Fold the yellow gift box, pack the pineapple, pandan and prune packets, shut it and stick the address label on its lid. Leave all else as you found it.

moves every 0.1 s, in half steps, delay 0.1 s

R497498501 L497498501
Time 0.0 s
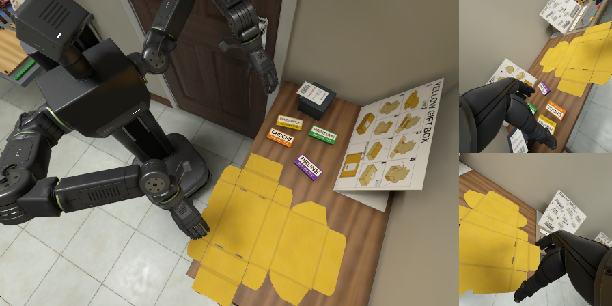C566 R465672277500600500563500422080t513490603i518589604m503590605r489590602l476588586e376616280 L514655383500600500437500578081t513510603i518411604m503410605r489410602l476412586e461614465

R497494501 L497494501
R497486501e502488501 L497484501e503488499
R497470501e502474501 L496470500e503472499
R497454501e502456501 L496454500e503456499
R497440501e502446501 L496440500e501446498
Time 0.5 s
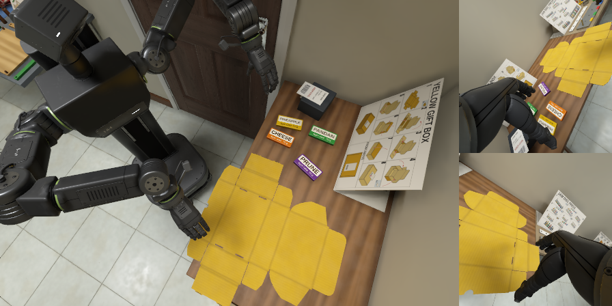C566 R465670277500600500563500422080t513490603i518589604m503590605r489590602l476588586e376613281 L514652383500600500437500578081t513510603i518411604m503410605r489410602l476412586e461611465

R496432500e499442502 L497432501e503444499
R497434501e500442500 L497434501e503444499
R497434501e500442500 L497434501e503442499
R497438501e502442501 L497438501e503440499
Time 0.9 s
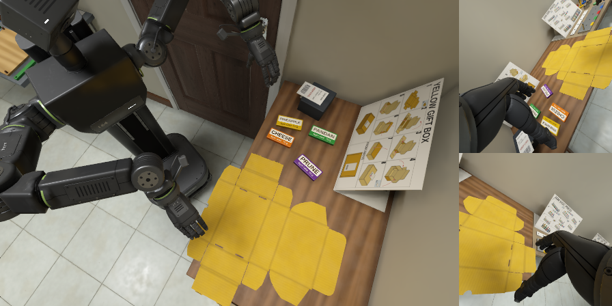C566 R465661277500600500563500422080t513490603i518589604m503590605r489590602l476588586e376606281 L514644383500600500437500578081t513510603i518411604m503410605r489410602l476412586e462604465

R497440501e502442501 L497438501e501440498
R496442500e502442501 L497440501e501442498
R496442500e502444501 L496442500e503444499
R496444500e502444501 L496444500e503444499
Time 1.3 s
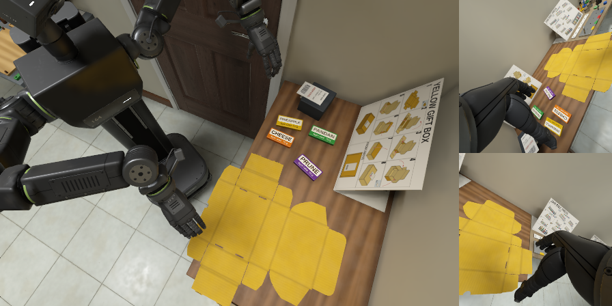C566 R465650277500600500563500422080t513490603i518589604m503590605r489590602l476588586e376594281 L514633383500600500437500578081t513510603i518411604m503410605r489410602l476412586e461592465

R497444501e503446499 L496444500e503444499
R497442501e503444499 L497442501e503444499
R497440501e503444499 L497440501e503442499
R497444501e503444499 L497444501e503442499
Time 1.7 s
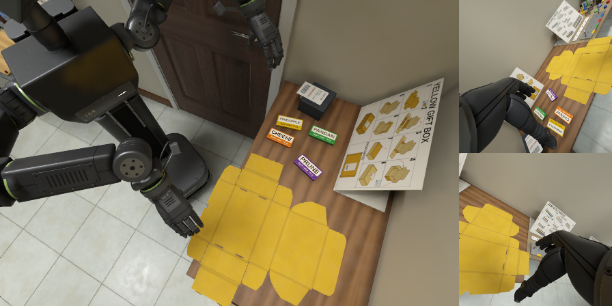C566 R465641277500600500563500422080t513490603i518589604m503590605r489590602l476588586e376585281 L514624383500600500437500578081t513510603i518411604m503410605r489410602l476412586e462584465

R497454501e503448499 L497454501e503444499
R496470500e503464499 L496468500e503460499
hold
hold
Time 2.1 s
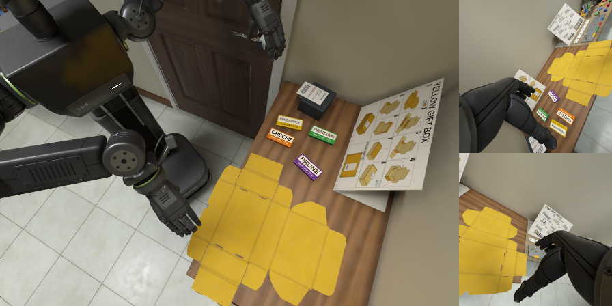C566 R465635277500600500563500422080t513490603i518589604m503590605r489590602l476588586e376579280 L514618383500600500437500578081t513510603i518411604m503410605r489410602l476412586e462576465

R497496501 L497496501
hold
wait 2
B501499501
B507495510
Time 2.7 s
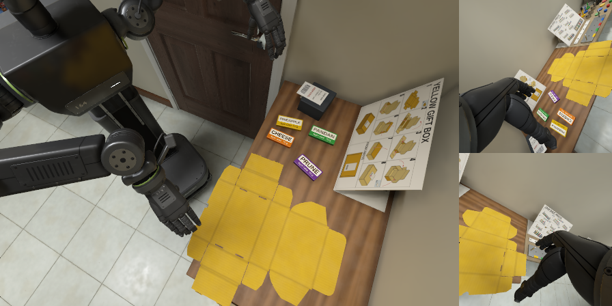C566 R465634277500600500563500422080t513490603i518589604m503590605r489590602l476588586e376578280 L514617383500600500437500578081t513510603i518411604m503410605r489410602l476412586e462576465

L496498500 B517488524
B530480541
B540473554
B549468565
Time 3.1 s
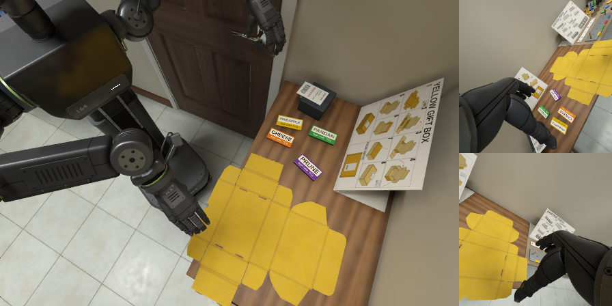C566 R472634276500600499567500426080t513490603i518589604m503590605r489590602l476588586e383579273 L515617385500600499433500574081t513510603i518411604m503410605r489410602l476412586e458576463

B553466572
R500500500 B555465574
B553466571
B548469564
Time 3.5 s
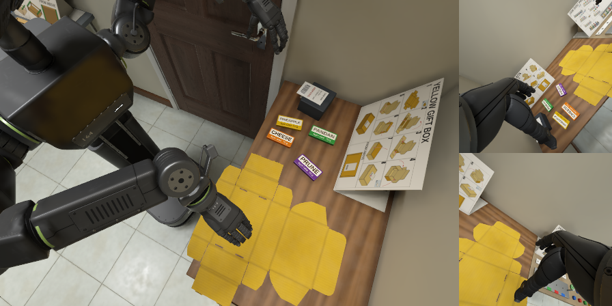C566 R496634271500600500580500441080t513490603i518589604m503590605r489590602l476588586e409579253 L516617386500600500420500560081t513510603i518411604m503410605r489410602l476412586e445576454

B539475554
B529481540
B517489524
hold
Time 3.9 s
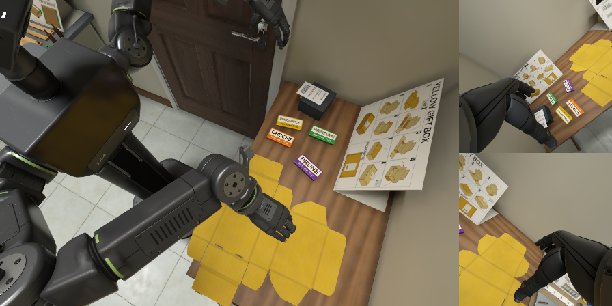C566 R517635273500600500589500455080t513490603i518589604m503590605r489590602l476588586e434578240 L518617389500600500411500545081t513510603i518411604m503410605r489410602l476412586e435576444

hold
hold
hold
hold
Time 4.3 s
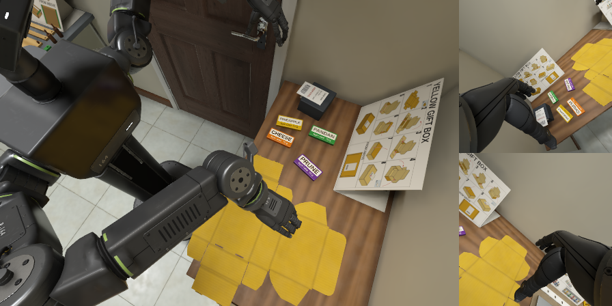C566 R517634275500600500590500455080t513490603i518589604m503590605r489590602l476588586e435578240 L517617392500600500411500545081t513510603i518411604m503410605r489410602l476412586e435576444

hold
hold
hold
hold
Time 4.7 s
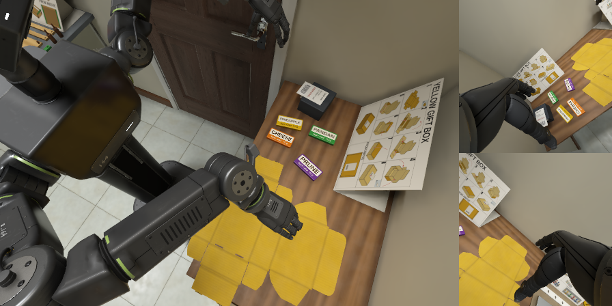C566 R518634273500600500589500455080t513490603i518589604m503590605r489590602l476588586e434578240 L518617390500600500411500545081t513510603i518411604m503410605r489410602l476412586e435576444

Rt500499500i500501500
Rt500495498i500506497m500503498r500501499
Rt500488493i500514492m500510494r500507496l500503498
Rt499483489i500518488m500514491r500511494l499510493
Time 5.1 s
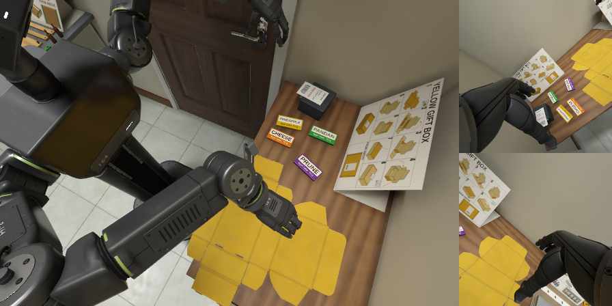C566 R517634274500600500590500455080t512488603i518590604m503590605r489590602l476588586e435578240 L518617391500600500411500545081t513510603i518411604m503410605r489410602l476412586e435576444

Rt499484488i500517487m500515490r500517489l499512490
Ri500511490m500512491l498513488
Rm500508494
Ri500502498r500505495
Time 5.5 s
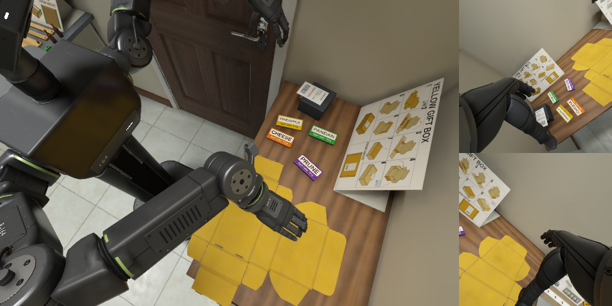C566 R517634274500600500589500455080t512470590i518609591m503608593r489607591l475600576e435578240 L518617391500600500411500545081t513510603i518411604m503410605r489410602l476412586e435576444

Rt501499499l499504495
Lt503499501i500498499
Lt526483502i501492496m500494499r500498499
Lt547457492i503479488m500485496r499490496l498497498
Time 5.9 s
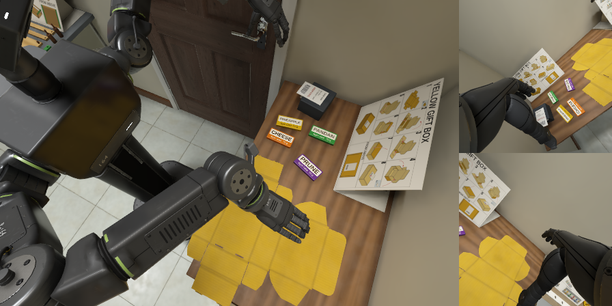C566 R517634274500600500589500455080t512469589i518610590m503610591r489611588l474605570e435578240 L518617391500600500411500545081t513510603i518411604m503410605r489410602l476412586e435576444

Lt547433476i504472481m500471489r498483493l495494495
Lt519423461i504475480m500472487r496473483l492488490
Lt493440466i502486487m500480488l492487488
Lm500489491l495491491
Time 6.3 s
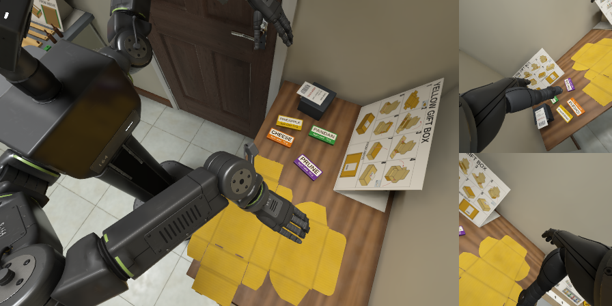C566 R517634274500600500589500455080t512469589i518610590m503610591r489611587l474605570e435578240 L518617391500600500411500545052t567449584i521387589m503384596r487392595l472408583e435576444

Lt486486493m500493493r499494494
Lt491494498i501498497l499497497
L498500499i501497496l499497497
L504510498t497498499
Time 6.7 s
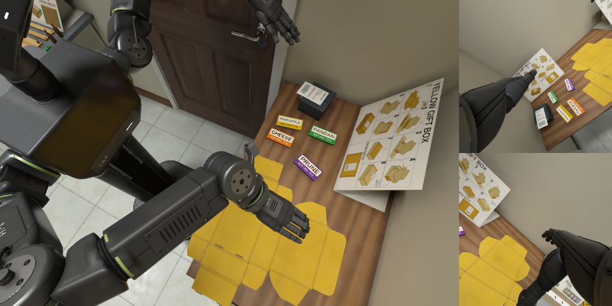C566 R517634274500600500589500455080t512469589i518610590m503610591r489611587l474605570e435578240 L518617391500600500411500545026t550415564i522381584m503372586r485378582l468400576e435576444

L514530496499502502500t500500499i500497497l499500500e531526507
L527558493500506504500l500500499e553550513
L543590486500508507500t499500500e577578515
R498500499 L553624473499512509500i500499498l500500499e599602509
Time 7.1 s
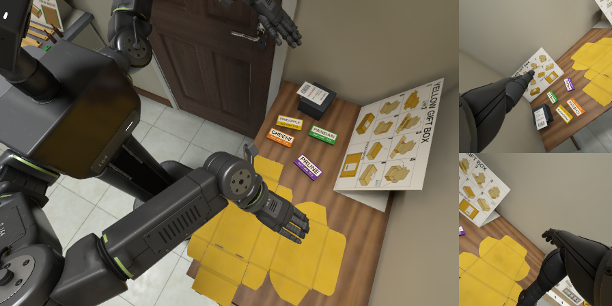C566 R517634274500600500589500455080t512469589i518610590m503610591r489611587l474605570e435578240 L520621390499600499411499546025t547413563i523379581m503371586r485378582l467399574e438579445

L558652453501514510500t499499500i500500499l499498497e614624500
L553678429503518511500i500501500e623642484
L543694403506522510500i500501501
L528702377507526509500
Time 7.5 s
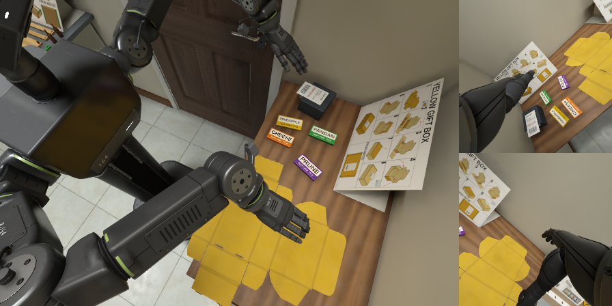C566 R517634274500600500590500455080t512469589i518610590m503610591r489611587l474605570e435578240 L529643385493600500415494552025t547413563i522379580m503371586r485378582l467399575e455596445

L511698356509530505500t501500500e608664427
L492684344508532502500e594654411
L478660341507532500500e578636402
L466632348506530497500t498499500
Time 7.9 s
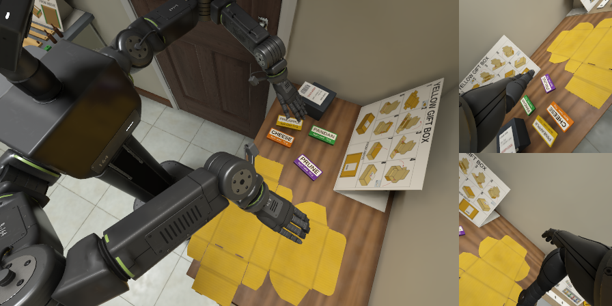C566 R517634274500600500589500455080t512469589i518610590m503610591r489611587l474605570e434578240 L532674365488599505424487563025t548413562i522380581m503371586r485378582l467399574e472622436

L461604368505526496500t497499500
L467574399503520495500
L476544435t499500500
L485522466t501500500
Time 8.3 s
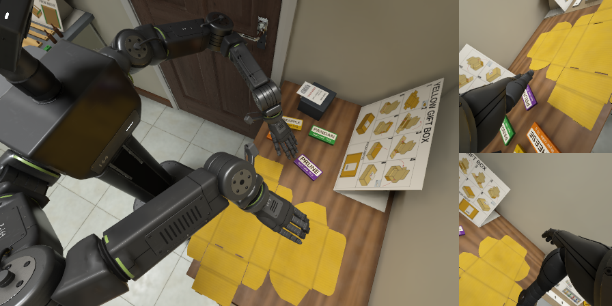C566 R517634274500600500589500455080t512469589i518610590m503610591r489611587l474605570e434578240 L528693344489599510434485574024t545412563i522380581m503371586r485378582l467399574e481638422

hold
hold
L497498498
hold
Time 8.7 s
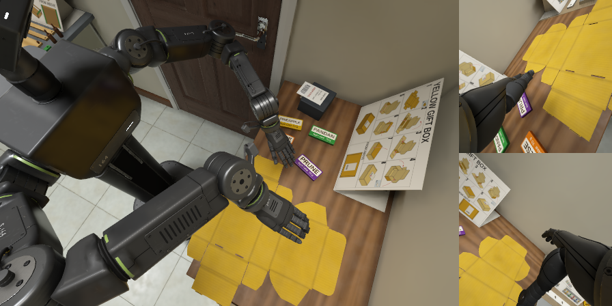C566 R517634274500600500589500455080t512469589i518610590m503610591r489611587l474605570e434578240 L526695339491599510435486575024t546412562i522380581m503371586r485378582l467399574e481641419

hold
hold
hold
L496496500
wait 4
R496500502503500499500
R495508513513504501500
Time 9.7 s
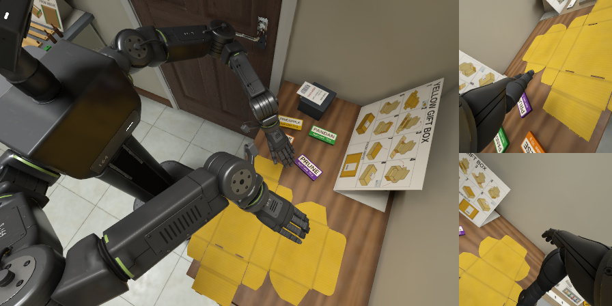C566 R517634274500600500589500455080t512469589i518610590m503610591r489611587l474605570e434578240 L526695339491599510435486575024t546412562i522380581m503371586r485378582l467399574e481641419

R489520531533508503500e503518490
R485530554559516507500e503530483
R479534578586526511500e501540475 L497498498
R476528600612538519500e499554467
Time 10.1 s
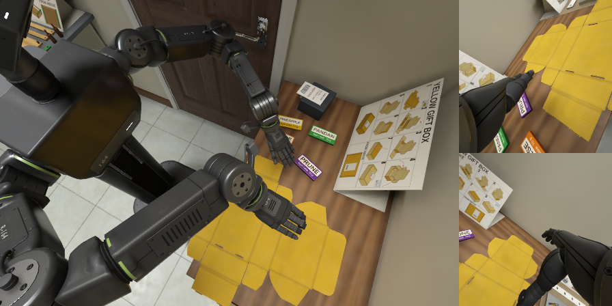C566 R516638280498598519587511452080t513469589i518610590m503610591r489611587l474605570e435582238 L526695339491599510435486575024t546412562i522380581m503371586r485378582l467399574e481641419

R477512614635552526500e496564460 Lt501500500
R483486615657568537500e492578454
R495456599675584550500e487588451
R514428566691600566500e479602446 Lt498499500
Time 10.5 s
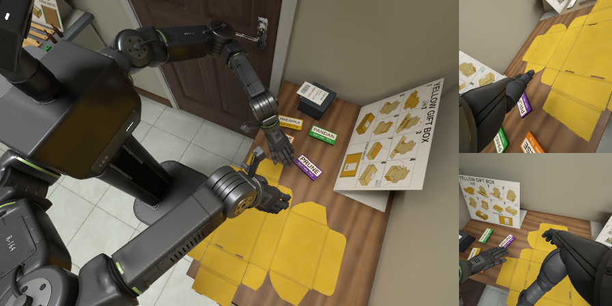C566 R513638300501561579568558455080t513469589i518610590m503611591r489611587l474605570e434592231 L526695339491599510435486575025t548413562i522380581m503371586r485378582l467399574e481641419

R537412512701612584500e471608446 Lt497499500
R560416449710620600500e461614447
R573442383714624614500e453614449 Lt499500500
R575490326716626625500e444614453 Lt502501500
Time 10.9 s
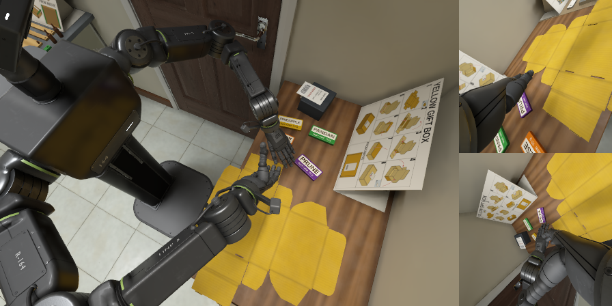C566 R519625305541482589525596508080t513469589i518610590m503611591r489611587l474605570e430603225 L526695339491599510435486575024t545412562i522380581m503371586r485378582l467399574e481641419

R561552285715626631500 Ll500501500
R532614268714624633500
R493668275706622631500e422602468
R451704292695622626500e418594473 Ll500497496
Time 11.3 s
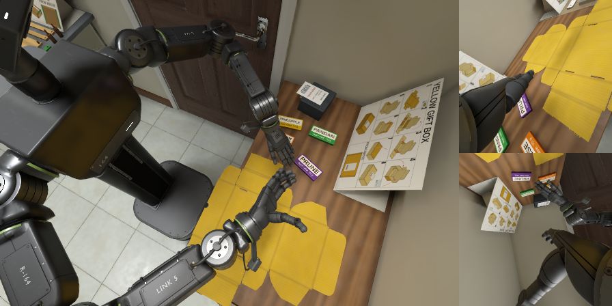C566 R532627273597477501508540591080t513469589i518610590m503611591r489611587l474605570e421619218 L526695339491599510435486575025t547413562i522380581m503371586r485378582l467400576e481641419

R411718308677626621500
R375716322654628614500e415562478
R348696344630624607500e418550482 Ll499497496
R336668376607612598500e423538485
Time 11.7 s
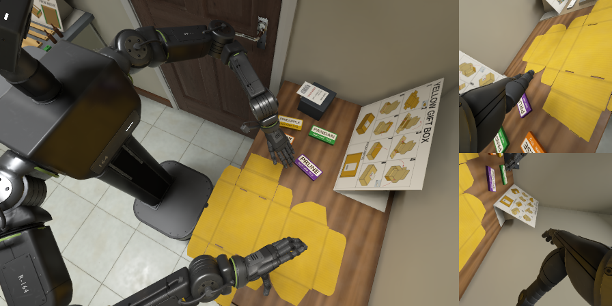C566 R522661240566564460567473569080t513469589i518610590m503611591r489611587l474605570e408632214 L526695339491599510435486575025t547413562i522380581m503371586r485378582l467399575e481641419

R337634414586596586500e433526488
R354600444569576573500e445518491
R380568467552558558500e457512494
R413542482536540542500
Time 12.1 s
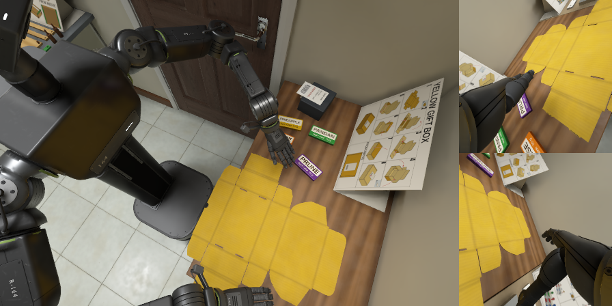C566 R496687224508598485599494510080t513469589i518610590m503611591r489611587l474605570e397637211 L526695339491599510435486575025t547413562i522380581m503371586r485378582l467399574e481641419

R448522493520524526500
hold
Ll500501501
R496500500 Ll500498498
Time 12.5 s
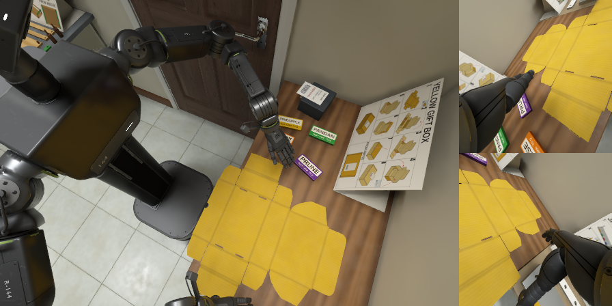C566 R484692222488599501599512492080t513469589i518610590m503611591r489611587l474605570e393638211 L526695339491599510435486575025t547413562i522380581m503371586r485378582l467398574e481641419

hold
hold
Ll500500499
Ll500500499
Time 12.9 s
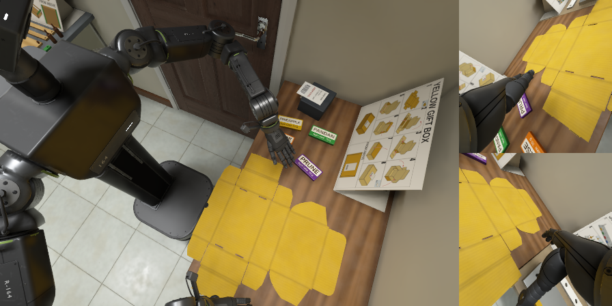C566 R484692222488599501599512492080t513469589i518610590m503611591r489611587l474605570e393638211 L526695339491599510435486575025t547413562i522380581m503371586r485378582l467397572e481641419

R497496501
R496496502
hold
hold
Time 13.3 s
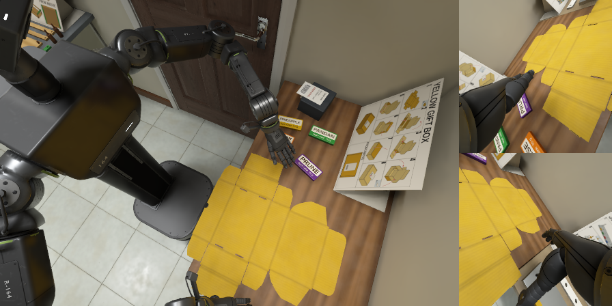C566 R484692222488599501599512492080t513469589i518610590m503611591r489611587l474605570e393638211 L526695339491599510435486575025t547413562i522380581m503371586r485378582l467397571e481641419

hold
R498506499t500501500m500499500r500500501l501499501 L499504502
R502538497t500506505i500494505m500494505r500494505l502495506 L501538498
R505576496501500498500t500511509i500488509m500488509r500488509l502490510 L505576496
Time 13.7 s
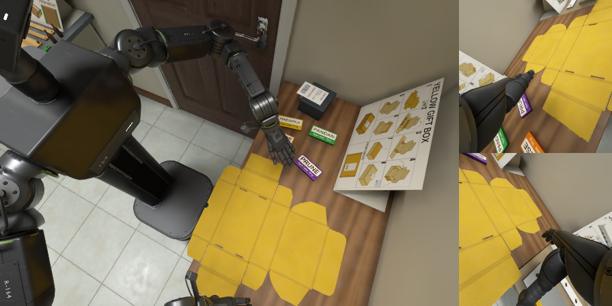C566 R484692222488599501599512492080t513469589i518610590m503610591r489611588l474604571e393638211 L526695339491599510435486575025t547413562i522380581m503371586r485378582l467397571e481641419

R508604495t500511509i500489509m500488509r500488509l502489510 L508604495
R509610496i500488508m500488508r500489508l501489509 L508610495501502498500
R505584499t500504502i500488507m500488506r500489507l500490508 L504584498
R500552500t500503501i500487506m500488504r500488505l500491506 L500550500501500498500
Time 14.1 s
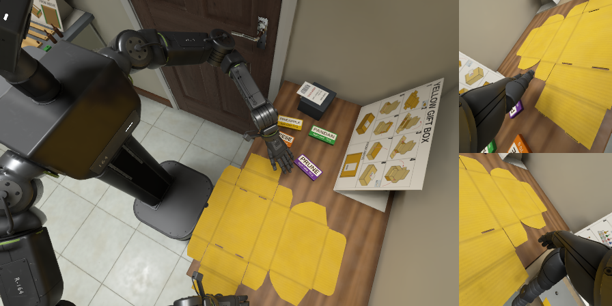C566 R486709221488599501599512492080t513481599i518594601m503594603r489596599l476590584e395645215 L528712338491599511436486575025t547413562i522380581m503371586r485378582l467397571e480648415

Rt500505503i500492504m500494503r500492503l500496503 L497522501
Rt500507504i500497502m500497501
R497500501500500500500t500508504i500497501m500497501r500497500l501500500
Rt500507503m500497500l500498501
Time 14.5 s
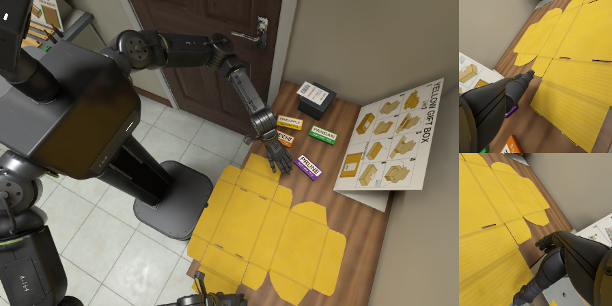C566 R486712221488599501599512492080t513486602i518587605m503588605r489588602l476586587e395646215 L528715338491599511436486575025t547413562i522380581m503371586r485378582l467397571e480649414

Rt500506502i500499500
Rt500504501
R497504501t500504501m500498500 L497502501
R496522500t500512502i500497500m500496500 L495520501
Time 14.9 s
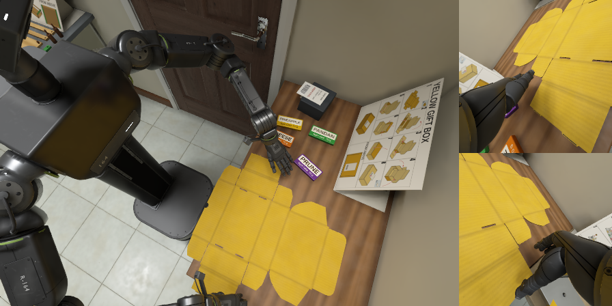C566 R486712221488599501599512492077t513493604i517581607m503585605r490585602l476584588e396646215 L528715338491599511436486575025t547413562i522380581m503371586r485378582l467397571e480649414

R494542499t500504501i500505499m500499500l500501500 L491540499
R491552499t500498500i500505499m500501500 L489552498
R491552499 L491552499
R492542498 L493542500
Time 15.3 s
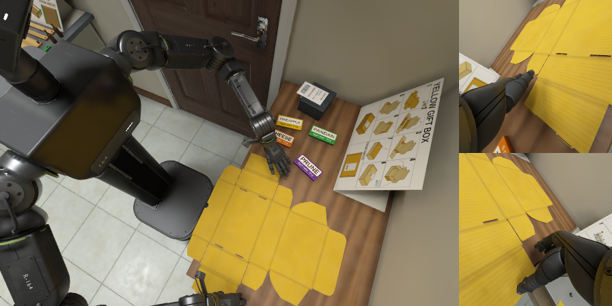C566 R485719221488599501599512492076t512495605i517584606m503584605r490585602l476584588e396649217 L527722338491599511436486575025t547413562i522380581m503371586r485378582l467397571e479652412

R495530501m500501500 L493530500
R497516501 L495518501
hold
hold
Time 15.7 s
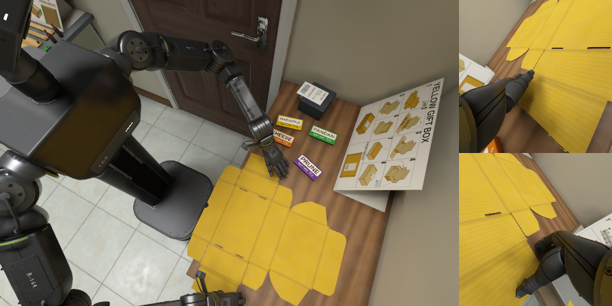C566 R485723221488599501599512492078t512494605i517585606m503584605r490585602l476584588e396651218 L526726338491599511435486575025t547413562i522380581m503371586r485378582l467397571e478654411

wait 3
R495500501 L496498502m501500500
R488500505 L487500506
R478502510 L475504511
R468502516500498500500 L457504519
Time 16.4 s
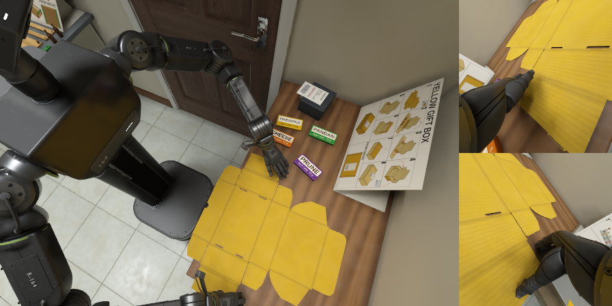C566 R484723221488599501599512492078t512494605i517585606m503586605r490585602l476584588e396651218 L526726338491599511435486575025t547413562i522380581m504371585r485378582l467397571e478654412

R456502523 L442504528500498500500
R447500527 L430504533500496500500
R440500532501496503500m500497501 L425502537m500502502
R436502534501494503500 L420502537502496501500
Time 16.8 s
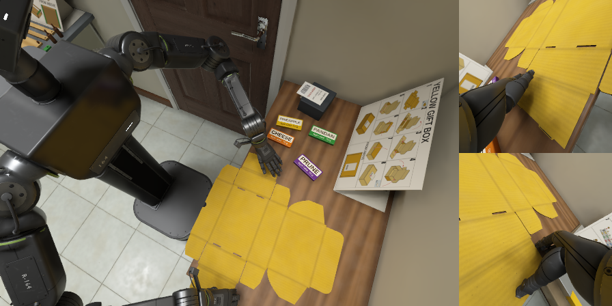C566 R479723224489599501599511493079t512494605i517585605m503587605r490585602l476584588e391651217 L518727342492599511435487575026t547413562i522380581m504370584r485378582l467397571e475653417

R440502532 L425500537501496503500m500503503
R455502525m500497500 L445500526m500503503
Ri501499500
Ri501498500 L487502506m500503504
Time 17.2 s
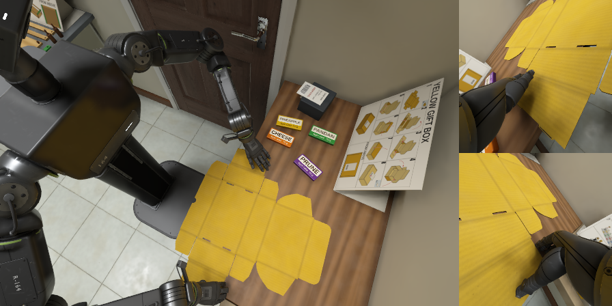C566 R470723228489599500599511495078t512494605i517586605m503585605r490585602l476584588e383650215 L507727347491599510433487573025t547413562i522380581m503370584r485378582l467397571e470651424

Ri501498499m501499500 L496502502502500501500
hold
hold
R498496503i499501501m501499501 L504500500500502500500m501504504
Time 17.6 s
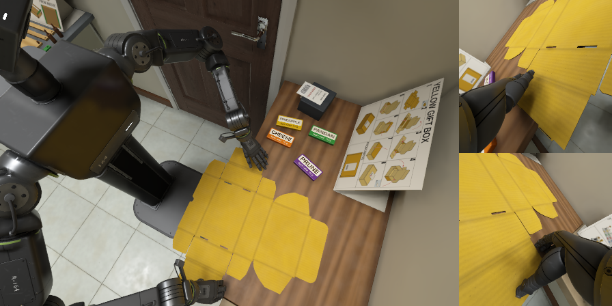C566 R469723229488599500599512495077t512494605i518583605m503584605r490585602l476584588e382650215 L506727348491599510433487573026t547413562i522380581m503370584r485378582l467397571e469651425

R503468515499498497500 L543496490495510497500m501504505
R510440531499496495500 L584494480489520496500
R514438559497496489500i500499500m500501500 L605500479480532491500
R510458585495494485500 L606508486473540487500
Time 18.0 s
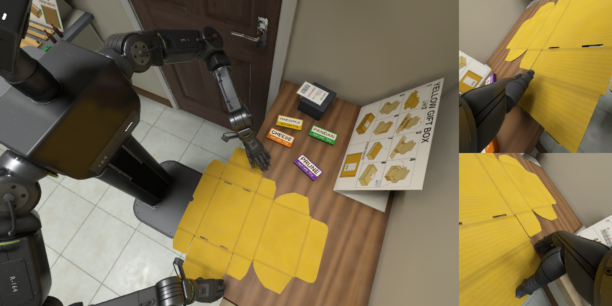C566 R469720231489599500599511496077t512494605i517585606m504583606r490585602l476584588e382649214 L510727347493599508436489576025t547413562i522380581m504372587r485378582l467397571e471651424

R506482604494494483500 L600514496468544483500m499500500
R503492609495492481500 L597516501469542482500m499501501
R504496607495492481500 L597514504470540480500m500498498
R505498603495492481500 L591514503470540480500m500498497
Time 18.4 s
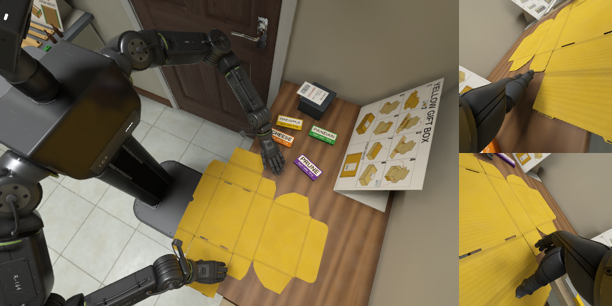C566 R471715244498600497600502499077t512494605i518584605m504584606r490585602l476584588e382652216 L526729344499600494455504589024t547413562i522380581m504374589r485378582l467397571e477649418

R505498617493492480500e515554541 L564512498474532485500
R506498636494490475500e519564555 L533506499m500498497
R505498654491490472500e521574570 Lm500498497
R505498661491490472500e523580583 L502500501498502496500
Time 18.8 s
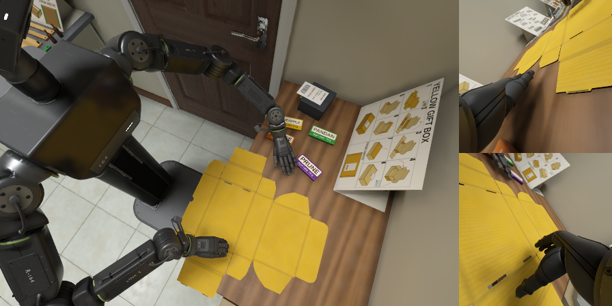C566 R473715262508599493600492504077t512494605i518584605m504584606r489585602l476584588e383660223 L539731344504598480473520594024t547413562i522380581m504373589r485378582l467397571e477658408

R504514646492490474500e518576587
R504536623494492478500e511566583 L498500499
R502546580496494484500
R500544544
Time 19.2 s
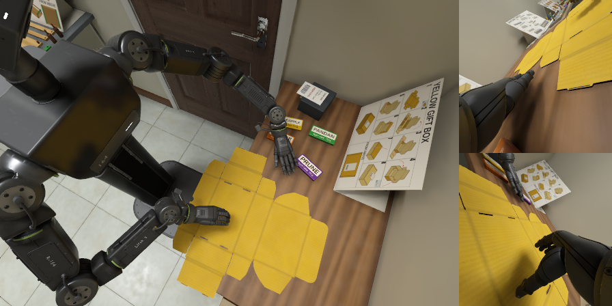C566 R475717287524597489597477510077t512494605i518584605m504585606r489585602l476584588e386674238 L539731344505598479474522594024t547413562i522380581m504373589r485378582l467397571e477658408

R497536517
R496532502
R496524500
R498516499
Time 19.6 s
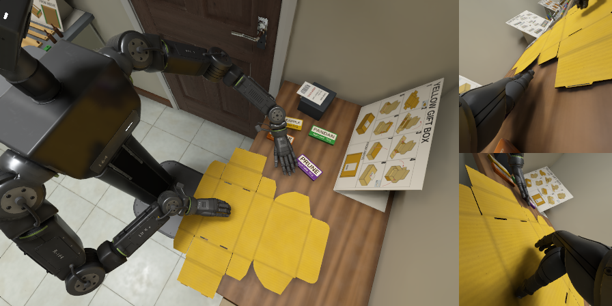C566 R475723291527596489596474511077t511494605i518584605m504585606r489585602l476584588e386676241 L539731344506598479474522594024t547413562i522380581m504373589r485378582l467397571e477658408

hold
Rt502499500
hold
Rt503499500
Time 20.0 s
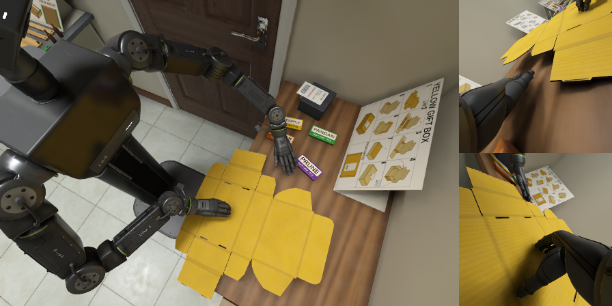C566 R475724291527596489596474512077t511494605i518584605m503584605r489585602l476584588e386676242 L539731344506598479474522594024t547413562i522380581m504373589r485378582l467397571e477658408

hold
Rt504499500
L496500486498500499500
Rm500501500 L491508453494500499500
L484514416490500497500
Rt505500500 L482514389
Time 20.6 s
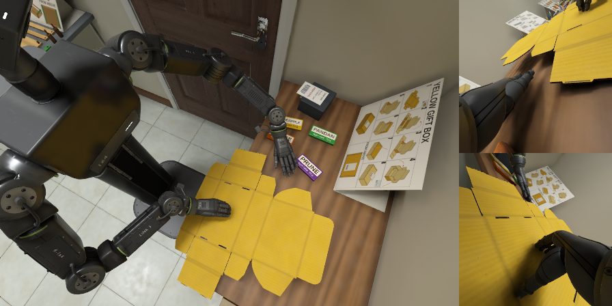C566 R475724291527596489596474512077t511494605i518584605m503584605r489585602l476584588e386676242 L539732340506597477474523594024t547413562i522380581m504373589r485378582l467397571e477660405

L483508379495500497500
Rt505500499 L483502374
L486498374
Rt505500500 L485498373
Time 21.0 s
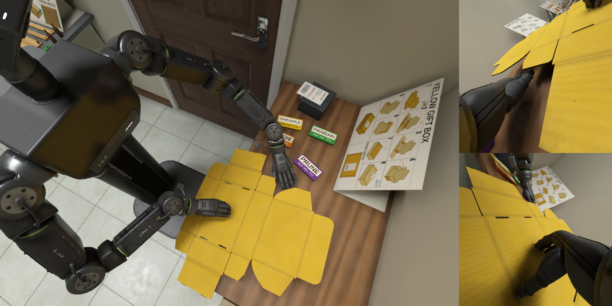C566 R475724291527596489596474512078t512494604i518584605m503585605r489585602l476584588e386676241 L537734324507597475474526593024t547413562i522380581m504373588r485378582l467397571e478663397

R501504498503500506500 L487492388t499500500
R505506496510500522500t504501501 L489476424500502500500
R509506496514502539500 L492462463503502499500e524474498
R511506497518502548500t502502501 L490450489504504500500
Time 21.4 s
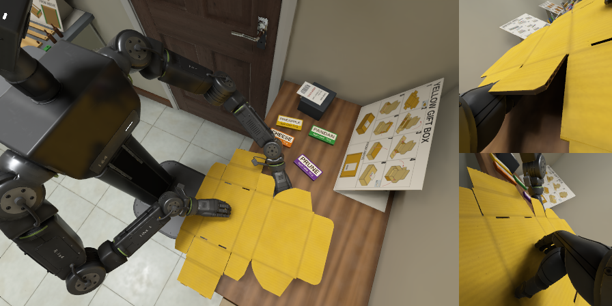C566 R475724291524597490597477512079t515492604i518584605m503585605r489585602l476584588e387676241 L535733306507596474475526593024t546413562i522380581m504373588r485378582l467397571e480664386

R508508498518500545500t501502501 L489438503504504500500
R503510499513498533500t498501500 L482424510506506501500
Rt497500500m503498503 L472412516508508502500t501500500
L460402521510510503500
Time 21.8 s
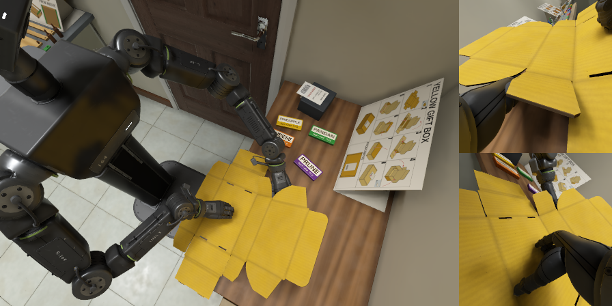C566 R476723290504600499599496510078t515495605i517585605m500587603r489585602l476584588e395673239 L533723306506597477477524594024t545413563i522380581m504373588r485378582l467397571e485656393

Rt498499500m506497504 L448400525510510503500t501500499
Rm507496505 L436402530511512504500t501500499
R492524505m509495505 L428410532511512504500t502500499
Rm509494505 L421418535514514504500t504500498
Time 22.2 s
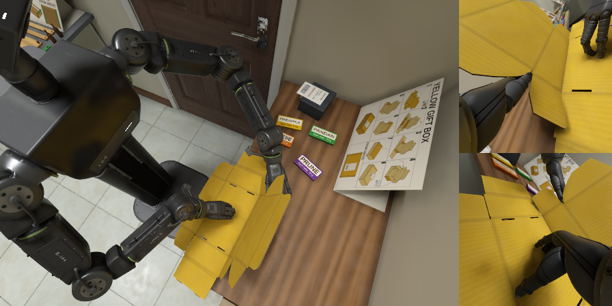C566 R477721290505600499599495509079t513494605i518585605m498587602r488585602l476584588e395673238 L526712310505598481481519596023t541412564i522380581m504373588r485378582l467397571e487649402

Rm510494506r502500501 L418430537514516504500t507500498
R501502498500500500500r503502501 L515512490497498501500t510501497
R509472493m504499502r501500500 Lt507501498
Rt500501500m503500501 Lt506502498
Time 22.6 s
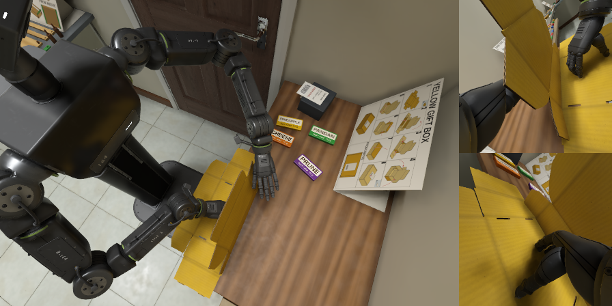C566 R476723291504600499599496509077t513493604i518584605m507581608r490585602l476584588e395673239 L516702315503599487487513598023t545412562i522380581m504373588r485378582l467397571e486643410

Rm502501499r499500500
Rm500502499
Rm498503498 Lt500500501
Rm497503498 Lt499500502
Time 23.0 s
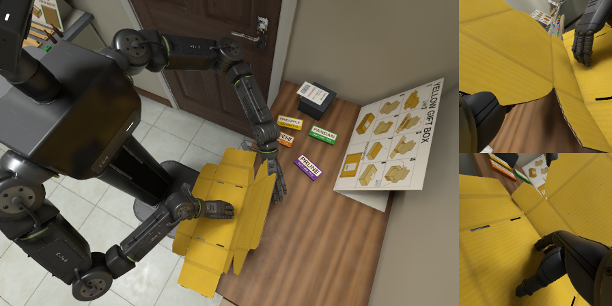C566 R477720290507600498599493509076t513494604i518584605m508582608r490585602l476584588e394673238 L522708312503599484483517597025t550414560i522380581m504373588r485378582l467397571e487647406

Rm497502498 Lt497499502
Rm497501499 Lt496499501m500498497
hold
R497502501501500503500 L504498516
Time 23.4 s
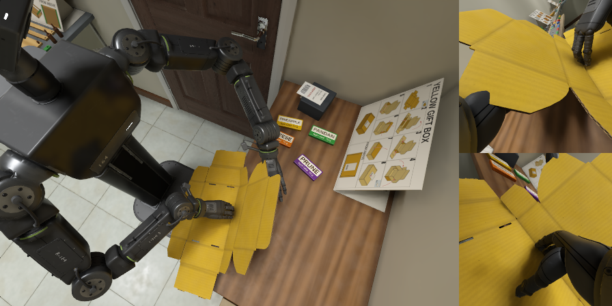C566 R477720290507600498599493509077t513494604i518585605m505584606r490585603l476584588e394673238 L522708312503599484483517597024t548413562i522380581m504373588r485378582l467397571e487647405

R497508501501500505500 L514498536
R497514501502500508500 L533508538497498498500m500498497
R497518501502498508500 L553524524493494496500
R496518500502498508500 L563546507489490496500
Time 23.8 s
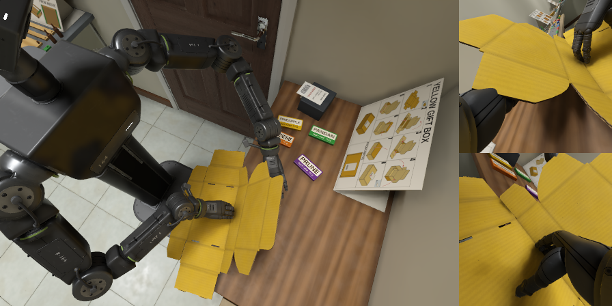C566 R477721290505600499600495509077t513494604i518585605m504584606r490585602l476584588e395673239 L524708316503599483483517597024t546413562i522380581m504373588r485378582l467397571e486646408

R497516498502498508500 L563566495490490497500
R501512498503500506500 L554582495490490497500
R507506500501504505500 L545590499491490495500
R514504499501506503500 L526588527491490495500
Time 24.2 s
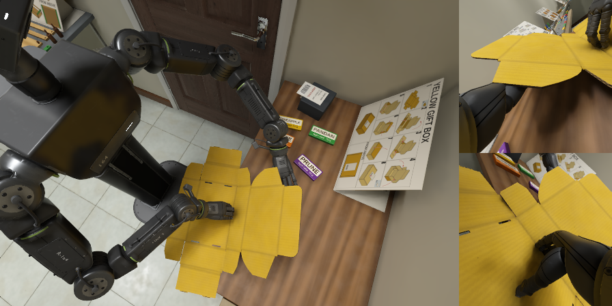C566 R477724290500600500600500509077t513494604i518585605m504584605r489585602l476584588e396673239 L535718316505597477479523595023t546412562i522380581m504373589r485378582l467397571e484655399

R522504499499510502500 L509582563493490496500
R529504498500510500500 L502562608497492498500
R531504499500512500500m499502500r500501499 L503536636503496499500e469502561
R532502498500512500500 L508512632506498501500
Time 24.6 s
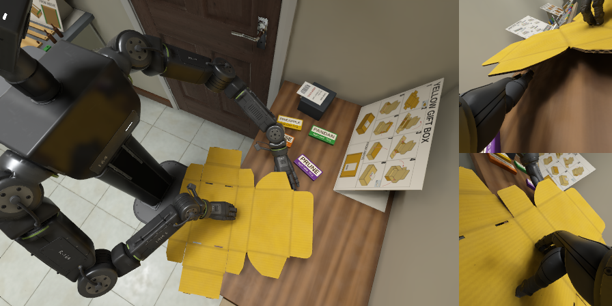C566 R480724290500600500600500505076t513494604i518585605m504582605r489584603l476584588e399673241 L538730326508596474475527593023t546412562i522380581m504374589r485378582l467397571e478661401

R530502497499512502500m499504500 L509496607509500501500
R527502497499510502500 L505492566
R521502496500508500500 L501494533
R513502498500506500500m500503500 L499496513502500501500
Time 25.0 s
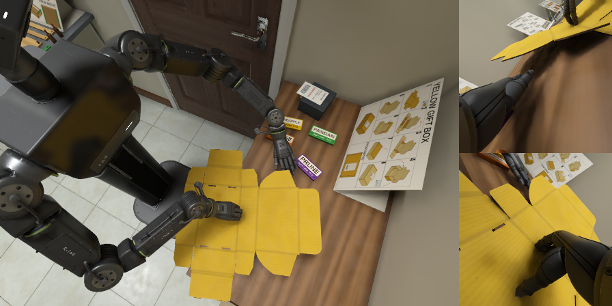C566 R485724290500600500600500499077t513494604i518584605m503584605r489585602l476584588e402674244 L539731343508597478474524594023t546412562i522380581m504374589r485378582l467397571e476658409

Rm500503500
L498498499
hold
hold
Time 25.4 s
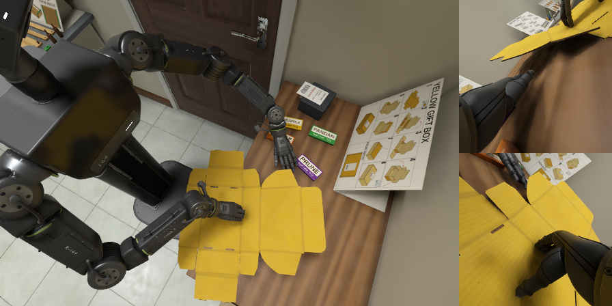C566 R486724290500600500600500497077t513494604i518584605m503585605r489585602l476584588e403674245 L539731344507597478474523594023t546412562i522380581m504374589r485378582l467397571e476658409

hold
R498506499501500498500
R498510499500500496500
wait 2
R501510498500506500500i500501500m501502501
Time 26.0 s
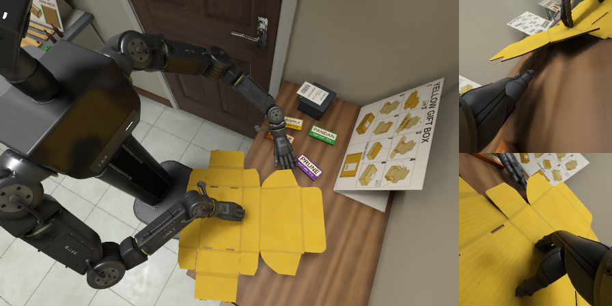C566 R487724290502600500600498497077t513494604i518584605m503584605r489585602l476584588e402674245 L539731344507597478474523594023t546412562i522380581m504374589r485378582l467397571e477658409

R504510498500512500500
R508510498500520500500
R514510496500526500500m500503500
R518510497500530500500t501502501
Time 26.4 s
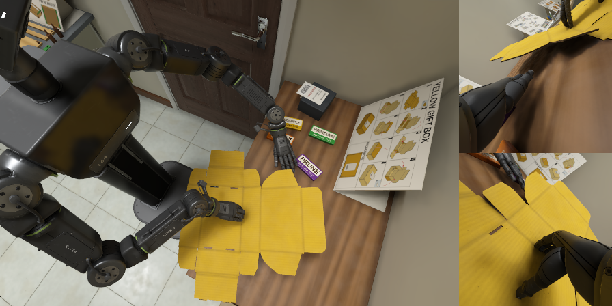C566 R487724290503600500599497490078t511493604i518583606m504584606r489585602l476584588e402676247 L539730344507597478474523594023t546412562i522380581m504374589r485378582l467397571e477658408

R516510496499532502500t502502501e517510533
R516510496499534502500t503503501i499502499m499504500e517508533
R515510495499532502500
R512508495501528503500t505503501m498503500
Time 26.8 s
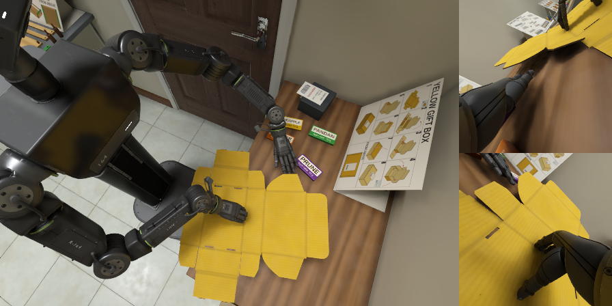C566 R490724290503600500597497477078t509493604i519584606m505584605r489585602l476584588e404677251 L539731344507597478474523594023t546412562i522380581m504374589r485378582l467397571e477658408

R509508496501524503500t507503501
Rt507503501
R500510496500510500500t507503501m496502500
hold
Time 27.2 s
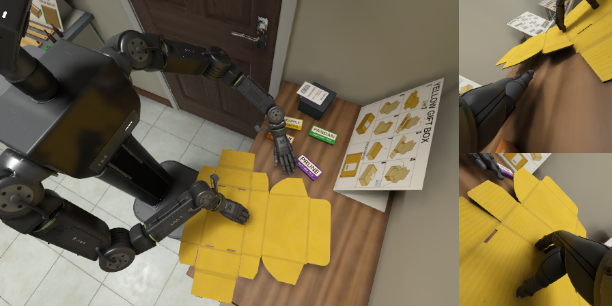C566 R492724290502600499593498464078t512494604i518585605m504585605r489585602l476584588e406678255 L539731344507597478474523594023t546412562i522380581m504374589r485378582l467397571e477658408

hold
Rm498501500
Rt505503501
R490502497499496502500i499500500m499501500
R477488496499488502500
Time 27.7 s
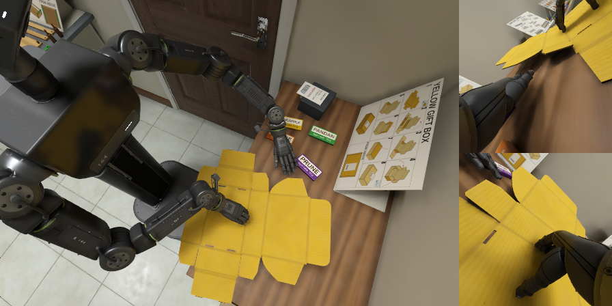C566 R492724290502600500593498464078t513494604i518585605m502586605r489585602l476584588e406678255 L539731344507597478474523594023t546412562i522380581m504374589r485378582l467397571e477658408

R464482495499474502500i499500500
R455480494499458502500m501499500
R452486490501446503500t498499500i501499500m501498500
R453492489501440503500t496498499m502498500
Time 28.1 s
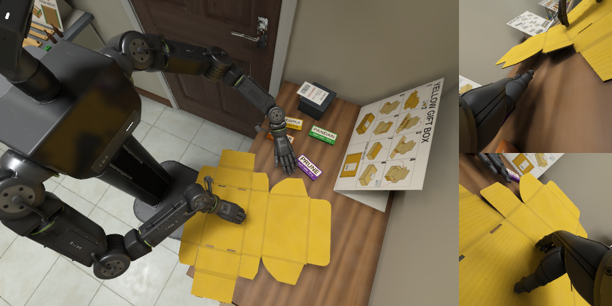C566 R487722289501600499597499477076t517497605i517585605m502586605r489585602l476584588e403677250 L539731344507597478474523594023t546412562i522380581m504374589r485378582l467397571e477658409

R454496487502438504500
R454496487502438504500e479458425
R456502488501444503500e485458435 L505498484500498500500
R462514489502452501500 L515498455497496498500
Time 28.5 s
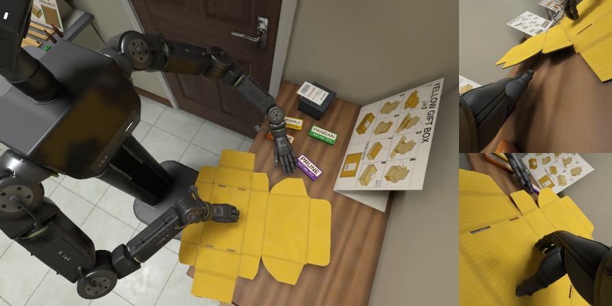C566 R480721287500600499599501510077t513495604i518584605m504585605r489585602l476584588e398672239 L539731344507597478474523594023t546412562i522380581m504374589r485378582l467397571e477658409

R474522494502466501500 L524498428495494497500
R484524495 L531498412493494496500
R492518498502490501500 L535496405492494498500
L536496403492494498500
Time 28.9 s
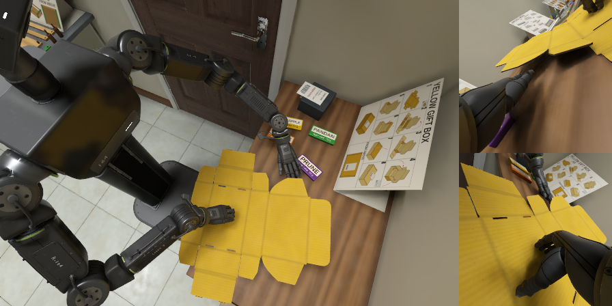C566 R477724286500600500596500529077t513495604i518584605m503585604r489585602l476584588e396668233 L544731331509596475471526592023t546412562i522380581m504374589r485378582l467397571e480661398

R497512498m500499501 L530498418
L518500446
Rm500498502
hold
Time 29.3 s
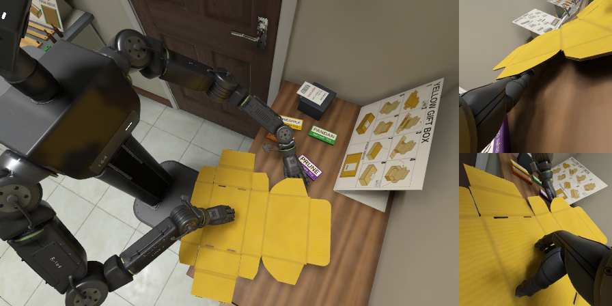C566 R477724286501600500595499530077t513494604i518584605m503585604r489585602l476584588e396668233 L548730321510596473470529591023t546412562i522380581m504374589r485378582l467397571e482662387

Rt499500500
Rm500498502
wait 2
Rm501498502 L500500500
hold
Rt499500500m501498503
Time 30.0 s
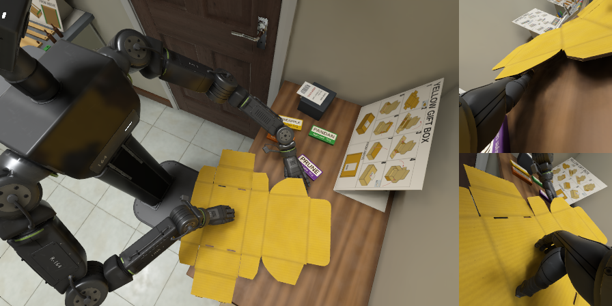C566 R477724286501600500595499530077t513494604i518584605m503585605r489585602l476584588e396668233 L548731321510596473470529591023t546412562i522380581m504374589r485378582l467397571e482662387

hold
R496512500 L500500500
Rm500498502
hold
L500494500
L493474500502504501500
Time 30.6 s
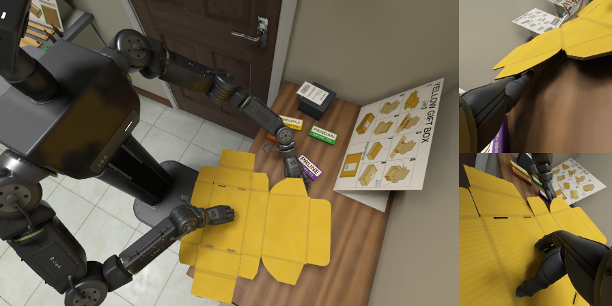C566 R477724286502600501595498530077t512494604i518584605m503585606r489585602l476584588e396668233 L548731320510596473470529591023t546412562i522380581m504374589r485378582l467397571e482662386

R497516498m501497501 L485450503504508500500
L473428503506514501500e518458568
L463416504508516502500e519446574
Rt501500500 L451412504508518502500e518440576
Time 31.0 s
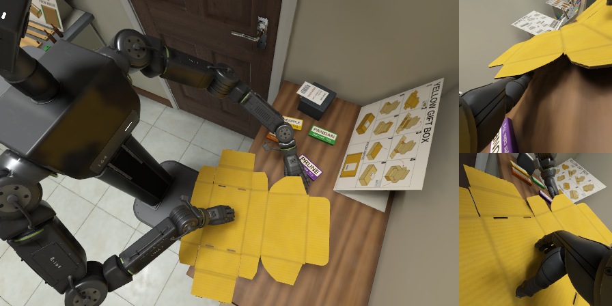C566 R477724286502600501595498530077t512494604i518584605m503585605r489585602l476584588e396668233 L547725321509596475473527592023t546412562i522380581m504374589r485378582l467397571e483659392

R496514500 L439412506510520503500
L424414506511520504500
L412420508515518506500
L400430508518516506500
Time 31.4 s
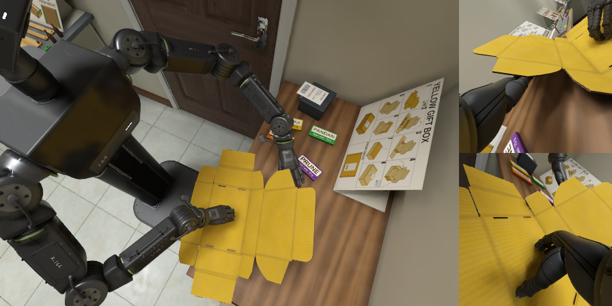C566 R477724286502600501595498530078t512494604i518584605m503585605r489585602l476584588e396668233 L538711322506598479482522596023t546413562i522380581m504374589r485378582l467397571e486649404

Rt501501501 L392440511520516505500
L387456510523516504500t501500500
L384468511523514504500
L387484507521512503500
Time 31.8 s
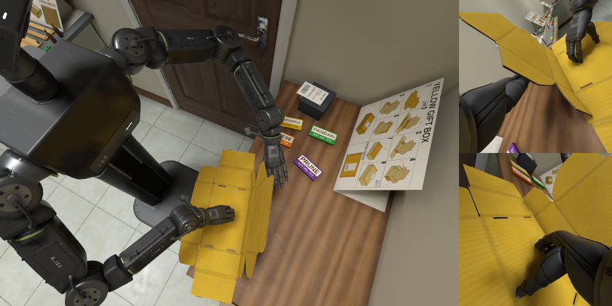C566 R477724286502600501595498530077t513494605i518584605m503585605r489585602l476584588e396668233 L522702324503599489490512599023t545412563i522380581m504374589r485378582l467397571e485641414

L389496507520510502500t503501500
L396510504520508502500t503501500
Rm501497502 L403520503518506501500
L418524501515506502500
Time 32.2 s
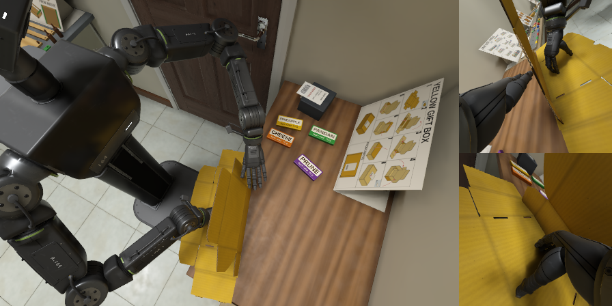C566 R477724286502600500595498530077t513494605i518584605m503584605r489585602l476584588e396668233 L505700326502600500495500600023t544412563i522380581m504374589r485378582l467397571e484639417

L433526500513504501500
Rm501498503 L454520499e501508494
L472514500t505502499
hold
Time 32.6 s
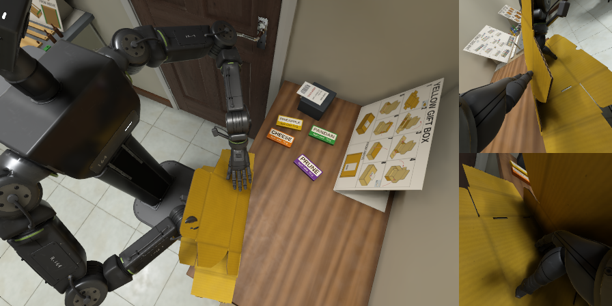C566 R477724286502600501595498530077t513494605i518584605m504584605r489585602l476584588e396668233 L494704326501600507497493600022t543411563i522380581m504374589r485378582l467397571e483641417

L500502500
L546486497494500499500t510504501
L596470494485498498500t511504502
Rt500502500 L648470492474492496500
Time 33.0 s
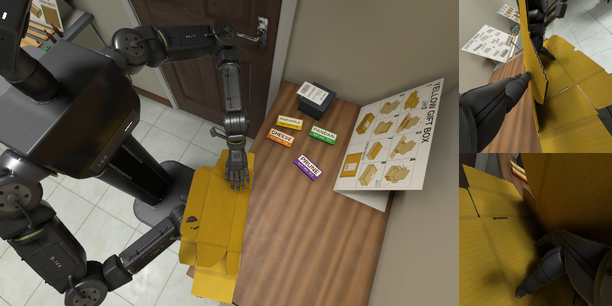C566 R477724286502600501595498530077t513494605i518584605m504584606r489585602l476584588e396668233 L493704326500600507497493600022t542411561i522380581m504374589r485378582l467397571e483640417

Rm500499501 L677486491467486497500t507503501
L685520488464482495500t504502500
L682552486464478495500
L661582486469476493500
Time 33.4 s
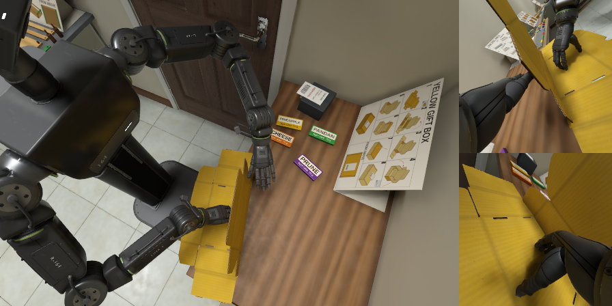C566 R477724286502600501595498530076t513495604i518584605m504584605r489585602l476584588e396668233 L521702323501599489491511599026t552415562i522380581m504373589r485378582l467397571e486642412

R498512496499498506500 L626596495476472493500t496498500
R504492493499486506500m500500501 L556584535493464496500t495498500
R513474489499468506500t500501500 L486556580510456499500t495498500
R524472484499446506500t499500500 L438522614523454504500
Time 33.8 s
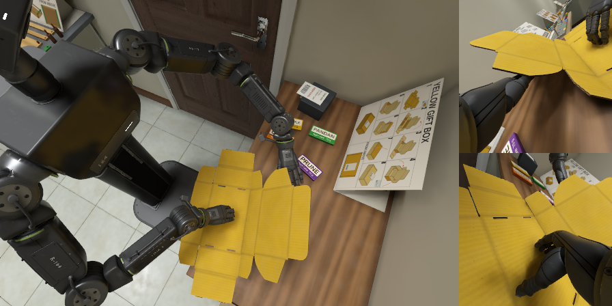C566 R477724286501600500594499533076t513495604i518584605m504583606r489585602l476584588e397666231 L539716324505598479476522595025t549414562i522380581m504373589r485378582l467397571e484650406

R533474480501428503500t500499500 L418492631531456511500
R538486476502418501500m500501499 L418468635537460517500
R543492470503416499500 L424456634541464522500
R547496467501414498500 L412458613538466522500
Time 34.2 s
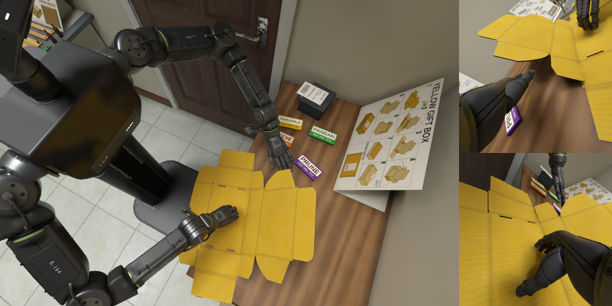C566 R481721284499600500579501561076t513495604i518584605m504584606r489585602l476584588e405658227 L530716342504600494456507589024t547413562i522380581m504373589r485378582l467397571e481641420

R545496471502418497500 L393468590533468519500
R533504480504438498500 L367482561523470516500
R518516490504462498500 L347490542516472512500
R505526496 L337496529513472510500
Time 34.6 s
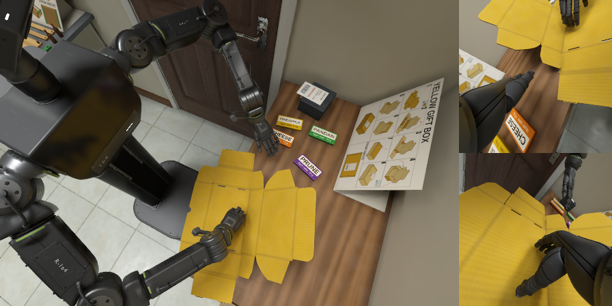C566 R488721279499600500543500590077t513494604i518584605m504585605r489585602l476584588e417653229 L511710359492599512439485578024t547413562i522380581m504373588r485378582l467397571e472629434

R499532497 L331500523511470509500
R498524499 L331504514510470511500
L333508504508468510500
L349516481507464511500e498554483
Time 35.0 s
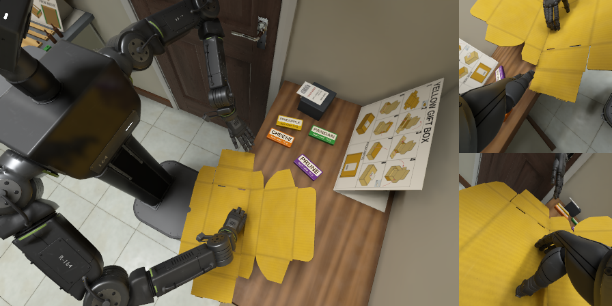C566 R489724279500600501539498592077t513494604i518584605m504585604r489585602l476584588e418654231 L485710363485598516429478567024t547413562i522380581m504373588r485378582l467397571e467627438

L365522458507460511500
Rm499500501 L380526439507458511500
L394526431507458509500e514624425
Rm499501502 L424520448505470508500e514590436
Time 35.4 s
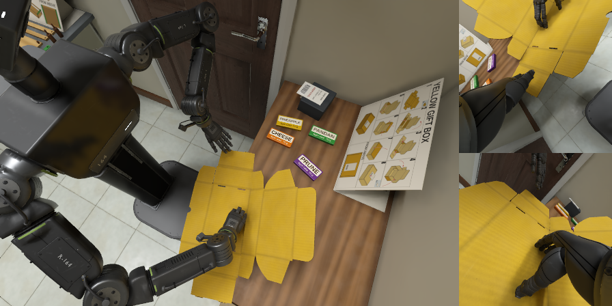C566 R489724279501600502539498592078t513493604i518584605m504584604r489585602l476584588e418654232 L463714357476596515418472549024t547413562i522380581m504373588r485378582l467397571e468643431

Le514548457
Rt499501500m498501502 L484504488
hold
Rt499501501 L498500499500500500500
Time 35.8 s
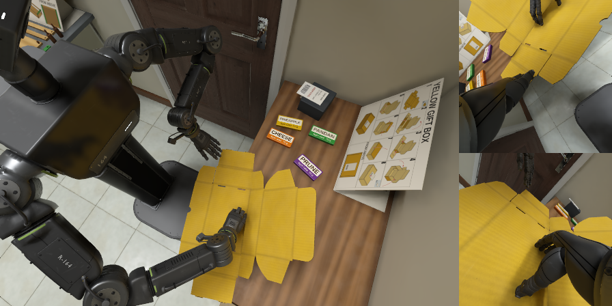C566 R489724279501600502539498592077t513494604i518584605m504584605r489585602l476584588e418655231 L456716352473595514414469540024t547413562i522380581m504373588r485378582l467397571e470649426

hold
hold
Rt499502500
L488510505m500498497
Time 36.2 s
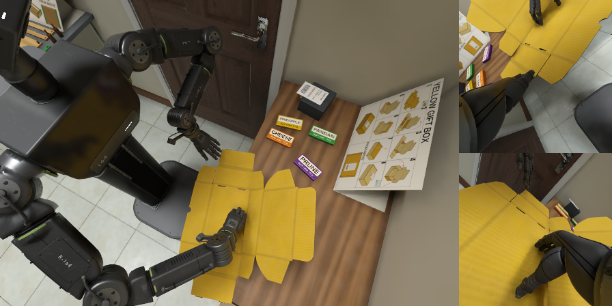C566 R489724279501600502539498592077t513494605i518584605m504584605r489585602l476584588e418655231 L456716352473595514414470540024t547413562i522380581m504373588r485378582l467397571e470649426

Rm498502502 L467526513500498500500
L460540516
L477544512
L501536505
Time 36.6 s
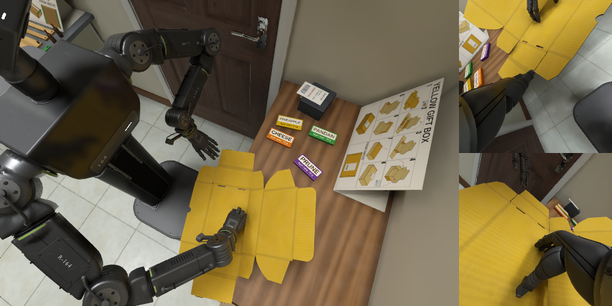C566 R489724279501600502539497592076t512495604i518584605m504584605r489585602l476584588e417655231 L451720354473595514413470539024t547413562i522380581m504373588r485378582l467397571e467651426

Rt500501499 L521522501
Rt500500499 L532508500
Rt500505501i500495502m499498501 L537502503
Rt501521503i499487502m500494500 L539500509
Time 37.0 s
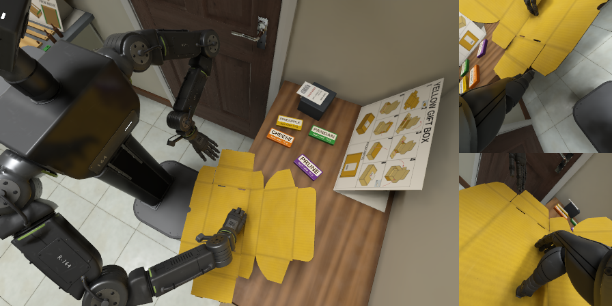C566 R489724279501600502539497592077t512494604i518584605m503584606r489585602l476584588e417655231 L453723354473595514413470539024t547413562i522380581m504373588r485378582l467397571e467651426

Rt502540501i499478502m500488500 L542500511m500498497
Rt501535501i499485501m501489500 L542500511r500502502
Rt501522502i500493501m501495500 L543500509m499496495
Rt501507501i500502500m500504500 L542500508
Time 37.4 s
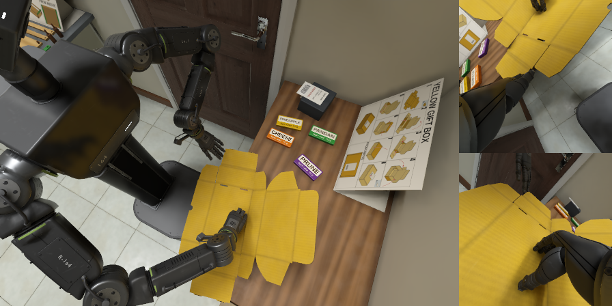C566 R489723278500600501539499592056t512505607i517572607m503576606r489585602l476584588e418654231 L459723355473595514413469540023t547413562i522380581m505375591r485378583l467397571e469648428

Rt501500500i501505499m500506500 L541498505m498495493r500500499
Rt501496499i501507499m500505500 L536498505m497494492r499499498
Rt501493499i502507499m500504500 L527498505m497494491r499498497
Rt502493499i501506499 L503492506499504497500m497494491
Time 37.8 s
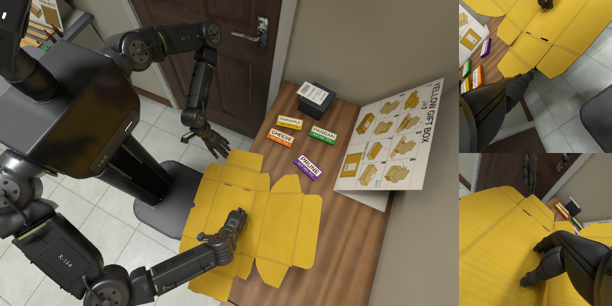C566 R489724279500600500539500592058t510507607i517575607m503580606r489585602l476584588e419654232 L466723357472595514413469540023t547413562i522380581m505376591r486380583l467397571e470645429

Rt503492499i501504499m500503500 L471482513495516492500m497494490
Rt503492499 L448476518491530488500m497494490
Rt503491499i500502500 L439478520485546482500m499495491
Rm500504500 L441484517483556478500m501500500r500500501
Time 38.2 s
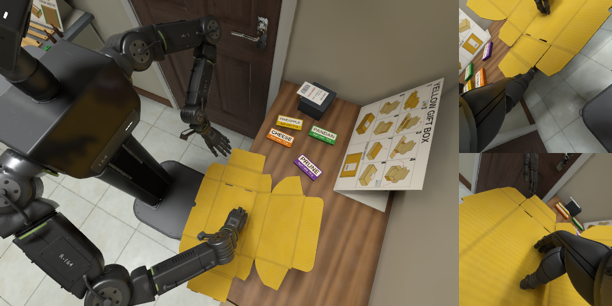C566 R490724279500600500539500592063t510505606i518582606m503580605r489585602l476584588e419654232 L463721359478597513416474548026t547413562i522380581m502370582r485378581l467397571e467641433

Rt503491499i500501500 L445490514480562474500m502503505
L440498499477558475500
Rt502495499 L429510475475548476500e480520502
L416524446472536477500m500500501e479564481
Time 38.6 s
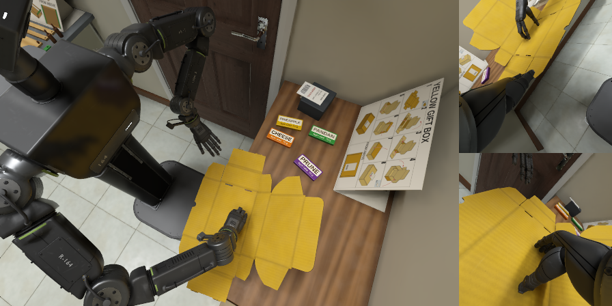C566 R489724279500600501539499592070t511500606i518583606m503581605r489585602l476584588e418654232 L455720361495600507434491575025t547413562i522380581m503371585r485378582l467397571e463638437

L405534421468528476500e471598462
L416532423471518478500
L444520446480510486500
hold
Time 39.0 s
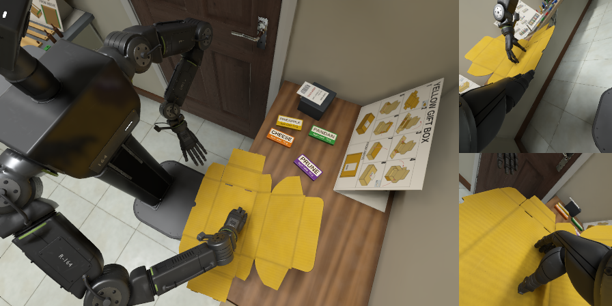C566 R489724279500600501539499592070t511499606i518583606m503581605r489585602l476584588e418654232 L442725350507599491446511583025t547413562i522380581m503371585r485378582l467397571e459652432

L490502489
hold
hold
hold
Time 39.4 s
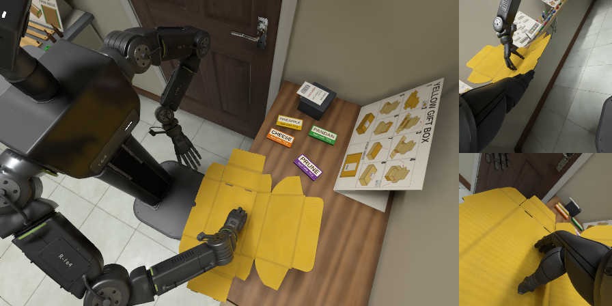C566 R489724279500600501539499592071t511499606i518583606m503581605r489585602l476584588e418654232 L440725347509599489447514584025t547413562i522380581m503371586r485378582l467397571e458653431

Ri500501500 L493528465498496499500
L483558430497490498500
L474582401495486497500
L477584389497484498500e462608399
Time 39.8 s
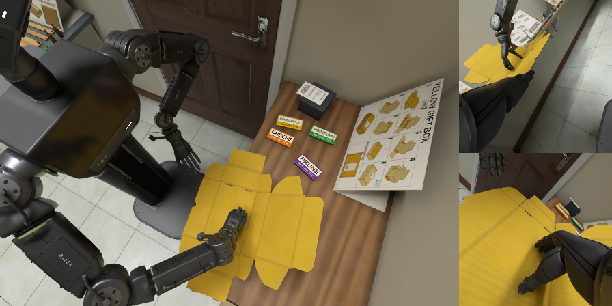C566 R489724279500600501539499592071t511499606i518584606m503581605r489585602l476584588e418654232 L438732340510599487444516581025t547413562i522380581m503371586r485378582l467397571e455662424

L508552388497488498500e483580407
L539514398e511548423
L545474427e525518454
L532452458
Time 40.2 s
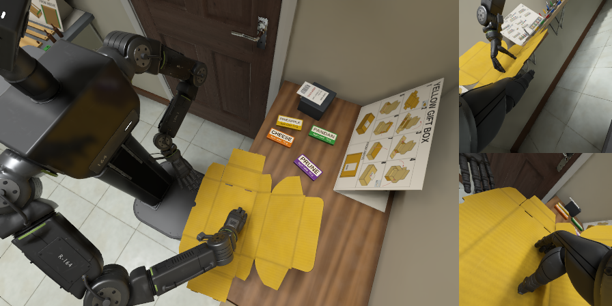C566 R489724279500600501539499592071t511499606i518585606m503582605r489585602l476584588e418654232 L441738324511598487440517578025t547413562i522380581m503371586r485378582l467398572e454673412

L521434480l499500501
L524426486r500499499
L539426486r501499499l499498498
L552432482l499497497
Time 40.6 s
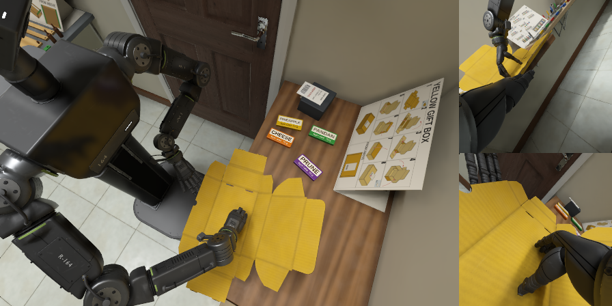C566 R490724279501600501539499592073t511497605i518584606m502582605r489585602l476584588e418654232 L445728321511598486440517578025t547413562i522380581m503371586r485380584l467399575e458671412

L566444479r501498498l499497496
L575458475l499496495e547474491
L580478475m500499499e545476487
L577494476r498496494e540480487
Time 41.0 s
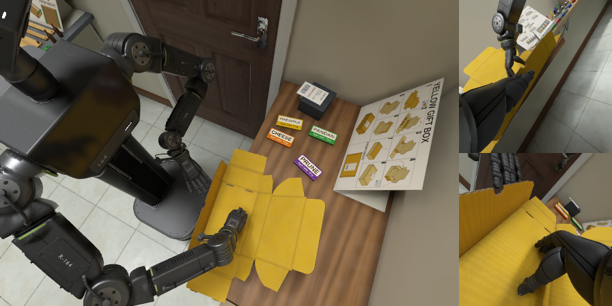C566 R490724279501600501539499592073t511497605i518584606m502582605r489585602l476584588e418654232 L455721318511599487440517578025t547413562i522380581m504372587r487383587l466396570e464667411

L568510480m500499498e529486487
L557518482m500500499r497495493l501501501e521492487
L542520488r496495492
L530518492r495495492l500501501
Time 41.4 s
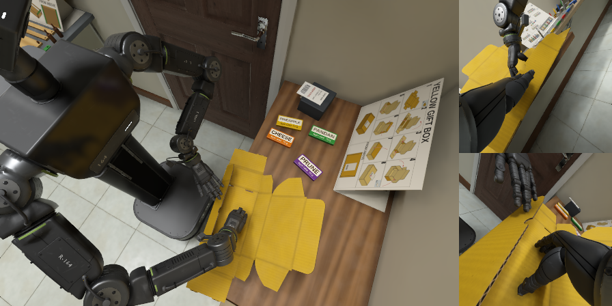C566 R490724279501600501539499592073t511497605i518584606m502582605r489585602l476584588e418654232 L464723315511598486440518578025t547413562i522380581m504371585r488381586l466396571e468666410

L519512495m500500501r495495492
Lm500499500r494496493
Lm499500501r494496492
L504504500r494496492
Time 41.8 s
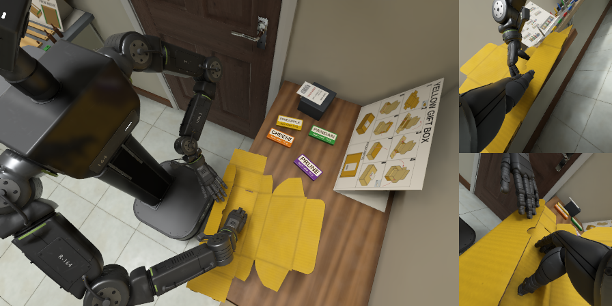C566 R490724279501600501539499592073t511497605i518584606m502582605r489585602l476584588e418654232 L467724314512598486441519578025t547413562i522380581m505371585r486377581l466396571e469666409

L504504500502498501500m499502502r494496492
Lm498503503r495497492
Lm498502502r496497493
Lm497500500r498498493
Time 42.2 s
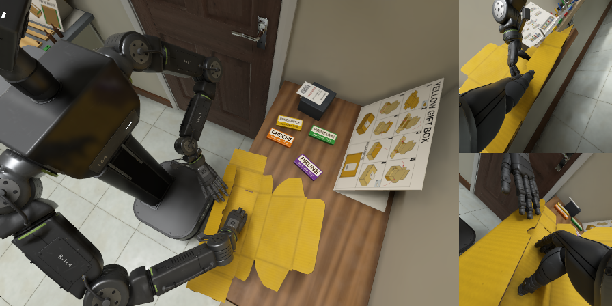C566 R490724279501600501539499592073t511497605i518584606m502582605r489585602l476584588e418654232 L467724314513598485440519578025t547413562i522380581m505371586r482374575l466396571e468666409

Lm497500499r502500500
Lm496500499r504503507
Lr504504508
Lm496501501
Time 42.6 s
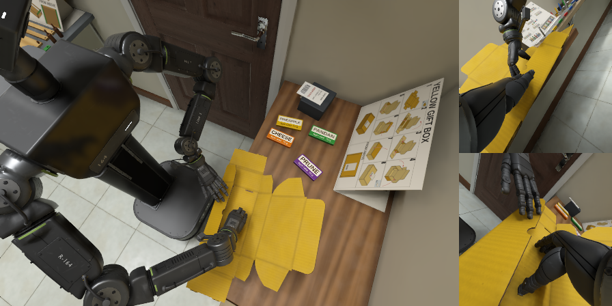C566 R490724279501600501539499592073t511497605i518584606m502582605r489585602l476584588e418654232 L467724314513598485440519578025t547413562i522380581m506371584r484374576l466396571e468666409

Lm495501501r502504505
Lr501504505
Lr501504506
L499500502m494501501r500504505
L482488508
L461478514m495501502r500502503
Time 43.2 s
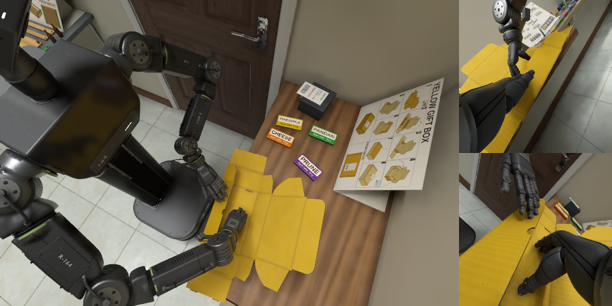C566 R490724279501600501539499592073t511497605i518584606m502582605r489585602l476584588e418654232 L467724314513598485440519578025t547413562i522380581m504371585r486377581l466396571e468666409

L438474522r500503503
L423480524
L418496526m499501501r499501502e468514511
L420510534503502502500m503500499r499501501
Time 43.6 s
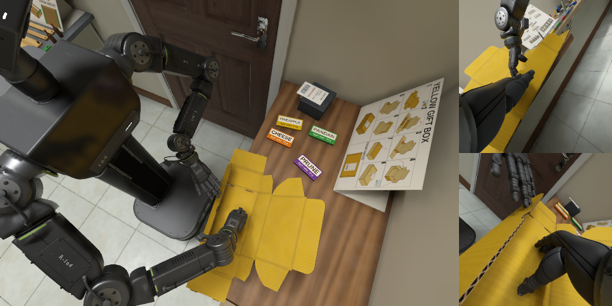C566 R490724279501600501539499592073t511497605i518584606m502582605r489585602l476584588e418654232 L460721316512598486440518578025t547413562i522380581m500372586r486380584l466396571e466667411

L443512566509508505500m504499499r499500500
L469506605516514509500r500499499
L490498636520520514500r500498498
L504492651521522515500r500498498
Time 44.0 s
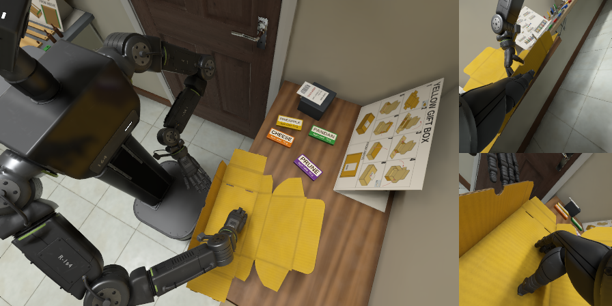C566 R490724279501600501539499592073t511497605i518584606m502582605r489585602l476584588e418654232 L449722328509599490443513581025t547413562i522380581m503371585r485379583l466396571e463661421

L516486654523524516500
L529480652526524515500
L537474650529524515500
L541472640527522513500
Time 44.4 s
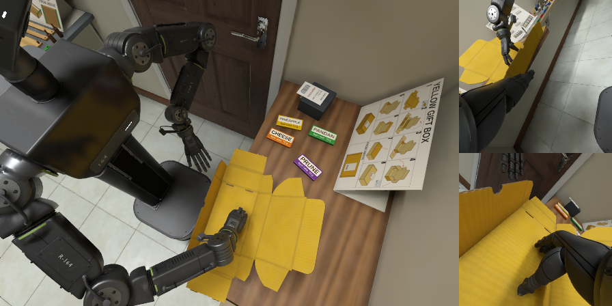C566 R490724279501600501539499592073t511497605i518584606m502582604r489585602l476584588e418654232 L452720352501600502454498589025t547413562i522380581m504371586r485378582l466396571e465638436

L531478602
L516486556510508506500
L506494522
hold
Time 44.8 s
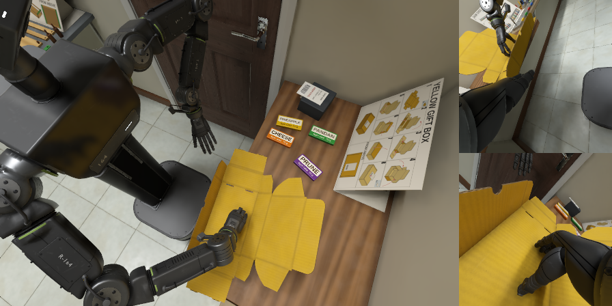C566 R490724279501600501539499592073t511497605i518584606m502582604r489585602l476584588e418654232 L456717368496599512462487591025t547413562i522380581m504371586r485378582l466396571e463624441

hold
hold
Lt503501500
Lt519517508i498503503m500502502r500501500
Lt524545522i497506506m500507504r501501501l502500500
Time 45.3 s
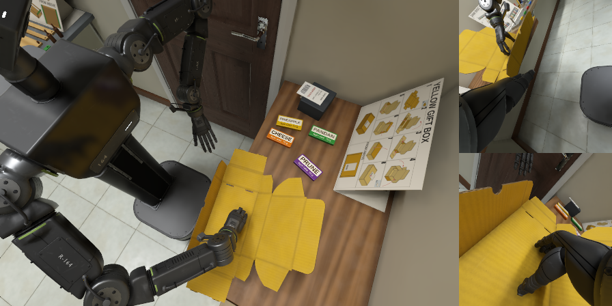C566 R490724279501600501539499592073t511497605i518584606m502582604r489585602l476584588e418654232 L456717369496599513462487591025t548413562i522380581m504371586r485378582l466396571e463623442

Lt508573532i496509507m500514505r503506504l504499500
Lt471589528i497508506m500514503r504506504l506498499
Lt445579509m500508500r503508504l506498499
Lt454550496m500504499l504499499
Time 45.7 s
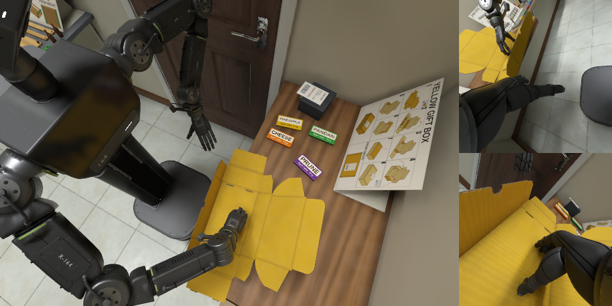C566 R490724279501600501539499592073t511497605i518584606m502582604r489585602l476584588e418654232 L456717369496599513462487591081t553493598i518389589m504386591r488385586l471395570e463624442

Lt473525490m500502500r501503501
Lt489510493m500502500
hold
Lt496502498
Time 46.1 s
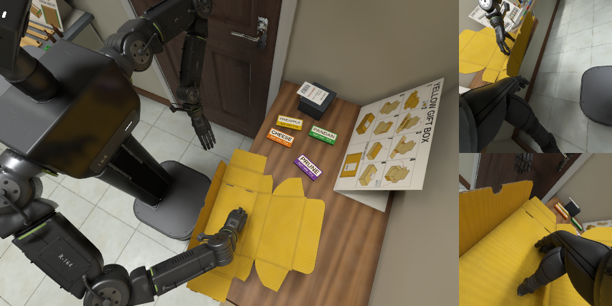C566 R490724279501600501539499592073t511497605i518584606m502582604r489585602l476584588e418654232 L456717369496599513462487591081t515530591i518390590m504389591r490388588l474395570e463624442

Lt499501499
hold
Lt500500499e491504504
hold
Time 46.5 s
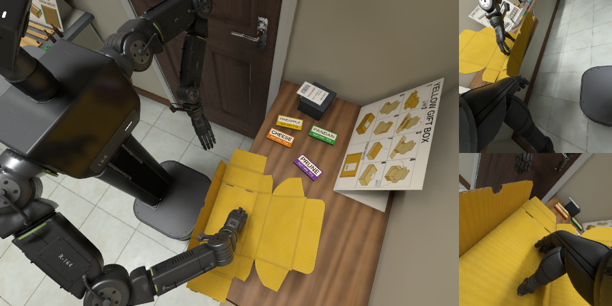C566 R490724279501600501539499592073t511497605i518584606m502582604r489585602l476584588e418654232 L457717369496599513462487591081t513531589i518390590m504389591r490388588l474395569e463624442

Le484506507
hold
Le484506507
hold
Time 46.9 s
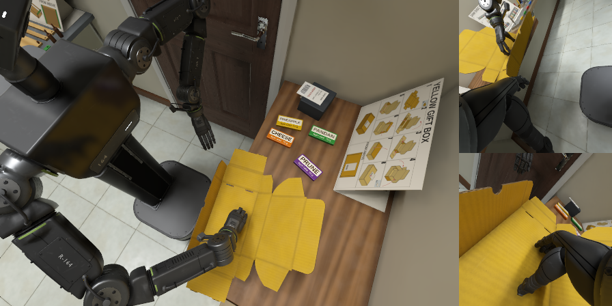C566 R490724279501600501539499592073t511497605i518584606m502582604r489585602l476584588e418654232 L456717369496599513462486591081t512531589i518390590m504389591r490388588l474395569e461624442

Le482508508
Le479508508
Le473510510
L499500497t500499501i500501501m500501501r500503502l500501501e473512510
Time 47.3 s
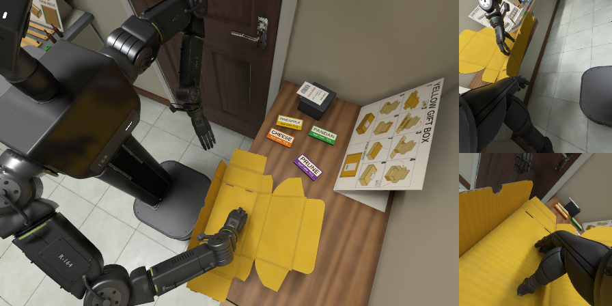C566 R490724279501600501539499592073t511497605i518584606m502582604r489585602l476584588e418654232 L456717369496599513462487591081t512531589i518390590m504389591r490388588l474395569e459625443

L504506474491490492500t500494506i500507506m500507506r500508506l502505506e448542513
L510514443475478483500t500489509i500512509m500512509r500513509l502509510e409584509
L516520414462466473500t500489508i500513509m500512509r500513509
L519524400455458469500t500492505i500513508m500513508r500512508l501509508
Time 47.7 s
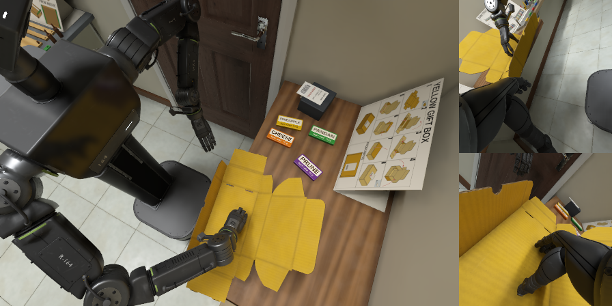C566 R490724279501600501539499592073t511497605i518584606m502582604r489585602l476584588e418654232 L457718364499600506456495590081t512524595i518398597m504397598r490398595l475400576e452631445

L521526394452456467500t500496503i500512507m500512507r500512506l501511508
L523528390452456467500t500497502i500511505m500513504r500512504l501510507
L534524406460468474500t500496503i500506503m500505502r500505502l500508505
L553516429473484482500t500494503i500503501m500504500r500504500l500502502
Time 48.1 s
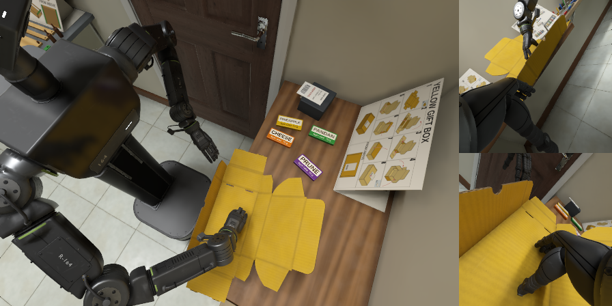C566 R490724279501600501539499592073t511497605i518584606m502582604r489585602l476584588e418654232 L463723345519596481437527573081t512517600i518413605m504413605r490413602l477413586e419658436

L572502449486508492500t500492503i500502500m500502500l500501501
L581490462497526501500t500492503r500502500
L579474465511542509500i500501500
L573462466526552515500t500496501l501502501
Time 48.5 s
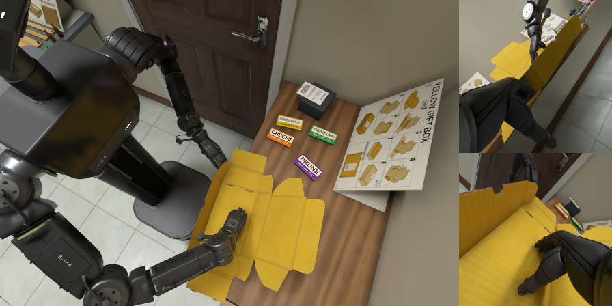C566 R489724279501600501539499592073t510497605i518584606m502582604r489585602l476584588e418654232 L472723338521594474442533574081t512509604i518416605m504415605r490415602l475414587e425662433

L562452462541554522500
L549448459550554522500
L527450451551546520500m499497500
L505456440545538517500
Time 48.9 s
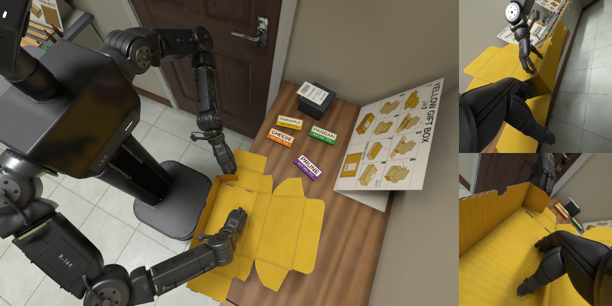C566 R490724279501600501539499592074t511496605i518584606m503582604r489585602l476584588e418654232 L482716331505600493465508593077t512506604i518417606m504416605r490415602l477416588e466652427

L481468433534526513500
L462482434
L446496442i500497500m500501500
L436502455i500497499
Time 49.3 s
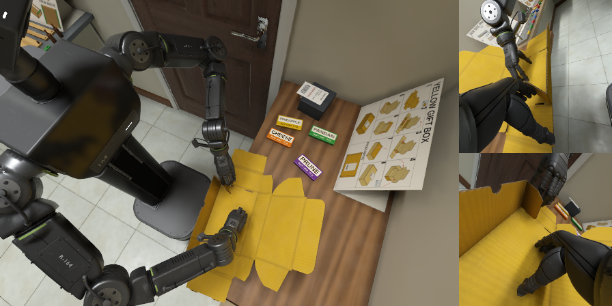C566 R490724279501600501539499592074t511496605i518584606m502582604r489585602l476584588e418654232 L478712322499600508476492597078t512506604i517417606m503414605r490415602l477416588e473656415

L455472478498498499500i501497499
L490424501494494499500
L549408524490494497500
L600426538488496497500
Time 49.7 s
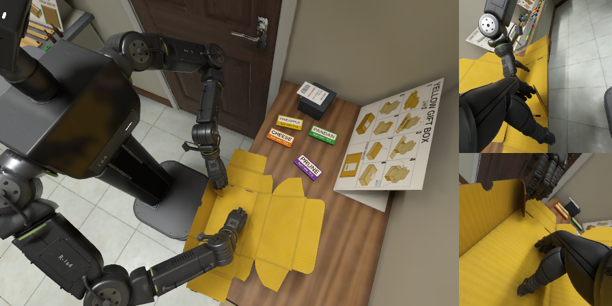C566 R490724279501600501539499592074t511497605i518584606m502582604r489585602l476584588e418654232 L475704320500600506474495596079t512506604i518414605m503415605r490415602l477416588e473656415

L636462552488498497500i500501501
L651488563488500497500
L653508576489502498500
L650520584490504497500i500502500
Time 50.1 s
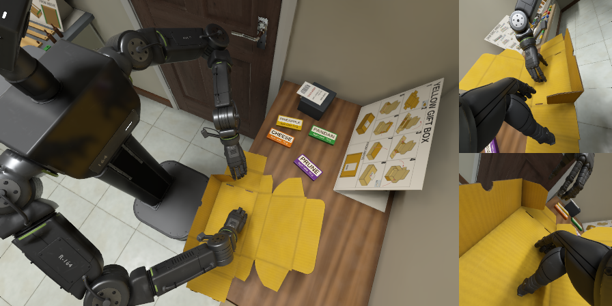C566 R490724279501600501539499592074t511497605i518584606m502582604r489585602l476584588e418654232 L494700328501600500474500597079t512506604i518414605m503415605r490415602l477416588e476647422

L649532574490504497500
L647546554491502495500
L644562520
L640574487495500497500
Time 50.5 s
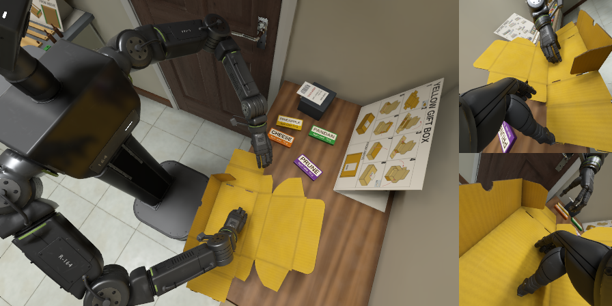C566 R490724279501600501539499592074t511496605i518584606m502582604r489585602l476584588e418654232 L520707339502600495476506597078t512506604i518416605m503415605r490415602l477416588e478641423

L589576451493500496500
L521568422489500496500
L457544428490500494500
L422514454
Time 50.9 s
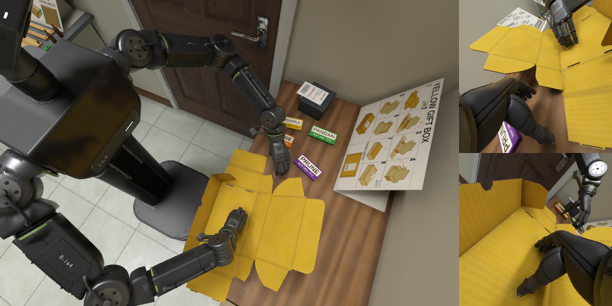C566 R490724279501600501539499592074t511496605i518584606m503582604r489585602l476584588e418654231 L530718330503599490476511596078t512506604i518416605m503415605r490415602l477416588e481651411

L412490483495500497500
L410478498
L418474486494504499500
L424476464494508499500
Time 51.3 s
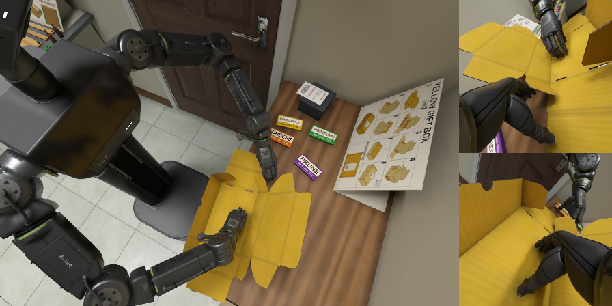C566 R490724279501600501539499592074t511496605i518584606m502582604r489585602l476584588e418654232 L518716328505599487476513596078t512506604i517416605m503415605r490415602l477416588e478650416

L434478435499504502500
L443482415507494504500i500499500
L458494406511478504500
L474504406514464504500i501498500
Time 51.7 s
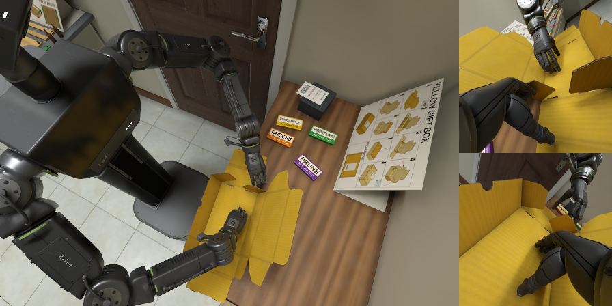C566 R490724279501600501539499592074t511496605i518584606m502582604r489585602l476584588e418654232 L508713319504599488476513596077t512506604i517417606m503415605r490415602l477416588e476653415

L491514416512456503500
L503520428512456503500m501499500e490558415
L507518448508466502500
hold
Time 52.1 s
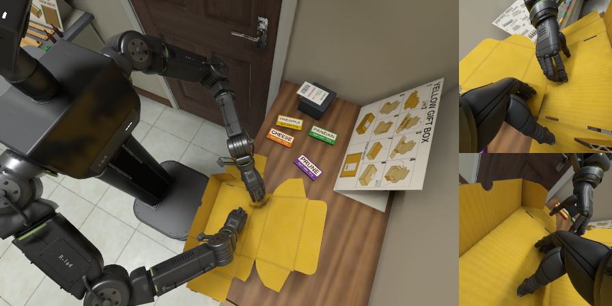C566 R490724279501600501539499592074t511496605i518584606m502582604r489585602l476584588e418654232 L506715307503600495456506590078t512506604i518415606m503416606r490415602l477416588e475663403

hold
hold
hold
L496454514502504501500t500501500m500498499r500499500l500499500
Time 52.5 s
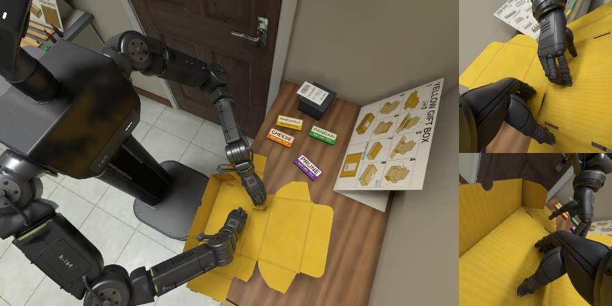C566 R490724279501600501539499592074t511496605i518584606m502582604r489585602l476584588e418654232 L507716304503600497450504587078t512506604i518415605m504416606r490415602l477416588e474666398

L490410533502508501500t500506498i500494498m500491498r500493499l500495497
L478378561503508502500t500511495i500489494m500485494r500488496l500491494
L466380585505506503500t501515493i499483490m500485493r500484492l500487490
L451416603505500503500t499517490i500481487m500483489r500486491l498485488
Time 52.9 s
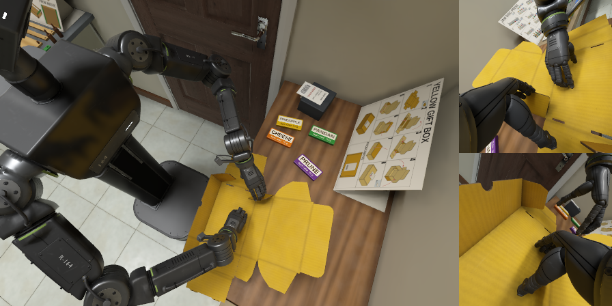C566 R490724279501600501539499592074t511496605i518584606m502582604r489585602l476584588e418654232 L505704310503600497453504588081t512513602i518408603m504405602r490407600l477411585e476662403

L441458616503494502500t499515490i500484489r500487490l497486486
L429504625500488500500t500510492i500491493m500491493r500490492
L422534628498484499500
L417550630497480498500t501502497
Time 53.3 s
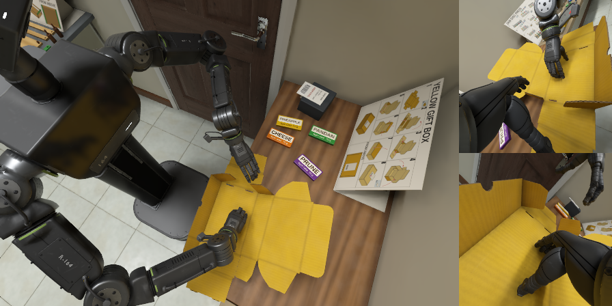C566 R490724279501600501539499592074t511496605i518584606m502582604r489585602l476584588e418654232 L497697328503600498450503586081t512530591i518390590m504391592r490391589l475397573e473652420

L413558628497478498500m500499499
L405568614497472498500
L397578597495464497500
L388588580495458497500e422508533
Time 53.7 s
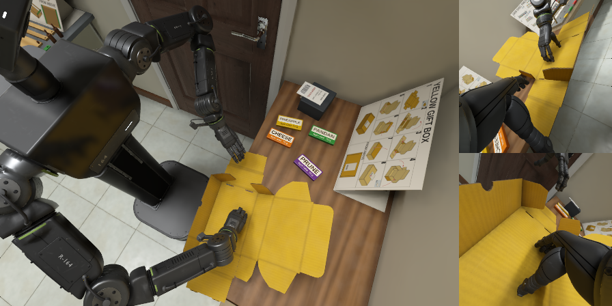C566 R490724279501600501539499592074t511496605i518584606m502582604r489585602l476584588e418654232 L481709349505600496436506577081t513531589i518390590m504389591r490389588l475397572e459639439

L390586568496454495500
L417564546498466496500
L452536527
hold
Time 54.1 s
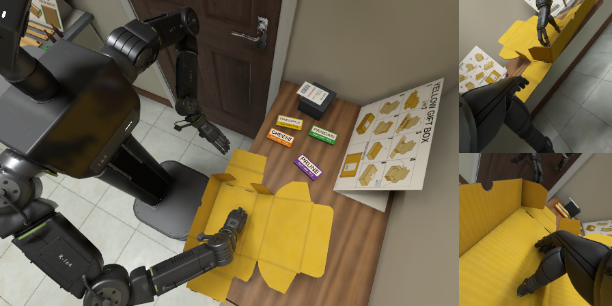C566 R489724279501600501539499592074t511496605i518584606m502582604r489585602l476584588e418654232 L467720358508600495423509563081t513531589i518390590m504389591r490389588l475396572e447643442

hold
hold
L498500499
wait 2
L487568495487470479500
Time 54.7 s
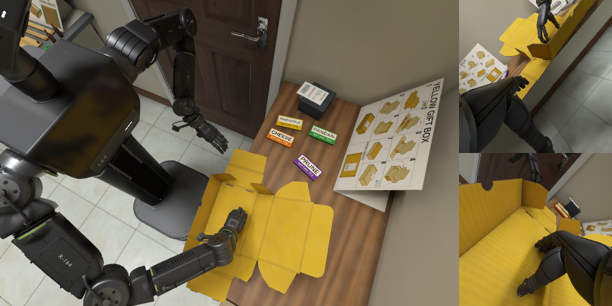C566 R490724279501600501539499592074t511496605i518584606m502582604r489585602l476584588e418654232 L467720359508600495422509562081t513531589i518390590m504389591r490389588l474396571e447643442

L477628489476444458500e336638440
L483654478471436451500e318662407
L504630470476448454500e367636394
L541582462486470469500
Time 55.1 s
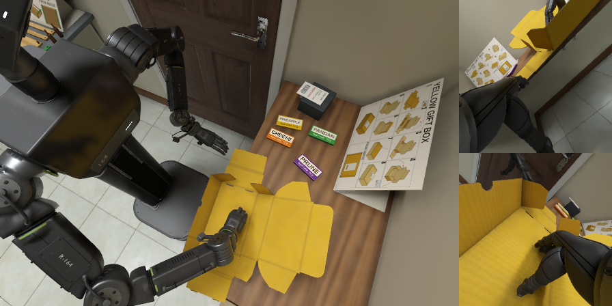C566 R490724279501600501539499592074t511496605i518584606m502582604r489585602l476584588e418654232 L467735358525596490413527542081t513531589i518390590m504389591r490389588l474396571e429659436

L571540463
L565494476498498496500
L543458490501506503500
L519434504504514509500
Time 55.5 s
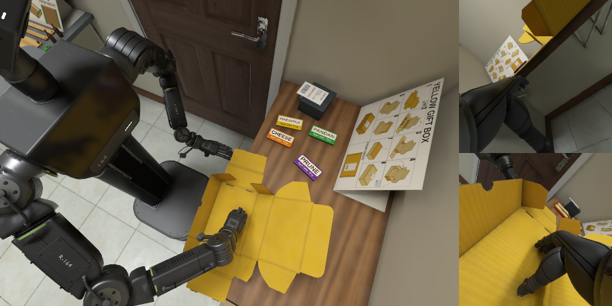C566 R489724279501600501539499592074t511496605i518585606m502582604r489585602l476584588e418654232 L475744352539591488413541529081t513531589i518390590m504389591r490389588l474396571e423670425

L508424510506522513500
L505422512507530516500
L505420512509538517500
L504416509510544518500e600400559
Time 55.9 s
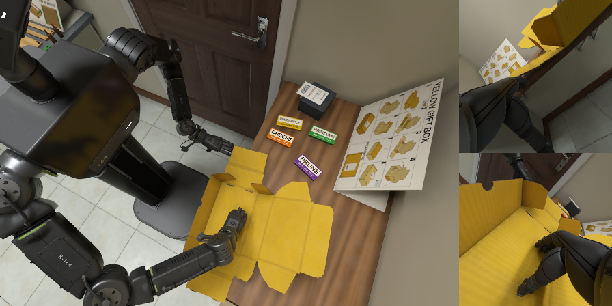C566 R489724279501600501539499592074t511496605i518584606m502582604r489585602l476584588e418654232 L477734353532594487414535538081t513531589i518390590m504390591r490389588l474396571e430663432

L506414506512548519500e612390547
L508412498514550520500m499498499
L512414488516550521500
L513418478517552519500
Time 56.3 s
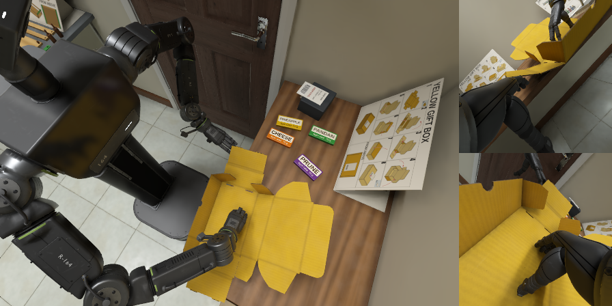C566 R490724279501600501539499592074t511496605i518584606m502582604r489585602l476584588e418654232 L478721355520597486424524560081t513531589i518390590m504390591r490389588l474396571e445647440

L516428470517552515500
L522438467514552511500
L527448465511552509500m501500500
L531456463508552507500m501501500
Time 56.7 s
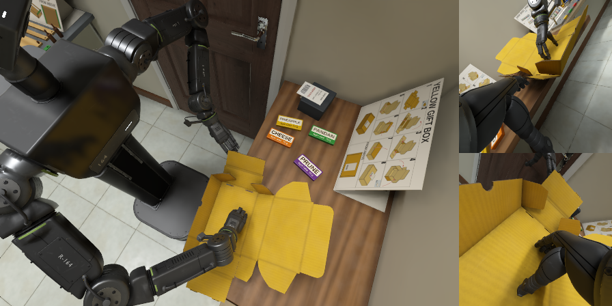C566 R490724279501600501539499592074t511496605i518584606m502582604r489585602l476584588e418654232 L480710351508599492442511580081t513531589i517391590m503388590r490389588l474395571e459635440

L537464461503552502500
L539472458497552501500i501499499
L543480458492550498500i501498499
L545484455485550498500
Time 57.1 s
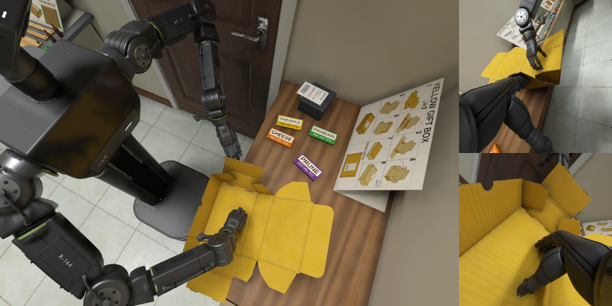C566 R490724279501600501539499592074t511496605i518584606m502582604r489585602l476584588e418654232 L486704345503600494470507595081t513531589i517391591m504389590r490389588l474395571e467632437

L547486451483550497500i501498498
L546488446480548498500i500498498
L543488442480546498500i500498498
L530486441484536500500
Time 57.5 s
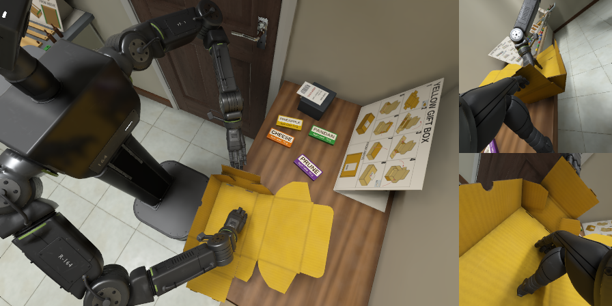C566 R490724279501600501539499592074t511496605i518584606m502582604r489585602l476584588e418654232 L492702338502599486493514599081t513531589i518391590m504389590r490389588l474395571e471634433

L517484443489526498500
L502484453496514500500i500498499
L496486467500504500500
L493476496507486500500
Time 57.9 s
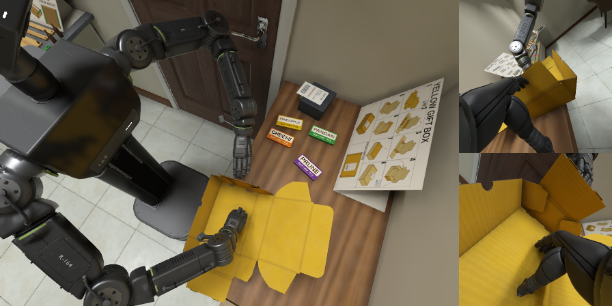C566 R490724279501600501539499592074t511496605i518584606m502582604r489585602l476584588e418654232 L496700329499598479510521597081t513531589i518390589m504389590r490389588l474395571e476639426

L493460524516468500500
L489442547525446501500
L488430556531434502500
L492442544524444503500
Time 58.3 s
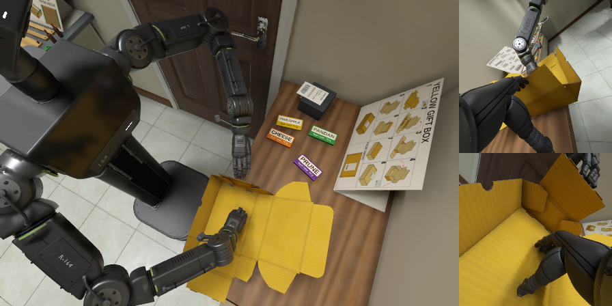C566 R490724279501600501539499592074t511496605i518584606m502582604r489585602l476584588e418654232 L495695331501599486498514599081t513531589i518389589m504389590r490389588l474395571e475635429

L497464528513464501500
Li500501500
Li500501501
Li500501501
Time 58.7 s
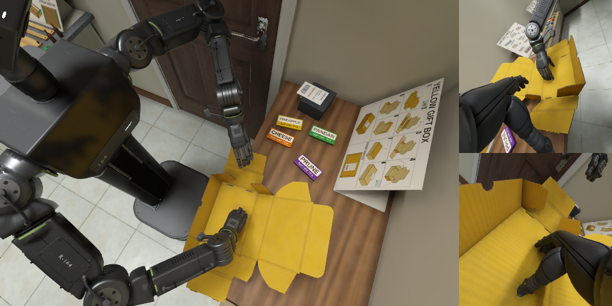C566 R490724279501600501539499592074t511496605i518584606m502582604r489585602l476584588e418654232 L495688338502600496473504596081t513531589i518389589m504390590r490389588l474395571e473629433

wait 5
L497500498
hold
hold
hold
R485460510499512502500 L499508446502518501500t500498503i500504503m500503503r500502502l501503503
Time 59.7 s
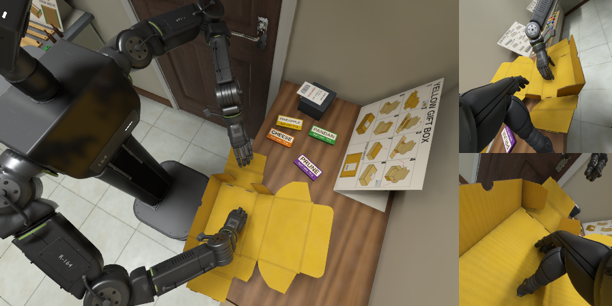C566 R490724279501600501539499592074t511496605i518584606m502582604r489585602l476584588e418654232 L495688338502600496473504596081t513531589i518390590m504390590r490389588l474395571e473629433

R478408517499524502500 L500516393503536499500t500492507i500510507m500508507r500508507l502507508
R470360499500526500500 L500522349504550500500t500488509i500513509m500511509r500511509l502511511
R460346469500520500500t500499500 L496524333503554499500i500512508m500512508r500512509l501511510
R438370436499518502500e430428422 L486532331503548499500t500493504i500511507m500512508r500513508l500511508e562576335
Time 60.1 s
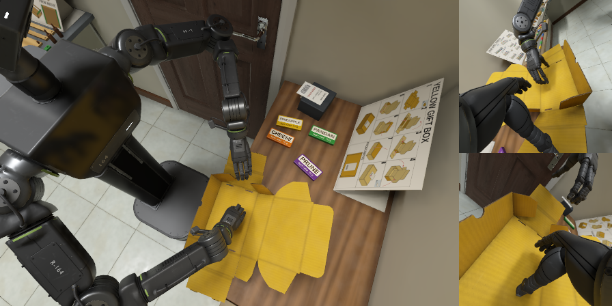C566 R487711280500600500549500587076t513495605i518584606m503584605r489585602l476584588e415650226 L495691323501600498490502600081t513523596i518400597m504398598r490398595l476404580e479639423

R416406414498522503500e404432423 L475542337501536498500t500496502i500510506m500512506r500513506l500508506
R394448396496532507500 L467560351501522498500t500496502i500510505m500512504r500512504
R380476385496540507500 L462580371t500495503i500505503m500505502r500505502
R369490379495546509500 L470608406t500493504i500503502m500504501r500504500l500502501
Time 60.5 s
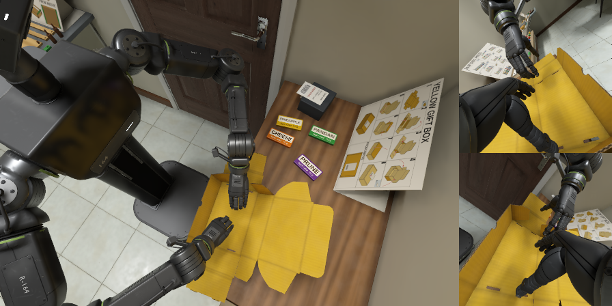C566 R475696266499600499560501580077t512494605i518584606m503584605r489585602l476584588e401639213 L492698298500600499510501599081t513516600i518412604m504412605r490413602l476414587e488651398

R367500380493546508500 L476632442t500493503i500503500m500502500
R365518386498544503500 L486630473t500495502
R366538396502542497500 L493612491t500496502
R369562411508542486500 L497580501t500497501
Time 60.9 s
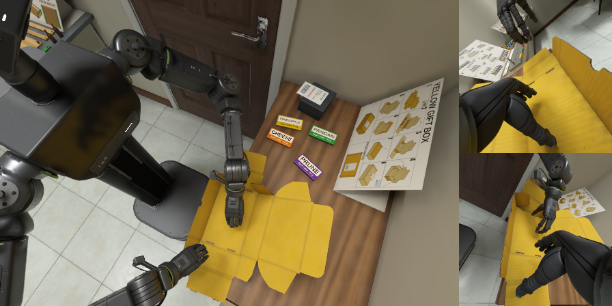C566 R454697247496600497577504563077t512494605i518584606m503584605r489585602l476584588e376631207 L489717287500600499511501599080t513509603i517418606m504415605r490415602l477417588e484660384

R374574430512542479500 L500554504t500497501
R402566458509536480500
R432550485507528483500 L500514504
R460536504505520487500 Li500496498
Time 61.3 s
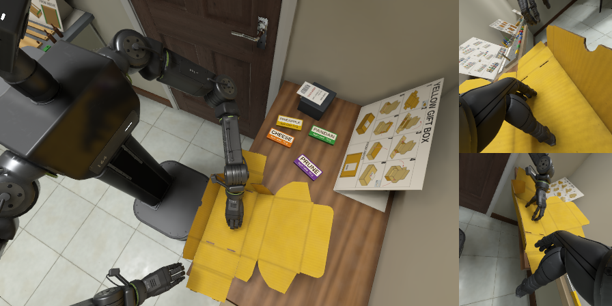C566 R436708237506600503589493545077t512494605i518584606m503584605r489585602l476584588e356623209 L488724287501600498511502599078t513507604i517419607m504415605r490415602l477417588e481663382

R474528513504516489500 Li500495498m500500501
R479526516504514489500 Lt500498500i501495497
R479524520506512490500 Li501494497
R478524522506512490500 Li501495497m499500502
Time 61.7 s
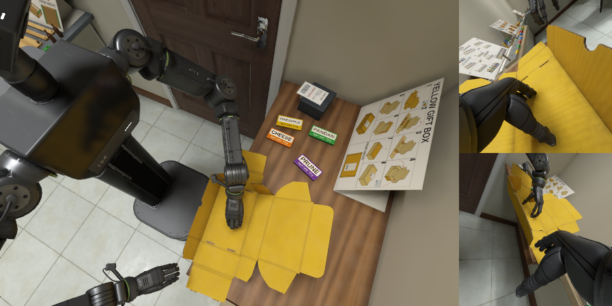C566 R431713239514599505592485536077t512494605i518584606m503584605r489585602l476584588e352624210 L489724287501600498511502599080t513508604i518416605m504416604r490415602l477417588e481663382

R478524522506514490500 Lt500497501i500498499
R475526518503514490500 Lt500496501i500501501
R478522510502514492500 Lm499499501
R483514502 Lt500495501i500502501
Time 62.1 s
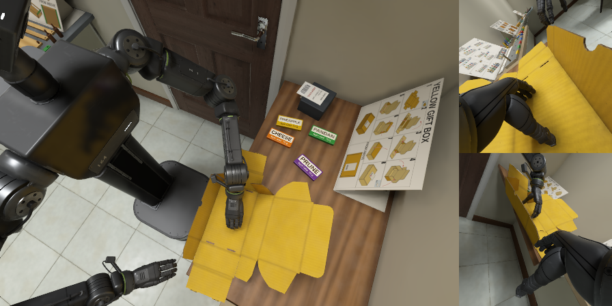C566 R428717242520598507593479529077t512494605i518584606m503584605r489585602l476584588e345631215 L489724287501600497511503599080t513508604i518414605m504416605r490415602l477417588e481664382

Lm498499501
hold
hold
hold
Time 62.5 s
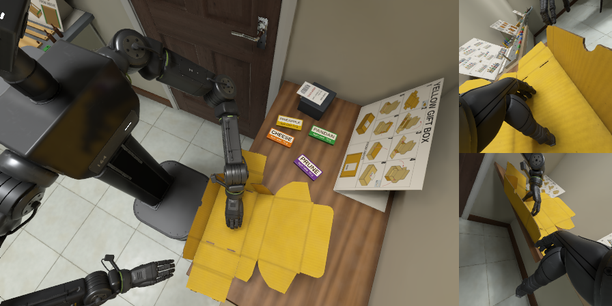C566 R427718242521598506594478527077t512494605i518584606m503584605r489585602l476584588e342632217 L488724287501600497511503599080t512507604i518415605m503415605r490415602l477417588e481663382

R510516527501506494500 L501516503t500494501
R521532552503512488500 L501518503t500494502
R528546575505518484500
R535546574503518483500
R549530547504510486500 Lt501493502
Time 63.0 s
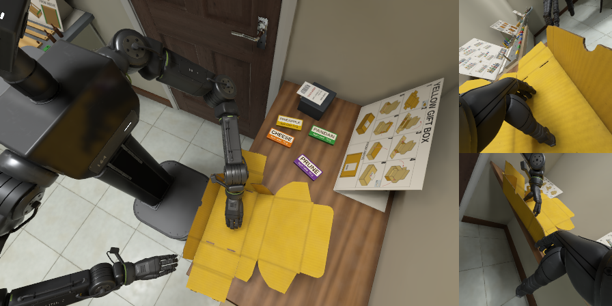C566 R430722249527596506594472521077t512494605i518584606m503584605r489585602l476584588e337647227 L488724287501600497511503599079t512507604i518415605m503416605r490415602l477417588e481664382

R565510515502498489500
R575488491502482497500
R575474479500472504500 Lm499499501
R563466479497466512500
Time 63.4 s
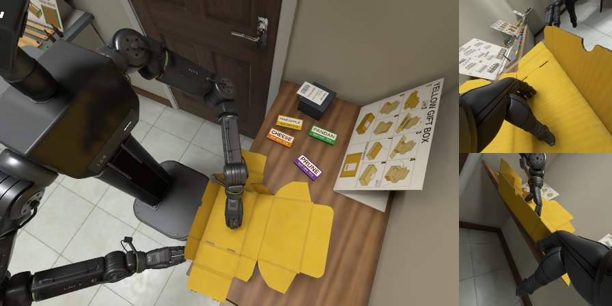C566 R440724253532594508592467522077t512494605i518584606m503584605r490585602l476584588e347651224 L488724287501600497511503599079t512506604i518415605m503415605r490415602l477417588e481664382

R549464480493466519500m500501500
R537464485491468523500r500501500e610410423
R530464488488468525500e602414442 Lm499498502
R535460500483464532500e600426457 Lt501493501
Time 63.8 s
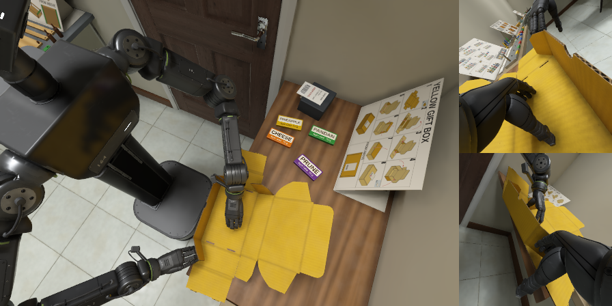C566 R448719251522597510589476539076t512494605i518584606m503582606r489585602l476584588e365639211 L488724287501600497511503599079t512507604i518415605m503416605r490415602l477417588e481664382

R540452514477458540500m500503500e611438470
R540452538476460541500e610460483
R536458556477466540500m501503499 Lt501492501m499497501
R522474569484478528500m501503499
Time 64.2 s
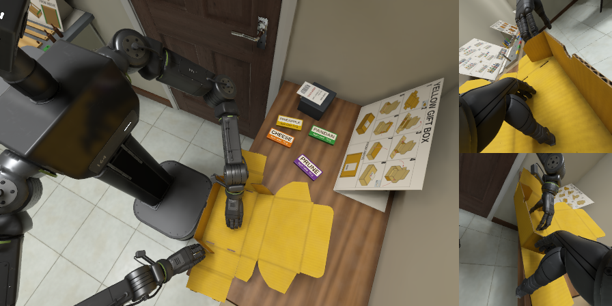C566 R453713252505600502583495556077t512494605i518584606m503584606r489585602l476584588e377632207 L488724287501600497511503599079t513507604i518415605m504416605r490415602l477417588e481663382

R509490572i501503499m500500499
R490506573496496507500i501504498m500499500 Lt501491502
R477516567499502502500i501504498
R480514553500524500500i501504499 Lm498497501
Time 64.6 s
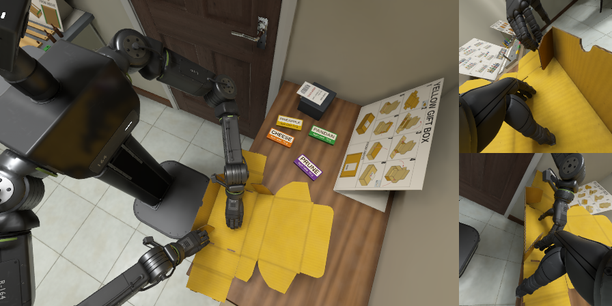C566 R455711262493600495577509564076t512494605i517582606m504585605r489585602l476584588e388633208 L489724287501600497511503599079t513507604i518415605m504415605r490415602l477417588e481663382

R494506538502550497500i501503499
R508500526503574495500i501502500 Lt501491502
R517496519502584492500i501500500
R534494513502584492500
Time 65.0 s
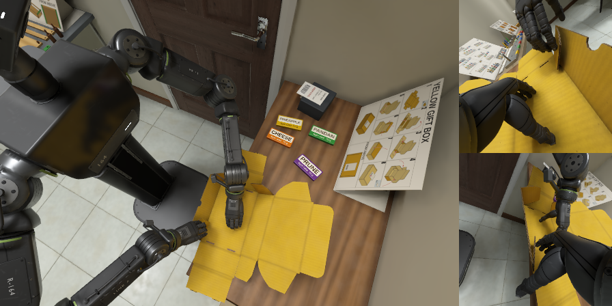C566 R453712270492600496588508547078t512494605i518586604m504585605r490585602l476584588e386641211 L489724287501600497511503599079t513506604i518415605m504415605r490415602l477417588e481663382

R553494505502578492500
R572496491501558494500i500499501e539540528
R582494479500534493500e547518518
R566458460500496493500i500498501
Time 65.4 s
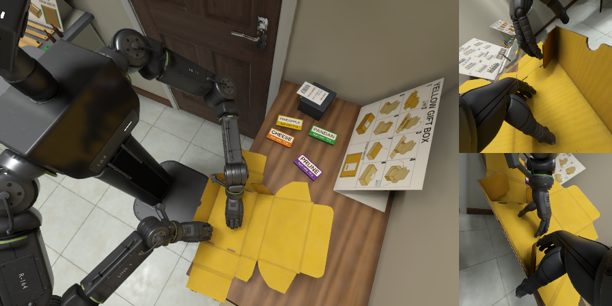C566 R459711272495600500600505507078t512494605i518586605m504585605r490585602l476584588e388650216 L489724287501600497511503599078t513506604i518415605m504415605r490415602l477417588e481663382

R539418442500464493500
R517414408500438496500i499499500
R513438375501426498500 Lm498498501
R523472351502428497500
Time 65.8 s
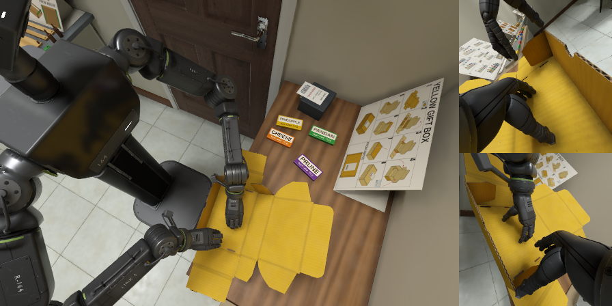C566 R467703264498600500599502517078t513494605i518584606m504585605r490585602l476584588e389642212 L489724287501600497511503599078t513506604i518415605m504415605r490415602l477417588e481663382

R535494337506436494500
R546508335506448490500
R556522338506460490500 Lt501491502
R573540364502472492500
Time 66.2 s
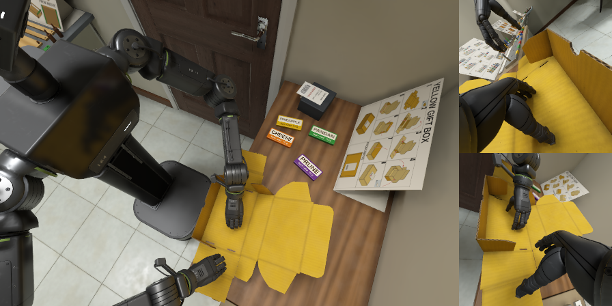C566 R471701240499600501586501552078t512494605i517585605m504585605r490585602l476584588e387630207 L489724287501600497511503599078t513506604i518415605m503415605r490415602l477417588e481663382

R591558396498486499500
R611576430493498508500
R621586460488506512500
R593580511491504507500 Lm498497500
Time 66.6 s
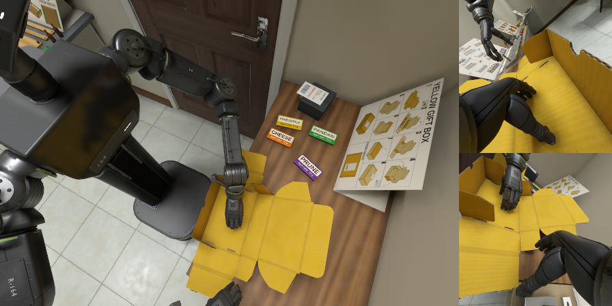C566 R487710220499600501579500561078t512494605i517585605m504585605r490585602l476584588e406639216 L489724287501600497511503599078t513506604i518415605m503415605r490415602l477417588e481663382

R551566560499498497500e558538548
R498538575509492484500
R460512564517490475500
R437488551516490477500 Lm497498501
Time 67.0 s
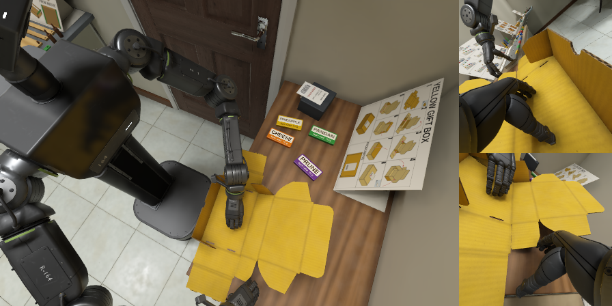C566 R495719226502600502579498561077t512494605i513584605m503585605r490585602l476584588e410644220 L489724287501600498511502599079t513506605i518415605m504415605r490415602l477417588e481663382

R429478553512490484500
R445476570507488492500i508500501
R471468576505490496500i504500500 Lm498496501
R496474590501498503500i504500500e504474489 Lm498497501
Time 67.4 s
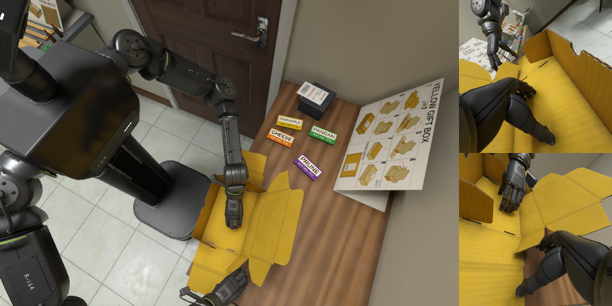C566 R486715234511599509576486564077t512494605i517584606m504585605r490585602l476584588e398644215 L488724287501600498511502599078t512506605i518415605m503415605r490415602l477417588e481663382

R514482599495510509500
R527496597493526512500 Lm498497502
R533512589493536512500
R536522572494540510500i498501500
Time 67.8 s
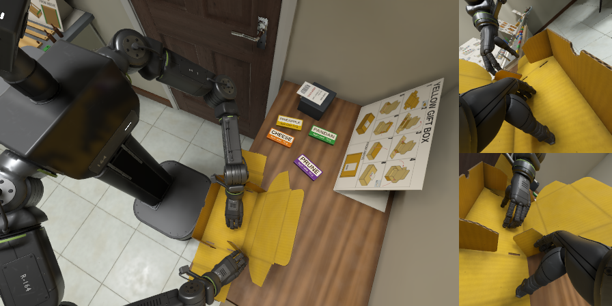C566 R487713247508600506579490561076t512494605i520584606m503583605r490585602l476584588e402640214 L488724287501600498511502599078t512506605i518415605m503415605r490415602l477417588e481663382

R538528555495540509500m500501500
R529520533497530505500i498501499
R518514517i499500500
hold
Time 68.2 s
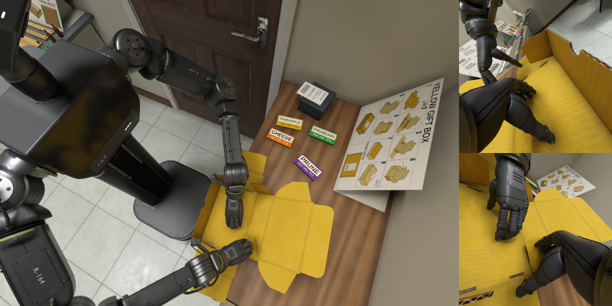C566 R493717257503600502591497542077t512494605i518584606m503584605r489585602l476584588e411641218 L488724287501600497511503599078t513505605i518415605m503415606r490415602l477417588e481663382

Lt501492501
Lt501493501
Lm498497500
hold
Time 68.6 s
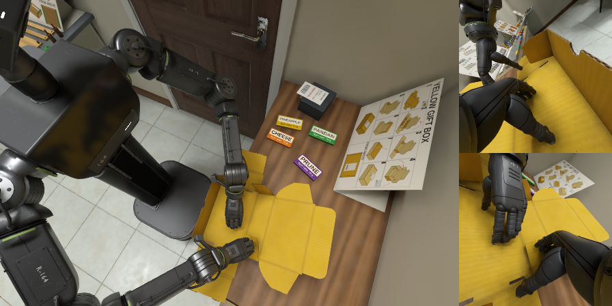C566 R493717258503600501591497540077t512494605i518585606m503584605r490585602l476584588e411641219 L488724287501600497511503599078t512506604i518415605m503415606r490415602l477417588e481663382

hold
R502502497 Lt502493502
R502504497m500502500
hold
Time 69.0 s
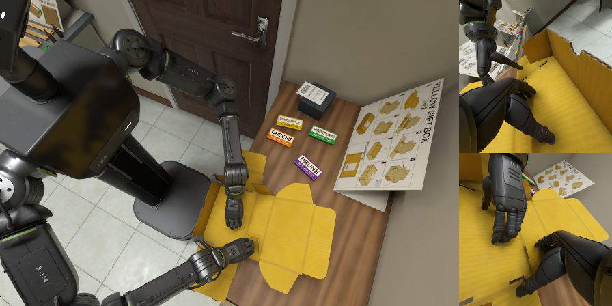C566 R493717257503600501591497540077t512494605i518585606m504584605r490585602l476584588e411641219 L488724287501600498511502599078t513505605i518415605m503415605r490415602l477417588e481663382

hold
Rm499501500
hold
hold
R484454495502498501500t500494498i500505498m499507500r500506500l500505497
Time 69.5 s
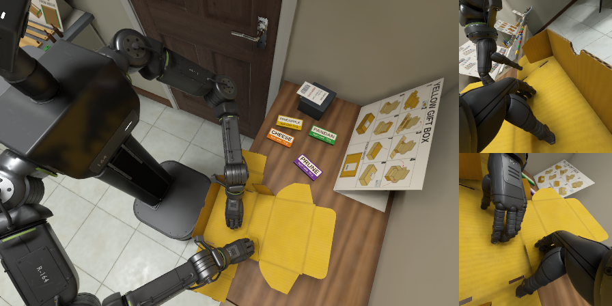C566 R493717257503600501591497540078t512494605i518585606m503585605r490585602l476584588e411641219 L488724287501600498511502599078t513505605i518415605m503415605r490415602l477417588e481663382

R471412490506500501500t500488495i500511495m499515496r500512497l500510494 Lt501494501
R472402488523516504500t500485492i500515492m500521490r500515494l500513490e454450459
R483426490540534507500t501483490i500515491m500521486r500514491l499514488
R496452495555550509500t499485489i500515489m501512490r500513491l498513487
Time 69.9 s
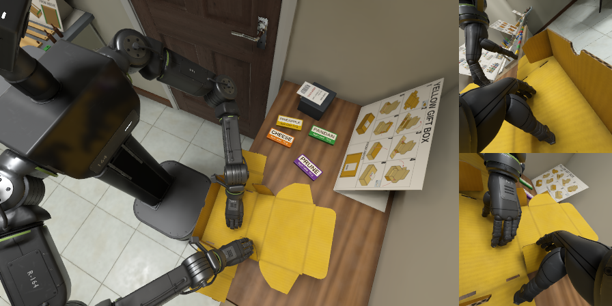C566 R490708256503600504592496539080t513484601i518594602m502598602r489595599l477591583e407637215 L489724287501600498511502599078t513506605i518415605m503415605r490415602l477417588e481663382

R504466498561558510500t500490492i500511491m501507493
R505472496563562511500i500507494m501502497r500507494 Lt502494501
R504472498563562511500t501498497m500501499r500504496l499504495 Lm498496502
R504474498561562510500
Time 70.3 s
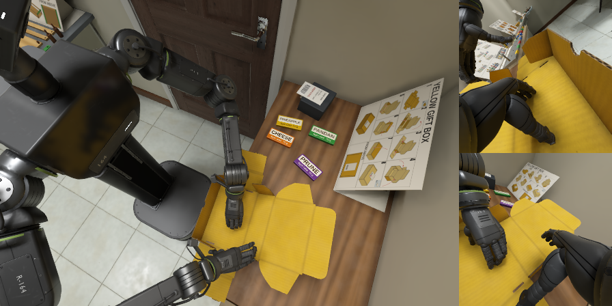C566 R490700257504593538600494505080t512470590i518609590m504611590r489609589l475602573e399637212 L488724287501600498511502599078t513506604i518415605m503415605r490415602l477417588e481663382

R503474499562562509500t500499499
R503476499562562509500
R501476498559558509500l499502497
R501482498544542505500 Lm498496500
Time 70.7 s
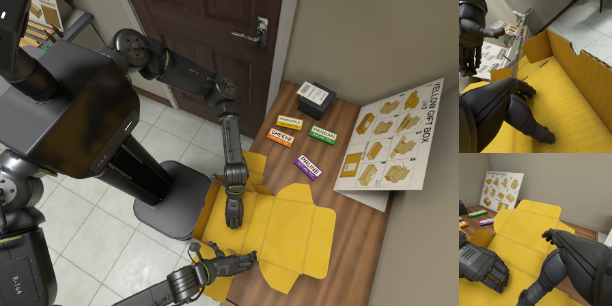C566 R491696257515579560597502474080t513469589i518610590m503611591r489611588l475603572e395640212 L489724287501600497511503599078t513506604i518415605m503415606r490415602l477417588e481663382

R501490498526526504500
hold
hold
hold
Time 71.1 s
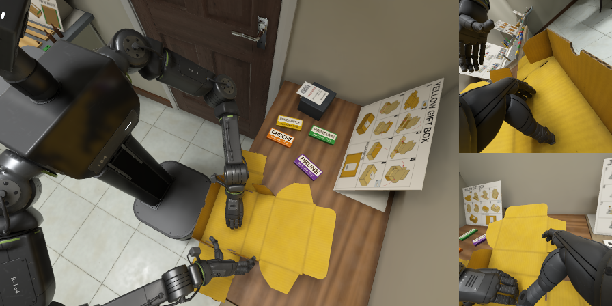C566 R491693257525566570590511458080t513469589i518610590m503611591r489611588l475604572e391644213 L489724287501600497511503599078t513506604i518415605m503415605r490415602l477417588e481663382

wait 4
R502500501 Lm498496500
hold
hold
Lt501495502
hold
hold
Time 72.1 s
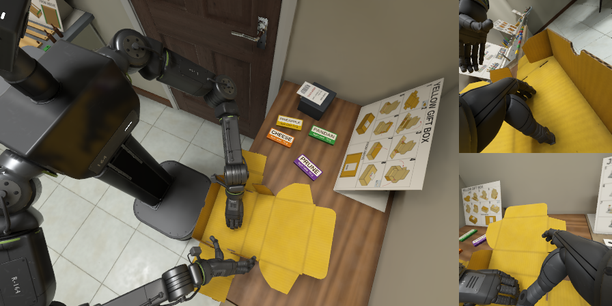C566 R492693258525566570590511457080t513469589i518610590m503611591r489611588l474604571e391644213 L489724287501600498511502599078t513506604i518415605m503415605r490415602l477417588e481663382

R507530500 Lm498496501
R514558499500498500500
R509572501502498504500
R495562504503498506500e516512509
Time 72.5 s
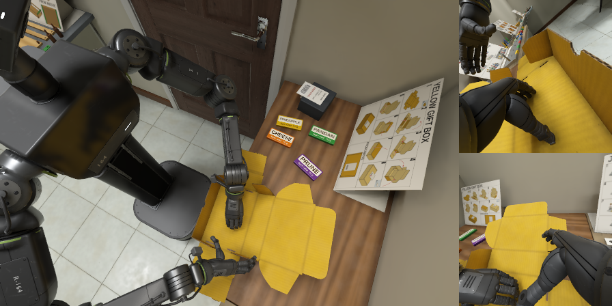C566 R492697258525566571590511458080t513469589i518610590m503611591r489611588l474604571e392645214 L488724287501600498511502599078t513506605i518415605m503415605r490415602l477417588e481663382

R473540510499500502500e486514504
R456522516497500494500
R450508517494502490500
R450502517494500490500
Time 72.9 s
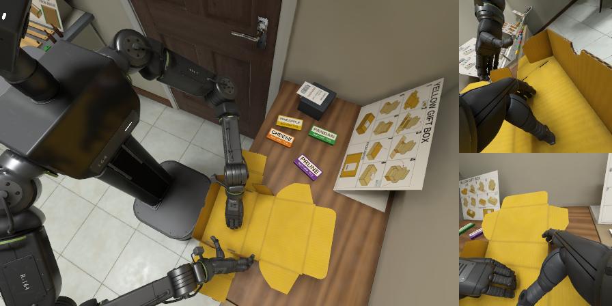C566 R490705259524566571590512459080t513469589i518610590m503611591r489611588l474605571e392648215 L489724287501600498511502599078t513506605i518415605m503416605r490415602l477417588e481664382

R453502517495500492500 Lm498495501
R455504518499500495500m499499501
R455506518m498498501
R457508519
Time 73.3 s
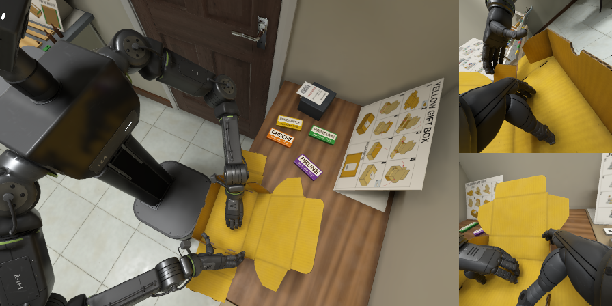C566 R482705261528567569591506458080t513469589i518610590m505612590r489612587l474605571e383651216 L488724287501600497511502599078t512506605i518415605m503415605r490415602l477417588e481664382

R458512517r501499501
R459514518502500504500m497498501 Lt501496500
R460518516503500506500
R463518515r501498502 Lt501497500
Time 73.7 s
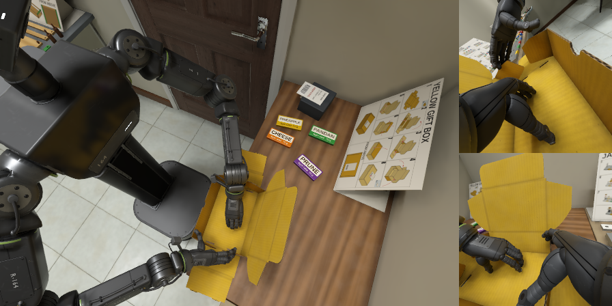C566 R476706264528567569591505458080t513469589i518610590m505611591r489612587l474605570e376653217 L488724287501600497511503599078t512506605i518415605m503415605r490415602l477417588e481664382

R474518513501500503500m496499500
R486516508498500496500m496500500 Lt502496501
R495516504494500487500
R499518502492500479500m496501500r501497502
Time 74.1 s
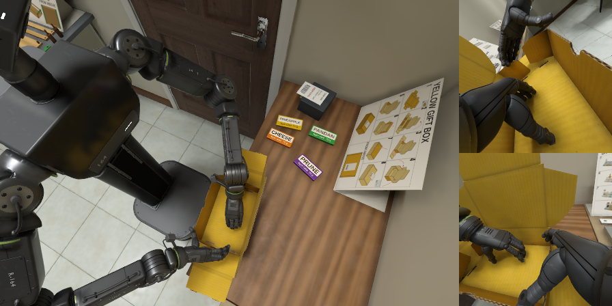C566 R471708266528567569591505458080t513469589i518610590m504609591r489612587l474605570e372655219 L488724287501600497511503599078t512506604i518415605m503415605r490415602l477417588e481664382

R499516502492500482500
Rm496501500
Rr502498501
Rm496501499
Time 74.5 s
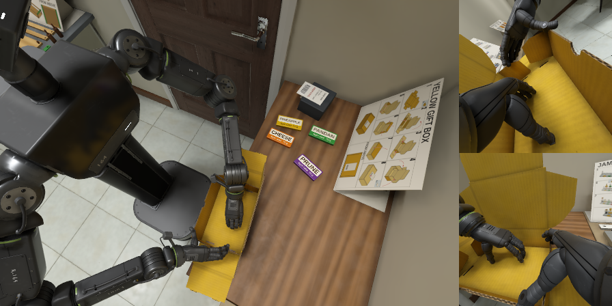C566 R471710266534567566591495458080t513468589i518610590m504610591r489611588l474605570e369659222 L488724287501600497511502599078t512506604i518415605m503415605r490415602l477417588e481664382

hold
hold
R503506499500500500500r503497502 L503470506t501492501i500507500m500504500r500506500l500504502
Rt498501500 L506422510t500493500
Rm495501500 L511378529t500495500
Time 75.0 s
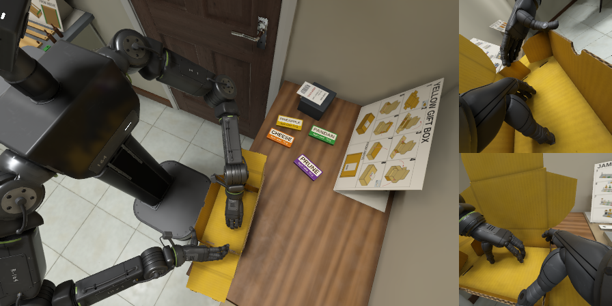C566 R471710266535567566591494458080t514468589i518610590m504611591r489612587l474605570e369659222 L488724287501600498511502599076t513504604i518417605m503414605r490416602l477417589e482664382

L513362552500496500500m500504500
Rt495501501 L514384571500482500500m500503500
R499504502 L517416577502466501500
L520450577502446501500
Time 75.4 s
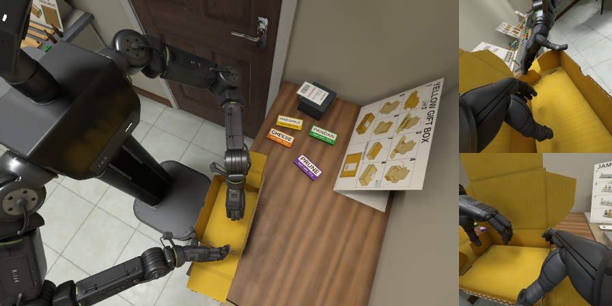C566 R471710266535567566591494458080t515468588i518610590m504611591r489611587l474605570e368659222 L491703295502600498506502600065t513499604i518422605m503421605r490421602l477421590e486656394

Rt495501501m494500499r503497502 L521472575502432501500
Rt494501501 L520484572502424501500
L521488570502422501500
L522494569502422501500
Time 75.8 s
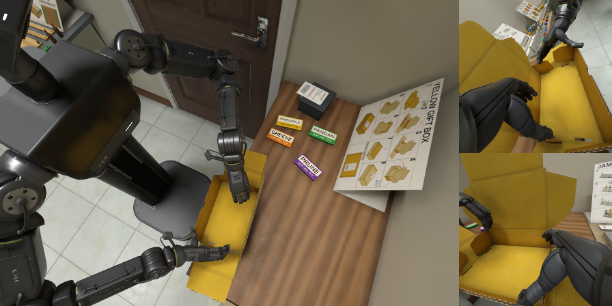C566 R471710266535567566591494458080t514469589i518610590m504611591r489611587l474605570e368659222 L494698305501600499477501597065t513500604i518422605m503422605r490421602l477421590e483655402

R500504500501500498500r503496502 L521502566501428498500
Rt494501500 L520526553501448498500
L517548538
Rm494501499r504496502 L513558521
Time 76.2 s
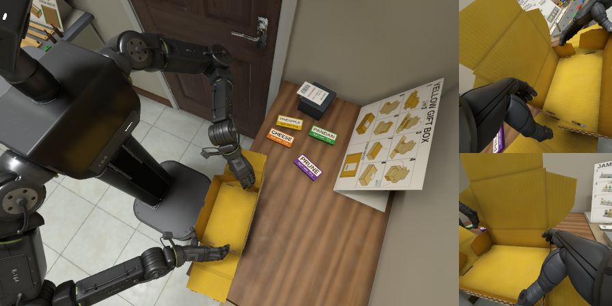C566 R471710266535567566591494458080t514469589i518610590m504610591r489611587l474605570e368659222 L497699315501600500441501581065t513500604i518422605m503422605r490421602l476421590e477657409

Rt493501501 L506552510
R501502503497500494500 L498538503
R501498503494500490500 L494526503
R509496501494500487500r505497503 L492516502
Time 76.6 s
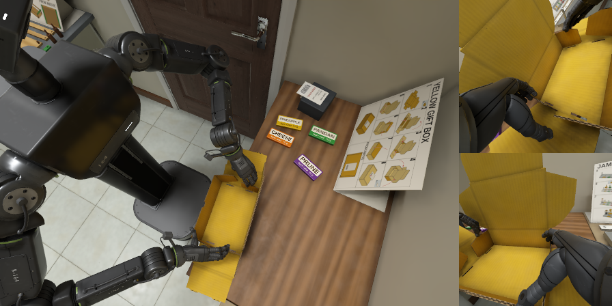C566 R471710266535566566591494458080t513469589i518610590m503610591r489611587l474605570e368659222 L499707318501600501437500578065t513500604i518422605m503422605r490421602l476421590e475659411

R518494497
R527496493 Li499501501
R530500492498500499500m499501500r502500500 Lm501499500
R525506494502502504500m502500501r499502498 L500502500
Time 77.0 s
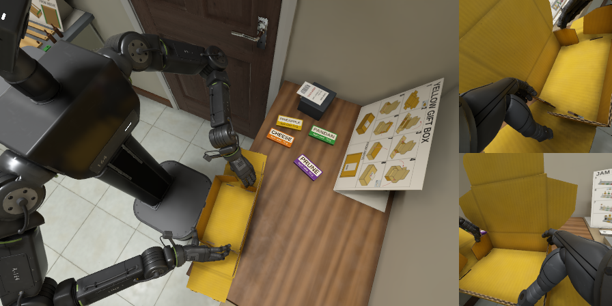C566 R473709266538566565590489458080t513468589i518610590m500611590r491608590l474605570e368661223 L498709318502600500437501578065t513500604i518421605m502422605r490421602l477421590e474659411

R515510497504502509500 Li499502500m502499500
Rt493502500m503499501r499502498
R503508502502500504500m502499500 L500498500
R502506501t493502500 L500488500i498502500m502498500e509490501
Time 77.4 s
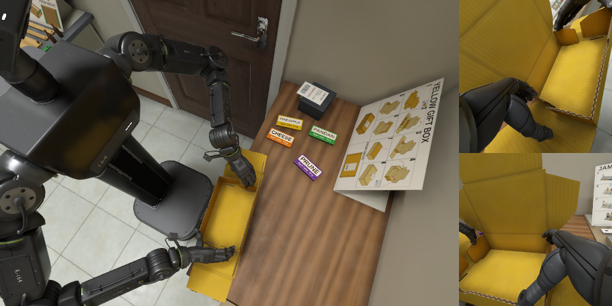C566 R476709265535567566590494458080t513469589i518610590m503612591r490610588l474605570e373659221 L498709318502600500437501578065t513500604i518421605m503423605r490421602l477421590e474660411

Rm500499500 L501472505500502500500
L496450530497516498500i498503500
Rr499500500 L492434560493536496500m501497500
L498436587492556498500i501500500m499500500
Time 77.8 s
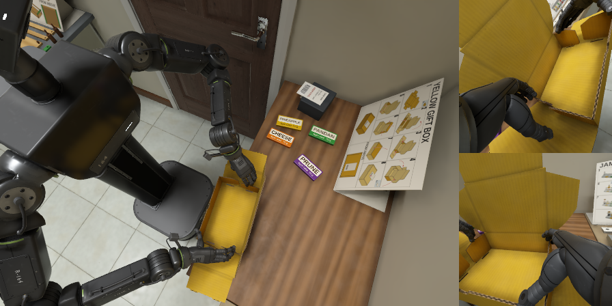C566 R476709265535566566591495458080t513469588i518610590m504611590r490611587l474605570e373659221 L498705319502600500439501579065t513500604i517423605m505422605r490421602l476421590e475657412

Rm498499501 L508446600494570499500
Rt493502502r500500501 L518456603494576499500i501498500
L526464606494576499500
Rr501499501 L534476613491562499500
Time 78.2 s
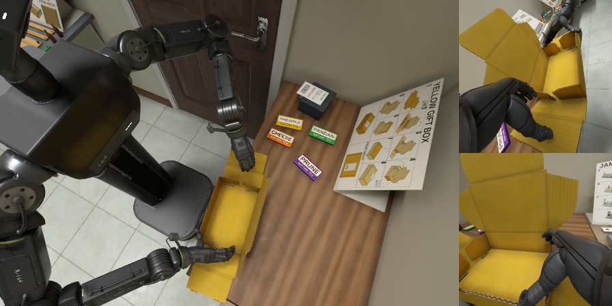C566 R476709265535566566591495458080t512469588i518610590m504611591r489612587l474605570e373659221 L498697333503600497469504595065t513500604i517423605m504421605r490421602l476421590e475639428

R500506500 L543494620488544500500
Rm498499500 L551518625487522499500
Rr501499501 L555544623487508499500
L543584593489500498500
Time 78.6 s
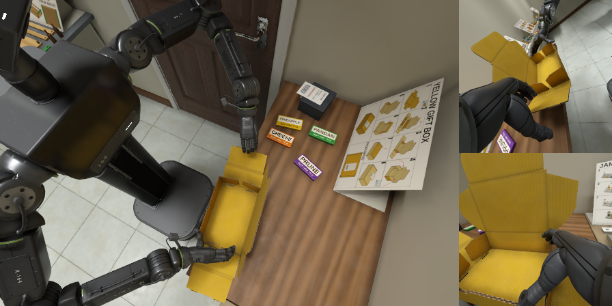C566 R476709265535566566591495458080t513469589i518610590m504611591r489612587l474605570e373659221 L504695350501600491497509600065t513499604i517422605m504421605r490421602l476421590e471625436

Rr501498501 L527612557
Rr502498501 L511598525497498498500
hold
L499524502
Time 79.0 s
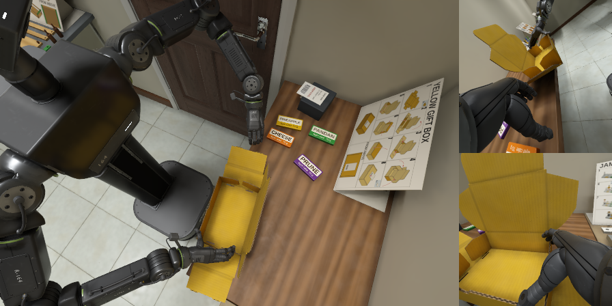C566 R476709265534567566591495458080t513469589i518610590m504611591r489611587l474605570e373659221 L510711362501599485497515599065t513499604i517422605m504421605r490421602l476421590e469630436

Rm497499501r502498502
hold
Rt493501500
L495492481
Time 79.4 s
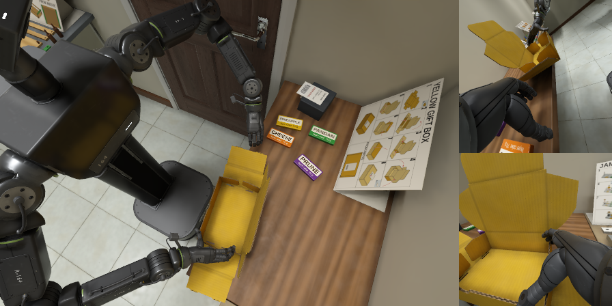C566 R476709265535567566591495458080t513469589i518610590m504611591r489611588l474605570e373659221 L510712362502599486497514599065t513499604i517422605m504421605r490421602l476421590e469630436

L483478450
L474462422
Rt494501500 L469448407
Rm497500500 L469438403498502499500
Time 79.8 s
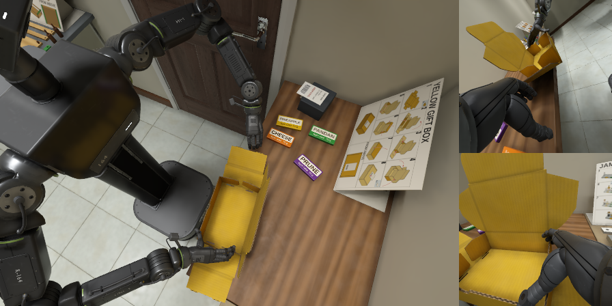C566 R476709265535567566591495458080t513469589i518610590m504610591r489611588l474605570e373659221 L507709355502599486497514599065t513499604i517422605m504422605r490421602l476421590e471631434

Rr502498501 L469438403496506500500
L468442400495510501500e530514469
Rm496500500 L468454400495514501500e533526459
L470464401493518500500e535532453
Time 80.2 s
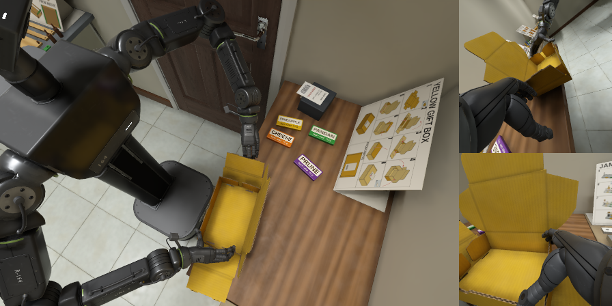C566 R476709265535567566591494458080t513469588i518610590m504611591r489611588l474605570e373659221 L503700340501599484500516599065t513499604i517422605m503422605r490421602l476421590e475633430

L472472409490522501500e533534452
Rm496499499 L479478418490526501500
L484484425493530500500
L487492432496532500500m500500501
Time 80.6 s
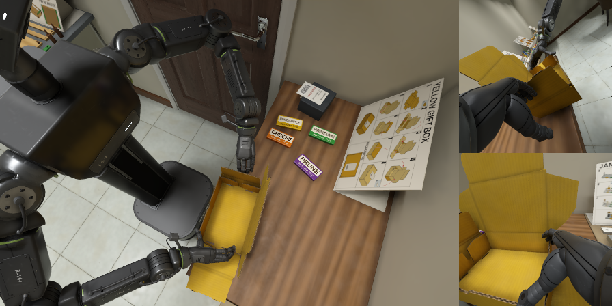C566 R476709265535567566591494458080t513469588i518610590m504610591r489611588l474605570e373659221 L499696325498598480511520597065t513499604i517422605m503422605r490421602l476421590e480638422

Rt493502501m496500500r502497501 L489504436497532501500
L489510447498524499500
L493510465500516500500m500499500
hold
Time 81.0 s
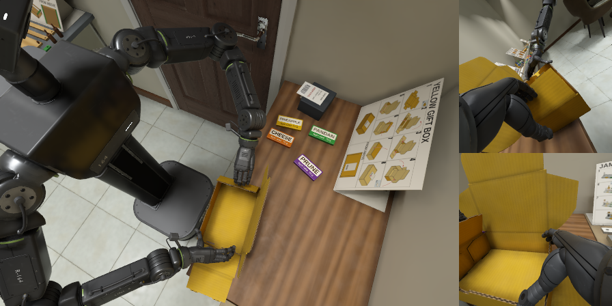C566 R476709265535567566591494458080t513469588i518610590m503610590r489611587l474605570e373659221 L497696317495598479526521594063t513499604i517425606m503423606r490421602l476421590e484642415

L497502494500502500500i501496499
Li501495499m500498499
Lm500497499
L498502496i500495500
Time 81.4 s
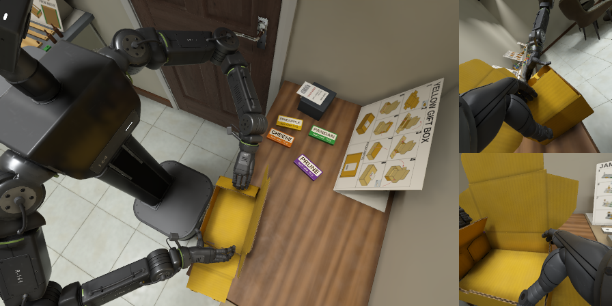C566 R476709265535567566591495458080t513469588i518610590m503611590r489611587l474605570e373659221 L497696315495598479529521593064t513500604i518424605m503422605r490421602l476421590e484644413

Rm497500501 L492516482i500495500m500499500
Rr503497502 L487530467i500495500
Rr503497503 L487546460m500501500
L487554462
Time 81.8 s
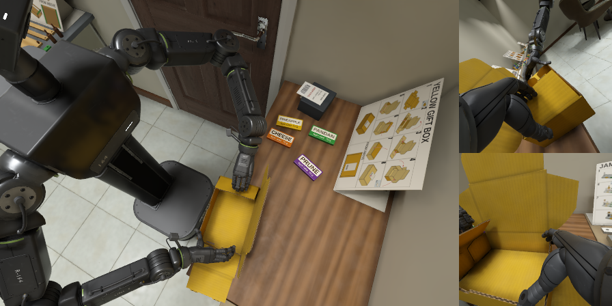C566 R476709265535567566591494458080t513469588i518610590m503611591r489611587l474605570e373659221 L496699312494598479528521593066t513499604i518421605m503421605r490421602l476421590e485646409

L491556476
Rt494502502 L494556487i500499500
Rr503498502 L496552495i500502500m500499501
Rm496500499 L497544501i500503500
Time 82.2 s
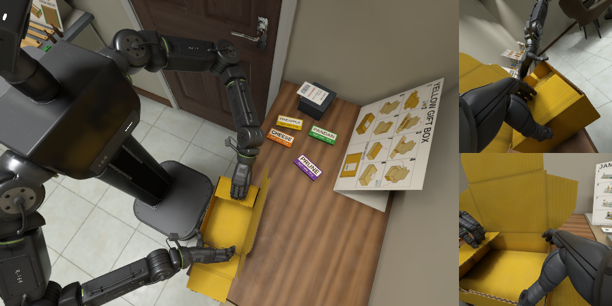C566 R476709265535567566590494458080t513469589i518610590m504611591r489611588l474605570e373659221 L495707308494598479528521593067t513500604i518418605m503423605r490421602l476421590e484650406

Rt494501501 L499530502
Rr503498501
L502506501i500501500
hold
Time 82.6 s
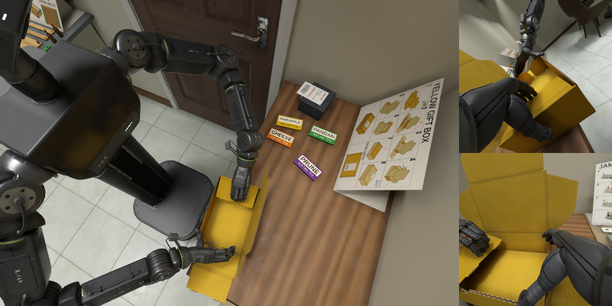C566 R476709265535567566590494458080t513469590i518610590m503611591r490611588l474605570e373659221 L494712308495598479528522593066t513500604i518421605m504421605r490421602l476421590e483653405

hold
Rt494501500 L507510492t500496500i500504500m499500500r500504500l500502501
L513518487t500494500i500501500r500506500l500504502
Rt494501499 L513522487502500497500l500505501
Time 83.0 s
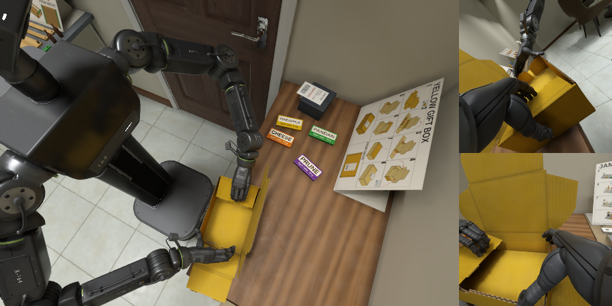C566 R476709265535567566590494458080t513469590i518610590m503611591r489611588l474605570e373659221 L495713308495598479528521593065t513499604i518422605m504421605r490422602l476421590e483653404

Rr503497501 L508520491503500495500t500498500r500506500l500504501
L503516495502500492500t500490501i499507501m501502500r500501500
L501512498501498491500
Rr503498501 L500508500500498488500t500490500r499500500
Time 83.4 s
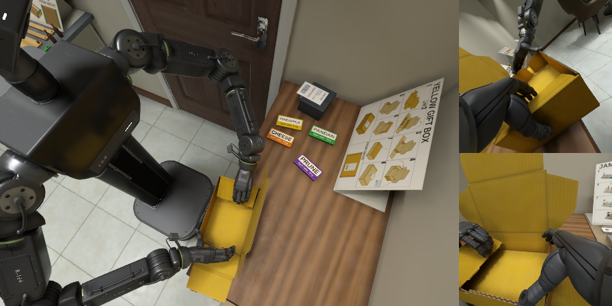C566 R476709265535567566590494458080t513469588i518610590m503610591r489611588l474605570e373659221 L496716306497598480529520594063t513497604i518423605m503421605r490428602l476426592e483654402

L501506503500498488500t500490500i500504500m500501500r500501500e501492505
L500504504500498488500t500489500i500504500m500501500r500502500
L501504505502498489500t499489500i500505500
L501502505502498489500t499487500i499507500m500503500r500502500l500501500
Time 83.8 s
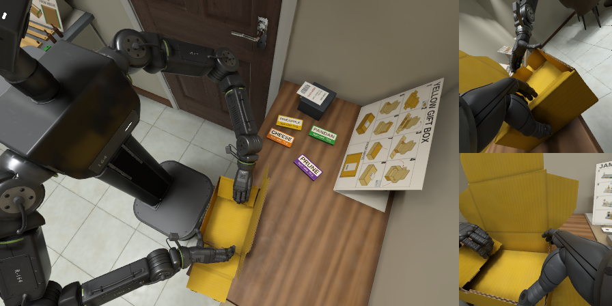C566 R476709265535567566590494458080t513469588i518610590m503610591r489611587l474605570e373659221 L497717307503598480529518594057t513494605i518425606m504423605r490429602l476426592e484653403

L501502505502498489500t499487499i499509500r500502500
Rt495501501 L501502505502500489500t499487499i499510500m500504500l500502500
L501502505501500491500t500486498i500510499m500504499r500502500l500503500
Rt496501501 L501502505499500490500t500485498i500511499m500505500r500502500l500504500
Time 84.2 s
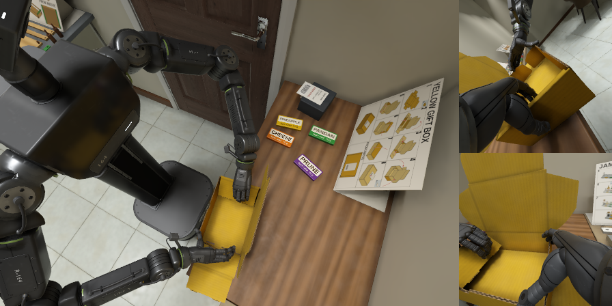C566 R476709265535567566590494458080t513469588i518610590m503610591r489611587l474605570e373659221 L498717308508598482529515594049t513489605i517429606m504426605r490430602l477428592e484653404

L501502505500498488500t500483497i500512499m500505500r500502500l500504500
Rm496501500 L501502505500498488500t500482497i500512499m500506500r500502500l500504500
L501500505502498489500t500481496i500512498m500506499r500503500l500505500
Rt496501501 L500500504502500489500t501480495i500512498m500506499l500505500
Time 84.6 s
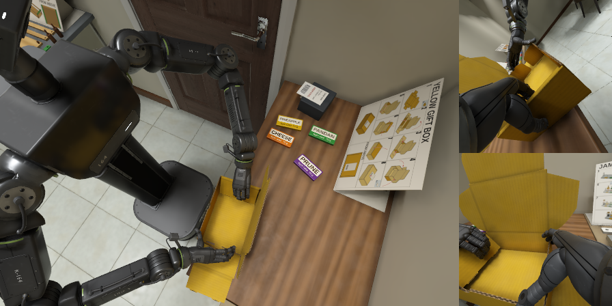C566 R476709265535567566590494458080t514469589i518610590m504611591r489611587l474605570e373659221 L498718309515597482529513595034t513482604i518437605m504433605r490433602l477433592e483652405

Rr503499502 L500500504502500489500t501480494i500512497m500506499r500503500l500505500
R499506502500500500500 L500500504502500489500t502480494i500511498m500505500r500503500l500504500
L498500503502498489500t502479493i500511497m500505499r500503500l500504500
L498500503500498488500t502480493i499511497m500504499r500503500l500503500
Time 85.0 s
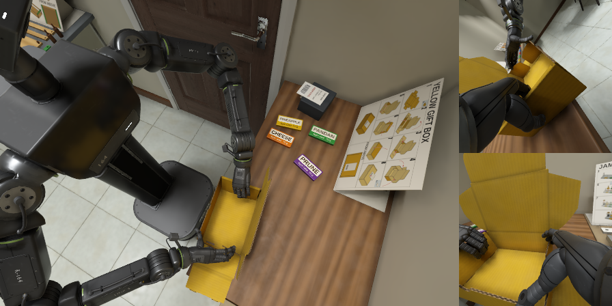C566 R476709265535567566590494458080t514469589i518610590m504611591r489611588l474605570e373659222 L499718310520597483530511595022t512476603i518443604m504439604r490436602l476439592e482652406

L500500504500500488500t502479492i499514496m500505499r500503500l500503500
Rm495499499r503498501 L501500505500500488500t503478491i499515496r500503500l500503500
L501498505501500491500t503477491i499516495m500505499r500503500
Lt503476490i499518495m500506499r500503499l501502500
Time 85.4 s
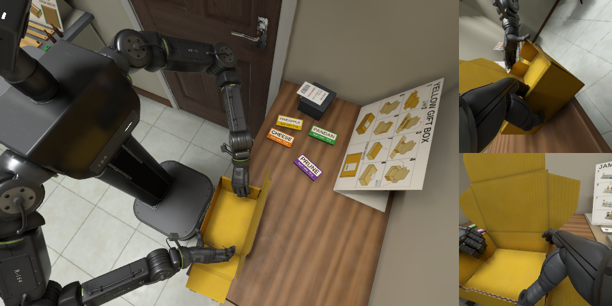C566 R476709265535567566590494457080t514469589i518610590m504611591r489611588l474605570e373659222 L499718311526595483530509595019t512473603i518442605m504442604r490440602l476443592e481653408

Rt496501500 L500500504t503475489i499519494r500503499
L500500504493500500500t503474489i500520494m500507498r500503499l500502500
Rt496501500r503497501 L500498504484500504500t503473487i500521493m500508497r500502500
L499496506475500506500t504471486i500522492m500509497r500502500l500502500
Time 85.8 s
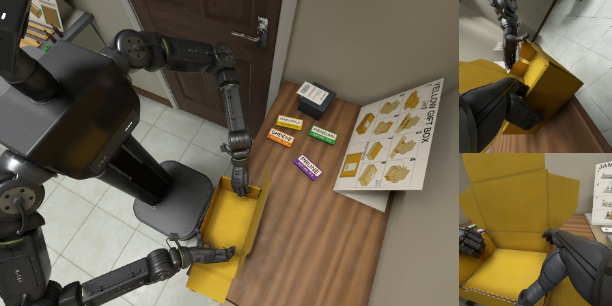C566 R476709265535567566590494457080t514469588i518610590m504611590r490612588l474605570e373659222 L499718311528595482530509595018t512473603i517443605m504442604r490442601l477444592e481653408

Rt496501501 L501496505472500509500
R499504502t497501501 L501494505473500507500t504469485i498523492m500509497r500503500l500503499
Rm495500500 L502494504477498507500t504468484m500509497r500504499
Rt496501501r503497502 Lt504467483i497522491e499496506
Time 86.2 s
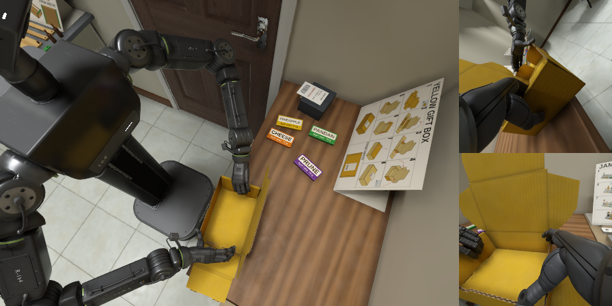C566 R476709265535567566590494458080t515469588i518610590m503611590r489611587l474605570e373659222 L499718311523592468530525592015t512472603i519445605m503444604r490443602l477444592e481651411

Rt496501501m495500501 L500496500492498502500t505467482r500504499
Lr500504499l501505499
Lt506467481i499518492m500508497
Rr504497503 Ll501506499
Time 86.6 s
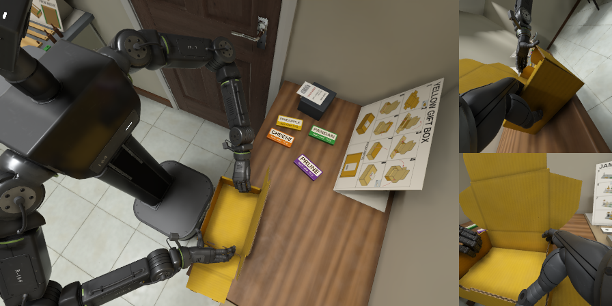C566 R476709265535567566590494458080t514469589i518610590m503611591r489612587l474605570e373659221 L500717312522591464529529591005t512468602i518452603m503449603r490446601l476443592e481651412

Rm495498500
Rr504496503 Lt506471484i502515494m501505498r500502500
L498498496503500499500t505477489i502511496m501502499r500501500
L496500495510500499500t505481492i501508497m501501500l501505499e520484486
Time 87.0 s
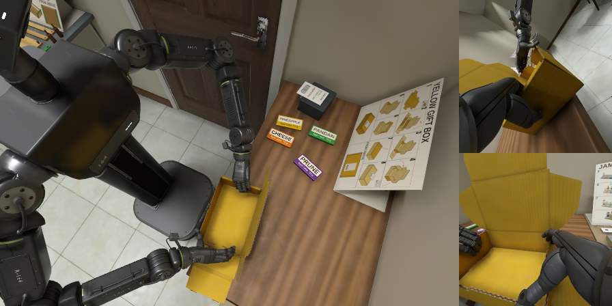C566 R476709265535567566590494458080t514469589i518610590m503611591r489611588l474605570e373659222 L500717312522591465529529591005t512468603i518453604m503449603r489446601l476443592e481650411

L495506492518500497500t503484494i498505498
L495512492526500492500t503486495i499505498m499500500
Rm496499500 L495518492528500491500t502487496i500504499m500499500l500503500
L497522494528498491500t502489496i500503498r500500501
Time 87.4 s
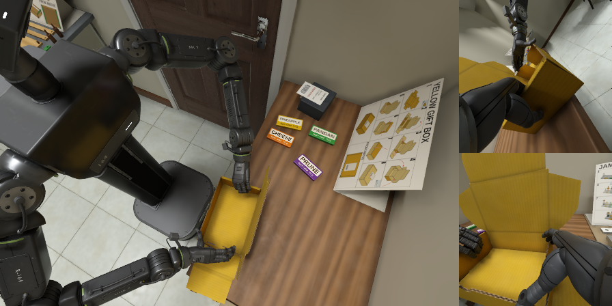C566 R476709265535567566590494458080t514469589i518610590m503610591r489611588l474605570e373659222 L499718311524593473530519594006t512469603i517452604m503449603r489447601l477446591e484649409

L499528495t503490497i500503499
L499530495t504491497
Rt497501500 L498526496r500501500
L497524498t503491497i500503499
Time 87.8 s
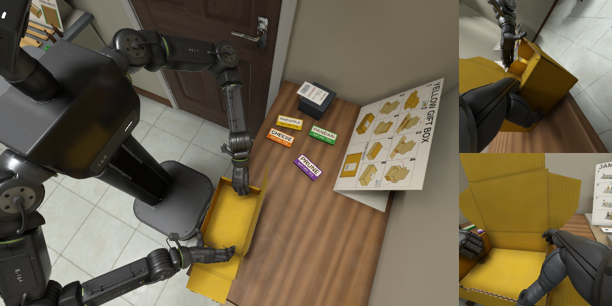C566 R476709265535567566590494457080t514469589i518610590m503610591r489611588l474605570e373659222 L500722311527595483529509595007t512469603i518452604m504448603r489447602l477447591e483652406

Rm495500500 L497520498
L497520498r500501500
Rt498501501
Rm496501500r505497502 Lt502489497m500499501
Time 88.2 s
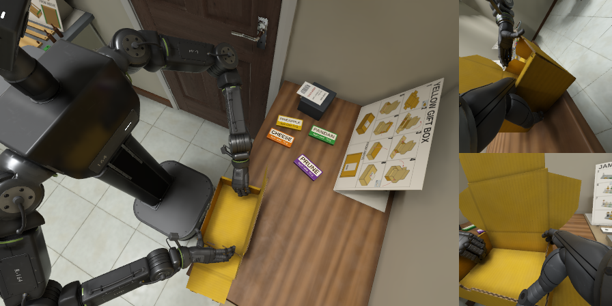C566 R476709265535567566590494457080t514469588i518610590m503610591r489611588l474605570e373659222 L499723311527595483529509595007t512470603i518452604m504448603r489448602l477448591e483652406

Rt499501501 Lr500501500
L498516499
hold
Rm495500499 Lr500501500
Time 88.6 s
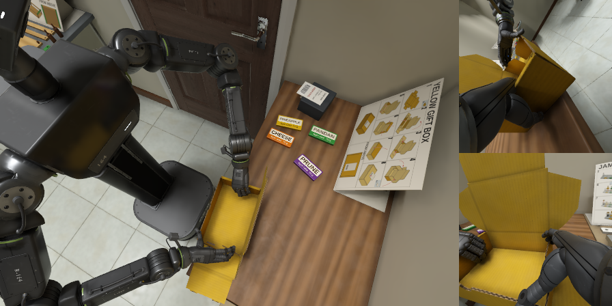C566 R476709265535567566590494457080t514469589i518610590m504611591r490611588l474605570e373659222 L499723311526595483529508595008t511470604i518452604m504447604r490449602l477448591e483652405

Rr504497501
hold
R500502500499500495500t499500500 Lt504482493i499506498m500502499r500502499
R499496502495500488500 Lt505475488i499510496m500504498r500503499l500501500
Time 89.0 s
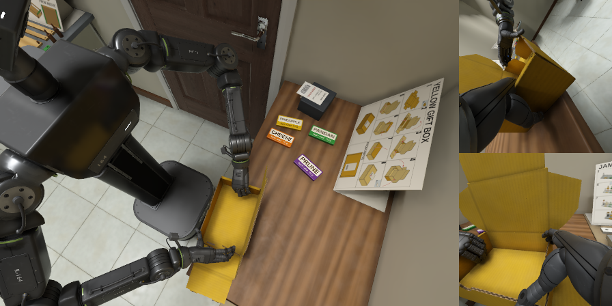C566 R476709265535567565590494457080t515469589i518610590m503610591r489610588l474605570e373659222 L499723311526595484529508595007t511470604i518453604m504448604r490450602l477448591e483652405

R499494502496500484500 Lt505474488m500504498
R499494502m496501499r505498502 Li500511496m500504499
R500486500498500492500m499501499r503499501 L499510497502502497500t505474488
R502470501m502500500r499502499 L503500495508502495500l500501500
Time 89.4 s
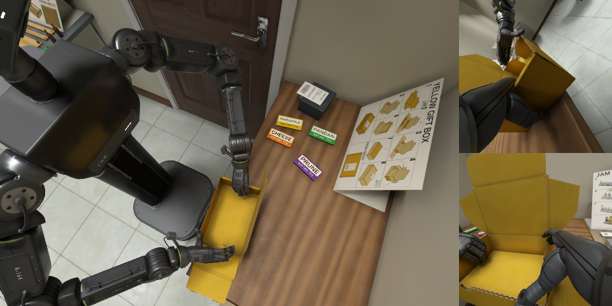C566 R476709265540566564590487458080t515469588i518610590m501611591r491609589l474605570e370661224 L499723311526595484529508595005t511469603i518453604m504451603r489450602l477448591e483652405

R501440498501498503500 L506496494509504493500
R496408495500498512500m502499501r498502499 Li498511495
R473410482488492521500t499500500r499501499e506406434 L504496498r501504499
R440444464465484524500m501500500e489394436 L500496500501500498500t504476488i498513494m500503498
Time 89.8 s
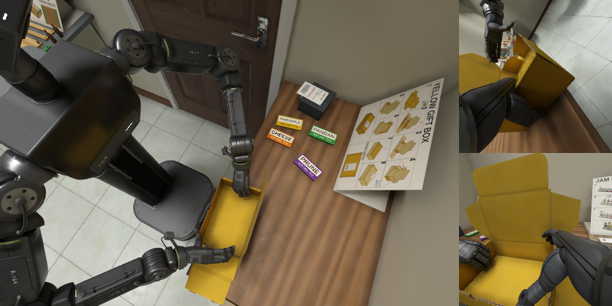C566 R475697264536568564591490459080t514469589i518610590m503610591r490611588l474605570e370654218 L500723310528595487531504595004t512468603i517452605m504450604r489449602l477448592e484652404

R410488447445476523500e472392444 L496498502500502500500
R393518437431470522500 L496498502500506500500e509490496
R389530432428466520500 L495500504500510500500e512484495
R386534433425466521500 L495498504498516499500
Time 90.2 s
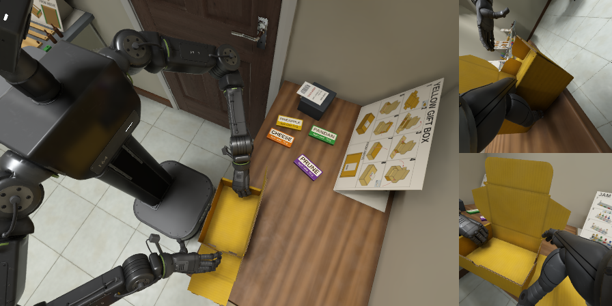C566 R460698255520589542596491475080t513469589i518610590m503611591r490611587l474605570e365639211 L500723310528595487533503594004t512468603i516452605m504450603r490450602l477449591e485651404

R385538435425466521500 L495498504498520499500
R383542443428470520500 L495500504500522500500
R378554463443478515500 L495500504500520500500
R371568494464492506500 L495498504500518500500
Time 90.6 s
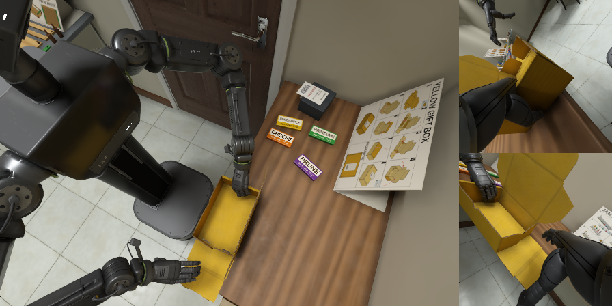C566 R442704244506600508600494493080t513469589i518610590m504611591r490611587l474605570e357629210 L500723311526595484543503590004t512468603i516452605m504450603r490450602l477449591e487648403

R367582521481506501500 L495498504498514499500
R363590540493514496500 L496498502
R385576541499512495500
R424548530500508496500 Lt503476488m500503499l500501500
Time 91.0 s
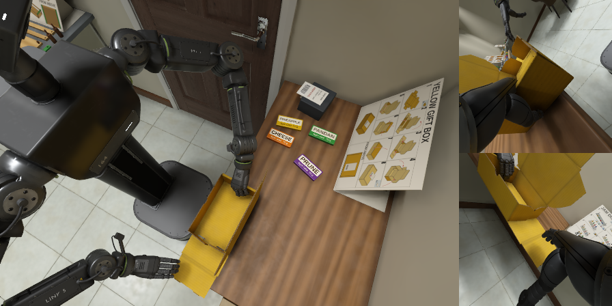C566 R424716247507600499599493490080t513469589i518610590m504611591r490611587l474605570e351628212 L499723311526595482549503587004t512468603i516452605m504450603r490450602l477449591e487648403

hold
hold
R496502502
hold
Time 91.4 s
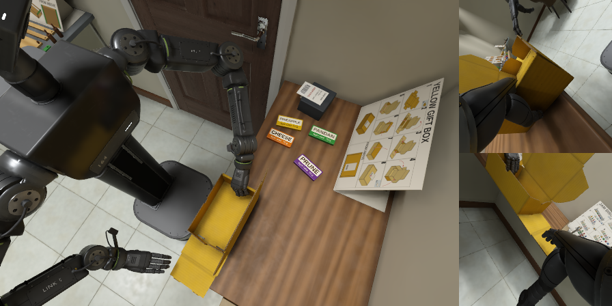C566 R418720250508600500599492488080t513469589i518610590m504611591r490611587l474605570e348630213 L499723311526595482549503587004t511468603i516452605m504450603r490450602l477449592e487648403

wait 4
R497498501 L498500503
L498500503500500500500
hold
L498498503
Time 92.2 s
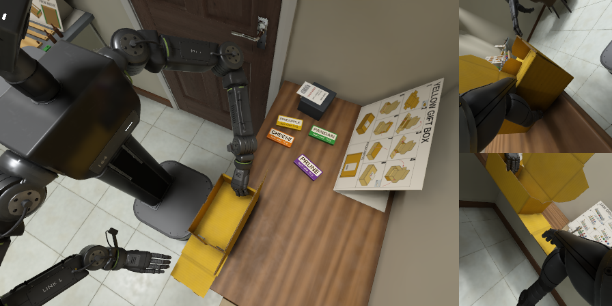C566 R417720250508600500599492488080t513469589i518610590m504611591r490611587l474605570e348630213 L499723311526595482549503587004t511468603i516452605m504450603r490450602l477449592e487648403

hold
R499500502
Lt502482492i501511495m500502499r500503499
Lt500494498i500504499m500501500r500501500
Lt500501500i500499500m500499500r500499500l500499500
Lt500501500m500498500r500498500l500498500
Lt500501500i499498500m500498500r500498500l500497500
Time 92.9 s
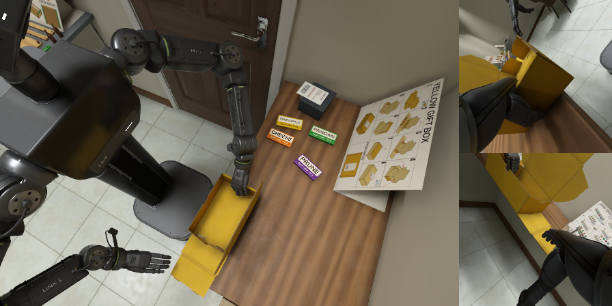C566 R417720250508600500599492488080t513469589i518610590m504611591r490611587l474605570e348630213 L499723311526595482549503587007t511470604i517451605m504450604r490450602l477449592e487647403

Lt500501500i499498500m500497500r500497500l500497500
Lt500507500i499494500m500494501r500494500l500493500
Lt501515500i500487500m500488501r500491500l499488500
Lt501518500i501483500m500483501r500486500l500488500
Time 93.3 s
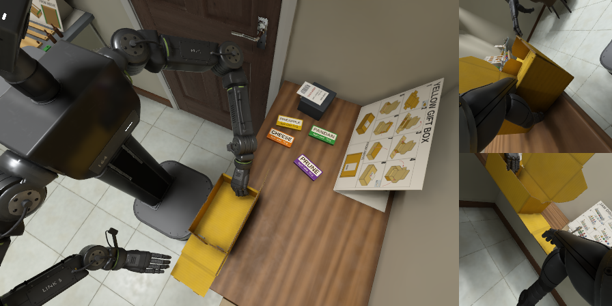C566 R417720250508600500599492488080t513469589i518610590m504611591r490611587l474605570e348630213 L499723311526595482549503587012t511472604i516448605m504446604r490446602l477445592e487647403

Lt501519500i501481500m500482501r500483500l500485500
Lt501518500i501482500m500480500r500485501l500485499
Lt501518500i501485500m500481500r500482500l501485497
Lm500488500
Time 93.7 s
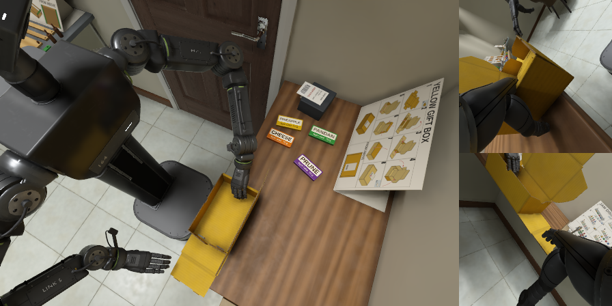C566 R417720250508600500599492488080t513469589i518610590m504611591r490611587l474605570e348630213 L499723311526595482549503587061t512496604i517424605m503422605r490426603l476424591e487647403

Lt500507500i500494500m500496500r500491499l500493497
Li500497500m500501500
hold
hold
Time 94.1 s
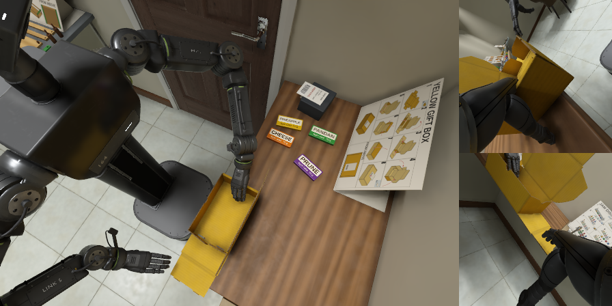C566 R417720250508600500599492488080t513469589i518610590m504611591r490611587l474605570e348630213 L499723311526595482549503587078t512506604i517415605m503415605r490415602l476415588e487647403

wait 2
L499496502
L499486502500500504500
L501444498502498520500
L502396497504496540500
L500362493509498552500e528446500
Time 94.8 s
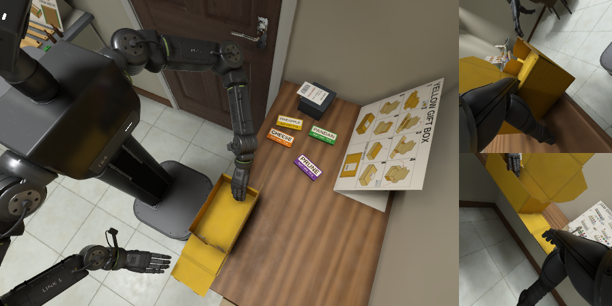C566 R417720250508600500599492488080t513469589i518610590m504611591r490611587l474605570e348630213 L499719311521596483548505588078t513506604i517415605m503415605r490415602l476415588e489645404

L491356483511496553500e529446489
L466394447516484535500
L442446413520470517500
L435514401520468502500
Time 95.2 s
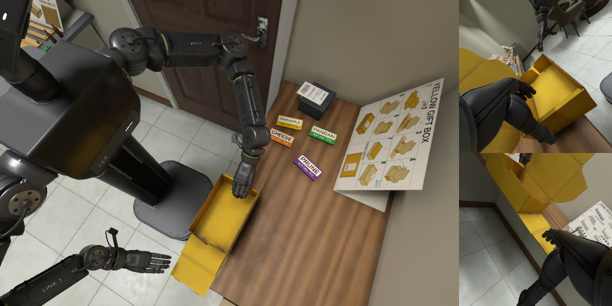C566 R417720250508600500599492488080t513469589i518610590m504611591r490611587l474605570e348630213 L496699307498599490542510590078t513506604i517415605m503415605r490415602l476415588e494638399

L444566414515474497500
L459602439
L473620463504494498500e485558438
L485612482e481552457
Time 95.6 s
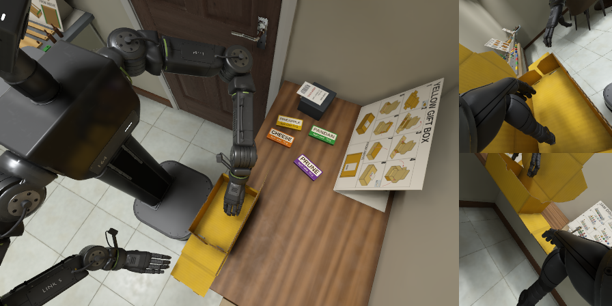C566 R417720249508600500599492488080t513469589i518610590m504611591r490611587l474605570e348630213 L488709294499600498529502596078t513506604i517415605m503415605r490415602l476415588e494644386

L491592495e482542471
L496566500e485530482
L496544502
L501526503
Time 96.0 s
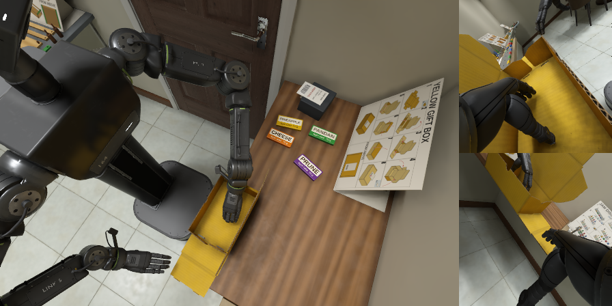C566 R417720250508600500599492488080t513469589i518610590m504611591r490611587l474605570e348630213 L487723292499600499529502596078t513506604i517415605m503415605r490415602l476415588e492650382

hold
hold
hold
hold
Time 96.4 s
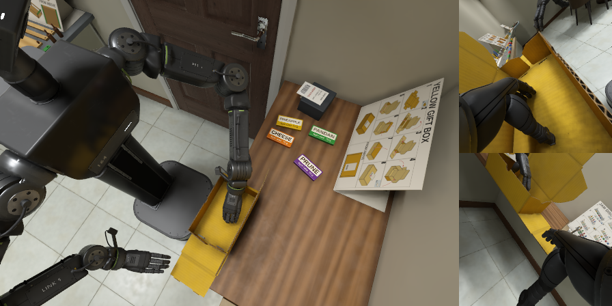C566 R417720250508600500599492488080t513469589i518610590m504611591r490611587l474605570e348630213 L487724292500600498529502596079t513507604i517415605m504416605r490415602l476415588e491650382

R489562519492530479500 L500512504
R478620538486558457500e494656573 L500516504m499499501
R489646542484568444500 Lt500498500
R518628529485556447500 Lt500498501m499498502
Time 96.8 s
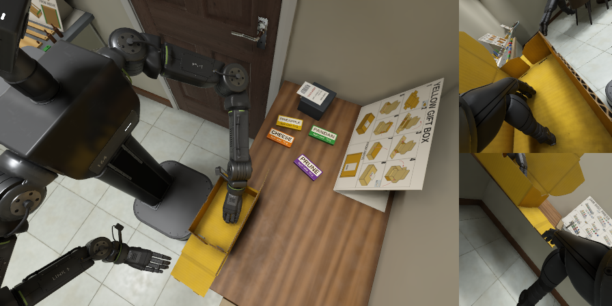C566 R416731251519598493594480472080t513469589i518610590m504611591r490611587l474605570e348639216 L487724292500600498529502596079t513507604i517415605m504416604r490415602l476415588e492650382

R553584501487536462500
R577546476 Lt500497501m499498502
R568500468497504494500
R541464473501494503500 Lm499498501
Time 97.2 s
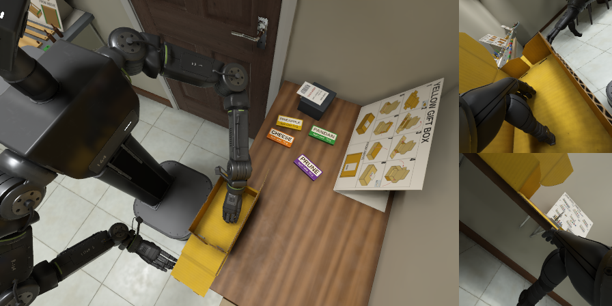C566 R425744250536592482581460456080t513469589i518610590m504611591r490611587l474605570e352662230 L487724292500600497529503596078t513507604i517415605m504416605r490415602l476415588e491650382

R516438481502486508500
R501426487505480512500 Lt500497501
R496422486505474515500 Lm499497501
R494420487506466517500
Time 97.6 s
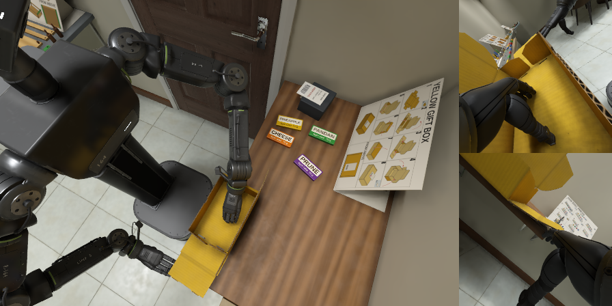C566 R427736248533593485585464462080t513469589i518610590m504610591r490611587l474605570e351656225 L487724292500600497529503596078t512506604i517415605m503416605r490415602l476415588e491650382

R496418486507458520500
R500414488507452523500m499501499
R506412494506450525500
R514412499504448525500
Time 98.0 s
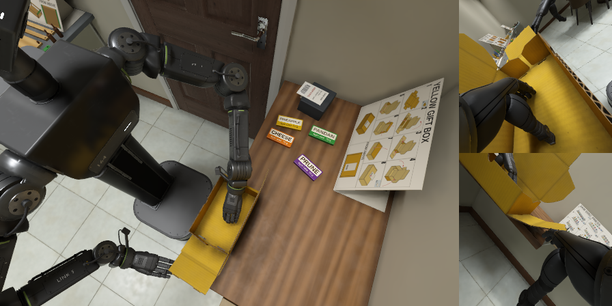C566 R426723247524597494595475481080t513469589i518610590m504610591r490611587l474605570e350640216 L487724292500600497529503596078t513506605i517415605m503415605r490415602l476415588e491650382

R523418504502448524500m499502499
R533424508501448522500
R542434508502448517500 Lt500498500
R548444505501448514500m501500500 Lm501497501
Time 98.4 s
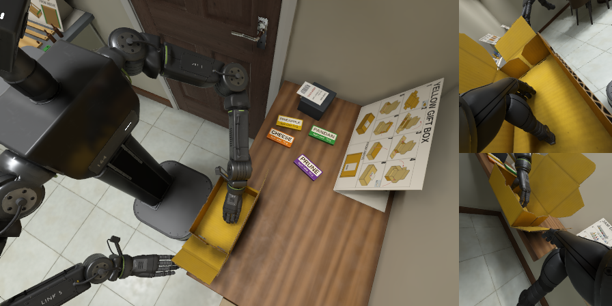C566 R429710247510599500599490511080t513469589i518609590m502612590r490611587l474605570e351625211 L487724292500600497529503596078t513506605i517415605m503415605r490415602l476415588e491650382

R554454504501448510500
R555462502500448504500i500502499
R557470501503448499500m500499500
R558478500504448493500
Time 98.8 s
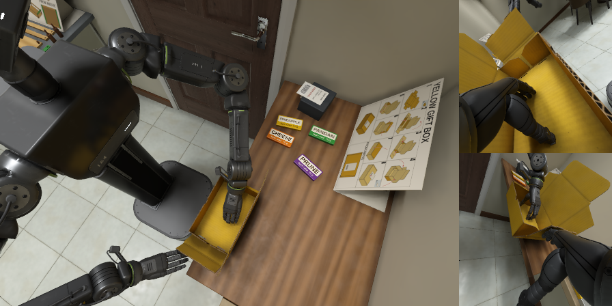C566 R437704247505600502592494538080t513469589i517610590m503611590r490611587l474605570e356625209 L487724292500600497528503596079t513506604i517415605m503415605r490415602l476415588e491650382

R564484498507448488500 Lt499497501
R569488501509450484500
R571488502512452484500
R570488507514454485500i501502498e565532496
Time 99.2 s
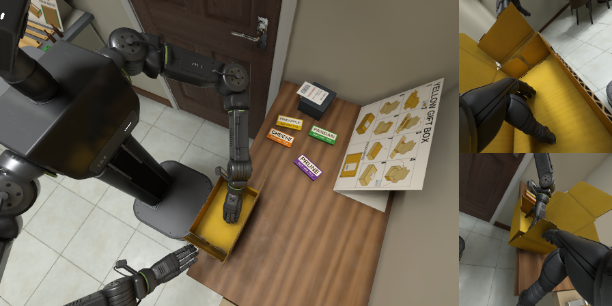C566 R447702247510599508578487561080t513469589i517610590m503611590r490611587l474605570e364628208 L487724292500600497528503596078t513506605i517415605m503415605r490415602l476415588e491650382

R554490506512464488500
R534492506
hold
hold
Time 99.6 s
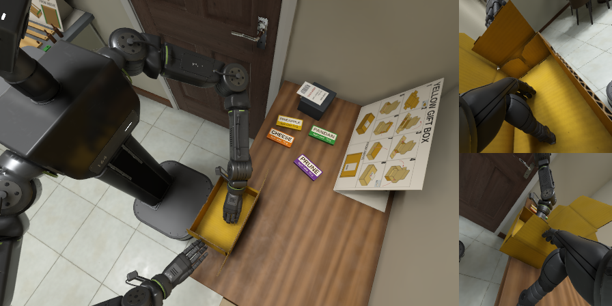C566 R454700248513598515566480572080t513469589i518610589m503611590r490611587l474605570e370631208 L487724292500600497528503596078t513506605i517415605m503415605r490415602l476415588e492650382

Lt498497500
hold
hold
hold
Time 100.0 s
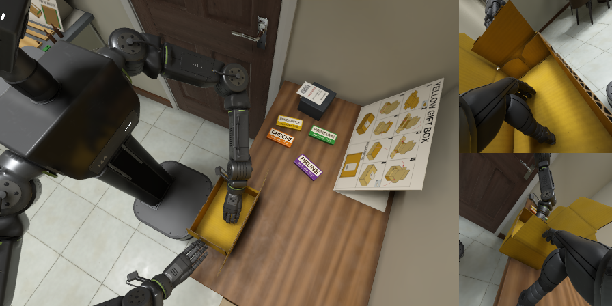C566 R454700248513598515566480572080t513469589i518611589m503611590r490611587l474605570e370631208 L487724292500600497528503596079t513506604i517415605m503415605r490415602l476415588e492650382

R502500501i500501500 Lt498497501
hold
hold
Ri499500500 Lt498497501
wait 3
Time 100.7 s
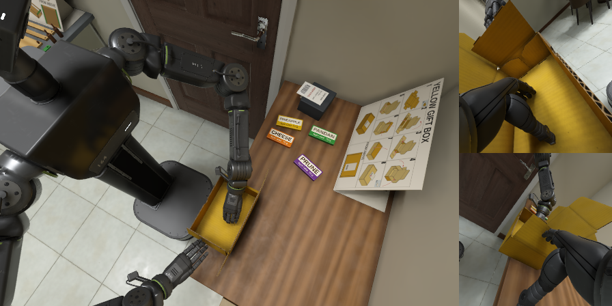C566 R455700248513598515566480572080t513469589i518611590m503611590r490611587l474605570e370631208 L487724292500600497528503596078t513506605i517415605m503415605r490415602l476415588e491650382

R504500500t500504504i500494504m500496504r500496504l502496505
R508500498t500510508i500488508m500490508r500490508l502491509
R510496499500498500500t500511509i500487509m500489509r500489509l502489511 Lm501497500
R509494501t500509507i500489508m500488509r500488508l501489509
R507490504i500491507m500488508r500488507l500490508
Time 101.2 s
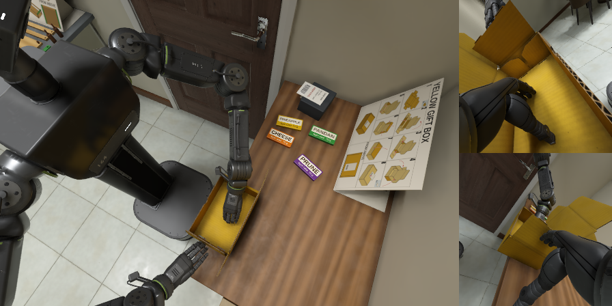C566 R455700248513598516566479572080t513476595i517600597m503603597r490603594l476597578e371632208 L487724292500600497528503596078t513506605i517415605m503415605r490415602l476415588e491650382

R508488507500498500500t500503502i500490506m500487506r500488506l500490506 Lt498497500
R508486510500496500500t500504502i500488504m500487503r500489504l500491506 Lm501497501
R510486511t500506503i501487502m500487501r500490502l501492504
R510488511t500508504i501493501m500495500r500494500l500496502
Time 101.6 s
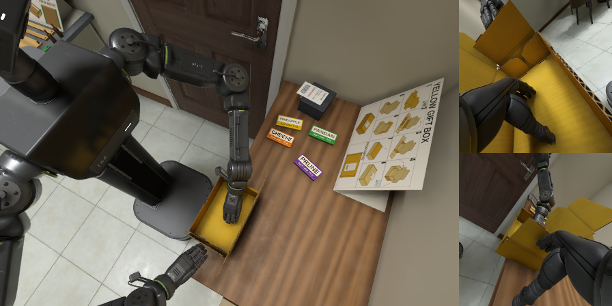C566 R457698249513598516565479573080t513483600i517585605m503585605r490587602l476584588e372632208 L487724292500600498528502596079t513506604i517415605m503415605r490415602l476415588e492650382

R510488511500498500500t500509504i500495500m500495500r500496500l500497501
R510490511500496500500t500512503i500498500r500496500 Lt497497500
R510490511t500511502r500496500l500499501
R512492512t500503501i500497500m500499500
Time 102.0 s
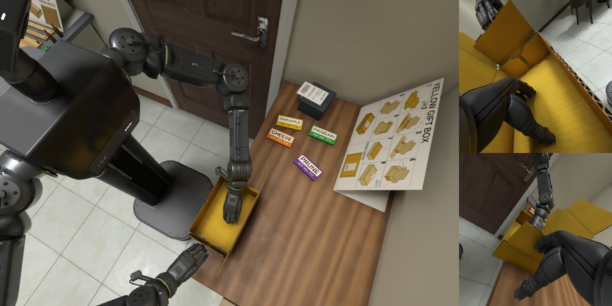C566 R458697250513598516564479574073t513493604i518579605m503578605r490582602l476580589e373632207 L487724292500600498528502596079t513506604i517415605m503415605r490415602l476415588e492650382

R512492512500498500500t500510502i500493501m500497500 Lt497496501
R512494512500498500500t501521502i500488501m500494500
R513494513500496500500t501528501i500486500m500493499 Lm501497501
R526494522500486500500t501521499i500490499 Lm501498502
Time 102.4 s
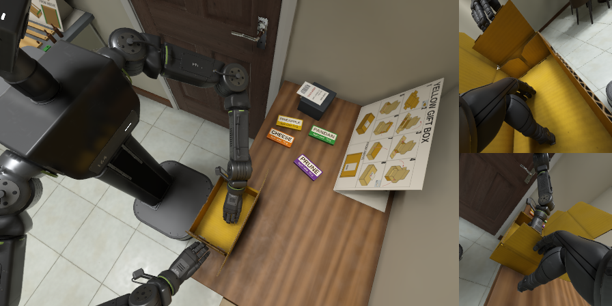C566 R460696251513598516563479575055t513505607i518572606m503574605r490579602l476580590e375632207 L487724292500600498528502596079t513506604i517415605m503415605r490415602l476415588e492650382

R542492534500476500500t499486497i500511499m500507500
R549500543500470500500m500511501
R546512548500472500500m500512500
R537528547498480499500m500509500
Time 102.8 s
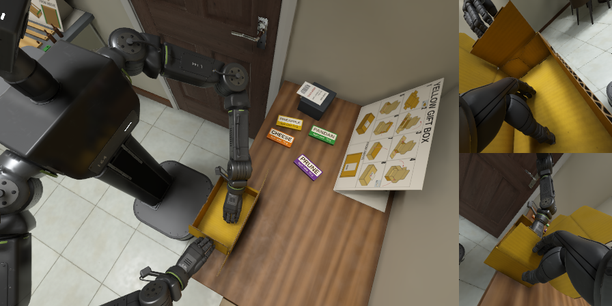C566 R465695256511598518555479581051t513510606i518573606m503574605r490579602l476579590e382635208 L487724292500600497528503596078t513506604i517415605m503415606r490415602l476415588e491650382

R530540548i500503500 Lt497496501
R524550542i500503500m500505500e543526518
R519556534i500501500 Lm500497501
R512558523
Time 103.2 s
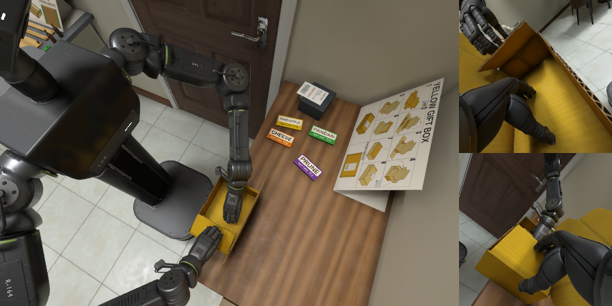C566 R470700263510598518548479585065t512501604i518578605m503580605r490579602l476579590e390640211 L487724292500600497528503596078t513506605i517415605m504415606r490415602l476415588e491650382

R506556513m500502500 Lm500498500
R501552505
R500544500m500499500
R498530499m500498500
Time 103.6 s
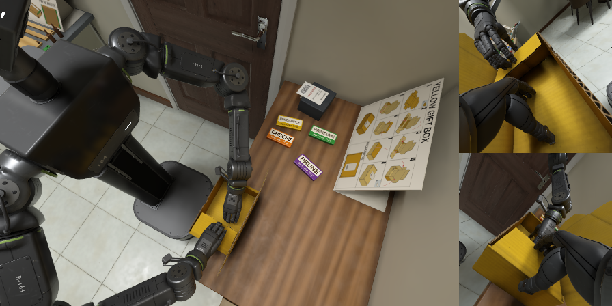C566 R472708266510598518548479585066t512501604i518578605m503583605r490579602l476579590e394644214 L487724292500600497528503596078t512506605i517415605m503415605r490415602l476415588e491650382

Rm500496500 Lm501498501
R500508500
hold
hold
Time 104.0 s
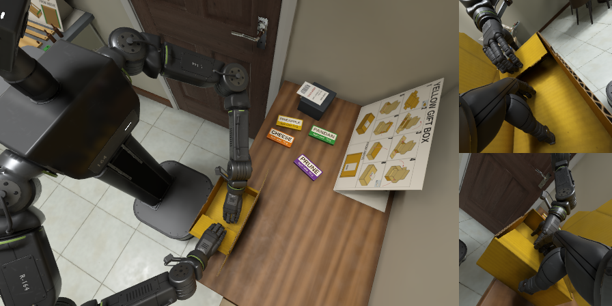C566 R471712265510598518548479585065t512501604i517578605m503580605r490579602l476579590e394646215 L487724292500600498528502596078t513506605i517415605m503415605r490415602l476415588e491650382

Rm500498500 Lt497497500
Ri500499500
R503502499t500504500m500499500r499497500l500498501
R512510500t500506500i501500500r499495500l500496502
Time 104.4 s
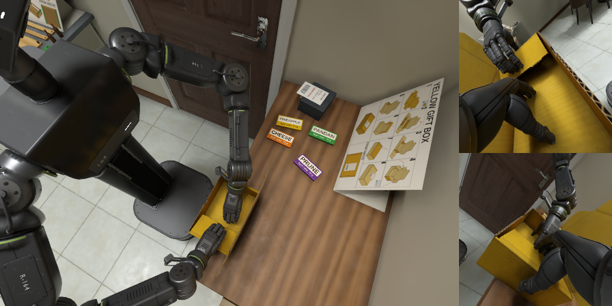C566 R471712265510598518548479585065t512501604i518578605m503579605r490579602l476579590e394646215 L487724292500600498528502596078t513506604i517415605m503415605r490415602l476415588e491650382

R519518499i500501500m500500501l500496501
R520522502497500501500t500505500r500495500l500496501 Lm501499501
R513520501496502500500t500509500i499494500m500497500r500498500
R507516504493502496500r500499500
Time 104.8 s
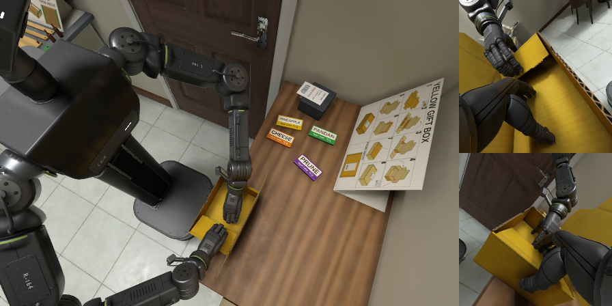C566 R473714265510598518548480585062t513504604i518579605m504579606r489574602l477575592e396647216 L487724292500600498528502596079t512506604i517415605m503415605r490415602l476415588e491650382

R503512502492502493500i500495500
R502508501492502493500t500511500i500498500m500499500r500499500
R499506497492502493500t500513500i500498501 Lt498496501
R499506497492502493500t500514500i500497501m500499500r500498500
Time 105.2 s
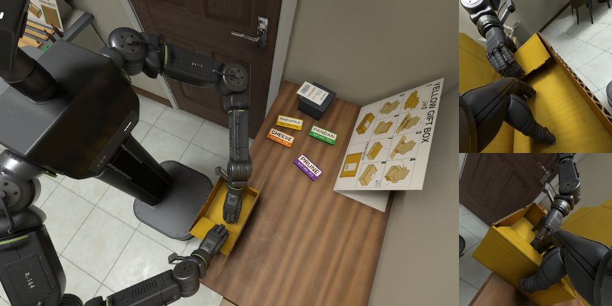C566 R474716265512598514548482586059t513504604i518576605m504577605r489573602l476574592e396648216 L487724292500600497528503596079t512506604i517415605m503415605r490415602l476415588e491650382

R499504497492502493500i500496501m500498500
R499504497492502493500t499515499i499492500m500496500r500498500l500499500
R499504497492502493500t499515499i499491500m500496500r500498500
R499504495491502495500t499516499i499491500m500496500r500498500l500498500
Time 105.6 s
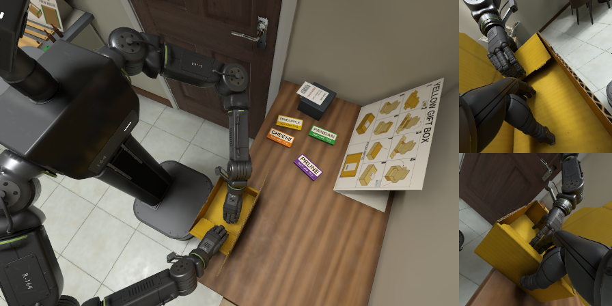C566 R474716264516598509549484586053t513509604i518574606m504575605r489571602l477573592e395647215 L487724292500600497528502596078t512506604i517415605m503415605r490415602l476415588e491650382

R499504495491502495500t499518498i500490500m500496500r500498500l500497500
R498504496491500492500t499518497i500490499m500496499r500498500
R499502497491500492500t499518497i500489499m500495500r500497500l500497500
R499502497491500492500t498519495i500488498m500494499l500496500e499490495
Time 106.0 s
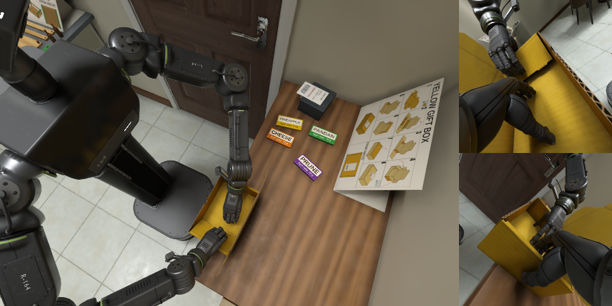C566 R473717263519598505549487586043t514514604i518570606m504570605r489569602l477570592e394646215 L487724292500600497528502596078t512506604i517415605m503415605r490415602l476415588e491650382

R499502497492500493500t498521495i500488498m500494499r500497500l500496500
R499502497492502493500t498522494i500488498m500494499r500497500l500495500
R499500497492502493500t499522494i500490499m500495500r500497500 Lt498495501
R501500498492502493500t499523493i500489498m500495500r500497500l500496500
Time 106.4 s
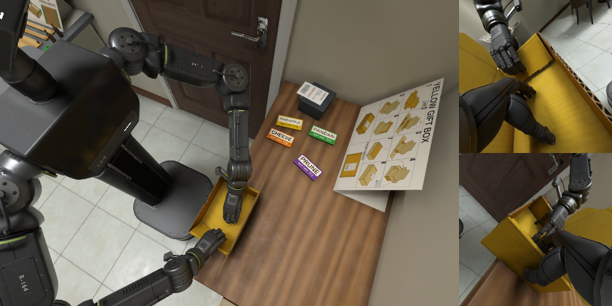C566 R473717262523597500549489587030t514520604i518562605m504563604r489566602l477566592e393645214 L487724292500600497528503596079t513506604i517415605m503415605r490415602l476415588e491650382

R501500498492500493500t499523493i499489498m500496500r500497499l500496500
R503500499491500492500t499523492i499489497m500495499r500496499l500496500
R503500499491500492500t499524491i499489497m500495499l500496500
R501500498491500492500t499524490i500488497m500495499r500497500l500497500
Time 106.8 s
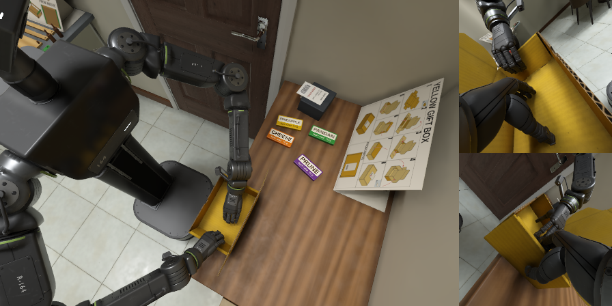C566 R472718260526596495549491587019t514526603i517557604m504558604r489561601l476560592e392644213 L487724292500600497528503596078t513506604i517415605m503415605r490415602l476415588e491650382

R501500498492500493500t499525489i500486496r500497500l500497500 Lt498494501m502498502
R501500498t499526489i500485496m500494499
Rt499527488i499483495m500493498r500497500
R501500498506500494500t499528487m500492498l501499500 Lm502499501
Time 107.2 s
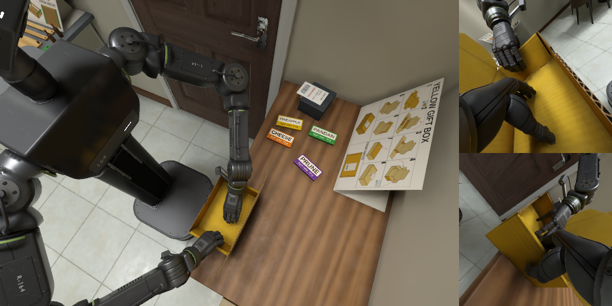C566 R472718260529595491549493587018t514527603i518558605m504558604r489558601l476557592e391644213 L487724292500600497528503596078t513505605i517415605m503415606r490415602l476415588e491650382

R500500496515500490500t499529486i499481494m500491497r500497500l501498500
R500498496523500485500t500530485r500497500
R502496497525500485500
R502496497524500486500t500531484i499481493m500491497r501496499 Lt498494501
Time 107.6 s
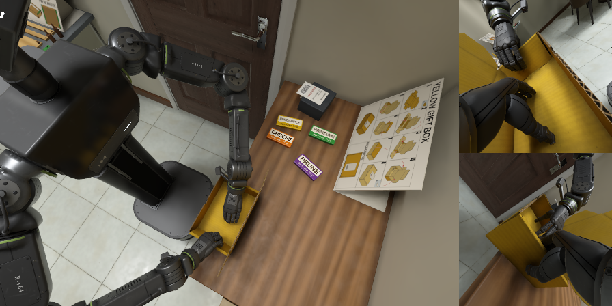C566 R472718260533594497548486586016t514528603i518557605m503557604r489557602l477555592e389644213 L487724292500600497528503596078t513506604i517415605m503415606r490415602l476415588e491650382

R502496497521502487500t501532483r501495499
Rt501533482i498480492m501491496l500497499
Lm502499500
R504494500m501490496r500494498
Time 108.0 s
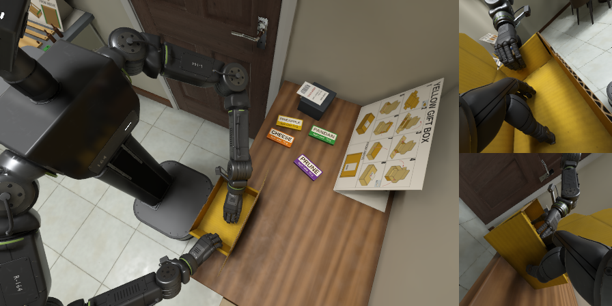C566 R472718259538592508547473584015t513528603i518556605m503557605r490557602l477556592e384649215 L487724292500600497528503596078t513506604i517415605m503415606r490415602l476415588e491650382

hold
hold
Ri501485494m500494497r500495499 Lm502500501
hold
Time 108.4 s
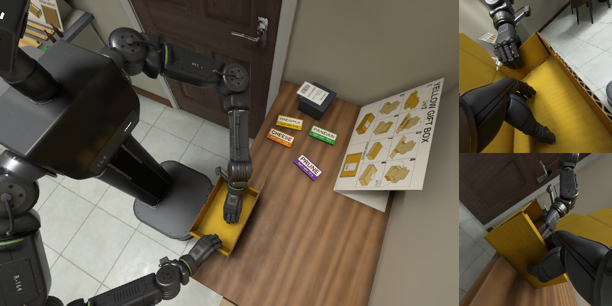C566 R472718259539592508547472584009t513530603i516551603m504553603r490554601l477556592e384649215 L487724292500600498528502596078t513506604i517415605m503415605r490415602l476415588e491650382

R504494505498500499500t499525488i501492497m500498499r500497499
R505496508492500502500t497517493i500497499m499500500l501497500
R506500510483500506500t497513495i500499500m500501500e540462484
R506510510474500513500t496509497i500501501m500502501r501499500l501498500e562448481
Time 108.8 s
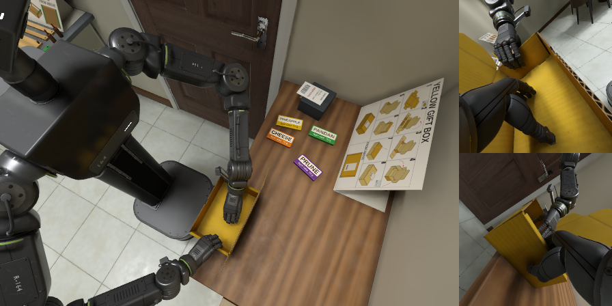C566 R472718259539592507547473584009t513530603i518551604m504553603r489554601l477556592e384648215 L487724292500600498528502596079t513506604i517415605m503415605r490415602l476415588e491650382

R506516510469500517500t496507498i500502501e568452487 Lm502500502
R507520509469500517500t497506498i500502500m500502501e558472497
R508518507476500514500t504506498i500500499r500500501l499501500 Lt498494501
Rt505506499m500502501
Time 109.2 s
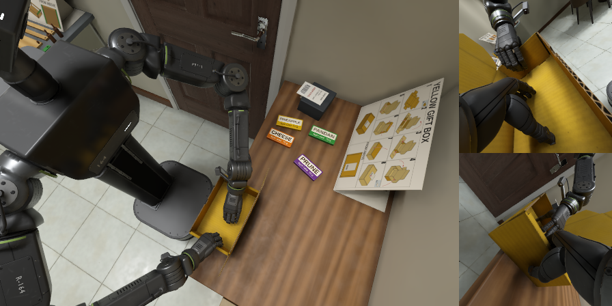C566 R472720260531595492549492587013t508528603i518553604m504555604r490553601l478554592e394641212 L487724292500600497528503596078t513506604i517415605m503415605r490415602l476415588e492650382

Rt505505499i500501500
Rr500499500
hold
Rt502505499 Lm503500501
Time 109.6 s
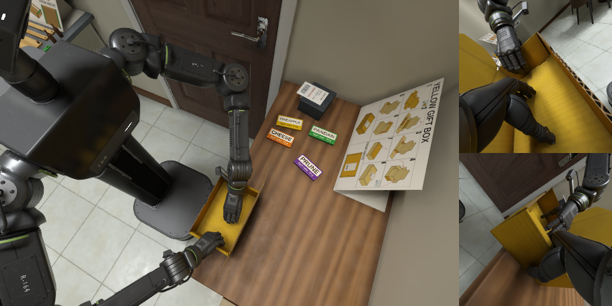C566 R473721259529595487549497587015t511527604i518554604m504557605r490553602l477555592e395641213 L487724292500600497528503596078t513506604i517415605m503415605r490415602l476415588e492650382

hold
Rt503511497i500497500m500499499
Rt504524490i499491497m500495498r500499499l500499500
Rt506535480i499484494m500492496r500498499l500498500 Lt497495501m502501501
Rt506535480i499485494
Rt507535480i500483493m500493498r500495498l500498500
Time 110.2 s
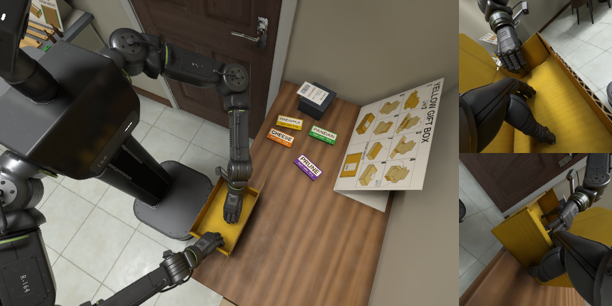C566 R472721259529595487549497587010t511530603i517552604m504553603r490553602l477554592e395641213 L487724292500600497528503596079t513506604i517415605m504415605r490415602l476415588e492650382

R502496508501500498500i500485494r500496499l500498500 Lm502499501
R502496508504500498500
R500498507508500495500m500495498l500498500 Lm502498501
R500498507509498496500
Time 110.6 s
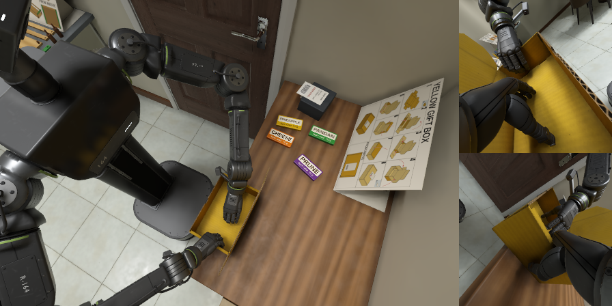C566 R472721259529595488549496587003t512533603i520549604m504550603r490551601l477552592e395641213 L487724292500600497528503596079t512507604i517415605m504417605r490415602l476415588e491650382

R500500507r500496499l500499500 Lm502498501
R500502507504500498500t505532480 Lt498494501
R500506507l501500500 Lm502497501
R500508507
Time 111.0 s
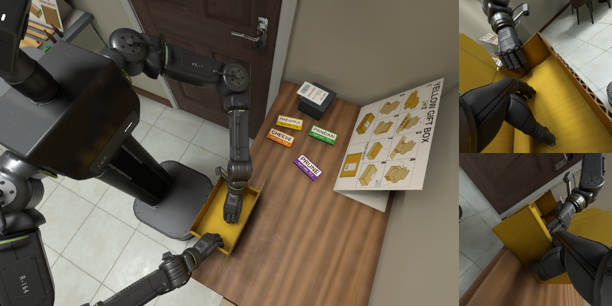C566 R472721259531595491549492587003t512533602i520548604m504550603r489551602l477552592e395641212 L487724292500600497528503596079t512507604i517415605m504416605r490415602l476415588e491650382

R500512507r501495498
R502516508t506531481m500495498l500498499 Lt499494501
R502518508 Lm502497501
R500522507
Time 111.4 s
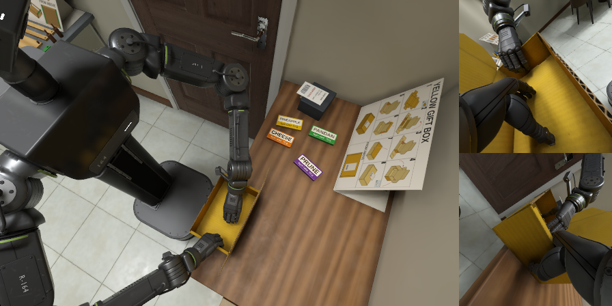C566 R472721259532594491549492587003t512533602i520548603m504550603r490551602l477552592e395641212 L487724292500600497528503596078t512507604i517415605m503416605r490415602l476415588e491650382

R501522505 Lm502496501
R501522505t507532480i497487494r500496499 Lt500495501
hold
hold
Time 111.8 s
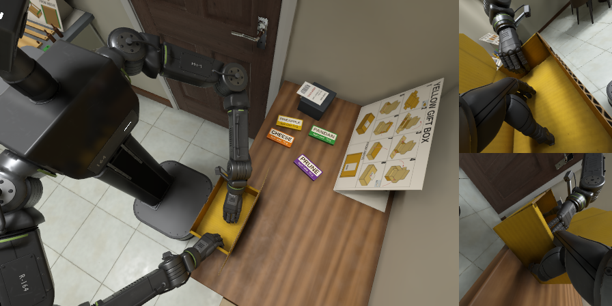C566 R472722259532594491549492587003t511533602i519548603m503550603r490550602l477552591e395641213 L487724292500600497528503596078t511506604i517415605m503415605r490415602l476415588e491650382

hold
R503510511499498506500t507530482m500496499 Lt501496501
R503500511494498510500t507528484i500489495m500497499 L497508501t502496501
Rt506527486i500490496 L495468492502500501500
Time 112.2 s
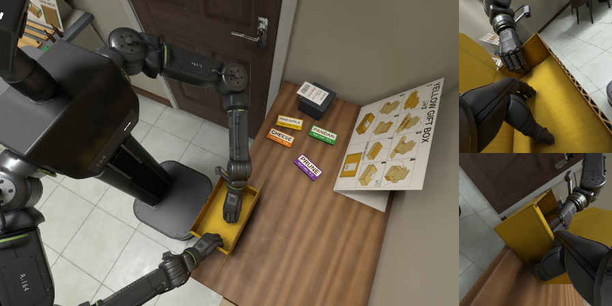C566 R472722259531594490549492587003t510533602i517548603m503550603r490551602l477552591e395641213 L487724292500600497528503596079t511506604i517415605m503415605r490415602l476415588e491650382

R504500509494500506500t506526486m500498499r500497499 L493420484
Rt506524487i499490496 L499374497m501499500
Rt505523489 L506354525500498500500t500502500m499502499
Rt504522489 L517364559500490500500m498503499e518426576
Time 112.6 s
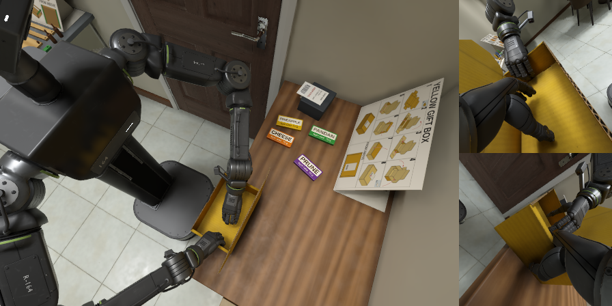C566 R473722260527595488549497587004t511534602i518550604m503551603r489551602l477551591e396641213 L487715290500600498528502596076t513503605i517415605m505412606r490415602l476415588e493646383

R497502501 L528380586502480501500t500503499e507426599
R502502489500498500500 L538406613502462501500
R507502476500494500500t504521490 L545428633502446501500t500501500
R511502462500492500500i499489496 L549444645502436501500
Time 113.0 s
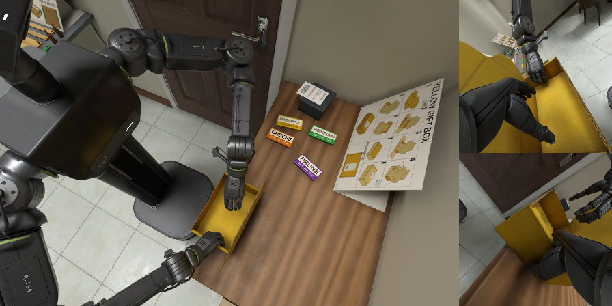C566 R473722260528595488548497587004t511534602i518550604m503551603r489551602l477551591e396641213 L491695301500600498519502598077t513505605i517415605m503415605r490415602l476415588e495635397

R513502454500492500500 L553452650502432501500
R512502452500492500500 L553454650502430501500
R513502454500492500500t504522489i500487495m501495498 L550456643502432501500
R509502466e501504503 L536468605502450501500
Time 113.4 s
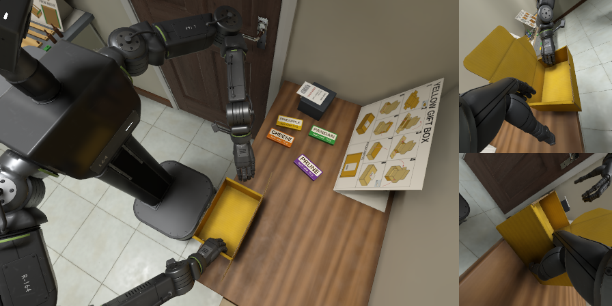C566 R475722254528595489545497589004t511534602i517550604m503551603r489551602l477551591e397639212 L499687324501600498484502599078t512506605i517415605m503415605r490415602l476415588e486627420

L520482561
L508492526
hold
hold
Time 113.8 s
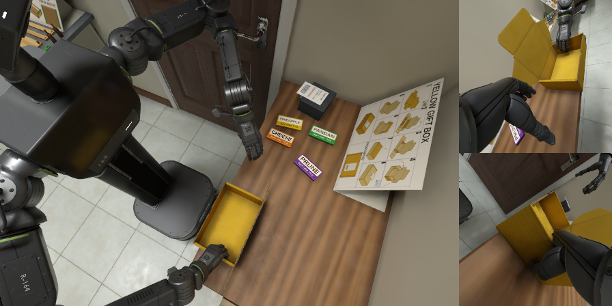C566 R476722250528595490542497591004t511534602i518550604m504551603r489551602l477551591e397640213 L504683337500600499463501593078t512506605i517415605m503415605r490415602l476415588e479622430

hold
L498500499
hold
Rt502522490i499486495m500495499r501496499 B503502500
B512509500
B525518500
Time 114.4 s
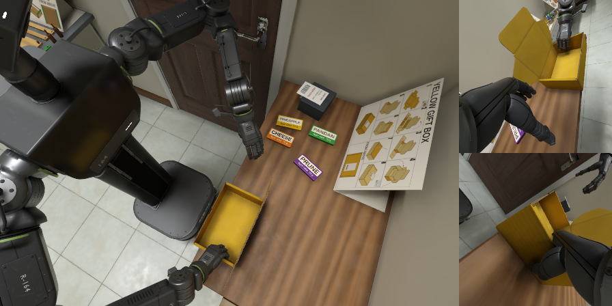C566 R477722250528595490542497591004t511534602i518550604m504551603r489551602l477551591e398640213 L504683337500600499463501593078t512506605i517415605m503415605r490415602l476415588e479622430

B537526501
B545532501
B549535501
B547534501
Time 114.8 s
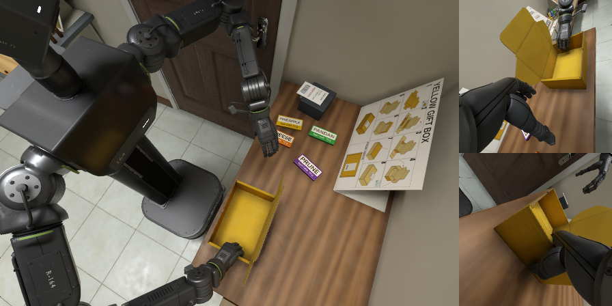C566 R496722253528595490542497591004t511533603i518549604m504550604r490551602l477551591e420640216 L523683341500600499463501593078t512506605i517415605m503415605r490415602l476415588e501622434

B541529502
B531522501
B519513500
hold
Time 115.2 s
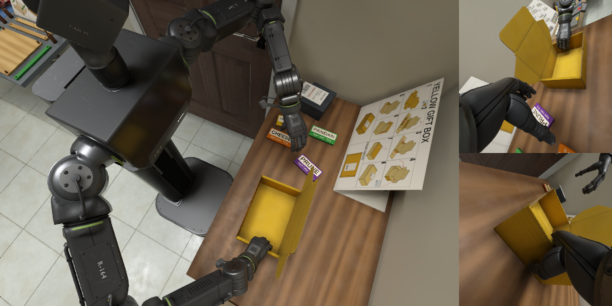C566 R515722256528595490542498591004t511533603i518549604m504550604r490550602l477551591e435639218 L542683344500600499462501593078t512506605i517415605m503415605r490415602l476415588e515622437

Rt503523488l500500501
hold
hold
Rl500498499
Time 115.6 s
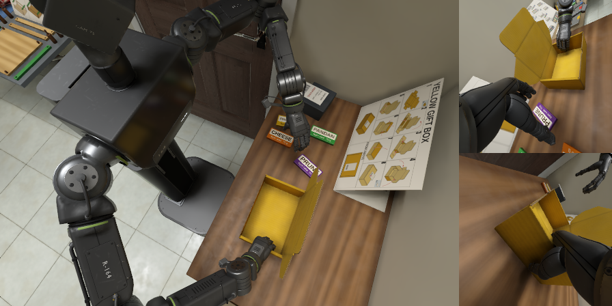C566 R515722256529595490542497591004t511534603i518550604m504551604r490551602l477552592e437640219 L542682344501600499462501593078t512506605i517415605m503415605r490415602l476415588e517622437

hold
hold
hold
R498498499
hold
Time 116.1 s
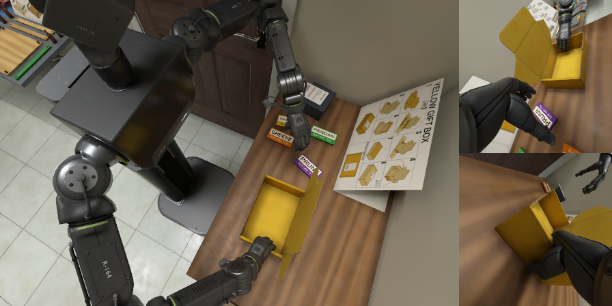C566 R516722256528595490542497591004t511533603i518550604m504550604r490550602l477551591e437640219 L543683344500600499462501593078t512506605i517415605m503415605r490415602l476415588e517622437

hold
hold
R497500501t502521490i499488495m500495498l501500500 L508516549502524501500i500502500m500502500r500501500l500501500
Rt501510496i499494498m500498499r500498499 L518532599502548501500t500498500m500501500r500503500l500503501
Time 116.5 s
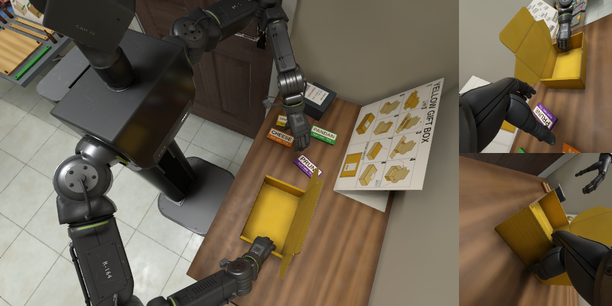C566 R516721256528595490542497591004t511533603i518550604m504550604r490551602l477551591e437639219 L543683344500600499463501593078t512506605i517415605m503415605r490415602l476415588e517622437

Rt500499500i500501500m500501500r500501500l499500500 L530544643502566501500t500488502i500507501m500504500l500502501
Rt500499500l499501500 L535546657500572500500t500497500i500501500m500501500l500499500
Rt500499500i500502500m500502500r500502500l499502500 L537546661498574499500t500490501i500507501m500504500l500500501
R498492499t500499500i500502500m500502500r500503500l500503500 L535548653498574499500t500504499i500498500m500500501l500496498
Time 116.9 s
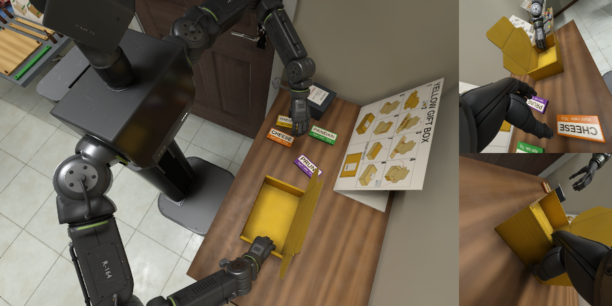C566 R516722256528595490542497591008t510531603i518551604m504552604r490552602l477552591e437639219 L548691368500600501501499600067t513499606i517420606m503418605r490418602l476416588e509617444

R498452499t500497500i500504500m500504500r500504500l500504500 L527558620498558499500l500501501
R498406499t501486501i500511501m500510501r500510500l500510500 L516566579498540499500m500499500
R500368500t502481501i500516501m500516501r500510500l501512500 L506560541
R496356500502502501500t502478501i500519501m500518501r500514500l500518500e472426472 L499542518
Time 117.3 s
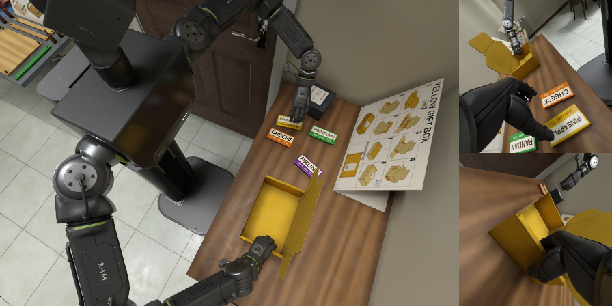C566 R516713256528595489542498591022t511524604i518559605m504559605r490559602l477559592e436636217 L552699383500600500526500597071t512502605i517419606m503418606r490418602l476417588e509618444

R483378493511520502500t501480500i500519500m500519500r500517500l500516499e459436476
R470406484519538504500t501481500i499516500m500519500r500521500l500515497
R459434478527556505500t500481498i500518497m500519498r500518500l500512495
R452446474531564507500t500482495i500518493m500519495r500516497l500516491
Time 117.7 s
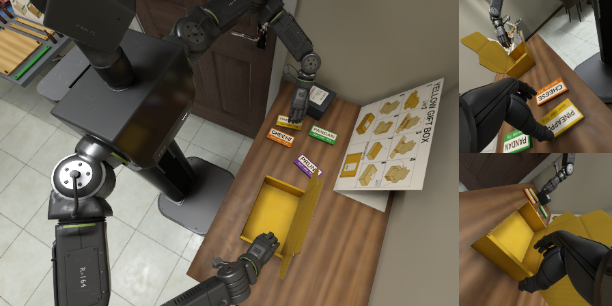C566 R513694254526596492556492583076t512496604i518584605m504585605r490583603l477581589e426624212 L552703384500600500528500596072t512503605i517418606m503418605r490418602l476417589e510621443

R451452473534568506500t500482493i500517491m500515494r500517493l499518488
R451454473535568507500t500482490i500515490m500517489r500520489l499516488
R451454473535568507500t498484488i500515489r500519488l498513487
R452456474533564508500t500489491m500511492l498508491
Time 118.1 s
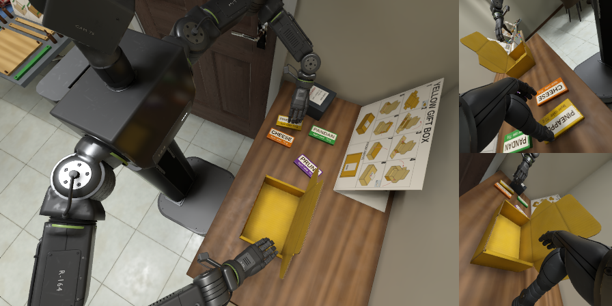C566 R506687250521598500579483558080t512477597i518602596m503603597r490602595l476599577e416622211 L552703384500600500528500596072t512503605i517418606m503418605r490418602l476417589e510621443

R465468481523548504500r500506495
Rt501498498m500503498
hold
hold
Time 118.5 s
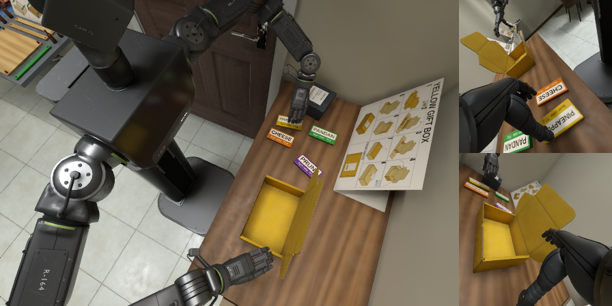C566 R501683248520598507592479534080t512469589i518610589m503611591r490611588l475604572e406620212 L552703384501600500528500596072t512503605i517418606m503418605r490418602l476417589e510621443

hold
R497498501
L497522501
L498562503500502500500
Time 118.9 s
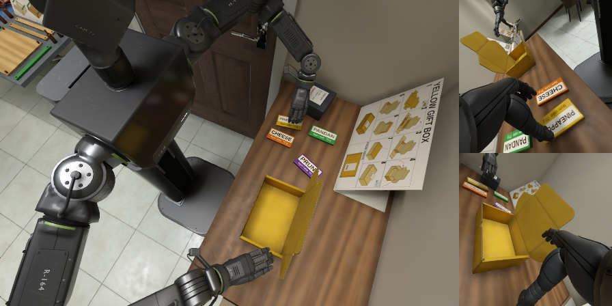C566 R501683248520598507592479534080t512469589i518610589m503611591r490611588l475604571e405619212 L552703384501600500528500596072t512503605i517418606m503418605r490418602l476417589e510621443

L497592505
L497596505
L497582505
L496568502
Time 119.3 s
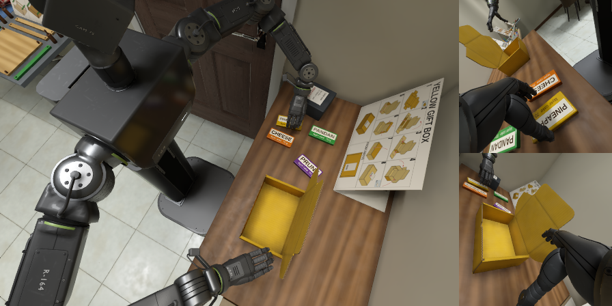C566 R501683248520598507592479534080t512469589i518610589m503611591r490611588l475604571e405619212 L552717385500600500529500596072t512503605i517418606m503418605r490418602l476417589e514628439

L496550502e515526479
L497532501
hold
hold
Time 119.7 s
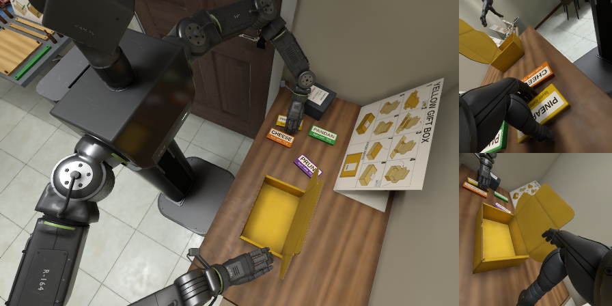C566 R501682248520598507592479534080t512469589i518610589m503611591r490611588l474604571e405619212 L552724385500600500529500596072t512503605i517418606m503418605r490418602l476417589e515631436

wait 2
Lt500496500i500504500m500506500r500506500l500502501
Lt500490500i500509500m500511500r500511500l500507503
Lt500490499i500510499m500512500r500512500l500509503
Lt500491499i500509499m500512500r500512500l501510502
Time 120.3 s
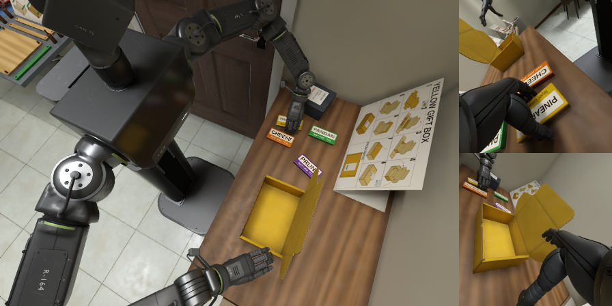C566 R501683248520598507592479534080t512469589i518610589m503611591r490611588l474604571e405619212 L552724385500600500529500596064t513499605i517422606m503423605r490423602l476420590e515631436

Lt500490500i500510500m500511500r500510500l500511501
Lt500498500i500501500m500499500r500499500l500505500
Lt500492500i500501500m500499500r500500499
Lt500486499i500502499m500499499r500501500
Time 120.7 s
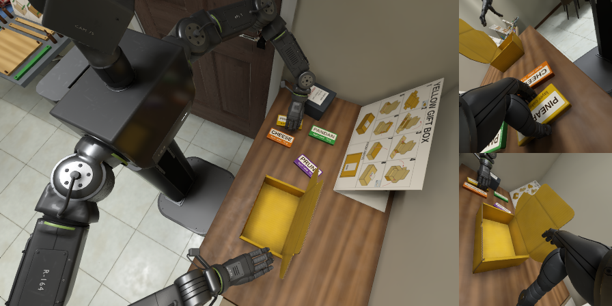C566 R501683248520598507592479534080t512469589i518610589m503611591r490611588l474604571e405619212 L552724385500600500529500596052t513494604i517430605m503430605r489431602l477432592e515631436

Lt500486499i500504500m500502499r500501500
Lt500486499i500507500m500504500l500501500
Lt499487499m500505500l500502500
Li500508500
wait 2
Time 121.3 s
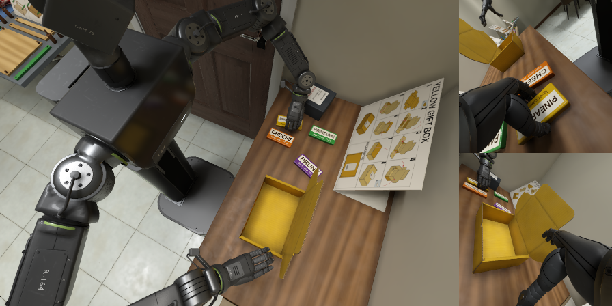C566 R501683248520598507592479534080t512469589i518610589m503611591r490611588l474604571e405619212 L552724385500600500529500596050t513492604i517430605m503430605r489430602l477434592e515631436

L497462501
L498426496500498500500
L494394471500486500500
L489382440500472500500
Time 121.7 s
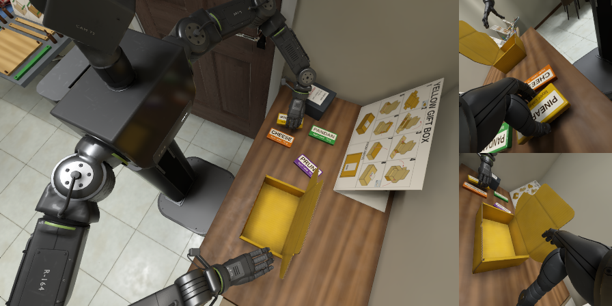C566 R501683248520598507592479534080t512469589i518610589m503611591r490611588l474604571e405619212 L552716384501600500527500596050t513492604i518430605m503430605r489430602l477434592e513626439

L484386409500456500500
L481398387500446500500
L478428371499438502500
L476458359497432501500
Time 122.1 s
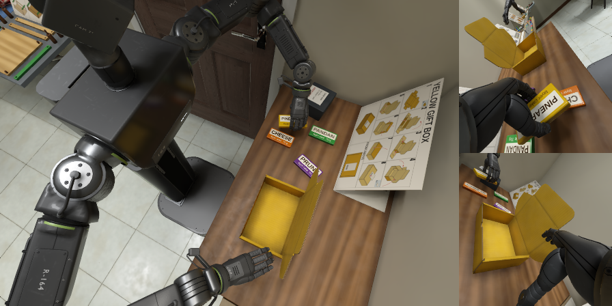C566 R501683248520598507592479534080t512469589i518610589m503611591r490611588l474604571e405619212 L550701371501600502506498600050t513492604i518430605m503430605r489430602l477434592e511621442

L473480352497428501500
L474490348496426500500
L473492340497424498500
L475494334495420497500
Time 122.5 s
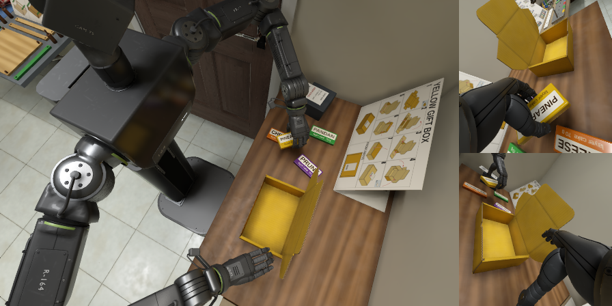C566 R501683248520598507592479534080t512469589i518610589m503611591r490611588l474604571e405619212 L546698349499600503469497595050t513492604i518430605m503430605r489430602l477434592e517624437

L469494331496428495500e562598367
L460496331495448497500e554594353
L450498333497470498500e544582343
L443502337498484499500e531572337
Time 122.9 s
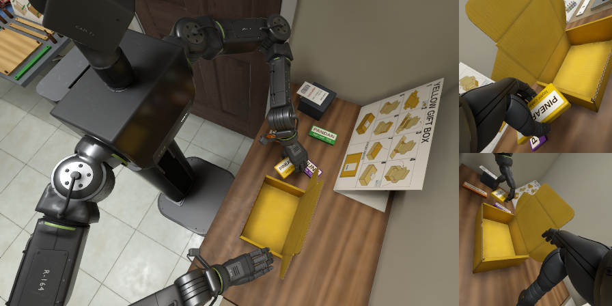C566 R501683247520598507592479534080t512469589i518610589m503611591r490611588l474604571e405620212 L540697319499600500437499577050t513492604i518430606m503430605r489430602l477434592e528642412

L440514346499490497500e515566340
L443536360e499562348
L451564386501494498500e483560374
L464590416e471556407
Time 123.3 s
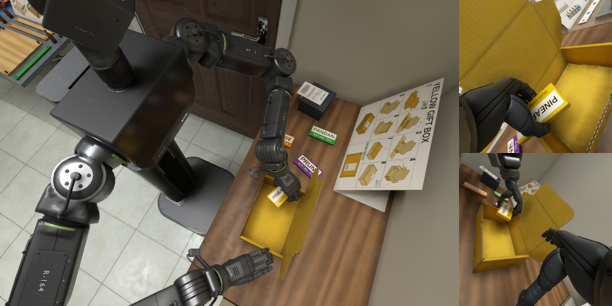C566 R501683247520598507592479534080t512469589i518610589m503611591r490611588l474604571e405620212 L533700298500600500433500575050t513492604i518430606m503430605r489430602l477434592e530649394

L477598449500498500500e464556439
L486592476e463550469
L491580495
L496572502
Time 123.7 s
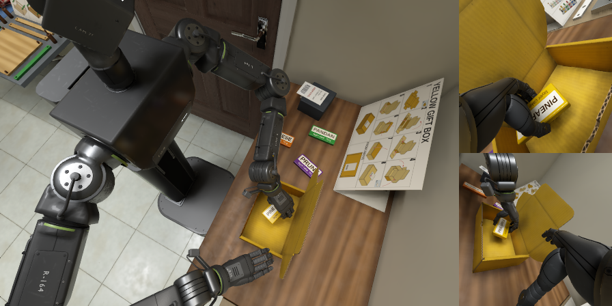C566 R501683247520598507592479534080t512469589i518610589m503611591r490611588l474604571e405619212 L529715289500600500432500574050t513492604i518430606m503430605r489430602l477434592e524659381

L497560505
hold
hold
hold
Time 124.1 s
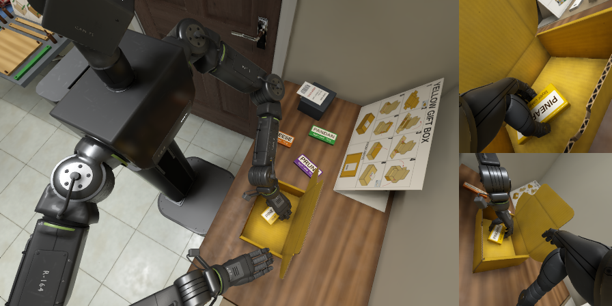C566 R501683247520598507592479534080t512469589i518610589m503611591r490611588l474604571e405619212 L529723289500600500433500574050t513492604i518430606m503430605r489430602l477434592e522662381

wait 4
L499500502t500493500i500504500m501502500r500501500
Lt500501500i500501500m500501500r500501500
Li500499500m500499500r500499500l500499500
Lt500501500i500498500m500498500r500498500l500498500
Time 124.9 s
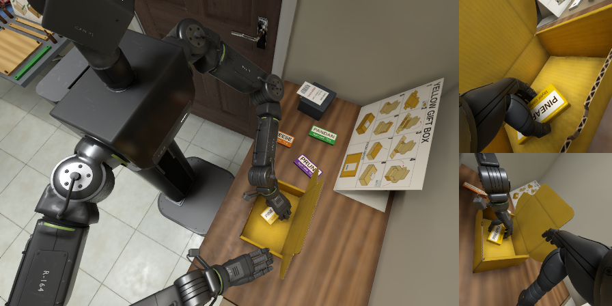C566 R501683247520598507592479534080t512469589i518610589m503611591r490611588l474604571e405619212 L529723289500600500433500574052t513494604i518430606m503430606r489430602l477434592e521662381

Lt500501500i500497500m500497500r500497500l500497500
Lt500502500i500497500m500497500r500496500l500496500
Lt500507500i500492500m500492500r500492500l500490499
Li500494500l500491498
hold
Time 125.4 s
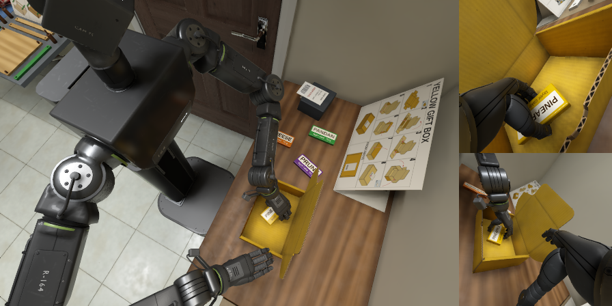C566 R501683247520598507592479534080t512469589i518610589m503611591r490611588l474604571e405619212 L529723289500600500433500574059t513497605i518425606m503426606r489425602l477428592e521662380

Lt500501500l500496499
hold
hold
L501458503t500502500i500497500m500498500r500498500l500497499
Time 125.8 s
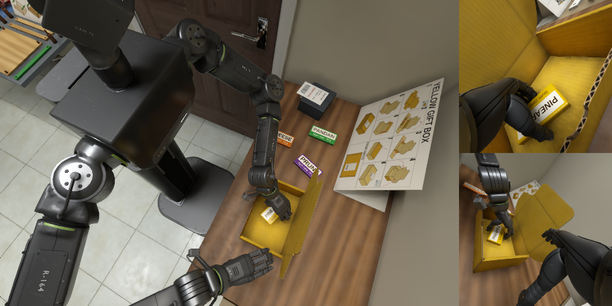C566 R501683247520598507592479534080t512469589i518610589m503611591r490611588l474604571e405619212 L529723289500600500433500574068t512501605i518421606m503420606r489420602l477420590e521662380

L500418504
L504380514i500498500e537454520
L510372531e542446532
L522388562e538442562
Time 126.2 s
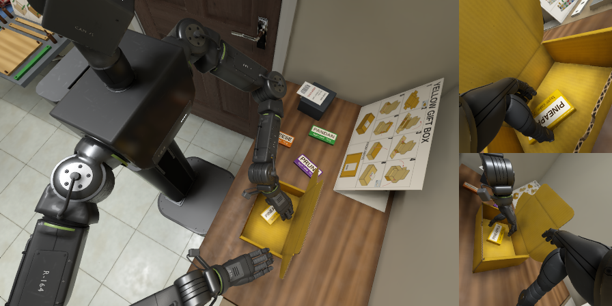C566 R501683247520598507592479534080t512469589i518610589m503611591r490611588l474604571e405619212 L529714290500600500432500574072t512503604i518418606m503419606r489419602l477418589e524659382

L534416596
R500498504500500500500 L544448626
L551472646
L555486655
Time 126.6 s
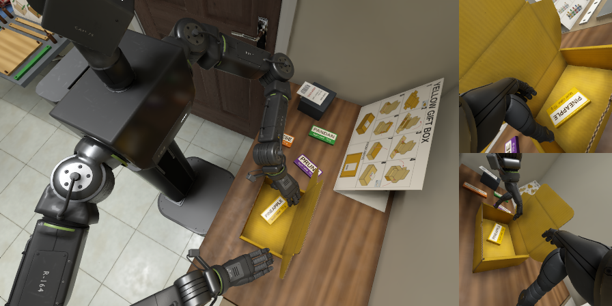C566 R501683247520598507592479534080t512469589i518610589m503611591r490611588l474604571e405619212 L535698304501600500433501574072t512503604i518418606m503418606r489419602l477418589e528649400

L558494657502504501500e474430647
L568496645502526497500e472418630
L581496627503550490500
L591494614504570486500
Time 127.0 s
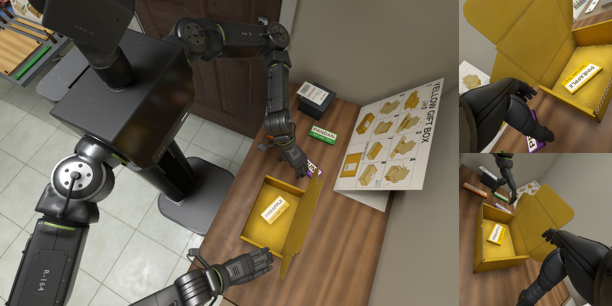C566 R501683248520598507592479534080t512469589i518610589m503611591r490611588l474604571e405619212 L543697325501600500435500576072t512503604i518418606m503418606r489419602l477418589e525641418

L598492606503578483500
L601492604501580482500
L602492602499580481500
L603490600499580481500
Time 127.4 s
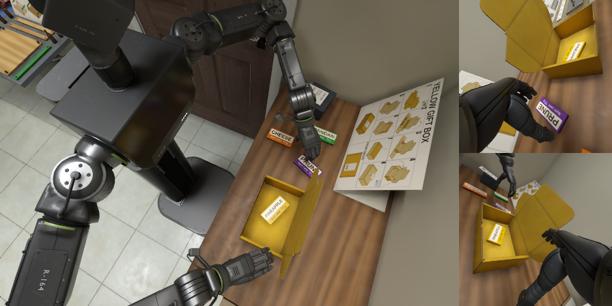C566 R501683248520598507592479534080t512469589i518610589m503611591r490611588l474604571e405619212 L558697342508600501470501595072t512503604i518418606m503418606r489419602l477418589e522628429

L602490599499582481500
L602490599499584481500
L596494598498584483500
L574514576497568485500
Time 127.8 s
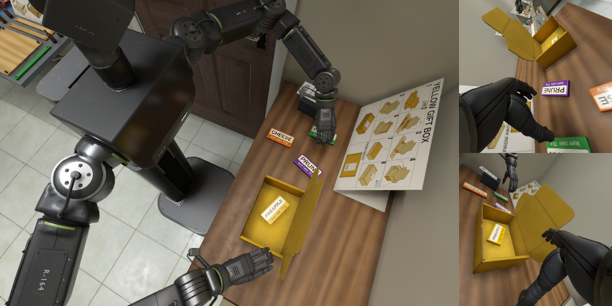C566 R501683248520598507592479534080t512469589i518610589m503611591r490611588l474604571e405619212 L577696360518598495519501598072t512503604i518418606m503418606r489419602l477418589e523628429

L547538551499546490500
L523546525
L507536511502512497500
L500520504
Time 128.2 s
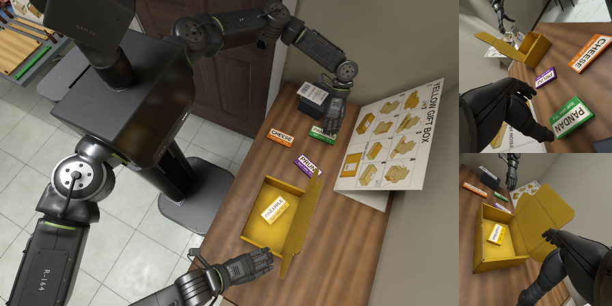C566 R501683248520598507592479534080t512469589i518610589m503611591r490611588l474604571e405619212 L585701368521597489543501590072t512503604i518418606m503418606r489419602l477418589e526633422

hold
hold
hold
hold
hold
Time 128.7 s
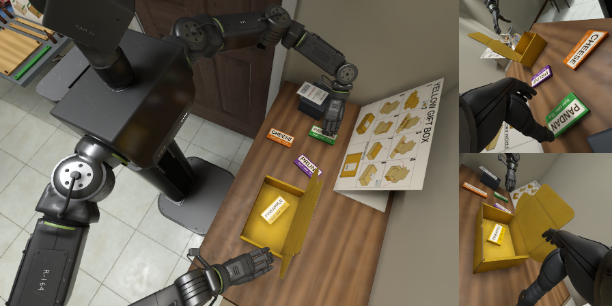C566 R501683248520598507592479534080t512469589i518610589m503611591r490611588l474604571e405619212 L585703369522597489544500590072t512503604i518418606m503418606r489419602l477418589e526633422

hold
hold
L497498498
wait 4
L500540500500504500500e511516474
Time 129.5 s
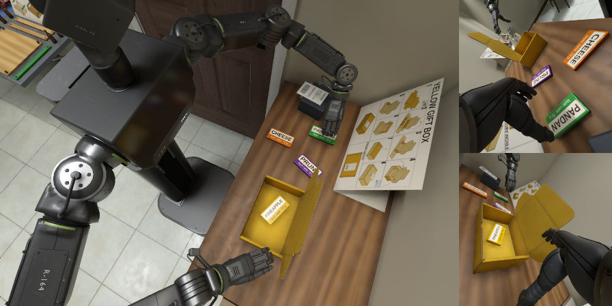C566 R501683248520598507592479534080t512469589i518610589m503611591r490611588l474604571e405619212 L585703368522597489544500590072t512503604i518418606m503418606r489419602l477418589e526633422

L501580498500506500500
L499600497500508500500
L499592497
L498574499
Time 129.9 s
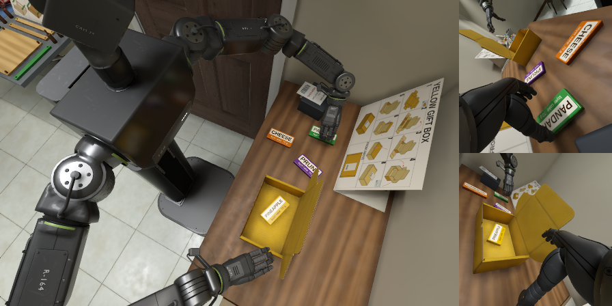C566 R501683248520598507592479534080t512469589i518610589m503611591r490611588l474604571e405620212 L585714368521597488547500588072t512503604i518418606m503418606r489419602l477418589e528637417

L497560501
L497540501
hold
L497508501
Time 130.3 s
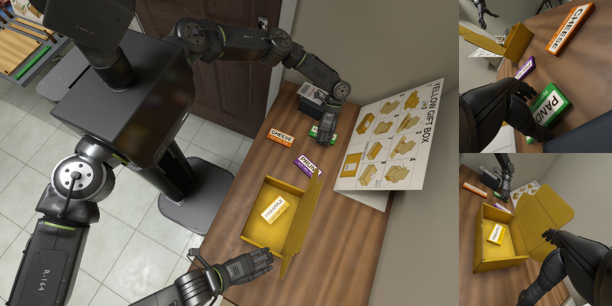C566 R501683248520598507592479534080t512469589i518610589m503611591r490611588l474604571e405619212 L586723368521597488548500588072t512503604i518418606m503418606r489419602l477418589e528644410

hold
hold
hold
Lt500494500i500505500m500505500r500505500l500505502
Lt500489500i500510500m500510500r500510500l500510503
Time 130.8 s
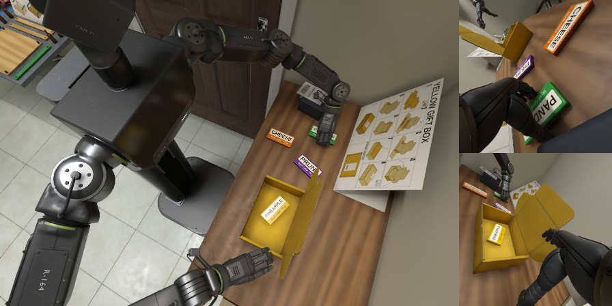C566 R501683248520598507592479534080t512469589i518610589m503611591r490611588l474604571e405619212 L585724368521597488548500588070t513502605i518419606m503419606r489419602l477419589e528645409

Lt500488500i500511500m500511500r500511500l500510502
Lt500489500i500511500m500512500r500511500l500510501
Lt500489500i500511500m500511500r500511500l500505500
Lt500499500i500499500m500500499r500500499l500502500
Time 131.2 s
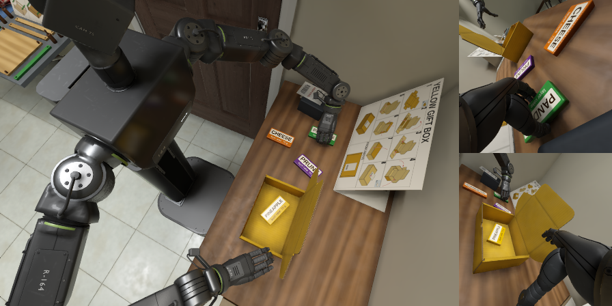C566 R501683248520598507592479534080t512469589i518610589m503611591r490611588l474604571e405619212 L585724368521597488548500588051t513493605i517429606m503430606r489430603l477431592e528645409

Lt500493500i500500499m500499499r500500499
Lt500487499i500501500m500500499r501501499
Lt500486499i500503500r501501500
Lt500487499i500506500m501505500l500501500
hold
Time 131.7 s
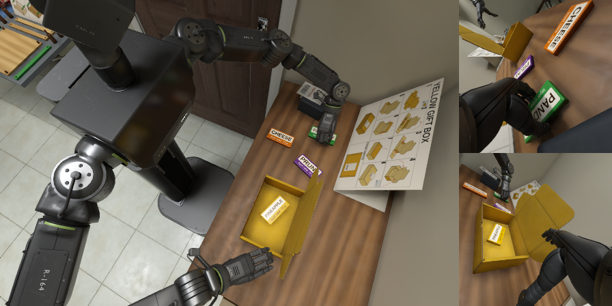C566 R501683248520598507592479534080t512469589i518610589m503611591r490611588l474604571e405620212 L585724368521597488548500588050t513491605i517429605m503429606r490430602l477432592e528645409

Li500507500r500502500
Lm500505499l500501500
hold
L497494501
L500462500
L495426497500498500500
L480394479500484500500e487430581
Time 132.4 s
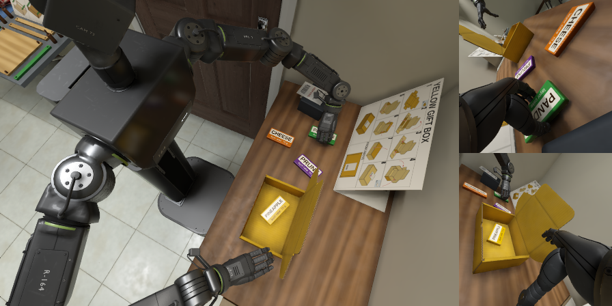C566 R501683248520598507592479534080t512469589i518610589m503611591r490611588l474604571e405620212 L586720368521597489548500588050t513491605i517429606m503429605r489430602l477433592e528642412

L454382459500466500500
L430386438500448500500
L412398420500436500500
L406428412497430501500t499487498
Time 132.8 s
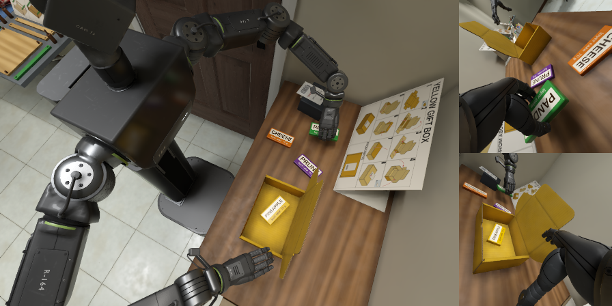C566 R501683248520598507592479534080t512469589i518610589m503611591r490611588l474604571e405619212 L580705362524597495531498595050t513491605i517429606m503429605r489430602l477433592e525633424

L403456408496428500500
R498500499 L400480406493428500500
L399490403493428500500
L397494400494424499500
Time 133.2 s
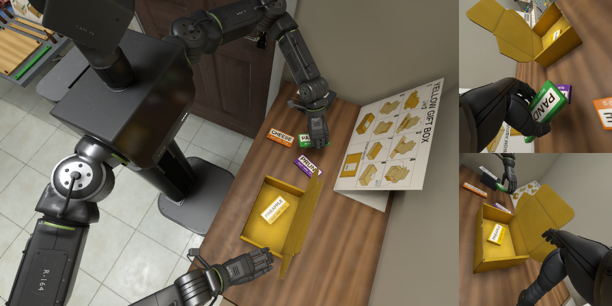C566 R501683248520598507592479534080t512469589i518610589m503611591r490611588l474604571e405620212 L563698347523597506488497599050t513491604i518429606m503429605r489430602l477433592e522627430

L399492396495420497500
L403490389496418495500
L408490381496426495500
L417494370495442497500e531592353
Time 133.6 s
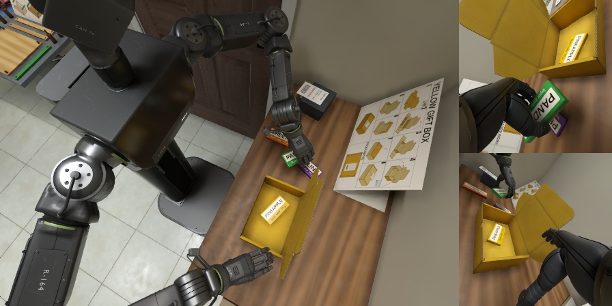C566 R501683248520598507592479534080t512469589i518610589m503611591r490611588l474604571e405620212 L547698330520597514449498586050t513491604i518429606m503429605r489430602l477433592e526639418

L424496358497462498500e527578335
L431500346498478499500e542524314
L434500340500488500500e553464295
L441518352501492498500e546432295
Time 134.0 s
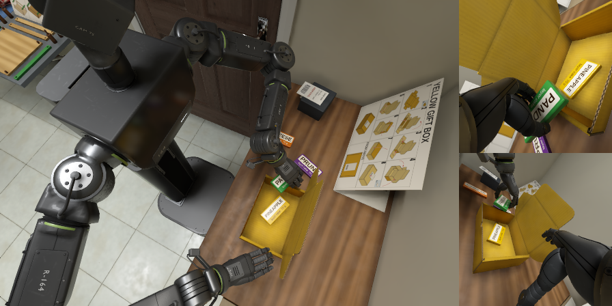C566 R501683248520598507592479534080t512469589i518610589m503611591r490611588l474604571e405619212 L535698307517597516434500576050t513491604i518429606m503429605r489430602l477433592e532647391

L452558377501494498500e523434314
L467586413e499462356
L482590452e487492409
L492580482e483516453
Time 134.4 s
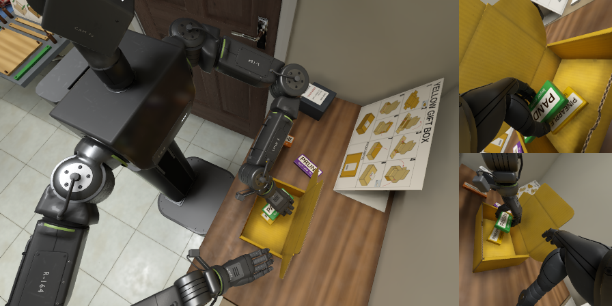C566 R501683247520598507592479534080t512469589i518610589m503611591r490611588l474604571e405619212 L529709290518597517432499574050t513491604i518429606m503429605r489430602l477433592e534639365

L497570498e483528481
L498556503
L498536503
hold
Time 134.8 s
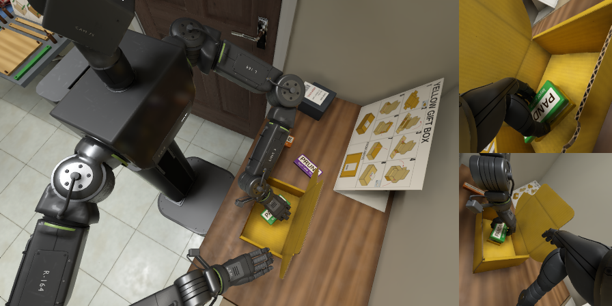C566 R501683248520598507592479534080t512469589i518610589m503611591r490611588l474604571e405620212 L529718289518597517432500574050t513491604i518429606m503429605r489430602l477433592e532642363

hold
hold
hold
hold
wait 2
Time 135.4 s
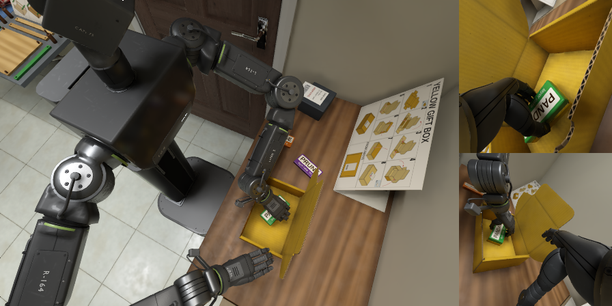C566 R501683247520598507592479534080t512469589i518610589m503611591r490611588l474604571e405620212 L529719289518597517432500574050t513491604i518429606m503429605r489430602l477433592e531643363

L500498504
hold
hold
L501500503
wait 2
Lt500490500i500505500m500504500r500501500
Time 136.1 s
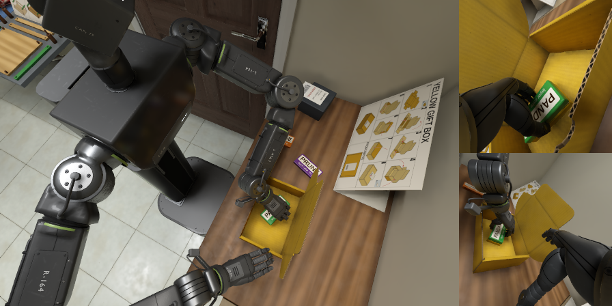C566 R501683247520598507592479534080t512469589i518610589m503611591r490611588l474604571e405620212 L529719289518597517432500574050t513491604i518429606m503429605r489430602l477433592e531643363

Lt500496500i500502500m500501500
Lt500501500i500499500m500499500r500499500
Lt500501500m500499500l500498500
Lt500502500i500498500m500498500r500498500l500497500
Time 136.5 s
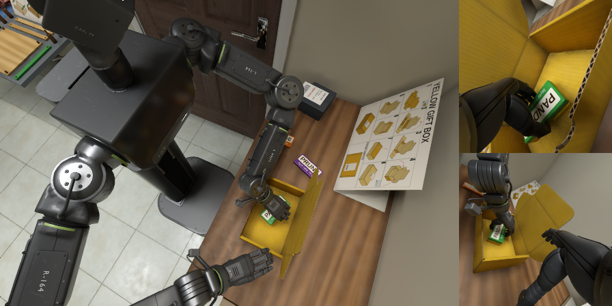C566 R501683247520598507592479534080t512469589i518610589m503611591r490611588l474604571e405620212 L529719289518597517432500574053t513493604i518428606m503428606r489429602l477433592e531643363

Lt500502500i500497500m500497500r500497500l500496500
Lt500506500i500495500m500495500r500494500l500494500
Lt500507500i500493500m500493500r500492500l500491499
Li500495500
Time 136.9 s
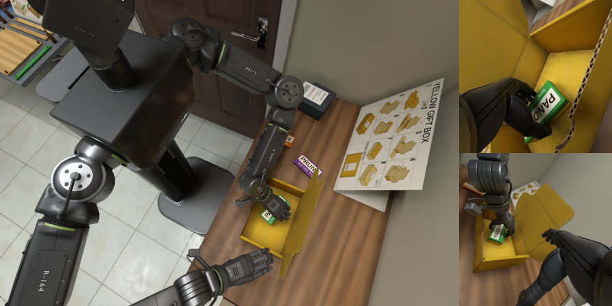C566 R501683247520598507592479534080t512469589i518610589m503611591r490611588l474604571e405620212 L529719289518597517432500574063t513498604i518423606m503423606r489424602l477425591e531643363

Ll500496499
Ll500497499
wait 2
L499462502t500502500i500498500m500498500r500498500l500498499
L500424504
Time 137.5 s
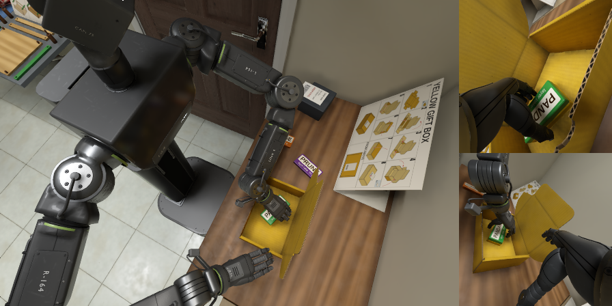C566 R501683247520598507592479534080t512469589i518610589m503611591r490611588l474604571e405620212 L529719289518597517432500574069t513501604i518420606m503420606r489420602l477420590e531643363

L506388517t500501500e534424518
L513378538e543388525
L525402573e542386548
L538436606e535406586
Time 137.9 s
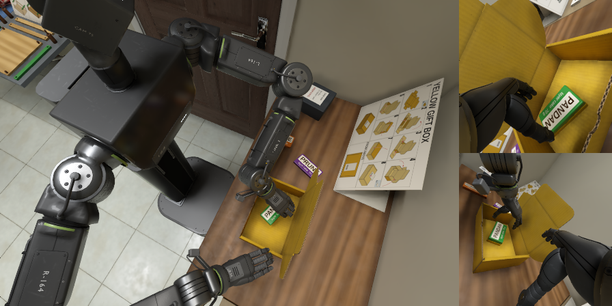C566 R501683247520598507592479534080t512469589i518610589m503611591r490611588l474604571e405619212 L530703292518597516433500574072t513503604i518418606m503418606r489418602l477419590e536634366

L546468631e523438618
L550484643
L552492649
L552496644502502501500
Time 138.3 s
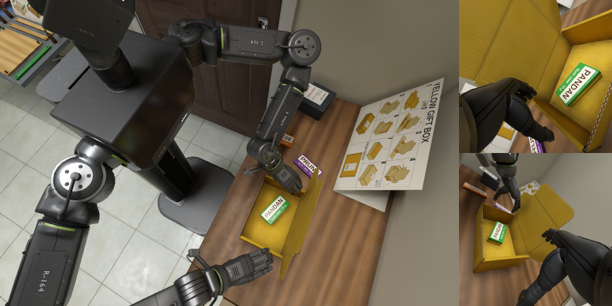C566 R501683248520598507592479534080t512469589i518610589m503611591r490611588l474604571e405620212 L538697314518597516433500574072t513503604i518418606m503418606r489418602l477419590e540621388

L551496611501526505500
L547498574501552510500
L545496542501574514500e474462587
L543496530503584515500e480462562
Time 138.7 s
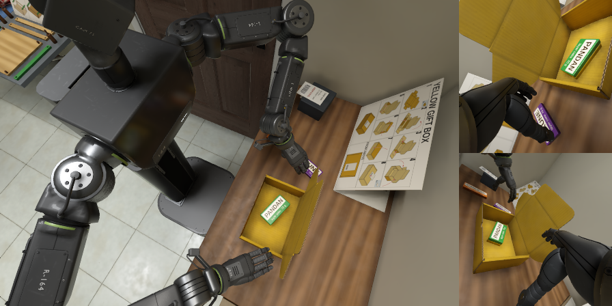C566 R501683248520598507592479534080t512469589i518610589m503611591r490611588l474604571e405620212 L545697328517597514445498584072t513503604i518418606m503418606r489418602l477419590e538618404

L541494522501582514500e489462535
Re503500499 L538494518497576512500e498454508
Re503502499 L538492515496566511500e506452485
L537492512497560510500e504480489
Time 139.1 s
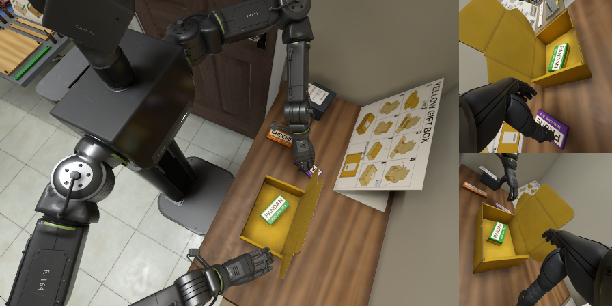C566 R501683248520598507592479534080t512469589i518610589m503611591r490611588l474604571e405619212 L551697332513599508491493599072t513503604i518418606m503418606r489418602l477419590e535609412

L538492511498556508500
L535494511499558509500
L533496515499568513500
L537494517498578515500
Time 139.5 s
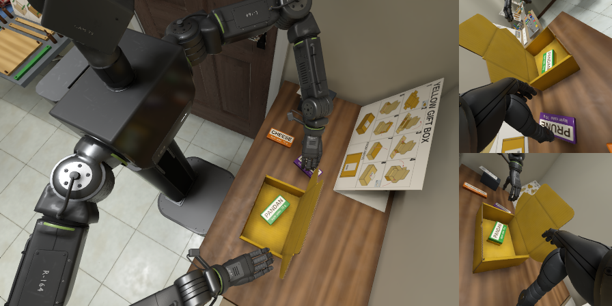C566 R501683247520598507592479534080t512469589i518610589m503611591r490611588l474604571e405619212 L557697333511599505518493598072t513503604i518418606m503418606r489418602l477419590e535611412

L539494516497586517500
L539496516497586517500
L532518512496570514500
L523540509498550511500e512540428
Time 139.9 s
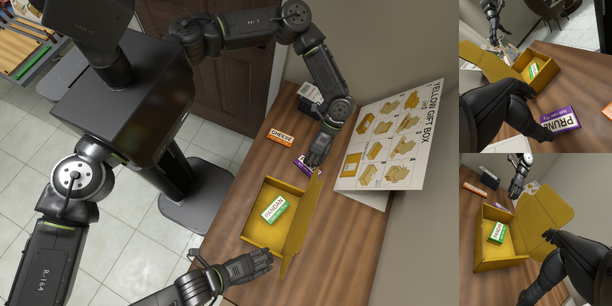C566 R501683248520598507592479534080t512469589i518610589m503611591r490611588l474604571e405619212 L563696336503600501559497581072t513503604i518418606m503418606r489418602l477419590e537619407

L510546506500528504500
L502534504
L501518503
hold
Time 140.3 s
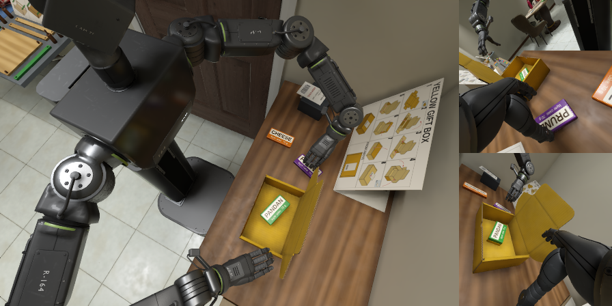C566 R501683248520598507592479534080t512469589i518610589m503611591r490611588l474604571e405619212 L565702336500600500572500570072t513503604i518418606m503418606r489418602l477419590e538625398

hold
L499500502500500500500
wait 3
L496542502500504500500
L496580500500508500500
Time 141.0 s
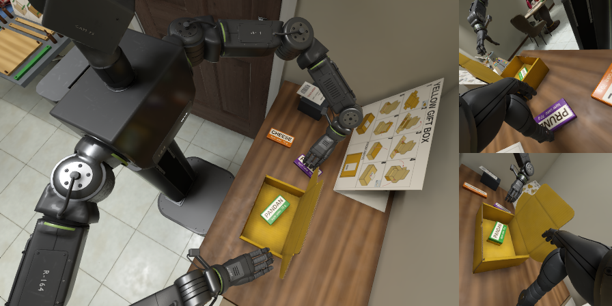C566 R501683248520598507592479534080t512469589i518610589m503611591r490611588l474604571e405619212 L566703336500600500572500569072t513503604i518418606m503418606r489418602l477419590e538626397

L492600490500510500500
L492592482
L496576479
L499560481
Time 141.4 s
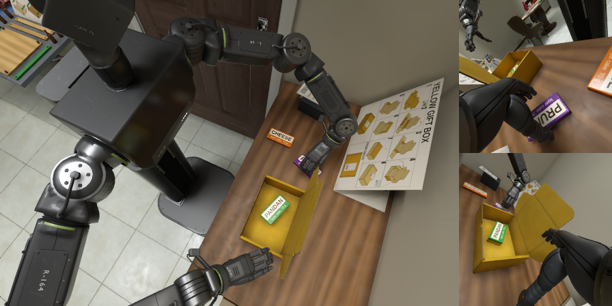C566 R501683248520598507592479534080t512469589i518610589m503611591r490611588l474604571e405619212 L565716335499600500575501566072t513503604i518418606m503418606r489418602l477419590e537634390

L500540488
hold
hold
hold
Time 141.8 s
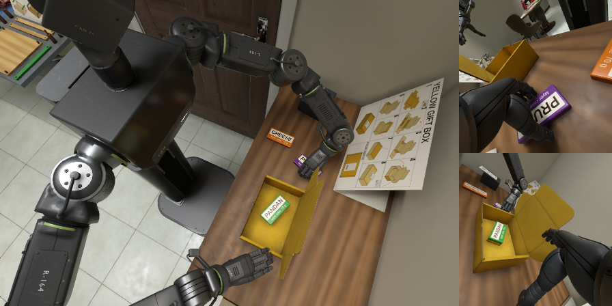C566 R501683247520598507592479534080t512469589i518610589m503611591r490611588l474604571e405619212 L565724333500600500575500566072t513503604i518418606m503418606r489418602l477419590e535641383

hold
Lt500497500i500502500m500502500r500503500l499503501
Lt500491500i500507500m500508500r500509500l500508502
Lt500487500i500511500m500511500r500512500l500512502
Lt500488500i500510500m500511500r500512500l500512500
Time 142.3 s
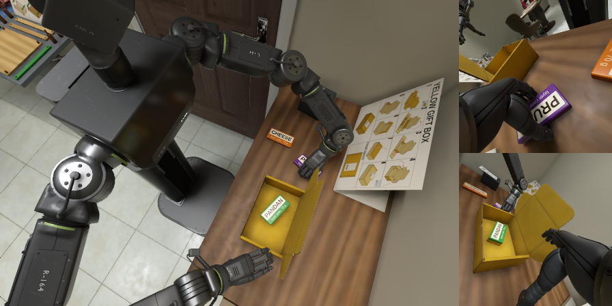C566 R501683247520598507592479534080t512469589i518610589m503611591r490611588l474604571e405619212 L565724333500600500575500566062t513498604i518423606m503423606r489424602l478427592e535641383

Lt500488500i500510500m500512500r500512500
Lt499500500i500503500m500507500r501500500l499499499
Lt500495500i500500499m500499500r501500500
Lt499488499i500501500m500499499r500501500
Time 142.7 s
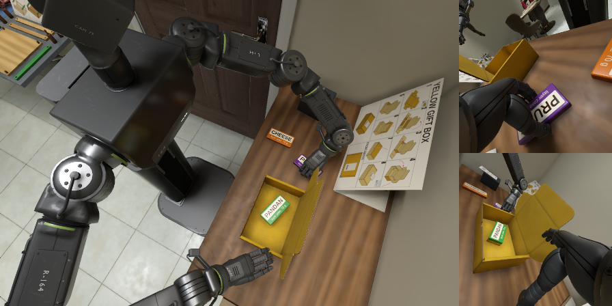C566 R501683247520598507592479534080t512469589i518610589m503611591r490611588l474604571e405619212 L565724333500600500575500566051t513494605i518430606m503431606r489432602l477435592e535641383

Lt500484499i500502500r500502500
Lt500487499i500504500m500502499r500502500l500499500
Lt500487499i500507500m500505500l500501500
hold
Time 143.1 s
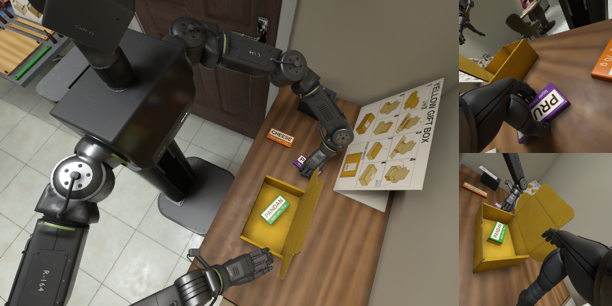C566 R501683247520598507592479534080t512469589i518610589m503611591r490611588l474604571e405619212 L565724333500600500575500566050t513491605i518429606m503429606r490429602l477433592e535641383

hold
L496470514m501504499e512472523
L496438523500496500500t499487499
L487400522500476500500
L474380513500452500500
L463376499500432500500e498406617
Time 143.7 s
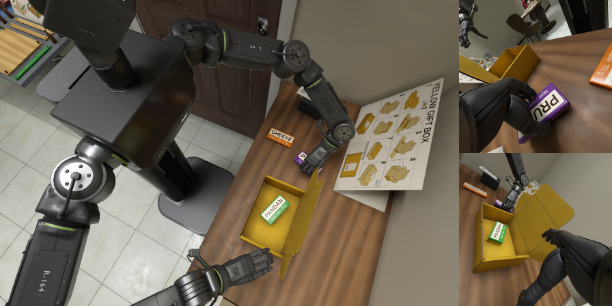C566 R501683247520598507592479534080t512469589i518610589m503611591r490611588l474604571e405619212 L565715335500600500571499570050t513491605i518429606m504429605r490429602l477433592e537631396

L455388490497418501500e488410607
L452420483497412501500
L451454481497410501500
L453480482497418501500
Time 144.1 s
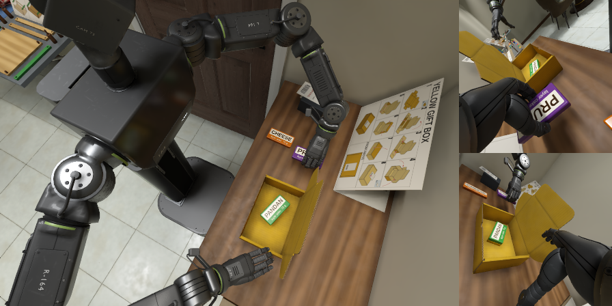C566 R501683248520598507592479534080t512469589i518610589m503611591r490611588l474604571e405619212 L559700334502600501541498591050t513491605i518429606m504429605r490429602l477433592e536620408

L459490483496426502500e498450511
L461494487496434502500e503452495
L461494487496440502500e499484506
L460496486496444502500
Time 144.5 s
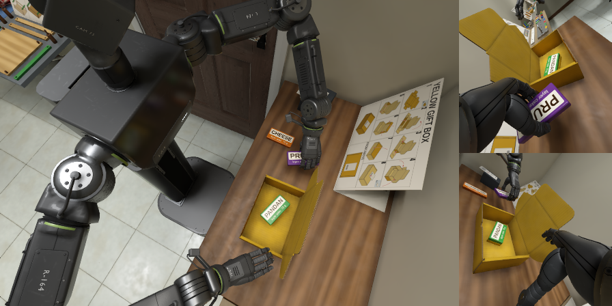C566 R501683248520598507592479534080t512469589i518610589m503611591r490611588l474604571e405619212 L553698332501600502499498600050t513491605i518429606m504429605r490429602l477433592e535611412

L464496486497442501500
L465496484498432499500
L466496480498424499500
L458496452497428498500
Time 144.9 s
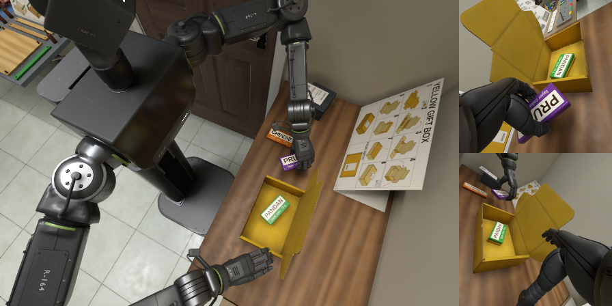C566 R501683248520598507592479534080t512469589i518610589m503611591r490611588l474604571e405620212 L546698329499600502464498593050t513491605i518429606m504429605r490429602l477433592e533619416

L451496418497442498500
L444498379498460496500e533556378
L438502352499476497500e533550345
L437516342498484499500e522550329
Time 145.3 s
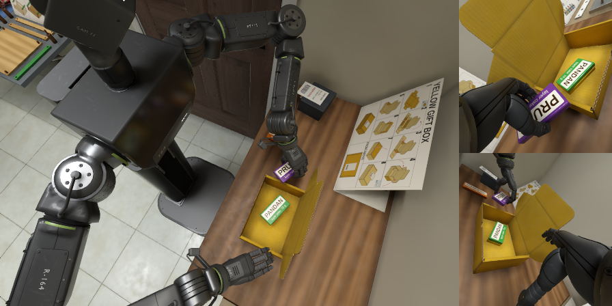C566 R501683248520598507592479534080t512469589i518610589m503611591r490611588l474604571e405619212 L539698316500600501437499578050t513491605i518429606m504429605r490429602l477433592e537628402

L440532349498490499500
L450556380498492499500
L464576416
L478584455
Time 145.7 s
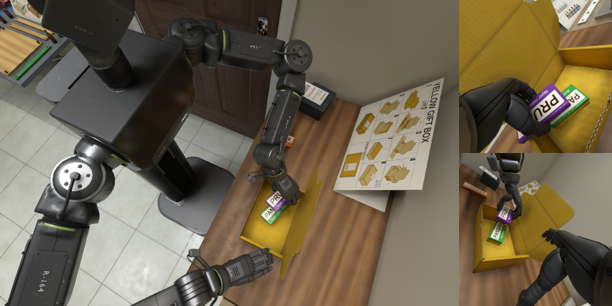C566 R501683247520598507592479534080t512469589i518610589m503611591r490611588l474604571e405619212 L532702295500600500433500574050t513491605i518429606m504429605r490429602l477433592e537635383

L488580481500500500500e479546465
L496556495
L499532502
hold
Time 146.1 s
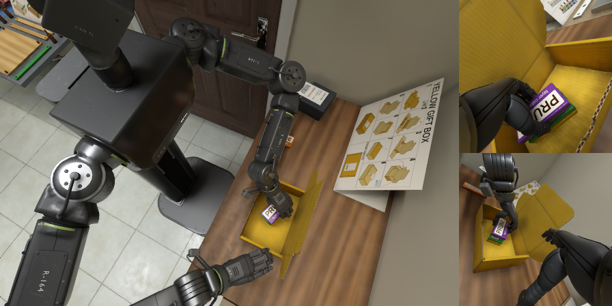C566 R501683247520598507592479534080t512469589i518610589m503611591r490611588l474604571e405619212 L529715289500600500432500573050t513491605i518429606m504429605r490429602l477433592e534644375

hold
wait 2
Lt500493500i500503500m500502500r500501500
Lt500499500i500501500m500501500r500501500
Lt500501500i500499500m500499500r500499500l500499500
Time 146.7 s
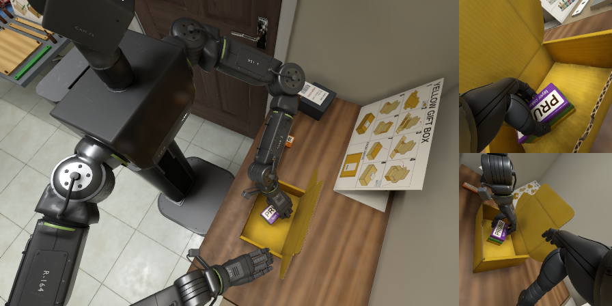C566 R501683247520598507592479534080t512469589i518610589m503611591r490611588l474604571e405619212 L529716289500600500432500573050t513492605i518429606m504429606r490429602l477433592e533644375

Lt500501500i500498500m500498500r500498500l500498500
Lt500502500i500497500m500497500r500497500l500497500
Lt500502500i500497500m500497500r500497500l500496500
Lt500508500i500493500m500493500r500493500l500490498
Lt500507500i500495500l500490498
Lt500505500l500492498
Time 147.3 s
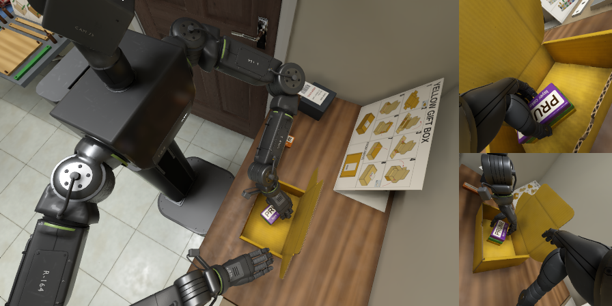C566 R501683247520598507592479534080t512469589i518610589m503611591r490611588l474604571e405619212 L529716289500600500432500573065t513499605i518422606m503422606r490422603l477423590e533644375

hold
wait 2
L499458502
L499418502
L500380507496498500500e526440522
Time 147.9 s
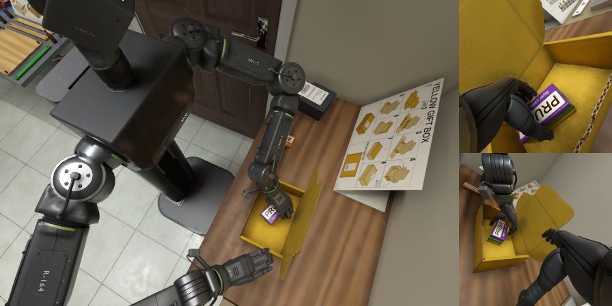C566 R501683247520598507592479534080t512469589i518610589m503611591r490611588l474604571e405619212 L529711289500600500432500573068t513501605i518421606m503420606r490421603l477419589e534642375

L501372519488494500500e525440540
L501400545468484502500e511470583
L504436572450476503500e491506629
L505468594434468505500e467536662
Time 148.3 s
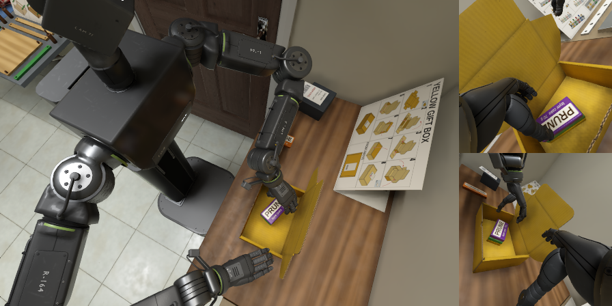C566 R501683247520598507592479534080t512469589i518610589m503611591r490611588l474604571e405619212 L529696292500600491429506570068t513501605i518421606m503420606r490421602l477419589e537635380

L506482604427464506500e445546672
L505488605424464506500
L504490604423464505500
L502492603423464505500
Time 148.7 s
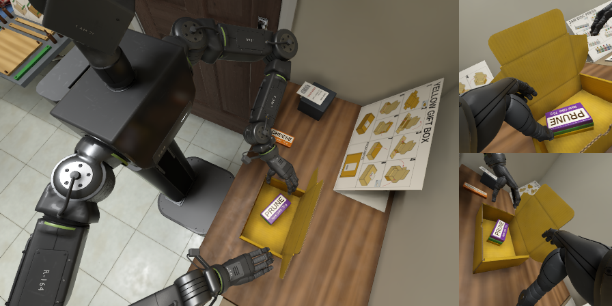C566 R501683248520598507592479534080t512469589i518610589m503611591r490611588l474604571e405619212 L531692306502589455417527549068t513501605i518421606m504420606r490421602l477419589e531641406

L502492603424462504500e411522619
L500494602424462504500e418514596
L508494597428466504500
L543496569442474503500
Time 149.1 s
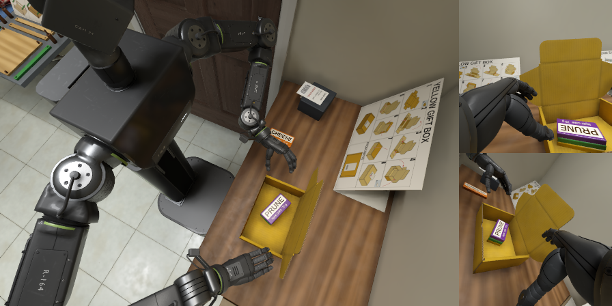C566 R501683248520598507592479534080t512469589i518610589m503611591r490611588l474604571e405619212 L532690323515561422409539513068t513501605i518421606m504420606r490421602l477419589e514646429

L580498538461484503500
L578500513
L552500503
hold
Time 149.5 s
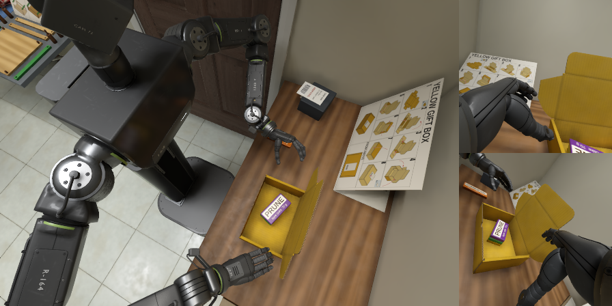C566 R501683248520598507592479534080t512469589i518610589m503611591r490611588l474604571e405619212 L542689327519547414408539500068t513501605i518421606m504420606r490421602l477419589e513645431

L503498502
hold
hold
B496498500
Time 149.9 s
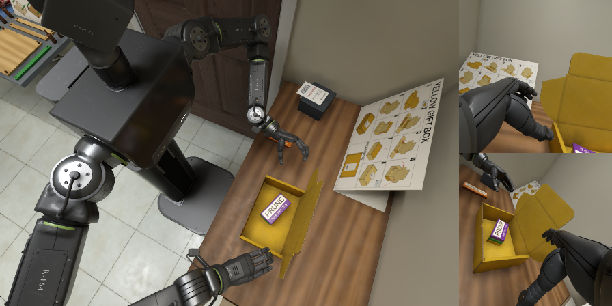C566 R501683248520598507592479534080t512469589i518610589m503611591r490611588l474604571e405619212 L544689327520547414408539500068t513501605i518421606m504420606r490421602l477419589e513645431

B484494500
B470489499
B463486499
B466486499
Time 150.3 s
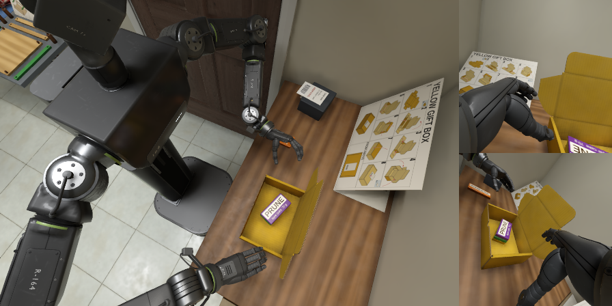C566 R493683248519598507592480534080t512469589i518610589m503611591r490611588l474604571e399619213 L537689328520547414408538500068t513501605i518421606m504420606r490421602l477419589e507645432

B478491499
hold
hold
hold
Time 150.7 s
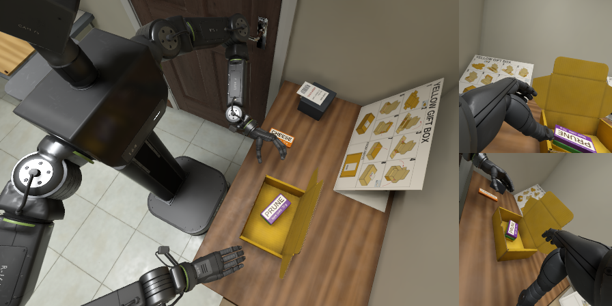C566 R482682249520598507592478533080t512469589i518610589m503611591r490611588l474604571e388619214 L526688328520547414408539500068t513501605i518421606m504420606r490421602l477419589e496645432

hold
hold
hold
hold
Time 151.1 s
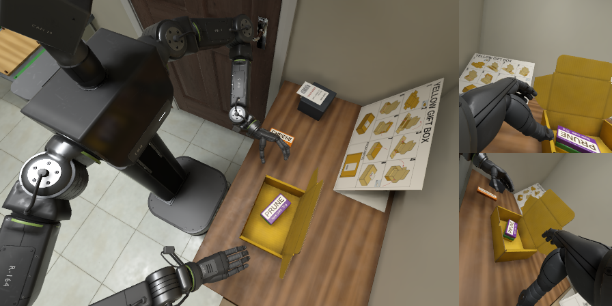C566 R484682249520598507592479533080t512469589i518610589m503611591r490611588l474604571e388619214 L527689328520547414408539500068t513501605i518421606m504420606r490421602l477419589e497645432

hold
hold
hold
hold
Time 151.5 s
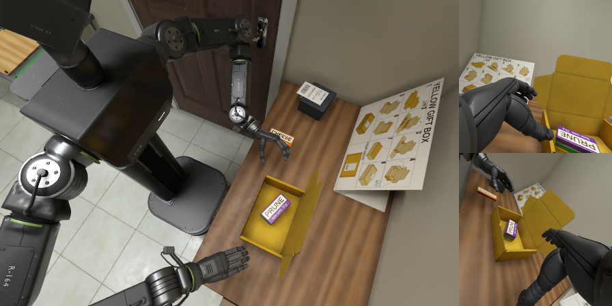C566 R484683249520598507592479533080t512469589i518610589m503611591r490611588l474604571e389619214 L528689328520547414408538500068t513501605i518421606m504420606r490421602l477419589e497645432

hold
hold
R522490518498510483500 Lt500504500i500495500m500496500r500495500l500497498
R545480534500522465500e505554508 Lt500509499i500490499m500490500r500490500l500493496
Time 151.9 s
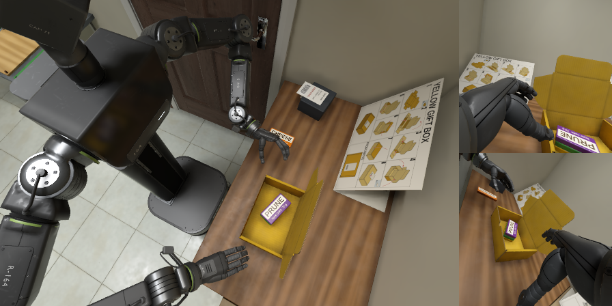C566 R484683249520598507592479533080t512469589i518610589m503611591r490611588l474604571e389619214 L527689328520547414408539500068t513501605i518421606m504420606r490421603l477419589e497645432

R566470553501530447500e511590516 Lt500514495i500485495m500485496r500485497l500489493
R577464559503536437500 Lt500516493i500484492m500483493r500485494l500486491
R582458562504540430500 Lt500517491i500482489m500484490r500482489l499486489
R586456562504542426500 Lt499516489i500483488m500486491r500483488l498488489
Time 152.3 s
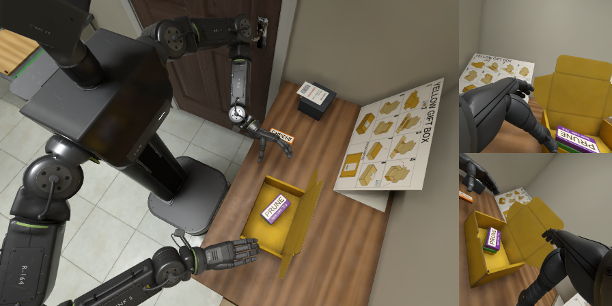C566 R495679256544590502588456520080t512469589i518610589m503611591r490611588l474604571e390629215 L527689328520547414408539500081t513517600i518404600m503403601r490404599l477406581e497645432

R587456561504544426500 Lt499512490m500488491
R587460561504544426500 Lr500494495
R587462561503546428500e561672640 Ll499497496
R588464563502544429500e574652657 Lt501501499m500499499r500499499l499497496
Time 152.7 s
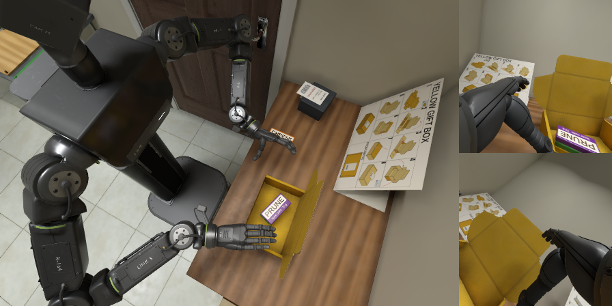C566 R512671266577563489563423499080t512469589i518610589m503611591r490611588l474604571e399662232 L528689328520547414408538500081t512531589i518390590m503389591r490390588l475397573e497645432

R599468553502538438500e592614647
R613474541500528453500e608574624
R629480521501518470500e623534591
R643486505e632504564
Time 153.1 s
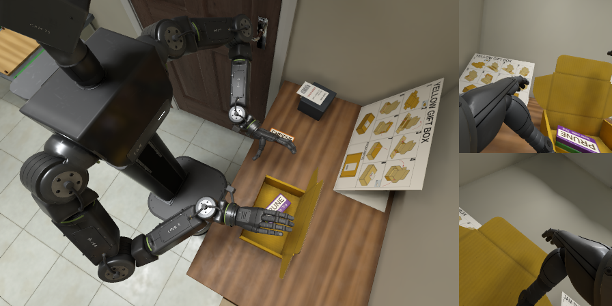C566 R527666272588541475540409490080t512469589i518610589m503611591r490611588l474604571e410675248 L528689328520547414408539500081t513531589i518390590m503389591r489389588l475396571e497645432

R618506497
R574530497
R509542508498500499500
R460538521498500496500
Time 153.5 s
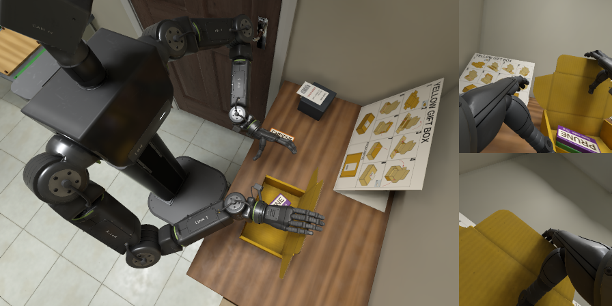C566 R544669273589537473535407489080t512469589i518610589m503611591r490611588l474605571e427676258 L528689328520547414408538500081t513531589i518390590m503389591r489389588l474396571e497645432

R434528529l500501498
R433520530499500495500
R449522523i499497503l500501499
R469524514i499496504l499501499
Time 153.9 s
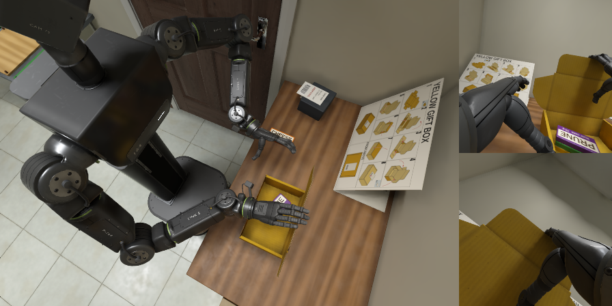C566 R535671277590535472533406490080t512469589i518613587m503611591r490612587l474606569e421678258 L527689328520547414408539500081t513531589i518390590m503389591r489389588l474396571e497645432

R483528506i500495505
R492536502i500493506l500499501
R498546499i500490508r500496503
R506556494i500488509r500494505l501497503
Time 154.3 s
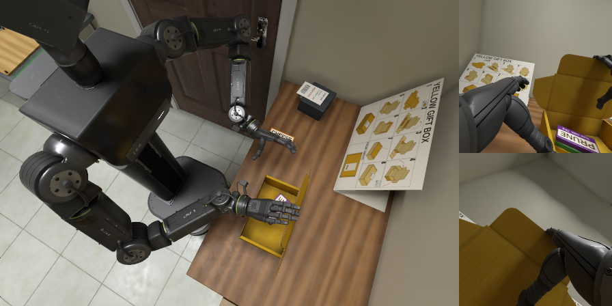C566 R532674279590533472531406490080t512469589i518617584m503613589r489615584l473608566e418680259 L527689328520547414408539500081t513531589i518390590m503389591r489389588l474395571e497645432

R508564491i500486510m500497502r500493506l500498502
R503560488501500505500i500487509r500494505
R497554489502500508500i499489507l500500501
R497546489503500511500l500500501
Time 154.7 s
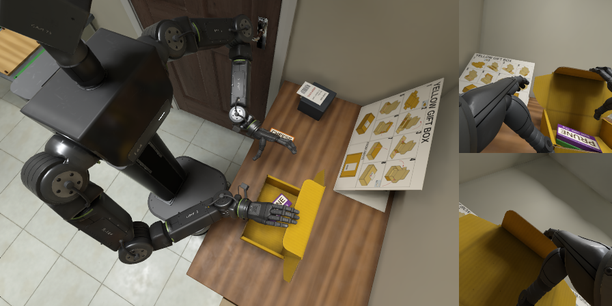C566 R533684278590535472533406490080t512469589i519608591m503610591r489608590l474606568e418680260 L528689328520547414408538500081t513531589i518390590m503389591r489389588l474395571e497645432

R503540490505500512500i498494504r500502499
R509536489r500503498
R490502482i498496503
R457454475e456492465
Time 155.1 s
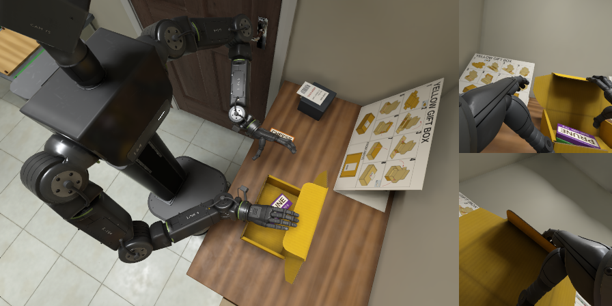C566 R533689277588539473538408489080t512469589i519607592m503610591r489610589l474605569e418680260 L528689328520547414408538500081t513531589i518390590m503389591r489389588l474395571e497645432

R422430452i497497502r500501499e422484440
R399438427501500503500i498498501e401472423
R393460407503500502500e394458417
R393478398506498501500i500502499e392446416
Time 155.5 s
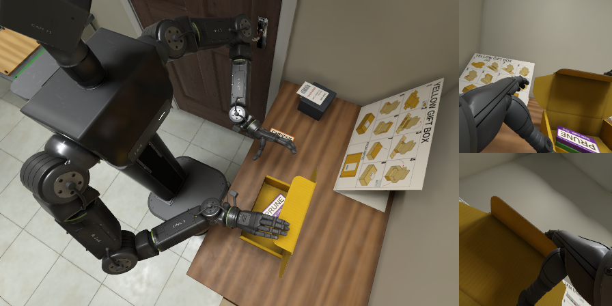C566 R522680269587541473539409488080t512469589i516605593m503610591r489611588l474605569e409678253 L528689328520547414408539500081t513531589i518390590m503389591r489389588l474395571e497645432

R409492410522494502500i500502498e406444426
R432502430542488504500i500503498
R453510449561482506500i501503498
R465514461572480508500i501503498
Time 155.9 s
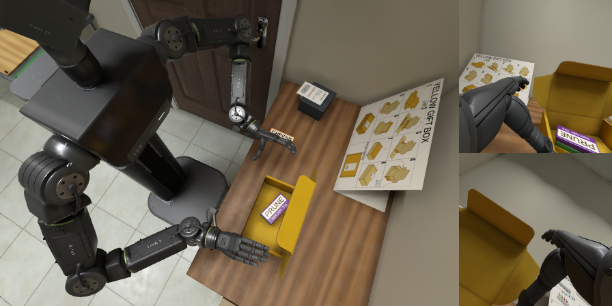C566 R508680255588546486542413474080t512469589i517608591m503610591r489611588l474605569e391668239 L527689328520547414408539500081t513531589i518390590m503389591r489389588l474395571e497645432

R467514465577478508500
R469518466577478508500
R469518466577478508500
R469520466577478508500
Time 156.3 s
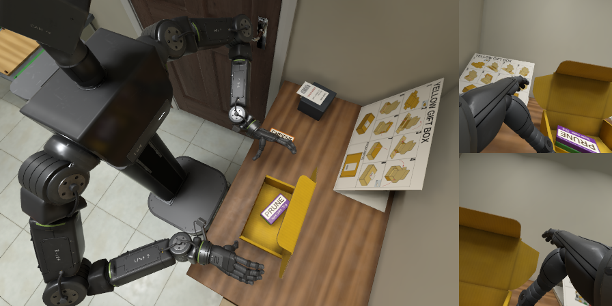C566 R504682251586550513549429450080t512469589i517610590m503610591r489611588l474605569e386664235 L528689328520547414408539500081t513531589i518390590m503389591r489389588l474395571e497645432

R471518467577478508500e460494509
R472520469577476508500e453538560
R476518474560482508500e461558579
R481514482538490506500e474550568
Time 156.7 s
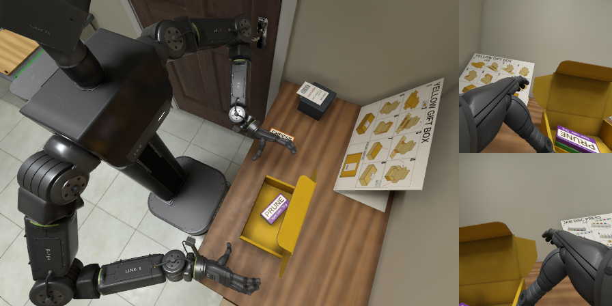C566 R500685247580541544559456433080t512469589i517610590m503610591r489611588l474605569e380662236 L528689328520547414408539500081t513531589i518390590m503389591r489389588l474395571e497645432

hold
hold
hold
hold
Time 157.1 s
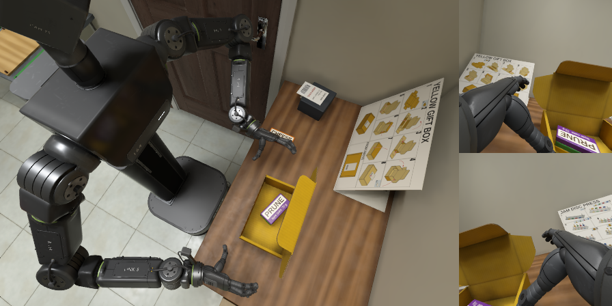C566 R498686246578537551562466430080t512469589i517610590m503610591r489611588l474605569e376668244 L528689328520547414408539500081t513531589i518390590m503389591r489389588l474395571e497645432

hold
hold
hold
R497498501
R496498500
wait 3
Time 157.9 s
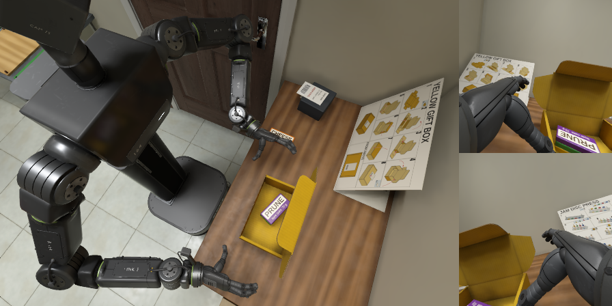C566 R498686246578537550562465430080t512469589i517610590m503610591r489611588l474605569e376668245 L528689328520547414408539500081t513531589i518390590m503389591r489389588l474395571e497645432

R546510492 L541504482495504501500
R588522484 L585506462489508503500e485550475
R591522484 L624510447484512504500e455598458
R568516491 L633512444484510507500e425634438
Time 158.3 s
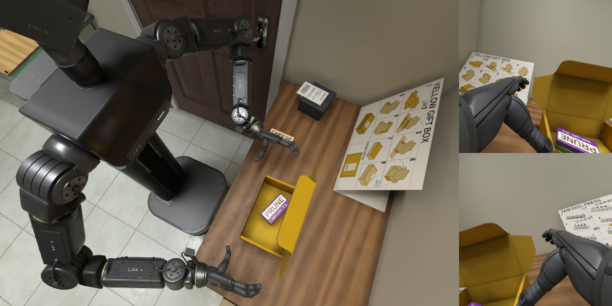C566 R505688244578537551562465430080t512469589i517610590m503610591r489611588l474605569e386672245 L534689324517544412408538501081t513531589i518390590m503389591r489389588l474395571e495651428

R561512510e562500485 L602514442487506506500e434628419
R571512525e574502488 L559512435491502507500e452600412
R566512541e570504495 L512508440e472566430
R543508549e547504500 L483504453497500501500e477542456
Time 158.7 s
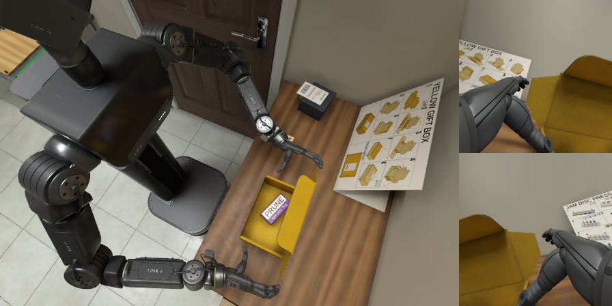C566 R516690246578537551562465430080t512469589i517610590m503610591r489611588l474605569e396673245 L549691313511538408406535504081t513531589i518390590m503389591r489389588l474395571e487668416

R514504550499502502500e515504502 L465500473e476526481
R490500548e495502504 L454498487e471520494
R477498551i502497503e484502504 L443496490e467518501
R468496558i503496504 L437494489i503503503e464518502
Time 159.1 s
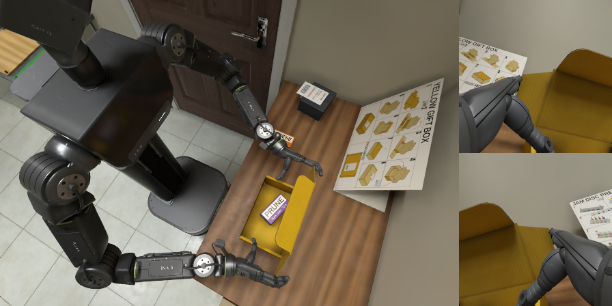C566 R520691252579537550561466429080t512469589i515613586m503610591r489611588l474605569e398674245 L546691309511537408406535503081t513531589i515387587m503389591r489389588l474395571e484671415

R467496560i504495505 L438494487i503504503e467518501
R470494559 L441494486i503504503e473514503
R474492559i503496504 L446492485
R478490557 L448490481i502502502
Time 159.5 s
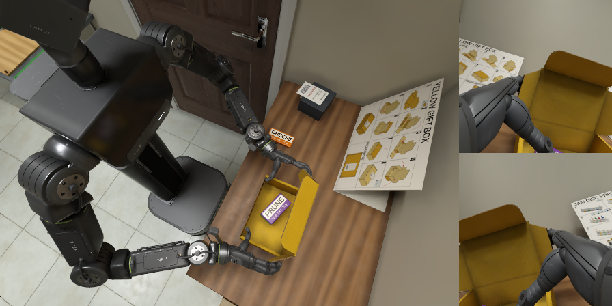C566 R515691260578537549561466429080t512469589i518610590m503610591r489611588l474605569e394674246 L537691308511537408406535503081t513531589i517390589m503389591r489389588l474395571e478674415

R487488557i501497502 L452490474
R493486547 L462488473
R485482505 L489482507i503504503
R471478451496496500500i502496502 L521478554504502498500e514466548
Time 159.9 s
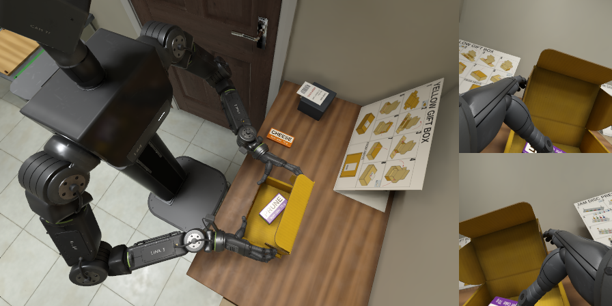C566 R513689269579537549561466429080t512469589i517610590m503610591r489611588l474605569e392674246 L530689304511537408406535503081t513531589i517389589m503389591r489389588l474395571e477675414

R456480393476490502500 L556480602518510485500e532430584
R453482363458482505500 L576482624531516472500i502502502e542410594
R464488384456482507500i500501500 L569488603532518470500i501500500
R481490422468488507500i499503499 L549492563524512479500i499498499
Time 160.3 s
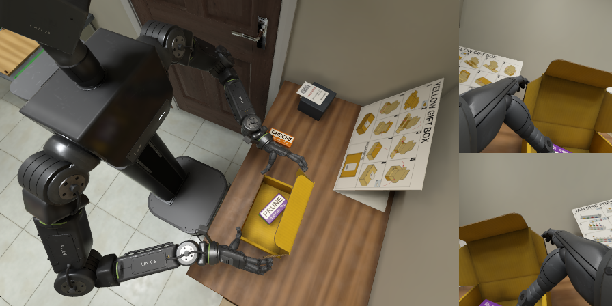C566 R508687257576543549564460435080t512469589i519607592m503610591r489611588l474605569e387668239 L536687316510543410409540509081t513531589i519392591m503389591r489389588l474395571e480667424

R494494464i499503498 L525496529513506489500i498498498
hold
Li499499499
hold
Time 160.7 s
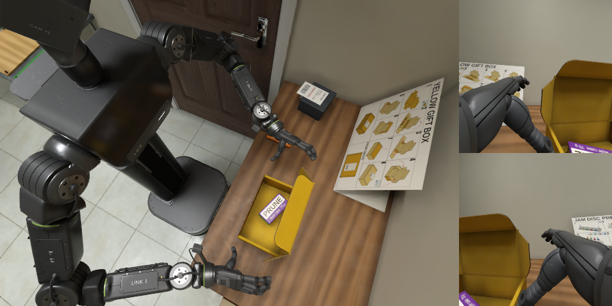C566 R506686247572552546569454444080t512469589i518610590m503610591r489611588l474605569e385661233 L542686324510552415413547518081t513531589i518391590m503389591r489389588l474395571e484660430

hold
L497498501
R508494498490490501500t500505505i500495505m500494505r500494505l502496505 L506494494508510495500t500495505i500506505m500506505r500506505l502505506
R525486494475474504500t500510509i500489509m500489509r500488509l503491510 L521484484519526483500t500490509i500511509m500511509r500511509l502510510
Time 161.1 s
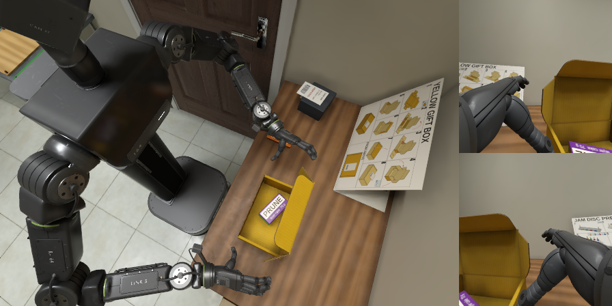C566 R505686247572552546569453444080t512469589i518610590m503610591r489611588l474605569e385661233 L542686324510552415413547518081t513531589i518390590m503389591r489389588l474395571e484660430

R542476488461458507500t500511508i500488509m500488509r500488509 L537476473531542474500t500489508i500512509m500512509r500512509l502511510
R552472482450450510500t500509505i500486509m500487508r500488508l501490509 L546472469538552467500t500491505i500513508m500512508r500512508l501511509
R554468479446446512500t500505503i500486508m500487507r500488507l500489508 L551470469542554464500t500495503i500513508m500513507r500513507l500510507
R552468479445446511500t500503502i500487506m500488504r500488505l500490507e588438457 L549468471545556464500t500497502i500512506m500512505r500512505l500510507
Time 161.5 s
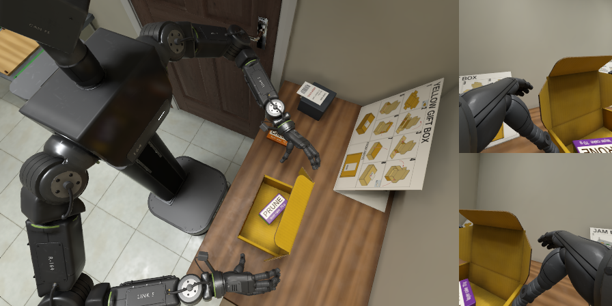C566 R512683245560563549580447470080t512480598i518596601m503596602r489597598l476595581e393655227 L547684319500564423427553543081t513520598i518404600m503403601r490403598l477408583e494653428

R550466478445446511500t500504502i499488503m500488502r500488503l500491506e591452472 L549466471545556464500t500496503i500511504m500512503r500512503l500508505
R551466481445444511500t500506503i499497501m500496500r500491501l500493504e596464487 L549466471546556465500t500494503i500509502m500509501r500509501
R550474502450450510500t500508504i500496500m500495500 L533474459540550468500t500492504r500505500l500501500
R548488537460462509500t500510504l500501500 L505488440531538474500t500490504l500501500
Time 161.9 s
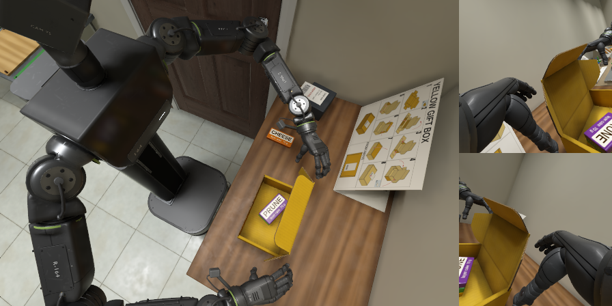C566 R521679242540582541585450516080t512487602i517585605m504584605r489583602l477583588e411645221 L555679314493582443459550576081t513513602i518418606m503418605r490418602l477417589e511639418

R540500566474476505500t500504501i500498500m500498500l500501500 L475500427521524484500t500495501m500500499
R532502577t500511503i500493501m500496501l500499500 L461502428t500495501i500503500m500502500
R524500574t500502500i499500500m500499500l500501499 L457500435505506496500t500497501i500500499m500501500e522490455
R521498570t500504501i500499500l500499501 L458496441i500499500m500500501
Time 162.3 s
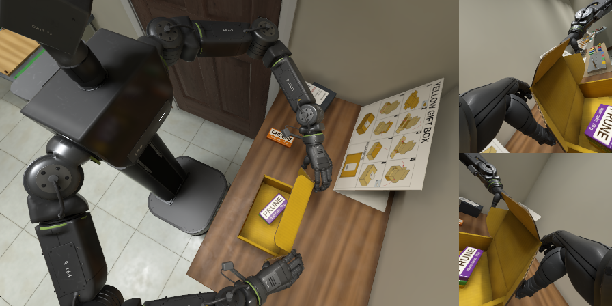C566 R526679251534587535584455530072t512494605i518579606m504580605r489582602l477583588e418644222 L553679305493587451470545584075t512507604i518420606m503419605r490418602l477420590e516635411

R507500562499500495500t501509501i500499500m500499500 L456500456497500494500t501496501m500499500
R483504553493500484500t501516502i500494501m500497500r500494500l500493503 L448504478493500484500t501496500
R459508546489500475500 L436508499488500477500t501498501e517434503
R431522546482500464500t502510501m500497500r500494500 L420518522482502464500t501495501i500503500m500501500r500506500l499502501e519416504
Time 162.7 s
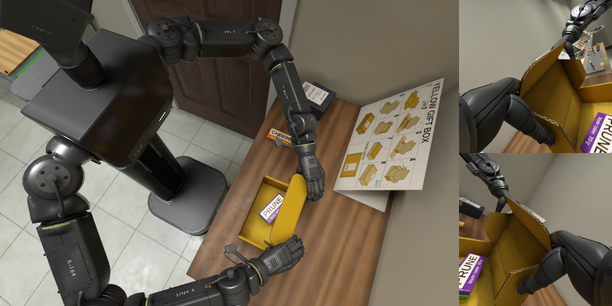C566 R527680259537587533583453531065t511500605i517577606m504579605r489579602l477580590e421643222 L546680298497587450473547584076t512507604i518418606m503418605r490418602l477420590e518633407

R412536550477500452500t501503500i501499500m500499500r500496500l500497501e412538504 L408532539476500454500t501489503i500505501m500502500e505452515
R408550550476498446500t501499500e397576530 L409550548475500448500
R416556548477498449500t501498500i501500500 L418558545476498451500i500504500m500503500r500502500l500501500
R430564540477500452500t502497500i501501500m500501500 L429566537477500452500m500502500
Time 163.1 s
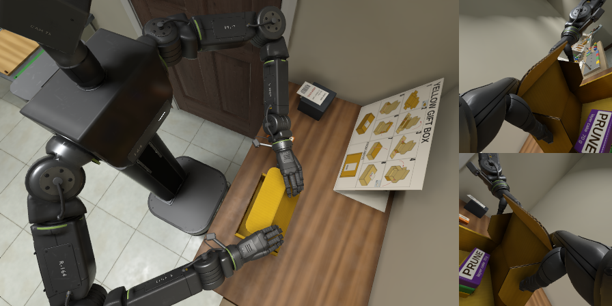C566 R514686267560577523566436539062t510501605i517576606m504577605r490574602l477576591e404652224 L532686304520577439489564576067t510501606i518422606m503420605r490424602l477423591e518626410

R441570526478502455500 L441574533478500455500t503496501i500503500r500501500
R442566492484504465500i500502500 L463564543484500468500t503497500i500503500r500501500
R444550453493504484500t503501500i500501499 L494546561492500486500t503496500i500504501m500501500l500501501
R450542443497504494500t502499499i500504499m500504500r500508500l500505499 L508538565498500496500t502497500
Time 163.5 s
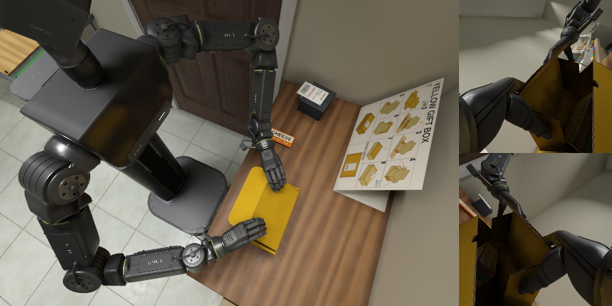C566 R506695268574565516553429546066t511499605i518578606m504578605r490574602l477576591e389674247 L526695310534565432502572570063t511498606i517423606m503422605r490425602l477423591e515635413

R461546456499502495500t502498499 L508546553498500496500t501499500i500502500r500501500
R474536473i500503500 L501536533499500497500t501506498i500496499m500496500r500493500l500495498
R484520488499500497500t500499500l500503499 Li501496499m500496500
Lt500505499r500494500
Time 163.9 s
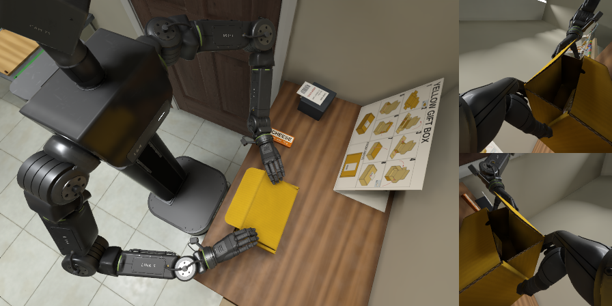C566 R501700263575564516552428545072t513497604i518583605m504581605r490582602l477580590e385676252 L527700316534564431503572569067t513499605i517418605m503421605r490422602l477422591e514636415

Ll500498499
R497500501i500497501 L499500502
Ri500496501 Li500504501
R503474490504500509500 L507474504505500508500
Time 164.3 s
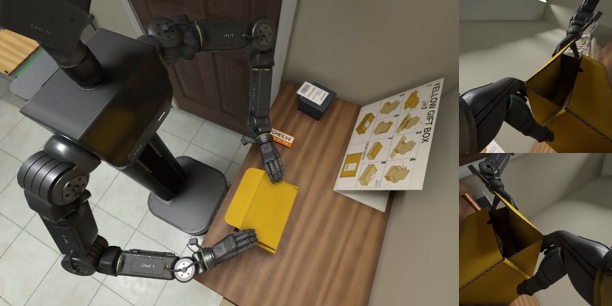C566 R501701262575564516552428545073t513497604i518584605m504581605r490582602l477582589e385676252 L527701317534564432503572569073t512503605i518415604m503419605r490418602l477420590e513636415

R511432474510500522500i500495501 L524430510512500523500i500505502
R524418459514500531500 L528396512520494533500i500505502
R542446453513502533500i500499500 L511386504526488534500i500503501
R556486452511504529500i500501499 L485392494527484532500i500501500
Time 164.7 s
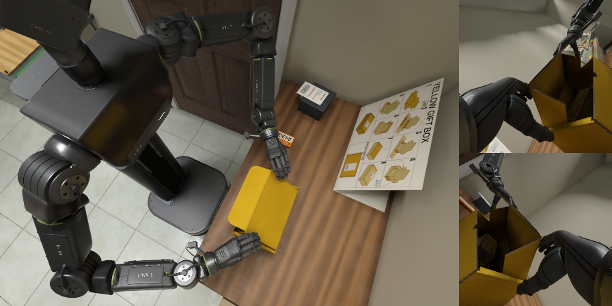C566 R504692258566573520562433542070t513497604i518580606m504581605r490582602l477582589e389664235 L531689319527574439491565575071t512503605i518420606m503419605r490418602l477420590e513627422

R570516453506506525500 L467398485528484531500i500499499
R586532449505506526500 L455396474533482531500i500498499
R604542441506506529500i500501500e627496501 L450392466542476534500e538330423
R594538446507504527500e619496507 L442418440550474534500e545336373
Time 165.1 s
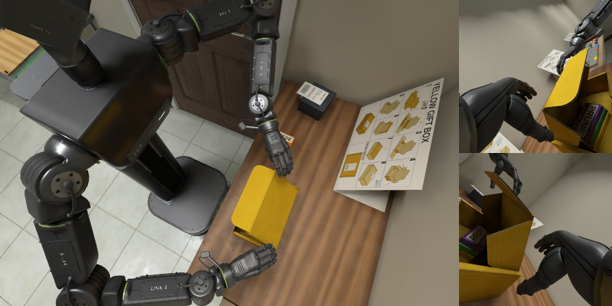C566 R514695251557580521571440538071t513497604i518581605m504582605r490582602l477582589e399661231 L526675316520585451476552582071t512503605i518419605m503418605r490418602l477420590e514616422

R562524465e581498508 L435462409554472530500e546380323
R528510484501502510500e539496504 L439498406548480521500e539434328
L454508431
hold
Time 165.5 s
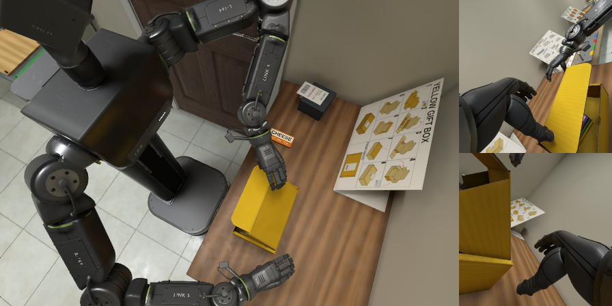C566 R524699245548585523577447535071t513497604i518581605m504582605r490582602l477582589e413661232 L518669304510597478458525587072t512503605i518419605m503418605r490418602l477419590e522595400

hold
hold
hold
hold
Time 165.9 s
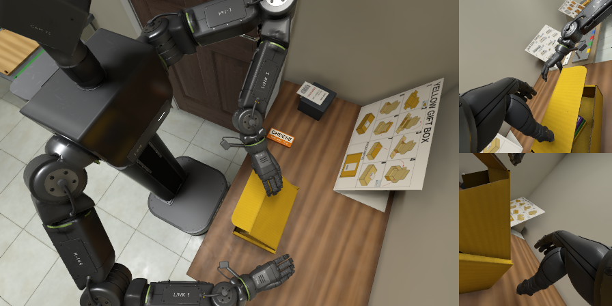C566 R524699245548585522577447535071t513497604i518581605m504582605r490582602l477582589e414661232 L515669302509598481457521588072t512503605i518419605m503418605r490418602l477419590e523594393

hold
hold
R499504506 L497502501502498501500
R504530528 L493520489507494504500
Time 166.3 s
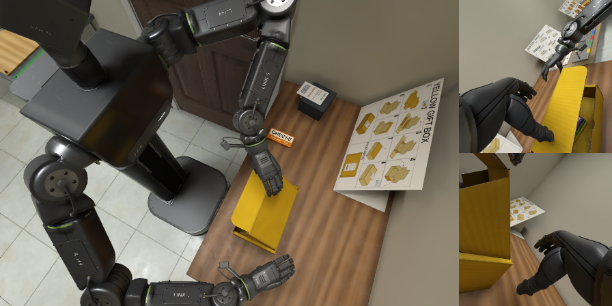C566 R524699245548585522577447535071t513497604i518581605m504582605r490582602l477582589e414661232 L515669301509598482457521588072t512503605i518419605m503418605r490418602l477419590e523594393

R507562551 L488536477512490507500
R502588559 L488536477512492507500
R493594552 L490524485
R484570535 L492516490507496504500
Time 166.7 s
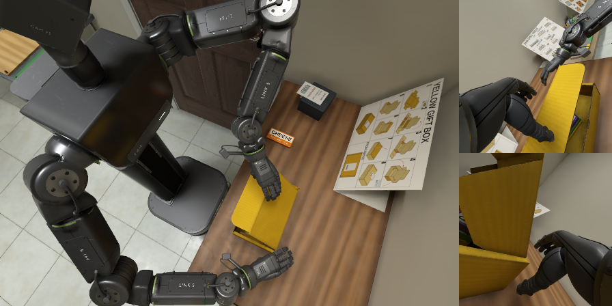C566 R525709252548585522577447535071t513497604i518581605m504582605r490582602l477582589e416665236 L514674298507599487453514587072t512503605i518419605m503418605r490418602l477419590e523595386

R481538524 L490520489505496503500
L489536484
L487552479500498500500e506542462
L493554477493498496500
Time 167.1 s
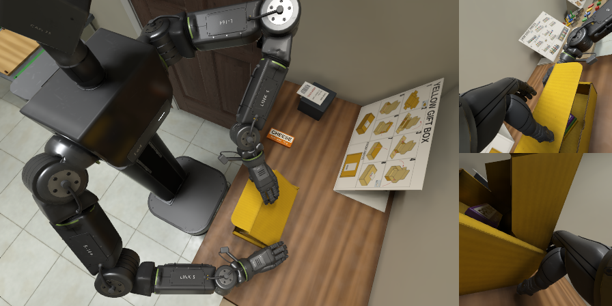C566 R523716255548585522577447535072t513497604i517582605m504582605r490582602l477582589e415669241 L513679296505599490451511586072t512503605i518419605m503418605r490418602l477419590e524598380

L498548480488500493500
R496500502 L506540485486500492500
Ri501498501 L514536488t501497500
L523534488502500501500
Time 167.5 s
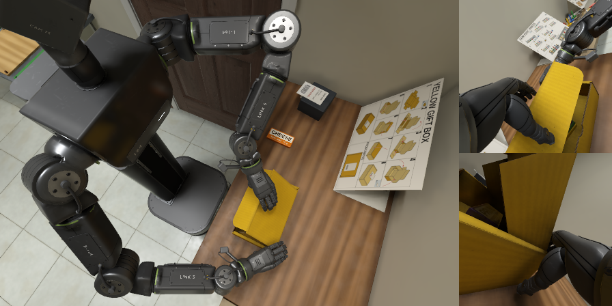C566 R523716255548585522577447535072t513497604i517583605m504582605r490582602l477582589e414669241 L513686293508598485451517586075t512506604i518419605m503418605r490418602l477419590e525607378

Ri501497501 L524532486510500506500t502495501
Re503502502 L511536493503500502500t501494501e500536496
Ri501496501 L497538501490500494500t501494501e500570523
L487544511478500487500t500492501e497598540
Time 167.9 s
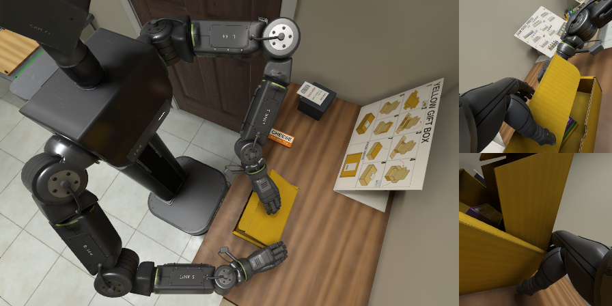C566 R523716255548585522577447535072t513497604i517583605m504582605r490582602l477582589e414669241 L516691291506599488451514586076t513507604i518418605m503418605r490418602l477419590e525608376

R499500502498498499500i502495501 L482544515472500484500
R499500502 L482540515472500484500t499492501
L483534513474500485500t499492502
L484528511478500487500i500502501
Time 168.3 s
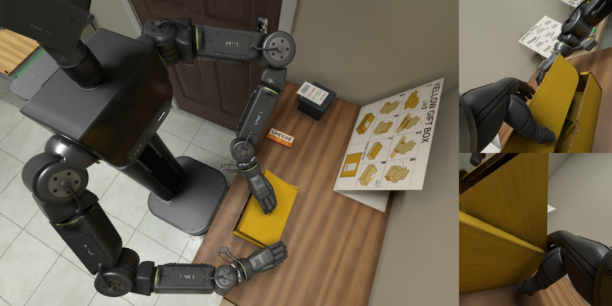C566 R523716255548585522577447535072t513497604i517582605m504582605r490582602l477582589e414669241 L514697293514596475453529583074t514504604i518417605m503418605r490418602l477419590e524622382

L484524511481500489500i500503501
Ri501495501 L488518509t498494501i500504501
Li500505501
L496504502497500498500i500506501
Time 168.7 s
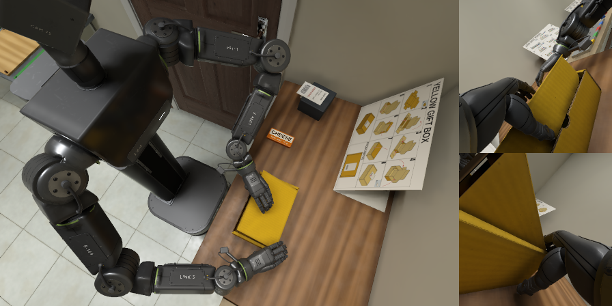C566 R523716255548585522577447535071t513497604i518582605m504582605r490582602l477582589e414669241 L512701294519592467455539580072t514502605i517415605m503418605r490418602l477419590e522631386

hold
Lt498496500i501507501m500501500
Ri501495500 Li501507501
Li501508501
Lt497496500
Ri501497501 L494498503505500503500i500508501
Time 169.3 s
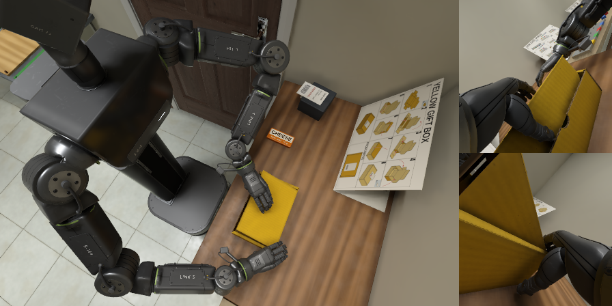C566 R523716255548585522577447535070t513497604i518580605m504582605r490582602l477582589e414669241 L512701294520592466455540580072t513503605i518417605m503418605r490418602l477419590e522633387

Ri501498501 L483496506516500509500i500508502
L476498509526500515500e511460469
L476504509531502518500i501509502e512452460
R499498502500500500500i500501500 L482512508533502519500i501510501
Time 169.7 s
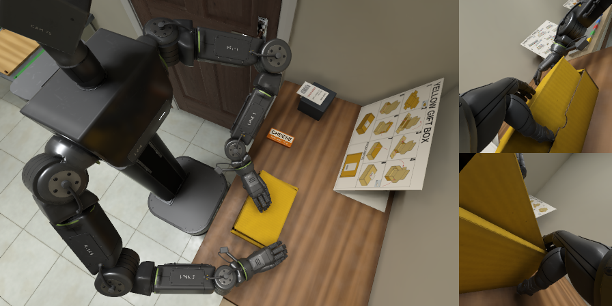C566 R523716255548585522577447536069t513497604i519578606m504582605r490582602l477582589e414670241 L509701295514596475452529583070t512501604i517418605m503419605r490418602l477419590e523628384

Ri499503500 L485518505531502518500i501509501
L491522504528500516500t500499500
L491524504522500513500t501502500i500505501
L494524503517500507500t502504500i500503500
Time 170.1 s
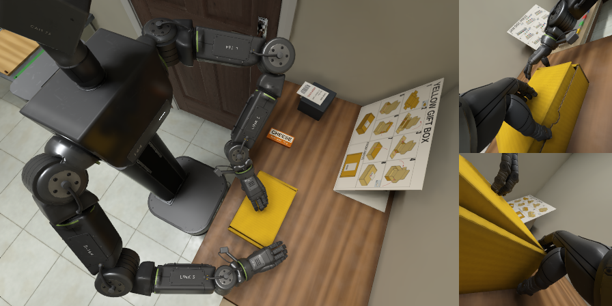C566 R523716255548585522577447535071t513497604i518581606m504582605r490582602l477582589e414669241 L507704296506599488451513586066t511499605i518422606m503419605r490418602l477419590e524624379

L495522501i500503500
L497516501i500502500
Li500500501
Li500498500
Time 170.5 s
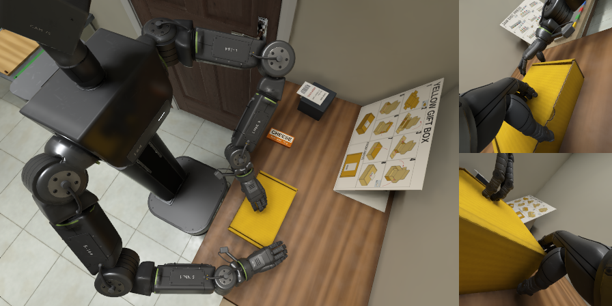C566 R523716255548585522577447536071t513497604i518581606m504582605r490582602l477582589e414669241 L507706296504600494451507587069t512503605i518424606m503418605r490418602l477419590e524624376

R500498500 L499506502i500498500
Li500497499
Li500496500
R500492500t500503500i500499500m500497500r500498500l500498501 L501498503t500498500i500499500m500504501r500503500l500503501
R502456492t500508500i500493500m500492500r500492500l500493503 L504458509499496497500t500492500i500505500m500509501r500508500l500508502e506470510
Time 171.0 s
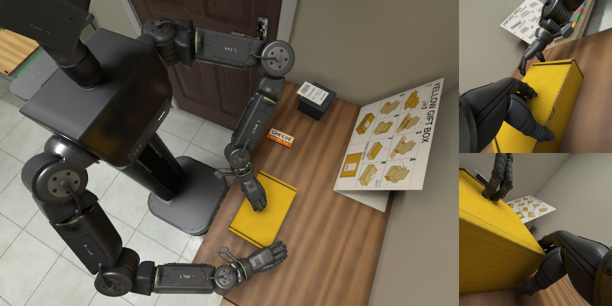C566 R523716255548585522577447536071t513497604i518581606m504582605r490582602l477582589e415669241 L506706296504600493451508587071t512503605i518421606m503418605r490418602l477419590e524624376

R505416484t500512500i500490500m500488500r500489500l500489503 L509410519496492491500t500489500i500509499m500513501r500512500l500512502e510440527
R493384477t500512500i500490500m500488500r500489500l500489502 L522376545486484476500t500489500i500508499m500512500r500512500l499512500e509436559
R476370477t500511500i500491500m500488500r500488500l500489500 L533370570478474462500t500490500i500509500m500512500r500512500e505452582
R457368479t500509500i500490500m500495500r500495500l500497500 L544392591474468450500t500490500i500507500m500505500r500505500l500501499
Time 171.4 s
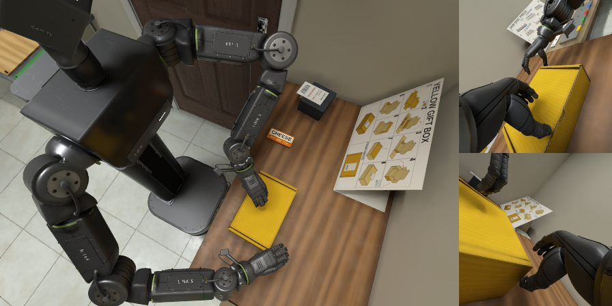C566 R524706253548585522577447536050t513508605i518572606m504571605r490572602l477571592e413664235 L508697299509599492448512585051t513493605i518429605m503430606r490429602l477433593e525618380

R450374482t500503500i500496500m500495500r500495500l500496500 L547420597471464446500t500496500m500506500r500505500l500501500e489530602
R460408488t500503500i500495500r500497500 L543452585473468452500t500497500i500505500r500503500e479566599
R475448495t500503499i500497499 L534476569475472460500i500502500m500502500e454624617
Rt501512498i500492498m500496499 L532492560481476466500t500494499i500504499m500502499e435640618
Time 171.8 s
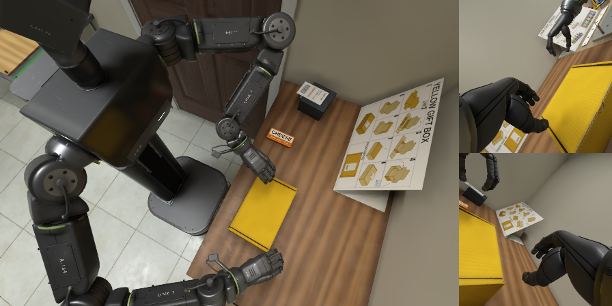C566 R517687250548585522577447535036t513515605i518564606m504563605r490564602l477565592e406652224 L516682312536591482441537572036t513485605i518436605m503437606r490437602l477436592e524619395

Rt500501500i500499500m500499500 L532500560483478467500t500499500i500501500e423632610
L541502573479474460500t500499500e410614605
L548504588476468451500e400602599
L553504599471462443500m500499501e390594593
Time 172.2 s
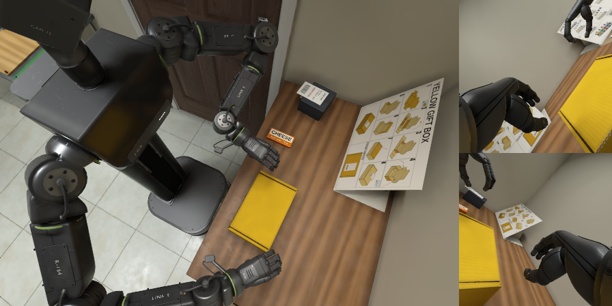C566 R516685250548585522577447536029t513519604i518561606m504561605r490563602l477565592e405650223 L522681322556580478442557558031t513483605i518439605m503439605r490438602l477437592e510643416

L555506604470460441500e389582578
L541504584477470452500e412558555
L524504554486482469500
hold
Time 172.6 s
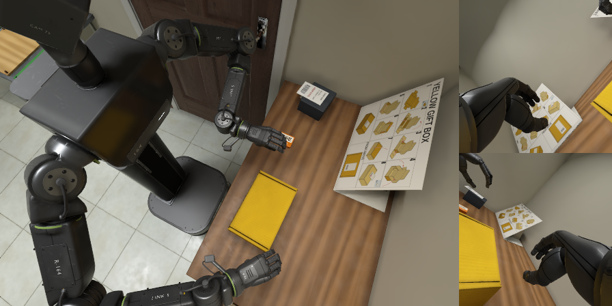C566 R516684250548585522577447536031t513517604i518561606m504561605r490563602l477565592e405650223 L531681335578560480450578539032t513483605i518439606m503438606r490438602l477437592e497652425

L504500509498496492500
hold
hold
L496498502
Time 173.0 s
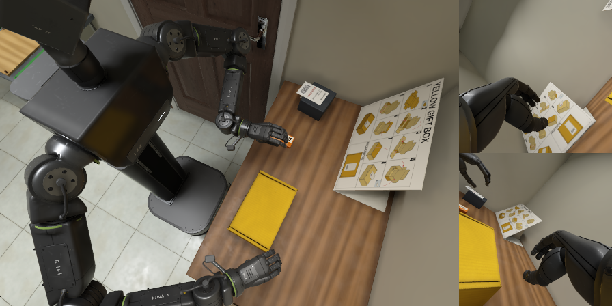C566 R516685250548585522577447536031t513517604i518561606m504561605r490563602l477565592e405650223 L532681338582554482455582535032t513483605i518439606m503438606r490438602l477437592e494654427

R499498502
R503492506502500497500 L497498501
R511478513505500491500e508502502
R523460525508500482500e513500501
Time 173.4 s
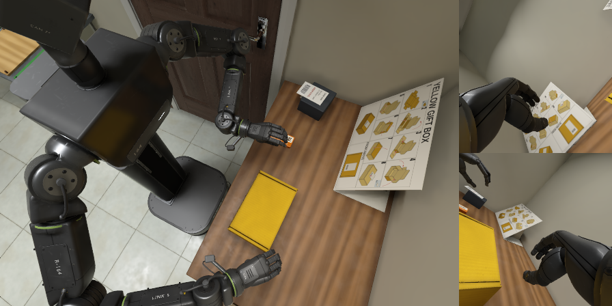C566 R516684250549584523577446535031t513517604i518561606m504561605r490563602l477565592e405650223 L532681338583553482455582535032t513483605i518439606m503438606r490438602l477437592e494654427

R534440534512500472500e521498501
R544422540516504465500e530498501
R553408540520510463500e535494500
R558404536521518464500e541494501
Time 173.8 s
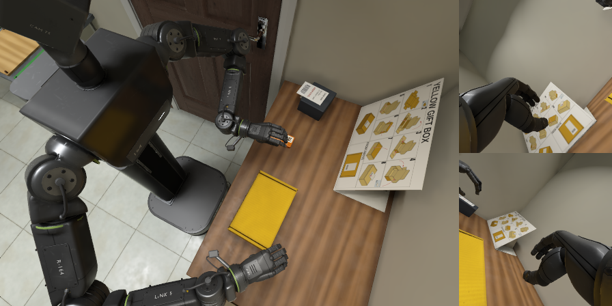C566 R521677254558577527570436532031t513517604i518561606m504561605r490563602l477565592e407650223 L532681338583553482455582535032t513483605i518439606m503438606r490438602l477437592e494654427

R561408531520524470500e547492502
R559422526518532481500e551490504
R554442523515536495500e554486504
R545472522509536512500e555482505
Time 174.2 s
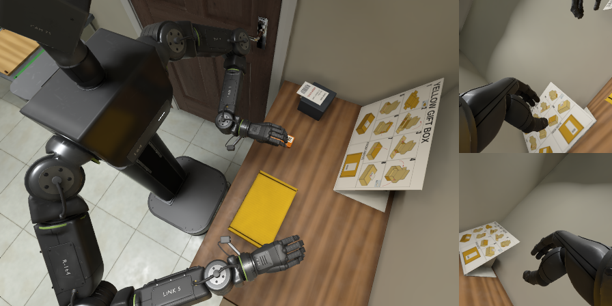C566 R531661259574562527560422517031t513517604i518561606m504561605r490563602l477565592e414648223 L532681338583553482455582535032t513483605i518439606m503438606r490438602l477437592e494654427

R533504526501532531500e556478503
R515534537493522547500e555474505
R494556550485512561500e554470504
R471570562479498571500e552466503
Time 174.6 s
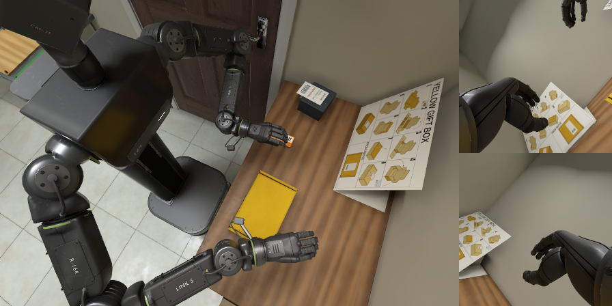C566 R538661263568572515572431502031t513517604i518561606m504561605r490563602l477565592e425644224 L532681338583553482455582535032t513483605i518439606m503438606r490438602l477437592e494654427

R448576569474484575500e549466503
R430572572474472575500e545466503
R420562569476466572500e540466503
R417550562479464564500e535472504
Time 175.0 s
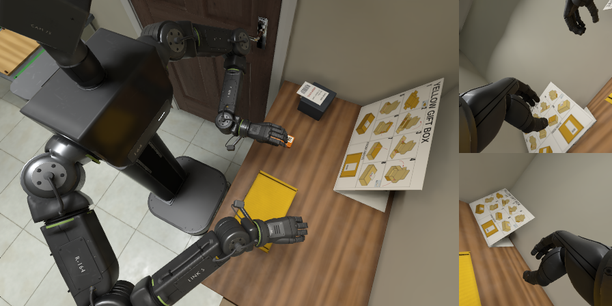C566 R530673273535594507592465515031t513517604i518561606m504562605r490563602l477564592e431639224 L532681338583553482455582535032t513483605i518439606m503438606r490438602l477437592e494654427

R424536550483464553500
R437524537487470541500
R455512525493478528500
R474506513
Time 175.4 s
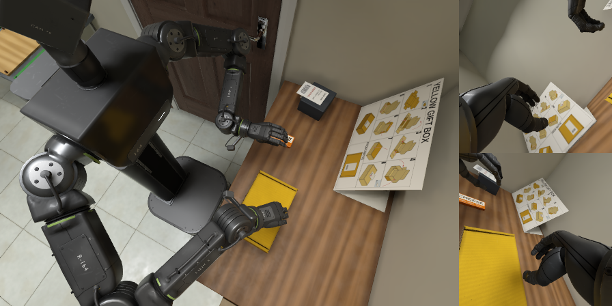C566 R519680281508600502594491533031t513517604i518561606m504562605r490563602l477564592e434637225 L532681338583553482455582535032t513483605i518439606m503438606r490438602l477437592e494654427

hold
hold
hold
hold
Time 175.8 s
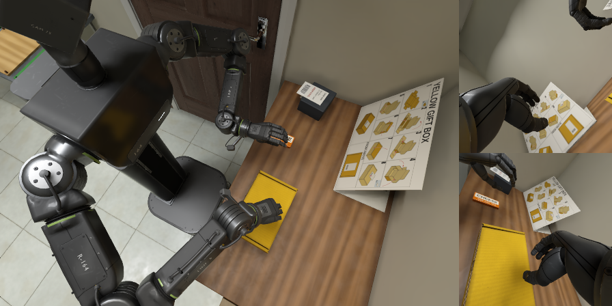C566 R515680282501600501593499538031t513517604i518561606m504562605r490563602l477564592e435635225 L532681338583553482455582535032t513483605i518439606m503438606r490438602l477437592e494654427

L499498497
L502498489499502502500
L508496479499506502500e492514493
L513494466498508503500e487522490
L522492455496512502500e479532488
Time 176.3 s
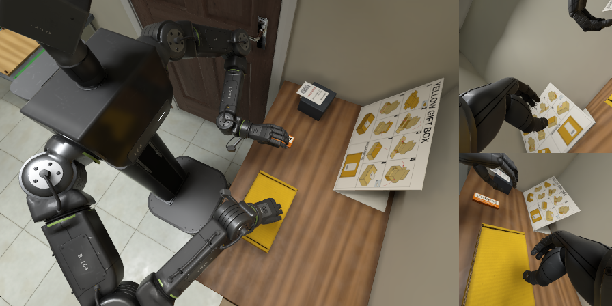C566 R515680282501600501593499538031t513517604i518561606m504562605r490563602l477564592e435635225 L533681336582554480455582536032t513483605i518439606m503438606r490438602l477437592e494654426

L530488448495514504500e472540484
L540484447495516504500e465546481
L550482455494516503500e456552481
L560482468494516503500e447554480
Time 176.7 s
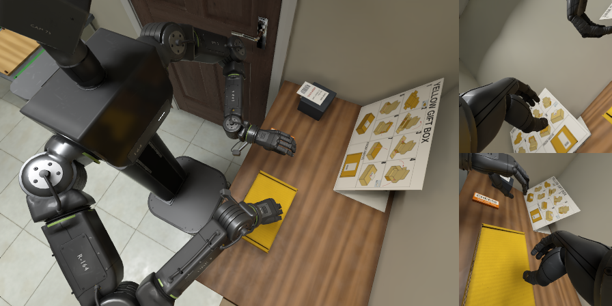C566 R515680282501600501593498538031t513517604i518561606m504562605r490563602l477564592e435635225 L538679328579555473455581537032t513483605i518439606m503438606r490438602l477437592e490660424

L571484490492514502500e436556483
L579488519492510502500e424556483
L584496554492506502500e413554486
L583506591492502502500e402552489
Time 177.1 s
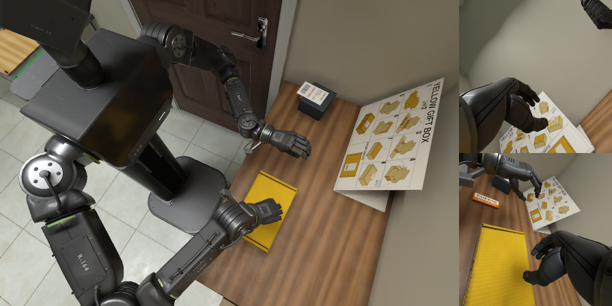C566 R515680282501600501593498538031t513517604i518561606m504562605r490563602l477564592e435635225 L549677326576556465456582537032t513483605i518439606m503438606r490438602l477437592e482668421

L576520628495498501500e394546491
L562532662496494500500e387540491
L544542693499490497500e381532493
L520550714500486496500e381522493
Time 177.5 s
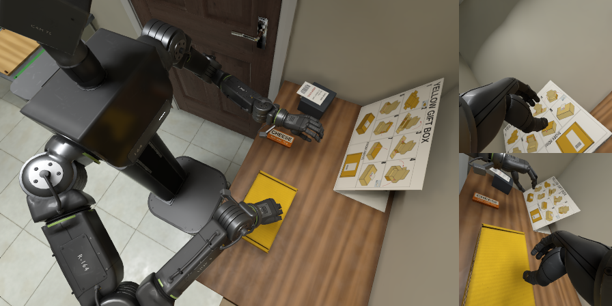C566 R515680282501600501593498538031t513517604i518561606m504562605r490563602l477564592e435635225 L562680345575556464455583535032t513483605i518439606m503438606r490438602l477437592e466675421

L494552726503484495500e383514494
L471550727506482494500e389506495
L451544717510482494500e399500494
L439538698512484495500e410496496
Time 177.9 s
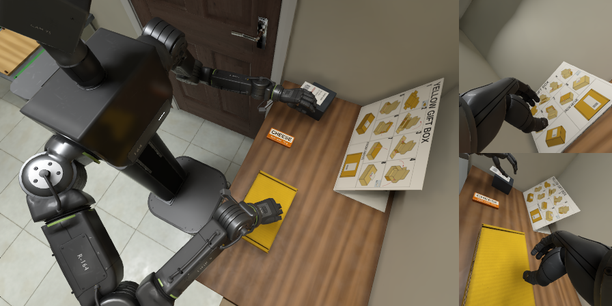C566 R515680282501600501593498538031t513517604i518561606m504562605r490563602l477564592e435635225 L560688384579554471455583533032t513483605i518439606m503438606r490438602l477437592e444678421

L434528672512486495500e423492497
L436520641509488496500e438492496
L447512606508490498500e454492496
L462508568e470494496
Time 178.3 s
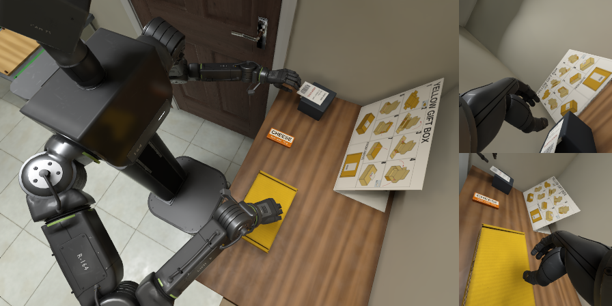C566 R515680282501600501593498538031t513517604i518561606m504562605r490563602l477564592e435635225 L552692407582554479455582534032t513483605i518439606m503438606r490438602l477437592e435677421

L479502536e485498498
L489500514501498498500e494500499
hold
hold
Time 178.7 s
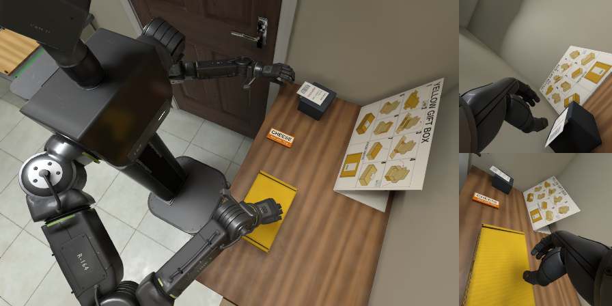C566 R515681282501600501593498538031t513517604i518561606m504562605r490563602l477564592e435635225 L548693413582554481454582535032t513483605i518439606m503438606r490438602l477437592e431676420

R497498501
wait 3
L498498496
hold
hold
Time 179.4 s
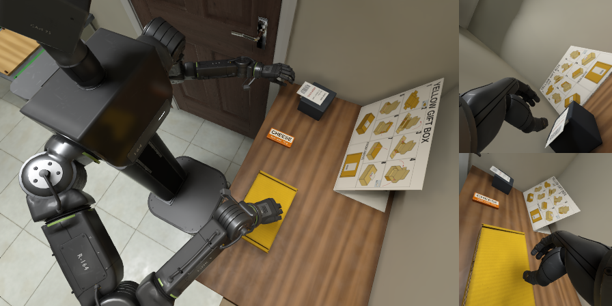C566 R515680282501600501593498538031t513517604i518561606m504562605r490563602l477564592e436635225 L548693413583553482455582535032t513483605i518439606m503438606r490438602l477437592e431676420

hold
hold
L507532520499498497500
L517562542496498495500
L533582561493498491500
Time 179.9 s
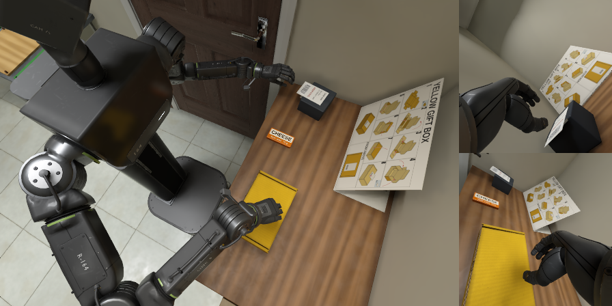C566 R515680282501600501593498538031t513517604i518561606m504562605r490563602l477564592e436635225 L549696415583553482455583534032t513483605i518439606m503438606r490438602l477437592e433678418

L545580566492498490500
L554560546491498488500
L555540521491498488500
L551520493
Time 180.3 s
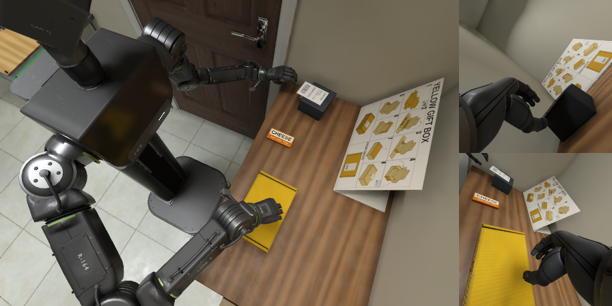C566 R516680282501600501593498538031t513517604i518561606m504562605r490563602l477564592e436635225 L556707423586547480460586530032t513483605i518439606m503438606r490438602l477437592e444681415

L545508478
L541500470498500499500
L538498471
L527498479
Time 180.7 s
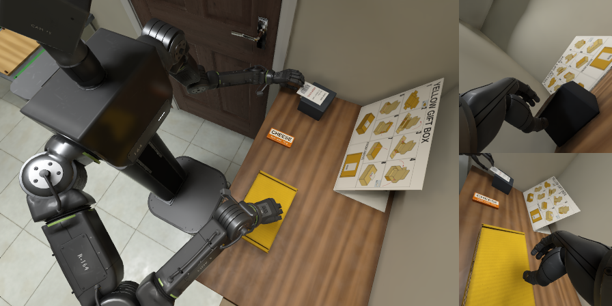C566 R515680282501600501593498538031t513517604i518561606m504562605r490563602l477564592e435635225 L564708420587544479463588528032t513483605i518439606m503438606r490438602l477437592e454682413

hold
L504498493
hold
hold
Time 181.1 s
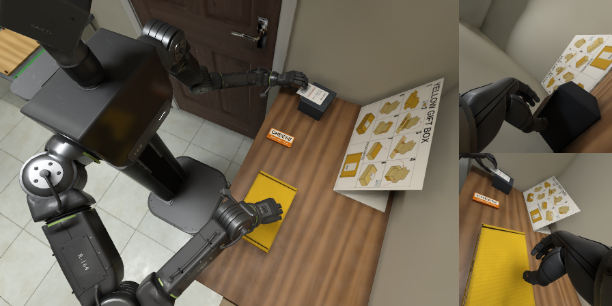C566 R515680282501600501593498538031t513517604i518561606m504562605r490563602l477564592e435635225 L567708418587544479462588528032t513483605i518439606m503438606r490438602l477437592e457682411

hold
Lt500494500i500506500m500506500r500505500l500505500
hold
Li500506500m500506500r500505500l500505500
L497498501t500495500i500506500m500506500r500505500l500505500
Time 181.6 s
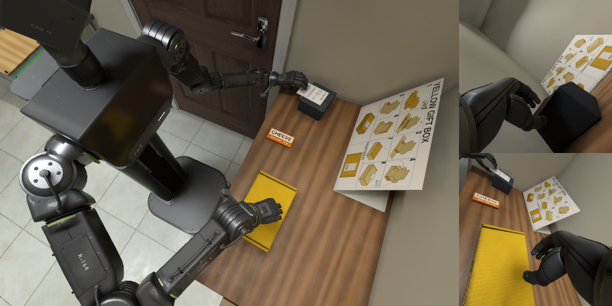C566 R515680282501600501593498538031t513517604i518561606m504562605r490563602l477564592e435635225 L567708418587544479462588528021t513478605i517444606m503444606r490443602l477441592e457682411

Lt500496500i500506500m500506500r500505500l500505500
Lt500496500i500506500m500506500r500505500l500505500
Lt500495500i500506500m500506500r500505500l500505500
Lt500495500i500506500m500506500r500505500l500505500
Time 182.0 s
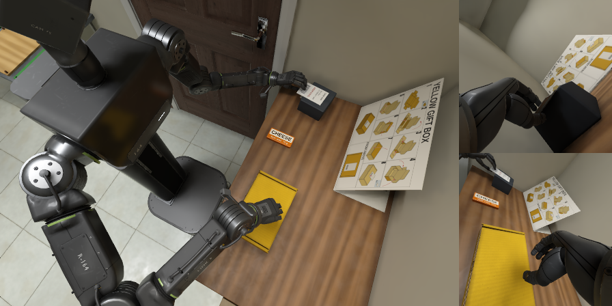C566 R515680282501600501593498538031t513517604i518561606m504562605r490563602l477564592e435635225 L567708418587544479462588528011t513474605i518450606m503450606r490448602l477446592e457682411

Lt500495500i500507500m500506500r500505500l500505500
Lt500494500i500502499m500506499r500505500l500505500
Lt500494500i500501499m500504499r500506500l500505500
Lt500494500m500502499l500505500
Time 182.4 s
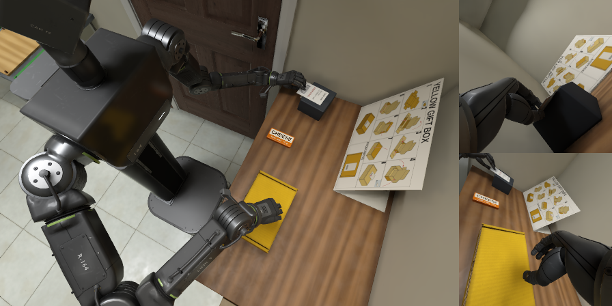C566 R515680282501600501593498538031t513517604i518561606m504562605r490563602l477564592e435635225 L567708418587544479462588528001t513468605i518453606m503456606r490454602l477452592e457682411

Lt501492497i499509498m500504498r500507500l500507500
Lt502484493i499514496m501507497
Lt503478489i499518493m501509495
Li499516493m501509495r501504498
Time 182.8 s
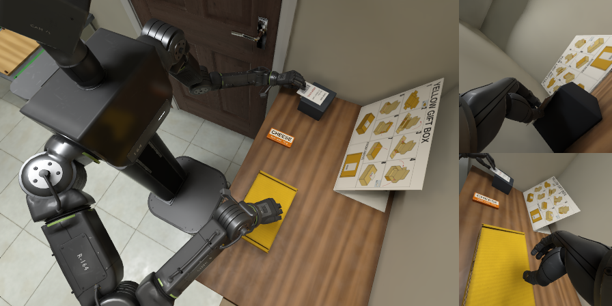C566 R515680282501600501593498538031t513517604i518561606m504562605r490563602l477564592e436635225 L567708418588544479463588528000t513465604i517455606m504456606r489460603l477460592e457682411

L500500500t502481490r501505498
L500492500t502481491
L501478498r500503498
L505464496r501503498
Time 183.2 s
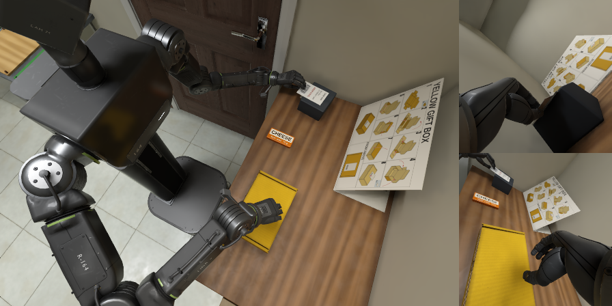C566 R515680282501600501593498538031t513517604i518561606m504562605r490563602l477564592e435635225 L567707418587544479463588528000t513466604i514457605m504458605r489461603l477460592e457682412

L506452494
L508444491502500501500i502511496m500505498
L510436487t501483492i502510496m500504498r500501499e486494515
L509430484502500504500t501485494i502508497e482490522
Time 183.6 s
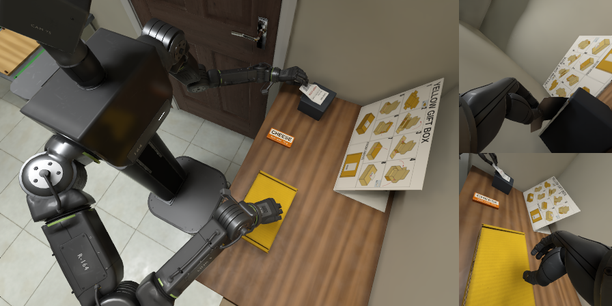C566 R515680282501600501593499538031t513517604i518561606m504562605r490563602l477564592e436635225 L568700417587544479462588529000t513465604i515457605m503458605r490462602l477460592e455681413

L505422480502500504500t500487495m500503498r499499500
L494422471502500504500
L483422458t499488495
L467434441
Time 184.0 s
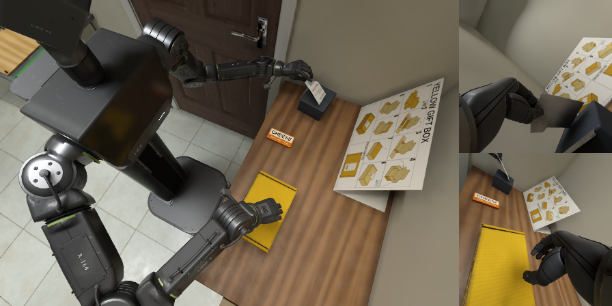C566 R515680282501600501593499538031t513517604i518561606m504562605r490563602l477564592e435635225 L569687413586547480460586530000t514465604i517456606m503458605r489461602l477460592e450679419

L459444432
L465462445t499486494i500510496m501505498r501501500
L477478468t499484492i500512495r501502499
Lt499482491m501506497
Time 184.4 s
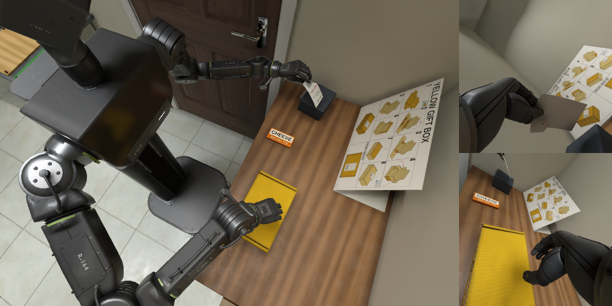C566 R515680282501600501593498538031t513517604i518561606m504562605r490563602l477564592e435635225 L564681405586547480459586530000t514465604i518456606m503457605r490461602l477460592e444678421

Lt498488495i498508497m501505498r500501500
Li497507497m501505497
hold
Lm500506497r500495501l499496500
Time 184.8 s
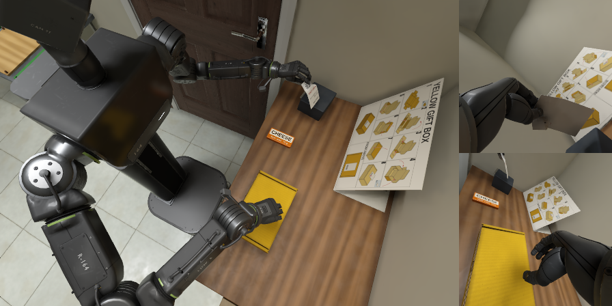C566 R515680282501600501593499538031t513517604i518561606m504562605r490563602l477564592e436635225 L563680404586547480460587530000t513465604i518456606m504457606r490462602l477460592e443677421

Ll498494501
Ll497492502
Lr501495501l497492502
Lr500494501l498492501
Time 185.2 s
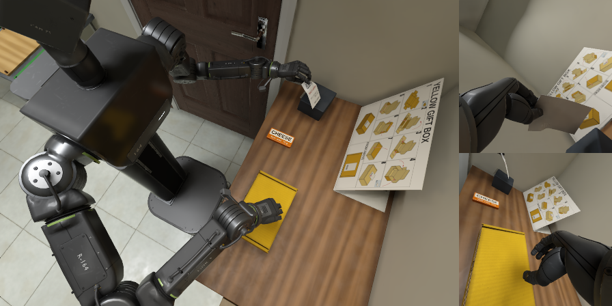C566 R515680282501600501593498538031t513517604i518561606m504562605r490563602l477564592e435635225 L563680404586547480460587530000t513465604i518456606m503457606r490457603l474453593e443678421

Lr499493502l498492501
Lr499493502l499491501
Lr499492502l499491500
hold
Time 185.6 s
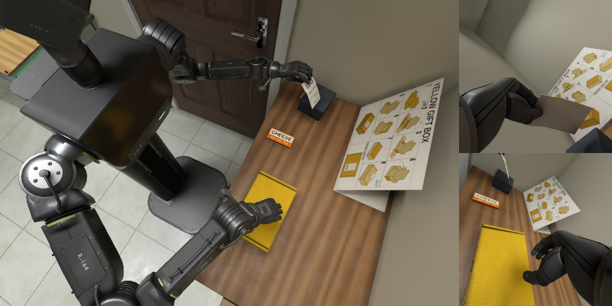C566 R515680282501600501593498538031t513517604i518561606m504562605r490563602l477564592e435635225 L563680404586547480460587530000t513465604i518456606m503457606r489449605l472443595e443678421

hold
B500496502
B501484509
B503468519
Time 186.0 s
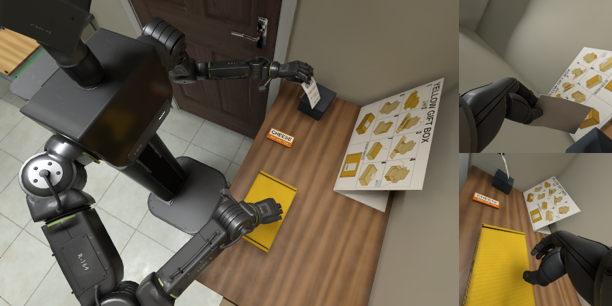C566 R515680282501600500593499538031t513517604i518561606m504562605r490563602l477564592e435635224 L563681404586547480460587530000t512465604i518456606m503457606r489444606l472438594e443678421

B505454528
B506446532
B506444533
B505449530
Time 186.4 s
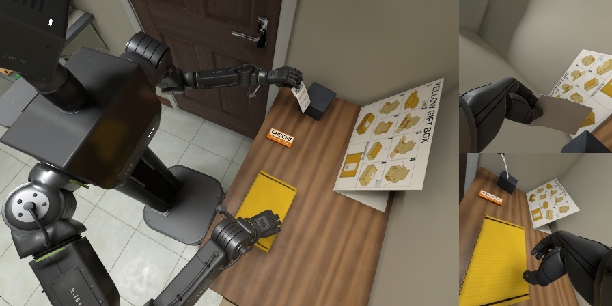C566 R513680272501600501589498545031t513517604i518561606m504562605r490563602l477564592e437635211 L551680397587547487458587527000t512465604i518456606m503457606r489444606l472438594e432677407

B504460524
B502476515
hold
hold
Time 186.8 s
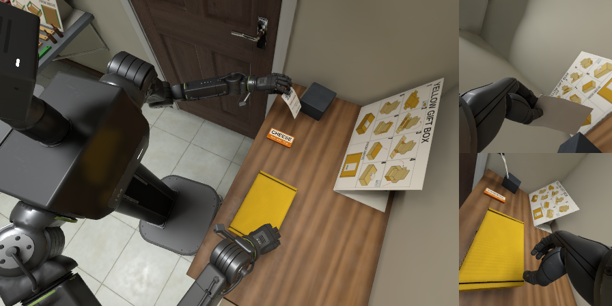C566 R512681264501600501586498550031t513517604i518561606m504562605r490563602l477564592e441635198 L542680391588547493456586524000t512465604i518456606m503457606r489444606l472438594e422678393

hold
hold
L497496494
hold
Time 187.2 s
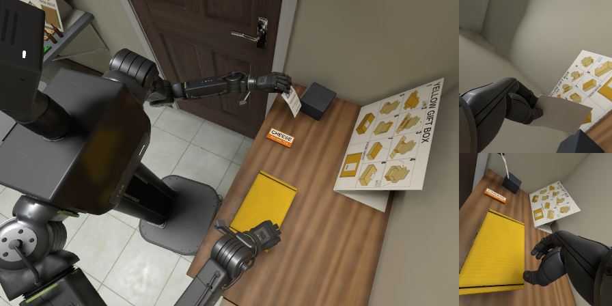C566 R512680266501600501586499550031t513517604i518561606m504562605r490563602l477564592e441635197 L543680393588547492456587524000t512465604i518456606m503457606r489444606l472438594e421678393

hold
hold
hold
Le499494509
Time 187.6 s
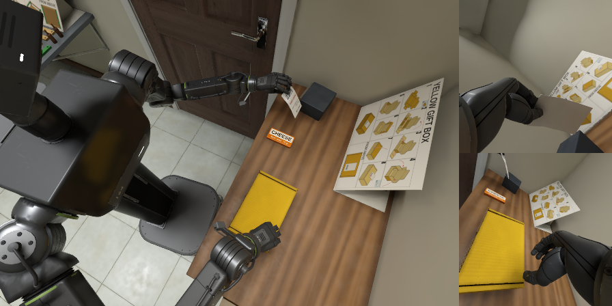C566 R512680266501600501586498550031t513517604i518561606m504562605r490563602l477564592e441635197 L543680393588547492456587524000t512465604i518456606m503457606r489444606l472438594e421678393

Le498484527
Le498474543
Le498468550
Le500466551
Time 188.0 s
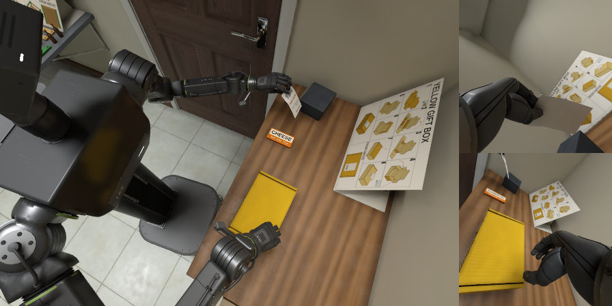C566 R512680266501600501586498550031t513517604i518561606m504562605r490563602l477564592e441635197 L543680393588547492456587524000t512465604i518456606m503457606r489444606l472438594e421674398

Le502466548
Le504466544
Le505466542
Le508464542
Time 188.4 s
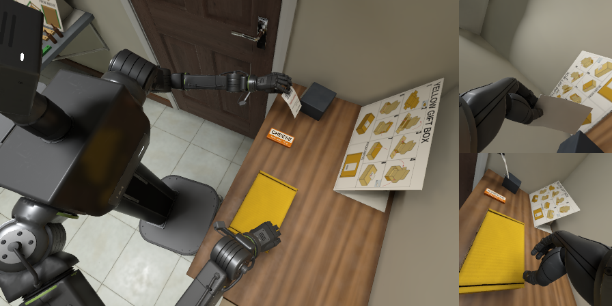C566 R512680266501600501586498550031t513517604i518561606m504562605r490563602l477564592e441635197 L543680393588547492456587524000t512465604i518456606m503457606r489444606l472438594e421669405

Le511462544
Le514456548
Le519450551
Le525440556
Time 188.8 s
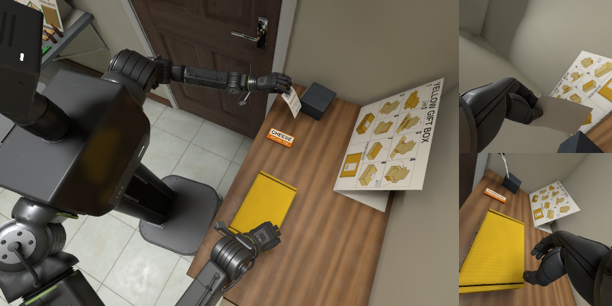C566 R512680266501600501586498550031t513517604i518561606m504562605r490563602l477564592e441635197 L543680393588547492456587524000t512465604i518456606m503457606r489444606l472438594e422665410

Le534428560
Le548414565
R497502494 L495498488e554414558
R491516476 L485500443e531462525
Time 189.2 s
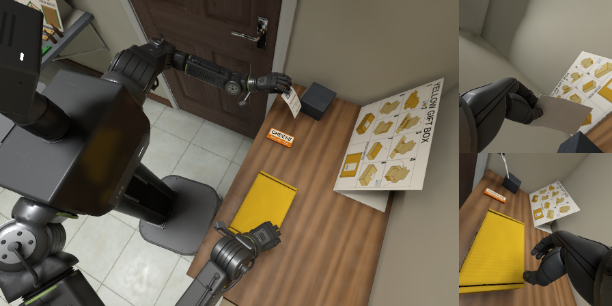C566 R512680266501600501586498550031t513517604i518561606m504562605r490563602l477564592e441635197 L543680392588546492457587524000t512465604i518456606m503457606r489444606l472438594e427654419

R487526460 L473500391e503526483
R487524460 L465500350500500500500e478578447
L460498331499502497500e470600424
L459496325e476604411
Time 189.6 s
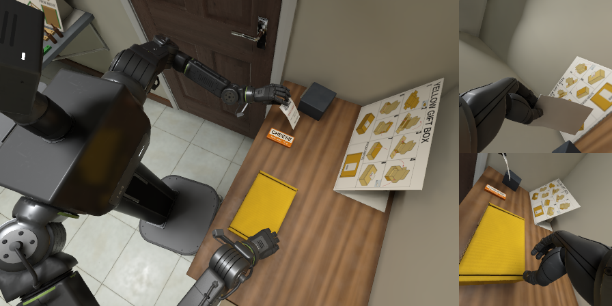C566 R511684261501600501586498550031t513517604i518561606m504562605r490563602l477564592e438636195 L539681377588547493456586524000t512465604i518456606m503457606r489444606l472438594e429653420

L460496323e482600404
L462496324
L462496324
L460494323498504496500
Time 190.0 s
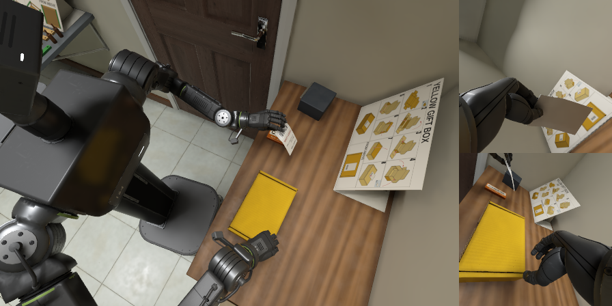C566 R511684260501600501586499550031t513517604i518561606m504562605r490563602l477564592e437636195 L533681347588546493457587524000t512465604i518456606m503457606r489444606l472438594e425672402

L460494323
L460496323
L460496323
L461498322e517542376
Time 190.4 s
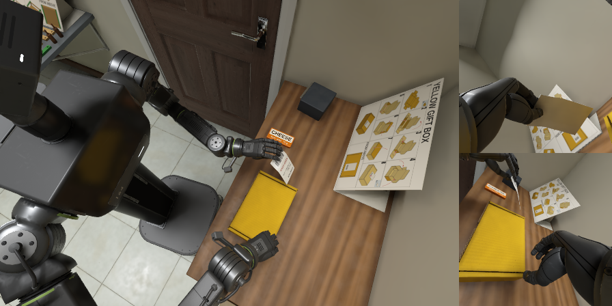C566 R511684260501600501586498550031t513517604i518561606m504562605r490563602l477564592e437636195 L527681319589545491458588524000t512465604i518456606m503457606r489444606l472438594e425683382

L461496322e547530396
L460496323498504496500e580520412
L464496337e583512419
L472498386e560506438
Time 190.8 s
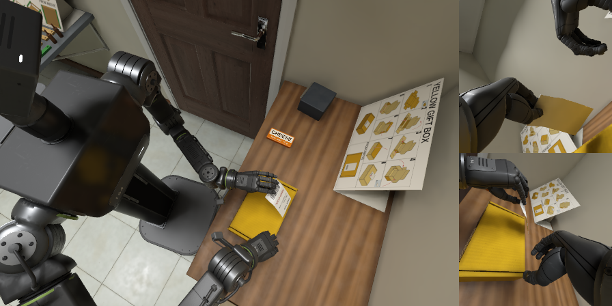C566 R511684260501600501586498550031t513517604i518561606m504562605r490563602l477564592e437636195 L522681295589544491459588523000t512465604i518456606m503457606r489444606l472438594e430686370

L484498437e531502463
Le514500485
hold
hold
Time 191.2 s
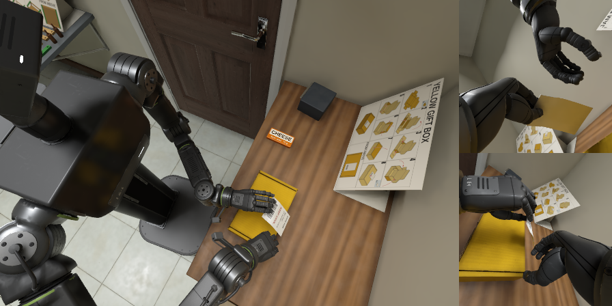C566 R511684260501600501586498550031t513517604i518561606m504562605r490563602l477564592e437636195 L519681283590543490460589523000t512465604i518456606m503457606r489444606l472438594e437687362

L499498502
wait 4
L500500504
hold
hold
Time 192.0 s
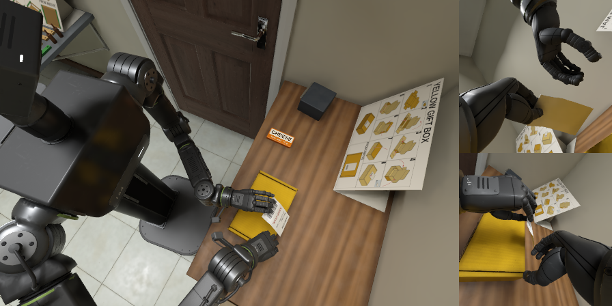C566 R511684260501600501586498550031t513517604i518561606m504562605r490563602l477564592e437636195 L519681283589543489460589523000t512465604i518456606m503457606r489444606l472438594e437687362

hold
L496500502503500499500
L489506503509500496500
L481516505517500491500
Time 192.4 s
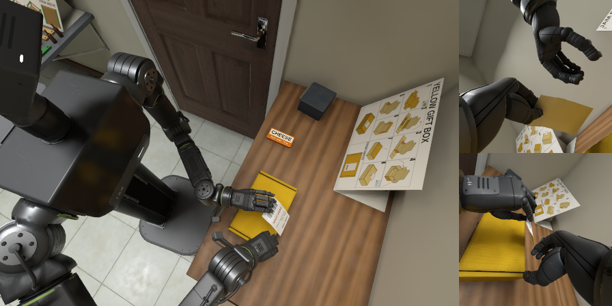C566 R511684260501600501586498550031t513517604i518561606m504562605r490563602l477564592e437636195 L519681284590543490460588525000t512465604i518456606m503457606r489444606l472438594e437687363

L476526509520500489500
L471532513519500488500
L469532517514500492500
L469534517508500495500
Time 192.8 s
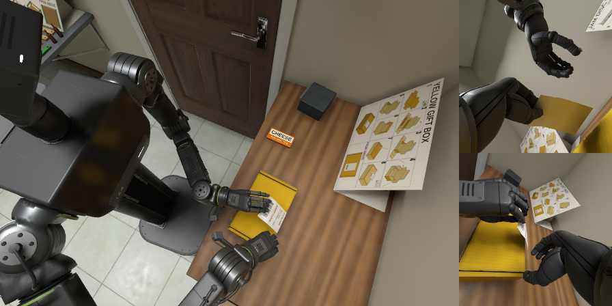C566 R511684260501600501586498550031t513517604i518561606m504562605r490563602l477564592e437636195 L516685285592539494465588533000t512465604i518456606m503457606r489444606l472438594e437687365

L468536518
L468540518
L468544518
L470548519
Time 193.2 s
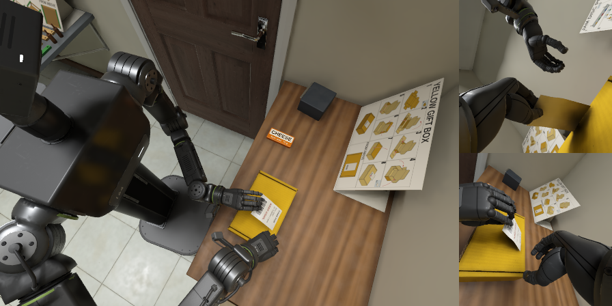C566 R511684260501600501586498550031t513517604i518561606m504562605r490563602l477564592e437636195 L511691288592538495466587535000t512465604i518456606m503457606r489444606l472438594e434687368

L471550518
R500500507500498500500 L475550515
R519504534500490500500 L479546513
R539510564500480500500 L482542510e505500503
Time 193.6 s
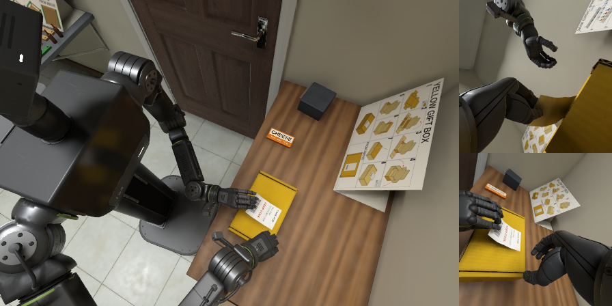C566 R511684260501600501586498551031t513517604i518561606m504562605r490563602l477564592e437636195 L507698290592538495466587535000t512465604i518456606m503457606r489444606l472438594e432686371

R557514589500474500500 L488534509
R562520599498472499500 L493524508
R556540594499480497500 L495514504
R546560580499488497500 L496506502
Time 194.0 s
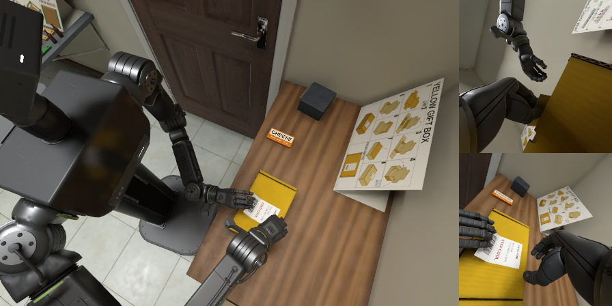C566 R520687273500600501579499562031t513517604i518561606m504562605r490563602l477564592e447638203 L505704291592538495466587535000t513465604i518456606m503457606r489444606l472438594e433686371

R529556554
hold
hold
hold
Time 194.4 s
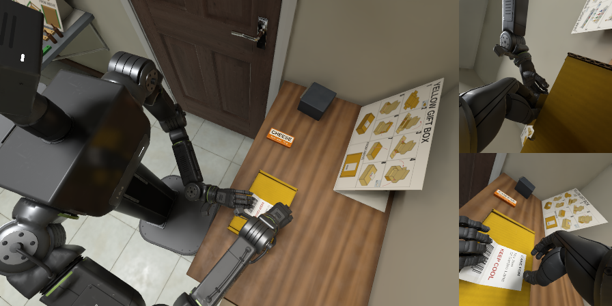C566 R525695281501600501577499564031t513517604i518561606m504562605r490563602l477564592e454642213 L505704291592538495466587535000t513465604i518456606m503457606r489444606l472438594e433686371

hold
hold
hold
hold
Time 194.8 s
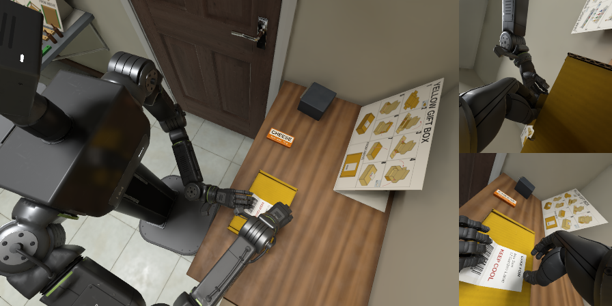C566 R525695281502600501577498564031t513517604i518561606m504562605r490563602l477564592e454643213 L505704291592538495466587535000t513465604i518456606m503457606r489444606l472438594e433686371

hold
L498498499
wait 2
R498510503
R498530508500502500500
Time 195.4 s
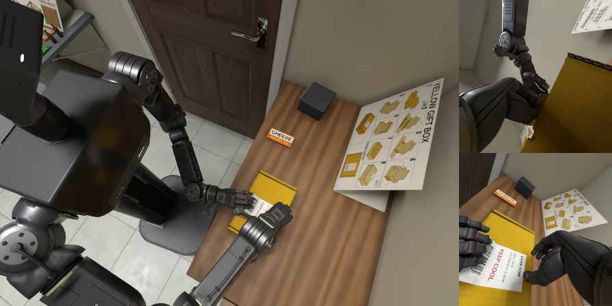C566 R525695281502600501577498564031t513517604i518561606m504562605r490563602l477564592e454643213 L505704291592538495466587535000t512465604i518456606m503457606r489444606l472438594e433686371

R499546509
R499550506
R500542504
R496530502
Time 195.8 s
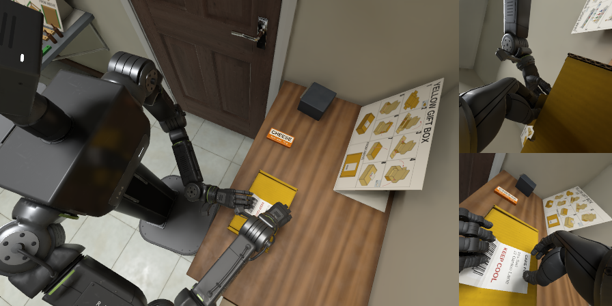C566 R525701282501600501577498564031t513517604i518561606m504562605r490563602l477564592e454645215 L505704291592538495466587535000t512465604i518456606m503457606r489444606l472438594e433686371

R497518501
R497510501
R498506499
R497504501
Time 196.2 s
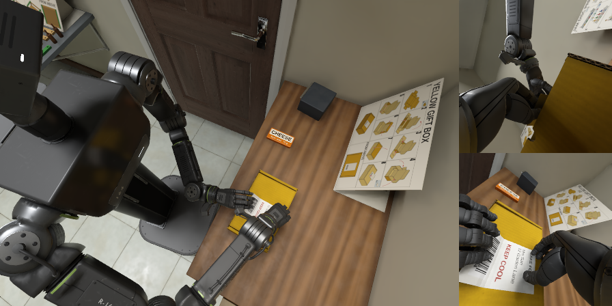C566 R525705283501600501577498564031t513517604i518561606m504562605r490563602l477564592e453647217 L505704291592538495466587535000t512465604i518456606m503457606r489444606l472438594e433686371

hold
hold
R497502501 Lt500494498i499504499m500503499r499497500l500495500
R497504501t500499500 Lt501500500i500501500m500501500r500499500l500499500
Ri500501499 Lt500501500i500499500m500499500
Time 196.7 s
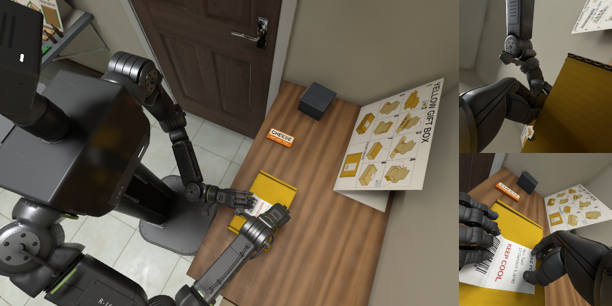C566 R525705283502600501577498564031t513517604i518561606m504561605r490563602l477564592e453648217 L505704291592538495466587535000t512465604i518456606m503457606r488443606l472435594e433686371

R497506501m499501500 Lt500502500i501497500m500498500r501499500l500501500
Lt500502500i500497500m500497500r501498500
Lt500502500i501493501m500496500r500497499
Lt500508500i500488499m500491499r500497498l501491498
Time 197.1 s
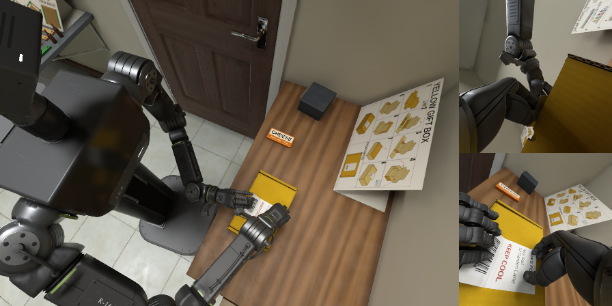C566 R525705283501600501577498564032t512517604i518562605m503562605r490563602l477564592e453648217 L505704291592538495466587535000t512468604i518456606m503454606r489441606l472436594e433686371

Lt500511500i500488500r500501498l501490498
Ri500500501 Lt500512500r500504498l503490498
Rm500501501 Lt500513500i499498499m501498500l503494498
Lt500513501r500504499l504498499
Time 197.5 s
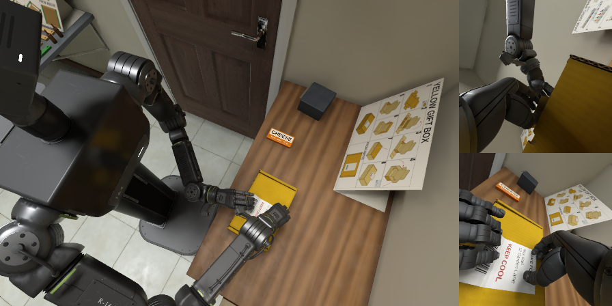C566 R525705283501600501577498564032t512517604i518563605m503562605r490563602l477564592e453648217 L505704291592538495466587534013t512471603i518445606m503446605r489443603l474425592e433686371

Ri500499500m501501501 Lt500514501l502501500
Lt500514502l500499499
Rt501498501 Lt501515502l500502500
L498508503t501516502l500502500
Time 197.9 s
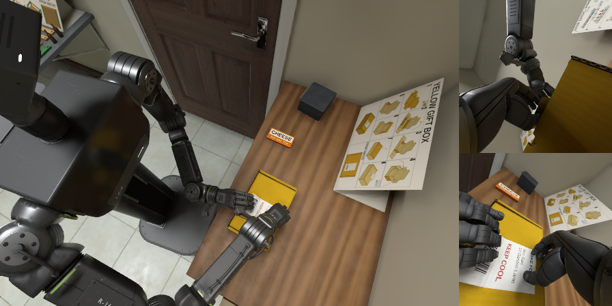C566 R525705283502600501577498564032t513517604i518562606m503562605r490563602l477564592e453648217 L505703291592539495465587535014t512473603i517446605m504446605r489446603l477428593e433686371

Lt501516502l501505500
L493508508t501516502l500502499
L484508516t502517502l500503499
L476508525l499500498
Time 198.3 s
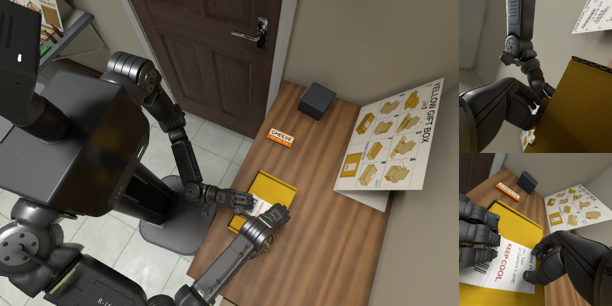C566 R525705283502600501577498564031t513517605i518562606m504562605r490563602l477564592e453648217 L505703291592539495465587535016t513475604i517446605m504446605r489446603l478435594e432686371

L468510530499502497500t501516501l499501498
Rm499502500 L467510541499502502500t500517501l500503499
L469508553496502511500t500519501l500503499
Rt500497500 L473508565492500521500t500521501l500504500
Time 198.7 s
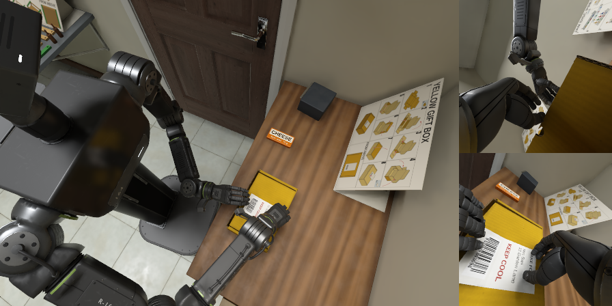C566 R525705283502600501577498564032t513517605i518562606m503562605r490563602l477564592e453648217 L500703297591540494464587534015t513474604i517446605m504446605r489446603l477438592e429685377

L478506573491498527500t500520501l500504500
L485508565490498524500t499494500l500504500
L489524547494498518500t499485500l500504500
L497538524497498510500t500484499
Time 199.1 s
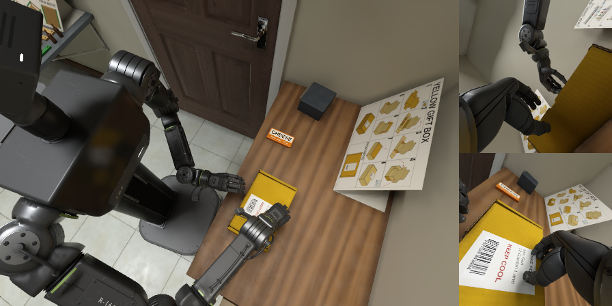C566 R525705283501600501577498564033t512516604i518562605m503563605r490563602l477564592e453648217 L497706307585552492452583530026t513485605i517446605m504446605r489446603l477443592e425681387

L502550508t500490499
Rm501500500 L508544498499500502500e517506487
L511532493
L511518493
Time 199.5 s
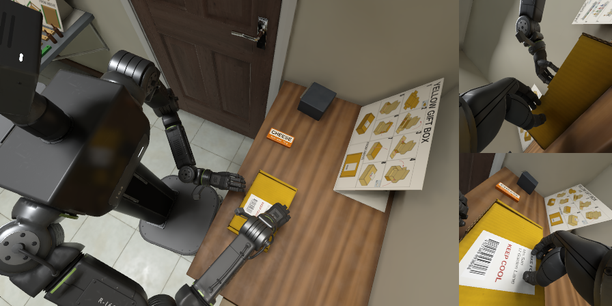C566 R525705283501600501577498564032t512517604i518561605m503563605r490563602l477564592e453648217 L498712308584553492451582529017t513475604i517446605m504446605r489446603l477444592e426682386

hold
Ri500501499m499500500
hold
Ri500501500
Rm500499501
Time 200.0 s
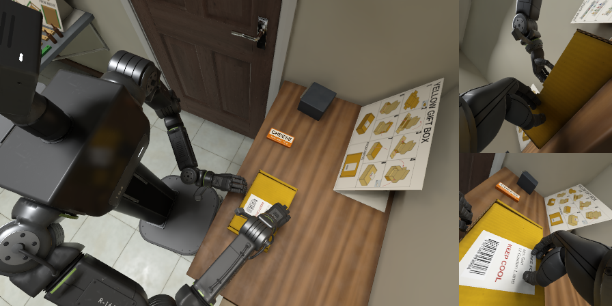C566 R525705283501600501577499564033t512516604i518563605m503562605r490563602l477564592e453647217 L499714307584553492451582529016t513475604i517446605m504446605r489446603l477444592e428682384

R496506500t501503500i500499500m500499500 L498500499
R484506507t501508499i500497500m500498500
R468506516t501512498i500495499m500497499
R455506525t502509499
R449504528t501503500i500498500m500499500
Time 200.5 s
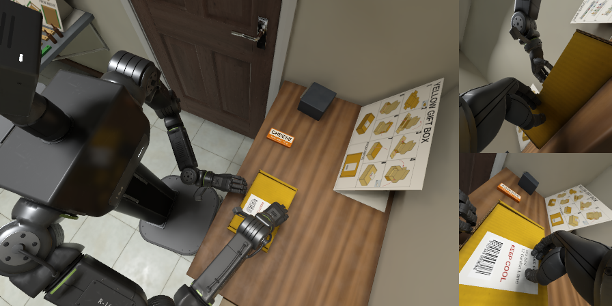C566 R522705284501600501577498564023t512524603i518559605m503560604r490563602l477564592e453648217 L499714307584554492451582529016t513475604i517446605m504446605r489446603l477444592e428682384

R449504528t501497501i500501501m500501501
R449504528501500503500t500495501
R449506528t500494501
R449506528i500502500m500501500
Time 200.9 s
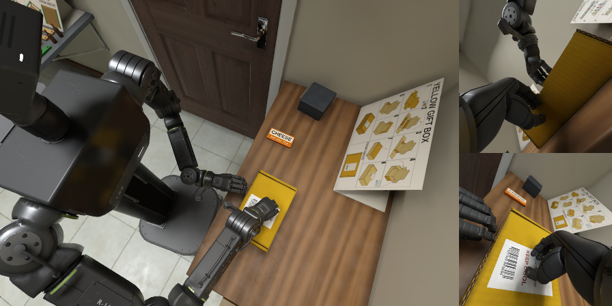C566 R514706289501600501577498563024t512523604i518559605m503560605r490563602l477564592e450651215 L499714307584554492451582529016t513475604i517446605m504446605r489446603l477444592e428682384

R448506530499500502500t500496500
R449506528
R462504522
R477504512
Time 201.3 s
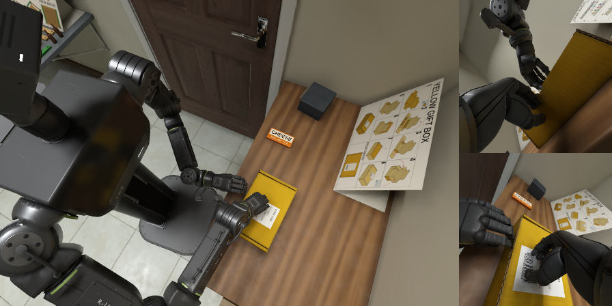C566 R507706293501600501577499563028t512520604i517561605m503561604r490563602l477564592e448653215 L499714307584554492451582529016t513475604i517446605m504446605r489446603l477444592e428682384

Rt501498501m500501501
R495504501
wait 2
R485460477502510497500i500501500 L492466530t500504500i500497500m500496500r500496500l500496500
R474422450504522489500t501491501i500507501m501508501r500506501l500506499 L490432557t500509500i500491500m500491500r500491500l500491500
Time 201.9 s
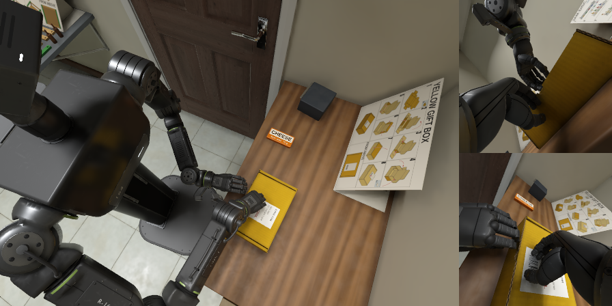C566 R506706293501600501577499563028t512520604i518561605m503561605r490563602l477564592e447654215 L499714307584554492451582529016t513475604i517446605m504446605r489446603l477444592e428682384

R459406411509538477500t500479501i500520501m500520501r500516500l500515497 L506400580t500514500i500486500m500486500r501490500l500487500
R446422382511548469500t500472498i500525499m500524500r500523501l500520495 L532392584500502500500t500517500i500483500m500483500r501487500l500486500e516446595
R437444363513558466500t500477497i500520498m500522499r500521499l500518494 L560408572506516510500t500519500i500482500m500482500r500483500l501486498e548434600
R433456354514562464500i500512497m500513498r500515498 L576430556509532524500t500519500i500482500m500482500r500479500l501487496e580420605
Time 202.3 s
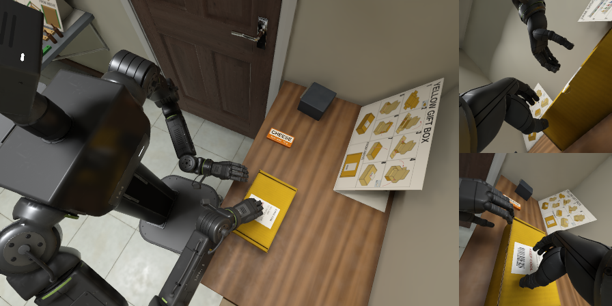C566 R500693280513599504587487547072t512497605i518582606m503582606r489581604l477581589e431653201 L501700318583554491450581530047t513490605i517430605m504430605r490433603l476429592e428674400

R432460351514564464500r500507498l500505497 L581450543515548534500t500519498i500483498m500482499r500480499l500486494e607398607
R434462359513560466500 L584460535515556541500i500488498m500487499r500486498e628376601
R450472396509542473500t500499500 L583464533517560542500l499492496
R470482441505524484500 L582466530516560544500r500497499
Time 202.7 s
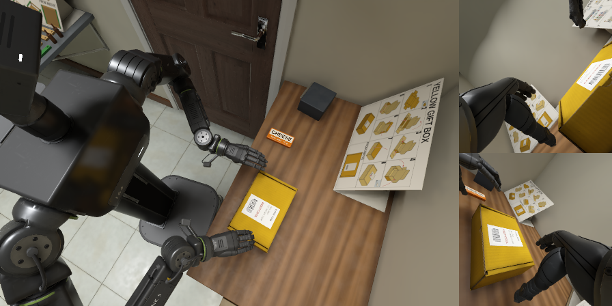C566 R491687257532595504594468514080t513489603i518590603m503591605r489591602l477589585e407650191 L514693325568570477446569548081t513511603i517411604m504410605r490411602l477414586e447657416

L570472527513550538500
L556478524511536529500
L540482519506526522500
L531484514506524517500
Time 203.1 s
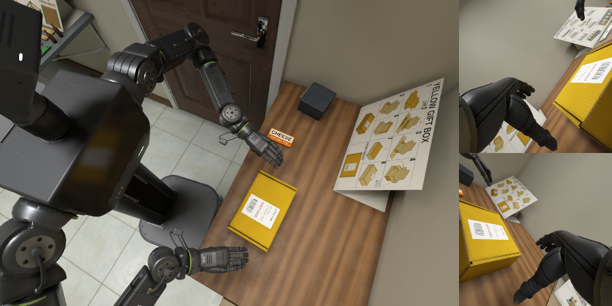C566 R489686252537593503593463507080t512488603i518590603m503591605r489592602l477589585e404649190 L523690328547582468449555566081t512512603i517409604m504409604r490409601l476411585e460641421

L529486510504522516500
L531486511506522517500
L532488512506522517500
L533488515506520517500
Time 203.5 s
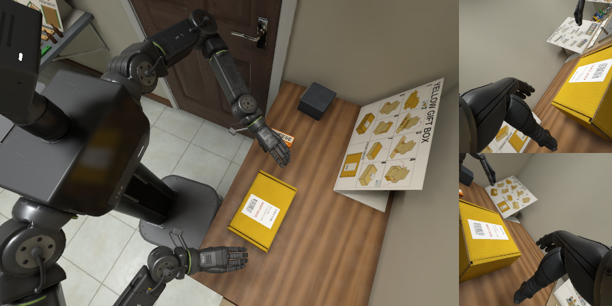C566 R488686252537593503593463507080t513488603i518590603m503591605r489592602l477589585e403649190 L528688329533587465454548575081t512512603i517409604m504409604r490409601l476411585e470628420

L532488517507520516500
L530488516507520516500
L530488516507522516500
L523490511507516511500
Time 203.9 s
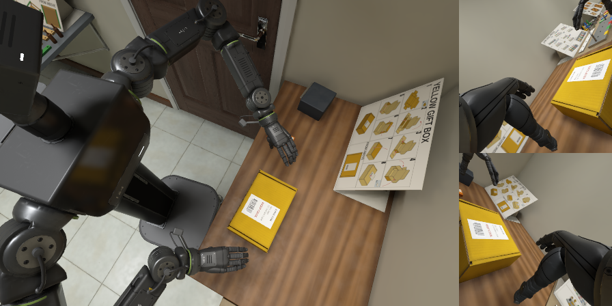C566 R488686252537593503593463507080t513488603i518590603m503591605r489592602l477589585e403649190 L533686331521591464459541581081t512512603i517409604m504409604r490409601l476411585e477619417

hold
hold
hold
L498498499500500500500
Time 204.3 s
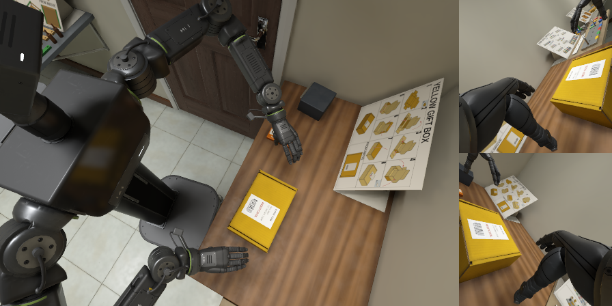C566 R489686252537593503593463507080t513488603i518590603m503591605r489592602l477589585e403649190 L536686333516593466461538584081t512512603i517409604m504409604r490409601l476411585e480616416

hold
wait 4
R497500498
L497498498
hold
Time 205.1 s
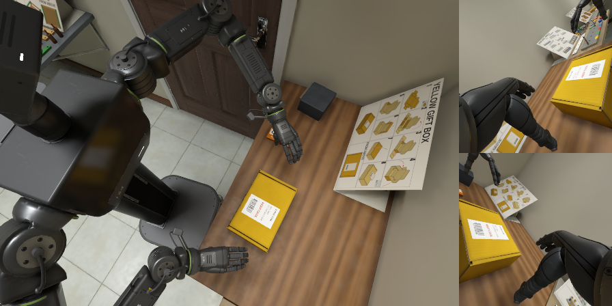C566 R488686252537593503593463507080t513488603i518590603m503591605r489592602l477589585e403649190 L536686333516593466461538584081t512512603i517409604m504409604r490409601l476411585e480616416

hold
hold
hold
hold
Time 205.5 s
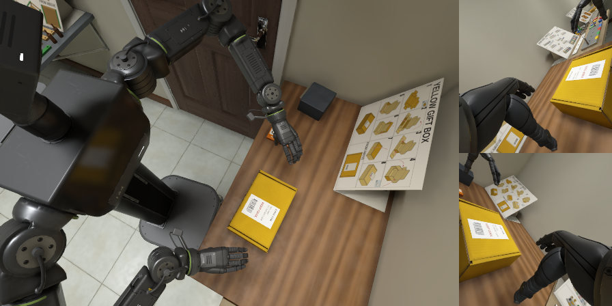C566 R488686252537593503593463507080t513488603i518590603m503591605r489592602l477589585e403649190 L536686332516593466461538584081t512512603i517409604m504409604r490409601l476411585e480616416

hold
hold
hold
hold
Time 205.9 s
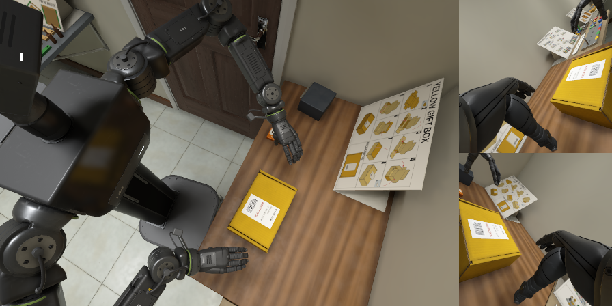C566 R488686252537593503593463507080t513488603i518590603m503591605r489592602l477589585e403649190 L536686332516593466461538584081t512512603i517409604m504409604r490409601l476411585e480616416

hold
hold
hold
hold
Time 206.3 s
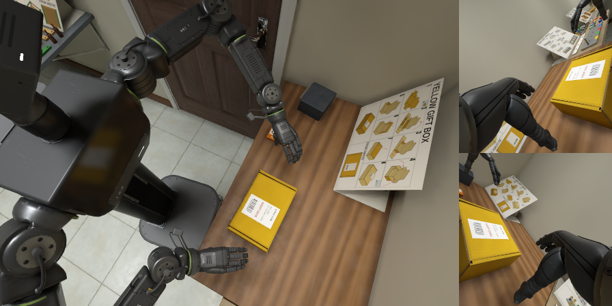C566 R488686252537593503593463507080t513488603i518590603m503591605r489592602l477589585e403649190 L536686332516593466461538584081t512512603i517409604m504409604r490409601l476411585e480616416

done
